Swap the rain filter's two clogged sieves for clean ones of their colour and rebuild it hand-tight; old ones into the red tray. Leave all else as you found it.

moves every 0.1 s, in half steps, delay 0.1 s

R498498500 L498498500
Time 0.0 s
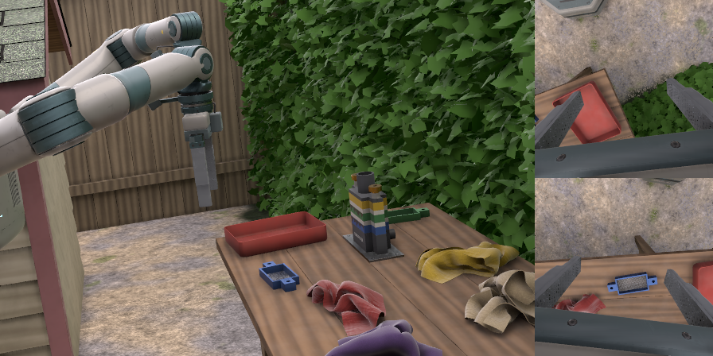C513 R459598657500600500502500600128e405542592 L446583777500600500502500600128e392528842

B502500500
B509500499
B518501497
B528502496
B536502495
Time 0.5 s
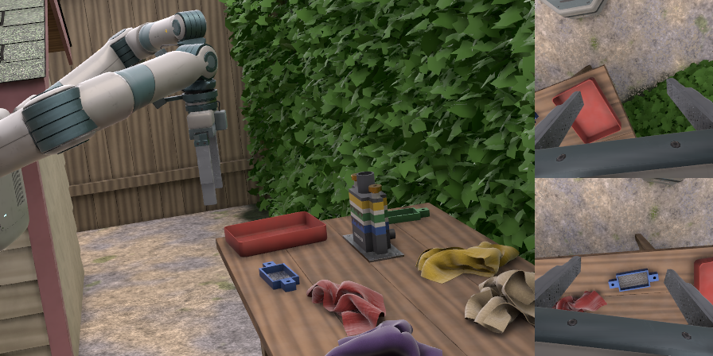C513 R463597656500600500503500600128e408542592 L450583776500600500503500600128e396528842

B542502495
B547502494
B551503493
B554503493
B554502493
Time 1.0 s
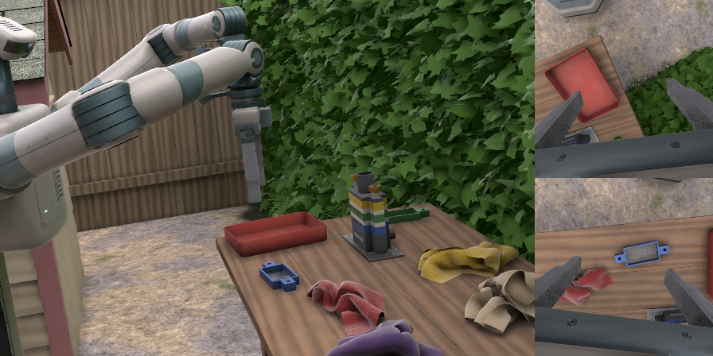C513 R486598653500600500505500600128e428542590 L476583774500600500505500600128e421528840

B553502493
B550502493
B546502494
B540502495
B533502496
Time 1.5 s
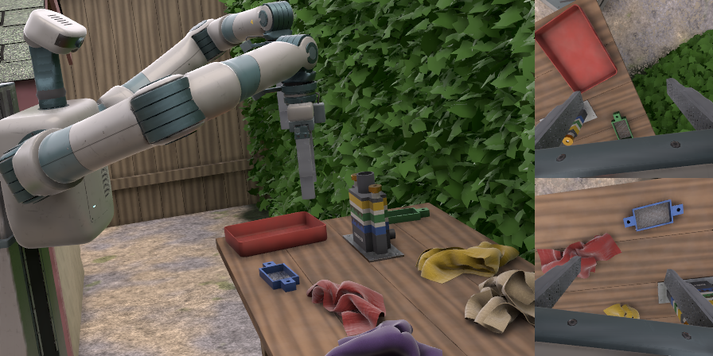C513 R511598649500600500507500600128e452541587 L505583770500600500508500600128e452528838

B525502496
B516501498
hold
hold
L494496499
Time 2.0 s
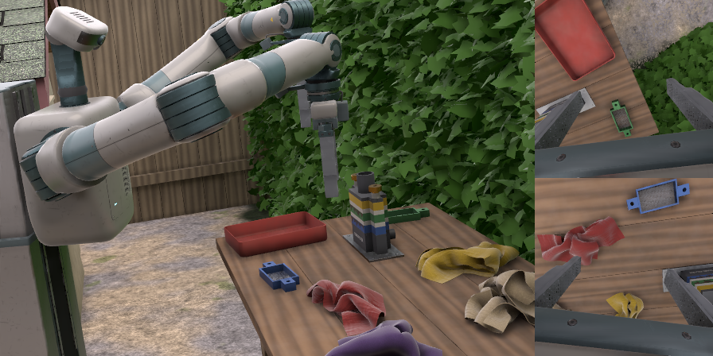C513 R520598648500600500508500600128e462541586 L515583769499600500508500600128e464528837

hold
hold
hold
hold
hold
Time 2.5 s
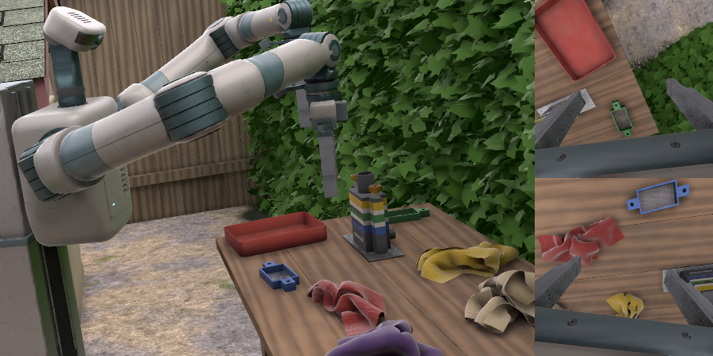C513 R520598648500600500508500600128e462542586 L514583768500600500508500600128e464528837

hold
hold
hold
R508500515500538500492
R516500530500576500485
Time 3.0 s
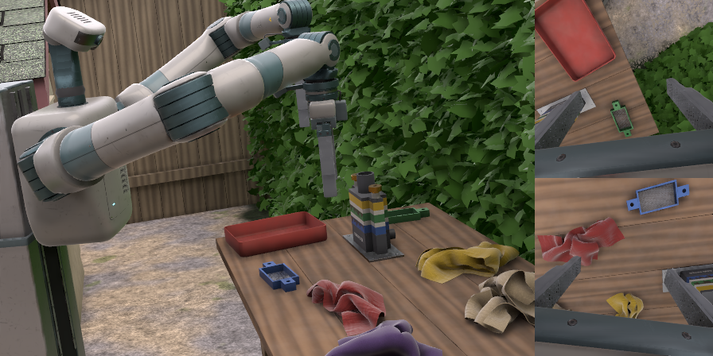C513 R520598648500600500509500600128e462542586 L514583769500600500508500600128e464528837

R523500544500614500500
R526500547500632500494e526476549
R528502547500642500500e524472551
R526500545500644500494
R523502542500646498500
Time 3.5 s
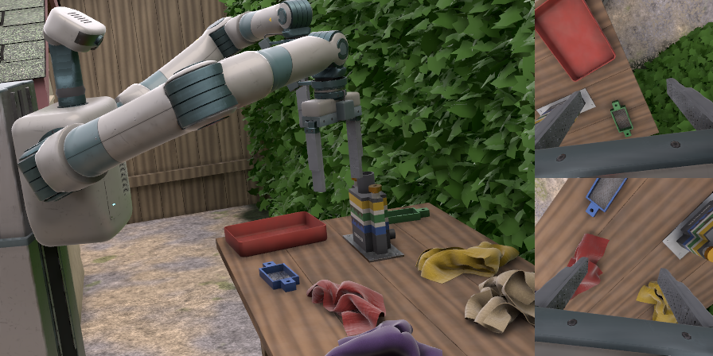C513 R525598656499600500576501565101e466538593 L514583769500600500508500600128e464528837

R523500540500646498494
R523500540500648498500
R523500538500648500494e518474550
R521500538500648500500e516472550
R521500538500646498495e514470553
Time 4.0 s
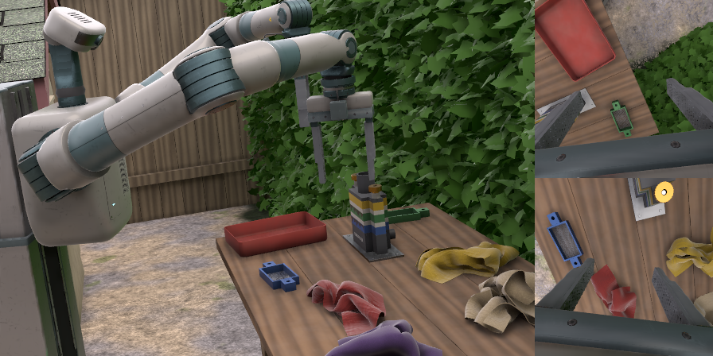C513 R530599664499600500596501472089e470533602 L514583769500600500508500600128e464528837

R520502536500646498500e512474551
R520500536500646498494
R520500536500648498500
R520500536500648500494
R521500538500648500500
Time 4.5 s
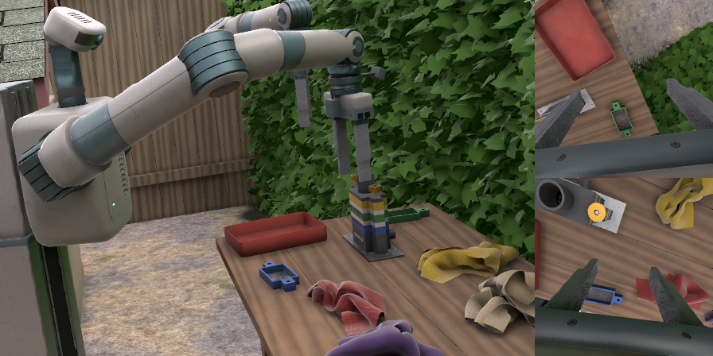C513 R534599672500600500529500404072e472527612 L514583769500600500508500600128e464528837

R522500536500646500494e512476563
R523500538500646498500
R523500540500646498493
R523500542500648498500
R525500543500648500492
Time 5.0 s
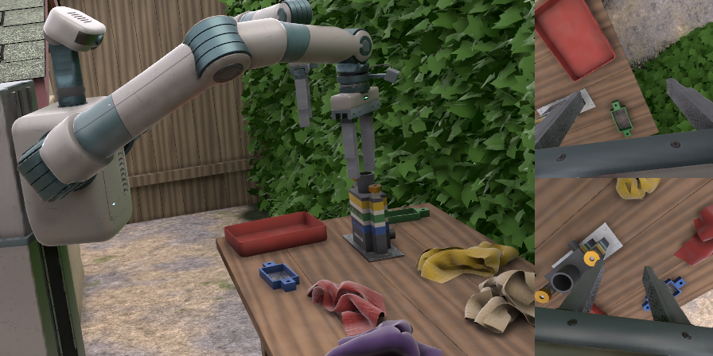C513 R539600679500600500436500423059e473522624 L514583769500600500508500600128e464528837

R528502545500648500500
R528504547500642500497
R525518543500616498500
R521534538500584498500e524530549
R513552525500548498500e525542527
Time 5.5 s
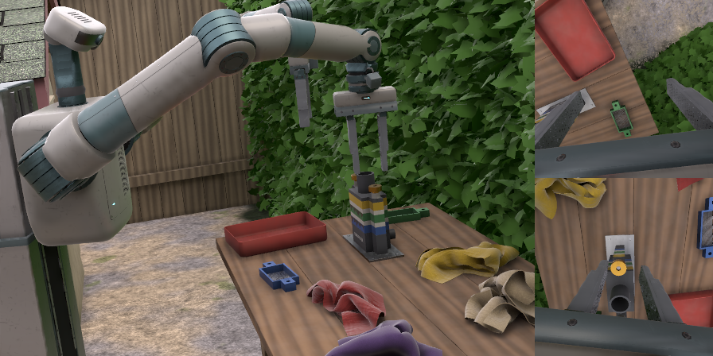C513 R545601688500600500400500505048e475520638 L514583769500600500508500600128e464528837

R507562511
R502558502500508500500
R498542500
R496524500
hold
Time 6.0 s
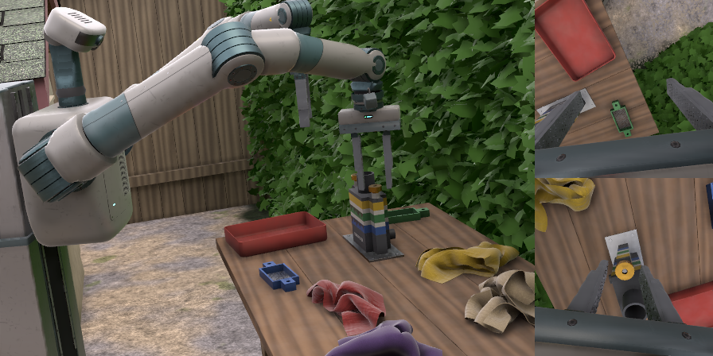C513 R546612691500600500402500520048e479526640 L514583769500600500508500600128e464528837

R498504498
hold
hold
hold
hold
hold
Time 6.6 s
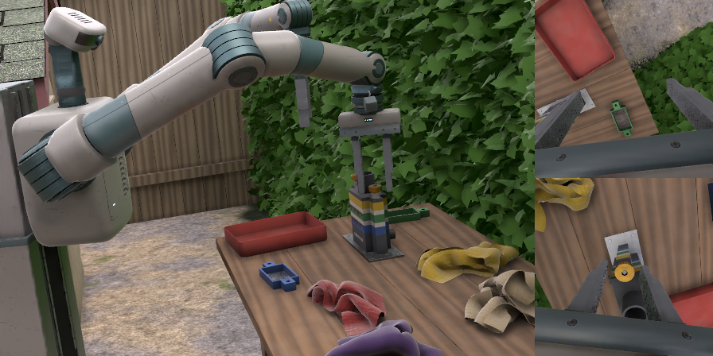C513 R546613691500600500402500519048e479527640 L514583769500600500508500600128e464528837

R496496497
hold
R496494497
hold
hold
R496498498
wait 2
R498498498500500500460
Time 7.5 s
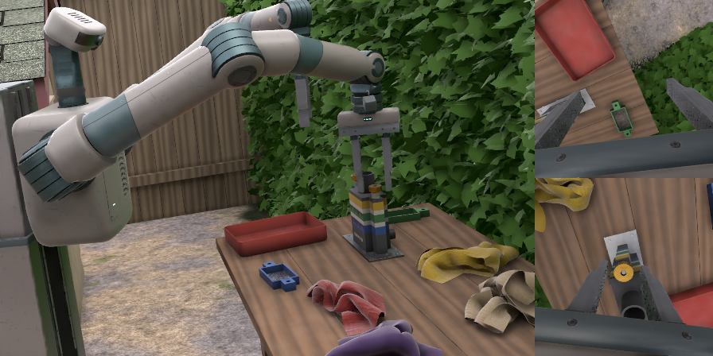C513 R546613691500600500402500519048e479527640 L514583769500600500508500600128e464528837

R498498498500500500460
R498498498500500500461
hold
R498498498500476500500
R498498498500430500500
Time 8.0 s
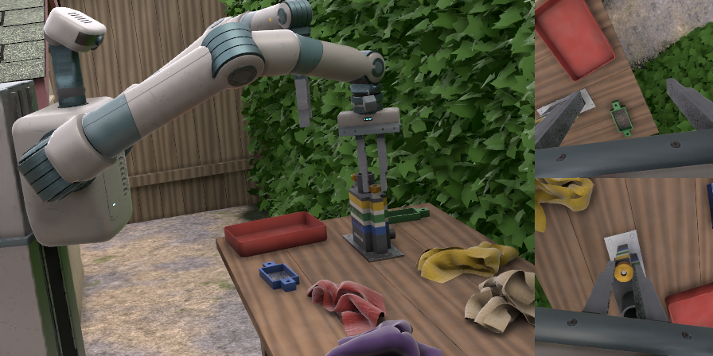C513 R546612691500600500402500519027e479527640 L514583769500600500508500600128e464528837

R496498498500388500500
R496498498500360500500
R496498498502350500500
R496498498502346500500
R496498498502346502500
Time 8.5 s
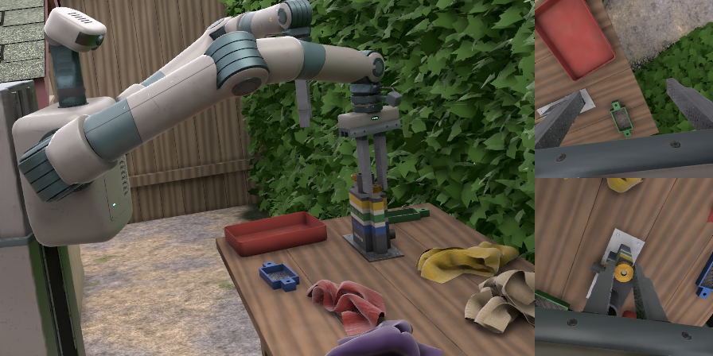C513 R546612691500600499416500445027e480531637 L514583769500600500508500600128e464528837

R496498498500346502500
R496498498500346502500e511532493
R496498498500344502500
R496498498500344502500
R496498498500344502500
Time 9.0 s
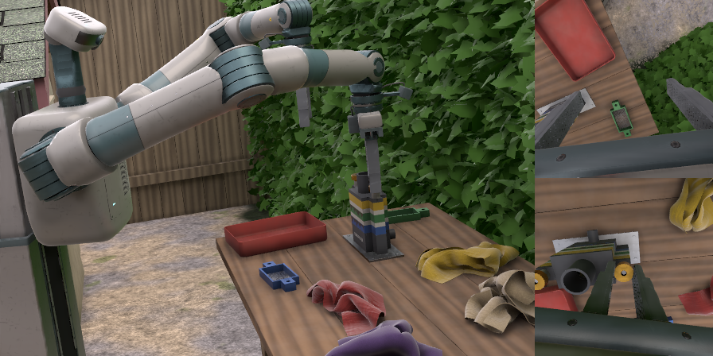C513 R546612691500600500505500400027e482536634 L514583769500600500508500600128e464528837

R496498498500344500500
R496498498500346500500
R496498497500346500500e508526499
R496498497500346500500
R496498497500344500500
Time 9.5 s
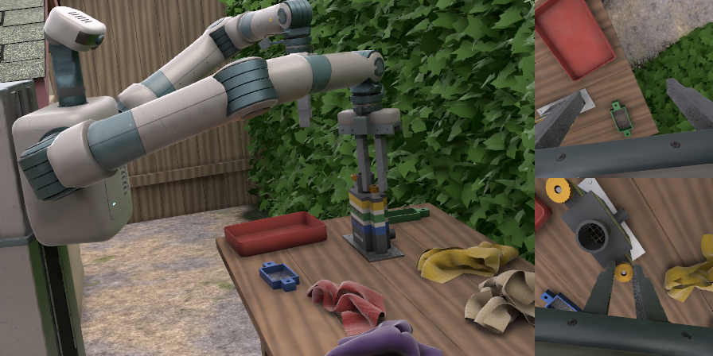C513 R546612691500600500589500454027e484541632 L514583769500600500508500600128e464528837

R496498497500344500500
R496498497500344500500
R498498496500344500500
R498498496500344500500e509518507
R498498496500344500500
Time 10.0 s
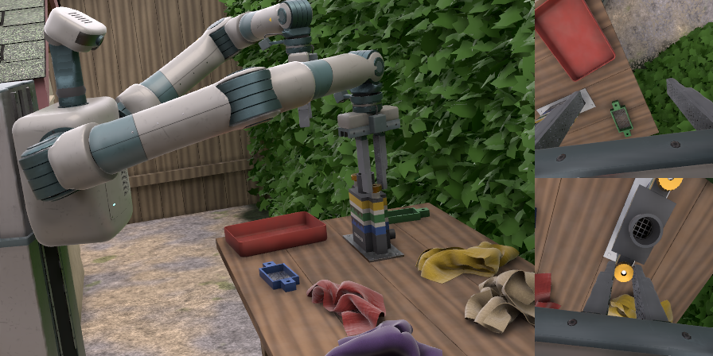C513 R546612691500600500584500554027e485546630 L514583769500600500508500600128e464528837

R498498496500344500500
R498498496500346500500
R498498498500346500500
R498498498500346500500
R498498498500370500500
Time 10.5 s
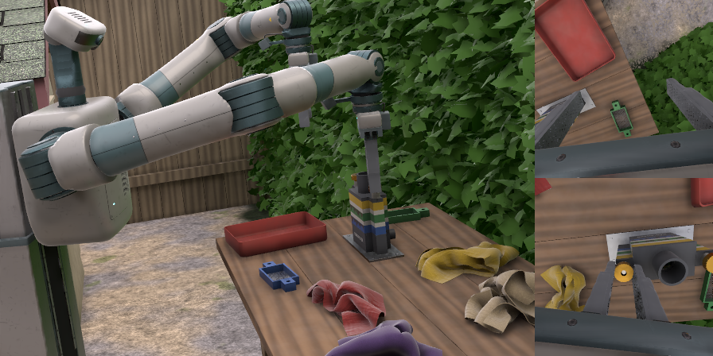C513 R546612691500600500495500600027e485549630 L514583769500600500508500600128e464528837

R498498498500414500500
R498498498500456500500
hold
hold
hold
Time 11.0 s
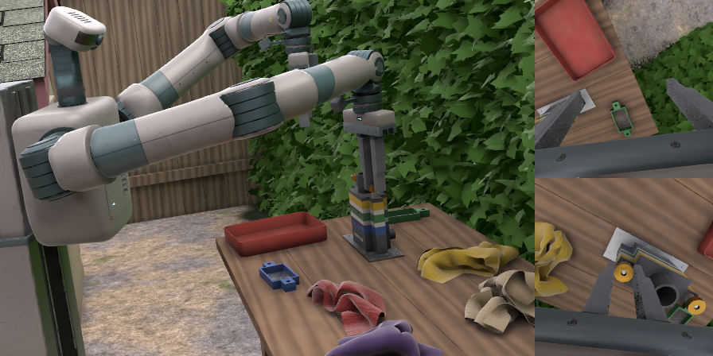C513 R546612691500600500450500586027e486551630 L514583769500600500508500600128e464528837

hold
R498498498500546500511
R498498498500592500500e501490510
R498498498500632500500
R496498498500646500500
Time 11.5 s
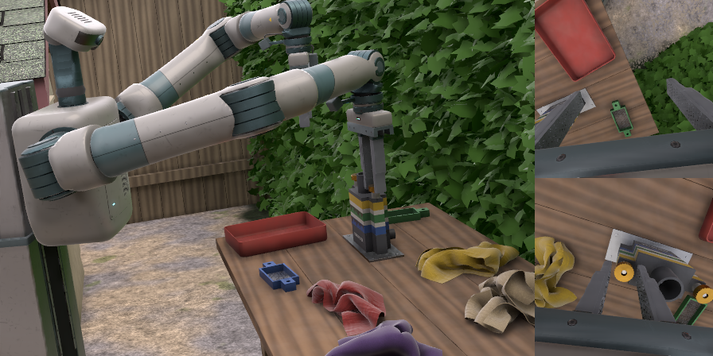C513 R546612691500600500474500597038e486550630 L514583769500600500508500600128e464528837

R496498498500652500500
R496498498500654500500
R498498498500656500500e497484508
R498498498500656500500
R498498498500656500500
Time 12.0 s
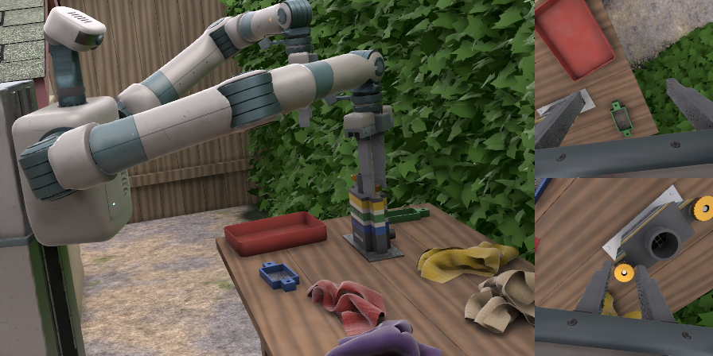C513 R546612691500600500569500572038e485547631 L514583769500600500508500600128e464528837

R498498498500654500500
R498496498500654498500
R498498498500654498500
R498498498500656500500e495480511
R498498498500656500500
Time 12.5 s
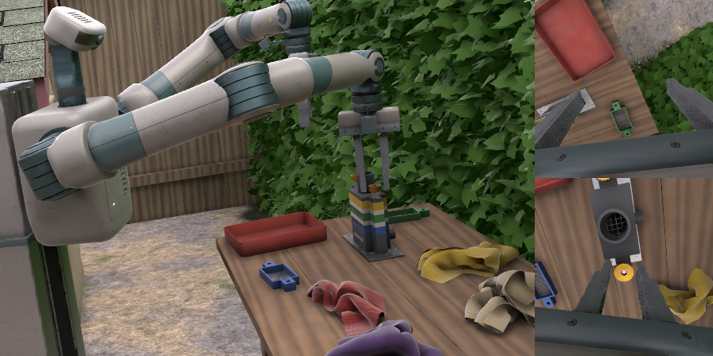C513 R546612691500600500597500477038e484543631 L514583769500600500508500600128e464528837

R498496498500656500500
R498498498500656498500
R498498496500656498500
R498498498500654498500
R496498498500654500500e494478517
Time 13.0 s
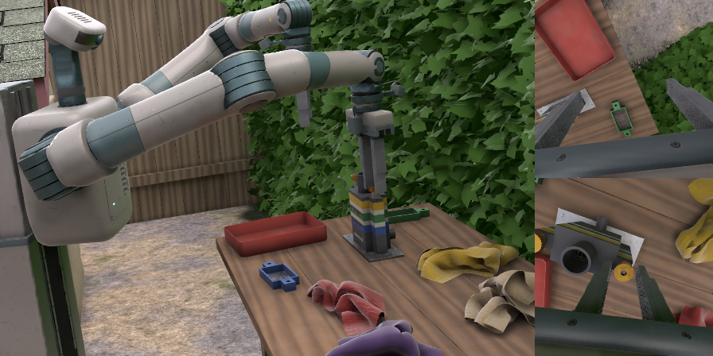C513 R546612691500600500528500404038e483539633 L514583769500600500508500600128e464528837

R496498498500654500500
R498496498500656500500
R498498498500656500500
R498498498500656500500
R498498498500656500500
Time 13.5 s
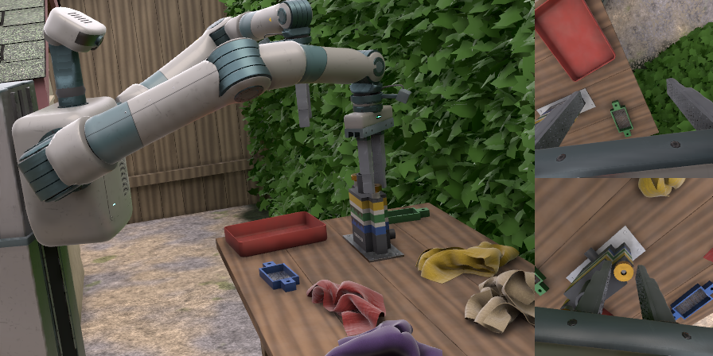C513 R546612691499600500431500428038e481533635 L514583769500600500508500600128e464528837

R498498498500656500500
R498496498500640498462e495474527
R498498498500562500500
R496498498500472500500
R496498498500400500500
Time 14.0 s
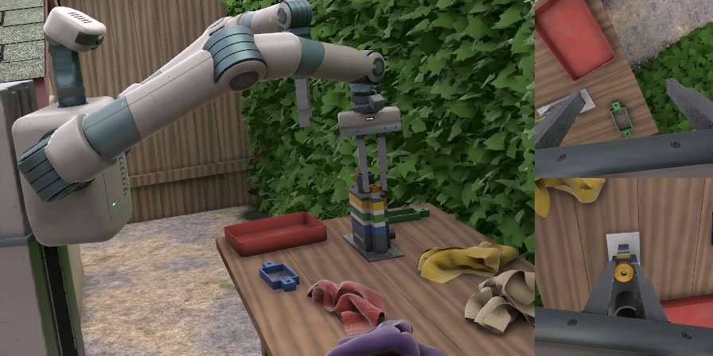C513 R546612691500600500400500501026e480528638 L514583769500600500508500600128e464528837

R496498498500364500500
R496496498500350500500
R496496498500346500500
R496496498500344500500e511532491
R496496498500344500500
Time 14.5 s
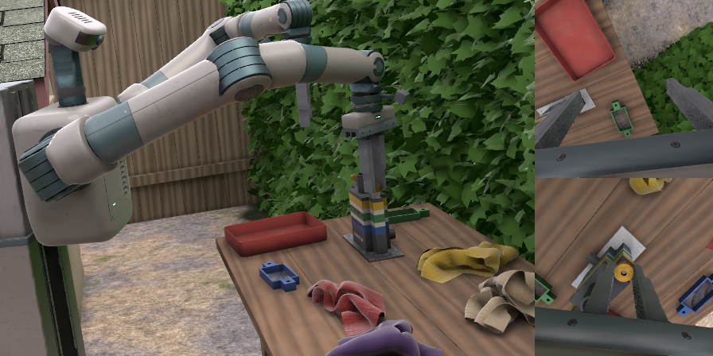C513 R546612691500600500437500422026e481533635 L514583769500600500508500600128e464528837

R496496498500344500500
R496496498500346500500
R496496498500346500500
R496496498500344500500
R496496498500344500500e510528499
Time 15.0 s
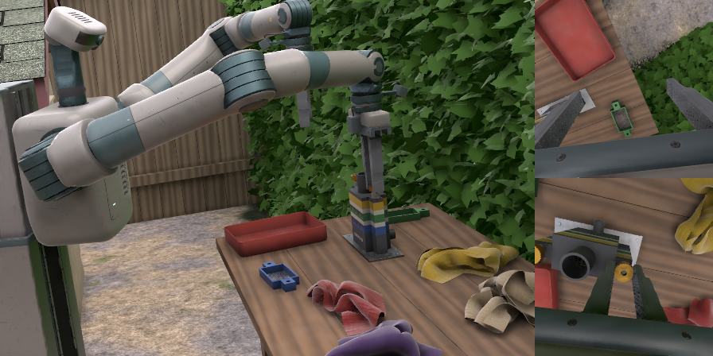C513 R546612691500600500536500407026e483538633 L514583769500600500508500600128e464528837

R496496498500344500500
R496496498500344500500
R496496498500344500500
R496496498500346500500
R496496498500346500500e509522505
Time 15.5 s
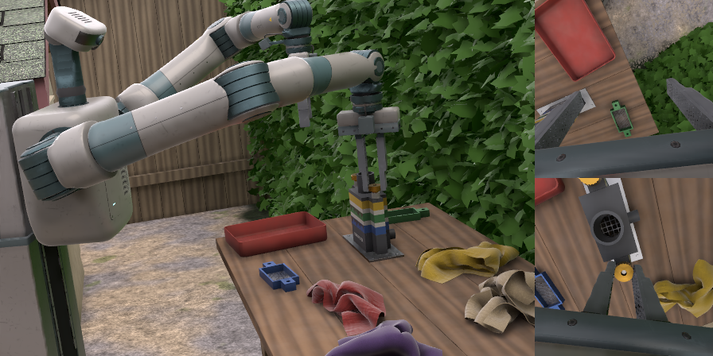C513 R546612691500600500599500485026e484543631 L514583769500600500508500600128e464528837

R496496498500346500500
R496496498500344500500
R498496498500344500500
R498496498500344500500
R498496498500344500500
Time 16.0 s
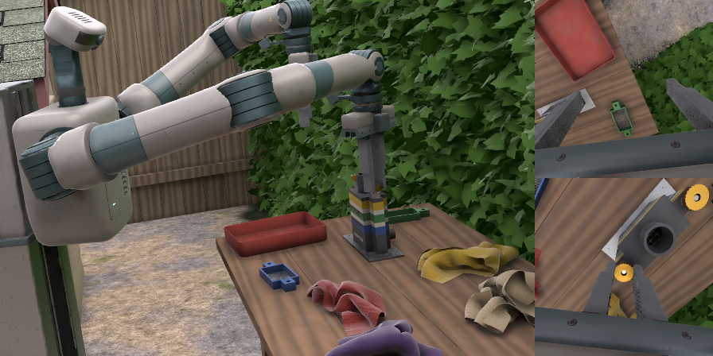C513 R546612691500600500563500578026e485547630 L514583769500600500508500600128e464528837

R498496498500344500500e505514507
R498496498500344500500
R498496498500352500500
R498496498500392500500
R496496498500436500500
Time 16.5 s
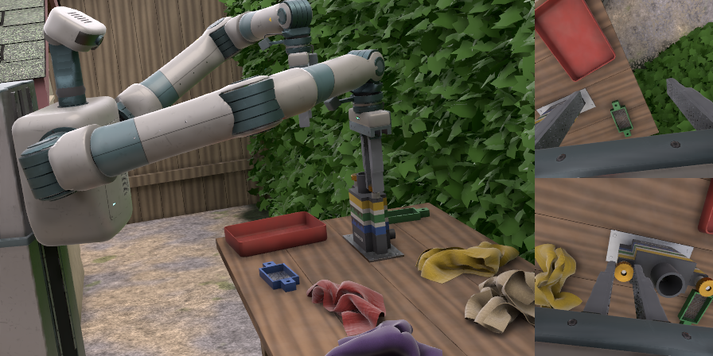C513 R546612691500600500466500594026e485550630 L514583769500600500508500600128e464528837

hold
hold
hold
hold
R498496498500546500512
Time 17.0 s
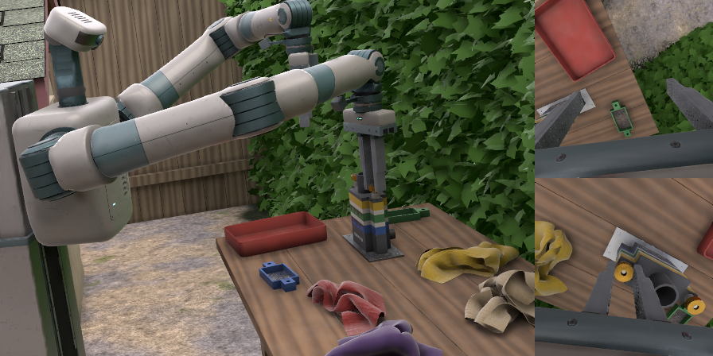C513 R546612691500600500449500586026e486550630 L514583769500600500508500600128e464528837

R498496498500594500500
R498496498500632500500
R498500496500648500500
R498500498500652500500e499486508
R498500498500654500500
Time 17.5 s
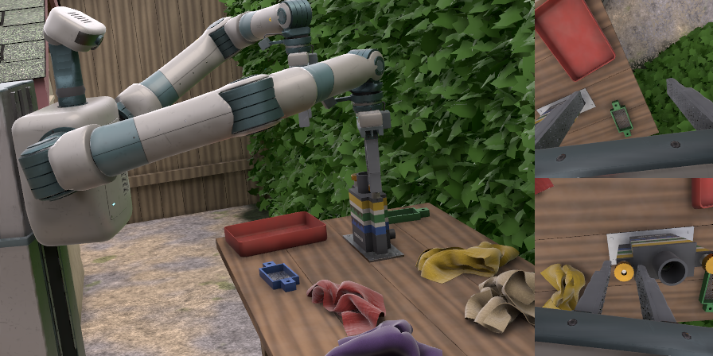C513 R546612691500600500514500599038e485549630 L514583769500600500508500600128e464528837

R496498498500654500500
R496496498500656500500
R496498498500656500500
R498498498500656500500e497484510
R498498498500654500500
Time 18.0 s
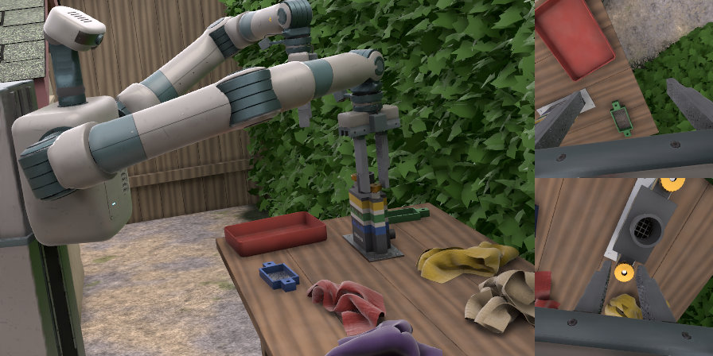C513 R546612691500600500593500538038e485546631 L514583769500600500508500600128e464528837

R498496498500654500500
R498498498500656498500
R498498498500656498500
R498498498500656498500e495480511
R498498498500654500500
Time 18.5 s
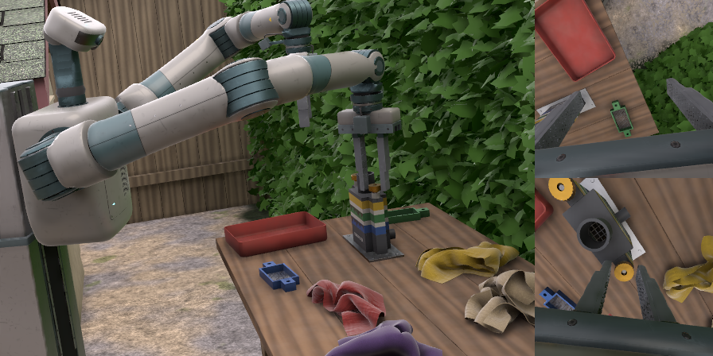C513 R546612691500600500579500439038e484542632 L514583769500600500508500600128e464528837

R498498498500654500500
R498498498500656500500
R498498498500656500500e494476515
R498498496500656500500
R498496498500656498500
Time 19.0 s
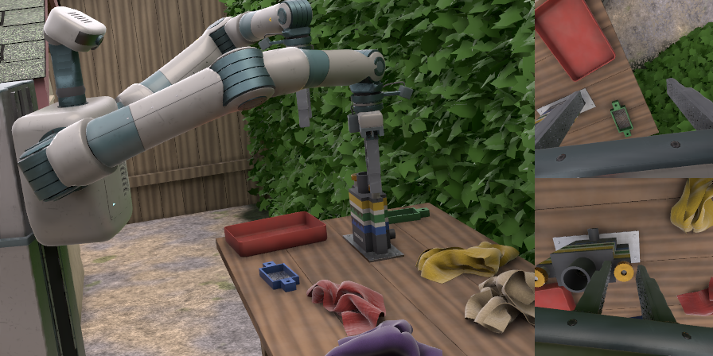C513 R546612691499600500487500401038e483537634 L514583769500600500508500600128e464528837

R496496498500654498500
R496498498500654500500
R498498496500654500500
R498498498500656500500
R498498498500640500462e493476527
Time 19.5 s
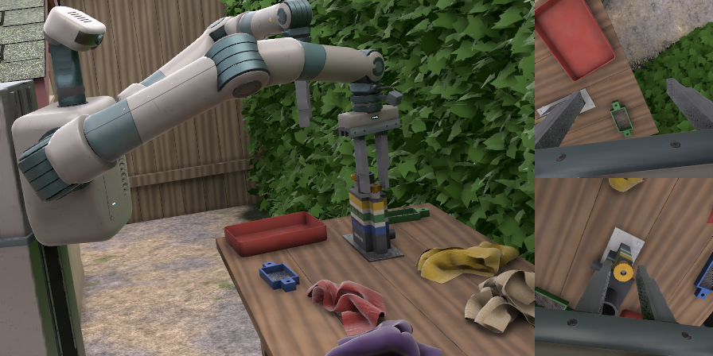C513 R546612691500600500408500461038e481531636 L514583769500600500508500600128e464528837

R498498498500564500500
R498498498500472500500
R496496498500400500500
R496496498500364500500
R496496498500350500500
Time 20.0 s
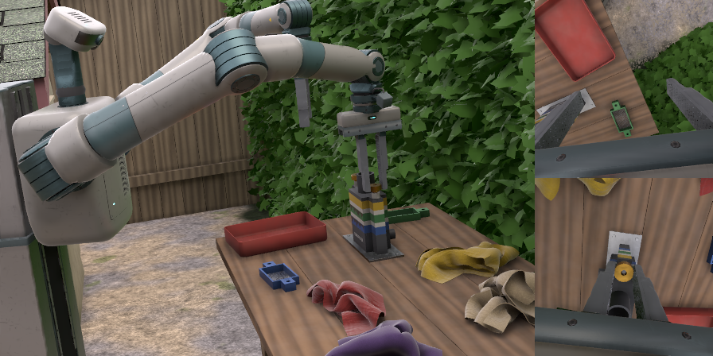C513 R546612691500600500404500473027e480529637 L514583769500600500508500600128e464528837

R496496498500346500500
R496496498500346500500
R496496498500346500500
R496496498500344500500e511532495
R496496498500344502500
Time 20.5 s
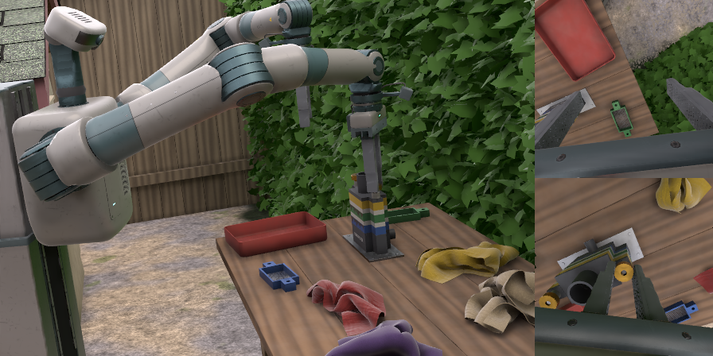C513 R546612691500600500474500403027e482535634 L514583769500600500508500600128e464528837

R496496498500344502500
R496496498500346502500
R496496498500344500500
R496496498500344500500e508524499
R496496498500344500500
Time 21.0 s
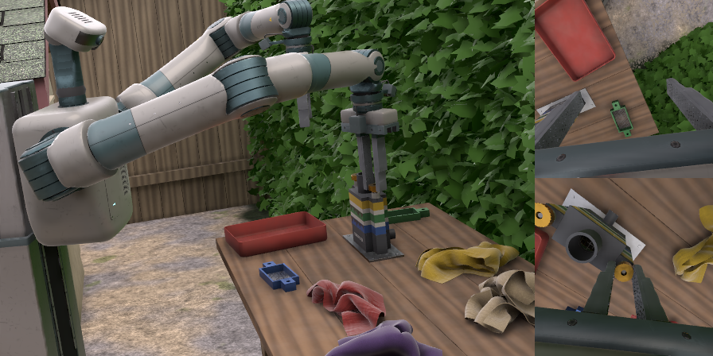C513 R546612691500600500571500429027e483541632 L514583769500600500508500600128e464528837

R496496498500346500500
R496496498500346500500
R496496498500344502500
R496496498500344502500
R496496498500344502500
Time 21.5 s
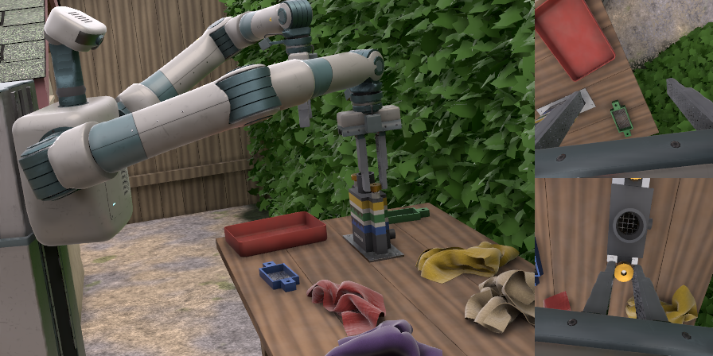C513 R546612691500600500597500526027e484545631 L514583769500600500508500600128e464528837

R496496498500344502500e505518505
R496496498500344502500
R496496498500344500500
R498496498500346500500
R498496498500346500500
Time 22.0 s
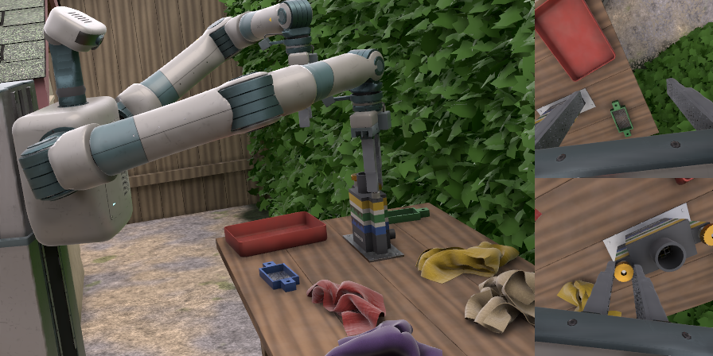C513 R546612691500600500526500597027e485548630 L514583769500600500508500600128e464528837

R498496498500352500500
R498496498500390500500
hold
hold
hold
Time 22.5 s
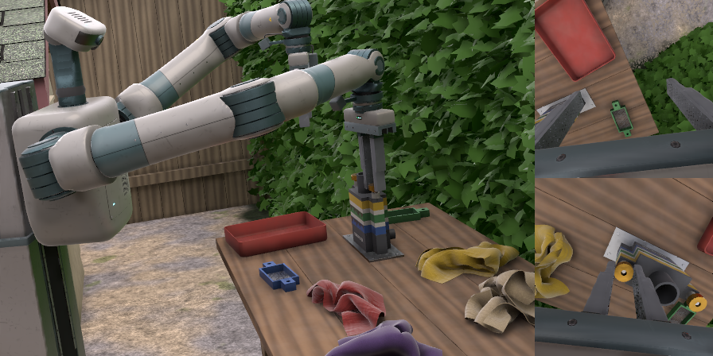C513 R546612691500600500451500587027e486551630 L514583769500600500508500600128e464528837

hold
hold
R496496498500546500511
R496496498500592500500e501488510
R496496498500630500500
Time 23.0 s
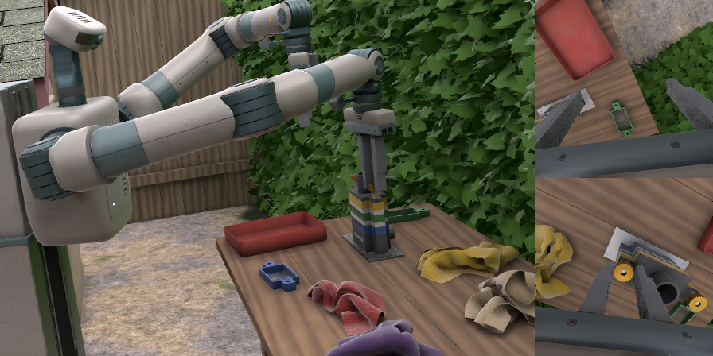C513 R546612691500600500459500591038e486551630 L514583769500600500508500600128e464528837

R498498498500646500500
R498500496500652500500
R498500498500654500500
R498498498500656500500
R498498498500656500500e497484508
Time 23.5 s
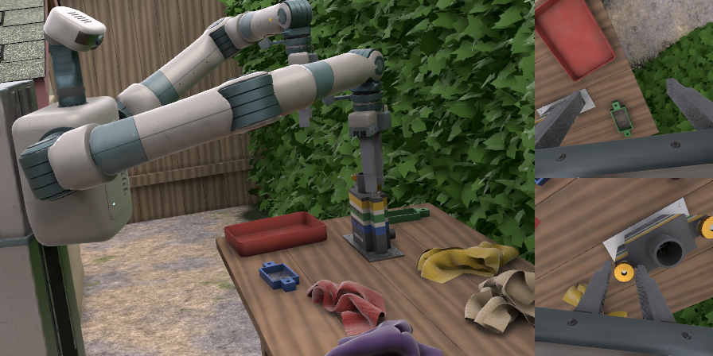C513 R546612691500600500552500585038e485548630 L514583769500600500508500600128e464528837

R496498498500656500500
R498498498500656500500
R498498498500654500500
R498498498500654500500
R498498498500654500500
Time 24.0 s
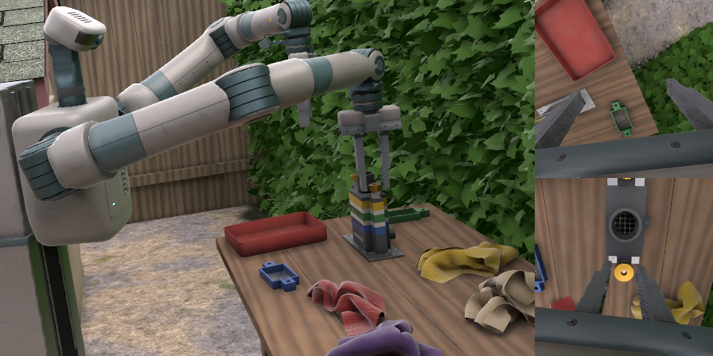C513 R546612691499600500600501497038e484544631 L514583769500600500508500600128e464528837

R498498498500656498500e495480509
R498498496500656498500
R496496497500656498500
R496498498500656500500
R498498498500656500500
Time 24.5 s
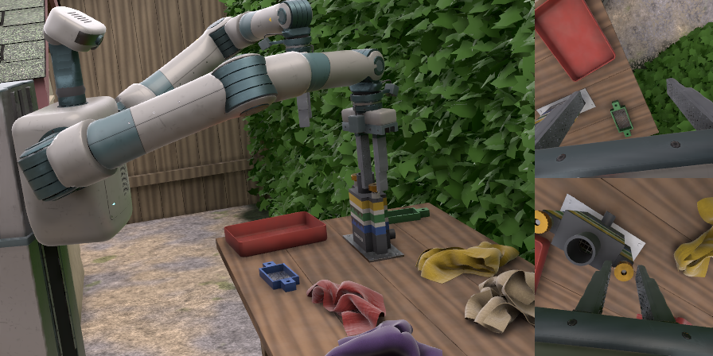C513 R546612691500600500548500412038e483540632 L514583769500600500508500600128e464528837

R498498498500656500500e494476519
R498498498500654500500
R498496498500654500500
R498496498500654500500
R498498498500656500500
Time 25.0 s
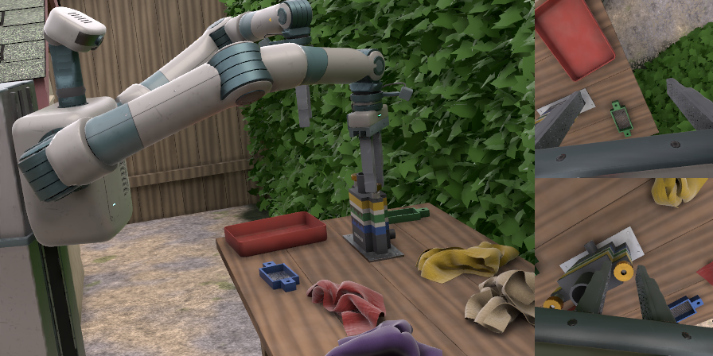C513 R546612691499600500448500415038e482535634 L514583769500600500508500600128e464528837

R498498498500656500500
R498498498500656500500
R498498498500640500462
R498498498500562500500
R496498498500472500500
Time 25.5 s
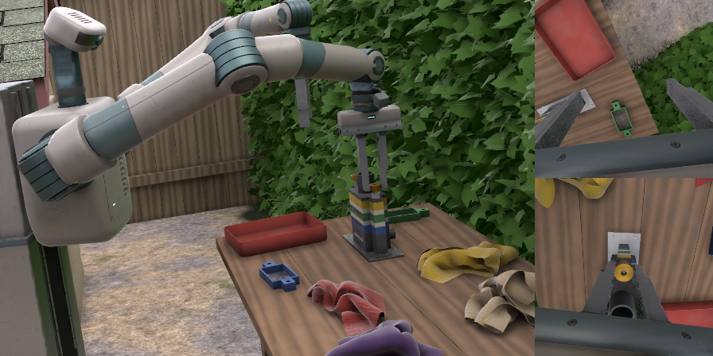C513 R546612691500600500400500499027e480530637 L514583769500600500508500600128e464528837

R496498498500400500500e509520495
R496498498500364500500
R496498498500350500500
R496498498500346500500
R496498498500346500500
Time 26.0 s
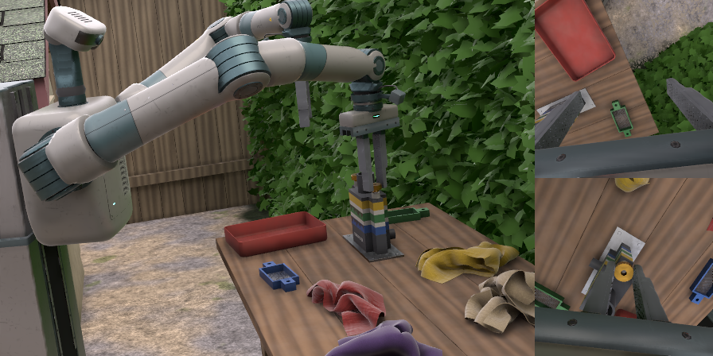C513 R546612691500600500423500437027e481532636 L514583769500600500508500600128e464528837

R496498498500346500500
R496498498500344500500
R496498498500344500500
R496498498502344500500
R496498498500344500500e508526497
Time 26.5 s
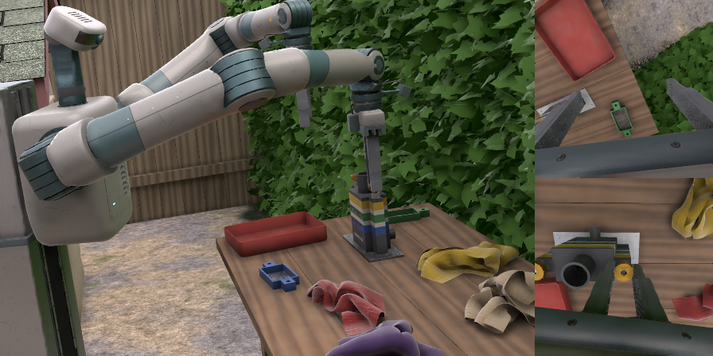C513 R546611691500600500516500401027e483538633 L514583769500600500508500600128e464528837

R496498498500344500500
R496498498500344500500
R496498498500346502500
R496498498500346502500
R496498497500346502500
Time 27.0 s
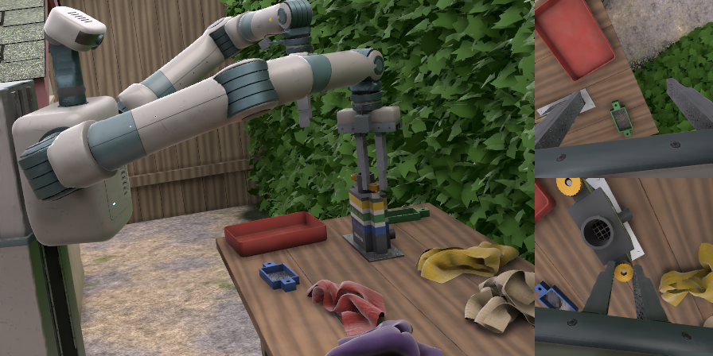C513 R546611691500600500593500464027e484542631 L514583769500600500508500600128e464528837

R496498497500344502500
R496498497500344500500e506520501
R498498496500344502500
R498498498500344500500
R498498498500344500500
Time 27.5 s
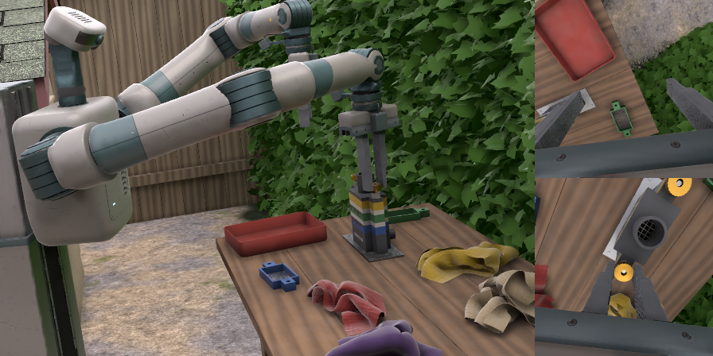C513 R546611691500600500578500563027e485546630 L514583769500600500508500600128e464528837

R498498498500344500500
R498498498500346500500
R498498498500346500500
R498498498500352500500
R498498498500390500500e503506508
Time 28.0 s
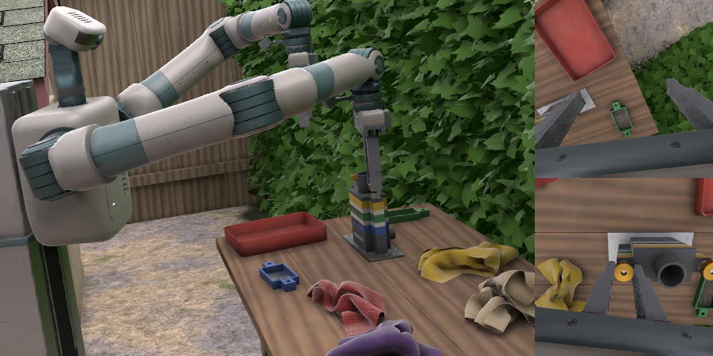C513 R546611691500600500485500599027e485550630 L514583769500600500508500600128e464528837

hold
hold
hold
hold
hold
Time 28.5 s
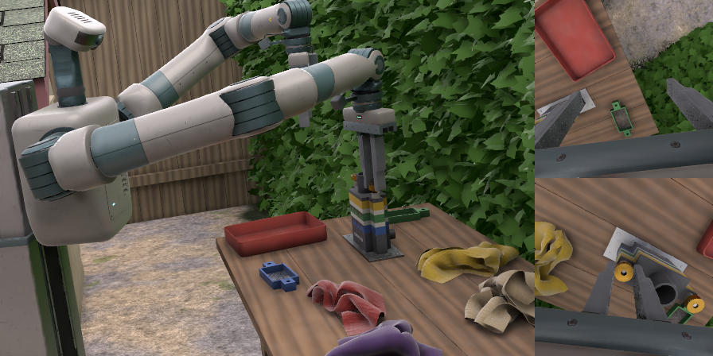C513 R546611691500600500450500586027e486550630 L514583769500600500508500600128e464528837

R498498498500546500511
R498498498500592500500
R498498498500630500500
R496498498500646500500
R496498498500652500500
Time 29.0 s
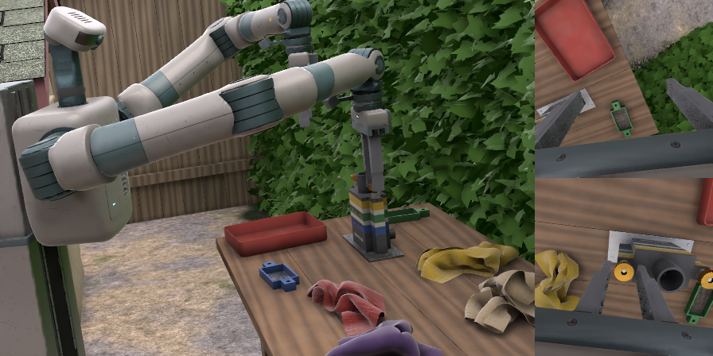C513 R546611691500600500493500600038e485549630 L514583769500600500508500600128e464528837

R496498498500654500500
R498498498500656500500
R498498498500656500500e497480510
R498496498500656500500
R498496498500656500500
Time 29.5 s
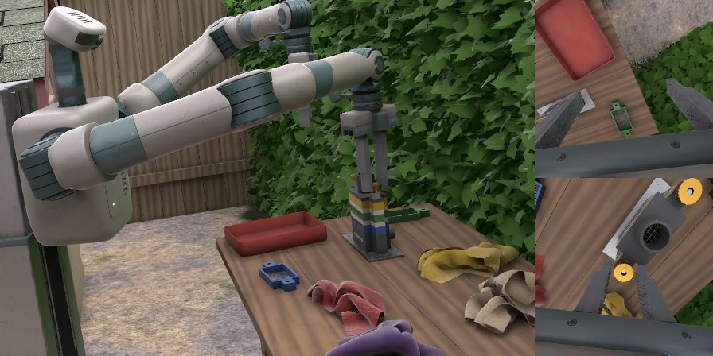C513 R546611691500600500583500556038e485547631 L514583769500600500508500600128e464528837

R498496498500654500500
R498498498500654500500
R498500496500654500500
R498498498500656498500
R498498496500656498500
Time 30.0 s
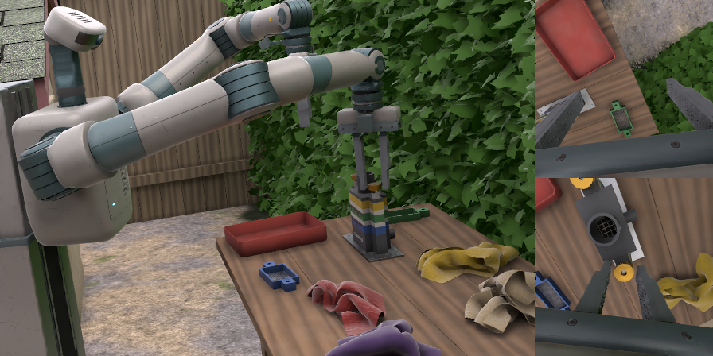C513 R546611691499600500590500457038e484543632 L514583769500600500508500600128e464528837

R496496498500656498500e495478511
R498498498500656500500
R496498498500656500500
R498498498500656500500
R498498498500654500500
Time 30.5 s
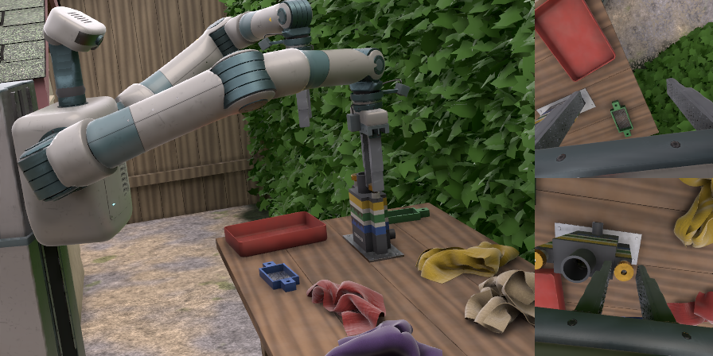C513 R546611691500600500507500400038e483538633 L514583769500600500508500600128e464528837

R498498498500654500500e494476517
R498496498500654498500
R496498498500656500500
R498498498500656500500
R498498496500656500500
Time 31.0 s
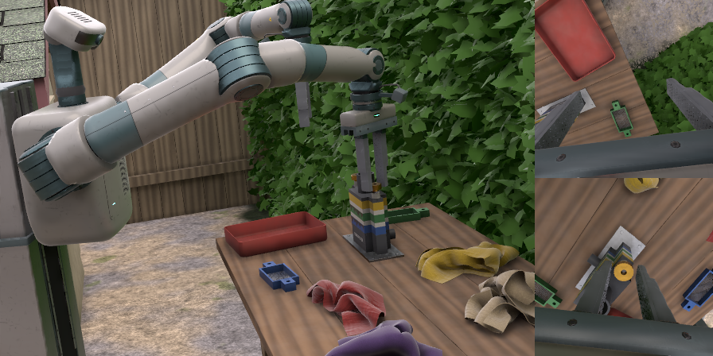C513 R546611691500600500418500443038e481533635 L514583769500600500508500600128e464528837

R498498496500640500462
R498496498500562500500
R496498500500472500500
R496498498500400500500
R496498498500364500500
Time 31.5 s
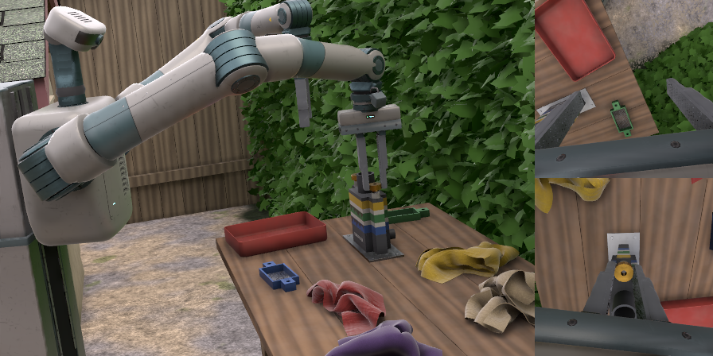C513 R546611691500600500400500490027e480530637 L514583769500600500508500600128e464528837

R496498498500350500500e511532493
R496498498500344500500
R496498498500344500500
R496498498500344500500
R496498498500344500500
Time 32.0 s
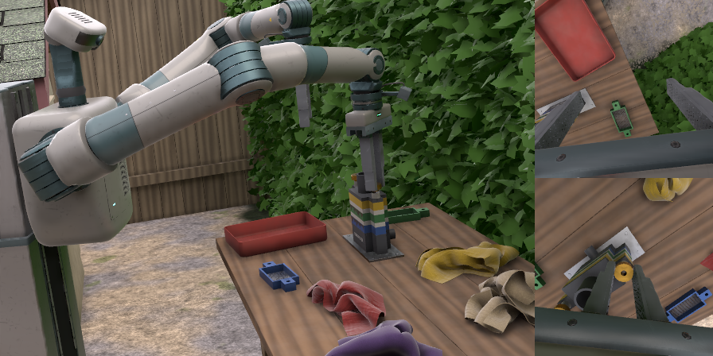C513 R546611691500600500454500411027e482535635 L514583769500600500508500600128e464528837

R496498498500344502500
R496498498500344502500
R496498498500344502500e508526499
R496498498500344500500
R496498497500344500500
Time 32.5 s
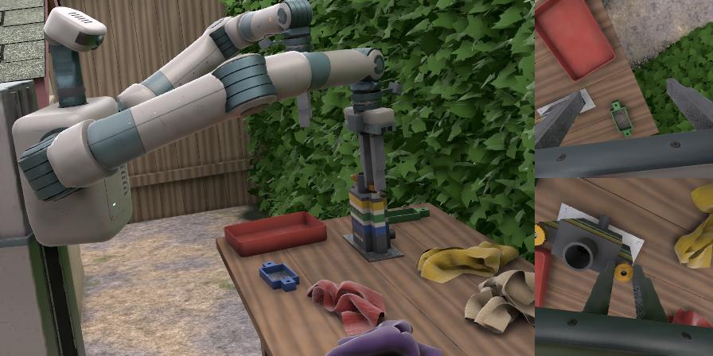C513 R546611691500600500554500416027e483540632 L514583769500600500508500600128e464528837

R496498497500344500500
R496498497500344502500
R496498497500344502500
R496498497500346500500
R496498497500346500500
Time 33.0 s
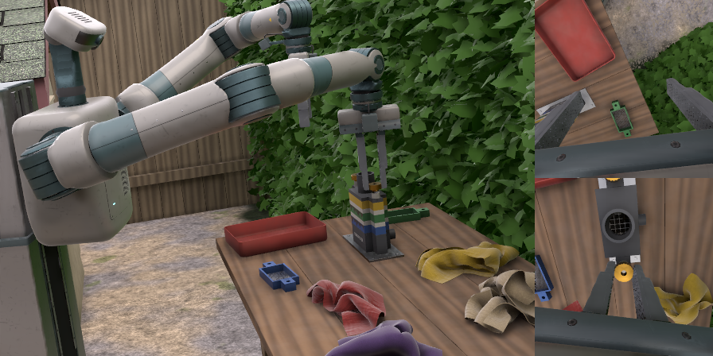C513 R546611691500600500600500505027e484544631 L514583769500600500508500600128e464528837

R498498496500346500500e507518505
R498496496500344500500
R498494496500344500500
R498494496500344500500
R498492496500344500500
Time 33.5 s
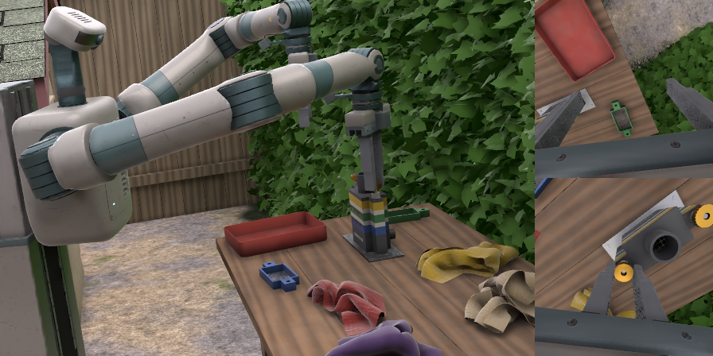C513 R546611691500600500546500589027e485547630 L514583769500600500508500600128e464528837

R498492498500344500500
R498492498500352500500
R498496498500392500500
R498496498500436500500
hold
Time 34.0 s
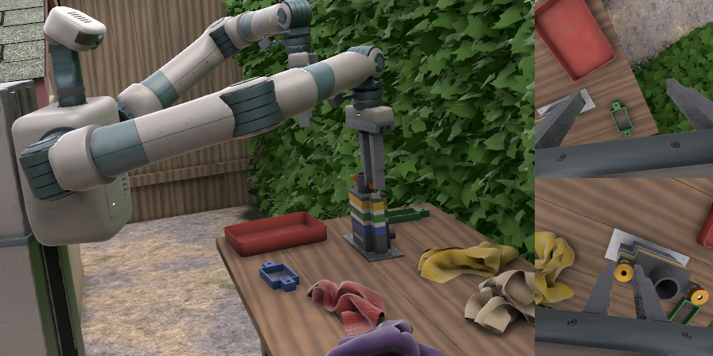C513 R546610691500600500456500590027e486550630 L514583769500600500508500600128e464528837

hold
hold
hold
R498474498 L508500479500506500491
R498452498 L521504457500516500472
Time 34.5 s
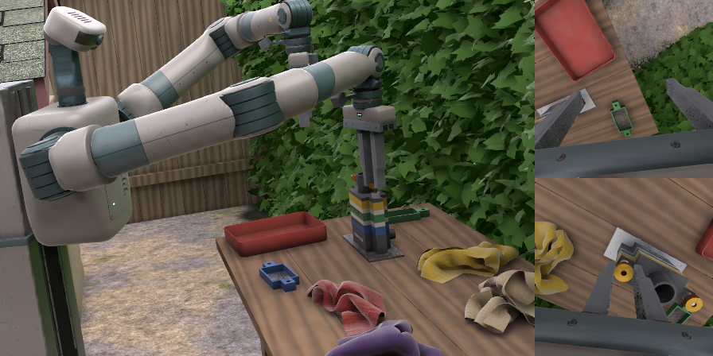C513 R546610690499600500449500586027e486551630 L514583769500600500508500600127e464528837

R498432496 L539510425500530500500
R499430490500502500500 L552516399500544500479
R502448466500508500500 L564518377500556500500e579506386
R506474437500518500500e488484471 L570522367500566498479e581510371
R512502400500534500500 L574522360500570498500e578514362
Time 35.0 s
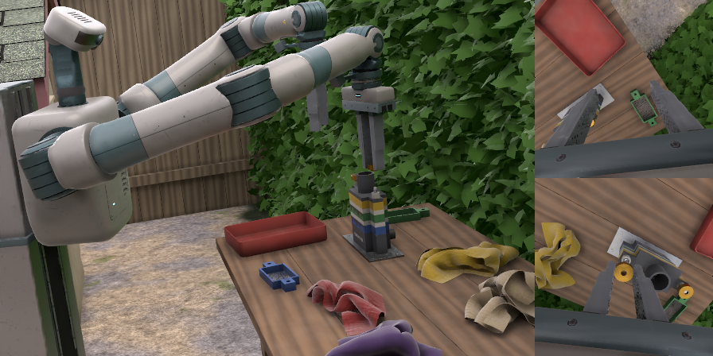C513 R546599688500600500451500587027e485545631 L523586753499600500533500595064e474528825

R516518369500548500500 L574526360500568498490e573522358
R522526348500560500500 L567540371500556498500
R523530338500570500500 L557560388500540498500
R522532336500576498500 L542582418500524498500
R522532336498578498500 L526598449
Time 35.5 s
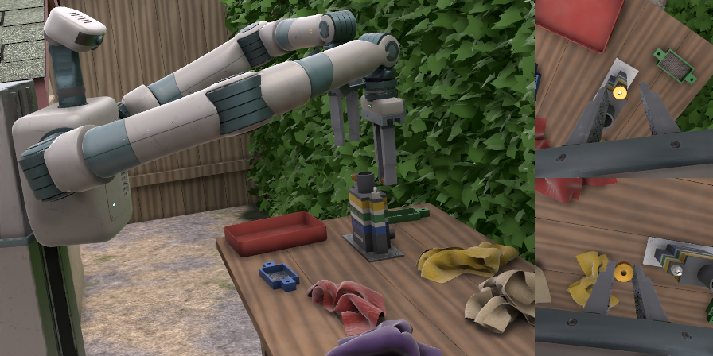C513 R551603662499600501484499599027e481546617 L537593728499600501566500575048e488532799

R522532336498578500500 L513598476
R522532336498576500500 L503588490
R522532336498572500500 L500566498
R521536340498564498500 L498546500
R518556363500550498500 L498526502e504512500
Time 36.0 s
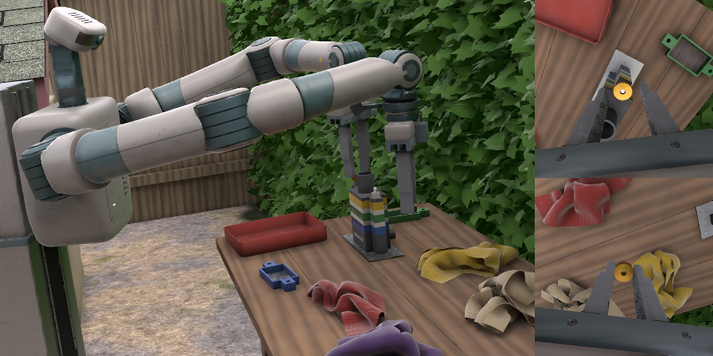C513 R556610630499600500535500594027e476551603 L540611723499600501569500573048e493542794

R513580394500532498500
R506604433
R502620466
R499626488498502500500
R498622498
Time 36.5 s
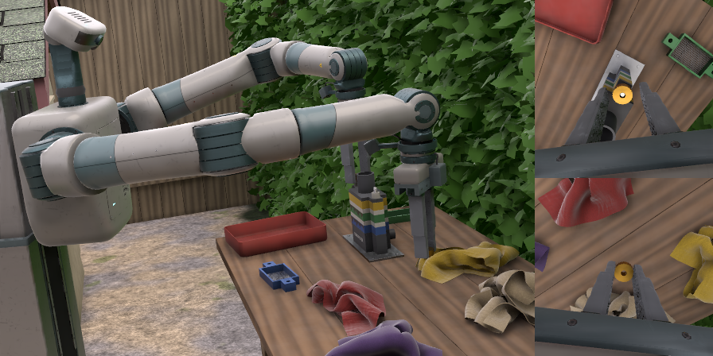C513 R558628613500600500552500586027e474560596 L540613723500600500568500573048e493543794

R496604502
R496584502
R496560502
R496542502
R498524502
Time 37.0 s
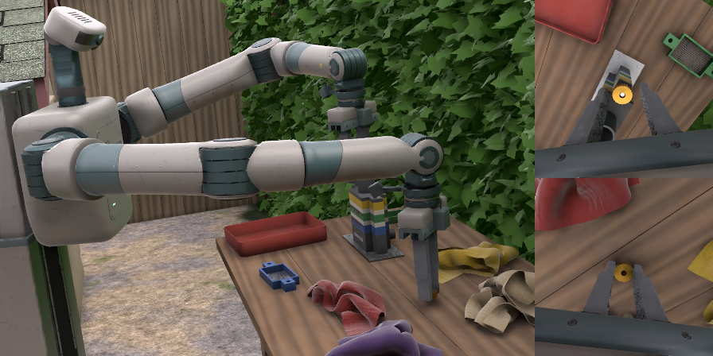C513 R558647613499600500552500586027e475571596 L540613723500600500568500573048e493543794

hold
L498498500
hold
hold
R498504502500500500519 L498498500500500500460
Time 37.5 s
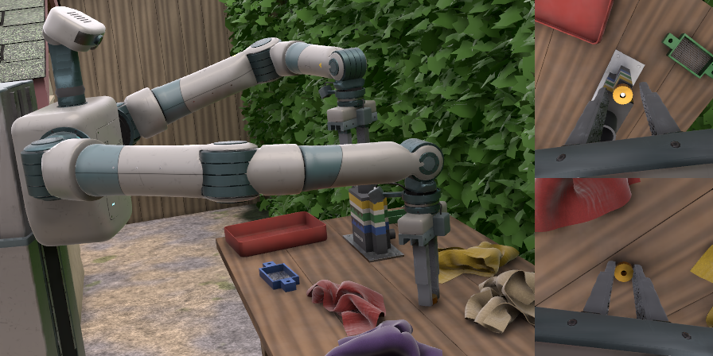C513 R558648613500600500552500586027e475572596 L540613723500600500568500573048e493543794

L498498500500500500460
L498498500500500500470
hold
R496484502 L500498504500476498500
R496464500 L500498504500430498500
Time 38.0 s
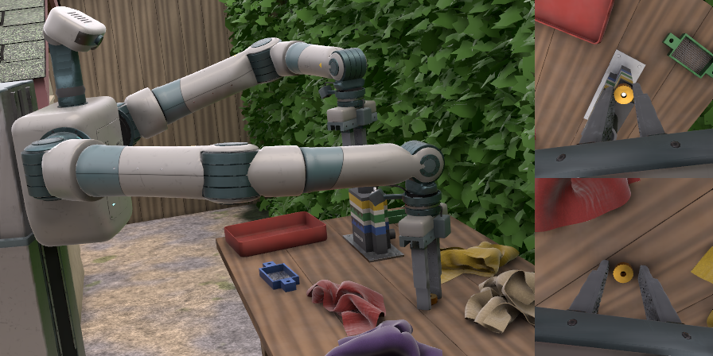C513 R558649613499600500552500586046e475573596 L539613723499600500568500573027e493543794

R498436500e503466508 L500498504500388498500
R498410500e503450508 L500498504500360498500e495480493
R498390504 L500498504500348498500
R497378510 L500498502500344500500
R497378527500508500506 L500498502500344500500e494472485
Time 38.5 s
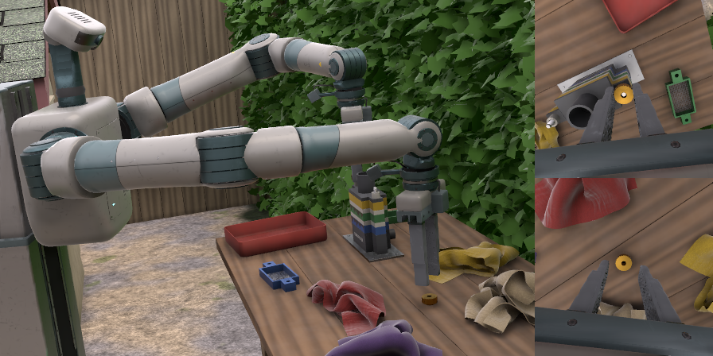C513 R558635613500600500552500586046e474566596 L539613723500600500499500600027e492540794

R496380549500522500500 L500498502502344500500
R495390575500548500514 L500498502502344500500
R492402602500574500500 L500498502502342500500
R492418614500592500508 L500498502502342500500e492470481
R492430616500596500500 L500498502502342500500
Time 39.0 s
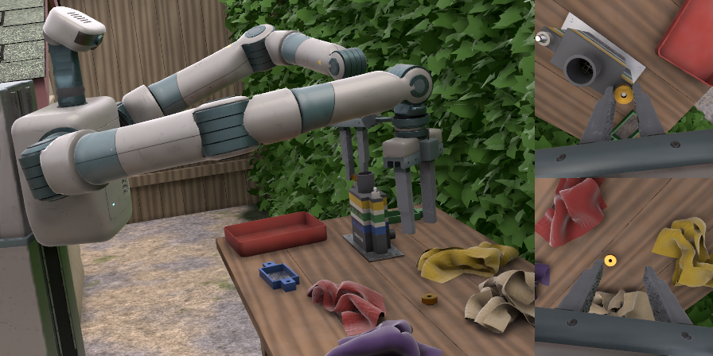C513 R558614625500600500572500569070e475554600 L539613723499600500413500549027e490534792

R492442604500586500505 L500498502502342500500
R494452587500570500500 L502498502502342500500
R494464567500550500500 L502498502502342500500e489466473
R496474547500534500500 L502498502502344500500
R498484531 L502498502502344500500
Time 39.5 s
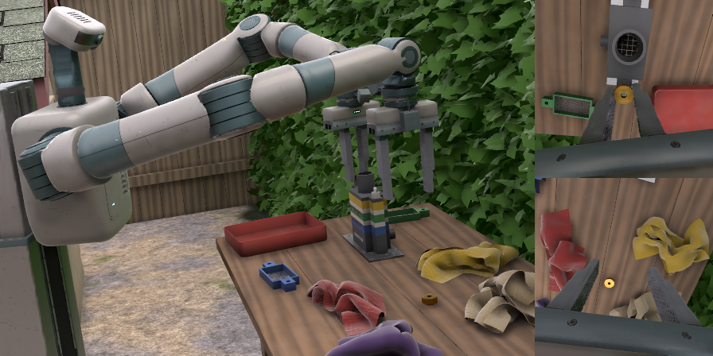C513 R557604643500600500597500525075e478547610 L539613723499600500414499449027e488528789

L502498502502344498500e486462467
L502498502502342498500
R498498502500502500500 L502498502502342498500
L502498502502342498500e483462458
L502498502502342498500
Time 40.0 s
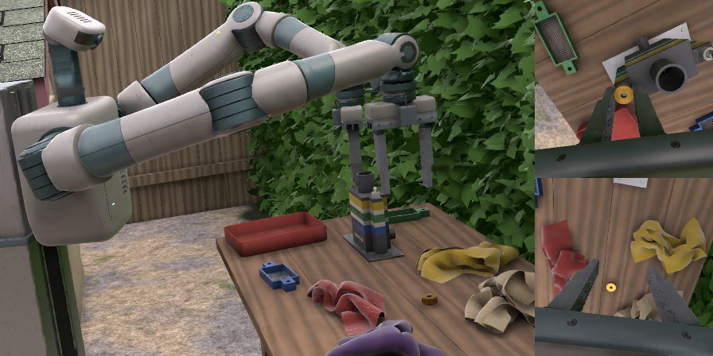C513 R557602646500600500598500520075e479545612 L539613723499600500501500400027e485520784

L502498502502342498500
L502498504502342500500
L502498504502344500500e479464440
L502498504502344500500e481468440
L502498504504368500500e486480453
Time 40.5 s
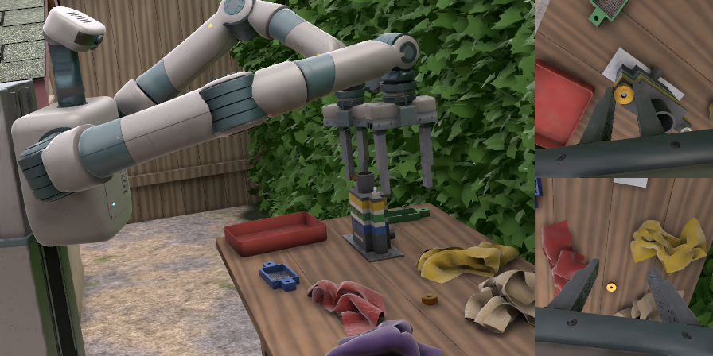C513 R557602645500600500598500519075e479545612 L539613723499600499587500451027e481512777

L502498504504412500500
hold
hold
hold
hold
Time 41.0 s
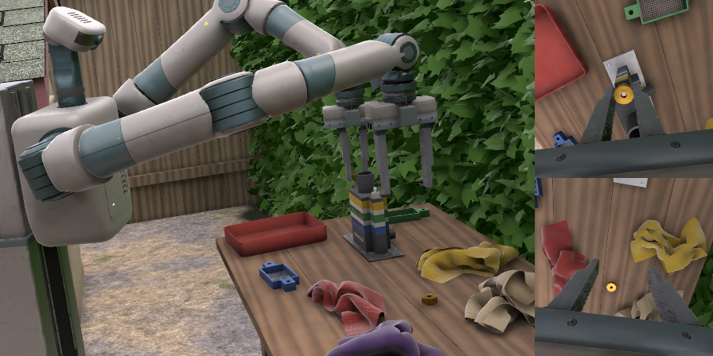C513 R557602645500600500598500519075e479545612 L539613723500600500600500497027e479508771

L502498504500498500500
hold
hold
R498498504
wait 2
L500498502500546500511e527540543
L500498502500594500500e548578583
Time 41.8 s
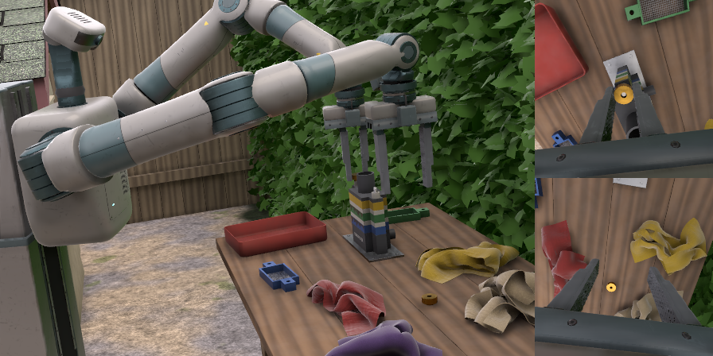C513 R557602646500600500598500519075e479545612 L539613723500600500600500498027e479508771

L500500504500632500500e556602600
L501498506500646500500
R496498502 L501496506498650498500
L498494502498652498500
L496496500498654500500
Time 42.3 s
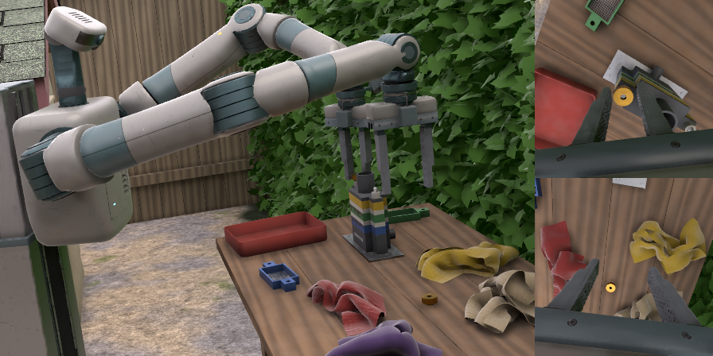C513 R557602646500600500598500519075e479545612 L540613723499600500570501428038e486522786

L498498500500654500500
L498500500500654500500
L498500500500654500500
L498500500500656500500e515538508
L498498500500656500500
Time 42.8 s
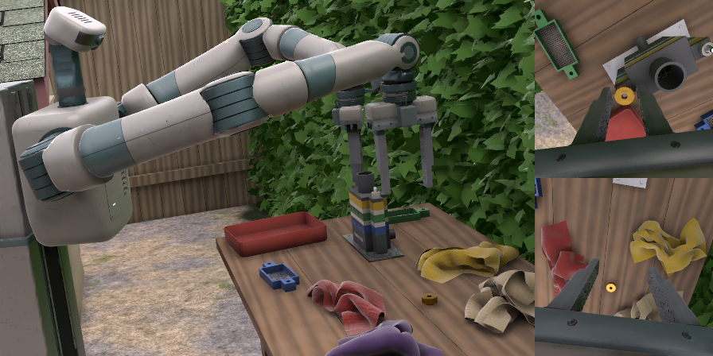C513 R557602646500600500598500519075e479545612 L540613723500600500473500404038e489531791

L496498500500656500500
L496498500500654500500
L496498500500654500500
L498498500498654500500e510532503
L498498500500656500500
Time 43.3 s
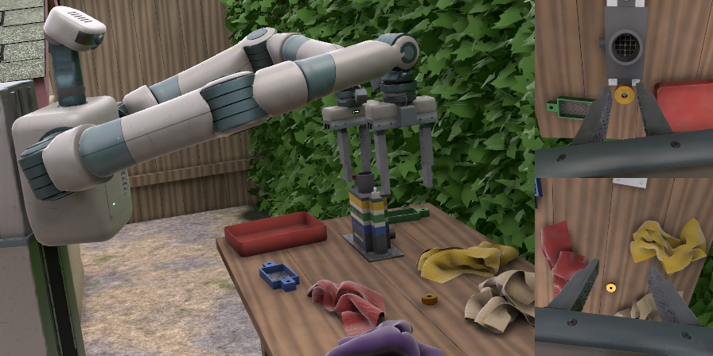C513 R557602646500600500598500519075e479545612 L539613723500600500403500475038e491537793

L498498500500656500500
L498498500500656500500
L498498500500654500500
L498498500500654500500e508526499
L498500502500654500500
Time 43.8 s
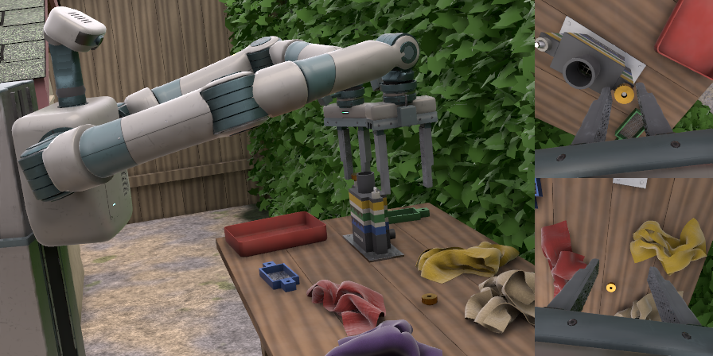C513 R557602646500600500598500519075e479545612 L540613723500600500430500571038e493543795

L496498500500656500500
L496498500500656500500
L498498500500656500500e507524495
L498498500500640500462
L498498502502562500500
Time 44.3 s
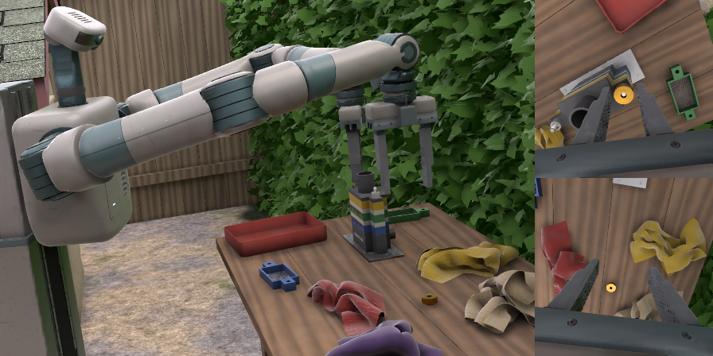C513 R557602646500600500598500519075e479545612 L539613723500600500526500596038e494547795

L498498502502472500500
L498498502502400500500e499490492
L498498502502364500500
L498498502502350500500
L498498502502346500500e497478488
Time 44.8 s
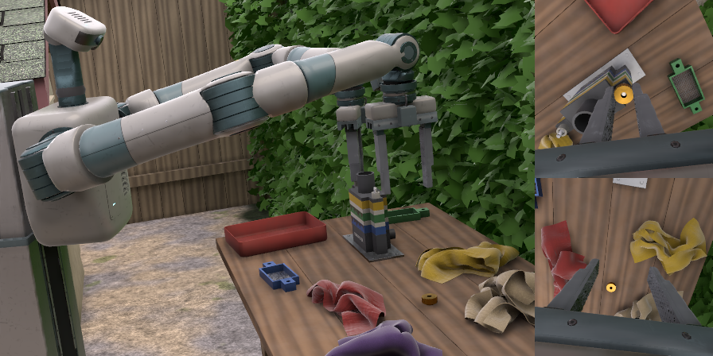C513 R557602646500600500598500519075e479545612 L539613723500600500517500598026e494547795

L498498502502346500500
L498498500502346500500
L498498500502344500500
L498498500502344500500e496476484
L498498500500344500500
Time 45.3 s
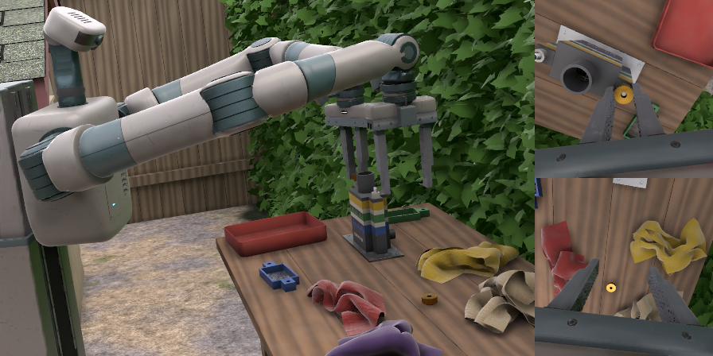C513 R557602646500600500598500519075e479545612 L539613723500600500424500565026e493542795

L498498500500344500500
L498498500500344500500e494472485
L498498500500344500500
L498498500500346500500
L498498500500346500500
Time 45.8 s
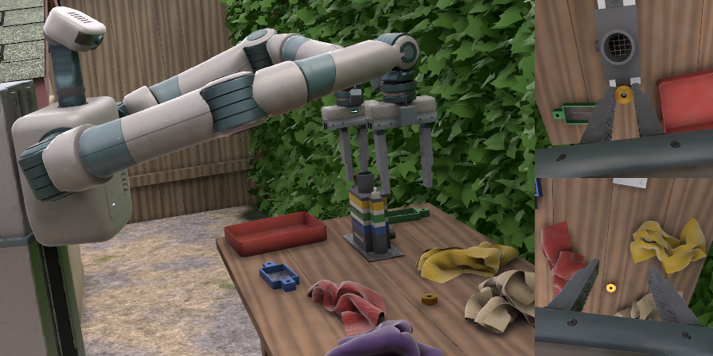C513 R557602646500600500598500519075e479545612 L539613723500600500406500467026e491536793

L500498500500344500500e494472481
L500498500500344500500
L500498500500344500500
L500498500500344500500e491468475
L500498502500344500500
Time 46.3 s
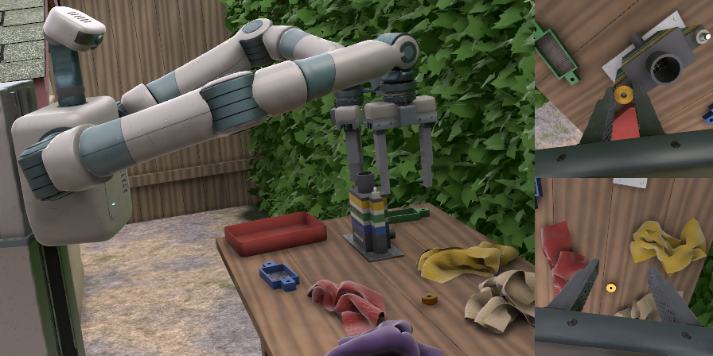C513 R557602646500600500598500519075e479545612 L539613723500600500481500402026e489530791

L500498502500344500500
L500498502500346500500
L500498502500346500500e486466467
L500498502500344500500
L500498502500352500500
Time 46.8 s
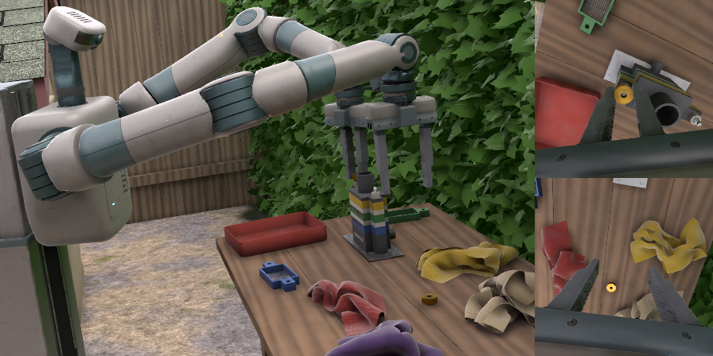C513 R557602646500600500598500519075e479545612 L539612723500600500575500434026e486523787

L500498502500390500500
L498498502502436500500
hold
hold
hold
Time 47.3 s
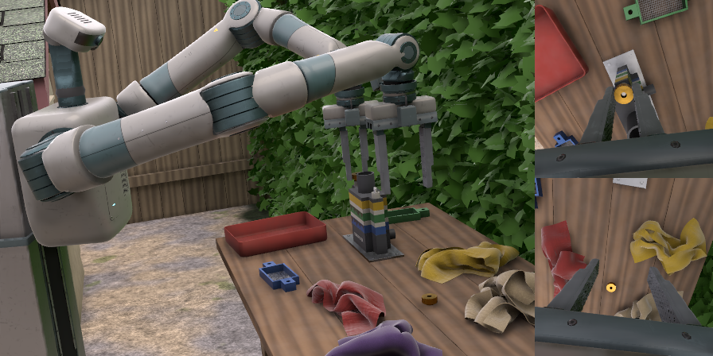C513 R557602646500600500598500519075e479545612 L539612723500600500600500497026e484517782

hold
L498498502500546500512e518534518
L498498502500594500500
L498498502500632500500
L498498502500648500500
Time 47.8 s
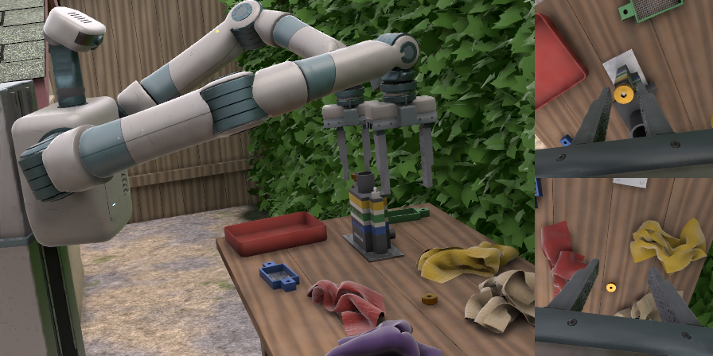C513 R557602646500600500598500519075e479545612 L539612723500600500598500480038e485520785

L498498500500652500500
L498498500500654500500
L498498500500654500500
L498498502500654500500
L498500500500654500500e514540512
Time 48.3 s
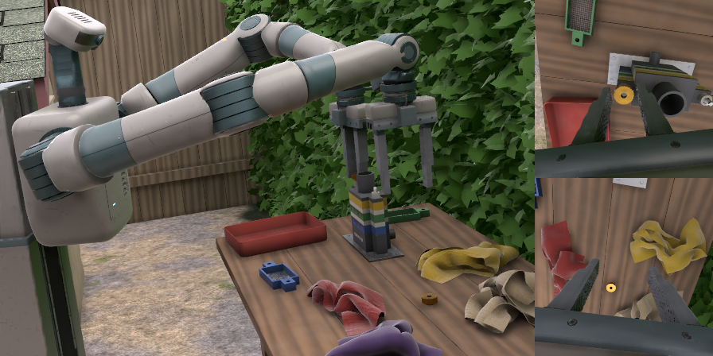C513 R557602646500600500598500519075e479545612 L539612723500600500535500406038e489529790

L498498500498654500500
L498500500498656500500
L498498500498656500500
L496500502500656500500e511532505
L498498502500654500500
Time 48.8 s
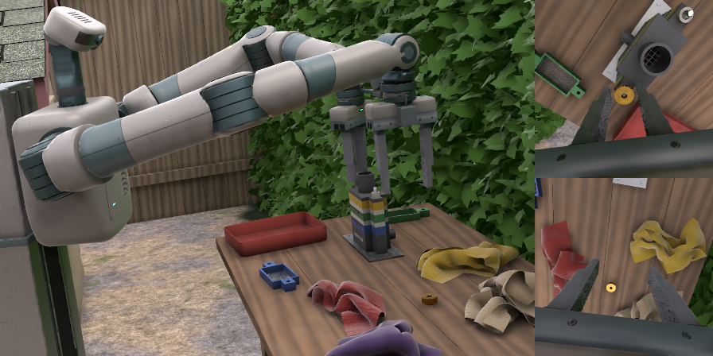C513 R557602646500600500598500519075e479545612 L539612723500600500436500423038e491536793

L496498500500654500500
L498498500500654500500
L498498500500656500500
L498498500500656500500e508528499
L498498500500656500500
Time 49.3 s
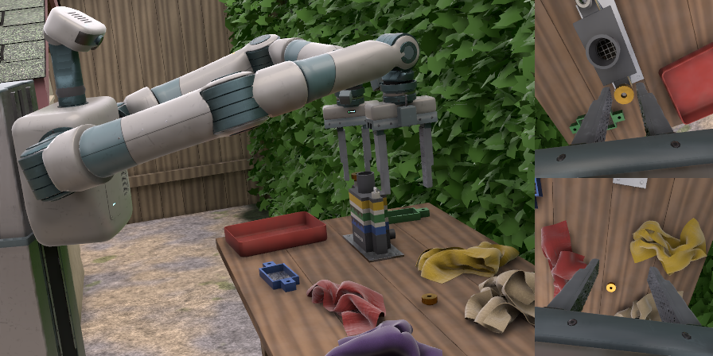C513 R557602646500600500598500519075e479545612 L539612723500600500401500516038e492541794

L498498500500656500500
L498498500500654500500
L498498502500654500500e508524497
L498500500500654500500
L496498500500656500500
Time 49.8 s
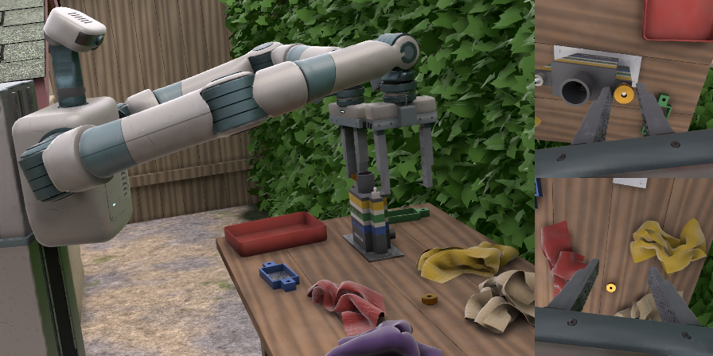C513 R557602646500600500598500519075e479545612 L539612723500600500464500593038e494546795

L496498500500656500500
L498498500500640500462
L498498502500562500500e503508496
L498498502500472500500
L498498502500400500500
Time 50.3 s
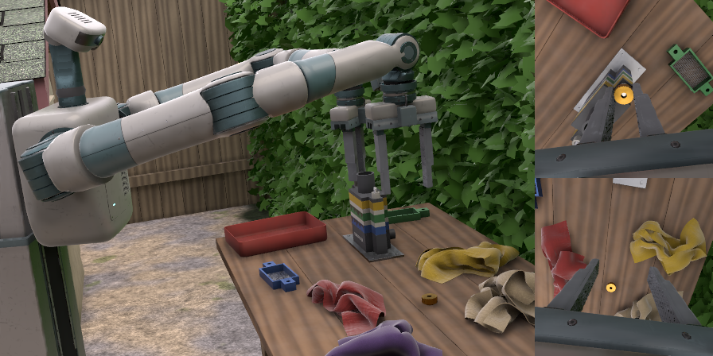C513 R557602646500600500598500519075e479545612 L539612723500600500554500584026e494550795

L498498502500364500500
L498498502500350500500e499482490
L498498502500346500500
L498498502500344500500
L498498502500344500500
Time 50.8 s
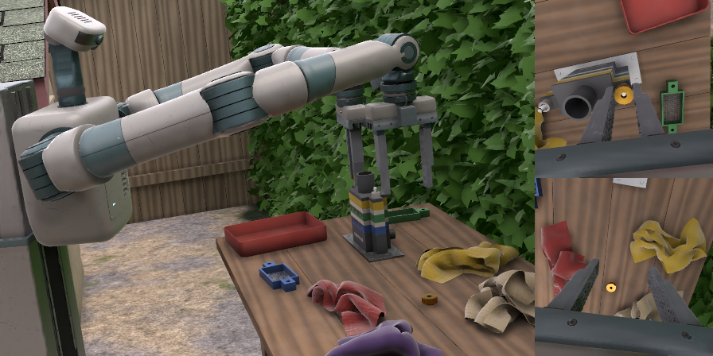C513 R557602646500600500598500519075e479545612 L539612723500600500477500597026e494546795

L498498502500344500500e497476488
L498498502500346500500
L498498502500346500500
L498498502500344500500
L498498502500344500500
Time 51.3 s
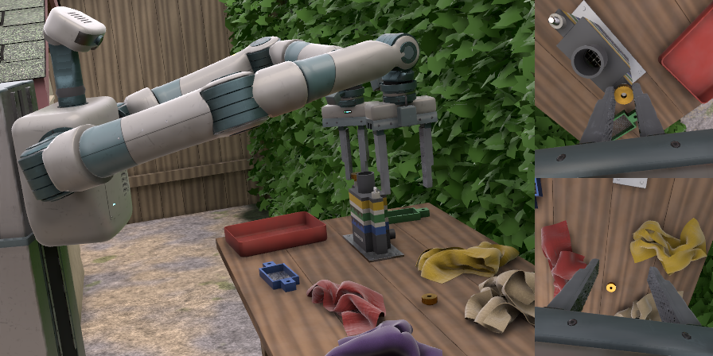C513 R557602646500600500598500519075e479545612 L539612723500600500404500529026e492542795

L498498502500344500500e494474487
L498498502500344500500
L498498502500344500500
L498498502500344500500
L498498502500344500500e494472481
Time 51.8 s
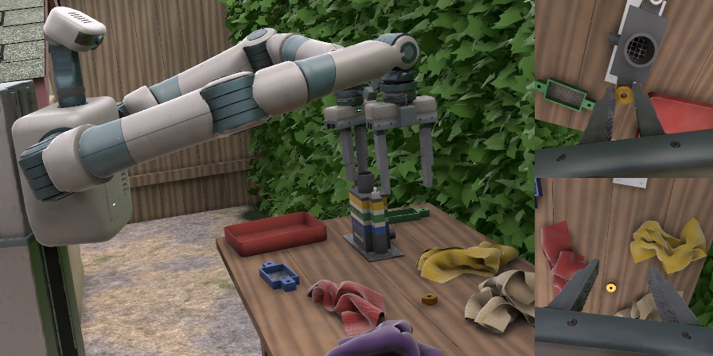C513 R557602646500600500598500519075e479545612 L539612723500600500427500431026e491536793

L498498502500346500500
L498498502500346500500
L498498502500346500500
L498498502500344500500e491468475
L498498502500344500500
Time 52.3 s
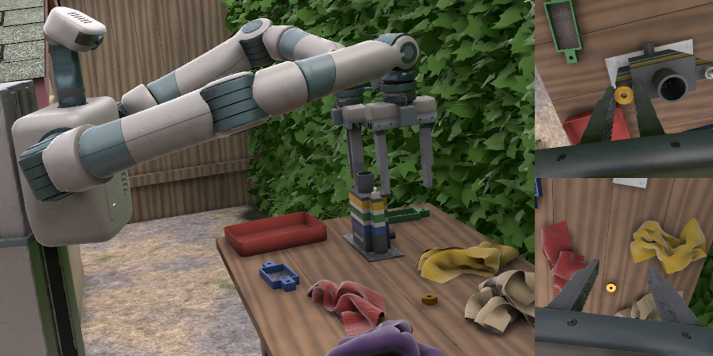C513 R557602646500600500598500519075e479545612 L539612723500600500522500403026e489530791

L498498502500344500500
L498496500500344500500
L498496502500352500500
L498496502500392500500
L498498502500436500500
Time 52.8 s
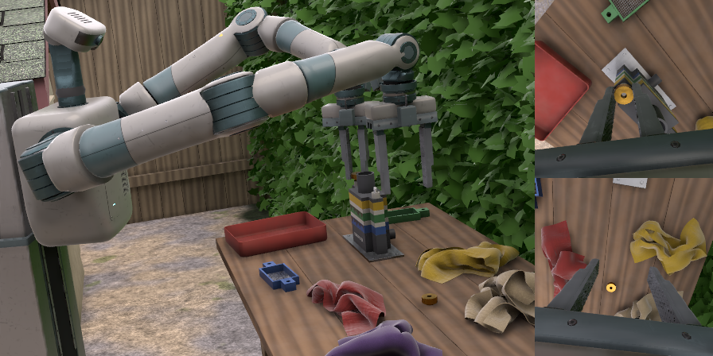C513 R557602646500600500598500519075e479545612 L539612723500600500596500470026e486523787

hold
hold
hold
hold
L498498500500546500511e508514499
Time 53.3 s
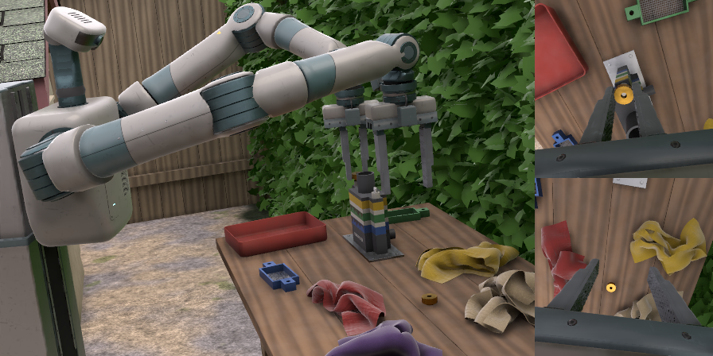C513 R557602646500600500598500519075e479545612 L539612723500600500600500498026e485521785

L498498500500594500500
L498498500500632500500
L498498500500648500500
L498498500500652500500
L498498502500654500500
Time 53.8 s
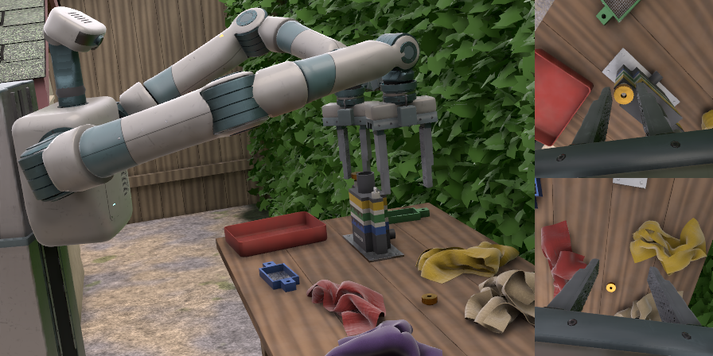C513 R557602646500600500598500519075e479545612 L539612723500600500583500444037e487525788

L498498502500654500500e516540512
L498498500500654500500
L498498500500654500500
L498498500498656500500
L498500502498656500500
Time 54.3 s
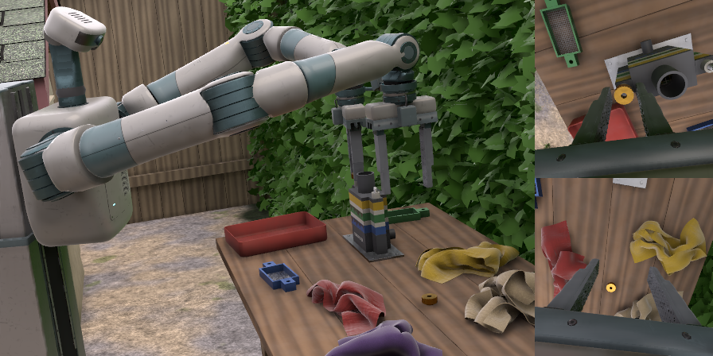C513 R557602646500600500598500519075e479545612 L539612723500600500494500400037e490532791

L498498502498656500500e511534509
L496498500500654500500
L496498500500654500500
L496498500500654500500
L498498500500656500500
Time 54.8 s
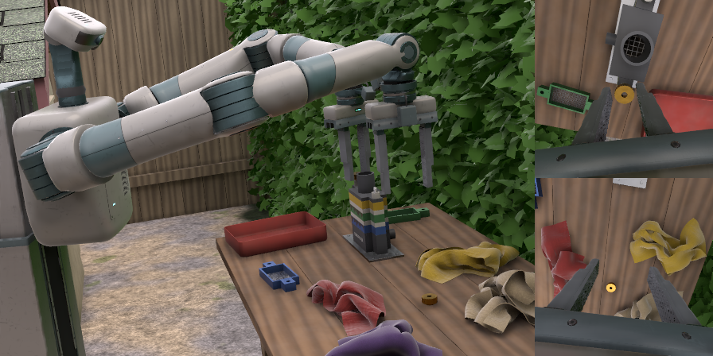C513 R557602646500600500598500519075e479545612 L539612723500600500411500455037e492538794

L498498500500656500500e508528501
L498500500500656500500
L498498500500654500500
L498500500500654500500
L498498500500654500500
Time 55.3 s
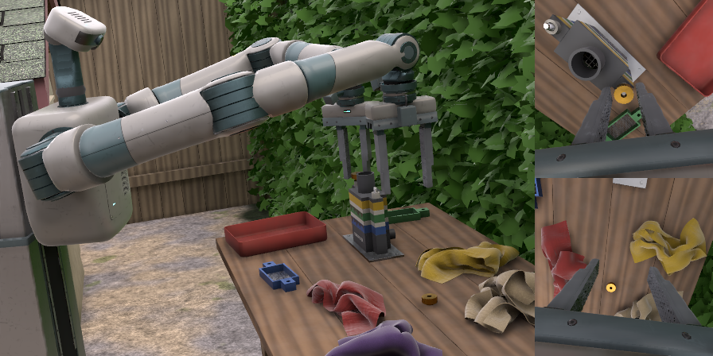C513 R557602646500600500598500519075e479545612 L539612723500600500416500555037e493543795

L498498500500656500500e507522495
L498498500500656500500
L498498500500656500500
L498498500500656500500
L498498500500640500462
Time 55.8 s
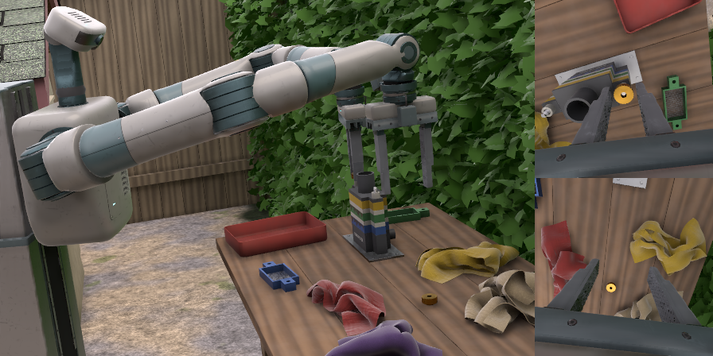C513 R557602646500600500598500519075e479545612 L539612723500600500506500600037e494547795

L498498502500562500500
L498498502500472500500e501498494
L498498502500400500500
L498498502500364500500
L498498502500350500500e497480492
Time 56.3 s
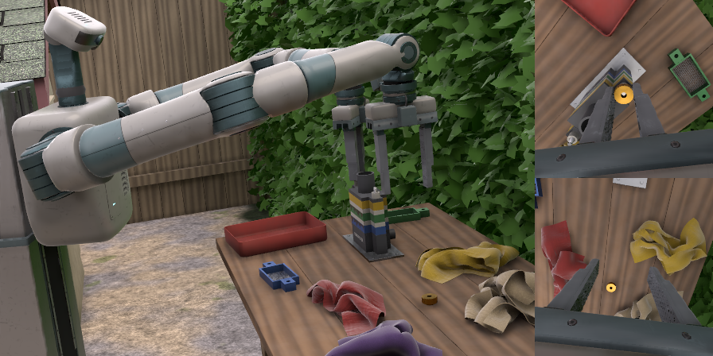C513 R557602646500600500598500519075e479545612 L539612723500600500536500593027e494549795

L498498502500346500500
L498498500500344500500
L498498500500344500500
L498498500500344500500
L498498500500344500500e497480490
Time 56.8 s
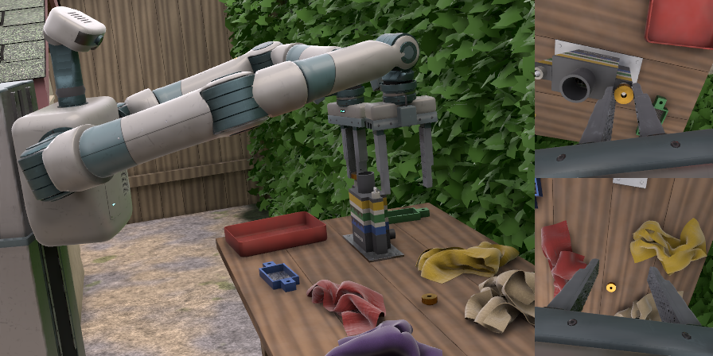C513 R557602646500600500598500519075e479545612 L539612723500600500439500579027e493545795

L498498500500344500500
L498498500500344500500
L498498500500346500500e494474487
L498498500500346500500
L498498500500346500500
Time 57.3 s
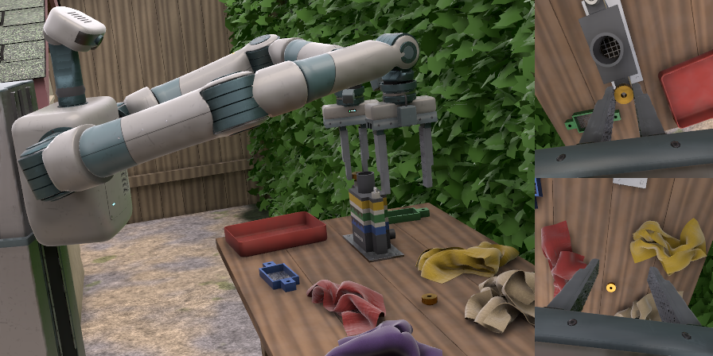C513 R557602646500600500598500519075e479545612 L539612723500600500401500487027e492540794

L498498500500344500500
L498498500500344500500
L498498500500344500500e494470483
L500498502500344500500
L500498502500344500500
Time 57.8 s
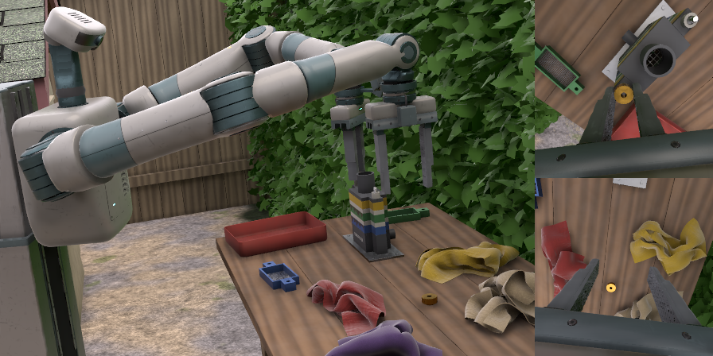C513 R557602646500600500598500519075e479545612 L539612723500600500461500408027e490534793

L500498502500344500500
L500498502500344500500
L500498502500344500500e489466473
L500498502500346500500
L500498502500346500500
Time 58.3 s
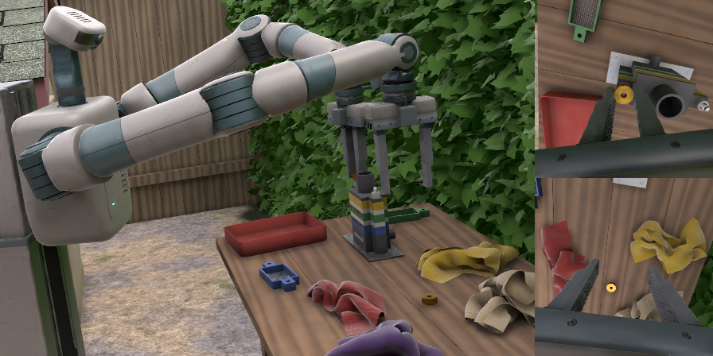C513 R557602646500600500598500519075e479545612 L539612723500600500561500420027e488528790

L498496502500352500500
L498496502500390500500
hold
hold
L498498502502490500500
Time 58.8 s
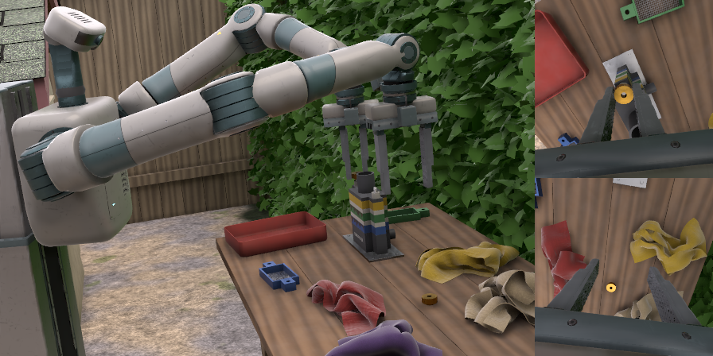C513 R557602646500600500598500519075e479545612 L539612723500600500600500494027e485521786

hold
hold
hold
L498498502500546500511
L498498502500594500500
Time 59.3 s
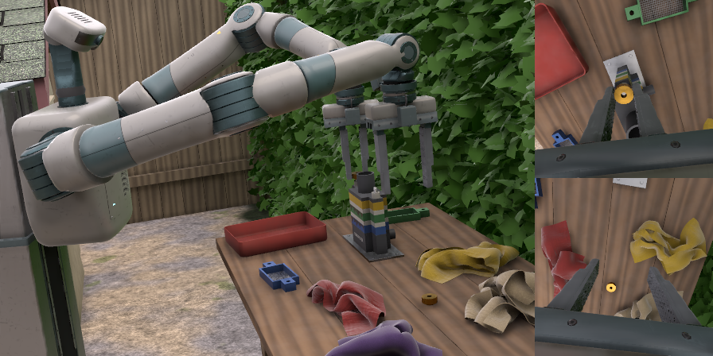C513 R557602646500600500598500519075e479545612 L539612723500600500600500498027e485521785

L498498502500632500500
L498498502500648500500
L498498500500652500500e518540512
L498498500500654500500
L498498500500654500500
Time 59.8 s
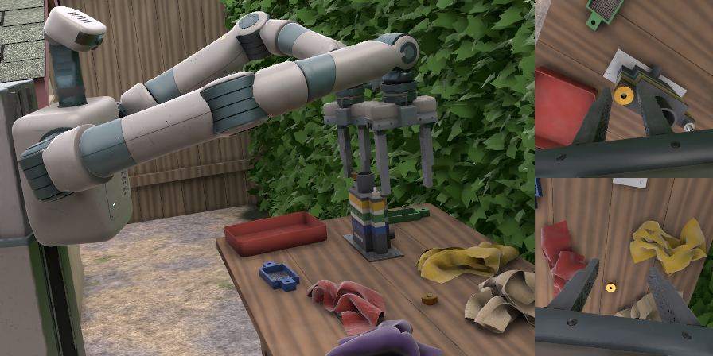C513 R557602646500600500598500519075e479545612 L539612723500600500570500428038e488527789

L498498500500654500500
L498498502500656500500
L498498502500656500500
L496500500498656500500e511532507
L496500500498654500500
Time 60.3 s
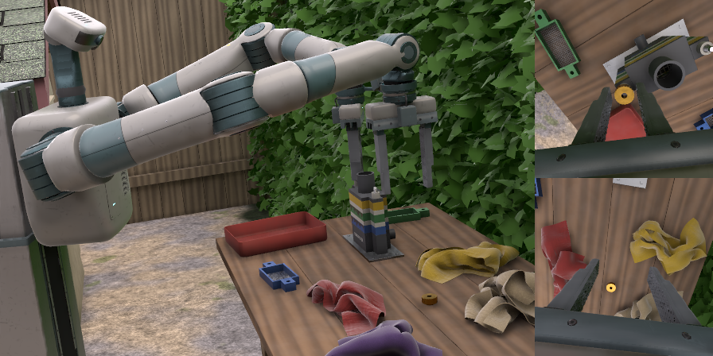C513 R557602646500600500598500519075e479545612 L540612723500600500473500404038e490534792

L498498500500654500500
L498498500500654500500
L498498500500656500500
L498498500500656500500
L498498500500656500500
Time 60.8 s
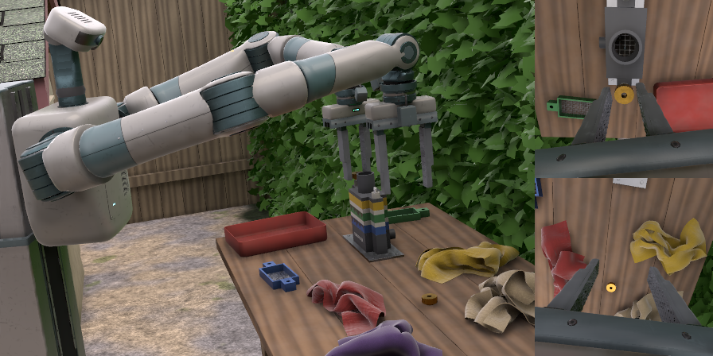C513 R557602646500600500598500519075e479545612 L539612723500600500403500475038e492539794

L498498500500654500500e508526499
L498498500500654500500
L498498500500654500500
L496498500500656500500
L498500500500656500500
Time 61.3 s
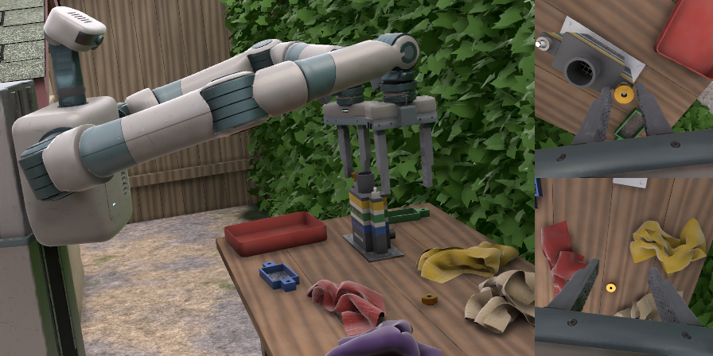C513 R557602646500600500598500519075e479545612 L539612723500600500429500571038e493544795

L496500502500656500500e506522499
L498498502500654500500
L498498500500654500500
L498498500500640500462
L498498500500562500500
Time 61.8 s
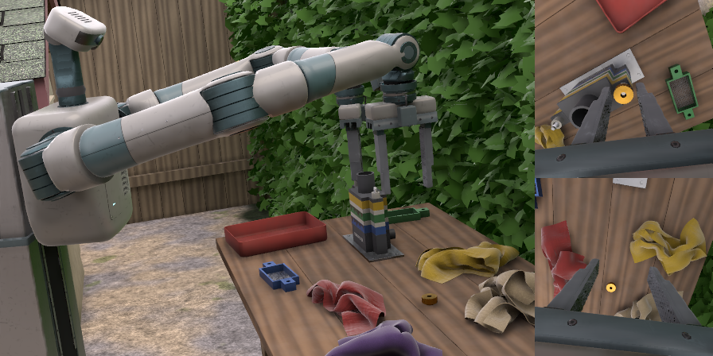C513 R557602646500600500598500519075e479545612 L539612723500600500526500597038e494548796

L498498500500472500500
L498498502500400500500e499486492
L498498502500364500500
L498498502500352500500
L498498502500346500500
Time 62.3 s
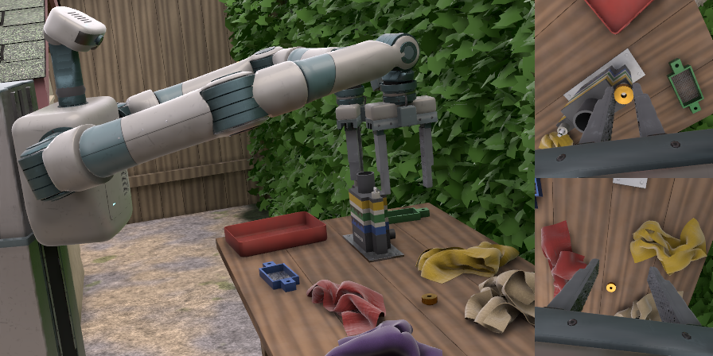C513 R557602646500600500598500519075e479545612 L539612723500600500518500598027e494548795

L498498502500346500500
L498498502500344500500e497478490
L498498502500344500500
L498498500500344500500
L498498502500344500500
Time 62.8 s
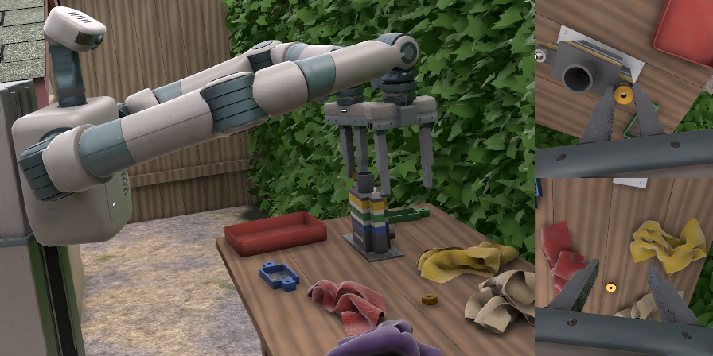C513 R557602646500600500598500519075e479545612 L539612723500600500424500565027e493544795

L498498502500344500500
L498498502500344500500e496476486
L498498502500346500500
L498498502500346500500
L498498502500344500500
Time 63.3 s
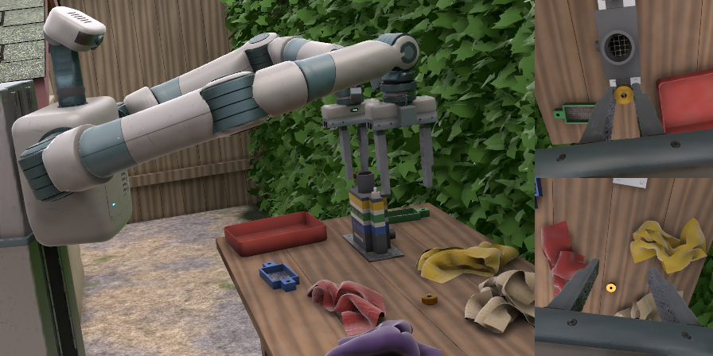C513 R557602646500600500598500519075e479545612 L539612723500600500406500467027e492539794

L498498502500344500500
L498496502500344500500e494472483
L498496502500344500500
L498496502500344500500
L498496502500344500500e491468477
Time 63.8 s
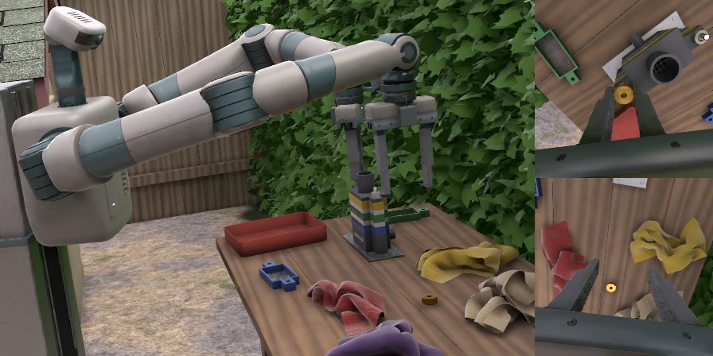C513 R557602646500600500598500519075e479545612 L539612723500600500481500402027e490533792

L498494502500346500500
L498494502500346500500
L498492502500346500500
L498492500500344500500
L498492500502352500500e486464467
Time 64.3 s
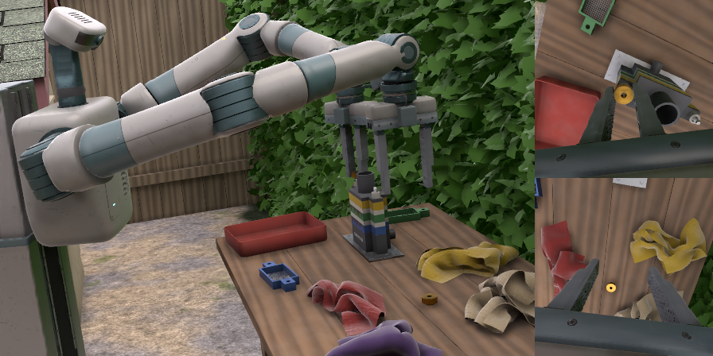C513 R557602646500600500598500519075e479545612 L539611723500600500575500434027e487526789

L498494500502390500500e491474473
hold
hold
hold
hold
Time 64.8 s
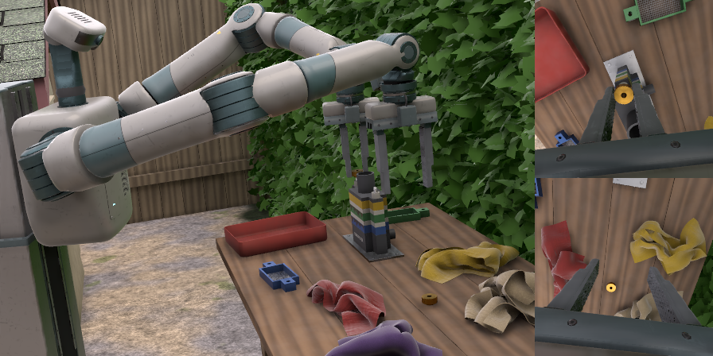C513 R557602646500600500598500519075e479545612 L539611723500600500600500497027e485521786

hold
L498476500
L498450500
L494422499
L489408495500502500500
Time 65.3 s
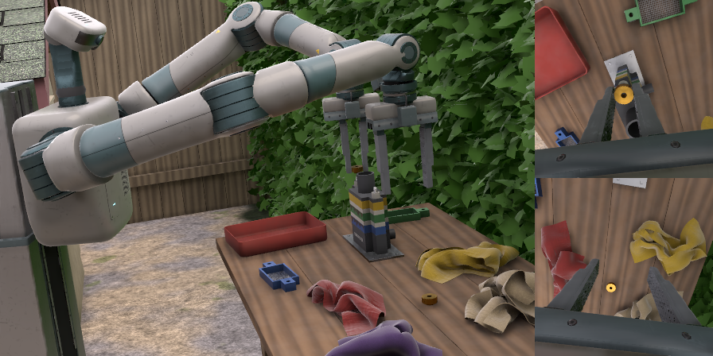C513 R557603646500600500598500519075e479545612 L539607723500600500600500498027e485520785

L476420487500520500500
L465444478500544500500
L460476473500580500500
L460498473500612500500
L465514476498632500500e519534510
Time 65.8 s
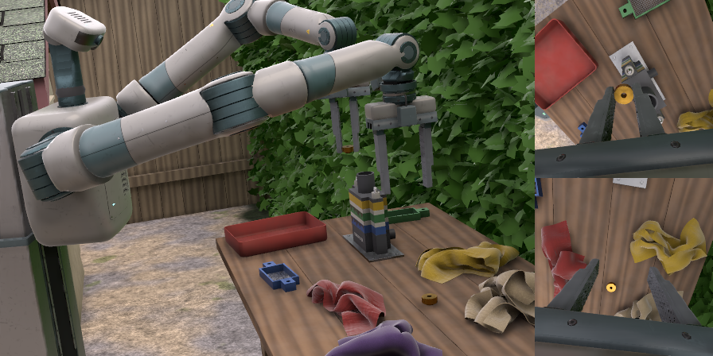C513 R557602646500600500598500519075e479545612 L535595719500600501596500472027e482515785

L467520480498642500500
L470522482498646500500
L472522483500648500500
L472522483500648500500
L474520483500646500500
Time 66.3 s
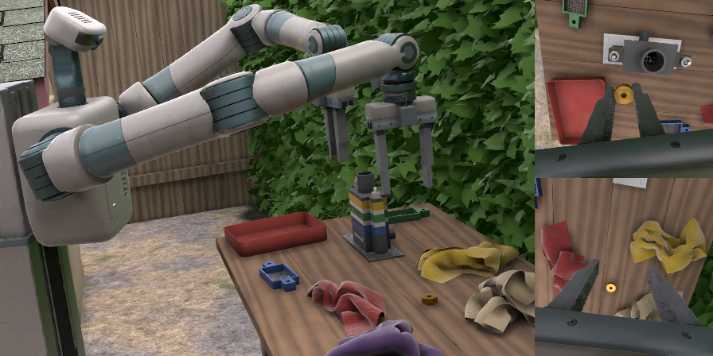C513 R557602646500600500598500519075e479545612 L529599715500600500532500405027e485521788

L474520483500646500500e522544501
L474520485500648500500e520542500
L474520485500648500500e520542498
L474520485498648502500e520546500
L476520485498648502500e520546498
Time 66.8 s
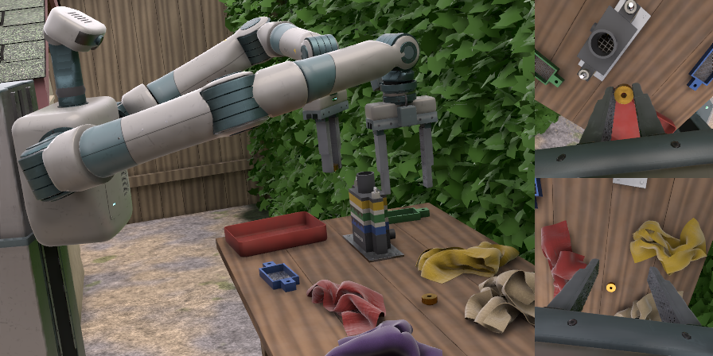C513 R557602646500600500598500519075e479545612 L524604712500600500438500422027e489529790

L476522485500648502500
L476524485500648500500
L474524483500648500500
L474528485498648500500
L474530485498648500500e515546494
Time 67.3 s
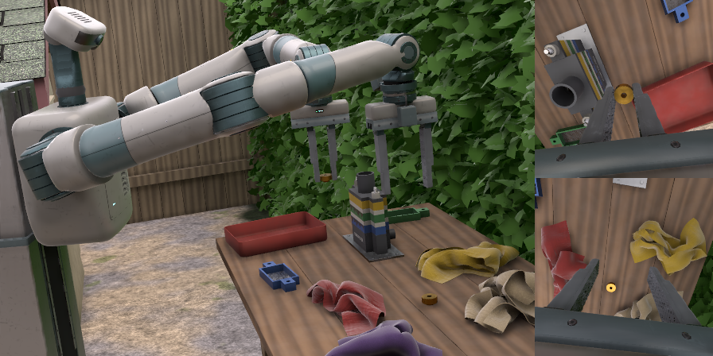C513 R557602646500600500598500519075e479545612 L520608709500600500401500510027e492538789

L474534485498648500500e515546492
L474540485500640500500e515546488
L472556481500604500500e515550488
L472576481500562500500
L476598485
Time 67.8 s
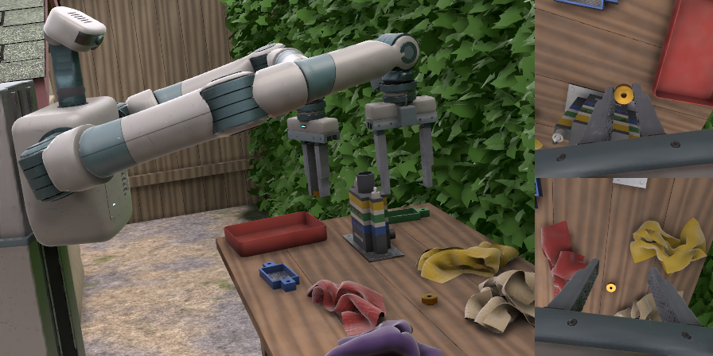C513 R557602646500600500598500519075e479545612 L515617705500600500445500584027e495546788

L481614490
L487620495
L494614497
L496598500
L498578500
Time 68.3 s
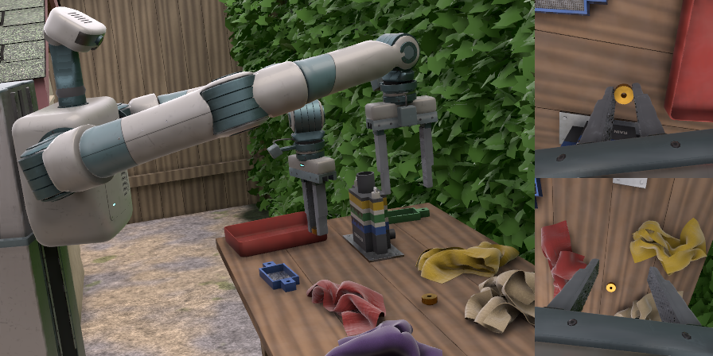C513 R557602646500600500598500519075e479545612 L512639703499600500452500588027e498559787

L496558500
L498540500
L498522500
L498510502
hold
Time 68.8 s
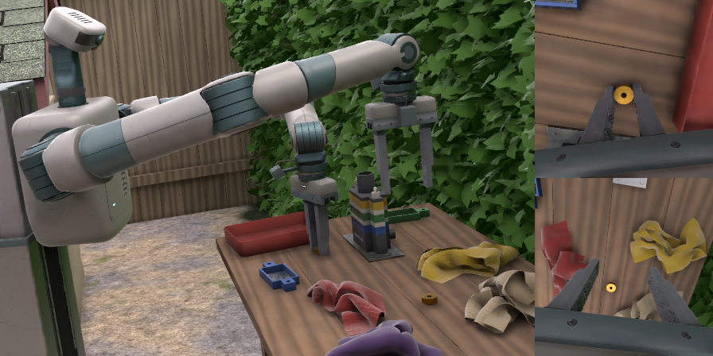C513 R557602646500600500598500519075e479545612 L512649703500600500451500587027e499566786

hold
L498502502500502500519
Le501498494
hold
L498498500500500500500
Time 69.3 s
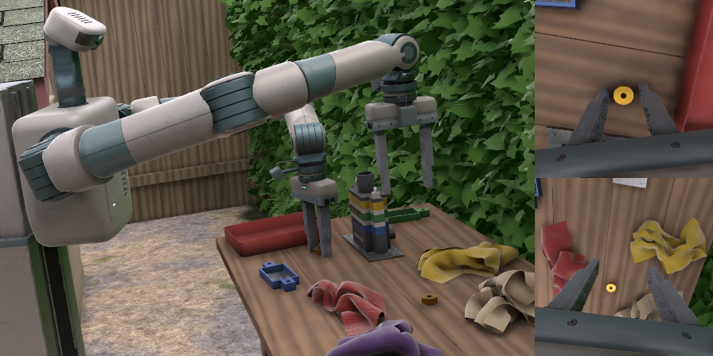C513 R557603646500600500598500519075e479545612 L512649703500600500452500588046e499567786

R497496504 L498494500
R492492521 L498474500
R487484546 L498448500
R479474579 L498414502
R473466608 L496388502
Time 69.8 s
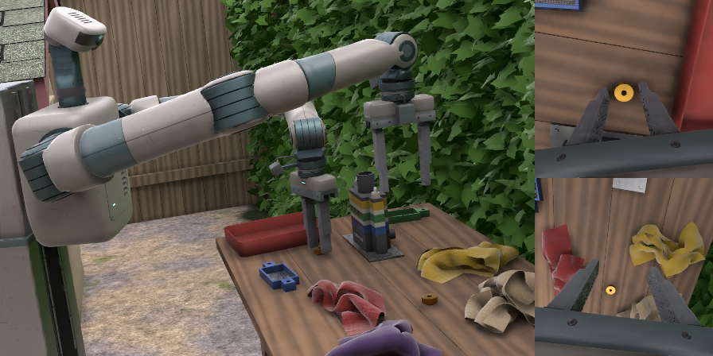C513 R556601650500600500598500519075e479545613 L512645703500600500452500588046e498565786

R467460631 L491372511e489426507
R463458645 L483368522500494500508e484420518
R462456650 L465376546500468500500
R462456652 L446390571500436500511
R464456649e510472600 L433408593500402500500
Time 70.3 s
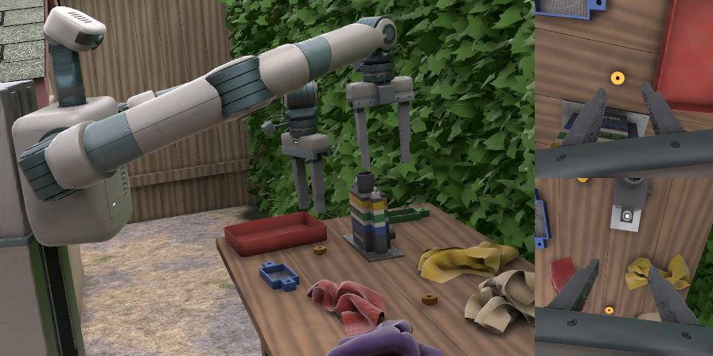C513 R550594675500600499598500519075e481540624 L510622707500600500445500584062e496551790

R465458645e509472606 L424424604500378500508
R467470631 L420436608500368502500
R470488616 L422444604500368502504e438436600
R476524585 L431452593500386502500e440446588
R483562558502500500500 L441460576502408502500
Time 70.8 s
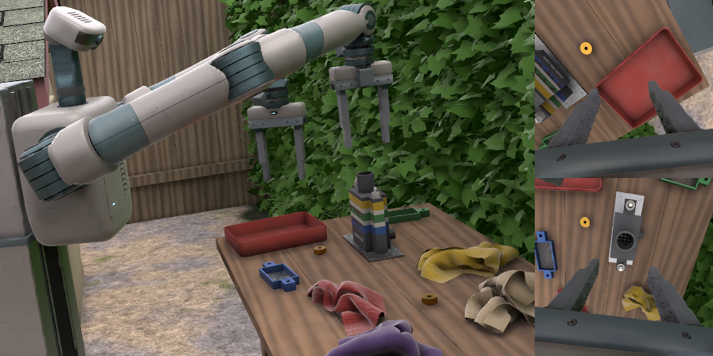C513 R544588702500600499598500519075e483535642 L496607727501600499402501519074e486537810

R489596529 L454470556502436502500
R495616511 L468478536502458502500
R496624502 L480486521
R496622500 L489494509500490502503
R496608500
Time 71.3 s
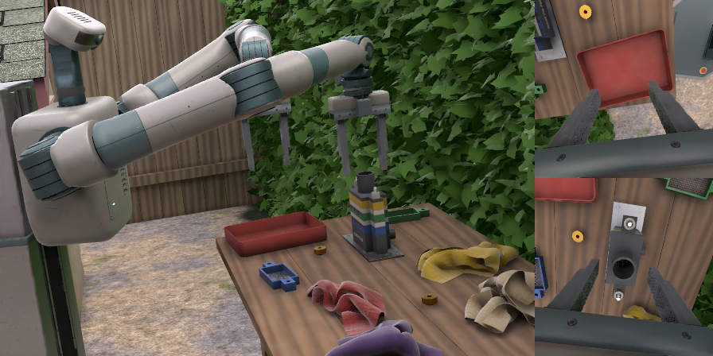C513 R543608707500600500598500519075e486543644 L488603737500600500402500482074e478531820

R496592498 L496498500
R498568496
R498546498
R498524498
hold
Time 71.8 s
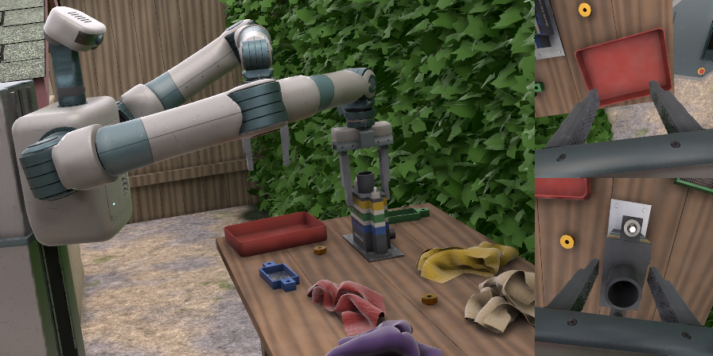C513 R543623707500600500598500519075e488552642 L488603737500600500402500481077e477531821

hold
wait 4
R498498496 L496496497
R497498494
hold
hold
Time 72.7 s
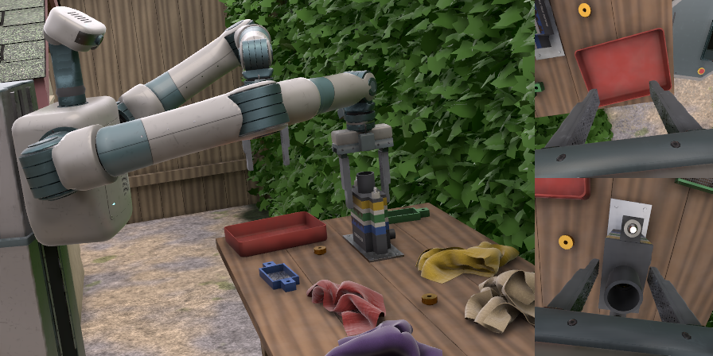C513 R543624707500600500598500519075e488553641 L488602737500600500402500481077e477530821

hold
hold
R498498498500500500460
R498498498500500500460
R496498498500500500460
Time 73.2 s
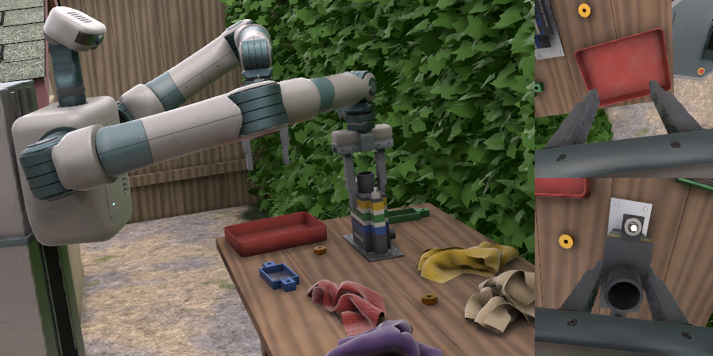C513 R543624707500600500598500519057e488553641 L488602737500600500402500481077e477530821

R496498498500500500490
R496494498500500500490
R498484498500500500490
R498468498
R498450500
R498434500
R498422498
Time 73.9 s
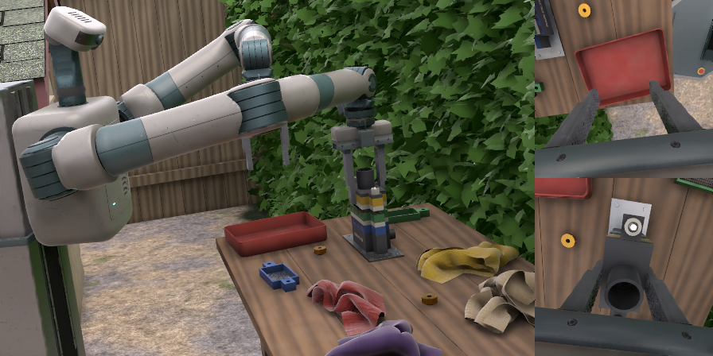C513 R543621707500600500598500519057e488552641 L488602737500600500402500481077e477530821

R498416496
R497416494
R496422486
R495436472
R495456456
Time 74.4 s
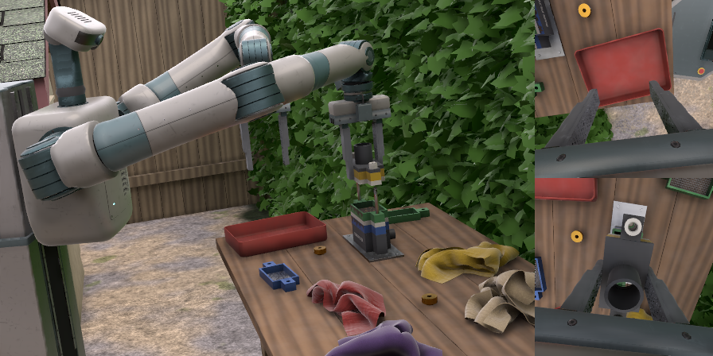C513 R543606706500600500598500519057e486544643 L488602737500600500402500481077e477530821

R495476440e491486459
R496490430
R495498424
R495502422
R495506422
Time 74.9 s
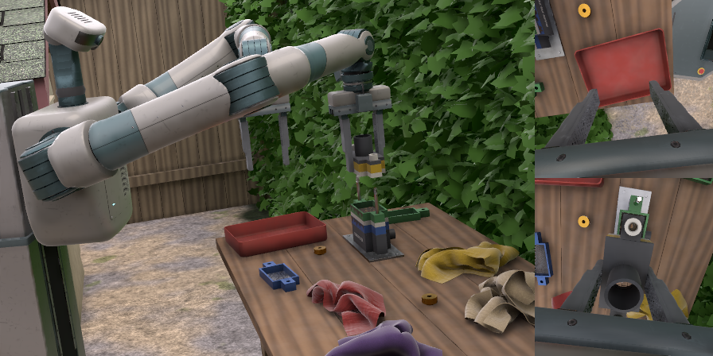C513 R542601696500600500598500519057e484541634 L488602737500600500402499481077e477530821

R495506422
R495506422
R495506422 L498488498
R495506422 L500466498
R495506422 L511448491
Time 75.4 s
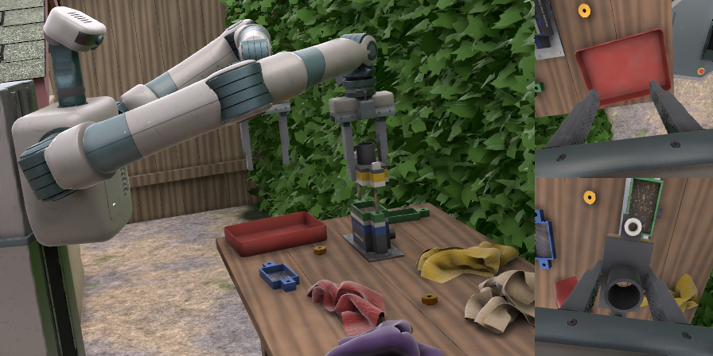C513 R542603681500600500598500519057e481542621 L488602737499600500402499481077e477530821

R493506422 L534444480
R493508422 L562454462
R495514424 L596468444e532492430
R497522426 L621478431
R496530430e485518456 L636486423
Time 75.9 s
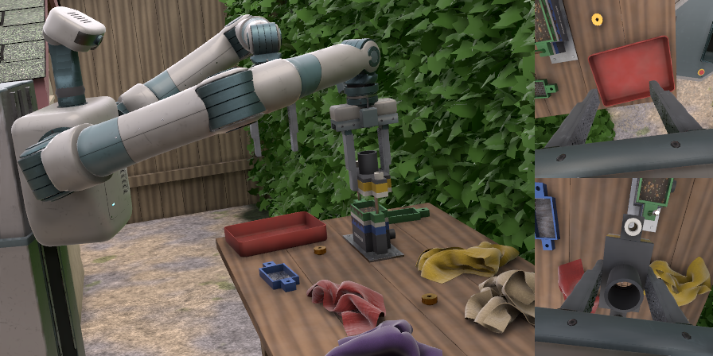C513 R541605666500600500598500519057e477544609 L496593732499600500402499481077e479527815

R494542436e487524459 L641488420
R493552444e489530463 L643488420
R494562452e492534469 L641490420
R496570464 L638496423
R497576474 L621514431
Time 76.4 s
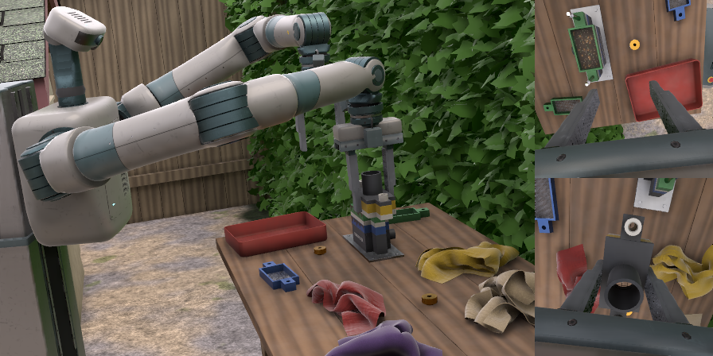C513 R541614654500600500598500519057e474548600 L523591717498600500402498481077e488529794

R496582486 L594544446
R497582494 L564578466
R498582498 L536606484
R498582500 L515624494
R496582500 L504628500
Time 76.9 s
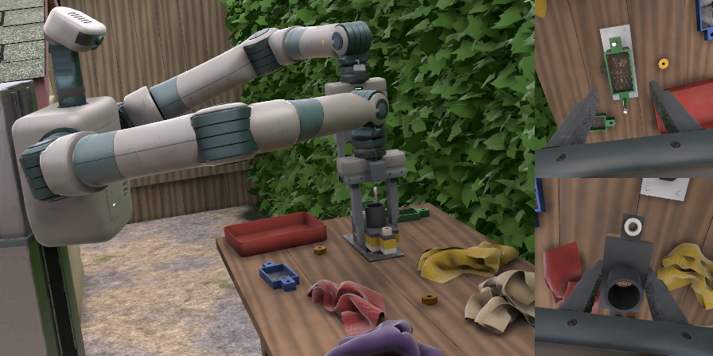C513 R541630650500600500598500519057e474556597 L541600707499600500402499481077e494537777

R496578502 L498622500
R496568502 L498608502e514556502
R498556502 L496586502
R498542502 L496560502
R498528502 L496538502
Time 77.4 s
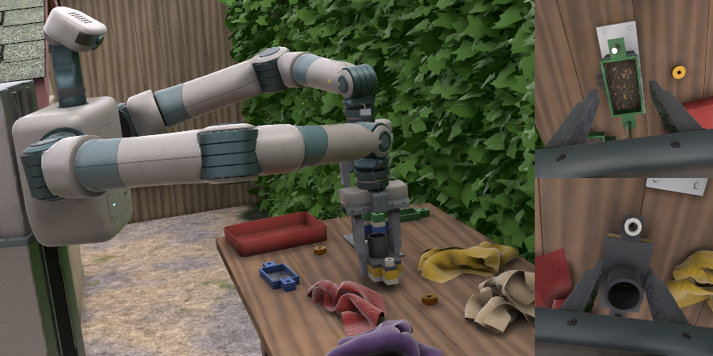C513 R541645650500600500598500519057e475565597 L542623706499600500402499481077e497549779

hold
R498504500
hold
hold
hold
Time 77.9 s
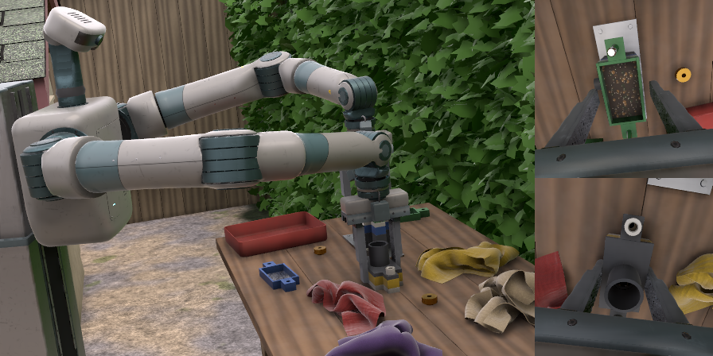C513 R541648650500600500598500519057e475567597 L542628707500600500402500481077e497551779

hold
hold
L498498502
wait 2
R496502500500500500517 L498498502500500500460
L498498502500500500460
L498498502500500500460
L498498502500500500490
L498488502500500500490
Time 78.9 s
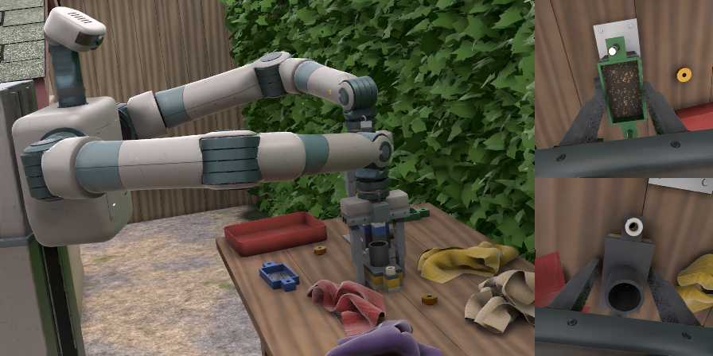C513 R541649650500600500598500519074e475567597 L542628707499600500402499481057e497551779

L498470502500500500490
L498446500
L498430500
L498418500
R498498502 L496414500
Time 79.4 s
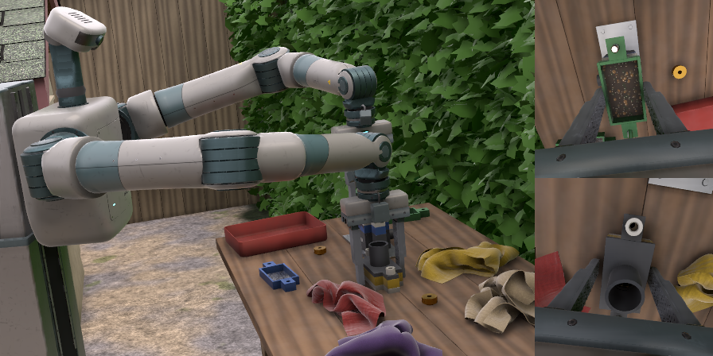C513 R540649650500600500598500519074e475567597 L542621707500600500402500481057e497548779

L496410500
L494402503
L483402508
L464410516500502500500
R498486500 L435434528500506500500
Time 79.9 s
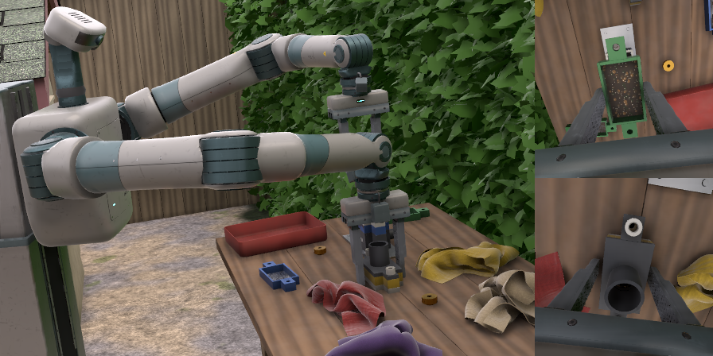C513 R541649650500600500598500519074e475567597 L541603707500600500402500481057e494540778

R498466500 L404472540500516500500e481470573
R498436502 L379508551500524500500
R498406502 L364532559500532500500
R498384502 L358546561500536502500
R498370502e495436509 L354550562500540502500
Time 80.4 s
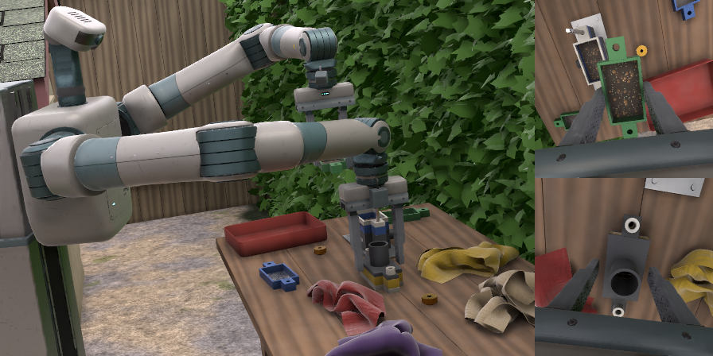C513 R541640650500600500598500519074e475563597 L522600715501600500400501494057e490533792

R499368506e498428518 L352552560500542504500
R498368518e501432526 L352552560500542502500
R499378544e511438545 L354554560500538502500
R502396580 L358558559500536502500
R502412617 L370566554500528504500e488528552
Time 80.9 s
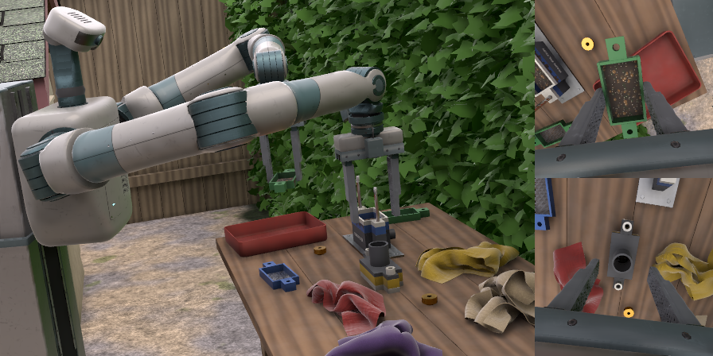C513 R541615654500600500598500519074e474550599 L494610727501600500402501521057e486537810

R504426636 L391580545500520504500e496538537
R504430649 L418588534e505546522
R504432651 L446588521e511552511
R502432649 L469578512
R501436643 L484560504
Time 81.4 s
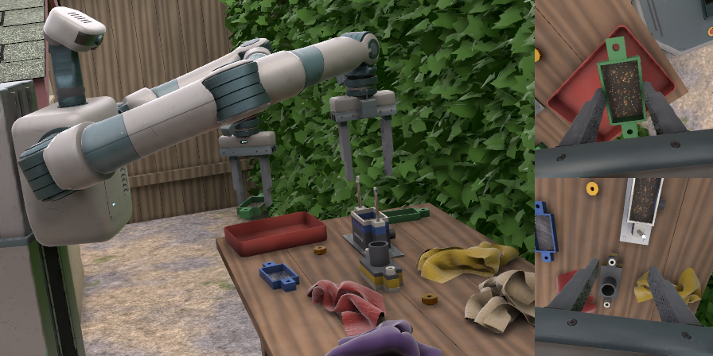C513 R542600680500600500598500519074e480541619 L477626734500600500405500531057e485543817

R500448633 L490540501
R500470617
R499506591 L496508498
R499550559
R500588532
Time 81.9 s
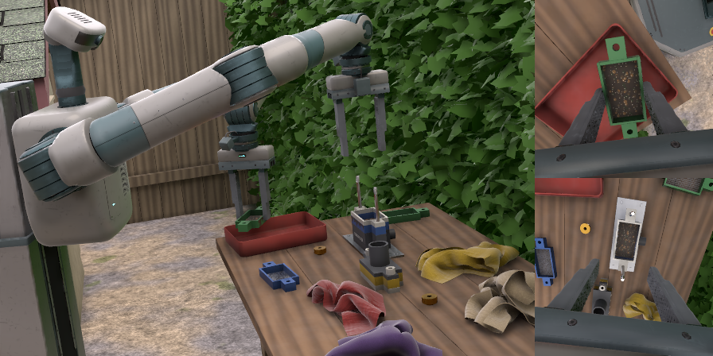C513 R542594704500600500598500519074e484537642 L475633735500600500405500531057e487549816

R499614512
R497626504
R496628500e517568488
R496620498e513562488
R498604498
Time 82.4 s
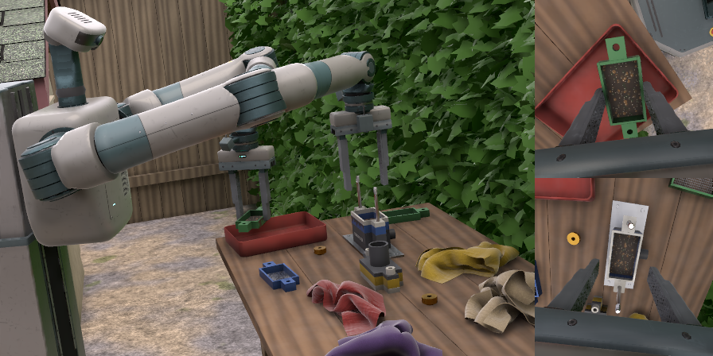C513 R543616707500600500598500519074e487548643 L475633734499600500405499531057e487549817

R498582498
R498558498
R496538498
hold
hold
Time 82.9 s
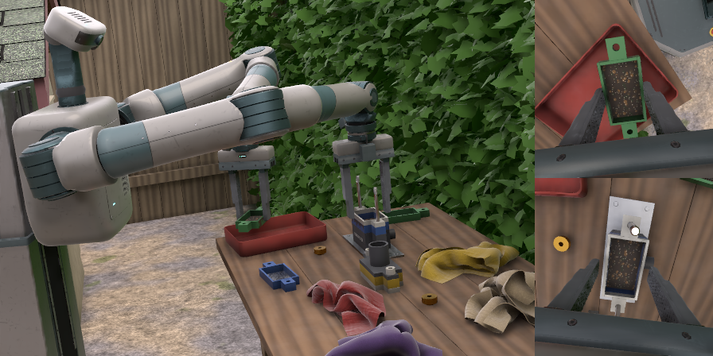C513 R543631707500600500598500519074e488556641 L475633735499600500405499531057e487549817

hold
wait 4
L498498496
hold
hold
hold
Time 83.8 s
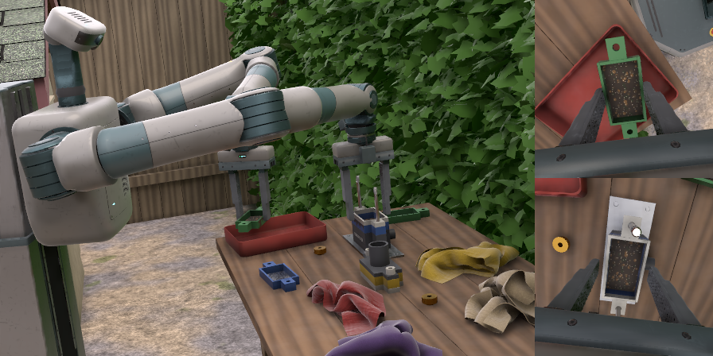C513 R542631707500600500598500519074e488557641 L475633734499600500405499531057e487549816

hold
L500518500
L500538500500498500500
L500558500
L500566498
L500558498e510538497
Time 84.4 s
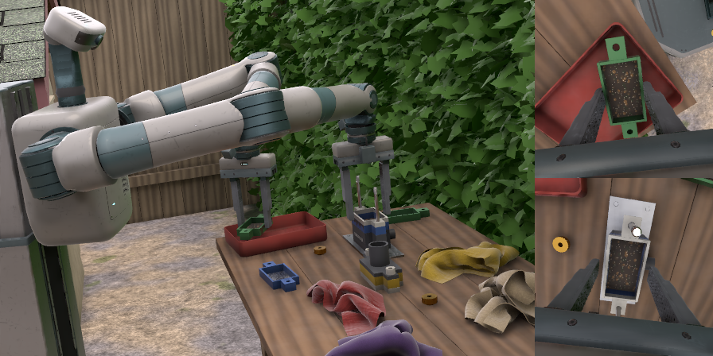C513 R542631707500600500598500519074e488557641 L476639734499600500405499531057e488552816

R498498498 L498546498500500498500
hold
L496512498
hold
hold
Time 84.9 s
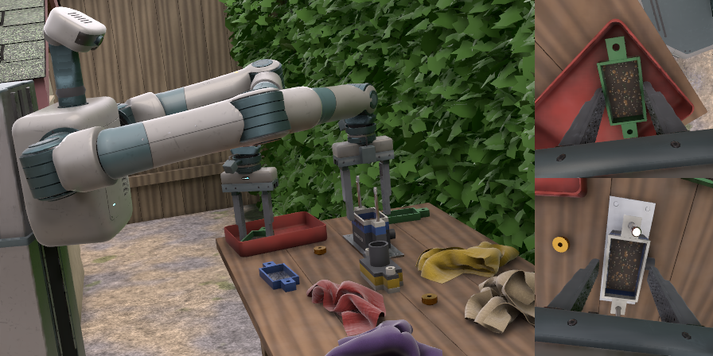C513 R542631707500600500598500519074e488557641 L476647734500600500405500531057e489558815

hold
R498498498500498500460 L498500500500500500510
R498498498500498500460 L498500500500500500506
R498498498500500500460
R498498498500500500490
R498486498500500500490
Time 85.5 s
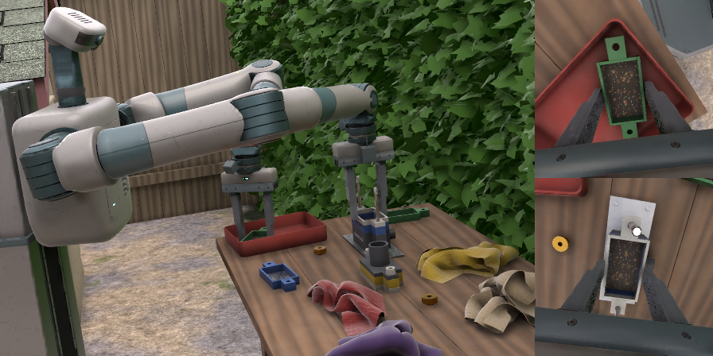C513 R543631707500600500598500520057e488557641 L476647734500600500405500531063e489558815

R498466498500500500490
R498442500
R498424500
R498416500
R498412498
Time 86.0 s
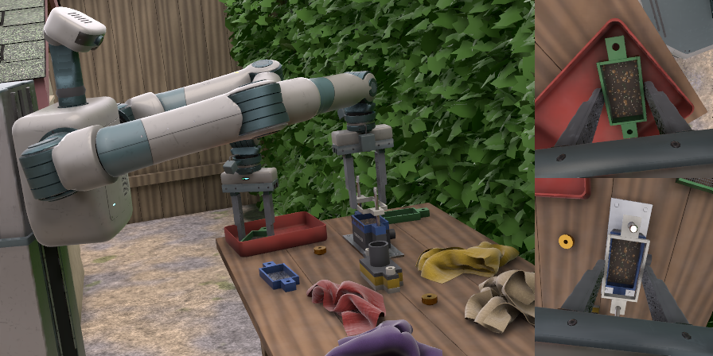C513 R543623707500600500598500520057e488553641 L476647734500600500405500531063e489558815

R498410498
R498404496
R500404482
R505408459
R513428424 L498486498
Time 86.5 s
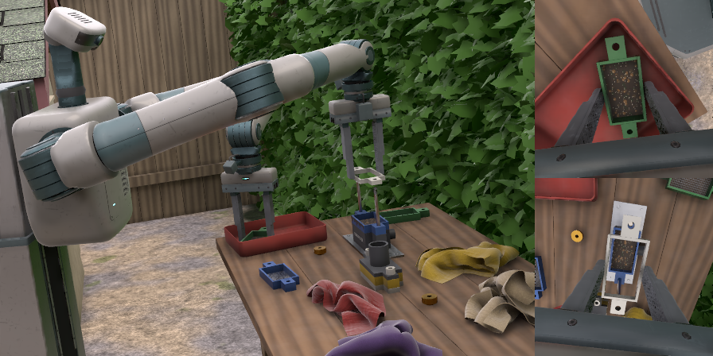C513 R543606706500600500598500520057e486544643 L476647734500600500405500531063e489558815

R523458388 L498464496
R529484359 L500434496
R531500343e485508411 L500406498
R532506335e483510411 L502384498
R532506335 L505374495
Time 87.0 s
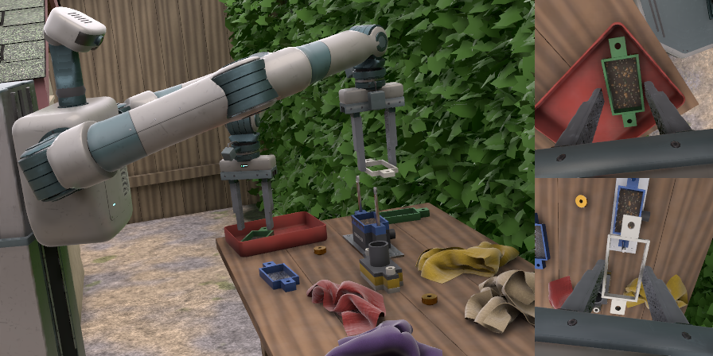C513 R548599683500600500598500520057e483541631 L476637734500600500405500531063e488553816

R532506335 L525378487500496500503
R532510335 L557394473500492500500e488442485
R533510341 L592410461500484500503e500456468
R530510349 L617422450500476500500e510468452
R526506366 L630428444500470500500e517474440
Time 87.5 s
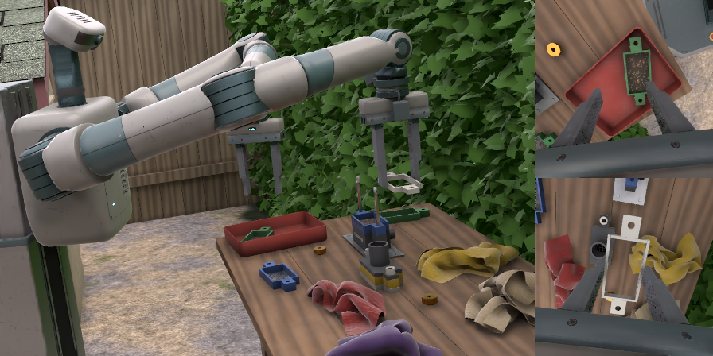C513 R555601651499600500598500520057e480544615 L486616730500600500403500526067e484540815

R521506389 L634434443500466500500e520478429
R516502415 L636434443500464498504e521478421
R509502440 L638436445500462498500e520478415
R504500463 L638436445500462498503e521482405
L638436443500464498500
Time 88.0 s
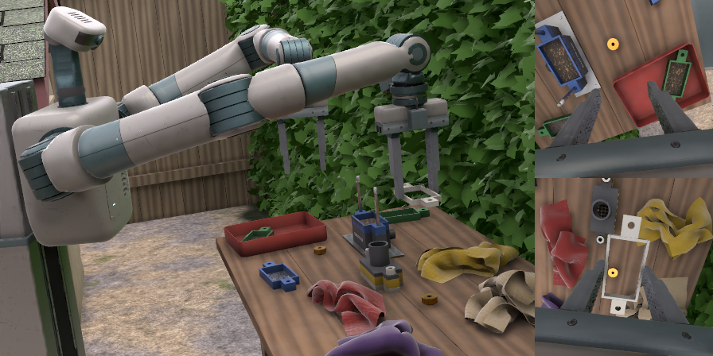C513 R560602632500600500598500520057e478546610 L512603719499600500400499503074e488534802

L632440446502468498500
R498496498 L623448449502472496500
L606472457500478496500
L583508468500486496500
L558550479
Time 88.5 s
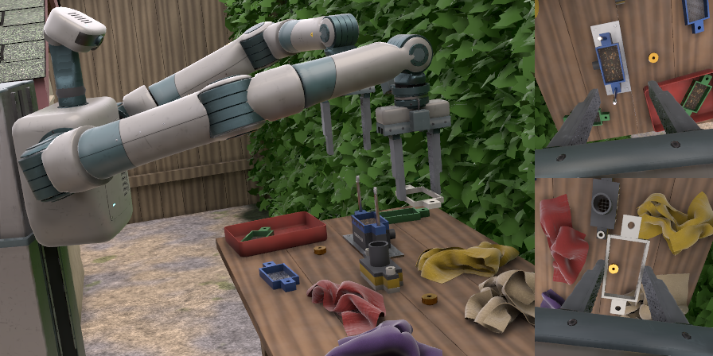C513 R560602630500600500598500520057e478546609 L537593709498600500401498483074e491532782

L533588490
L514614496
L504626500
L498630502
L498628502e518566502
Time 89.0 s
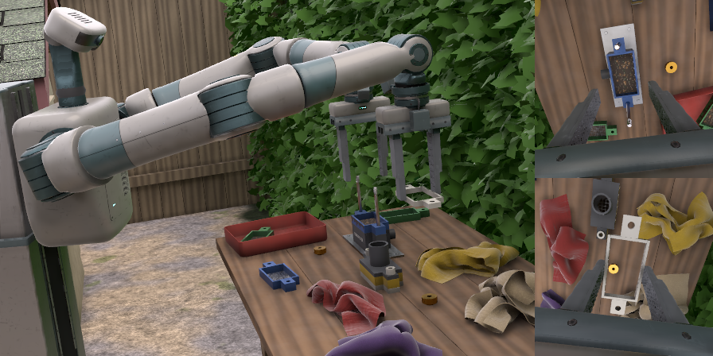C513 R560602631500600500598500520057e478546609 L543611707499600500402499481074e495542778

L496618500
L496602500
L496580500
L498556502
L498534502
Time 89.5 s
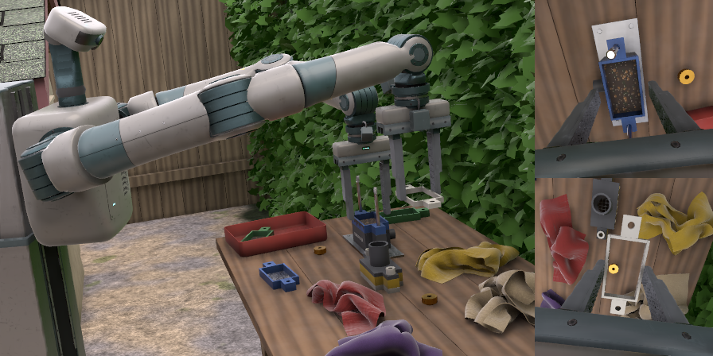C513 R560602630500600500598500520057e478546609 L542632706500600500402500481074e498553779

hold
hold
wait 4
R497498504 L498498502
R497498506 L498496504
hold
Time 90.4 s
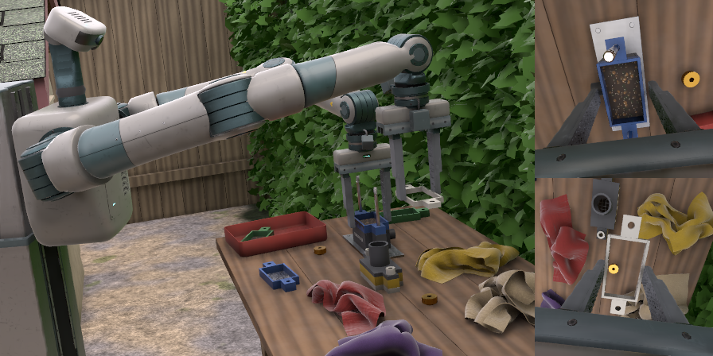C513 R560602631500600500598500520057e478546609 L542636707500600500402500481074e498555779

hold
hold
hold
L498498500500498500460
L498498500500498500460
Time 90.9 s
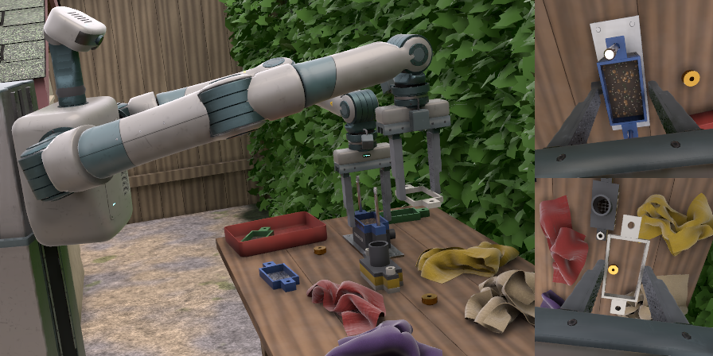C513 R560602631500600500598500520057e478546609 L542635707500600500402500481071e498555779

L498498500500500500460
L498498502500500500490
L498496502500500500490
L496478502500500500490
L496456502
L498434500
L498422500
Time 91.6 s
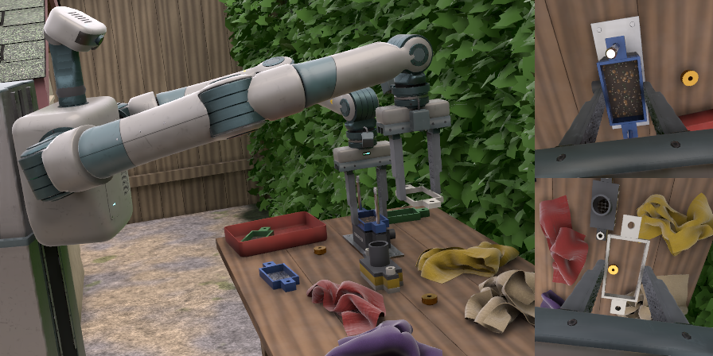C513 R560603631500600500598500520057e478546609 L542633707500600500402500481057e498554779

L498416500
L498414500
L498414502
L496412502
L496408502
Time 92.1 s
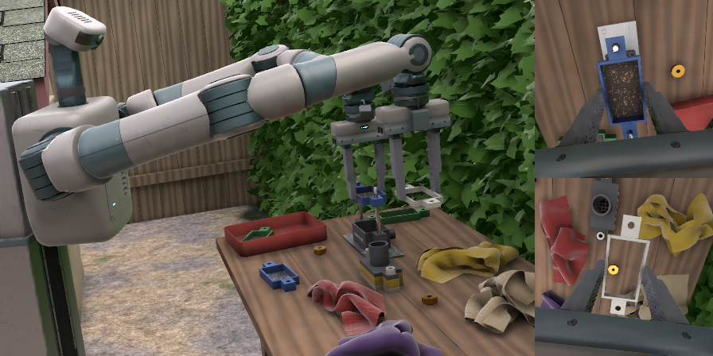C513 R560602631500600500598500520057e478546609 L543618707500600500402500481057e496546779

L493402505
L480408515500502500500
L461420529500504500500e481454528
L436458550500514500500
L412496569500524500500
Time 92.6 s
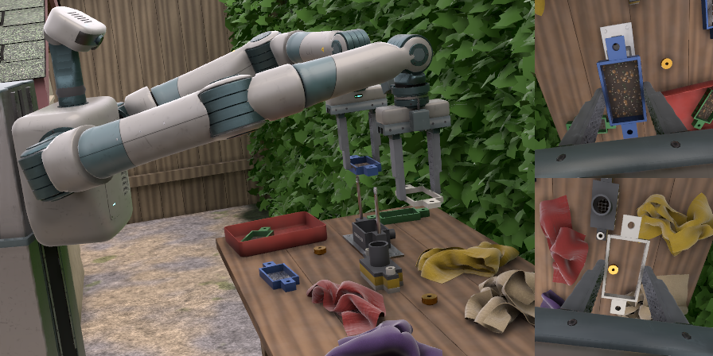C513 R560603631500600500598500520057e478546609 L540601708500600500402500481057e493537780

L395530581500536500500
L386550588500544502500
L380560591500548502500
L378566591500550504500e474536616
L380568589500548502500e469536611
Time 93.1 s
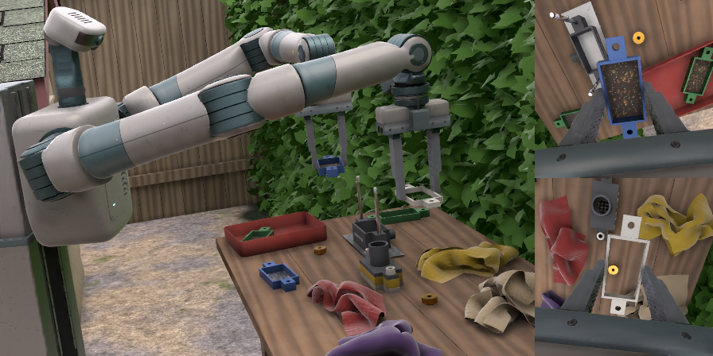C513 R560602631500600500598500520057e478546609 L522604723501600500400501504057e489537802

L385574584500544502500
L404584572500530502500
L422592558500518502500
L448592539
L468586522
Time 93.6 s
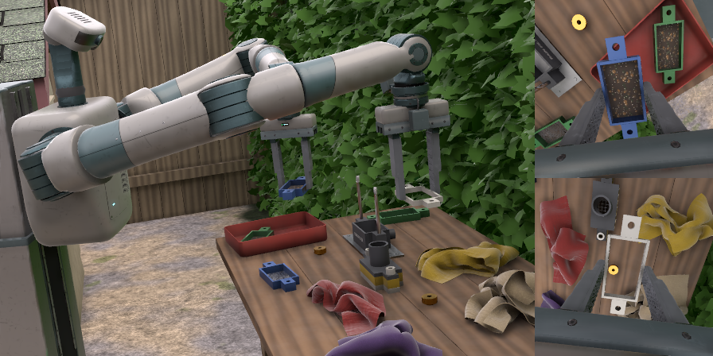C513 R560602631500600500598500520057e478546609 L502620738501600500404501529057e483545821

L483568510
L490548503
L496526500
hold
hold
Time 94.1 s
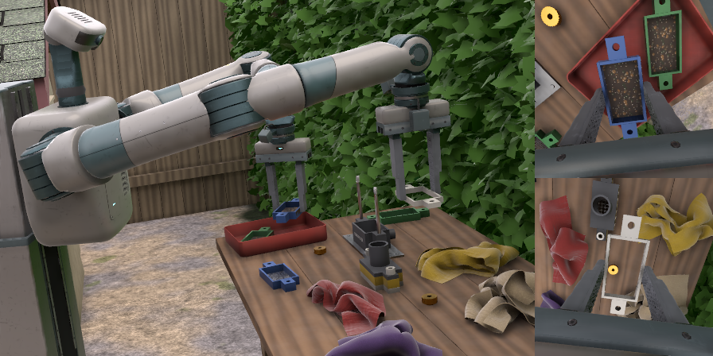C513 R560602631500600500598500520057e478546609 L498633741500600500405500531057e483553824

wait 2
L498498500
L498502500e502498496
L498518500e504510498
L500538500e507518493
L500556500500502500500
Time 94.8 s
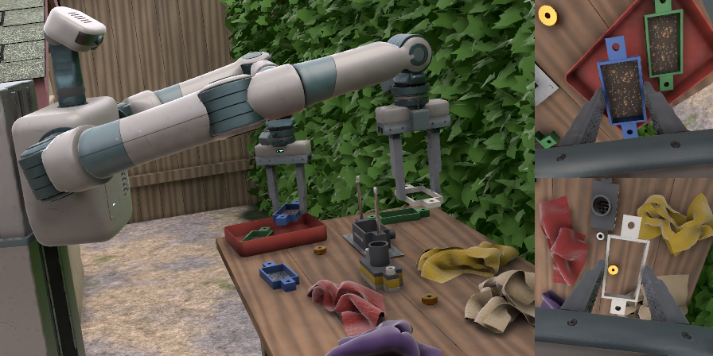C513 R560602631500600500598500520057e478546609 L498634741500600500405500530057e484553824

L500564500
L498558502
L498544500
L498526500
hold
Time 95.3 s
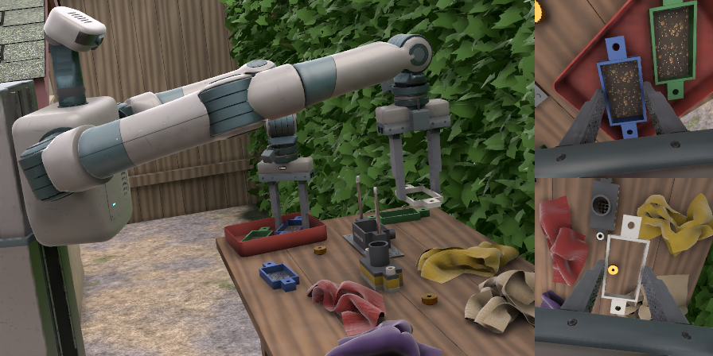C513 R560602631500600500598500520057e478546609 L498645741500600500405500531057e485559823

L498504500
hold
hold
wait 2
L498500500500500500510
L498500500500500500506
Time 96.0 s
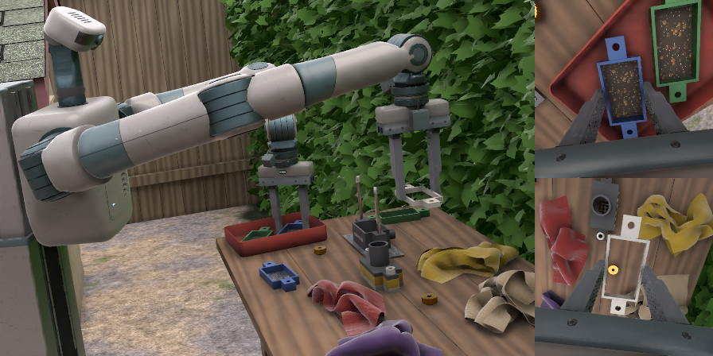C513 R560602631500600500598500520057e478546609 L498647741500600500405500531057e485560823

hold
hold
L498486500
L498462500
L498432498
L500400498
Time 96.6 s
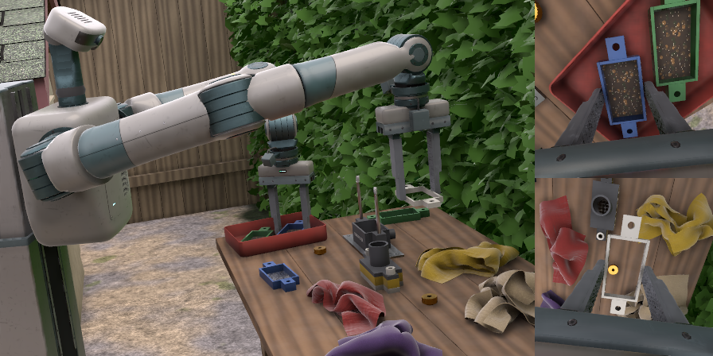C513 R560602631500600500598500520057e478546609 L498646741500600500405500531063e485559823

L496384486e491432491
L494380468e499426472
L488398435500494500504
L484430397500482500500
L480464365500470500506
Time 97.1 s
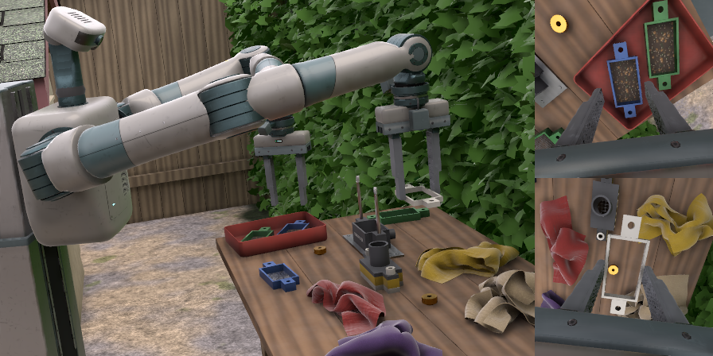C513 R560602631500600500598500520057e478546609 L498625737500600500405500531064e484547821

L477490346500460500500e550474347
L474504336500454500504e545480335
L474510334500450500500e536486330
L474512334500450500503e526490332
L474512334498450500500
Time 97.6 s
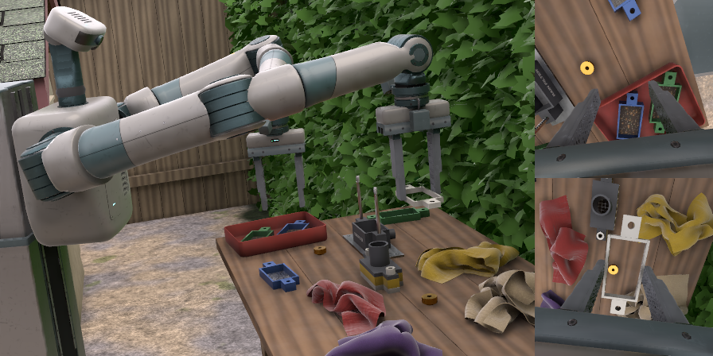C513 R560603631500600500598500520057e478546609 L494622709500600501400500506074e493541792

L474512338498452498504
L475512344498458498500
L477516362498466498500
L482526387498478498500
L486536421498486498500
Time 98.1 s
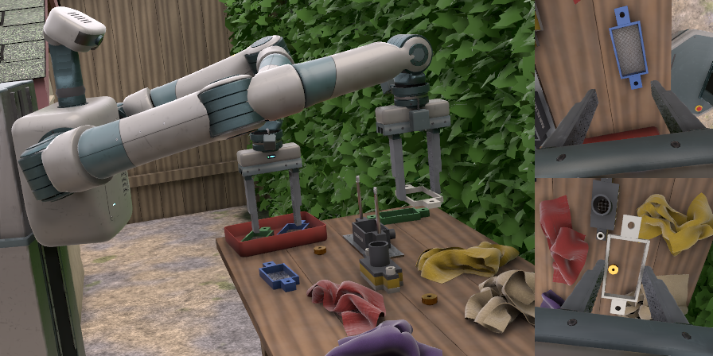C513 R560602631500600500598500520057e478546609 L490625677500600501403500475081e494540760

L492538455
L496532480
L497518494498500500500
hold
hold
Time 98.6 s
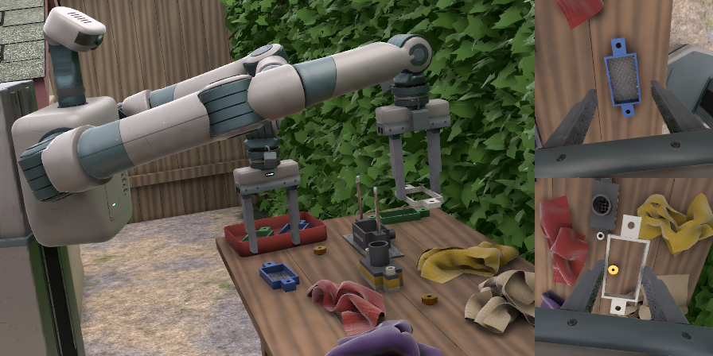C513 R560602631500600500598500520057e478546609 L488631667500600500405500469081e494545750

hold
L498518502
L498540504500502500500
L498566504
L498578504
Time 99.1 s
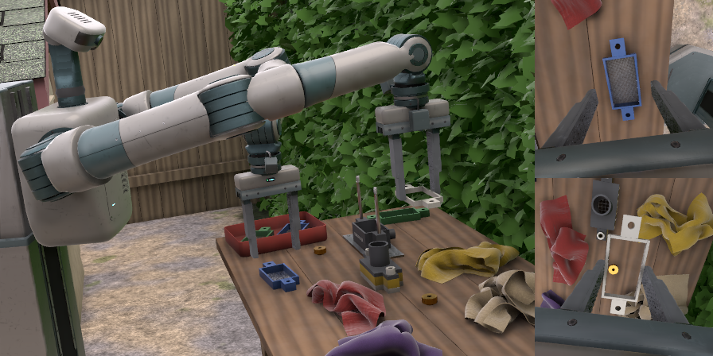C513 R560602631500600500598500520057e478546609 L488635667499600500405500470081e495547749

L498574504
L498558502
L496536502
hold
L496506502
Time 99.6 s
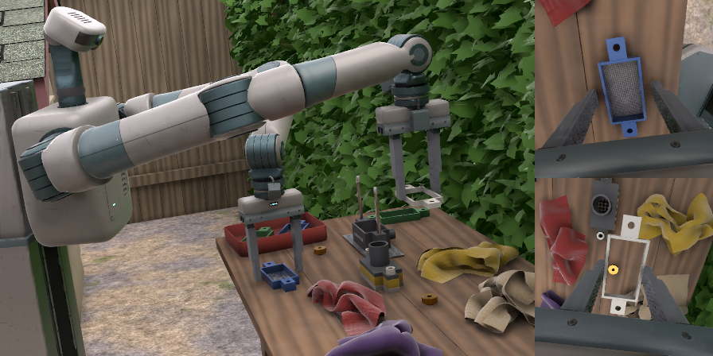C513 R560602631500600500598500520057e478546609 L488647667499600500405500470081e496554748

L498502502
hold
hold
hold
hold
L498498502500500500460
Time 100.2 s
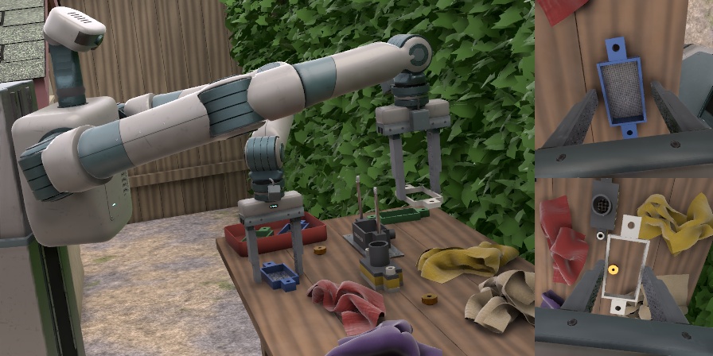C513 R560602631500600500598500520057e478546609 L488648667499600500405500470081e496555748

L498498502500500500460
L498498502500500500460
L498498502500500500490
L498484502500500500490
L498460502500500500490e496476502
L498428502e493454507
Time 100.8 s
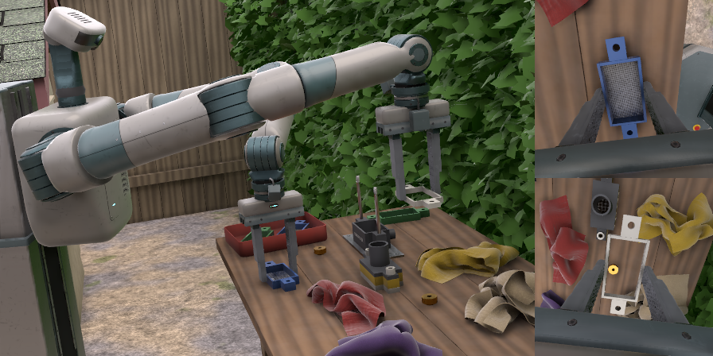C513 R560603631500600500598500520057e478546609 L488647667499600500405499470057e496555748

L498396500
L505376505
L516368514
L538376532500502500500
L567392552
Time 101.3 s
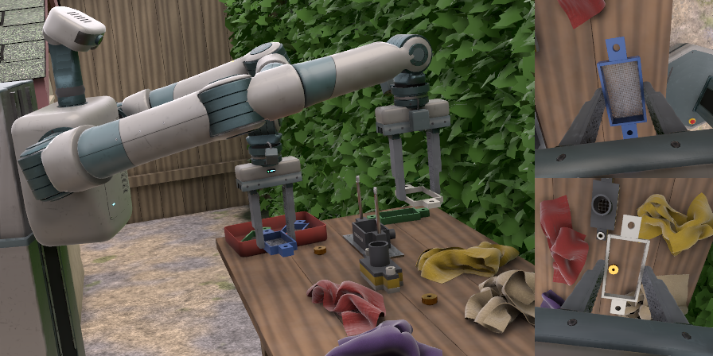C513 R560602631500600500598500520057e478546609 L490627668500600500404500470057e494543751

L593414573500504500500
L615432587500506500500
L626444596500508500500
L631450599500508498500
L631454601500510498500
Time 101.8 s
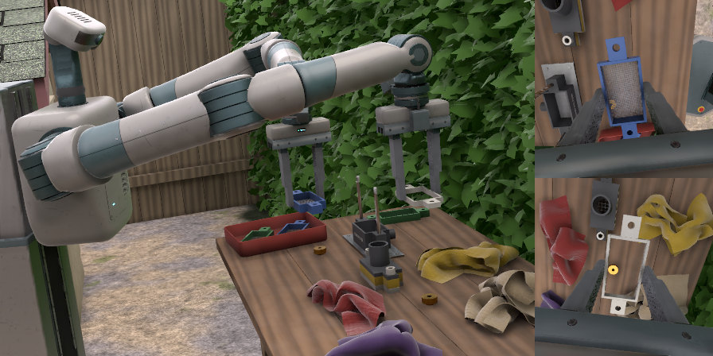C513 R560603631500600500598500520057e478546609 L510612682499600500403499474057e494538765

L631454601500510498500
L625458598
L613462587502506498500
L594474573502504498500
L571490556
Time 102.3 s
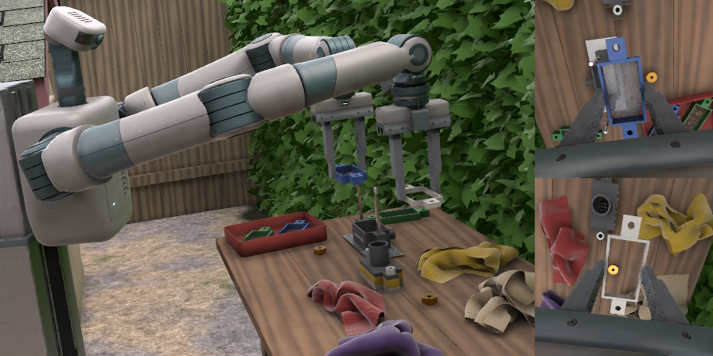C513 R560602631500600500598500520057e478546609 L534604701499600500402499479057e494539776

L547508539
L525522523
L509522511500502500500
L502514504
hold
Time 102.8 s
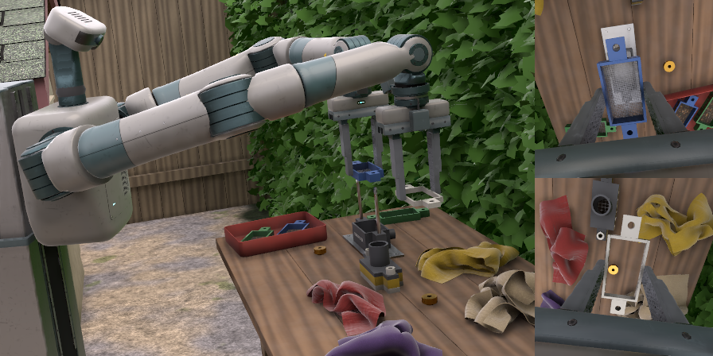C513 R560602631500600500598500520057e478546609 L542606707500600500402500480057e495541778

hold
hold
L498506500
L498512500e501504494
L498516500
L498516500
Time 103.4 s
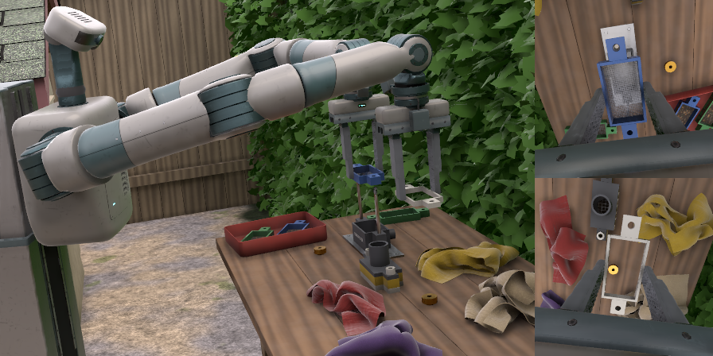C513 R560602631500600500598500520057e478546609 L542608707500600500402500481057e495542778

L498514502
L498514502
hold
hold
hold
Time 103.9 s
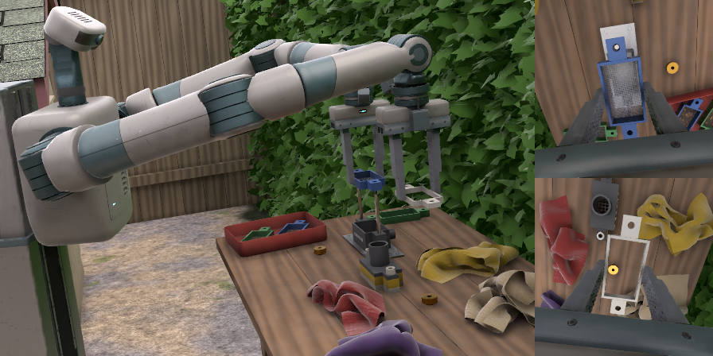C513 R560602631500600500598500520057e478546609 L543611707500600500402500481057e496543778

hold
L496514500
L496530500
L496550502
L496562502
L496570502
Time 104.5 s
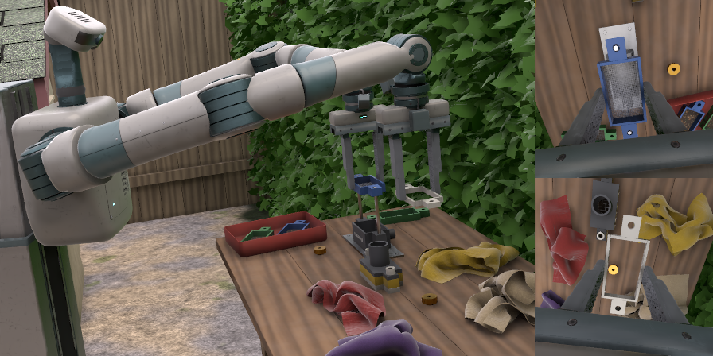C513 R560602631500600500598500520057e478546609 L542615707500600500402500481057e496545779

L498574502
L496574502
L498572500
L498562500
L498552500
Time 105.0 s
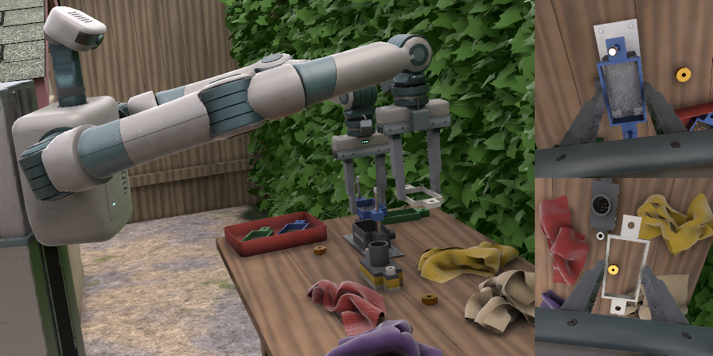C513 R560602631500600500598500520057e478546609 L542629707500600500402500481057e498553779

L496532502
L496516502
hold
hold
hold
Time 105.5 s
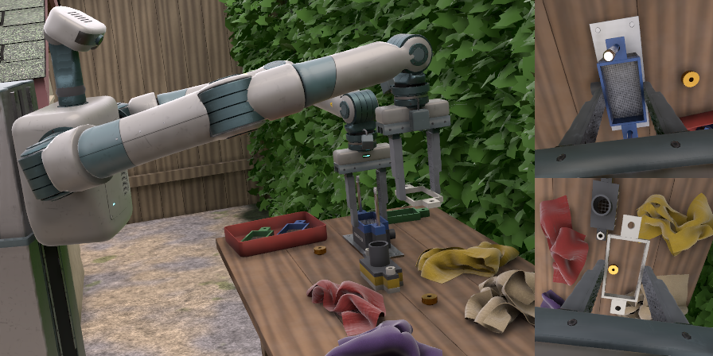C513 R560602631500600500598500520057e478546609 L542635707500600500402500481057e498557779

L498502500500498500517
hold
hold
L498498502
L498484502
L498462502
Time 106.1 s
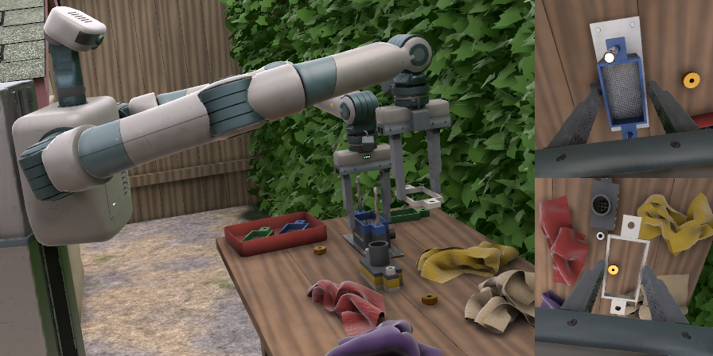C513 R560603631500600500598500520057e478546609 L542636707499600500402500480074e498557779

L498430500
L498402502
L498380502
L496368500
R494498513 L499368506
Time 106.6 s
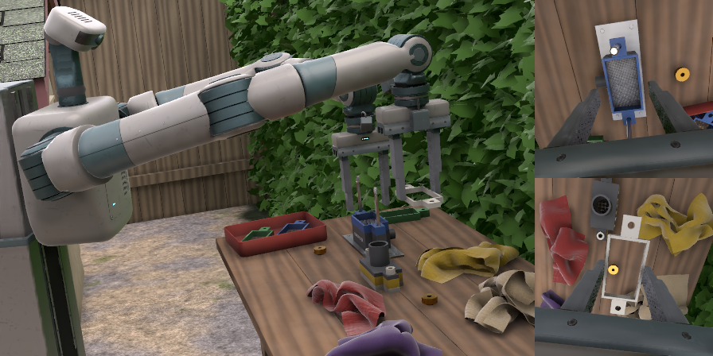C513 R560602631500600500598500520057e478546609 L542623707500600500402500480074e497551779

R490498531 L504378516e483440492
R483496562 L515406540500482500503
R477494595 L529446571500452500500
R471494624 L542484600500416500500
R467496643 L551514619500386500500
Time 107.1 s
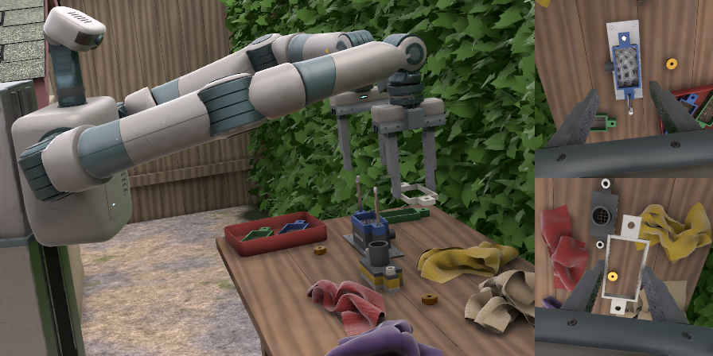C513 R558602638500600500598500520057e478545610 L544602711500600500404500472077e494539780

R464496653 L555528624500366500503
R462496656 L556534626500356500500
R460494656 L556540626502354500500e494518551
R460496656 L556550628502358498500e498522547
R462496654 L551566619502384498500e499532542
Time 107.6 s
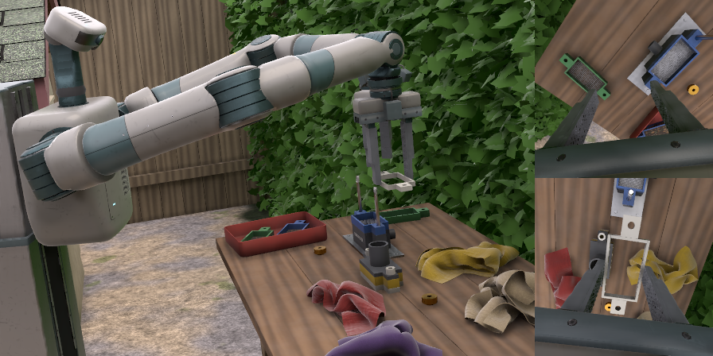C513 R552602667500600499598500520057e481543620 L555607735499600500458499409080e493541793

R462496652 L543584602502424498500
R465496643e516492595 L531594575500462500503
R468496631 L520596548
R473502606 L512582529
R479514579 L504564514
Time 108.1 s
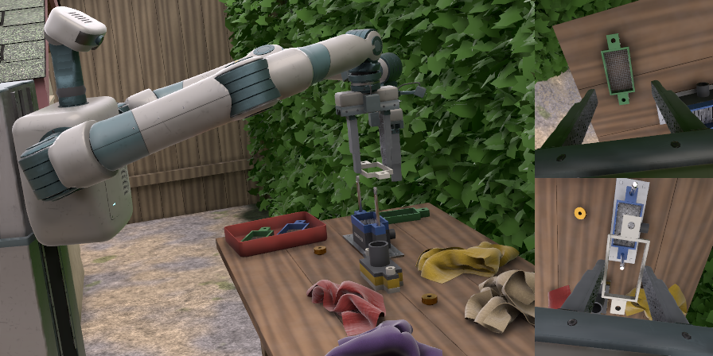C513 R545601696500600499598501520057e484541637 L564623753499600499509500400083e493549801

R484524552 L500542504
R489530527 L498522498
R493524509
hold
R498506498
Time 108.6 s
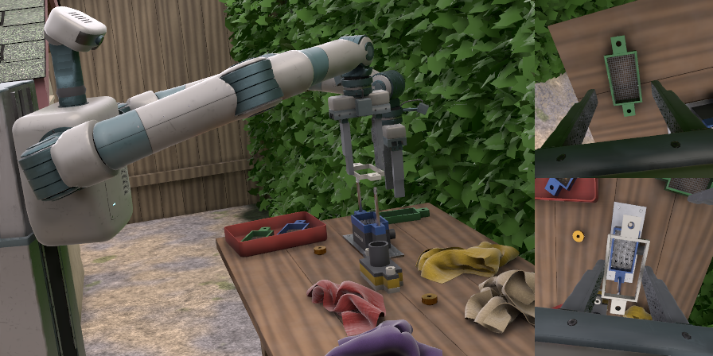C513 R543606707500600500598500520057e486543644 L564632755499600500510500400083e493554802

hold
hold
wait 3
R498498496
R497498494 L498496496
hold
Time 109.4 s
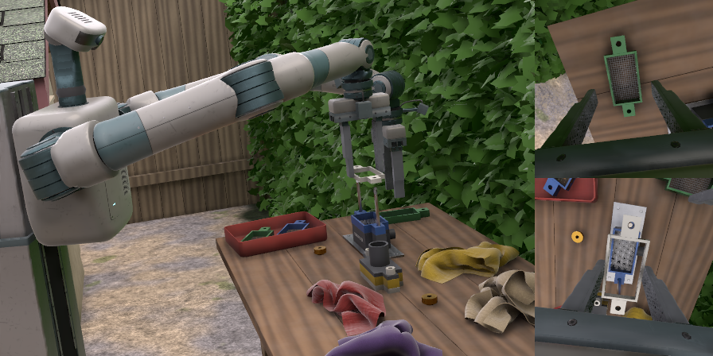C513 R543607707500600500598500520057e486544643 L564632755499600500510500400083e493554802

hold
hold
hold
R498504500
R496510500
R496514500
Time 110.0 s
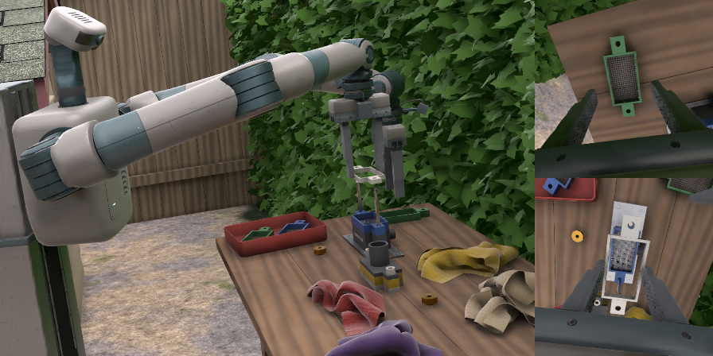C513 R543607707500600500598500520057e486544643 L564632755499600500510500400083e493554802

R496516498
R498514498
R498514498
hold
L496498498
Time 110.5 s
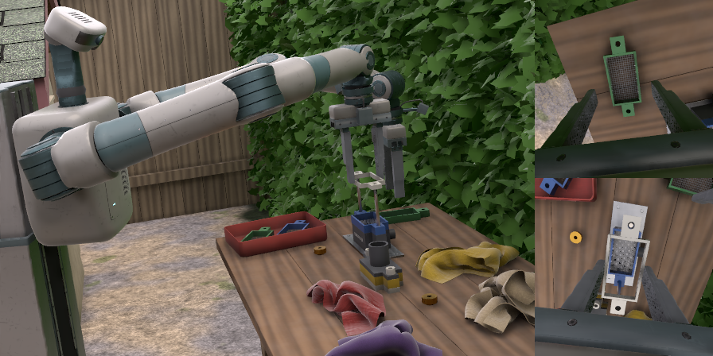C513 R543610707500600500598500520057e486545643 L564632755499600500510500400083e493554802

hold
hold
hold
R498510496
R498524496
R498542496
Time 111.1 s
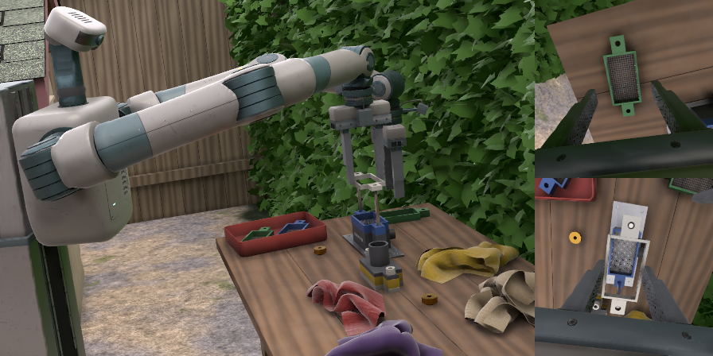C513 R543611707500600500598500520057e486546643 L564632755499600500510500400083e493554802

R498552498
R496560498
R498560498
R496562498
R496560498
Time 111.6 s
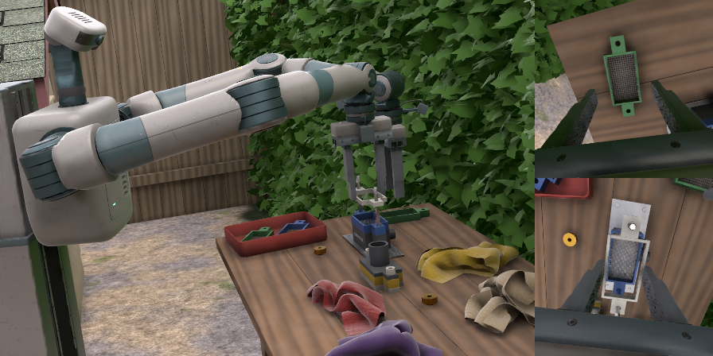C513 R543621707500600500598500520057e488551642 L564632755499600500510500400083e493554802

R498552498
R498542498
R498524498
hold
hold
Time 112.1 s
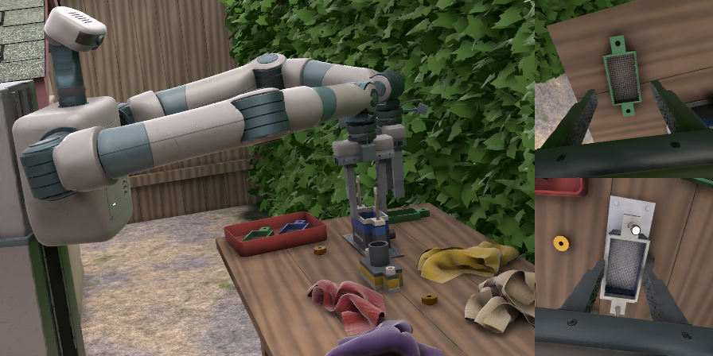C513 R543631707500600500598501520057e488557641 L564632755499600500510500400083e493554802

hold
hold
L500516498
L500538498
L500564498
L500576500
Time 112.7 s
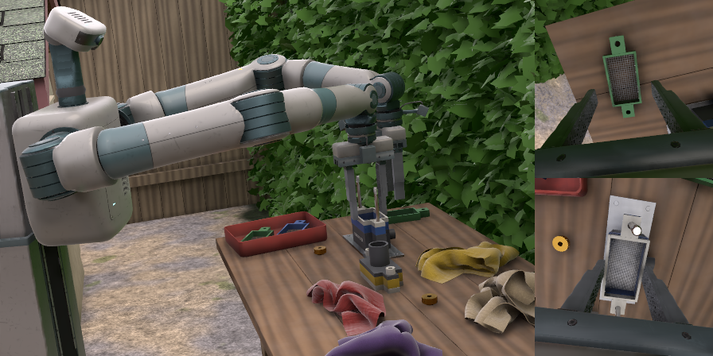C513 R543631707500600500598500520057e488557641 L564634755499600500510500400083e494555802

L498574500
L498558498
L498536498
hold
hold
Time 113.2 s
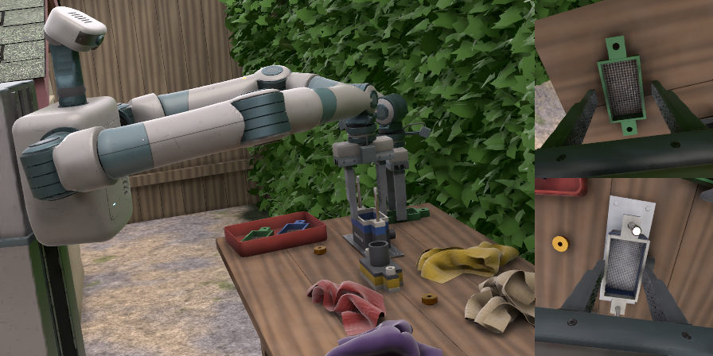C513 R543631707500600500598500520057e488557641 L565647755499600500510500400083e495562801

hold
hold
R498500498500500500517 L498498500502500500460
L498498500502500500460
L498498498500500500460
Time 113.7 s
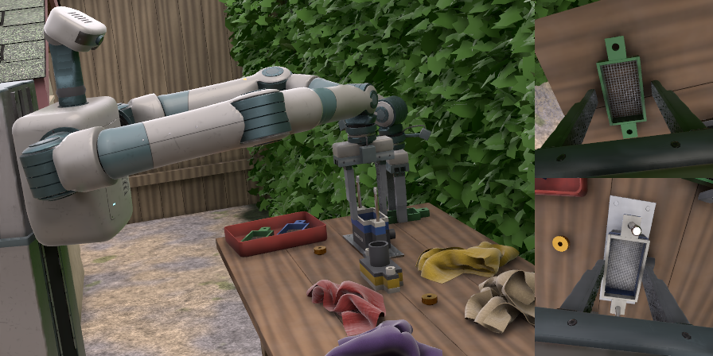C513 R543631707500600500598500520071e488557641 L565648755499600500510500400077e495562801

L498498498500500498490
R498494498 L496494498500500498490
R498476498 L496474498500500500490
R498450498 L498448498500500500500
R498416498 L498414498
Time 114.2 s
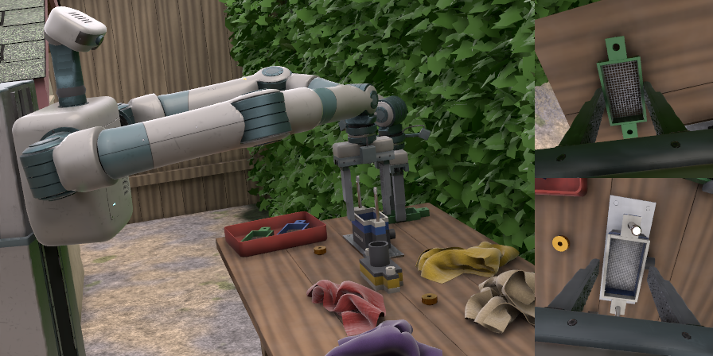C513 R543631707500600500598500520074e488557641 L565647755500600500510500400057e495562802

R496392498 L498388498
R496378498 L493372493e494434485
R495380495 L490366483500502500500
R491400477 L479372462500510500500
R484426452500500500503e484458466 L471382441500524500500
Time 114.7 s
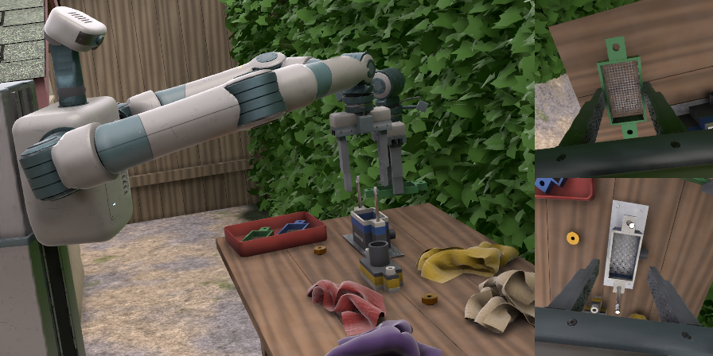C513 R543612707500600500598500520074e487547642 L564628754500600500509500400057e493551801

R474456415 L460402422500550500500
R464476384 L455422409502576500500
R459490358 L452442405500594500500
R455494346500500500503 L452456403500602500500
R453498343 L454464407500604502500
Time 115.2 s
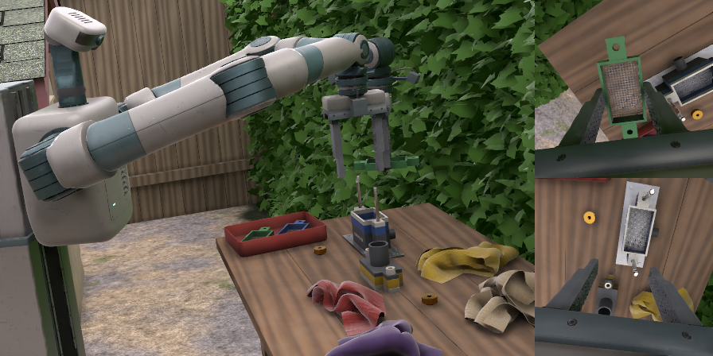C513 R538603691500600500598500520077e482540626 L558609740500600500475500403057e492541795

R453496343 L455468409500606502500
R454496350e443508376 L453468409500606500500
R457496364e443506392 L452468407500604500500
R462498386e449506413 L450470405500598500500
R469498407500500502503e460508434 L453474407498586500500
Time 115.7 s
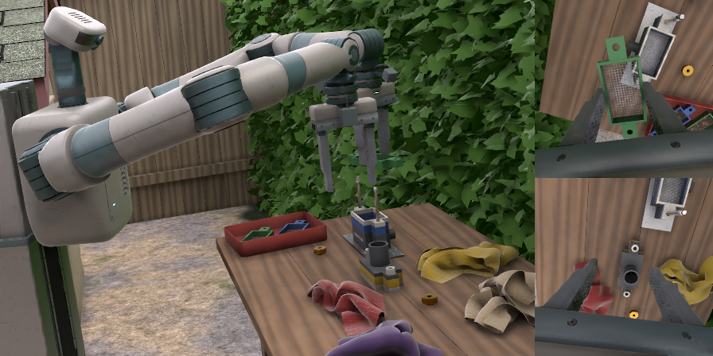C513 R530602661501600500598499520080e471541599 L549603722500600500418500443057e493539787

R478498432 L460496422498562500500
R485498456 L471520443
R491498477 L482534468
L490534487
L494524497
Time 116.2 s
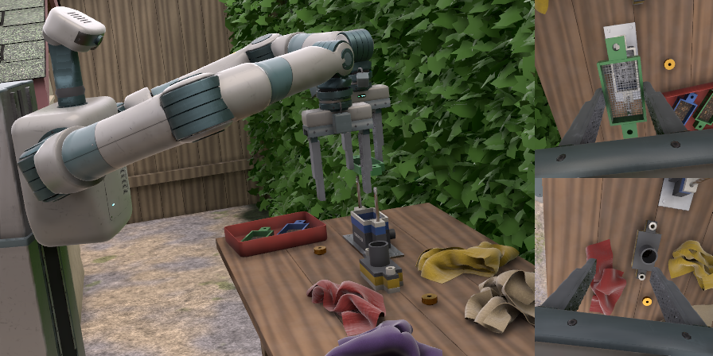C513 R526602647500600501598500520083e464542588 L543603707500600500402500480057e495540778

hold
L496502500500500500500
hold
L498498502
L498498502
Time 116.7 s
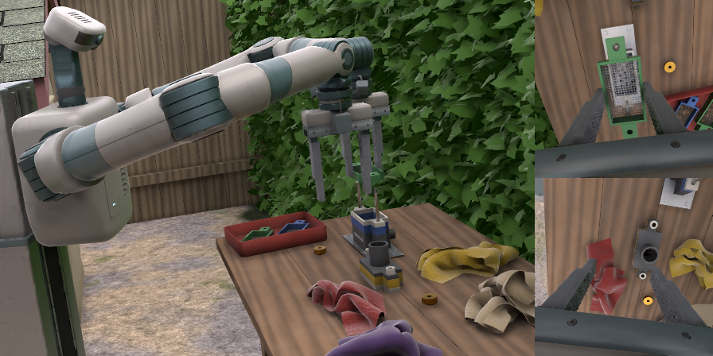C513 R526602647500600500598500520083e464542588 L542606707500600500402500480057e495542778

hold
hold
R498498504 L498498504
R499498506 L499498506
hold
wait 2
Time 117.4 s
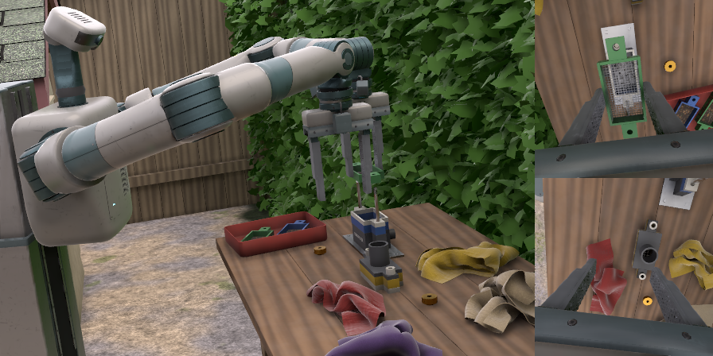C513 R526602647500600500598500520083e464542589 L542606707500600500402500480057e495542778

hold
L498504500
L498510500
L498514500
L498516500
L498516500
L498514500
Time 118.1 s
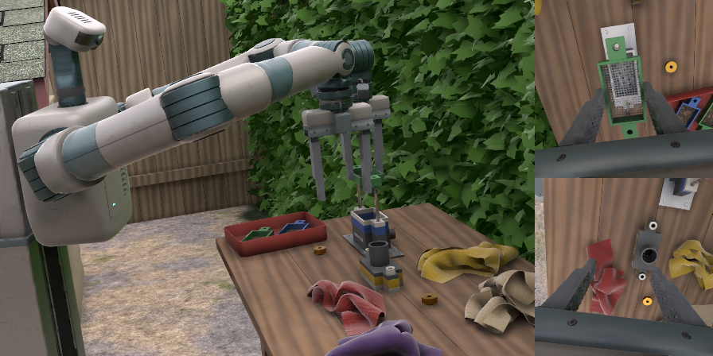C513 R526602647500600500598500520083e464542589 L542608707500600500402500480057e495543778

L496510502
L496504502
hold
hold
L498512502
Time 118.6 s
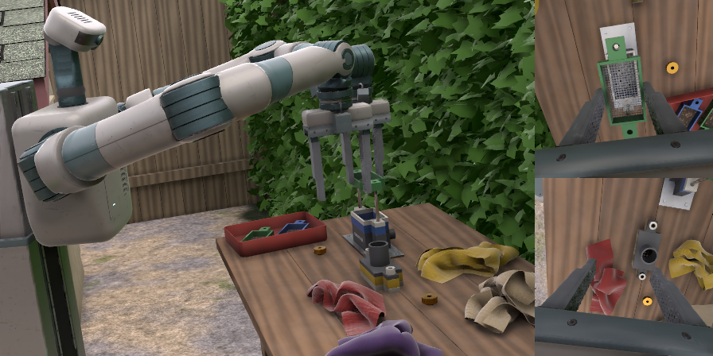C513 R526602647500600500598500520083e464542589 L542610707500600500402500480057e496544779

L498528502
L498548502
L498560500e508530497
L498572500
L498586502
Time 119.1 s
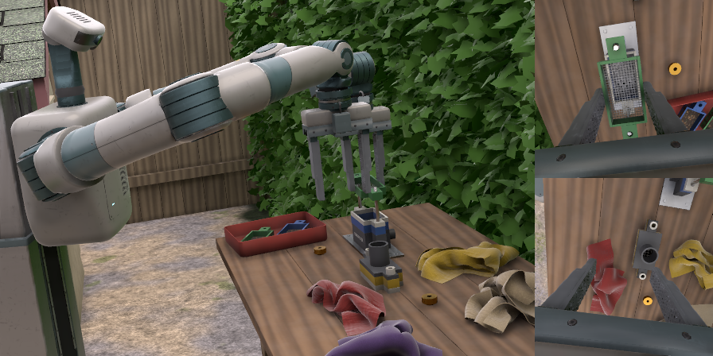C513 R526602647500600500598500520083e464542589 L542614707501600501402501480057e496546778

L498598502
L498560502
L494526503
L496510502
hold
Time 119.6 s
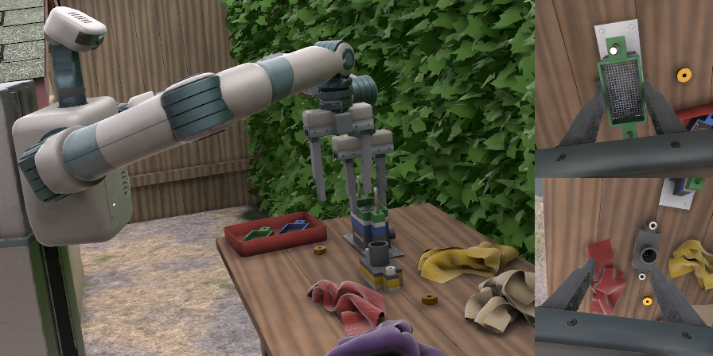C513 R526602647500600500598500520083e465542589 L542628707500600499402500480057e498552780

hold
hold
hold
L498508502
L498510502
L498512502
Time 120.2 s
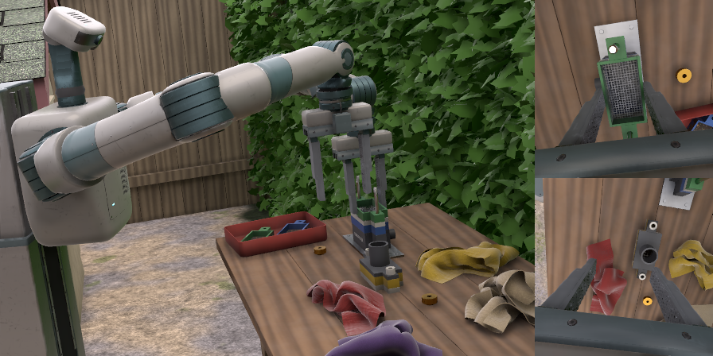C513 R526602647500600500598500520083e465542589 L542628707500600498402500481057e498553781

hold
hold
hold
hold
L496506502504500502517
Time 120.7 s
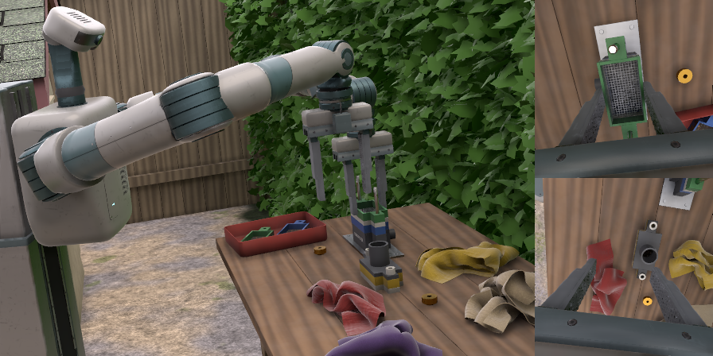C513 R526602647500600500598500520083e465542589 L542629707500600498402500481057e498553781

hold
hold
hold
L496492502
L498474502
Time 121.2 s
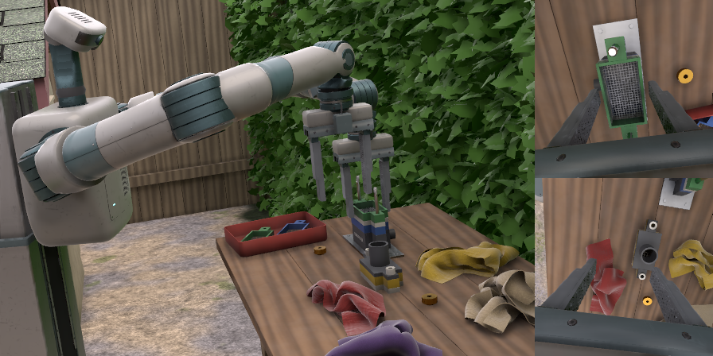C513 R526602647500600500598500520083e464542589 L542630707499600500402499481074e498554780

R500500502 L498448502
R513516505 L500416502
R531538508 L498388502
R554566512 L494372503
R570586514 L487370508502502500497
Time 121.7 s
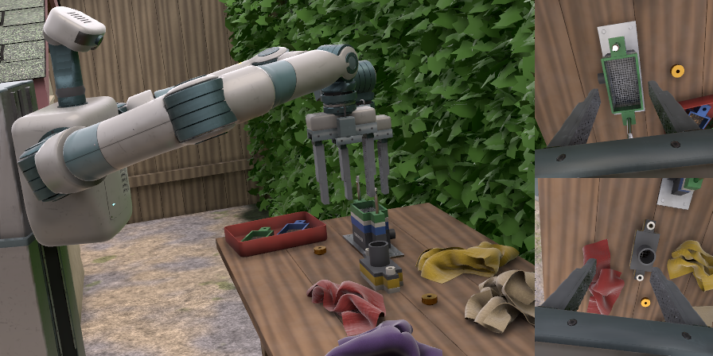C513 R529606648500600500598500520083e466543590 L542617707500600500402500481074e497548779

R566594514 L467392524500514500500
R554590512 L439420544500532500492
R533574508 L407456568500560500500e477474595
R517554506 L383482585500590500494e474490618
R506532503 L369500596500612500500
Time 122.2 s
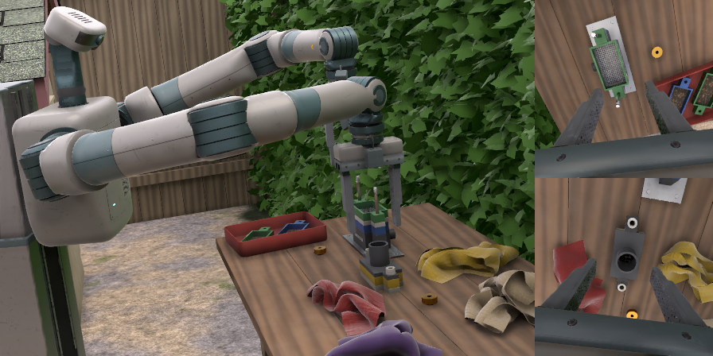C513 R540623650499600500598501520083e473553596 L533600713500600500400500500059e493538787

R500516502 L363510599500626502495
L366512595500624502500
L376512588502612502497
L394512575502592502500
L413510561502570502500e474518568
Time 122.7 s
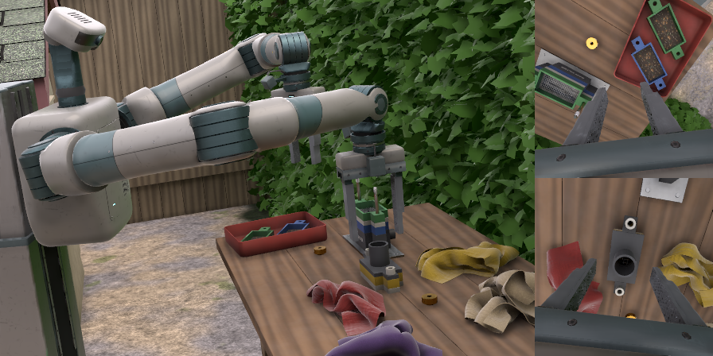C513 R540626650500600500598500520083e474555597 L508601731501600500429501570050e486540812

L437508544500548504500e479510547
L455504530500530504500e487510530
L474502517e494506515
L485500508500508502500
hold
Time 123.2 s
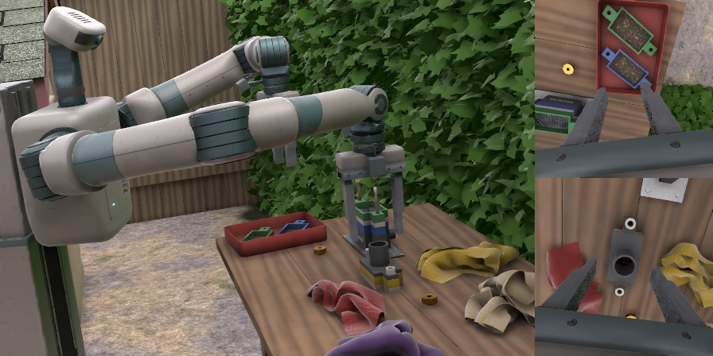C513 R540626650500600500598500520083e474555597 L498602739500600500451500587050e482542822

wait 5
R498498498
L498500498
hold
hold
hold
L498498500
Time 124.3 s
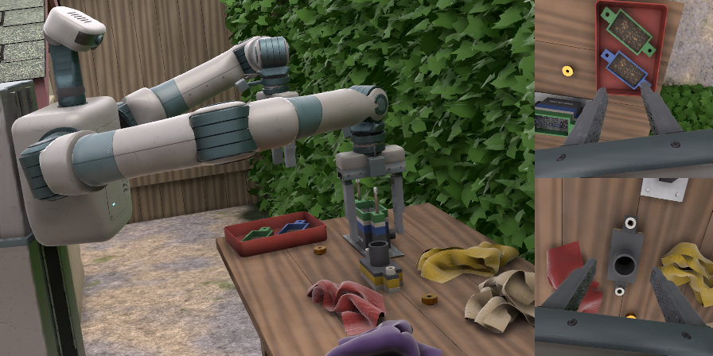C513 R540626650500600500598500520083e474555597 L498603739500600500452500588050e482542822

hold
R498500500 L500500498
R500516500 L506508483
R500534502 L514522462
R500560502e509528507 L524542435
R500578500 L535558409
R498588500 L541572390
R496590500 L546576380
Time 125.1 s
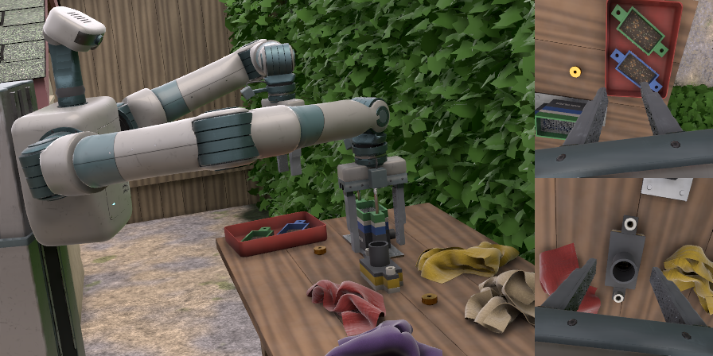C513 R541633650500600500598500520083e474559597 L501608731499600500452500588050e487545814

R496574500 L546578380500500498500
R496556500 L543576386e540544384
R498532500 L533572409e529540408
L524570433
L514560462
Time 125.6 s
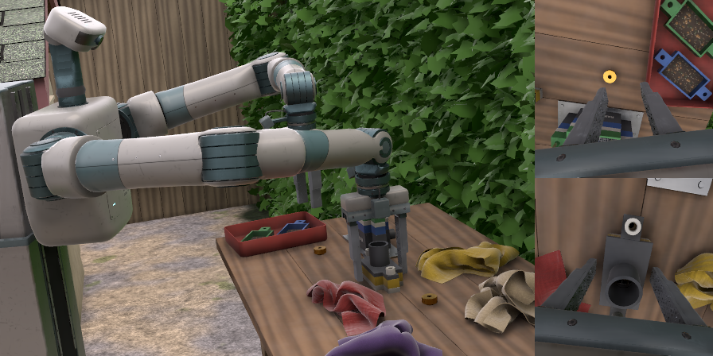C513 R541648650500600500598500520083e475566597 L510623708499600501452499588050e496553792

L506546481
L501528494
hold
hold
hold
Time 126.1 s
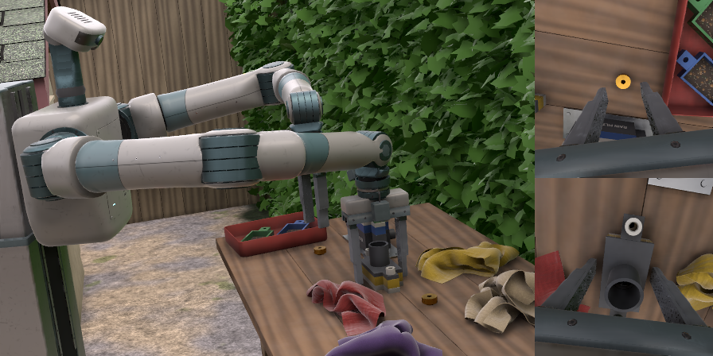C513 R541648650500600500598500520083e475566597 L512632703500600500452500588050e498558787

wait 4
L498496502
hold
hold
R498498502500500500460
R498498502500500500460
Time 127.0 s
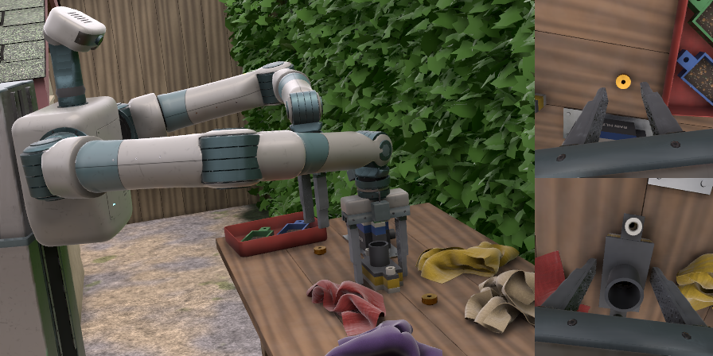C513 R541648650500600500598500520080e475566597 L512632703500600500452500588050e498558787

R498498502500500500460
R498498500500500500490
R498492500500500500490 L495492511
R498482500500500500490 L489478526
R498466500 L480458551
R498448502 L469436574
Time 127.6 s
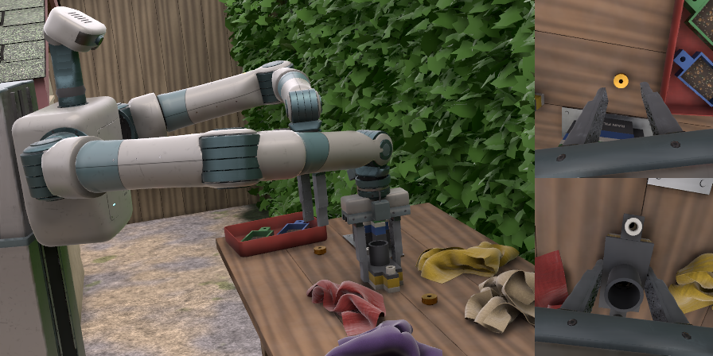C513 R541647650500600501598500520057e475566597 L512630705500600500452500588050e497557788

R496432502 L459420598
R496420502 L453408610
R498412502 L451406613e453450608
R498410504 L455408608
R499410506 L459418596
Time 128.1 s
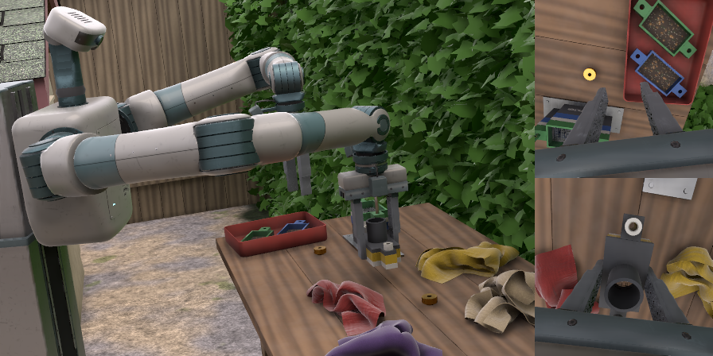C513 R541634650500600501598500520057e474560596 L504615724501600499452501588050e491549806

R497412512 L465432581
R498412518 L471448562
R499416526e508452531 L479464545
R500420536e511456537 L487478528
R500428546
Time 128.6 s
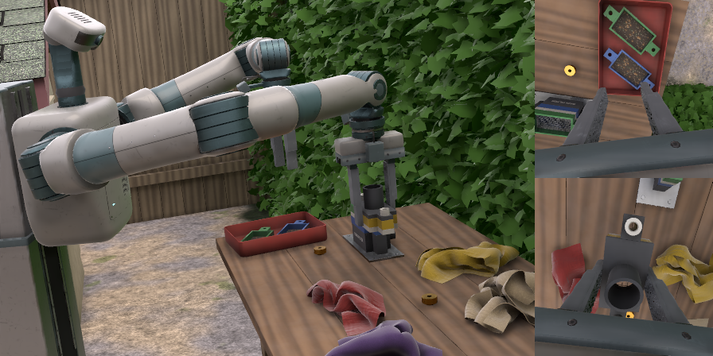C513 R541617653500600500598500520057e474552599 L498603738500600500452500588050e483543821

R501436554
R499446559 L496496502
R500454564
R500460568
R501468572 L498498500
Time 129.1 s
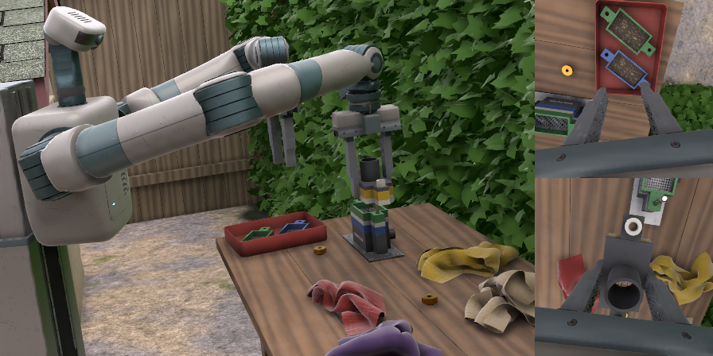C513 R541606664499600500598500520057e477545607 L498602739500600500452500588050e482543822

R501476574
R501480576
R499484577
R499484577
R499486577
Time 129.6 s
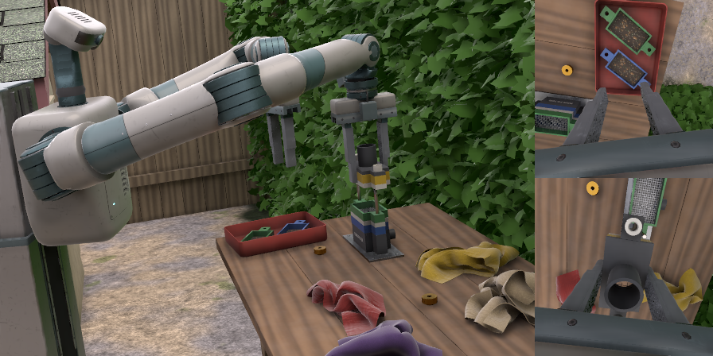C513 R542602679499600500598501520057e480542618 L498603739500600500452500588050e482543822

R501486576
R501488576
R501488578
R499486577
R499490575500500498500
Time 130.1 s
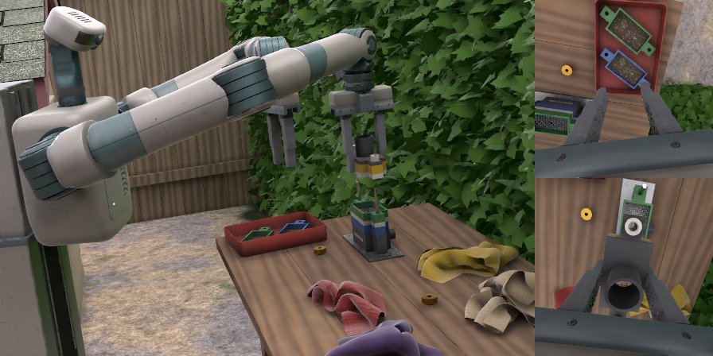C513 R542600694499600500598501520057e483541631 L498603739500600500452500588050e482543822

R500496568
R499510557e509506557
R499526540e507510539
R499534524e507518523
R497534510
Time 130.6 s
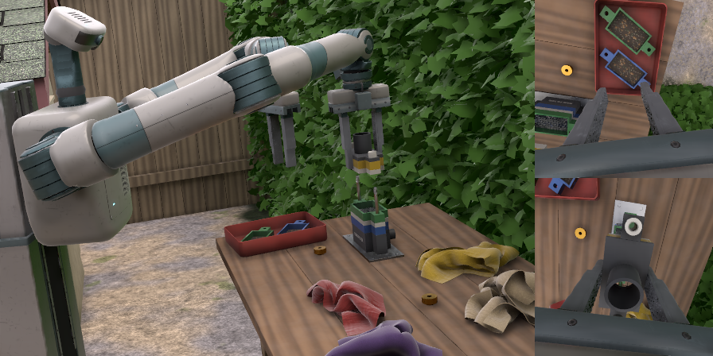C513 R543602706500600500598500520057e485541643 L498603739500600500452500588050e482543822

R496526502
hold
hold
R498500498
hold
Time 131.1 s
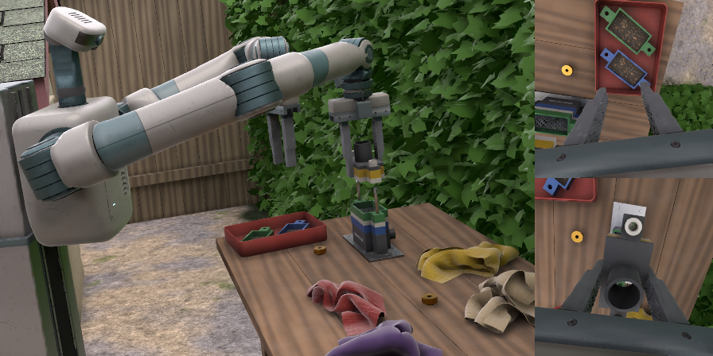C513 R543607707500600500598500520057e486543643 L498602739500600500452500588050e482543822

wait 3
R498496496 L498498496
L497498494
hold
hold
R496498497
hold
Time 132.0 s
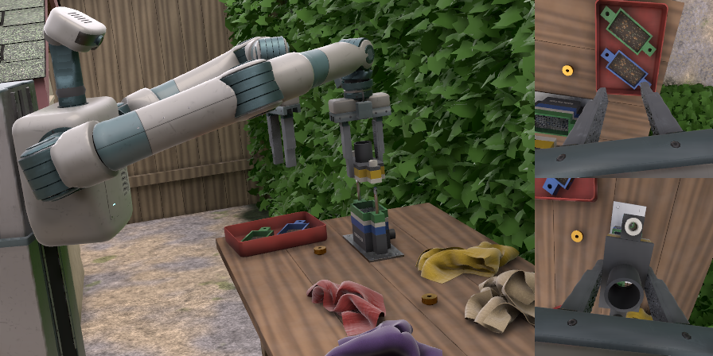C513 R543607707500600500598500520057e486544643 L498603739500600500452500588050e482543822

hold
R498504498
R498508498
R498514498
R498514498
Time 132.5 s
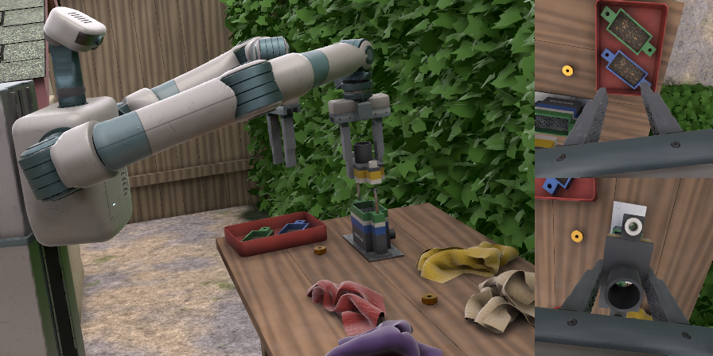C513 R543607707500600500598500520057e486544643 L498603739500600500452500588050e482543822

R498514498
R498512498
R496508498
hold
hold
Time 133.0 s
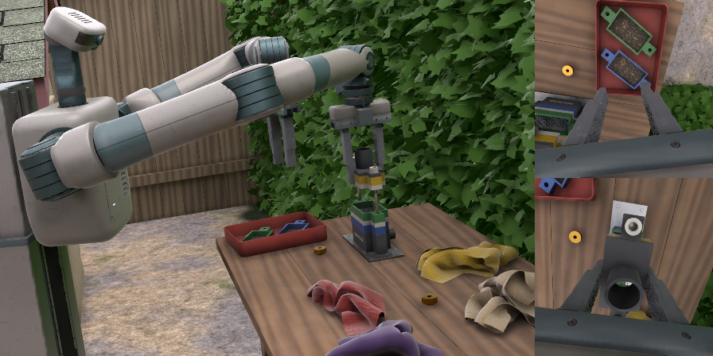C513 R543610707500600500598500520057e486546642 L498603739500600500452500588050e482543822

R498498498
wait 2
R498510498
R496522498
R496536498
R496542498
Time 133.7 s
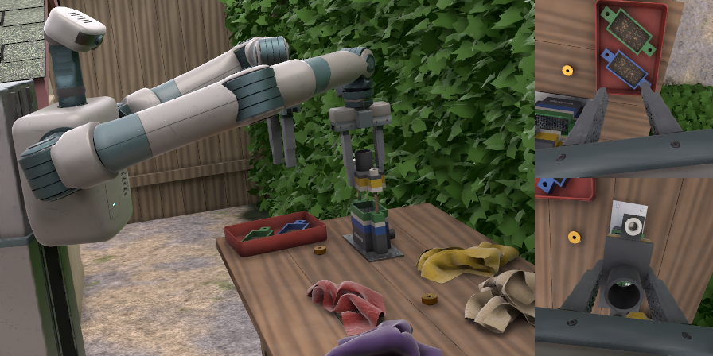C513 R543612707500600500598500520057e486547642 L498603739500600500452500588050e482543822

R498544498
R498544498
R498542498
R496538498
R498524498
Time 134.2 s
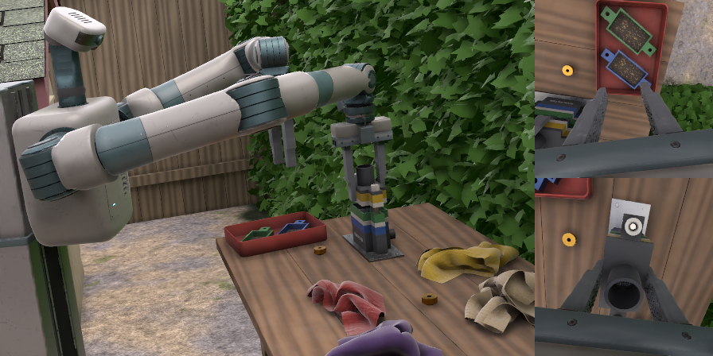C513 R543621707500600500598500520057e487551641 L498603739500600500452500588050e482543822

hold
hold
hold
hold
hold
R498500498500500500517
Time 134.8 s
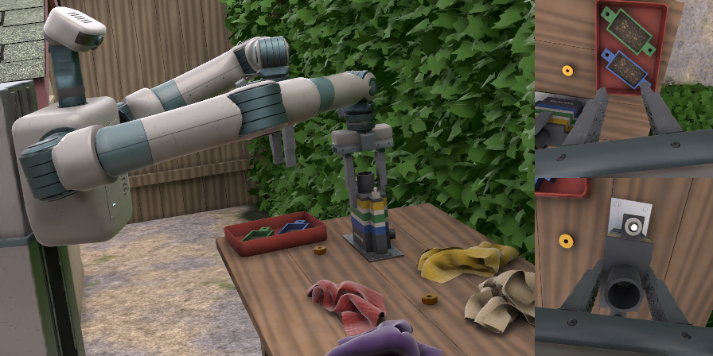C513 R543624707500600500598500520057e488553641 L498602739500600500452500588050e482543822

hold
hold
hold
R496486498
R496464498
R498432498
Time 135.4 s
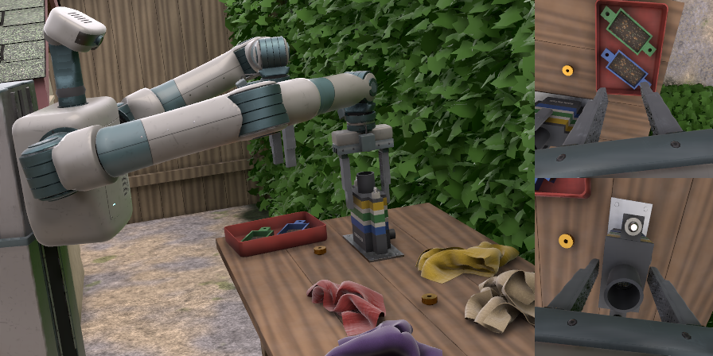C513 R543624707500600500598500520074e488553641 L498603739500600500452500588050e482543822

R498402498
R498380498
R498370496
R501378478 L498492496
R504400453500498500500 L501480492
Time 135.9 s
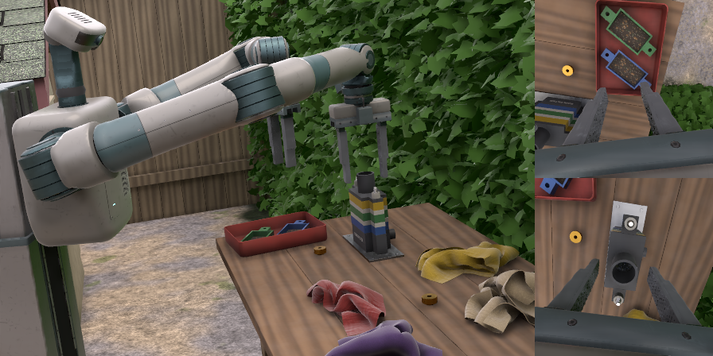C513 R543607707500600500598500520074e486544643 L498603739500600500452500588050e482543822

R510440420500490500496 L507482475
R515484387500482500500 L516496452
R518520365500472500496e491516410 L527520422e537504427
R520542350500464500500 L538540397e548512399
R522552346500458500497 L548552377e552520383
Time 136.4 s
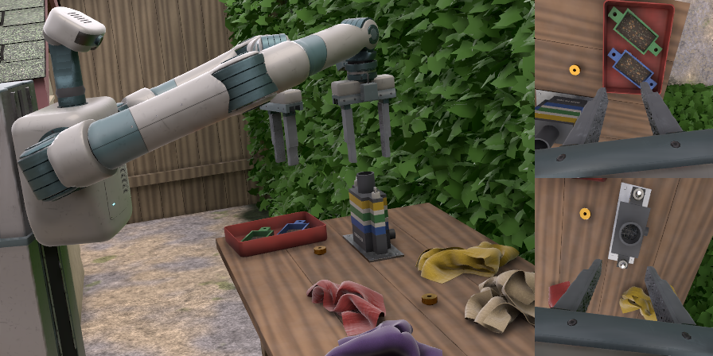C513 R545596692500600500596500527066e483540633 L500601733500600500452500588050e485542816

R521556344500456500500 L551560369e553530371
R521556344498454500497 L547570373e547540373
R521556344498452500500 L541584390
R522556346498452500496 L529600420
R522554346500452500500 L516614452
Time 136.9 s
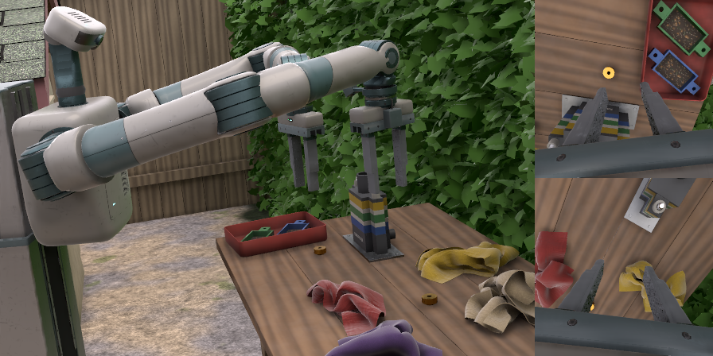C513 R550607662500600500584500554060e480547614 L510614710499600501452499588050e494547793

R522556348500452500497 L507622477
R522554346500454498500 L501624494
R520556350498458498497 L498616498
R519552355498464498500 L498600500
R517554375498472500500 L498578502e505548493
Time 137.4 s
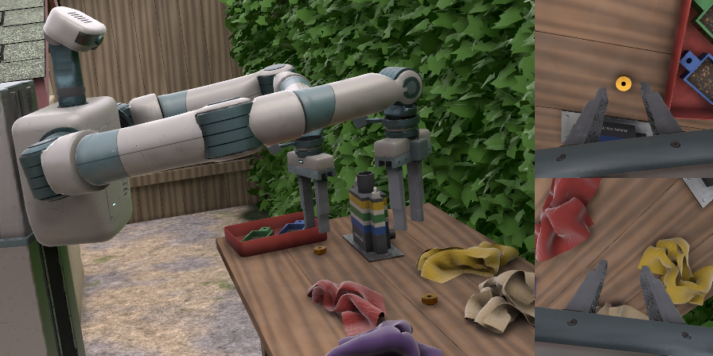C513 R555618632500600501563500578050e476555600 L512637703499600500452499588050e498561787

R512554402498480500500 L498556502e503532494
R508554433 L498534502
R503548461
R500534484
R498520496500500498500
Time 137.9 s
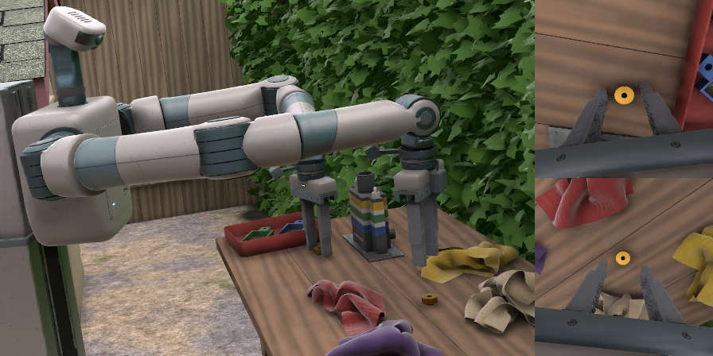C513 R558629612499600500552500586050e474562596 L512648703500600500452500588050e499567786

hold
hold
R498498502 L498498502
hold
hold
hold
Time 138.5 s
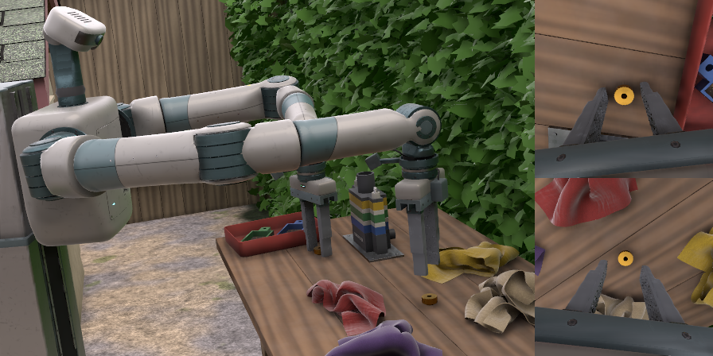C513 R558632612500600500552500586050e474564595 L512649703500600500452500588050e499567786

hold
R497496506 L498498504
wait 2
L498498504
hold
L498498502
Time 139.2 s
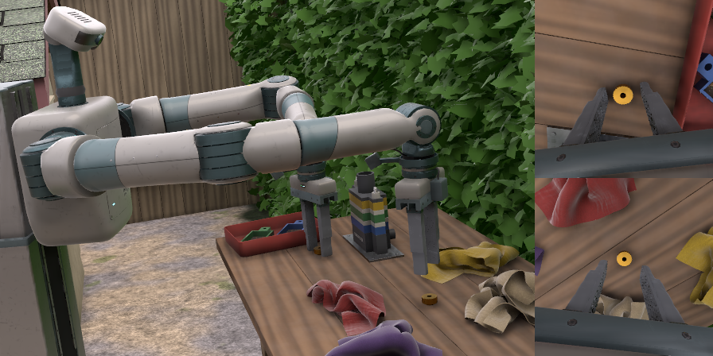C513 R558632612500600500552500586050e474564596 L512649704500600500452500588050e499567787

hold
L498498500500500500460
L498498500500500500460
L498498502500500500461
L498498502
L498496502
R496514502 L498480502
R497534504 L498456502
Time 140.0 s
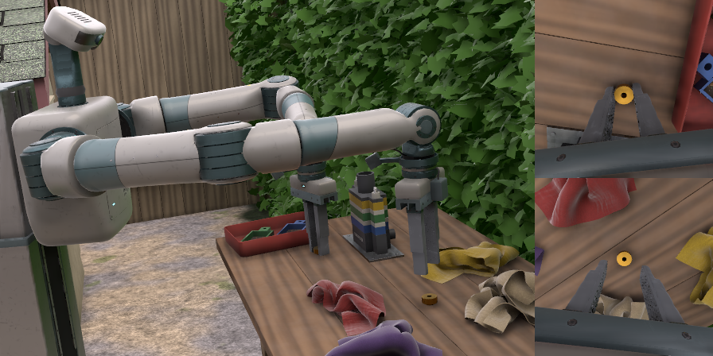C513 R558632612500600500552500586050e474564596 L512649704500600500452500588027e499567787

R496560502 L498424500
R498578502 L498398500
R498576502 L498378500
R496566502 L498370502
R496540502 L503374506
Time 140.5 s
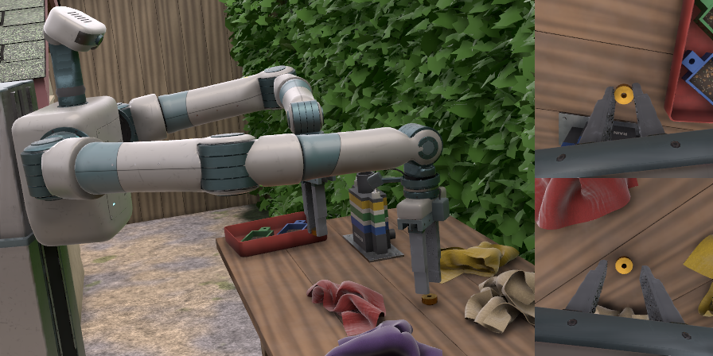C513 R558643612500600500552500586050e474569596 L512635704500600500452500588027e498559787

R496522502 L509386509500498500500e488440501
L516408514500466500500e487444506
L520428518500424500500e488450501
L525446521500386500500e487454506
L525456521500366500500
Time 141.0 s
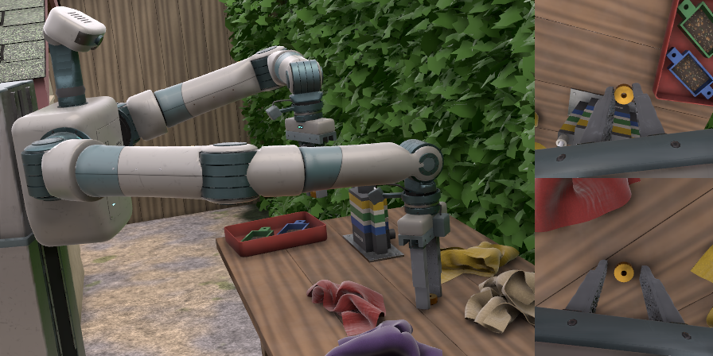C513 R558649613500600500552500586050e475573596 L514614705500600500440500580027e495547788

L525464521500358500500
L525468521500354498500
L525472521500352498500
L525474521500352498500e488464501
L525474521500352500500e488464499
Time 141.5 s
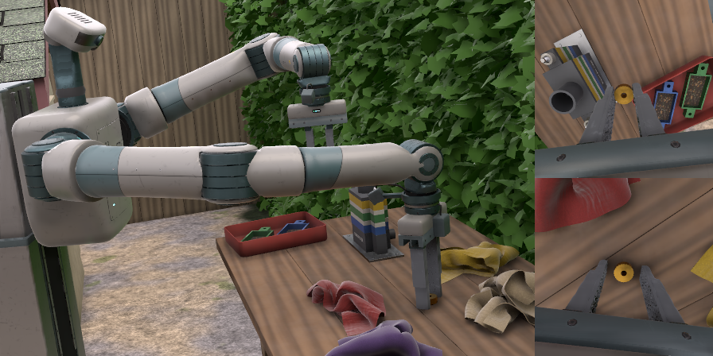C513 R558649613500600500552500586050e475573595 L520607709500600500400500499027e493539790

L525474521500352500500e486460498
L523474519500352500500
L523476519500352498500
L523476519500352498500
L523476519500352498500
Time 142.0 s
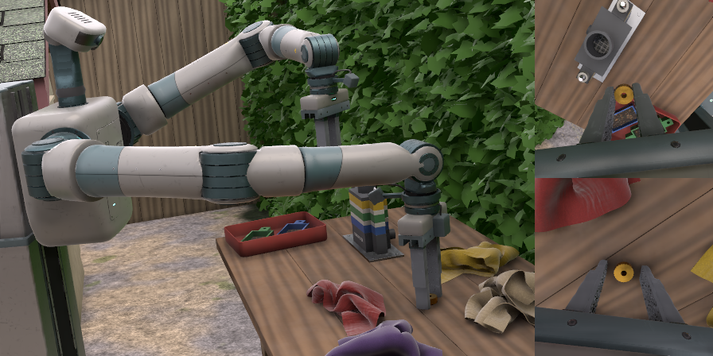C513 R558649613500600500552500586050e475573595 L525603713500600500447500415027e489531790

L523474519500352500500e484462488
L523474519500352500500e484460486
L524472519500352500500e484460484
L525472521500352500500e484462482
L525472521500352500500
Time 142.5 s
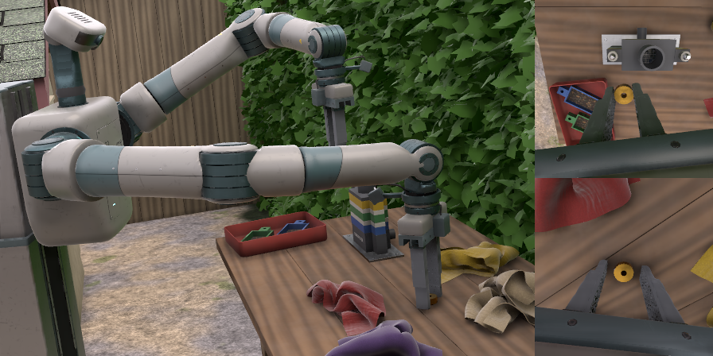C513 R558649613500600500552500586050e475572595 L530598716500600500543500410027e486523790

L527472523500352500500
L531472524502358500500
L536476528502366500500
L531502526502400498500
L525534521500440498500
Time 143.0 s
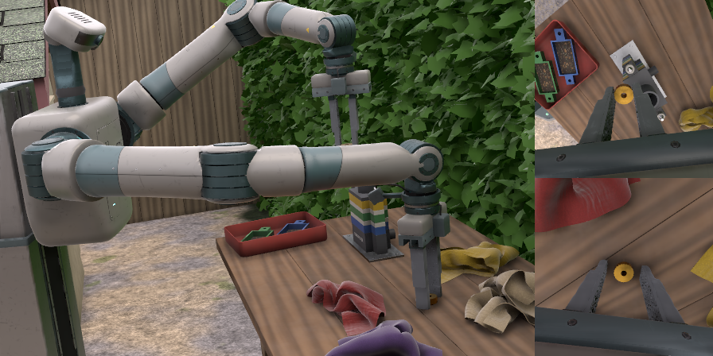C513 R558649613500600500552500586050e475573595 L536593720499600500599501485027e482516787

L514560514
L505570509
L501564506
L498548502
L498528500
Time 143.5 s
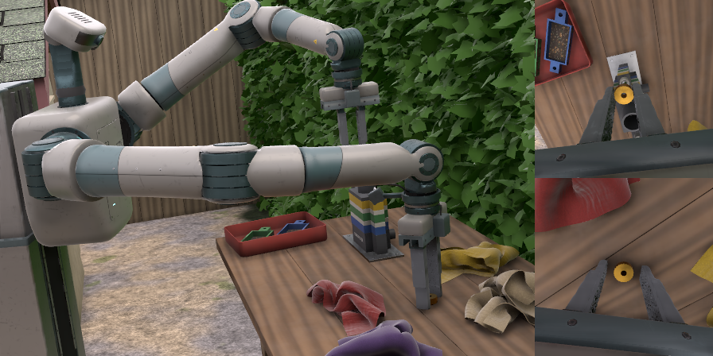C513 R558649613500600500552500586050e475573595 L539603723500600500599500511027e484519787

hold
L498504502500500500500
hold
hold
hold
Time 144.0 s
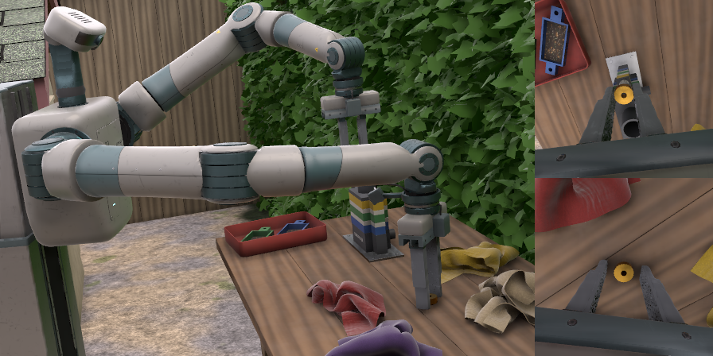C513 R558649613500600500552500586050e474573595 L539607723500600500599500511027e485520787

L496506500
L496512500
L496518500
L498518500
L498518502
L498518502
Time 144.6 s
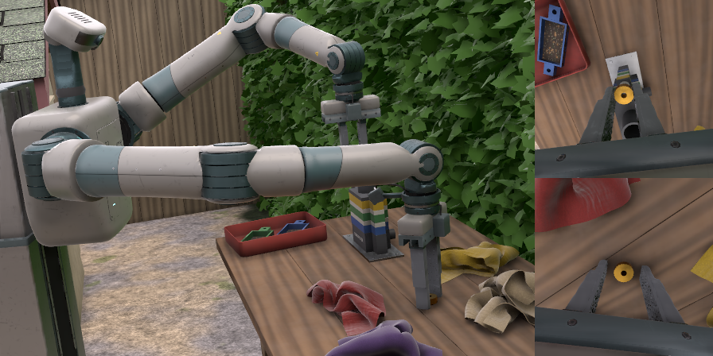C513 R558649613500600500552500586050e474573595 L539610723500600500599500511027e485521787

hold
hold
L496502500
hold
hold
R498496500500500500460
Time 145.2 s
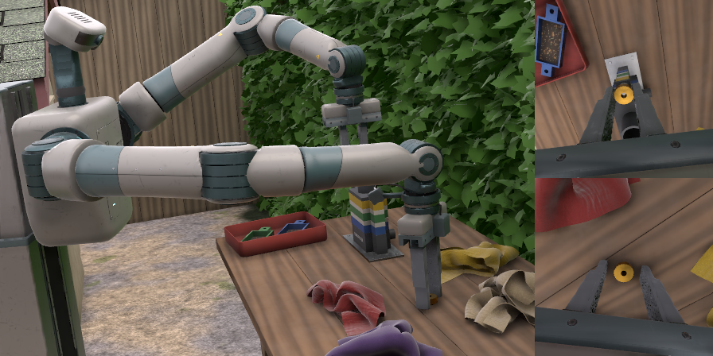C513 R558649613500600500552500586050e474573595 L539611723500600500599500511027e486523787

R498496502500500500460
R498496502500500500460
R498498502500500500490
R498484502500500500490 L496502500500526500500
R496462500500500500490 L496502500500572500500
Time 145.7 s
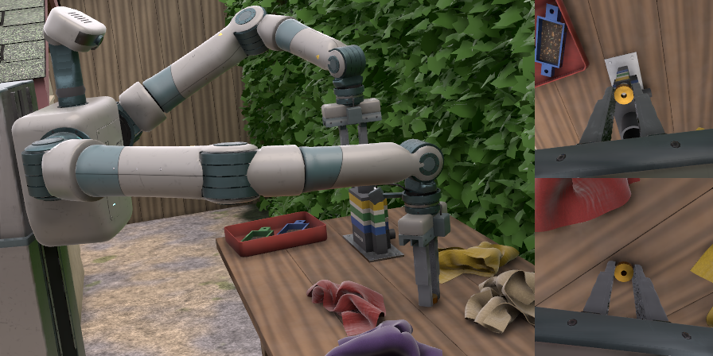C513 R558649613500600500552500586027e475573596 L539611723500600500599500511027e486523787

R498428502 L496502500500616500500
R498396500 L496502500500644500500e518540514
R497376506 L496502500500656500500
R496364517 L496502500500660502500
R493368541500490500500e512430531 L496502500500662502500
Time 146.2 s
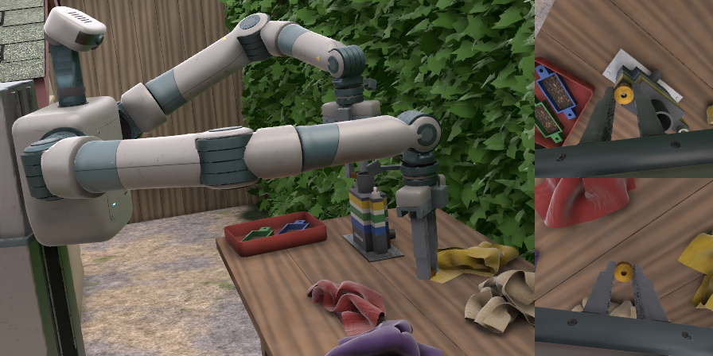C513 R558633613500600500552500585027e474566595 L539611723500600500577500437027e488527790

R493374573500474500500 L496502500500662502500
R490386604498452500500 L494502503500662502500
R489400628498434500500 L494502503500662502500e513540508
R487412639500424500500 L494502503500662502500
R486420637500424502500 L494502503500662502500
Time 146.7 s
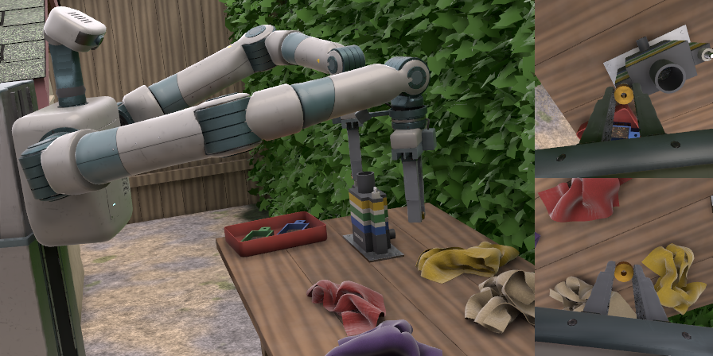C513 R557610629500600500529500596027e476553602 L539612723501600500481500402027e490535793

R487434624500434500500 L494502503500662502500
R489450606500452500500 L494502503500662502500e512534501
R492474582500468500500 L496502502500662502500
R494500553 L496502502500662502500
R495512529 L496504502500662500500
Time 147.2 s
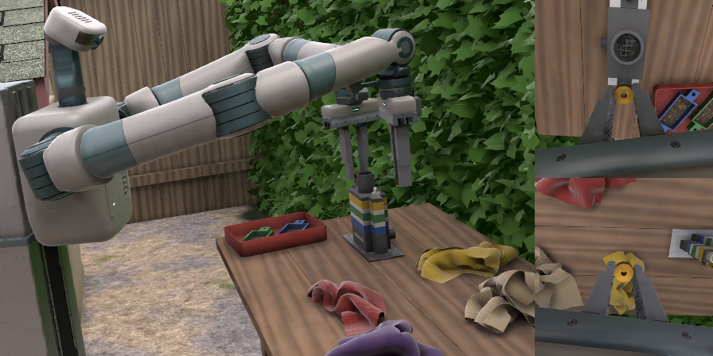C513 R556600651500600499492501600027e480546613 L539612723500600500404500471027e492540795

R497514512 L496504502502662500500
L496504502502662500500e508528497
R496502502 L496504502502662500500
L496504502500662500500
L496504502500662500500
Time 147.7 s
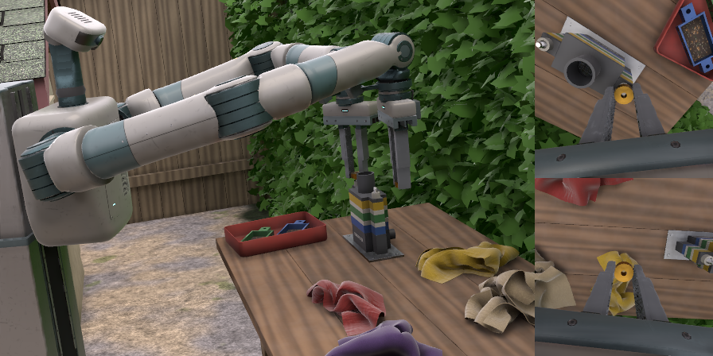C513 R556602653500600500490500599027e480547615 L539612723500600500429500571027e493545795

L496504502500664500500e508524497
L496504502500664500500
L496504502500662500500
L496504502500662500500
L496504502500636500500
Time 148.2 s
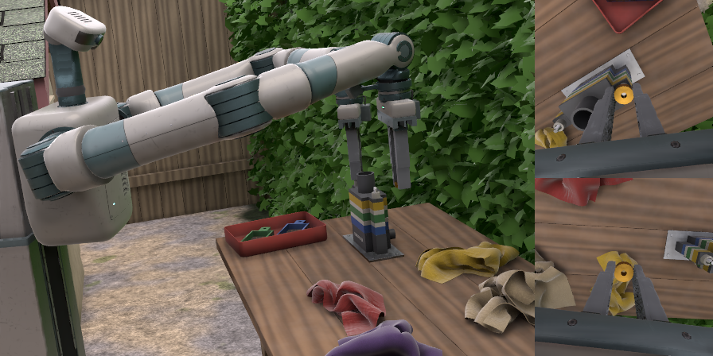C513 R556602653500600500490500599027e480547614 L539612723500600500530500595027e494549796

L496504502500590500500
L496502502500546500500
hold
hold
hold
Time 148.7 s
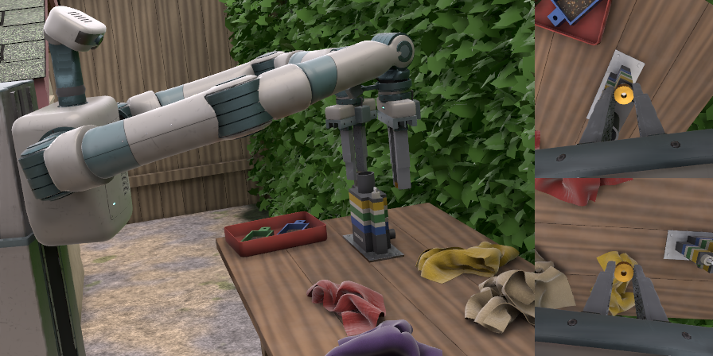C513 R556602653500600500490500599027e480547614 L539612723500600500572500570027e495552796

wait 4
R498498498
hold
hold
R496498500
hold
hold
L496504500500454500511
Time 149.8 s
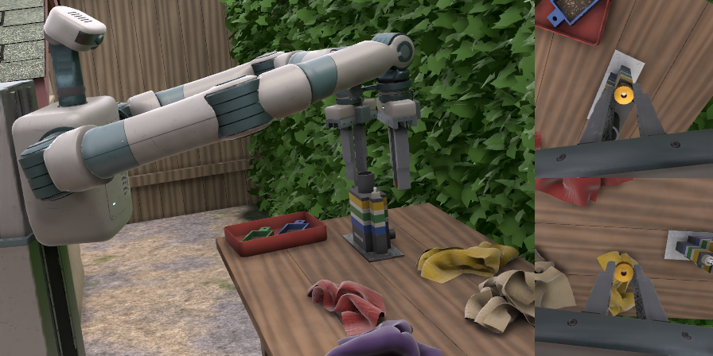C513 R556602653500600500490500599027e480547614 L539612723500600500572500569027e495552796

L496502500500404500500e499492494
L498500500500364500500
L498496502500348500500
L498496500500344500500
L498498500500342500500e497482494
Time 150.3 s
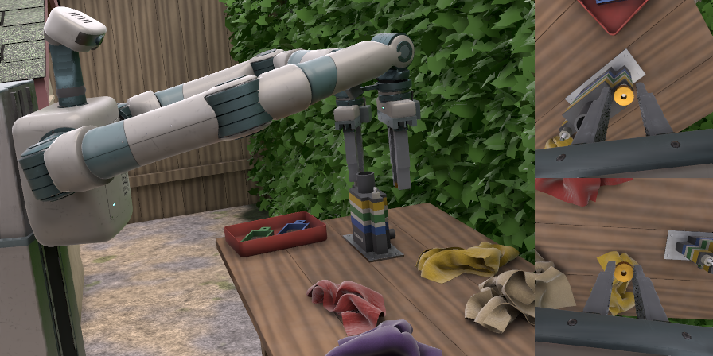C513 R555602653500600500490500599027e480547614 L539612723500600500522500598038e494550796

L498498500500340500500
L498496500500340500500
L498498500500340500500
L498498500500340500500e497480490
L498496500500340500500
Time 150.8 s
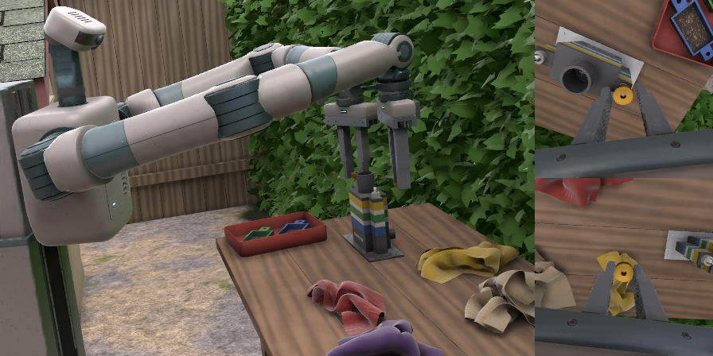C513 R555602653500600500490500599027e480547614 L539612723500600500425500566038e494546795

L498496500500340500500
L496496500500340500500
L496498502500340500500e495476491
L498498500500340498500
L498498500500340500500
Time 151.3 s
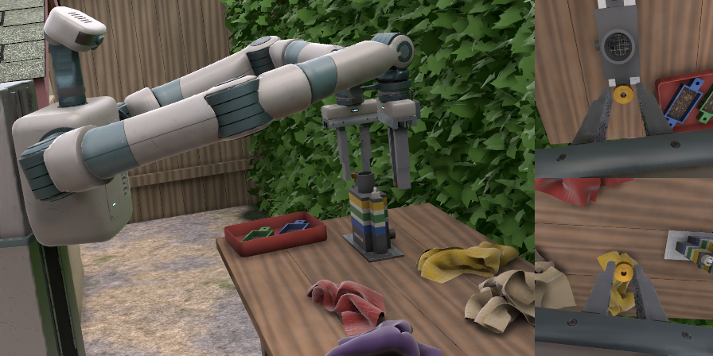C513 R555602653500600500490500599027e480547614 L539612723499600500406499465038e492541795

L498496500502340500500
L498496500500338500500
L498496500502338500500e492470485
L498498500500340498500
L498498502500340500500
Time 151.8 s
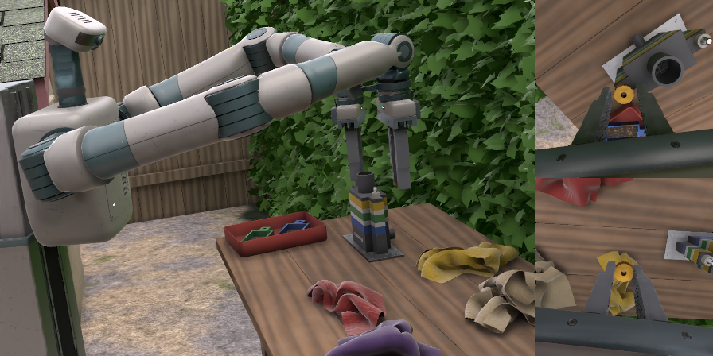C513 R556602653500600500490500599027e480547614 L539612723499600500487500401038e491535793

L498498500500340500500
L498496500500340500500e489468479
L498496500502340500500
L496496500502340500500
L496496500500356500462
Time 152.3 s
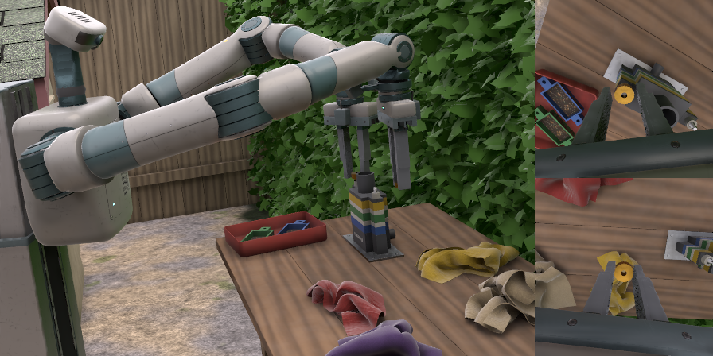C513 R556603653500600500490500599027e480547614 L539612723500600500581500441038e488528790

L498498500500436500500
L498498502500528500500
L496498502500604500500
L496498502500640500500e516538512
L496498502500654500500
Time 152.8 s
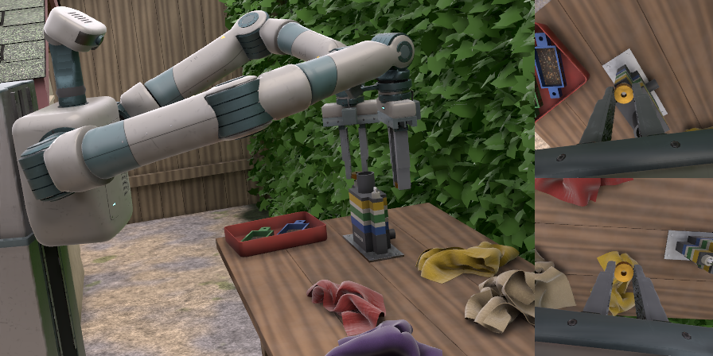C513 R556602653500600500490500599027e480547614 L539612723500600500595500470026e488526789

L496498502500660500500
L496498502500660500500
L496498502500660500500
L496498502500660500500e513538508
L496498502500660500500
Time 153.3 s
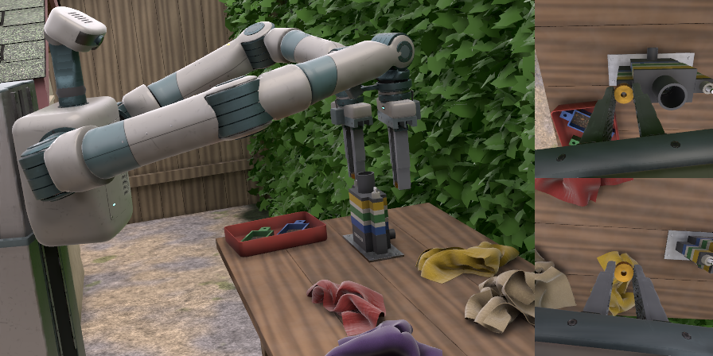C513 R556602653500600500490500599027e480547614 L539612723500600500521500402026e490533792

L496498502500660500500
L496500502500660500500
L496500502500660500500e510530501
L496500500500660500500
L496500500500660500500
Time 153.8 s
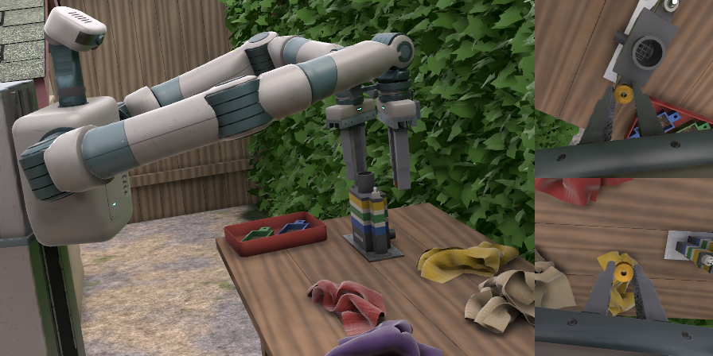C513 R556602653500600500490500599027e480547614 L539612723500600500424500435026e492539794

L496500500500660500500
L496500500500660500500
L496500500500660500500
L496500500500662500500e508526497
L496500500500662500500
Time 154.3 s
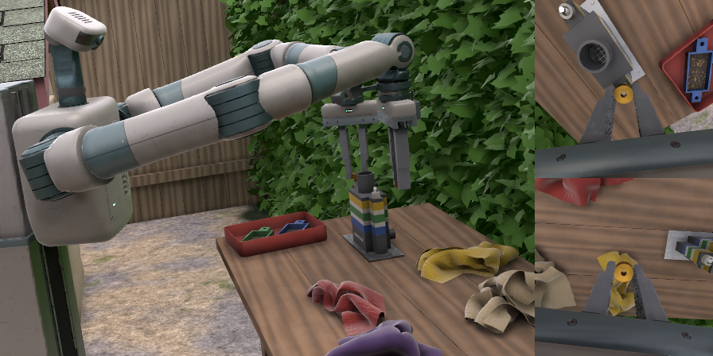C513 R556602653500600500490500599027e480547614 L539612723500600500407500536026e493545795

L496500500500660500500
L496500500500660500500
L494500503500660500500
L494500503500660500500e507522495
L494500503500660500500
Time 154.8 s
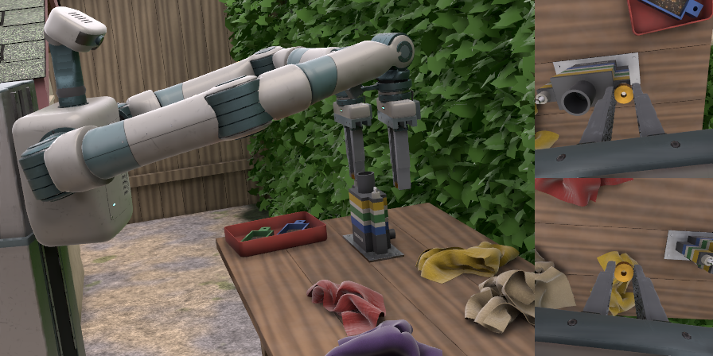C513 R556602653500600500490500599027e480547614 L539612723500600500488500599026e494549796

L494500503500652500500
L494500503500614500500
hold
hold
hold
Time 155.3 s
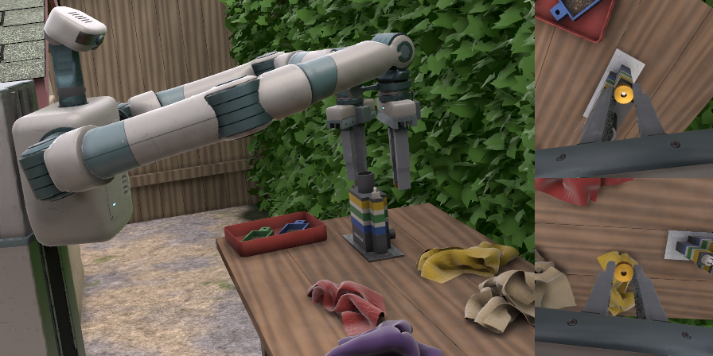C513 R556602653500600500490500599027e480547614 L539612723500600500569500572026e495552796

hold
hold
L494500503502452502511
L494500503500404502500e499490494
L498498500500364500500
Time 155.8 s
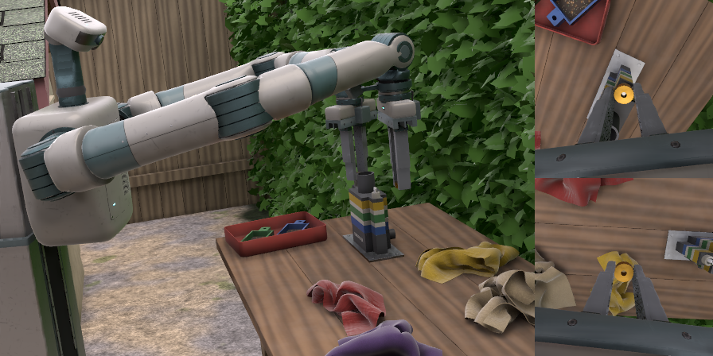C513 R556602653500600500490500599027e480547614 L539612723500600500570500572037e495552796

L500496500500348500500
L498498500500342500500
L498498500500340500500
L498498500500340500500e497482492
L498496500500340500500
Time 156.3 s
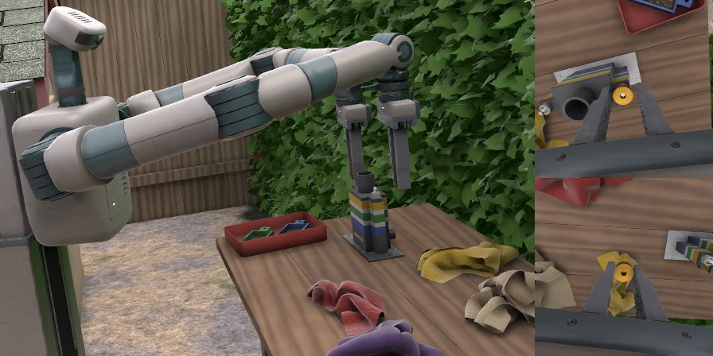C513 R555602653500600500490500599027e480547614 L539612723500600500480500598037e494549796

L498498500500340500500
L498498500500340500500
L498498500500340500500e497478490
L498498500500340500500
L498498500500340500500
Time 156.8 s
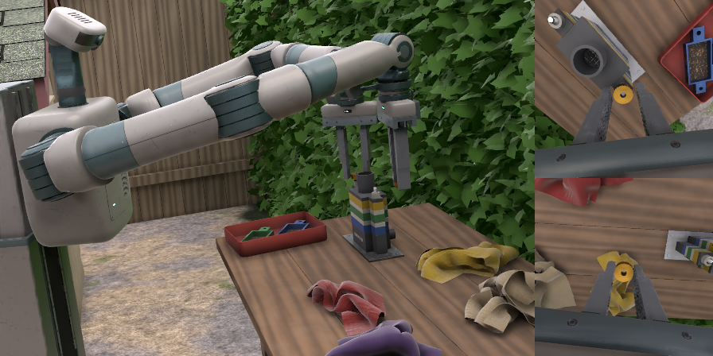C513 R555602653500600500490500599027e480548614 L539612723500600500404500528037e493544795

L496498500500340500500
L498498500500340498500
L496498500502340500500e494474487
L498496500502340500500
L498496500500340500500
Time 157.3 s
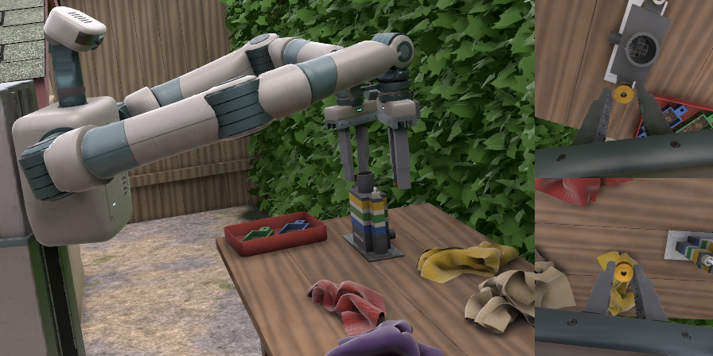C513 R555602653500600500490500599027e480547614 L539612723500600500430500429037e492539794

L498498500500340500500
L498498500500340498500
L498498500500340500500e492468481
L498498500500340500500
L496498500500340500500
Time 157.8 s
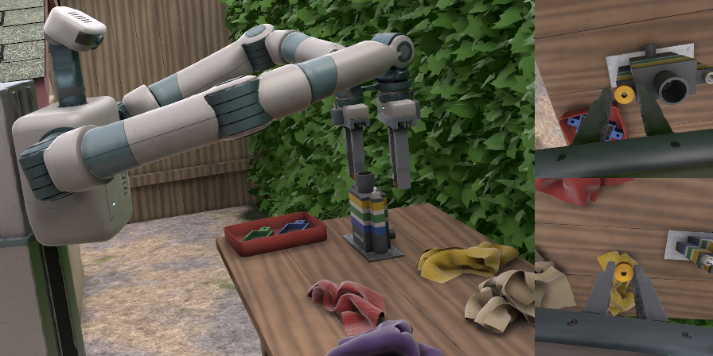C513 R556602653500600500490500599027e480547614 L539612723500600500529500404037e490533792

L496496500502340500500
L498498502502340500500
L498496502502356500462
L498498502500434500500
L496498500500528500500
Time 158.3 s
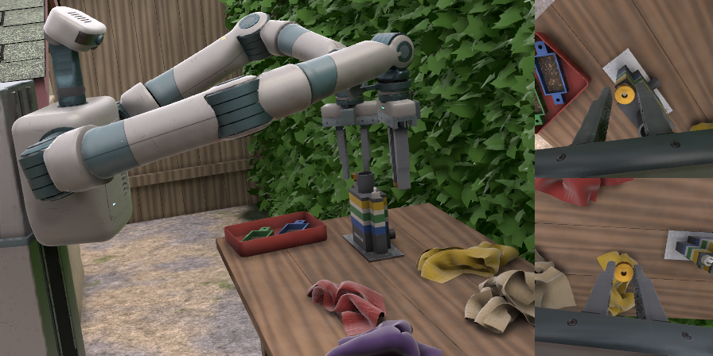C513 R555602653500600500490500599027e480547614 L539612723500600500598500479027e488526789

L496498500500604500500
L496498500500642500500e515538510
L496498500500656500500
L496498500500660500500
L496498500500660500500
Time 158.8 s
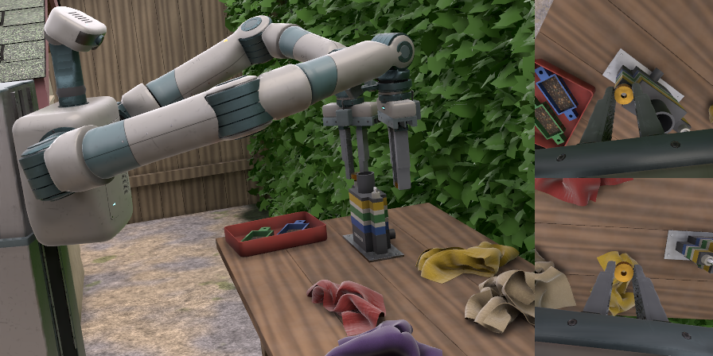C513 R556602653500600500490500599027e480547614 L539612723500600500576500435026e489529791

L496498500500662500500
L496498502500662500500
L494498503500662502500e513536505
L494498503500660502500
L494498503500660500500
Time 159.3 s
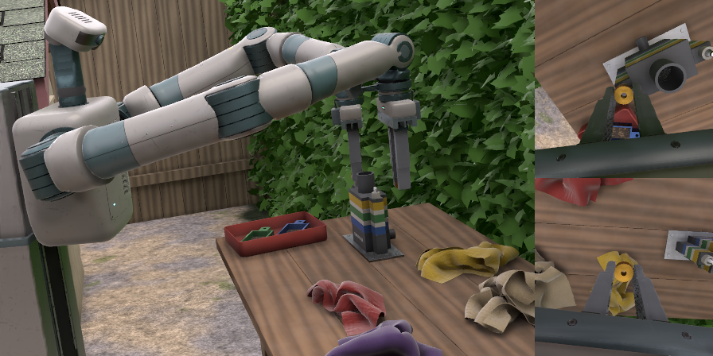C513 R556602653500600500490500599027e480547614 L539612723500600500479500402026e491537793

L494498503500660500500
L494498503500662500500
L496498502500662500500e510528497
L496498502500662500500
L496498502500662500500
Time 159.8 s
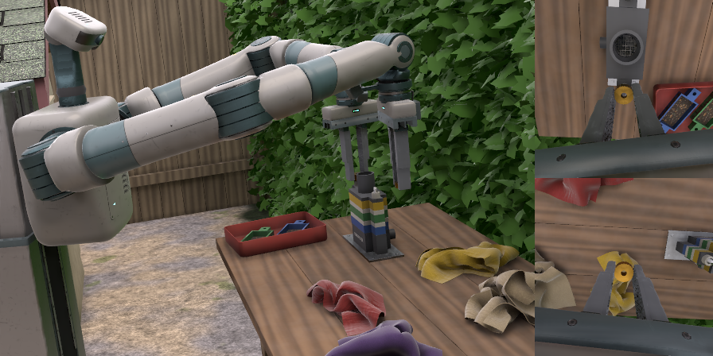C513 R556603653500600500490500599027e480547614 L539612723500600500404500473026e493542795

L496498502500660500500
L496498502500660500500
L496498502500660500500
L496498502500660500500e507522495
L496498502500660500500
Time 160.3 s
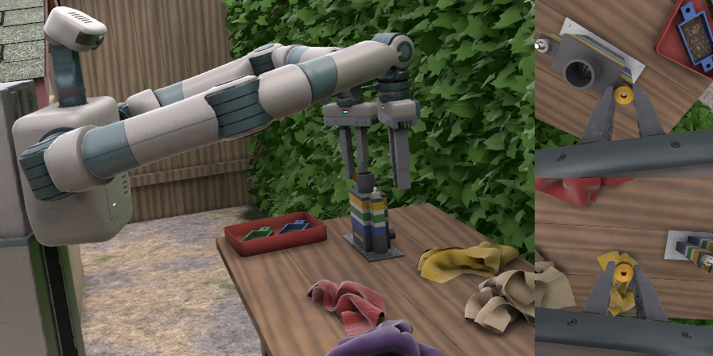C513 R556602653500600500490500599027e480547614 L539612723500600500430500572026e494547795

L496498502500660500500
L496498502500662500500
L496498502500662500500
L496498502500654500500
L496498502500612500500
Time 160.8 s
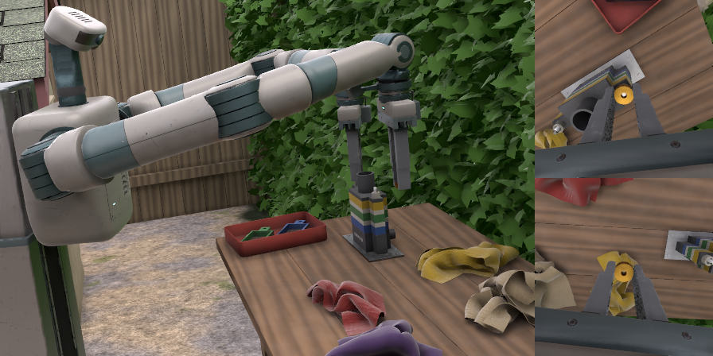C513 R556603653500600500490500599027e480547614 L539612723500600500531500595026e495551796

L496498502500566500500
hold
hold
hold
hold
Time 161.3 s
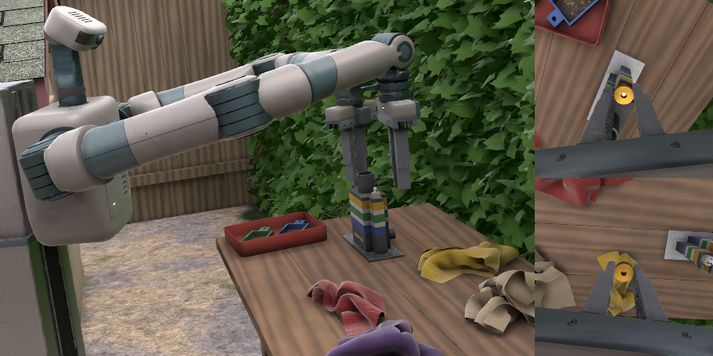C513 R556602653500600500490500599027e480547614 L539612723500600500572500569026e495553796

L496498500500452500512e499492494
L496498500500402500500
L498498500500362500500
L498498500500348500500
L498498500500342500500
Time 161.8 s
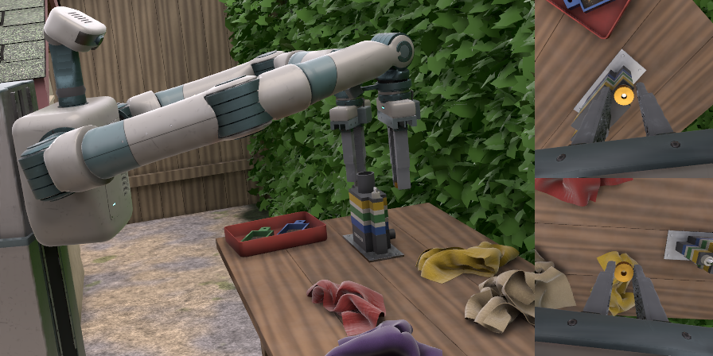C513 R555602653500600500490500599027e480547614 L539612723500600500542500591038e495551796

L498498500500340500500e497482494
L498498500500340500500
L498496500500340500500
L498496500500340500500
L498498500500340500500e497480492
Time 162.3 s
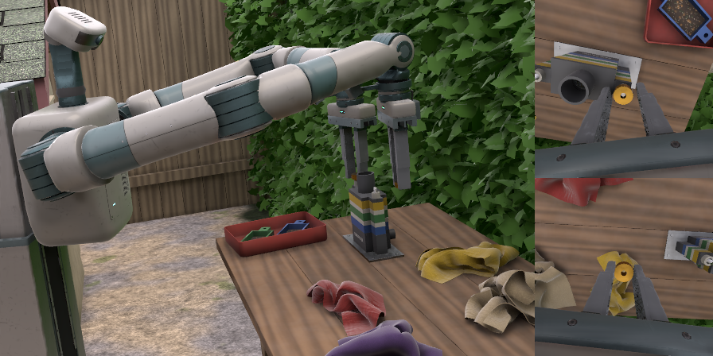C513 R555602653500600500490500599027e480547614 L539612723500600500441500580038e494547795

L498498500500340500500
L498498500500340500500
L498498500502340500500
L496498500502340500500
L498498500502340500500e494474487
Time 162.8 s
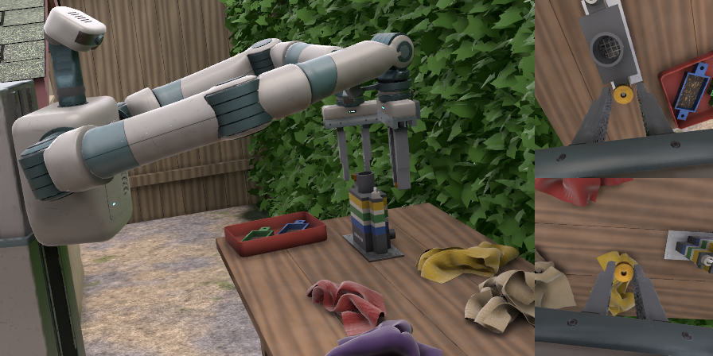C513 R555602653500600500490500599027e480547614 L539612723499600500401499486038e493543795

L498498500500340498500
L498498500500340498500
L498496502500340498500
L496498502500340500500
L498496500500340500500e492472485
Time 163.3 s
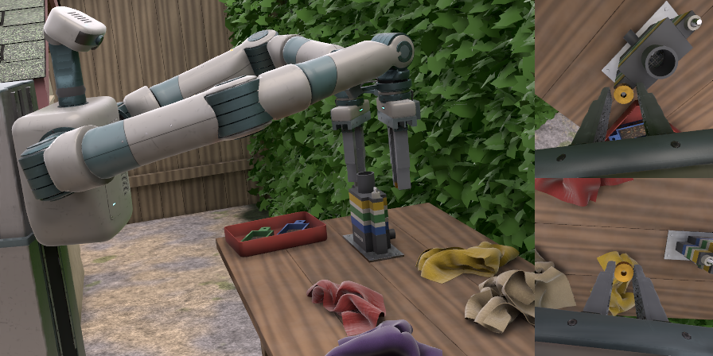C513 R555602653500600500490500599027e480547614 L539613723500600500466500406038e491537794

L496498500500340500500
L498498500500340500500
L498498500500340500500
L498498500500340500500
L498498500502340500500e489464473
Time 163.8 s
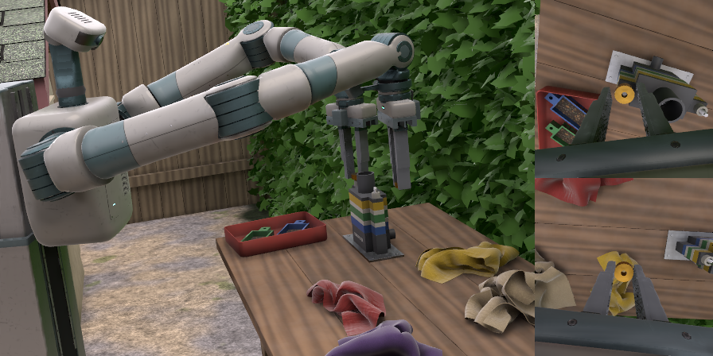C513 R555602653500600500490500599027e480547614 L539612723500600500566500425038e489531792

L498496500502354500462
L498496500500434500500
L498496500500528500500
L496498500500604500500
L496498500500642500500
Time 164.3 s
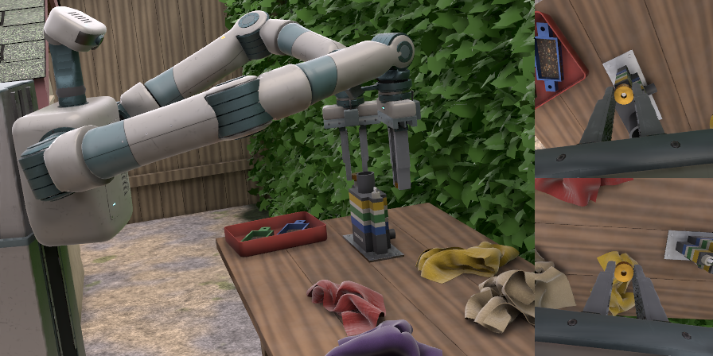C513 R556602653500600500490500599027e480547614 L539613723500600500599500486026e488526789

L496498500500656500500
L496498500500660500500
L496498500500660500500e513540510
L496498502500660500500
L496498502500660502500
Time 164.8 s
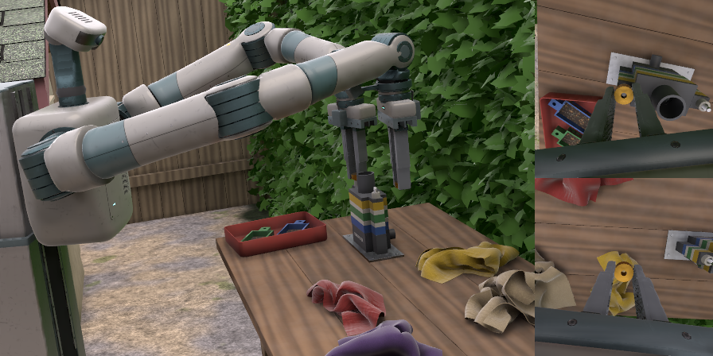C513 R556602653500600500490500599027e480547614 L539613723500600500542500409026e490533792

L496498502500660502500
L496498502500660502500e512534501
L496498502500660502500
L496498502500660500500
L496498502500660500500
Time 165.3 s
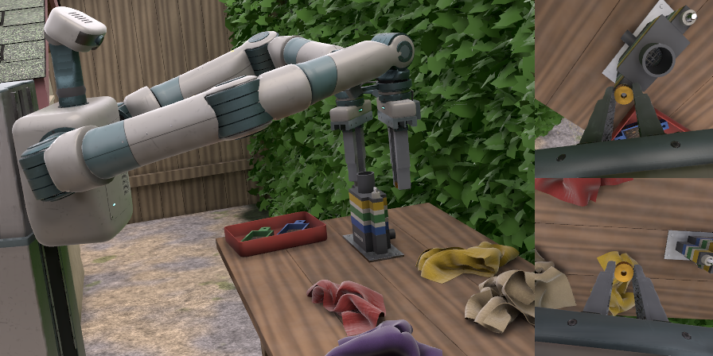C513 R556602653500600500490500599027e480547614 L539613723500600500440500420026e492539794

L496498502500660500500
L496498502500660500500e508526499
L496498502500660500500
L496498502500660500500
L496498502500660500500
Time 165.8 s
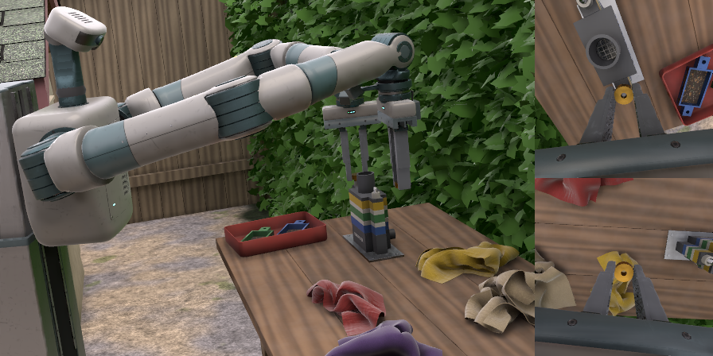C513 R556602653500600500490500599027e480547614 L539613723500600500401500515026e493544795

L496498502500662500500
L496498502500662500500
L496498502500660500500e507520493
L496498502500660500500
L496498502500660500500
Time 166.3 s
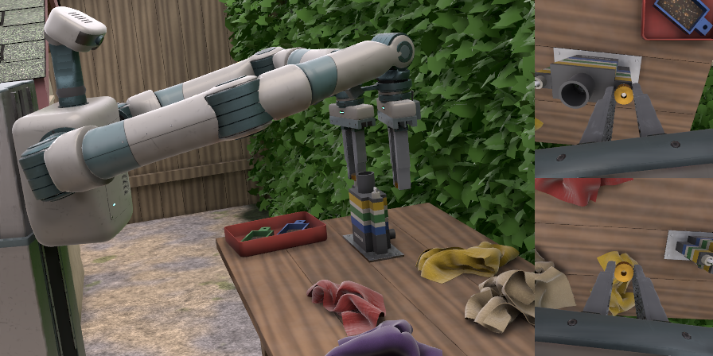C513 R556602653500600500490500599027e480547614 L539613723500600500467500594026e494549796

L496498502500660500500
L496498502500652500500
L496498502500612500500
L496498502500566500500
hold
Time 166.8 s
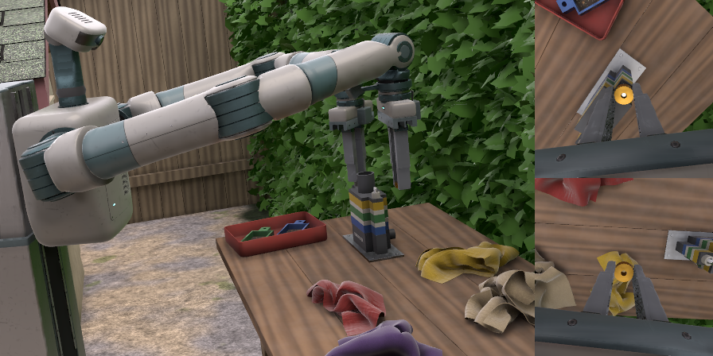C513 R556602653500600500490500599027e480547614 L539613723500600500563500578026e495552796

hold
hold
hold
L496498502500452500512
L496498502500404500500e499488494
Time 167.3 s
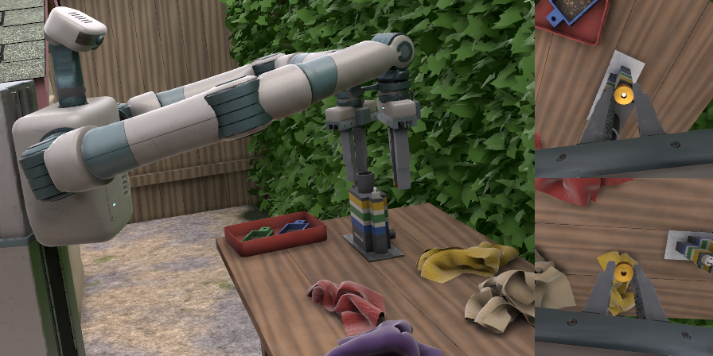C513 R556602653500600500490500599027e480547614 L539613723500600500573500569026e495553796

L496498500500364500500
L498498500500348500500
L498498500500342500500
L498498500500340500500
L498498500500340500500e497482494
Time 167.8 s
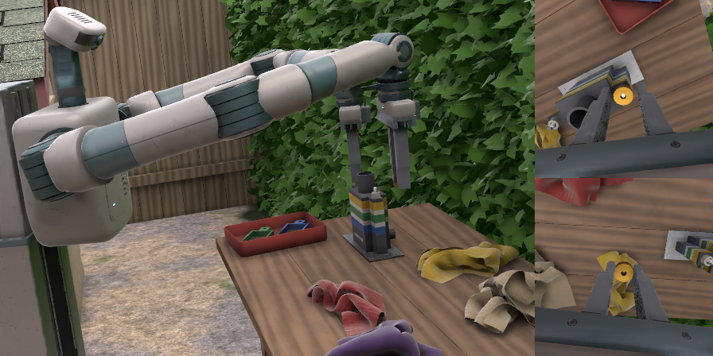C513 R555602653500600500490500599027e480548614 L539613723500600500501500600038e494550796

L498496500500340500500
L498496500500340500500
L498498500500340500500
L498498500500340500500e497482492
L498498500500340500500
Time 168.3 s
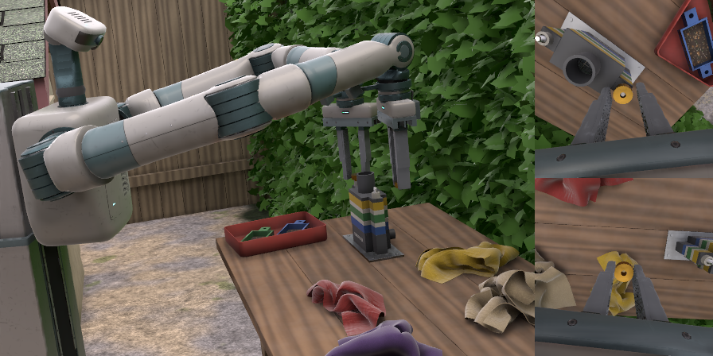C513 R555602653500600500490500599027e480547614 L539613723500600500413500548038e494546795

L498496500500340498500
L496498500500340498500
L496498500500340500500e495476491
L498498500500340500500
L498498500500340500500
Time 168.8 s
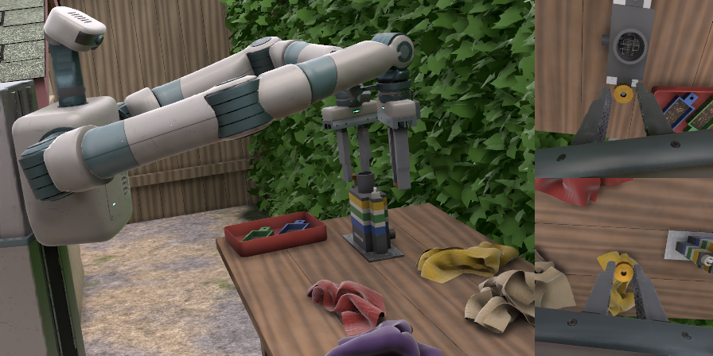C513 R555602653500600500490500599027e480547614 L539613723500600500416500446038e492542795

L498498500500340500500
L498498500500340500500e494472485
L498498500500340500500
L498496500502338500500
L498498500502338500500
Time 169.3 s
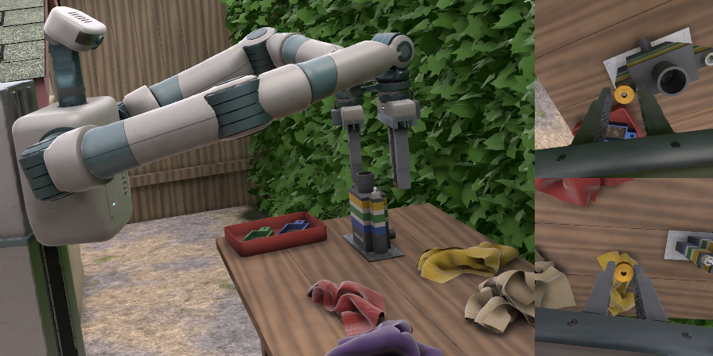C513 R556602653500600500490500599027e480547614 L539613723500600500508500400038e491535793

L498496500500340500500
L498498500500340500500
L498496502500340500500e489466477
L496498502500356500462
L498498502502436500500
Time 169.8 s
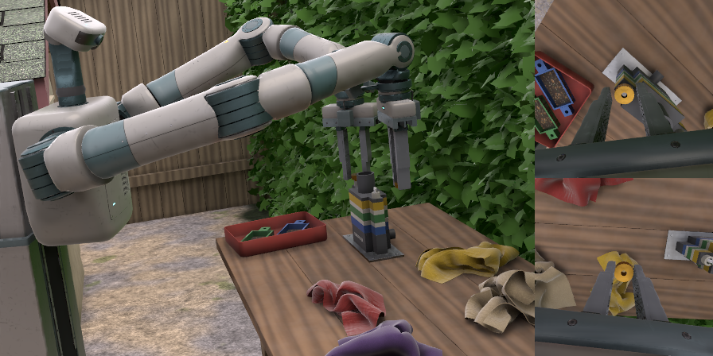C513 R555602653500600500490500599027e480547614 L539613723499600500592500460038e489529790

L496498500500528500500
L496498500500604500500
L496498500500640500500
L496498500500656500500
L496498500500660500500
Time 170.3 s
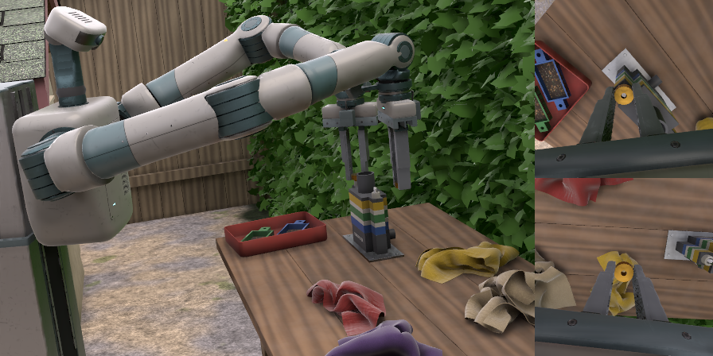C513 R556603653500600500490500599027e480547614 L539613723500600500588500453026e489529791

L494498501500662500500e513540510
L494498501500662500500
L494498501500664500500
L494498501500664502500
L494498503500664502500e512536503
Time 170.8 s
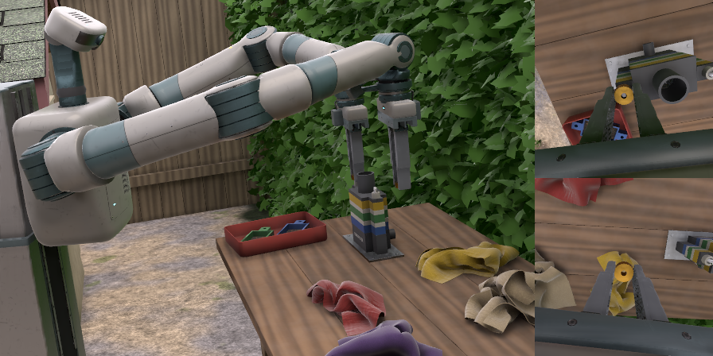C513 R556603653500600500490500599027e480547614 L540613723500600500501500400026e491536793

L494498503500662502500
L494498503500662502500
L494498503500662502500
L494498503500664502500e510530497
L494498503500664502500
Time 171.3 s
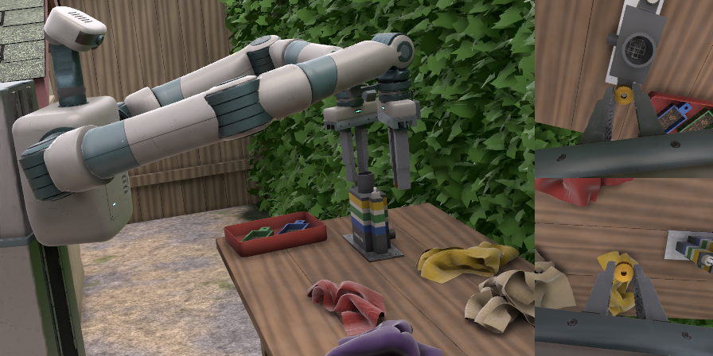C513 R556602653500600500490500599027e480547614 L539613723500600500412500452026e493542795

L494500503500664500500
L496500502500662500500
L496500502500664500500
L496500500500664502500e507526495
L494500501500666502500
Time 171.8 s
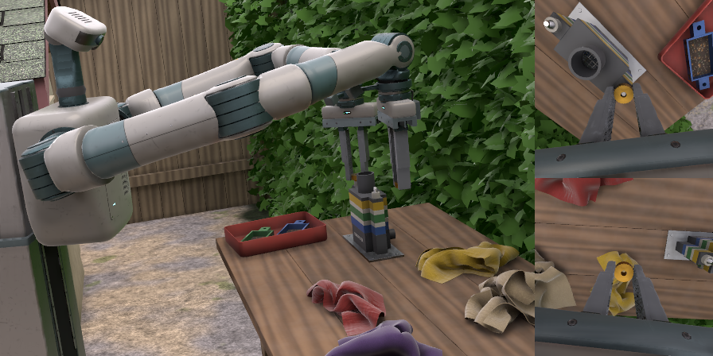C513 R556602653500600500490500599027e480547614 L539613723500600500415500553028e494547796

L494500501500666500500
L496500502500666500500
L498500502500664500500
L498500502500662500500e505518493
L498500502500654500500
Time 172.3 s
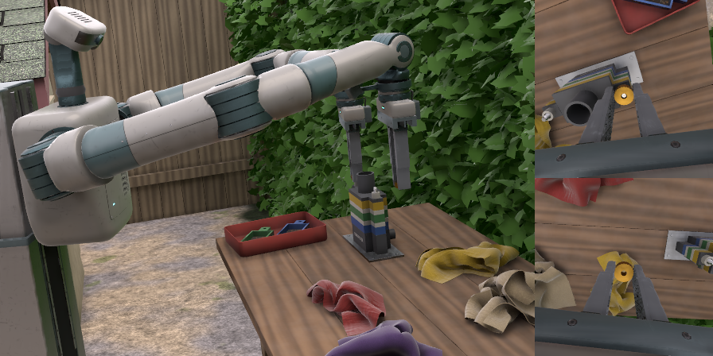C513 R555602653500600500490500599027e480547614 L539613723500600500508500600028e495551796

L498498502500614500500
L498498500500568500500
L498498500
L498498500500512498500
hold
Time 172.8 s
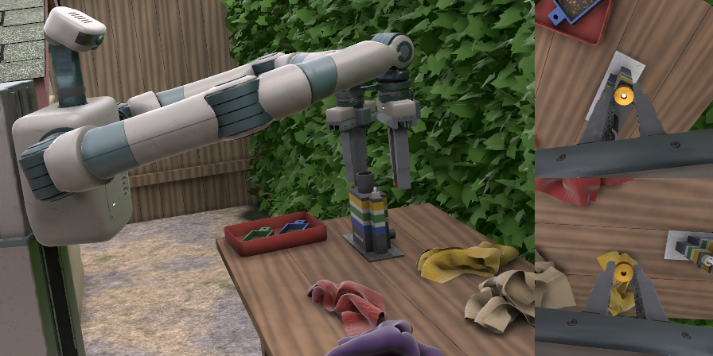C513 R555602653500600500490500599027e480547614 L539613723499600500571500571027e495552796

hold
L498498500500502500519
hold
hold
hold
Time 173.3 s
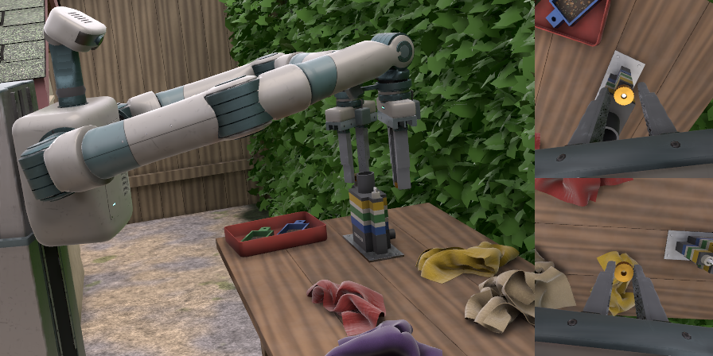C513 R555602653500600500490500599027e480547614 L539613723500600500572500569045e495552796

R497496504 L498494500
R492492521500494500500 L496476500
R487486544500486500500 L496450500
R477478577500472500500 L495418505
R471472606500460500500 L490396513500498500505
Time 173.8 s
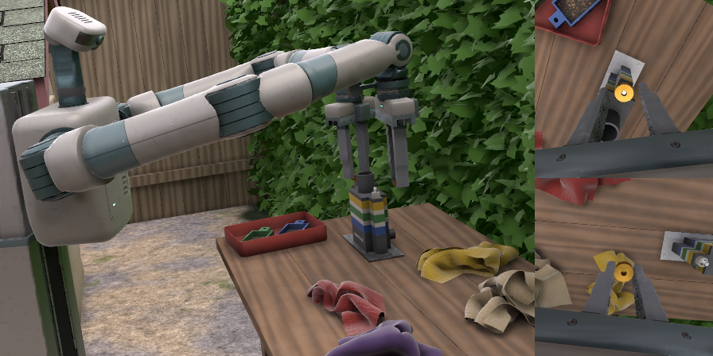C513 R555602657500600500486500599027e481547615 L539609723500600500573500569045e495551795

R465466625500450500500 L472400536500486500500
R462466636502444500500 L455422562500468500511
R463468629502448500500 L435462593500434500500e461474597
R468476615502456500500 L421496612500402500510e450486623
R475500590500470500500 L412518619500382500500
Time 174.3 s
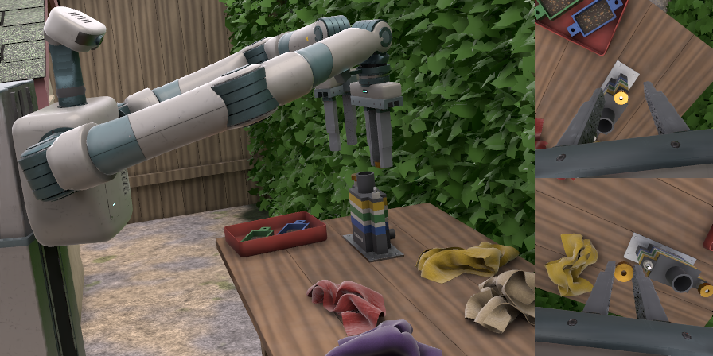C513 R548596680500600500454500589027e483544626 L532594733500600500557500582070e490543803

R481526563e511510537 L412528619500378502505
R488550536 L420528604500392502500
R494562515 L432528587500414502500
R496556502 L451528560500446502500
R498542498 L468528538
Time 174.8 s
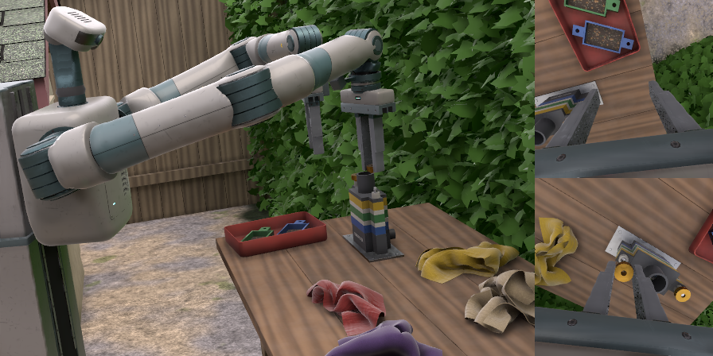C513 R546602691500600500446500584027e485545632 L517599754501600500489500599075e479542827

R498524496 L482520518
hold
L494504503
L496500500
hold
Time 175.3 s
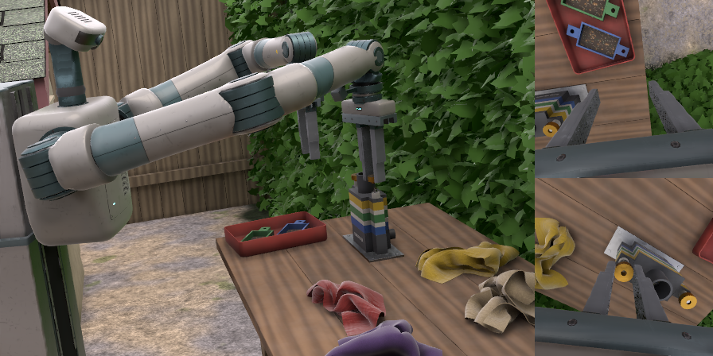C513 R546607691500600500446500584027e485549631 L515603758500600500481500598075e476545833

hold
hold
hold
L498498496
R498498496 L497498494
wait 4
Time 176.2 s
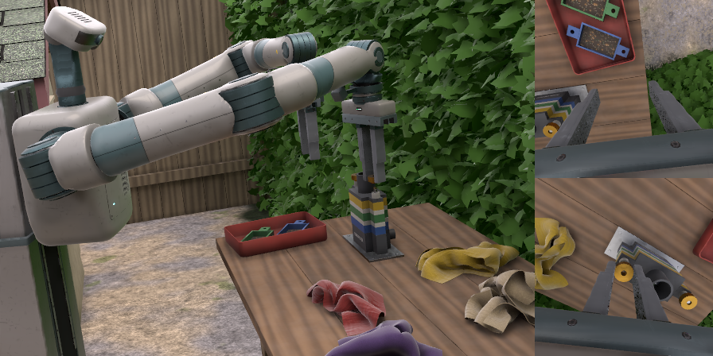C513 R546607691500600500446500584027e485549631 L514603757500600500481500598075e476545833

R496502498
R496508500
R496514500
R496516498
R496518498
R496518498
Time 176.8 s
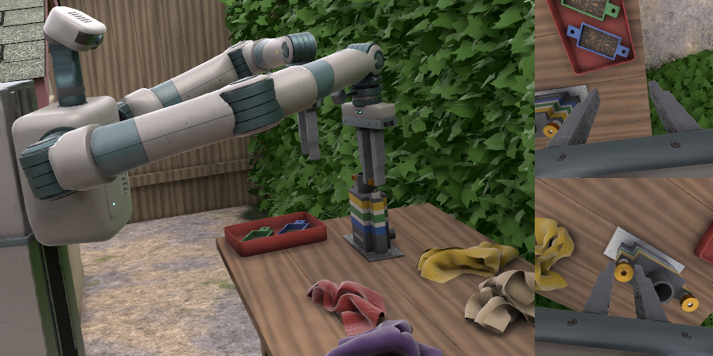C513 R546609691500600500446500584027e486550631 L514603757500600500481500598075e476545832

hold
R498506498
hold
R496500498
hold
hold
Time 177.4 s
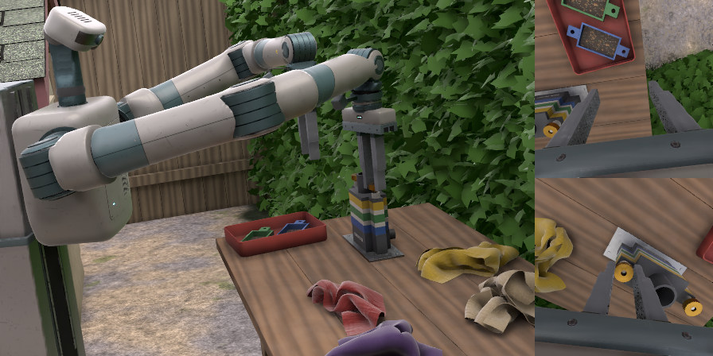C513 R546611691500600500446500584027e486551630 L514603757500600500481500598075e476545832

R496500498500546500500
R496500498500594500500
R496500498500634500500
R496500498500652500500
R496500498500658500500e499488508
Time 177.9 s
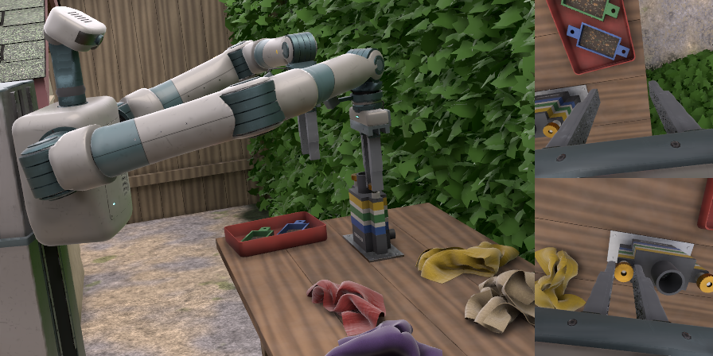C513 R546611691500600500490500599027e486550630 L514603757500600500481500598075e476545832

R496500498500662500500
R496500498500662500500
R496500498500662500500
R496500498500660500500
R496500498500660500500e497484508
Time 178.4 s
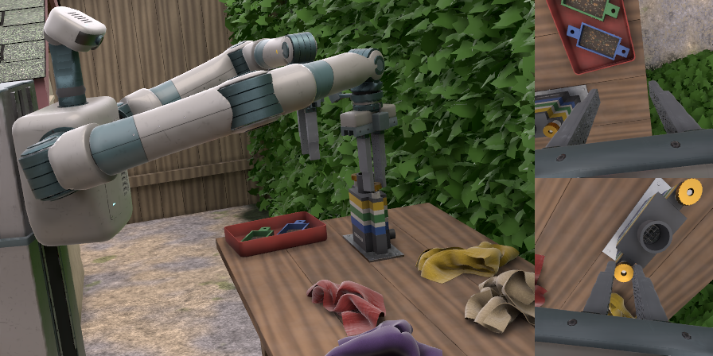C513 R546611691500600500583500556027e485547631 L514603757500600500481500598075e476545832

R496500497500660500500
R496500497500660500500
R496500497500660500500
R496500497500662500500
R496500497500662500500
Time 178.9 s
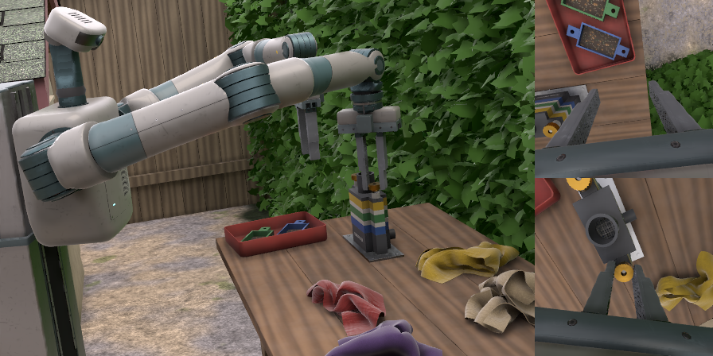C513 R546611691500600500589500454027e484544631 L514603757500600500481500598075e476545832

R496500498500662500500e498480514
R496500498500660500500
R496500498500660500500
R494500499500660500500
R494500499500660502500
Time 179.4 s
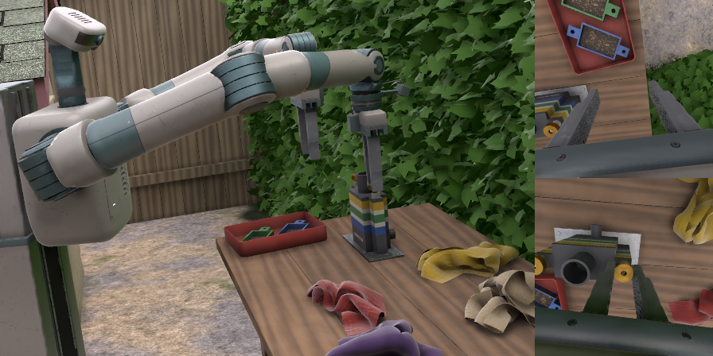C513 R546612691500600500501500400027e483539632 L514603757500600500481500598075e476545832

R494500499500660502500
R494500499500660502500e494474521
R494500499500660502500
R494500499500660502500
R496500498500660502500
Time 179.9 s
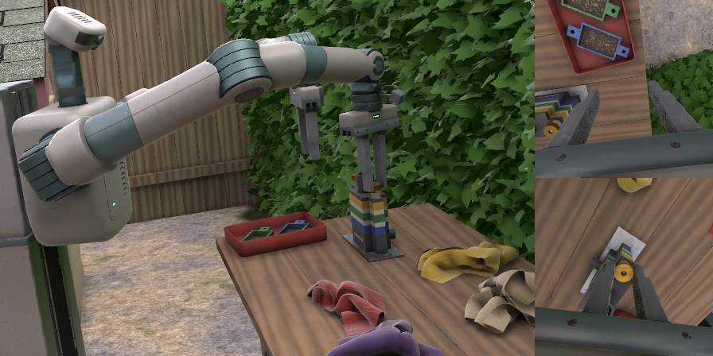C513 R546612691500600500413500452027e481534634 L514603757500600500481500598075e476545832

R496500498500654502500
R496500498500614502500
hold
hold
hold
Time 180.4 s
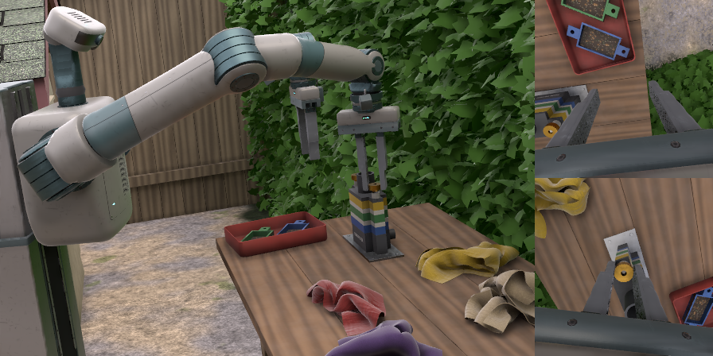C513 R546612691500600500404500529027e480529637 L514603757500600500481500598075e476545832

hold
hold
R496500498500452500511
R496500498500404500500
R496500498500364500500
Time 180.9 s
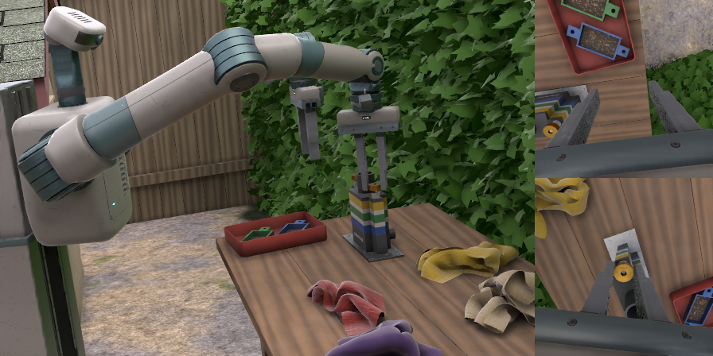C513 R546612691500600500402500521038e480529637 L514603757500600500481500598075e476545832

R498498498500348500500
R498498498500342500500
R498498496500342500500
R498498496500340500500
R498498498500340500500e510528497
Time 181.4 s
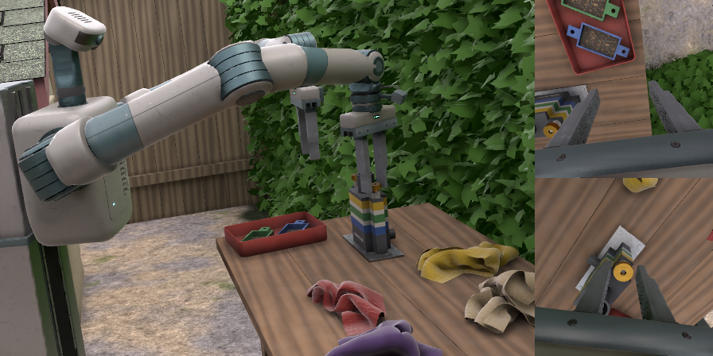C513 R545612691500600500431500428038e482535634 L514603757500600500481500598075e476545832

R498498498500340500500
R500498498500340500500
R498498498500340500500
R498498498500340500500
R498498498502340500500
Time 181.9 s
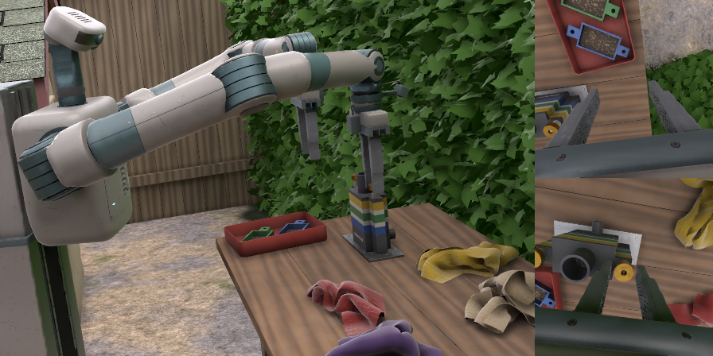C513 R546612691500600500531500405038e483540632 L514603757500600500481500598075e476545832

R498498498502340500500
R498498498502340500500
R498498498500340500500e506522503
R498498498500340500500
R498498498500340500500
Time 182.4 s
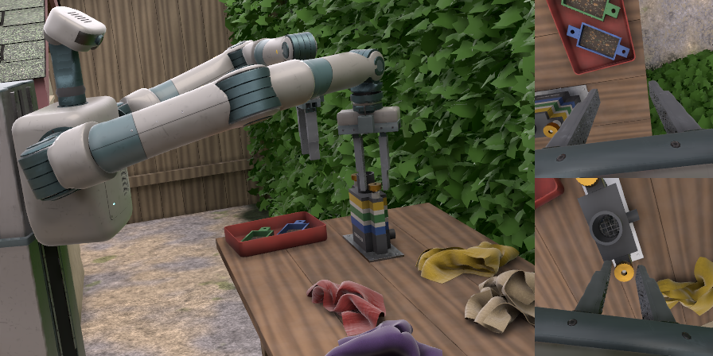C513 R546612691500600500598500482038e484545631 L514603757500600500481500598075e476545832

R498496498500340500500
R498498498500340500500
R498498498500340500500
R498498498500340500500
R498498498500340500500e502512504
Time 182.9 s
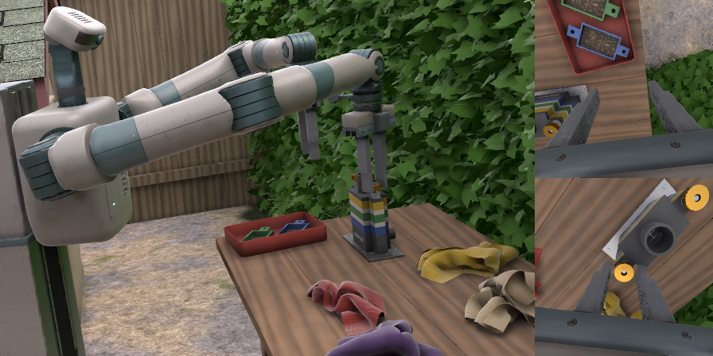C513 R546612691500600500562500578038e485548630 L514603757500600500481500598075e476545832

R498498498500340500500
R498498498500340500500
R498498498500356500462
R498498496500436500500
R498498496500528500500
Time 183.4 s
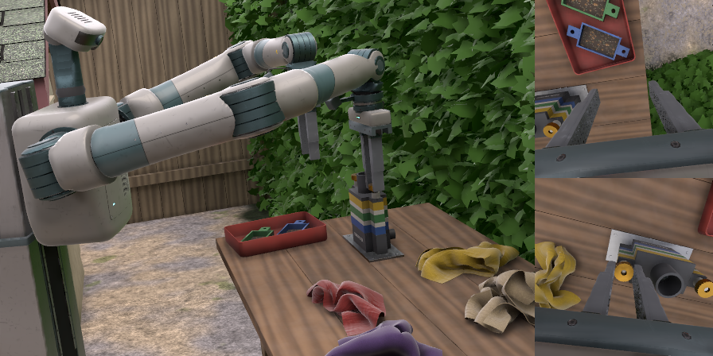C513 R546612691500600500465500594027e486551630 L514603757500600500481500598075e476545832

R498498496500604500500
R498498496500640500500
R498498496500654500500
R498498496500658500500e499486506
R498498496500660500500
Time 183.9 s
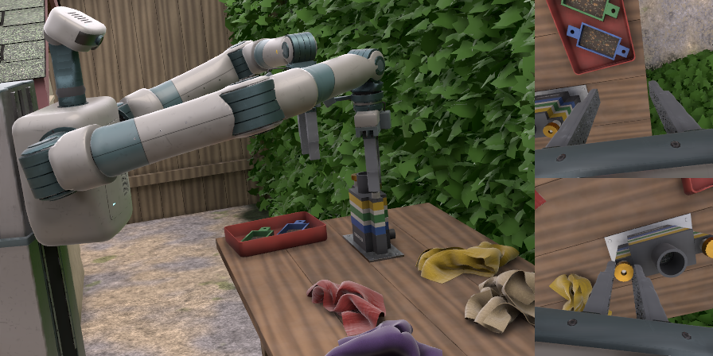C513 R546612691500600500532500595026e486550630 L514603757500600500481500598075e476545832

R498498496500662500500
R498498496500662500500
R498498498500660500500
R498498498500660500500e497482510
R498498498498660500500
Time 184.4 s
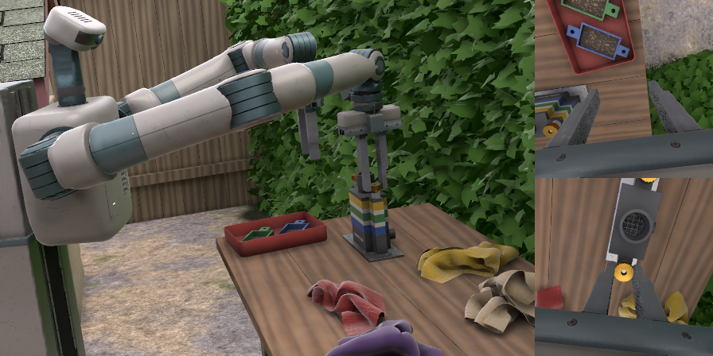C513 R546612691500600500599500517026e485547630 L514603757500600500481500598075e476545832

R498498498498660500500
R498498496500660500500
R498500496500660500500
R498500496500660500500
R498500496500662500500
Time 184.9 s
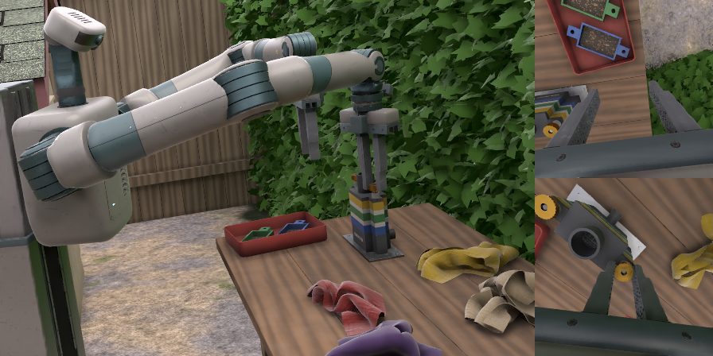C513 R546612691500600500561500421026e484543631 L514603757500600500481500598075e476545832

R498500496500662500500e496476515
R498500496500660500500
R498500496498660500500
R498500496498660500500
R498500496498660500500
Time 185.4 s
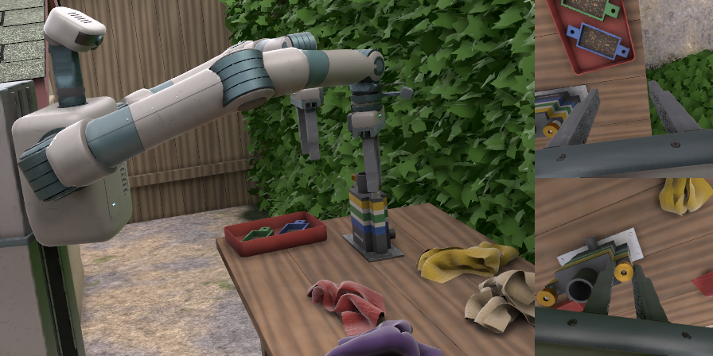C513 R546612691500600500459500409026e483538633 L514603757500600500481500598075e476545832

R498500496498660500500
R498500496498660500500
R498500496498660500500
R498500496500652500500
R498500496500614500500
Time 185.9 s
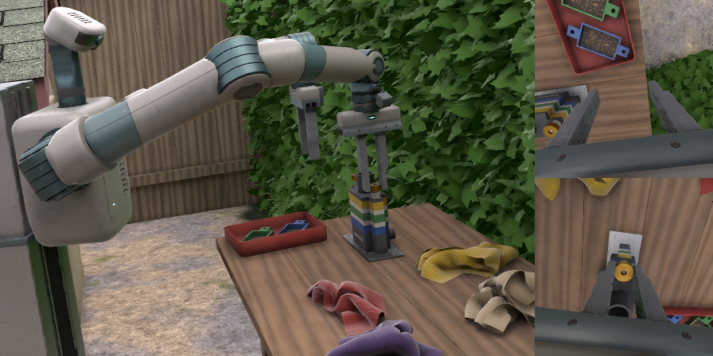C513 R546612691500600500400500492026e481533635 L514603757500600500481500598075e476545832

hold
hold
hold
hold
hold
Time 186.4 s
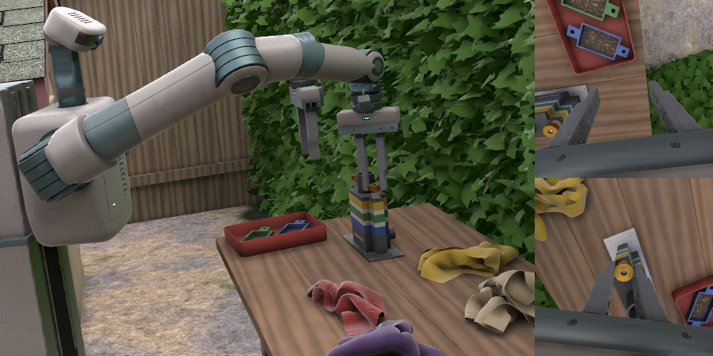C513 R546612691500600500405500531026e480530637 L514603757500600500481500598075e476545832

R498498496500452502512e506512503
R498498496500404500500
R498498498500364500500
R496498498500348500500
R498498498500342500500
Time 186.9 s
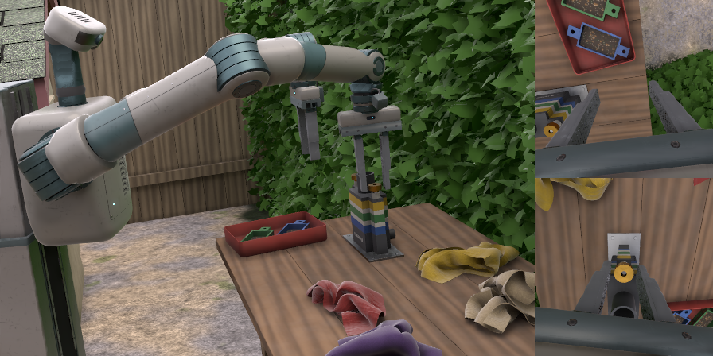C513 R546612690500600500401500484038e481531636 L514603757500600500481500598075e476545832

R498498498500340500500
R498500498500340500500
R498498498500340500500
R498498498500340500500
R498498498502340500500
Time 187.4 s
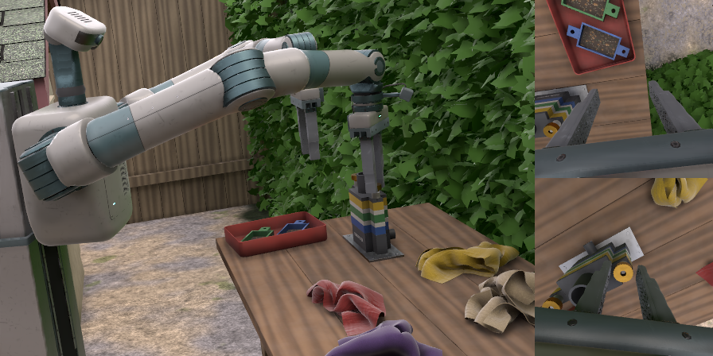C513 R546612691500600500467500406038e483538633 L514603757500600500481500598075e476545832

R498498498502340500500e508526497
R498498498502340500500
R496498498500340500500
R496498498500340500500
R498498498500340500500
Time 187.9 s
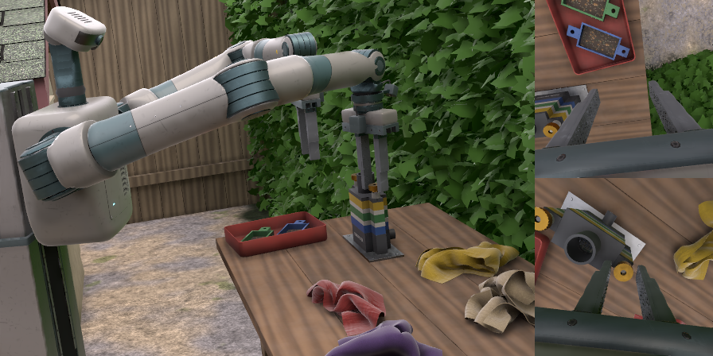C513 R546612691500600500568500426038e484542632 L514603757500600500481500598075e476545832

R498498498500340500500
R498500498502340500500
R498500498500340500500
R498498498500340500500e504518502
R498498498500340500500
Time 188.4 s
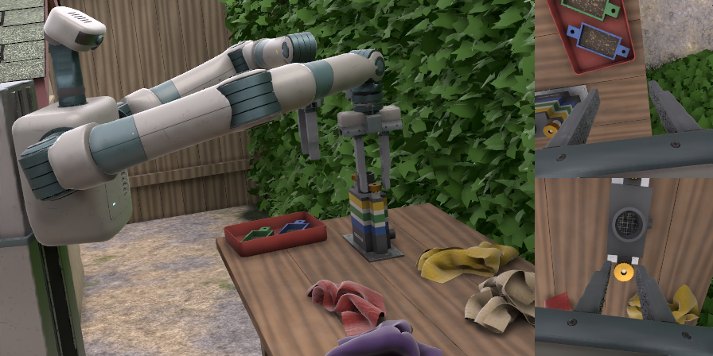C513 R546612690500600500597500525038e485547631 L514603757500600500481500598075e476545832

R496498498500340500500
R496498498500340500500
R498498498500340500500
R498498498500340500500
R498498498500340500500
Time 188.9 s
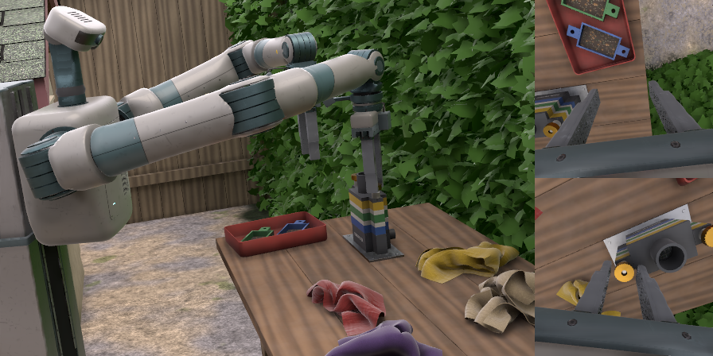C513 R546612691500600500524500597038e486550630 L514603757500600500481500598075e476545832

R498498498500356500462
R498498498500436500500e501504506
R498500498500528500500
R498500496500604500500
R498500496500640500500
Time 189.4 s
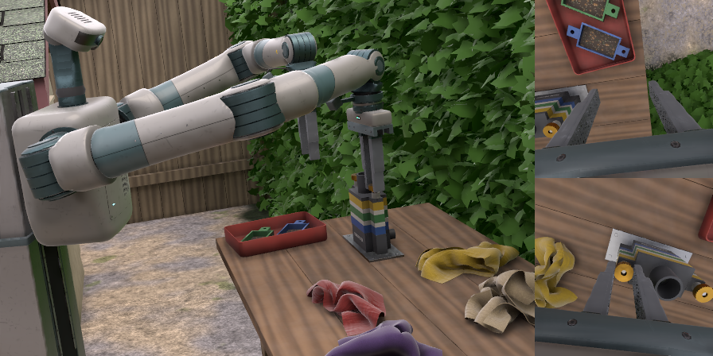C513 R546612691500600500473500596026e486551630 L514603757500600500481500598075e476545833

R498500496500654500500
R498500496500658500500
R498500496500660500500e501486510
R498500496500660500500
R498500496500660500500
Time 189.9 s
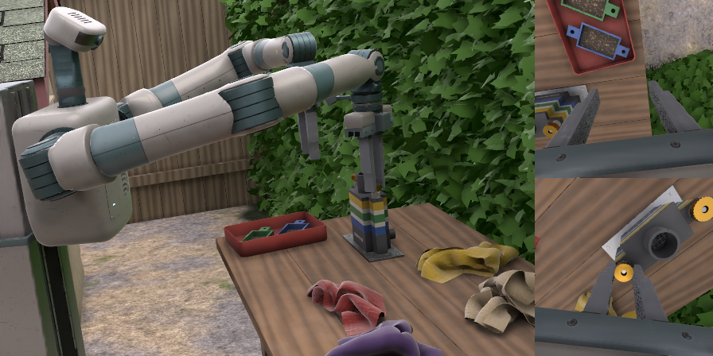C513 R546612691500600500569500573026e485549630 L514603757500600500481500598075e476545832

R498500496500660500500
R498500496500660500500
R498500496500660500500
R498500496500662500500e499484512
R498500496500662500500
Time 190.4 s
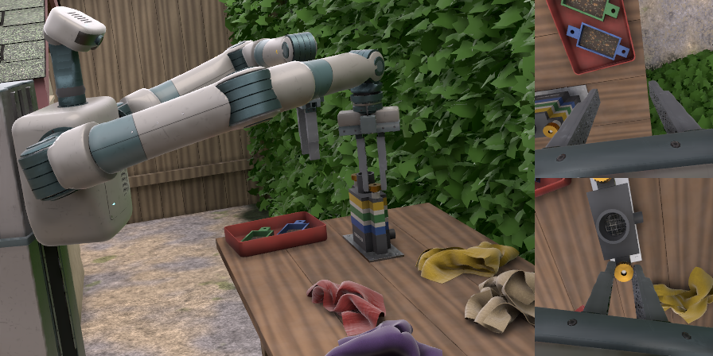C513 R546612691500600500597500474026e485546631 L514603757500600500481500598075e476545832

R498500496500660500500
R498500496500660500500
R498500496500660500500e495478513
R498500496500660500500
R498500496500660500500
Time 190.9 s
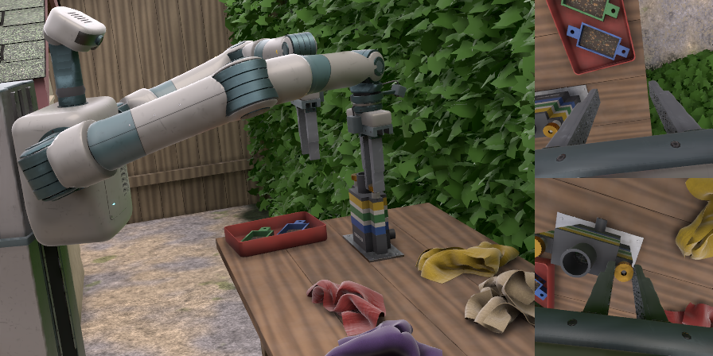C513 R546612691500600500523500403026e484541632 L514603757500600500481500598075e476545832

R498500496500660500500
R498500496500662500500
R498500496500660500500
R498500496500660500500e494476521
R498500496500660500500
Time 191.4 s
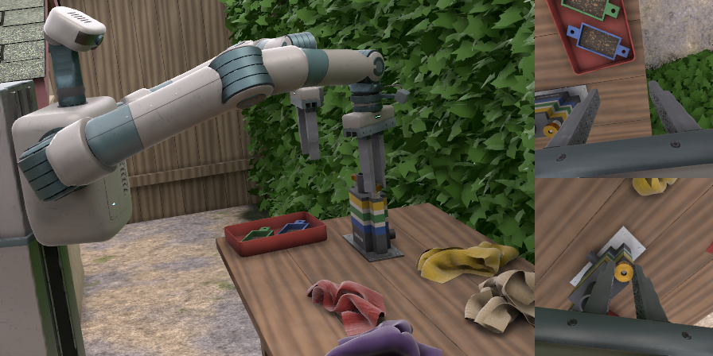C513 R546612691500600500425500434026e482536634 L514603757500600500481500598075e476545832

R498500496500660500500
R498500496500654500500
R498500496500614500500
hold
hold
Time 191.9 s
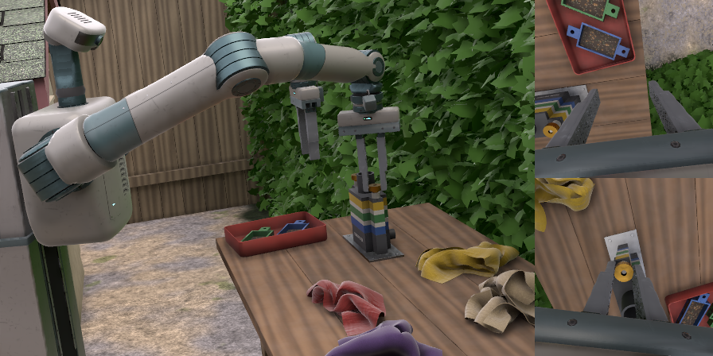C513 R546612691500600500403500524026e480531637 L514603757500600500481500598075e476545832

hold
hold
hold
R498500496500452500512
R498500496500404500500
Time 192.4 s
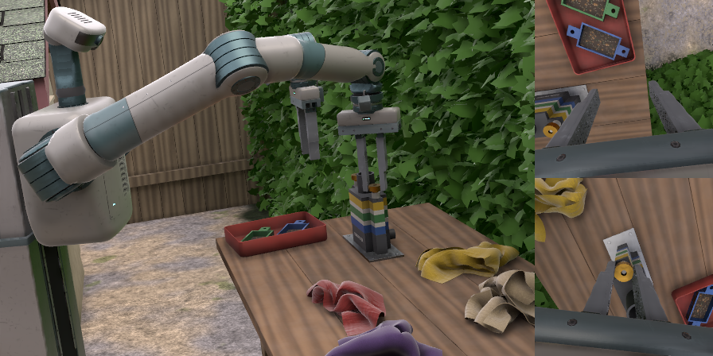C513 R546612691500600500405500531026e480530637 L514603757500600500481500598075e476545832

R498500498500364500500
R498498500500348500500
R498496500500342500500
R498498498500342500500e511532493
R498498498502340500500
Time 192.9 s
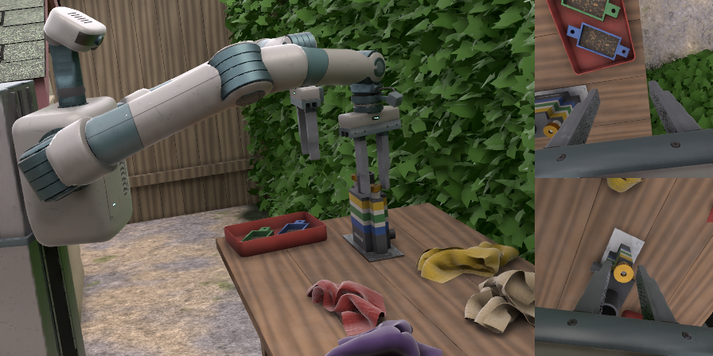C513 R546612691499600500417499444038e482535635 L514603757500600500481500598075e476545832

R498498498502340500500
R496498498502340500500 L498498498
R498498498500340500500
R498498498500340498500
R498498498500340498500e508524499
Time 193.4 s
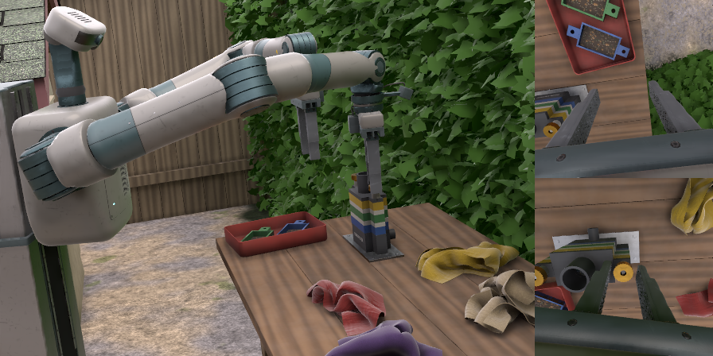C513 R546612691499600500509500400038e483540632 L514603757500600500481500598075e476545832

R496498498500340500500
R498498498500340500500
R498498498500340500500
R498500498500340500500
R498500498500340500500
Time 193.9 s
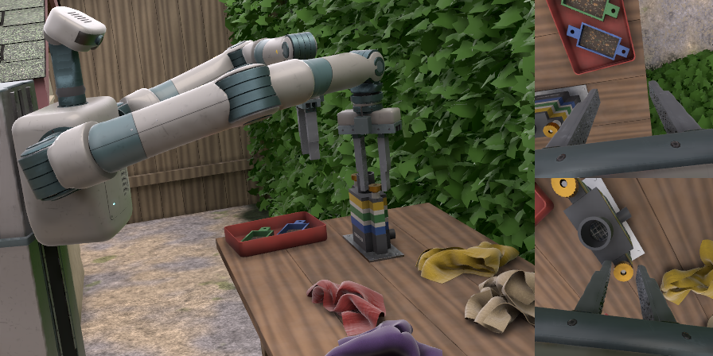C513 R546612691500600500592500461038e484544631 L514603757500600500481500598075e476545832

R498498498500340502500
R498498498500340502500e502516504
R496498498500340502500
R496498498500340500500
R496498498500340500500
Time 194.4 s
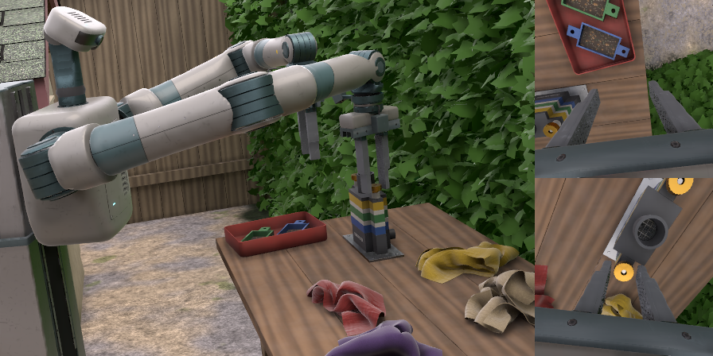C513 R546612691500600500578500563038e485548631 L515603757500600500481500598075e476545832

R498498498500340500500
R498498498500340500500
R498498498500340500500
R498498498500356500462
R498498498500436500500
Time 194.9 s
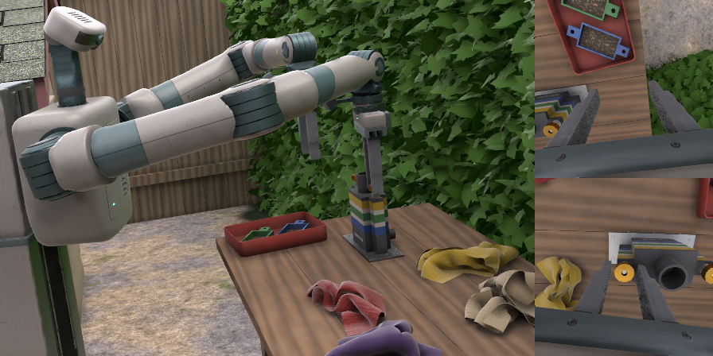C513 R546612691500600500482500598037e486551630 L515603757500600500481500598075e476545832

R498498496500528500500
R498498496500604500500e499490506
R498498496500640500500
R498498496500654500500
R498498496500658500500
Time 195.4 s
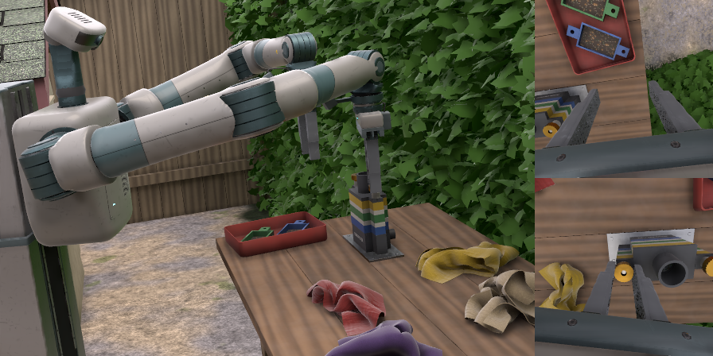C513 R546612691500600500511500599026e486551630 L514603757500600500481500598075e476545832

R498498496500660500500
R498498496500660500500
R498498496500660500500
R498498496500660500500e499482508
R498498496500662500500
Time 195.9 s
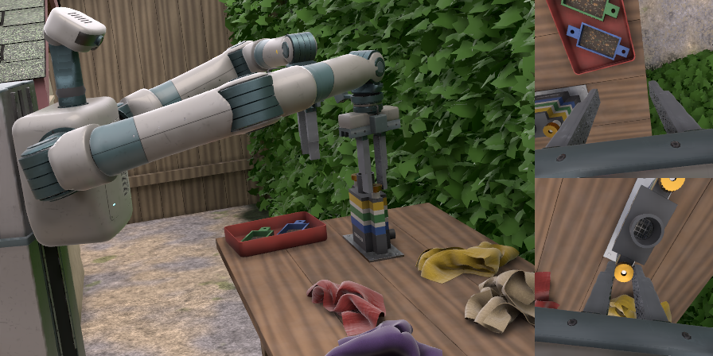C513 R546612691500600500593500538026e485548630 L514603757500600500481500598075e476545832

R498498496498662500500
R498498496498662500500
R498498496498660500500
R498498496500660500500
R498498496500660500500
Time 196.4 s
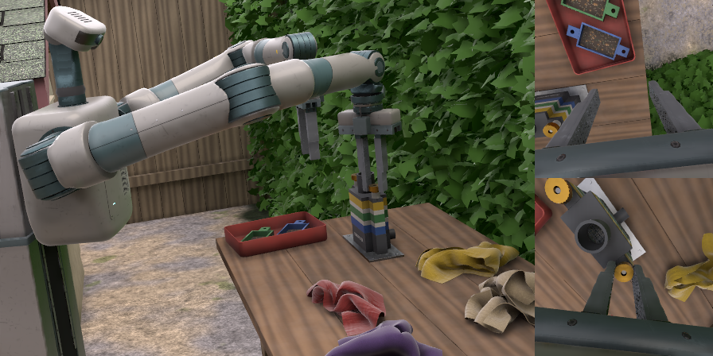C513 R546612691500600500577500436026e484544631 L514603757500600500481500598075e476545832

R498498496500660500500e496476515
R498498496500660500500
R498498496500660500500
R498498496500660500500
R498498496500660500500
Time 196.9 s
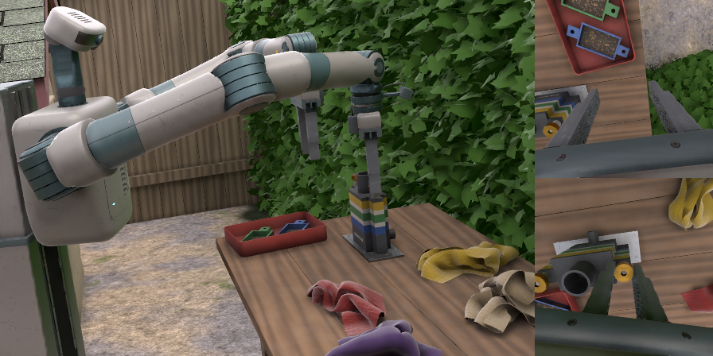C513 R546612691500600500480500402026e483539632 L514603757500600500481500598075e476545832

R498498496500662500500
R498498496500662500500
R498498496500660500500
R498498496500660500500
R498498496500652500500
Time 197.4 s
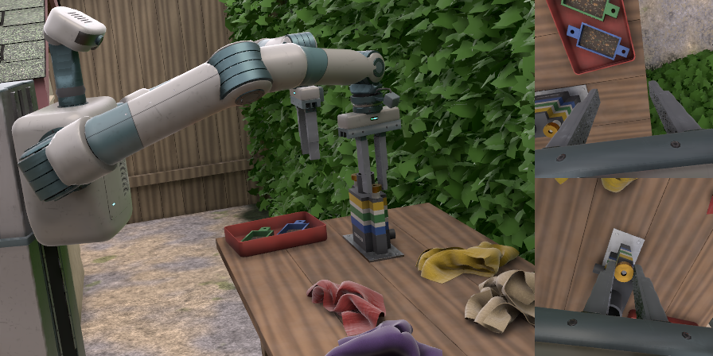C513 R546613691500600500404500472026e482535634 L514603757500600500481500598075e476545832

R498498496500612500500
R498498496500566500500
hold
hold
hold
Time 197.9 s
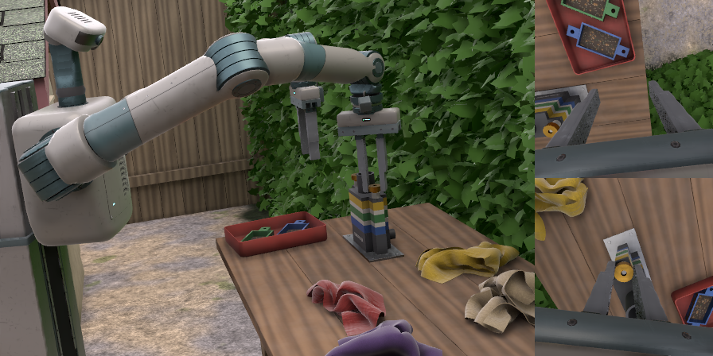C513 R546613691500600500405500530026e481531636 L514603757500600500481500598075e476545832

hold
R498498496500452500512e509512507
R498498496500404500500
R498498498500364500500
R498498500500348500500
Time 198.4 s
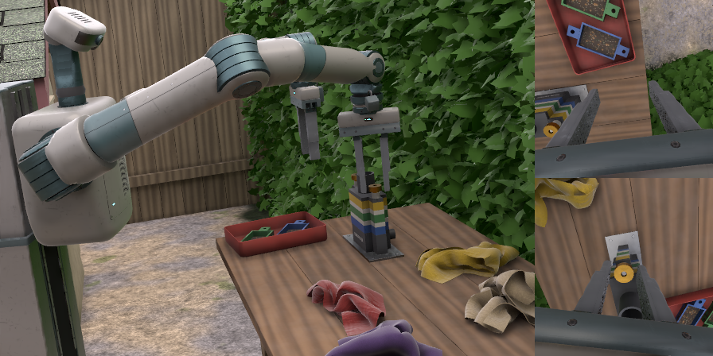C513 R546613690500600500400500504038e481532636 L514603757500600500481500598075e476545832

R498498498500344500500
R498500500500342500500
R496498498500340500500
R496500498500340500500
R498498498500340500500
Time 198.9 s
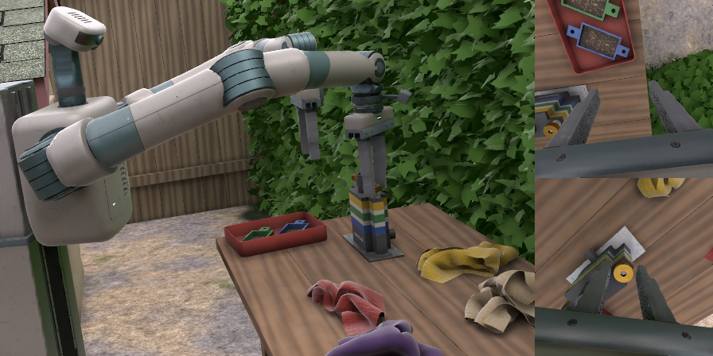C513 R546613690500600500447500415038e483538633 L515603757500600500481500598075e476545832

R498498498500340500500e508526499
R498498498500340500500
R498498498502340500500
R496498498502340500500
R498498498502340500500
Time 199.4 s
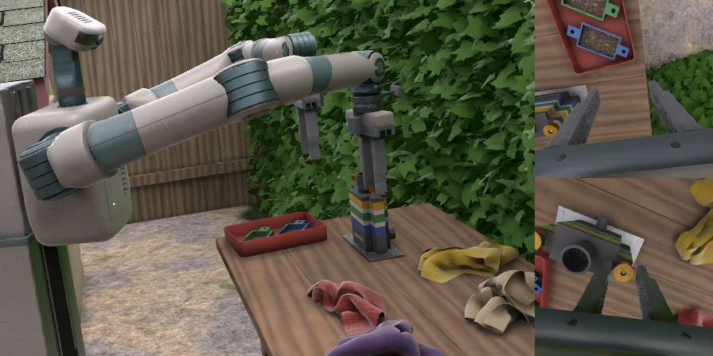C513 R546613691500600500550500413038e484542632 L514603757500600500481500598075e476545832

R498498498500340500500
R498500498500340500500
R498498498500340500500e504518503
R498498498500340500500
R498498498500340500500
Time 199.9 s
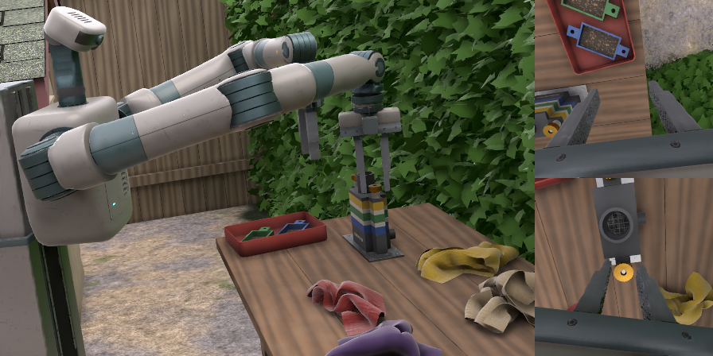C513 R546613690500600500600500503038e485547631 L515603757500600500481500598075e476545832

R498498498500340500500
R498498498500340500500
R498498498500340500500
R496498498500340500500
R496500498500340500500
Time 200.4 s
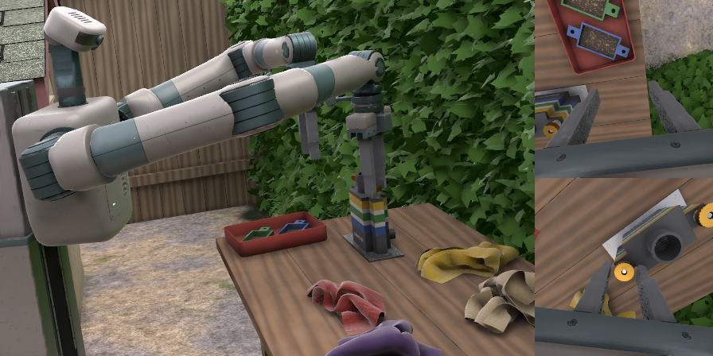C513 R546613691500600500545500589038e485550630 L515603757500600500481500598075e476545832

R498498498500340500500
R498498498500356500462
R498498498500434500500e503502508
R498498496500528500500
R498500496500604500500
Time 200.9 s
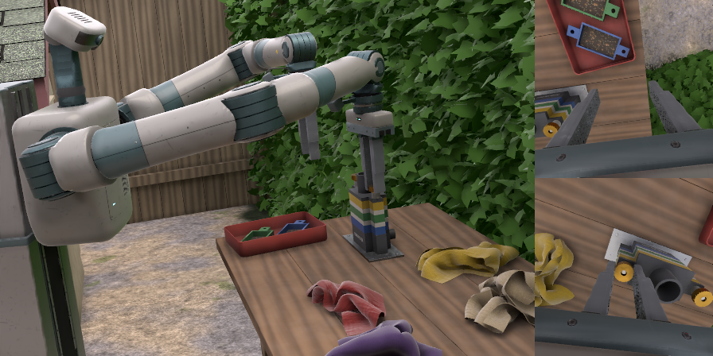C513 R546613691500600500462500593027e486552630 L514603757500600500481500598075e476545832

R498500496500640500500
R498500496500654500500
R498500496500658500500
R498500496500660500500
R498500496500660500500e499484508
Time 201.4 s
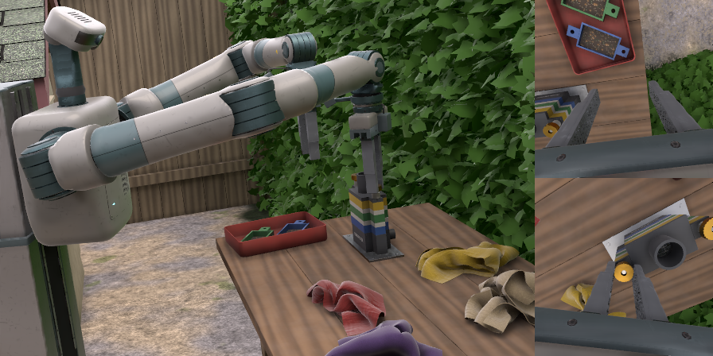C513 R546613691500600500552500586027e486550630 L514603757500600500481500598075e476545832

R498500496500660500500
R498500496500660500500
R498500496500660500500
R498500496500662500500
R498500496500662500500
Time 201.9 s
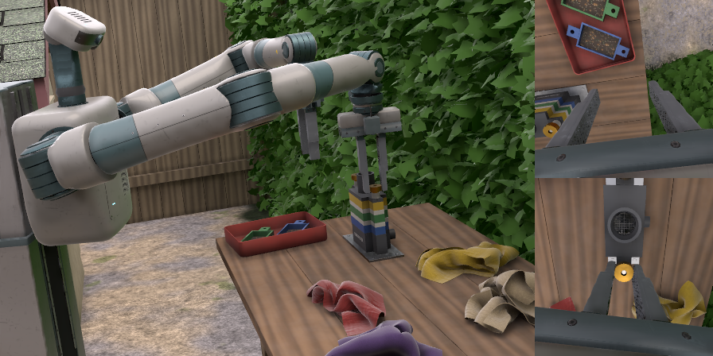C513 R546613691500600500600500495027e485547630 L514603757500600500481500598075e476545832

R498500496500660500500
R498500496500660500500e500482514
R498500496500660500500
R498500496500660500500
R498500496500660500500
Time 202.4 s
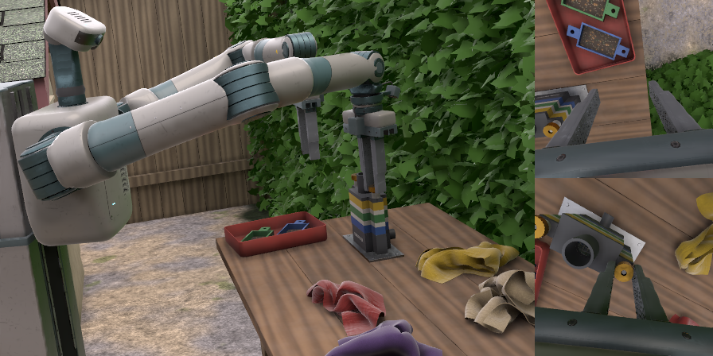C513 R546613691500600500543500410027e484543631 L514603757500600500481500598075e476545832

R498500496500662500500
R500500496500662500500e496478517
R500500496500664500500
R500500496498664500500
R498498496500664500500
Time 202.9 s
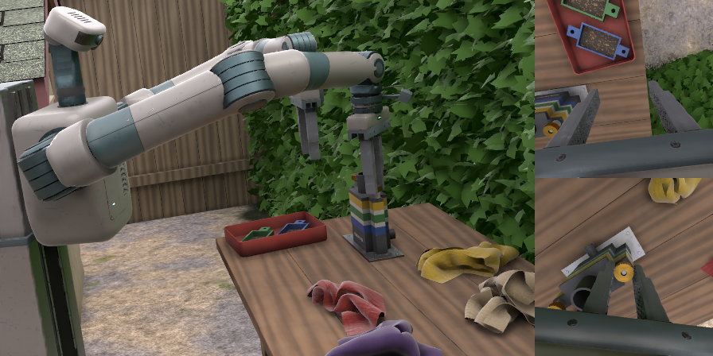C513 R546613691500600500442500419028e483538633 L514603757500600500481500598075e476545832

R496498498500662500500
R496498498500662500500
R498498498500654500500
R498498498500616500500
hold
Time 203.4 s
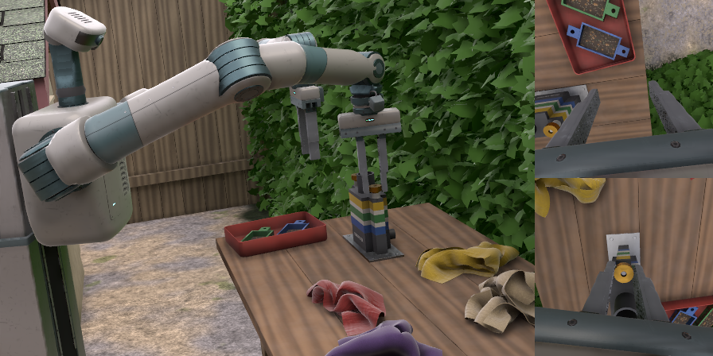C513 R546613691500600500401500511028e481533635 L514603757500600500481500598075e476545832

hold
hold
hold
hold
R498498498500504500520
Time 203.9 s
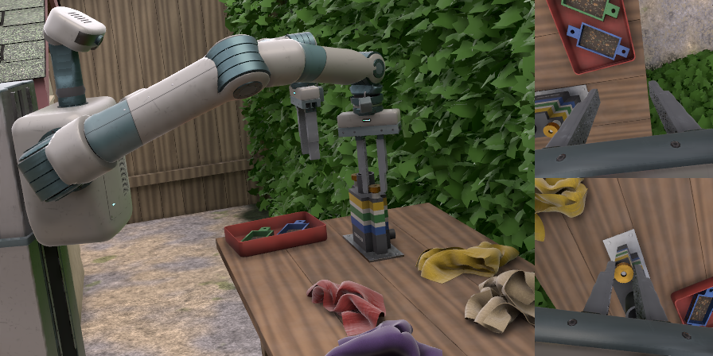C513 R546613690500600500404500530026e481532636 L514603757500600500481500598075e476545832

hold
hold
hold
R498494498
R498472498
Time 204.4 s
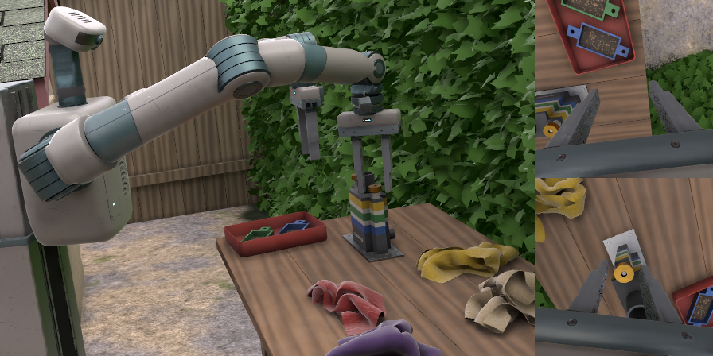C513 R546613691500600500405500531046e481532636 L514603757500600500481500598075e476545832

R498448498e491478511
R498428496
R497422490500494500505
R494440470500464500500
R494466446500426500506
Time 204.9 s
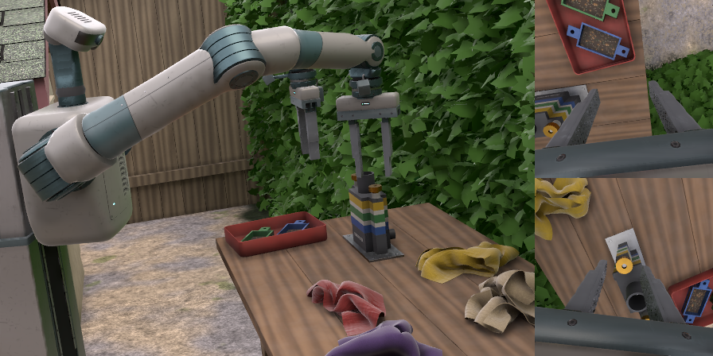C513 R546603690500600500404500530051e479527637 L514603757500600500481500598075e476545832

R493488428500388500500
R495500422502364500505
R495504424502352500500
R493506426500346500506
R493506428500346500500
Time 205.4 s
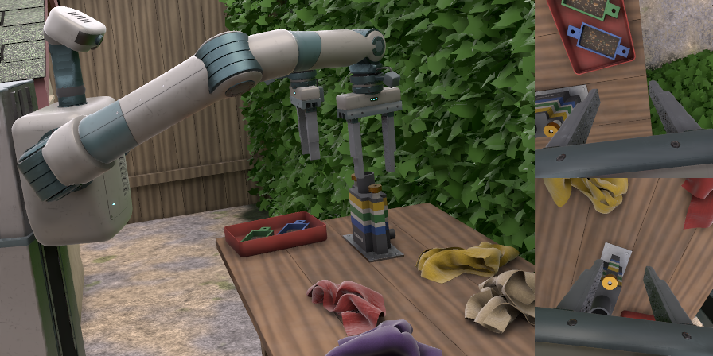C513 R545601677500600500411500454068e478529626 L515603757500600500481500598075e476545832

R493506428500348500505
R493506428500352500500e492530447
R493506426500360500503
R494506436500386500500
R494504452500416500500
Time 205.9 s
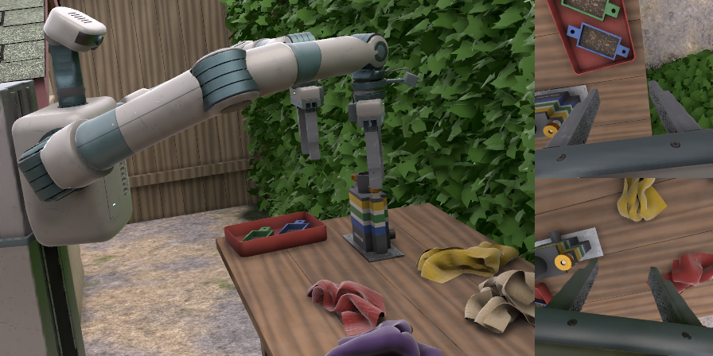C513 R544602663500600500491500400076e476535613 L514603757500600500481500598075e476545832

R496502470500452500500
R496500484500476500500
hold
hold
hold
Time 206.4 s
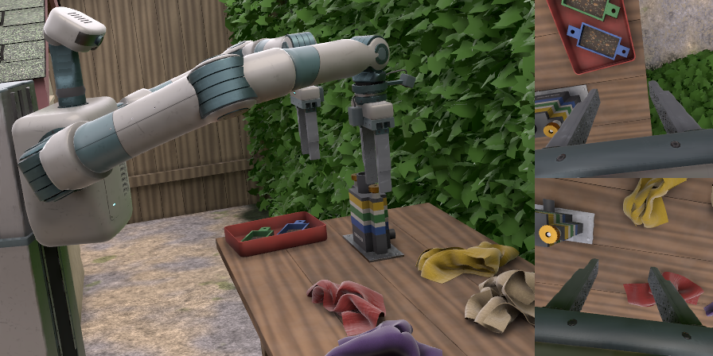C513 R544603658500600500520500402076e475537609 L514603757500600500481500598075e476545832

hold
hold
hold
hold
hold
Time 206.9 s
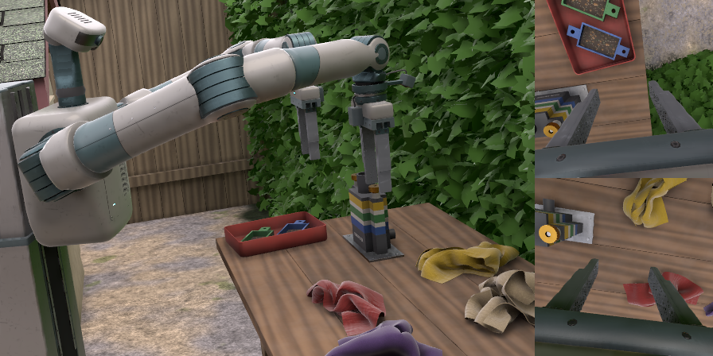C513 R544603658500600500520500402076e475537608 L514603757500600500481500598075e476545832

hold
hold
hold
hold
hold
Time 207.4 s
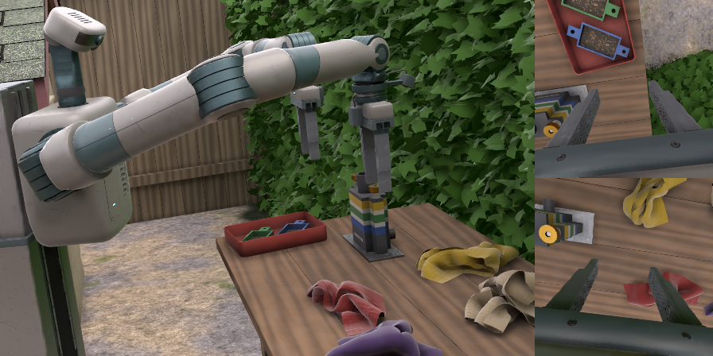C513 R544603658500600500520500402076e475537608 L514603757500600500481500598075e476545832

done
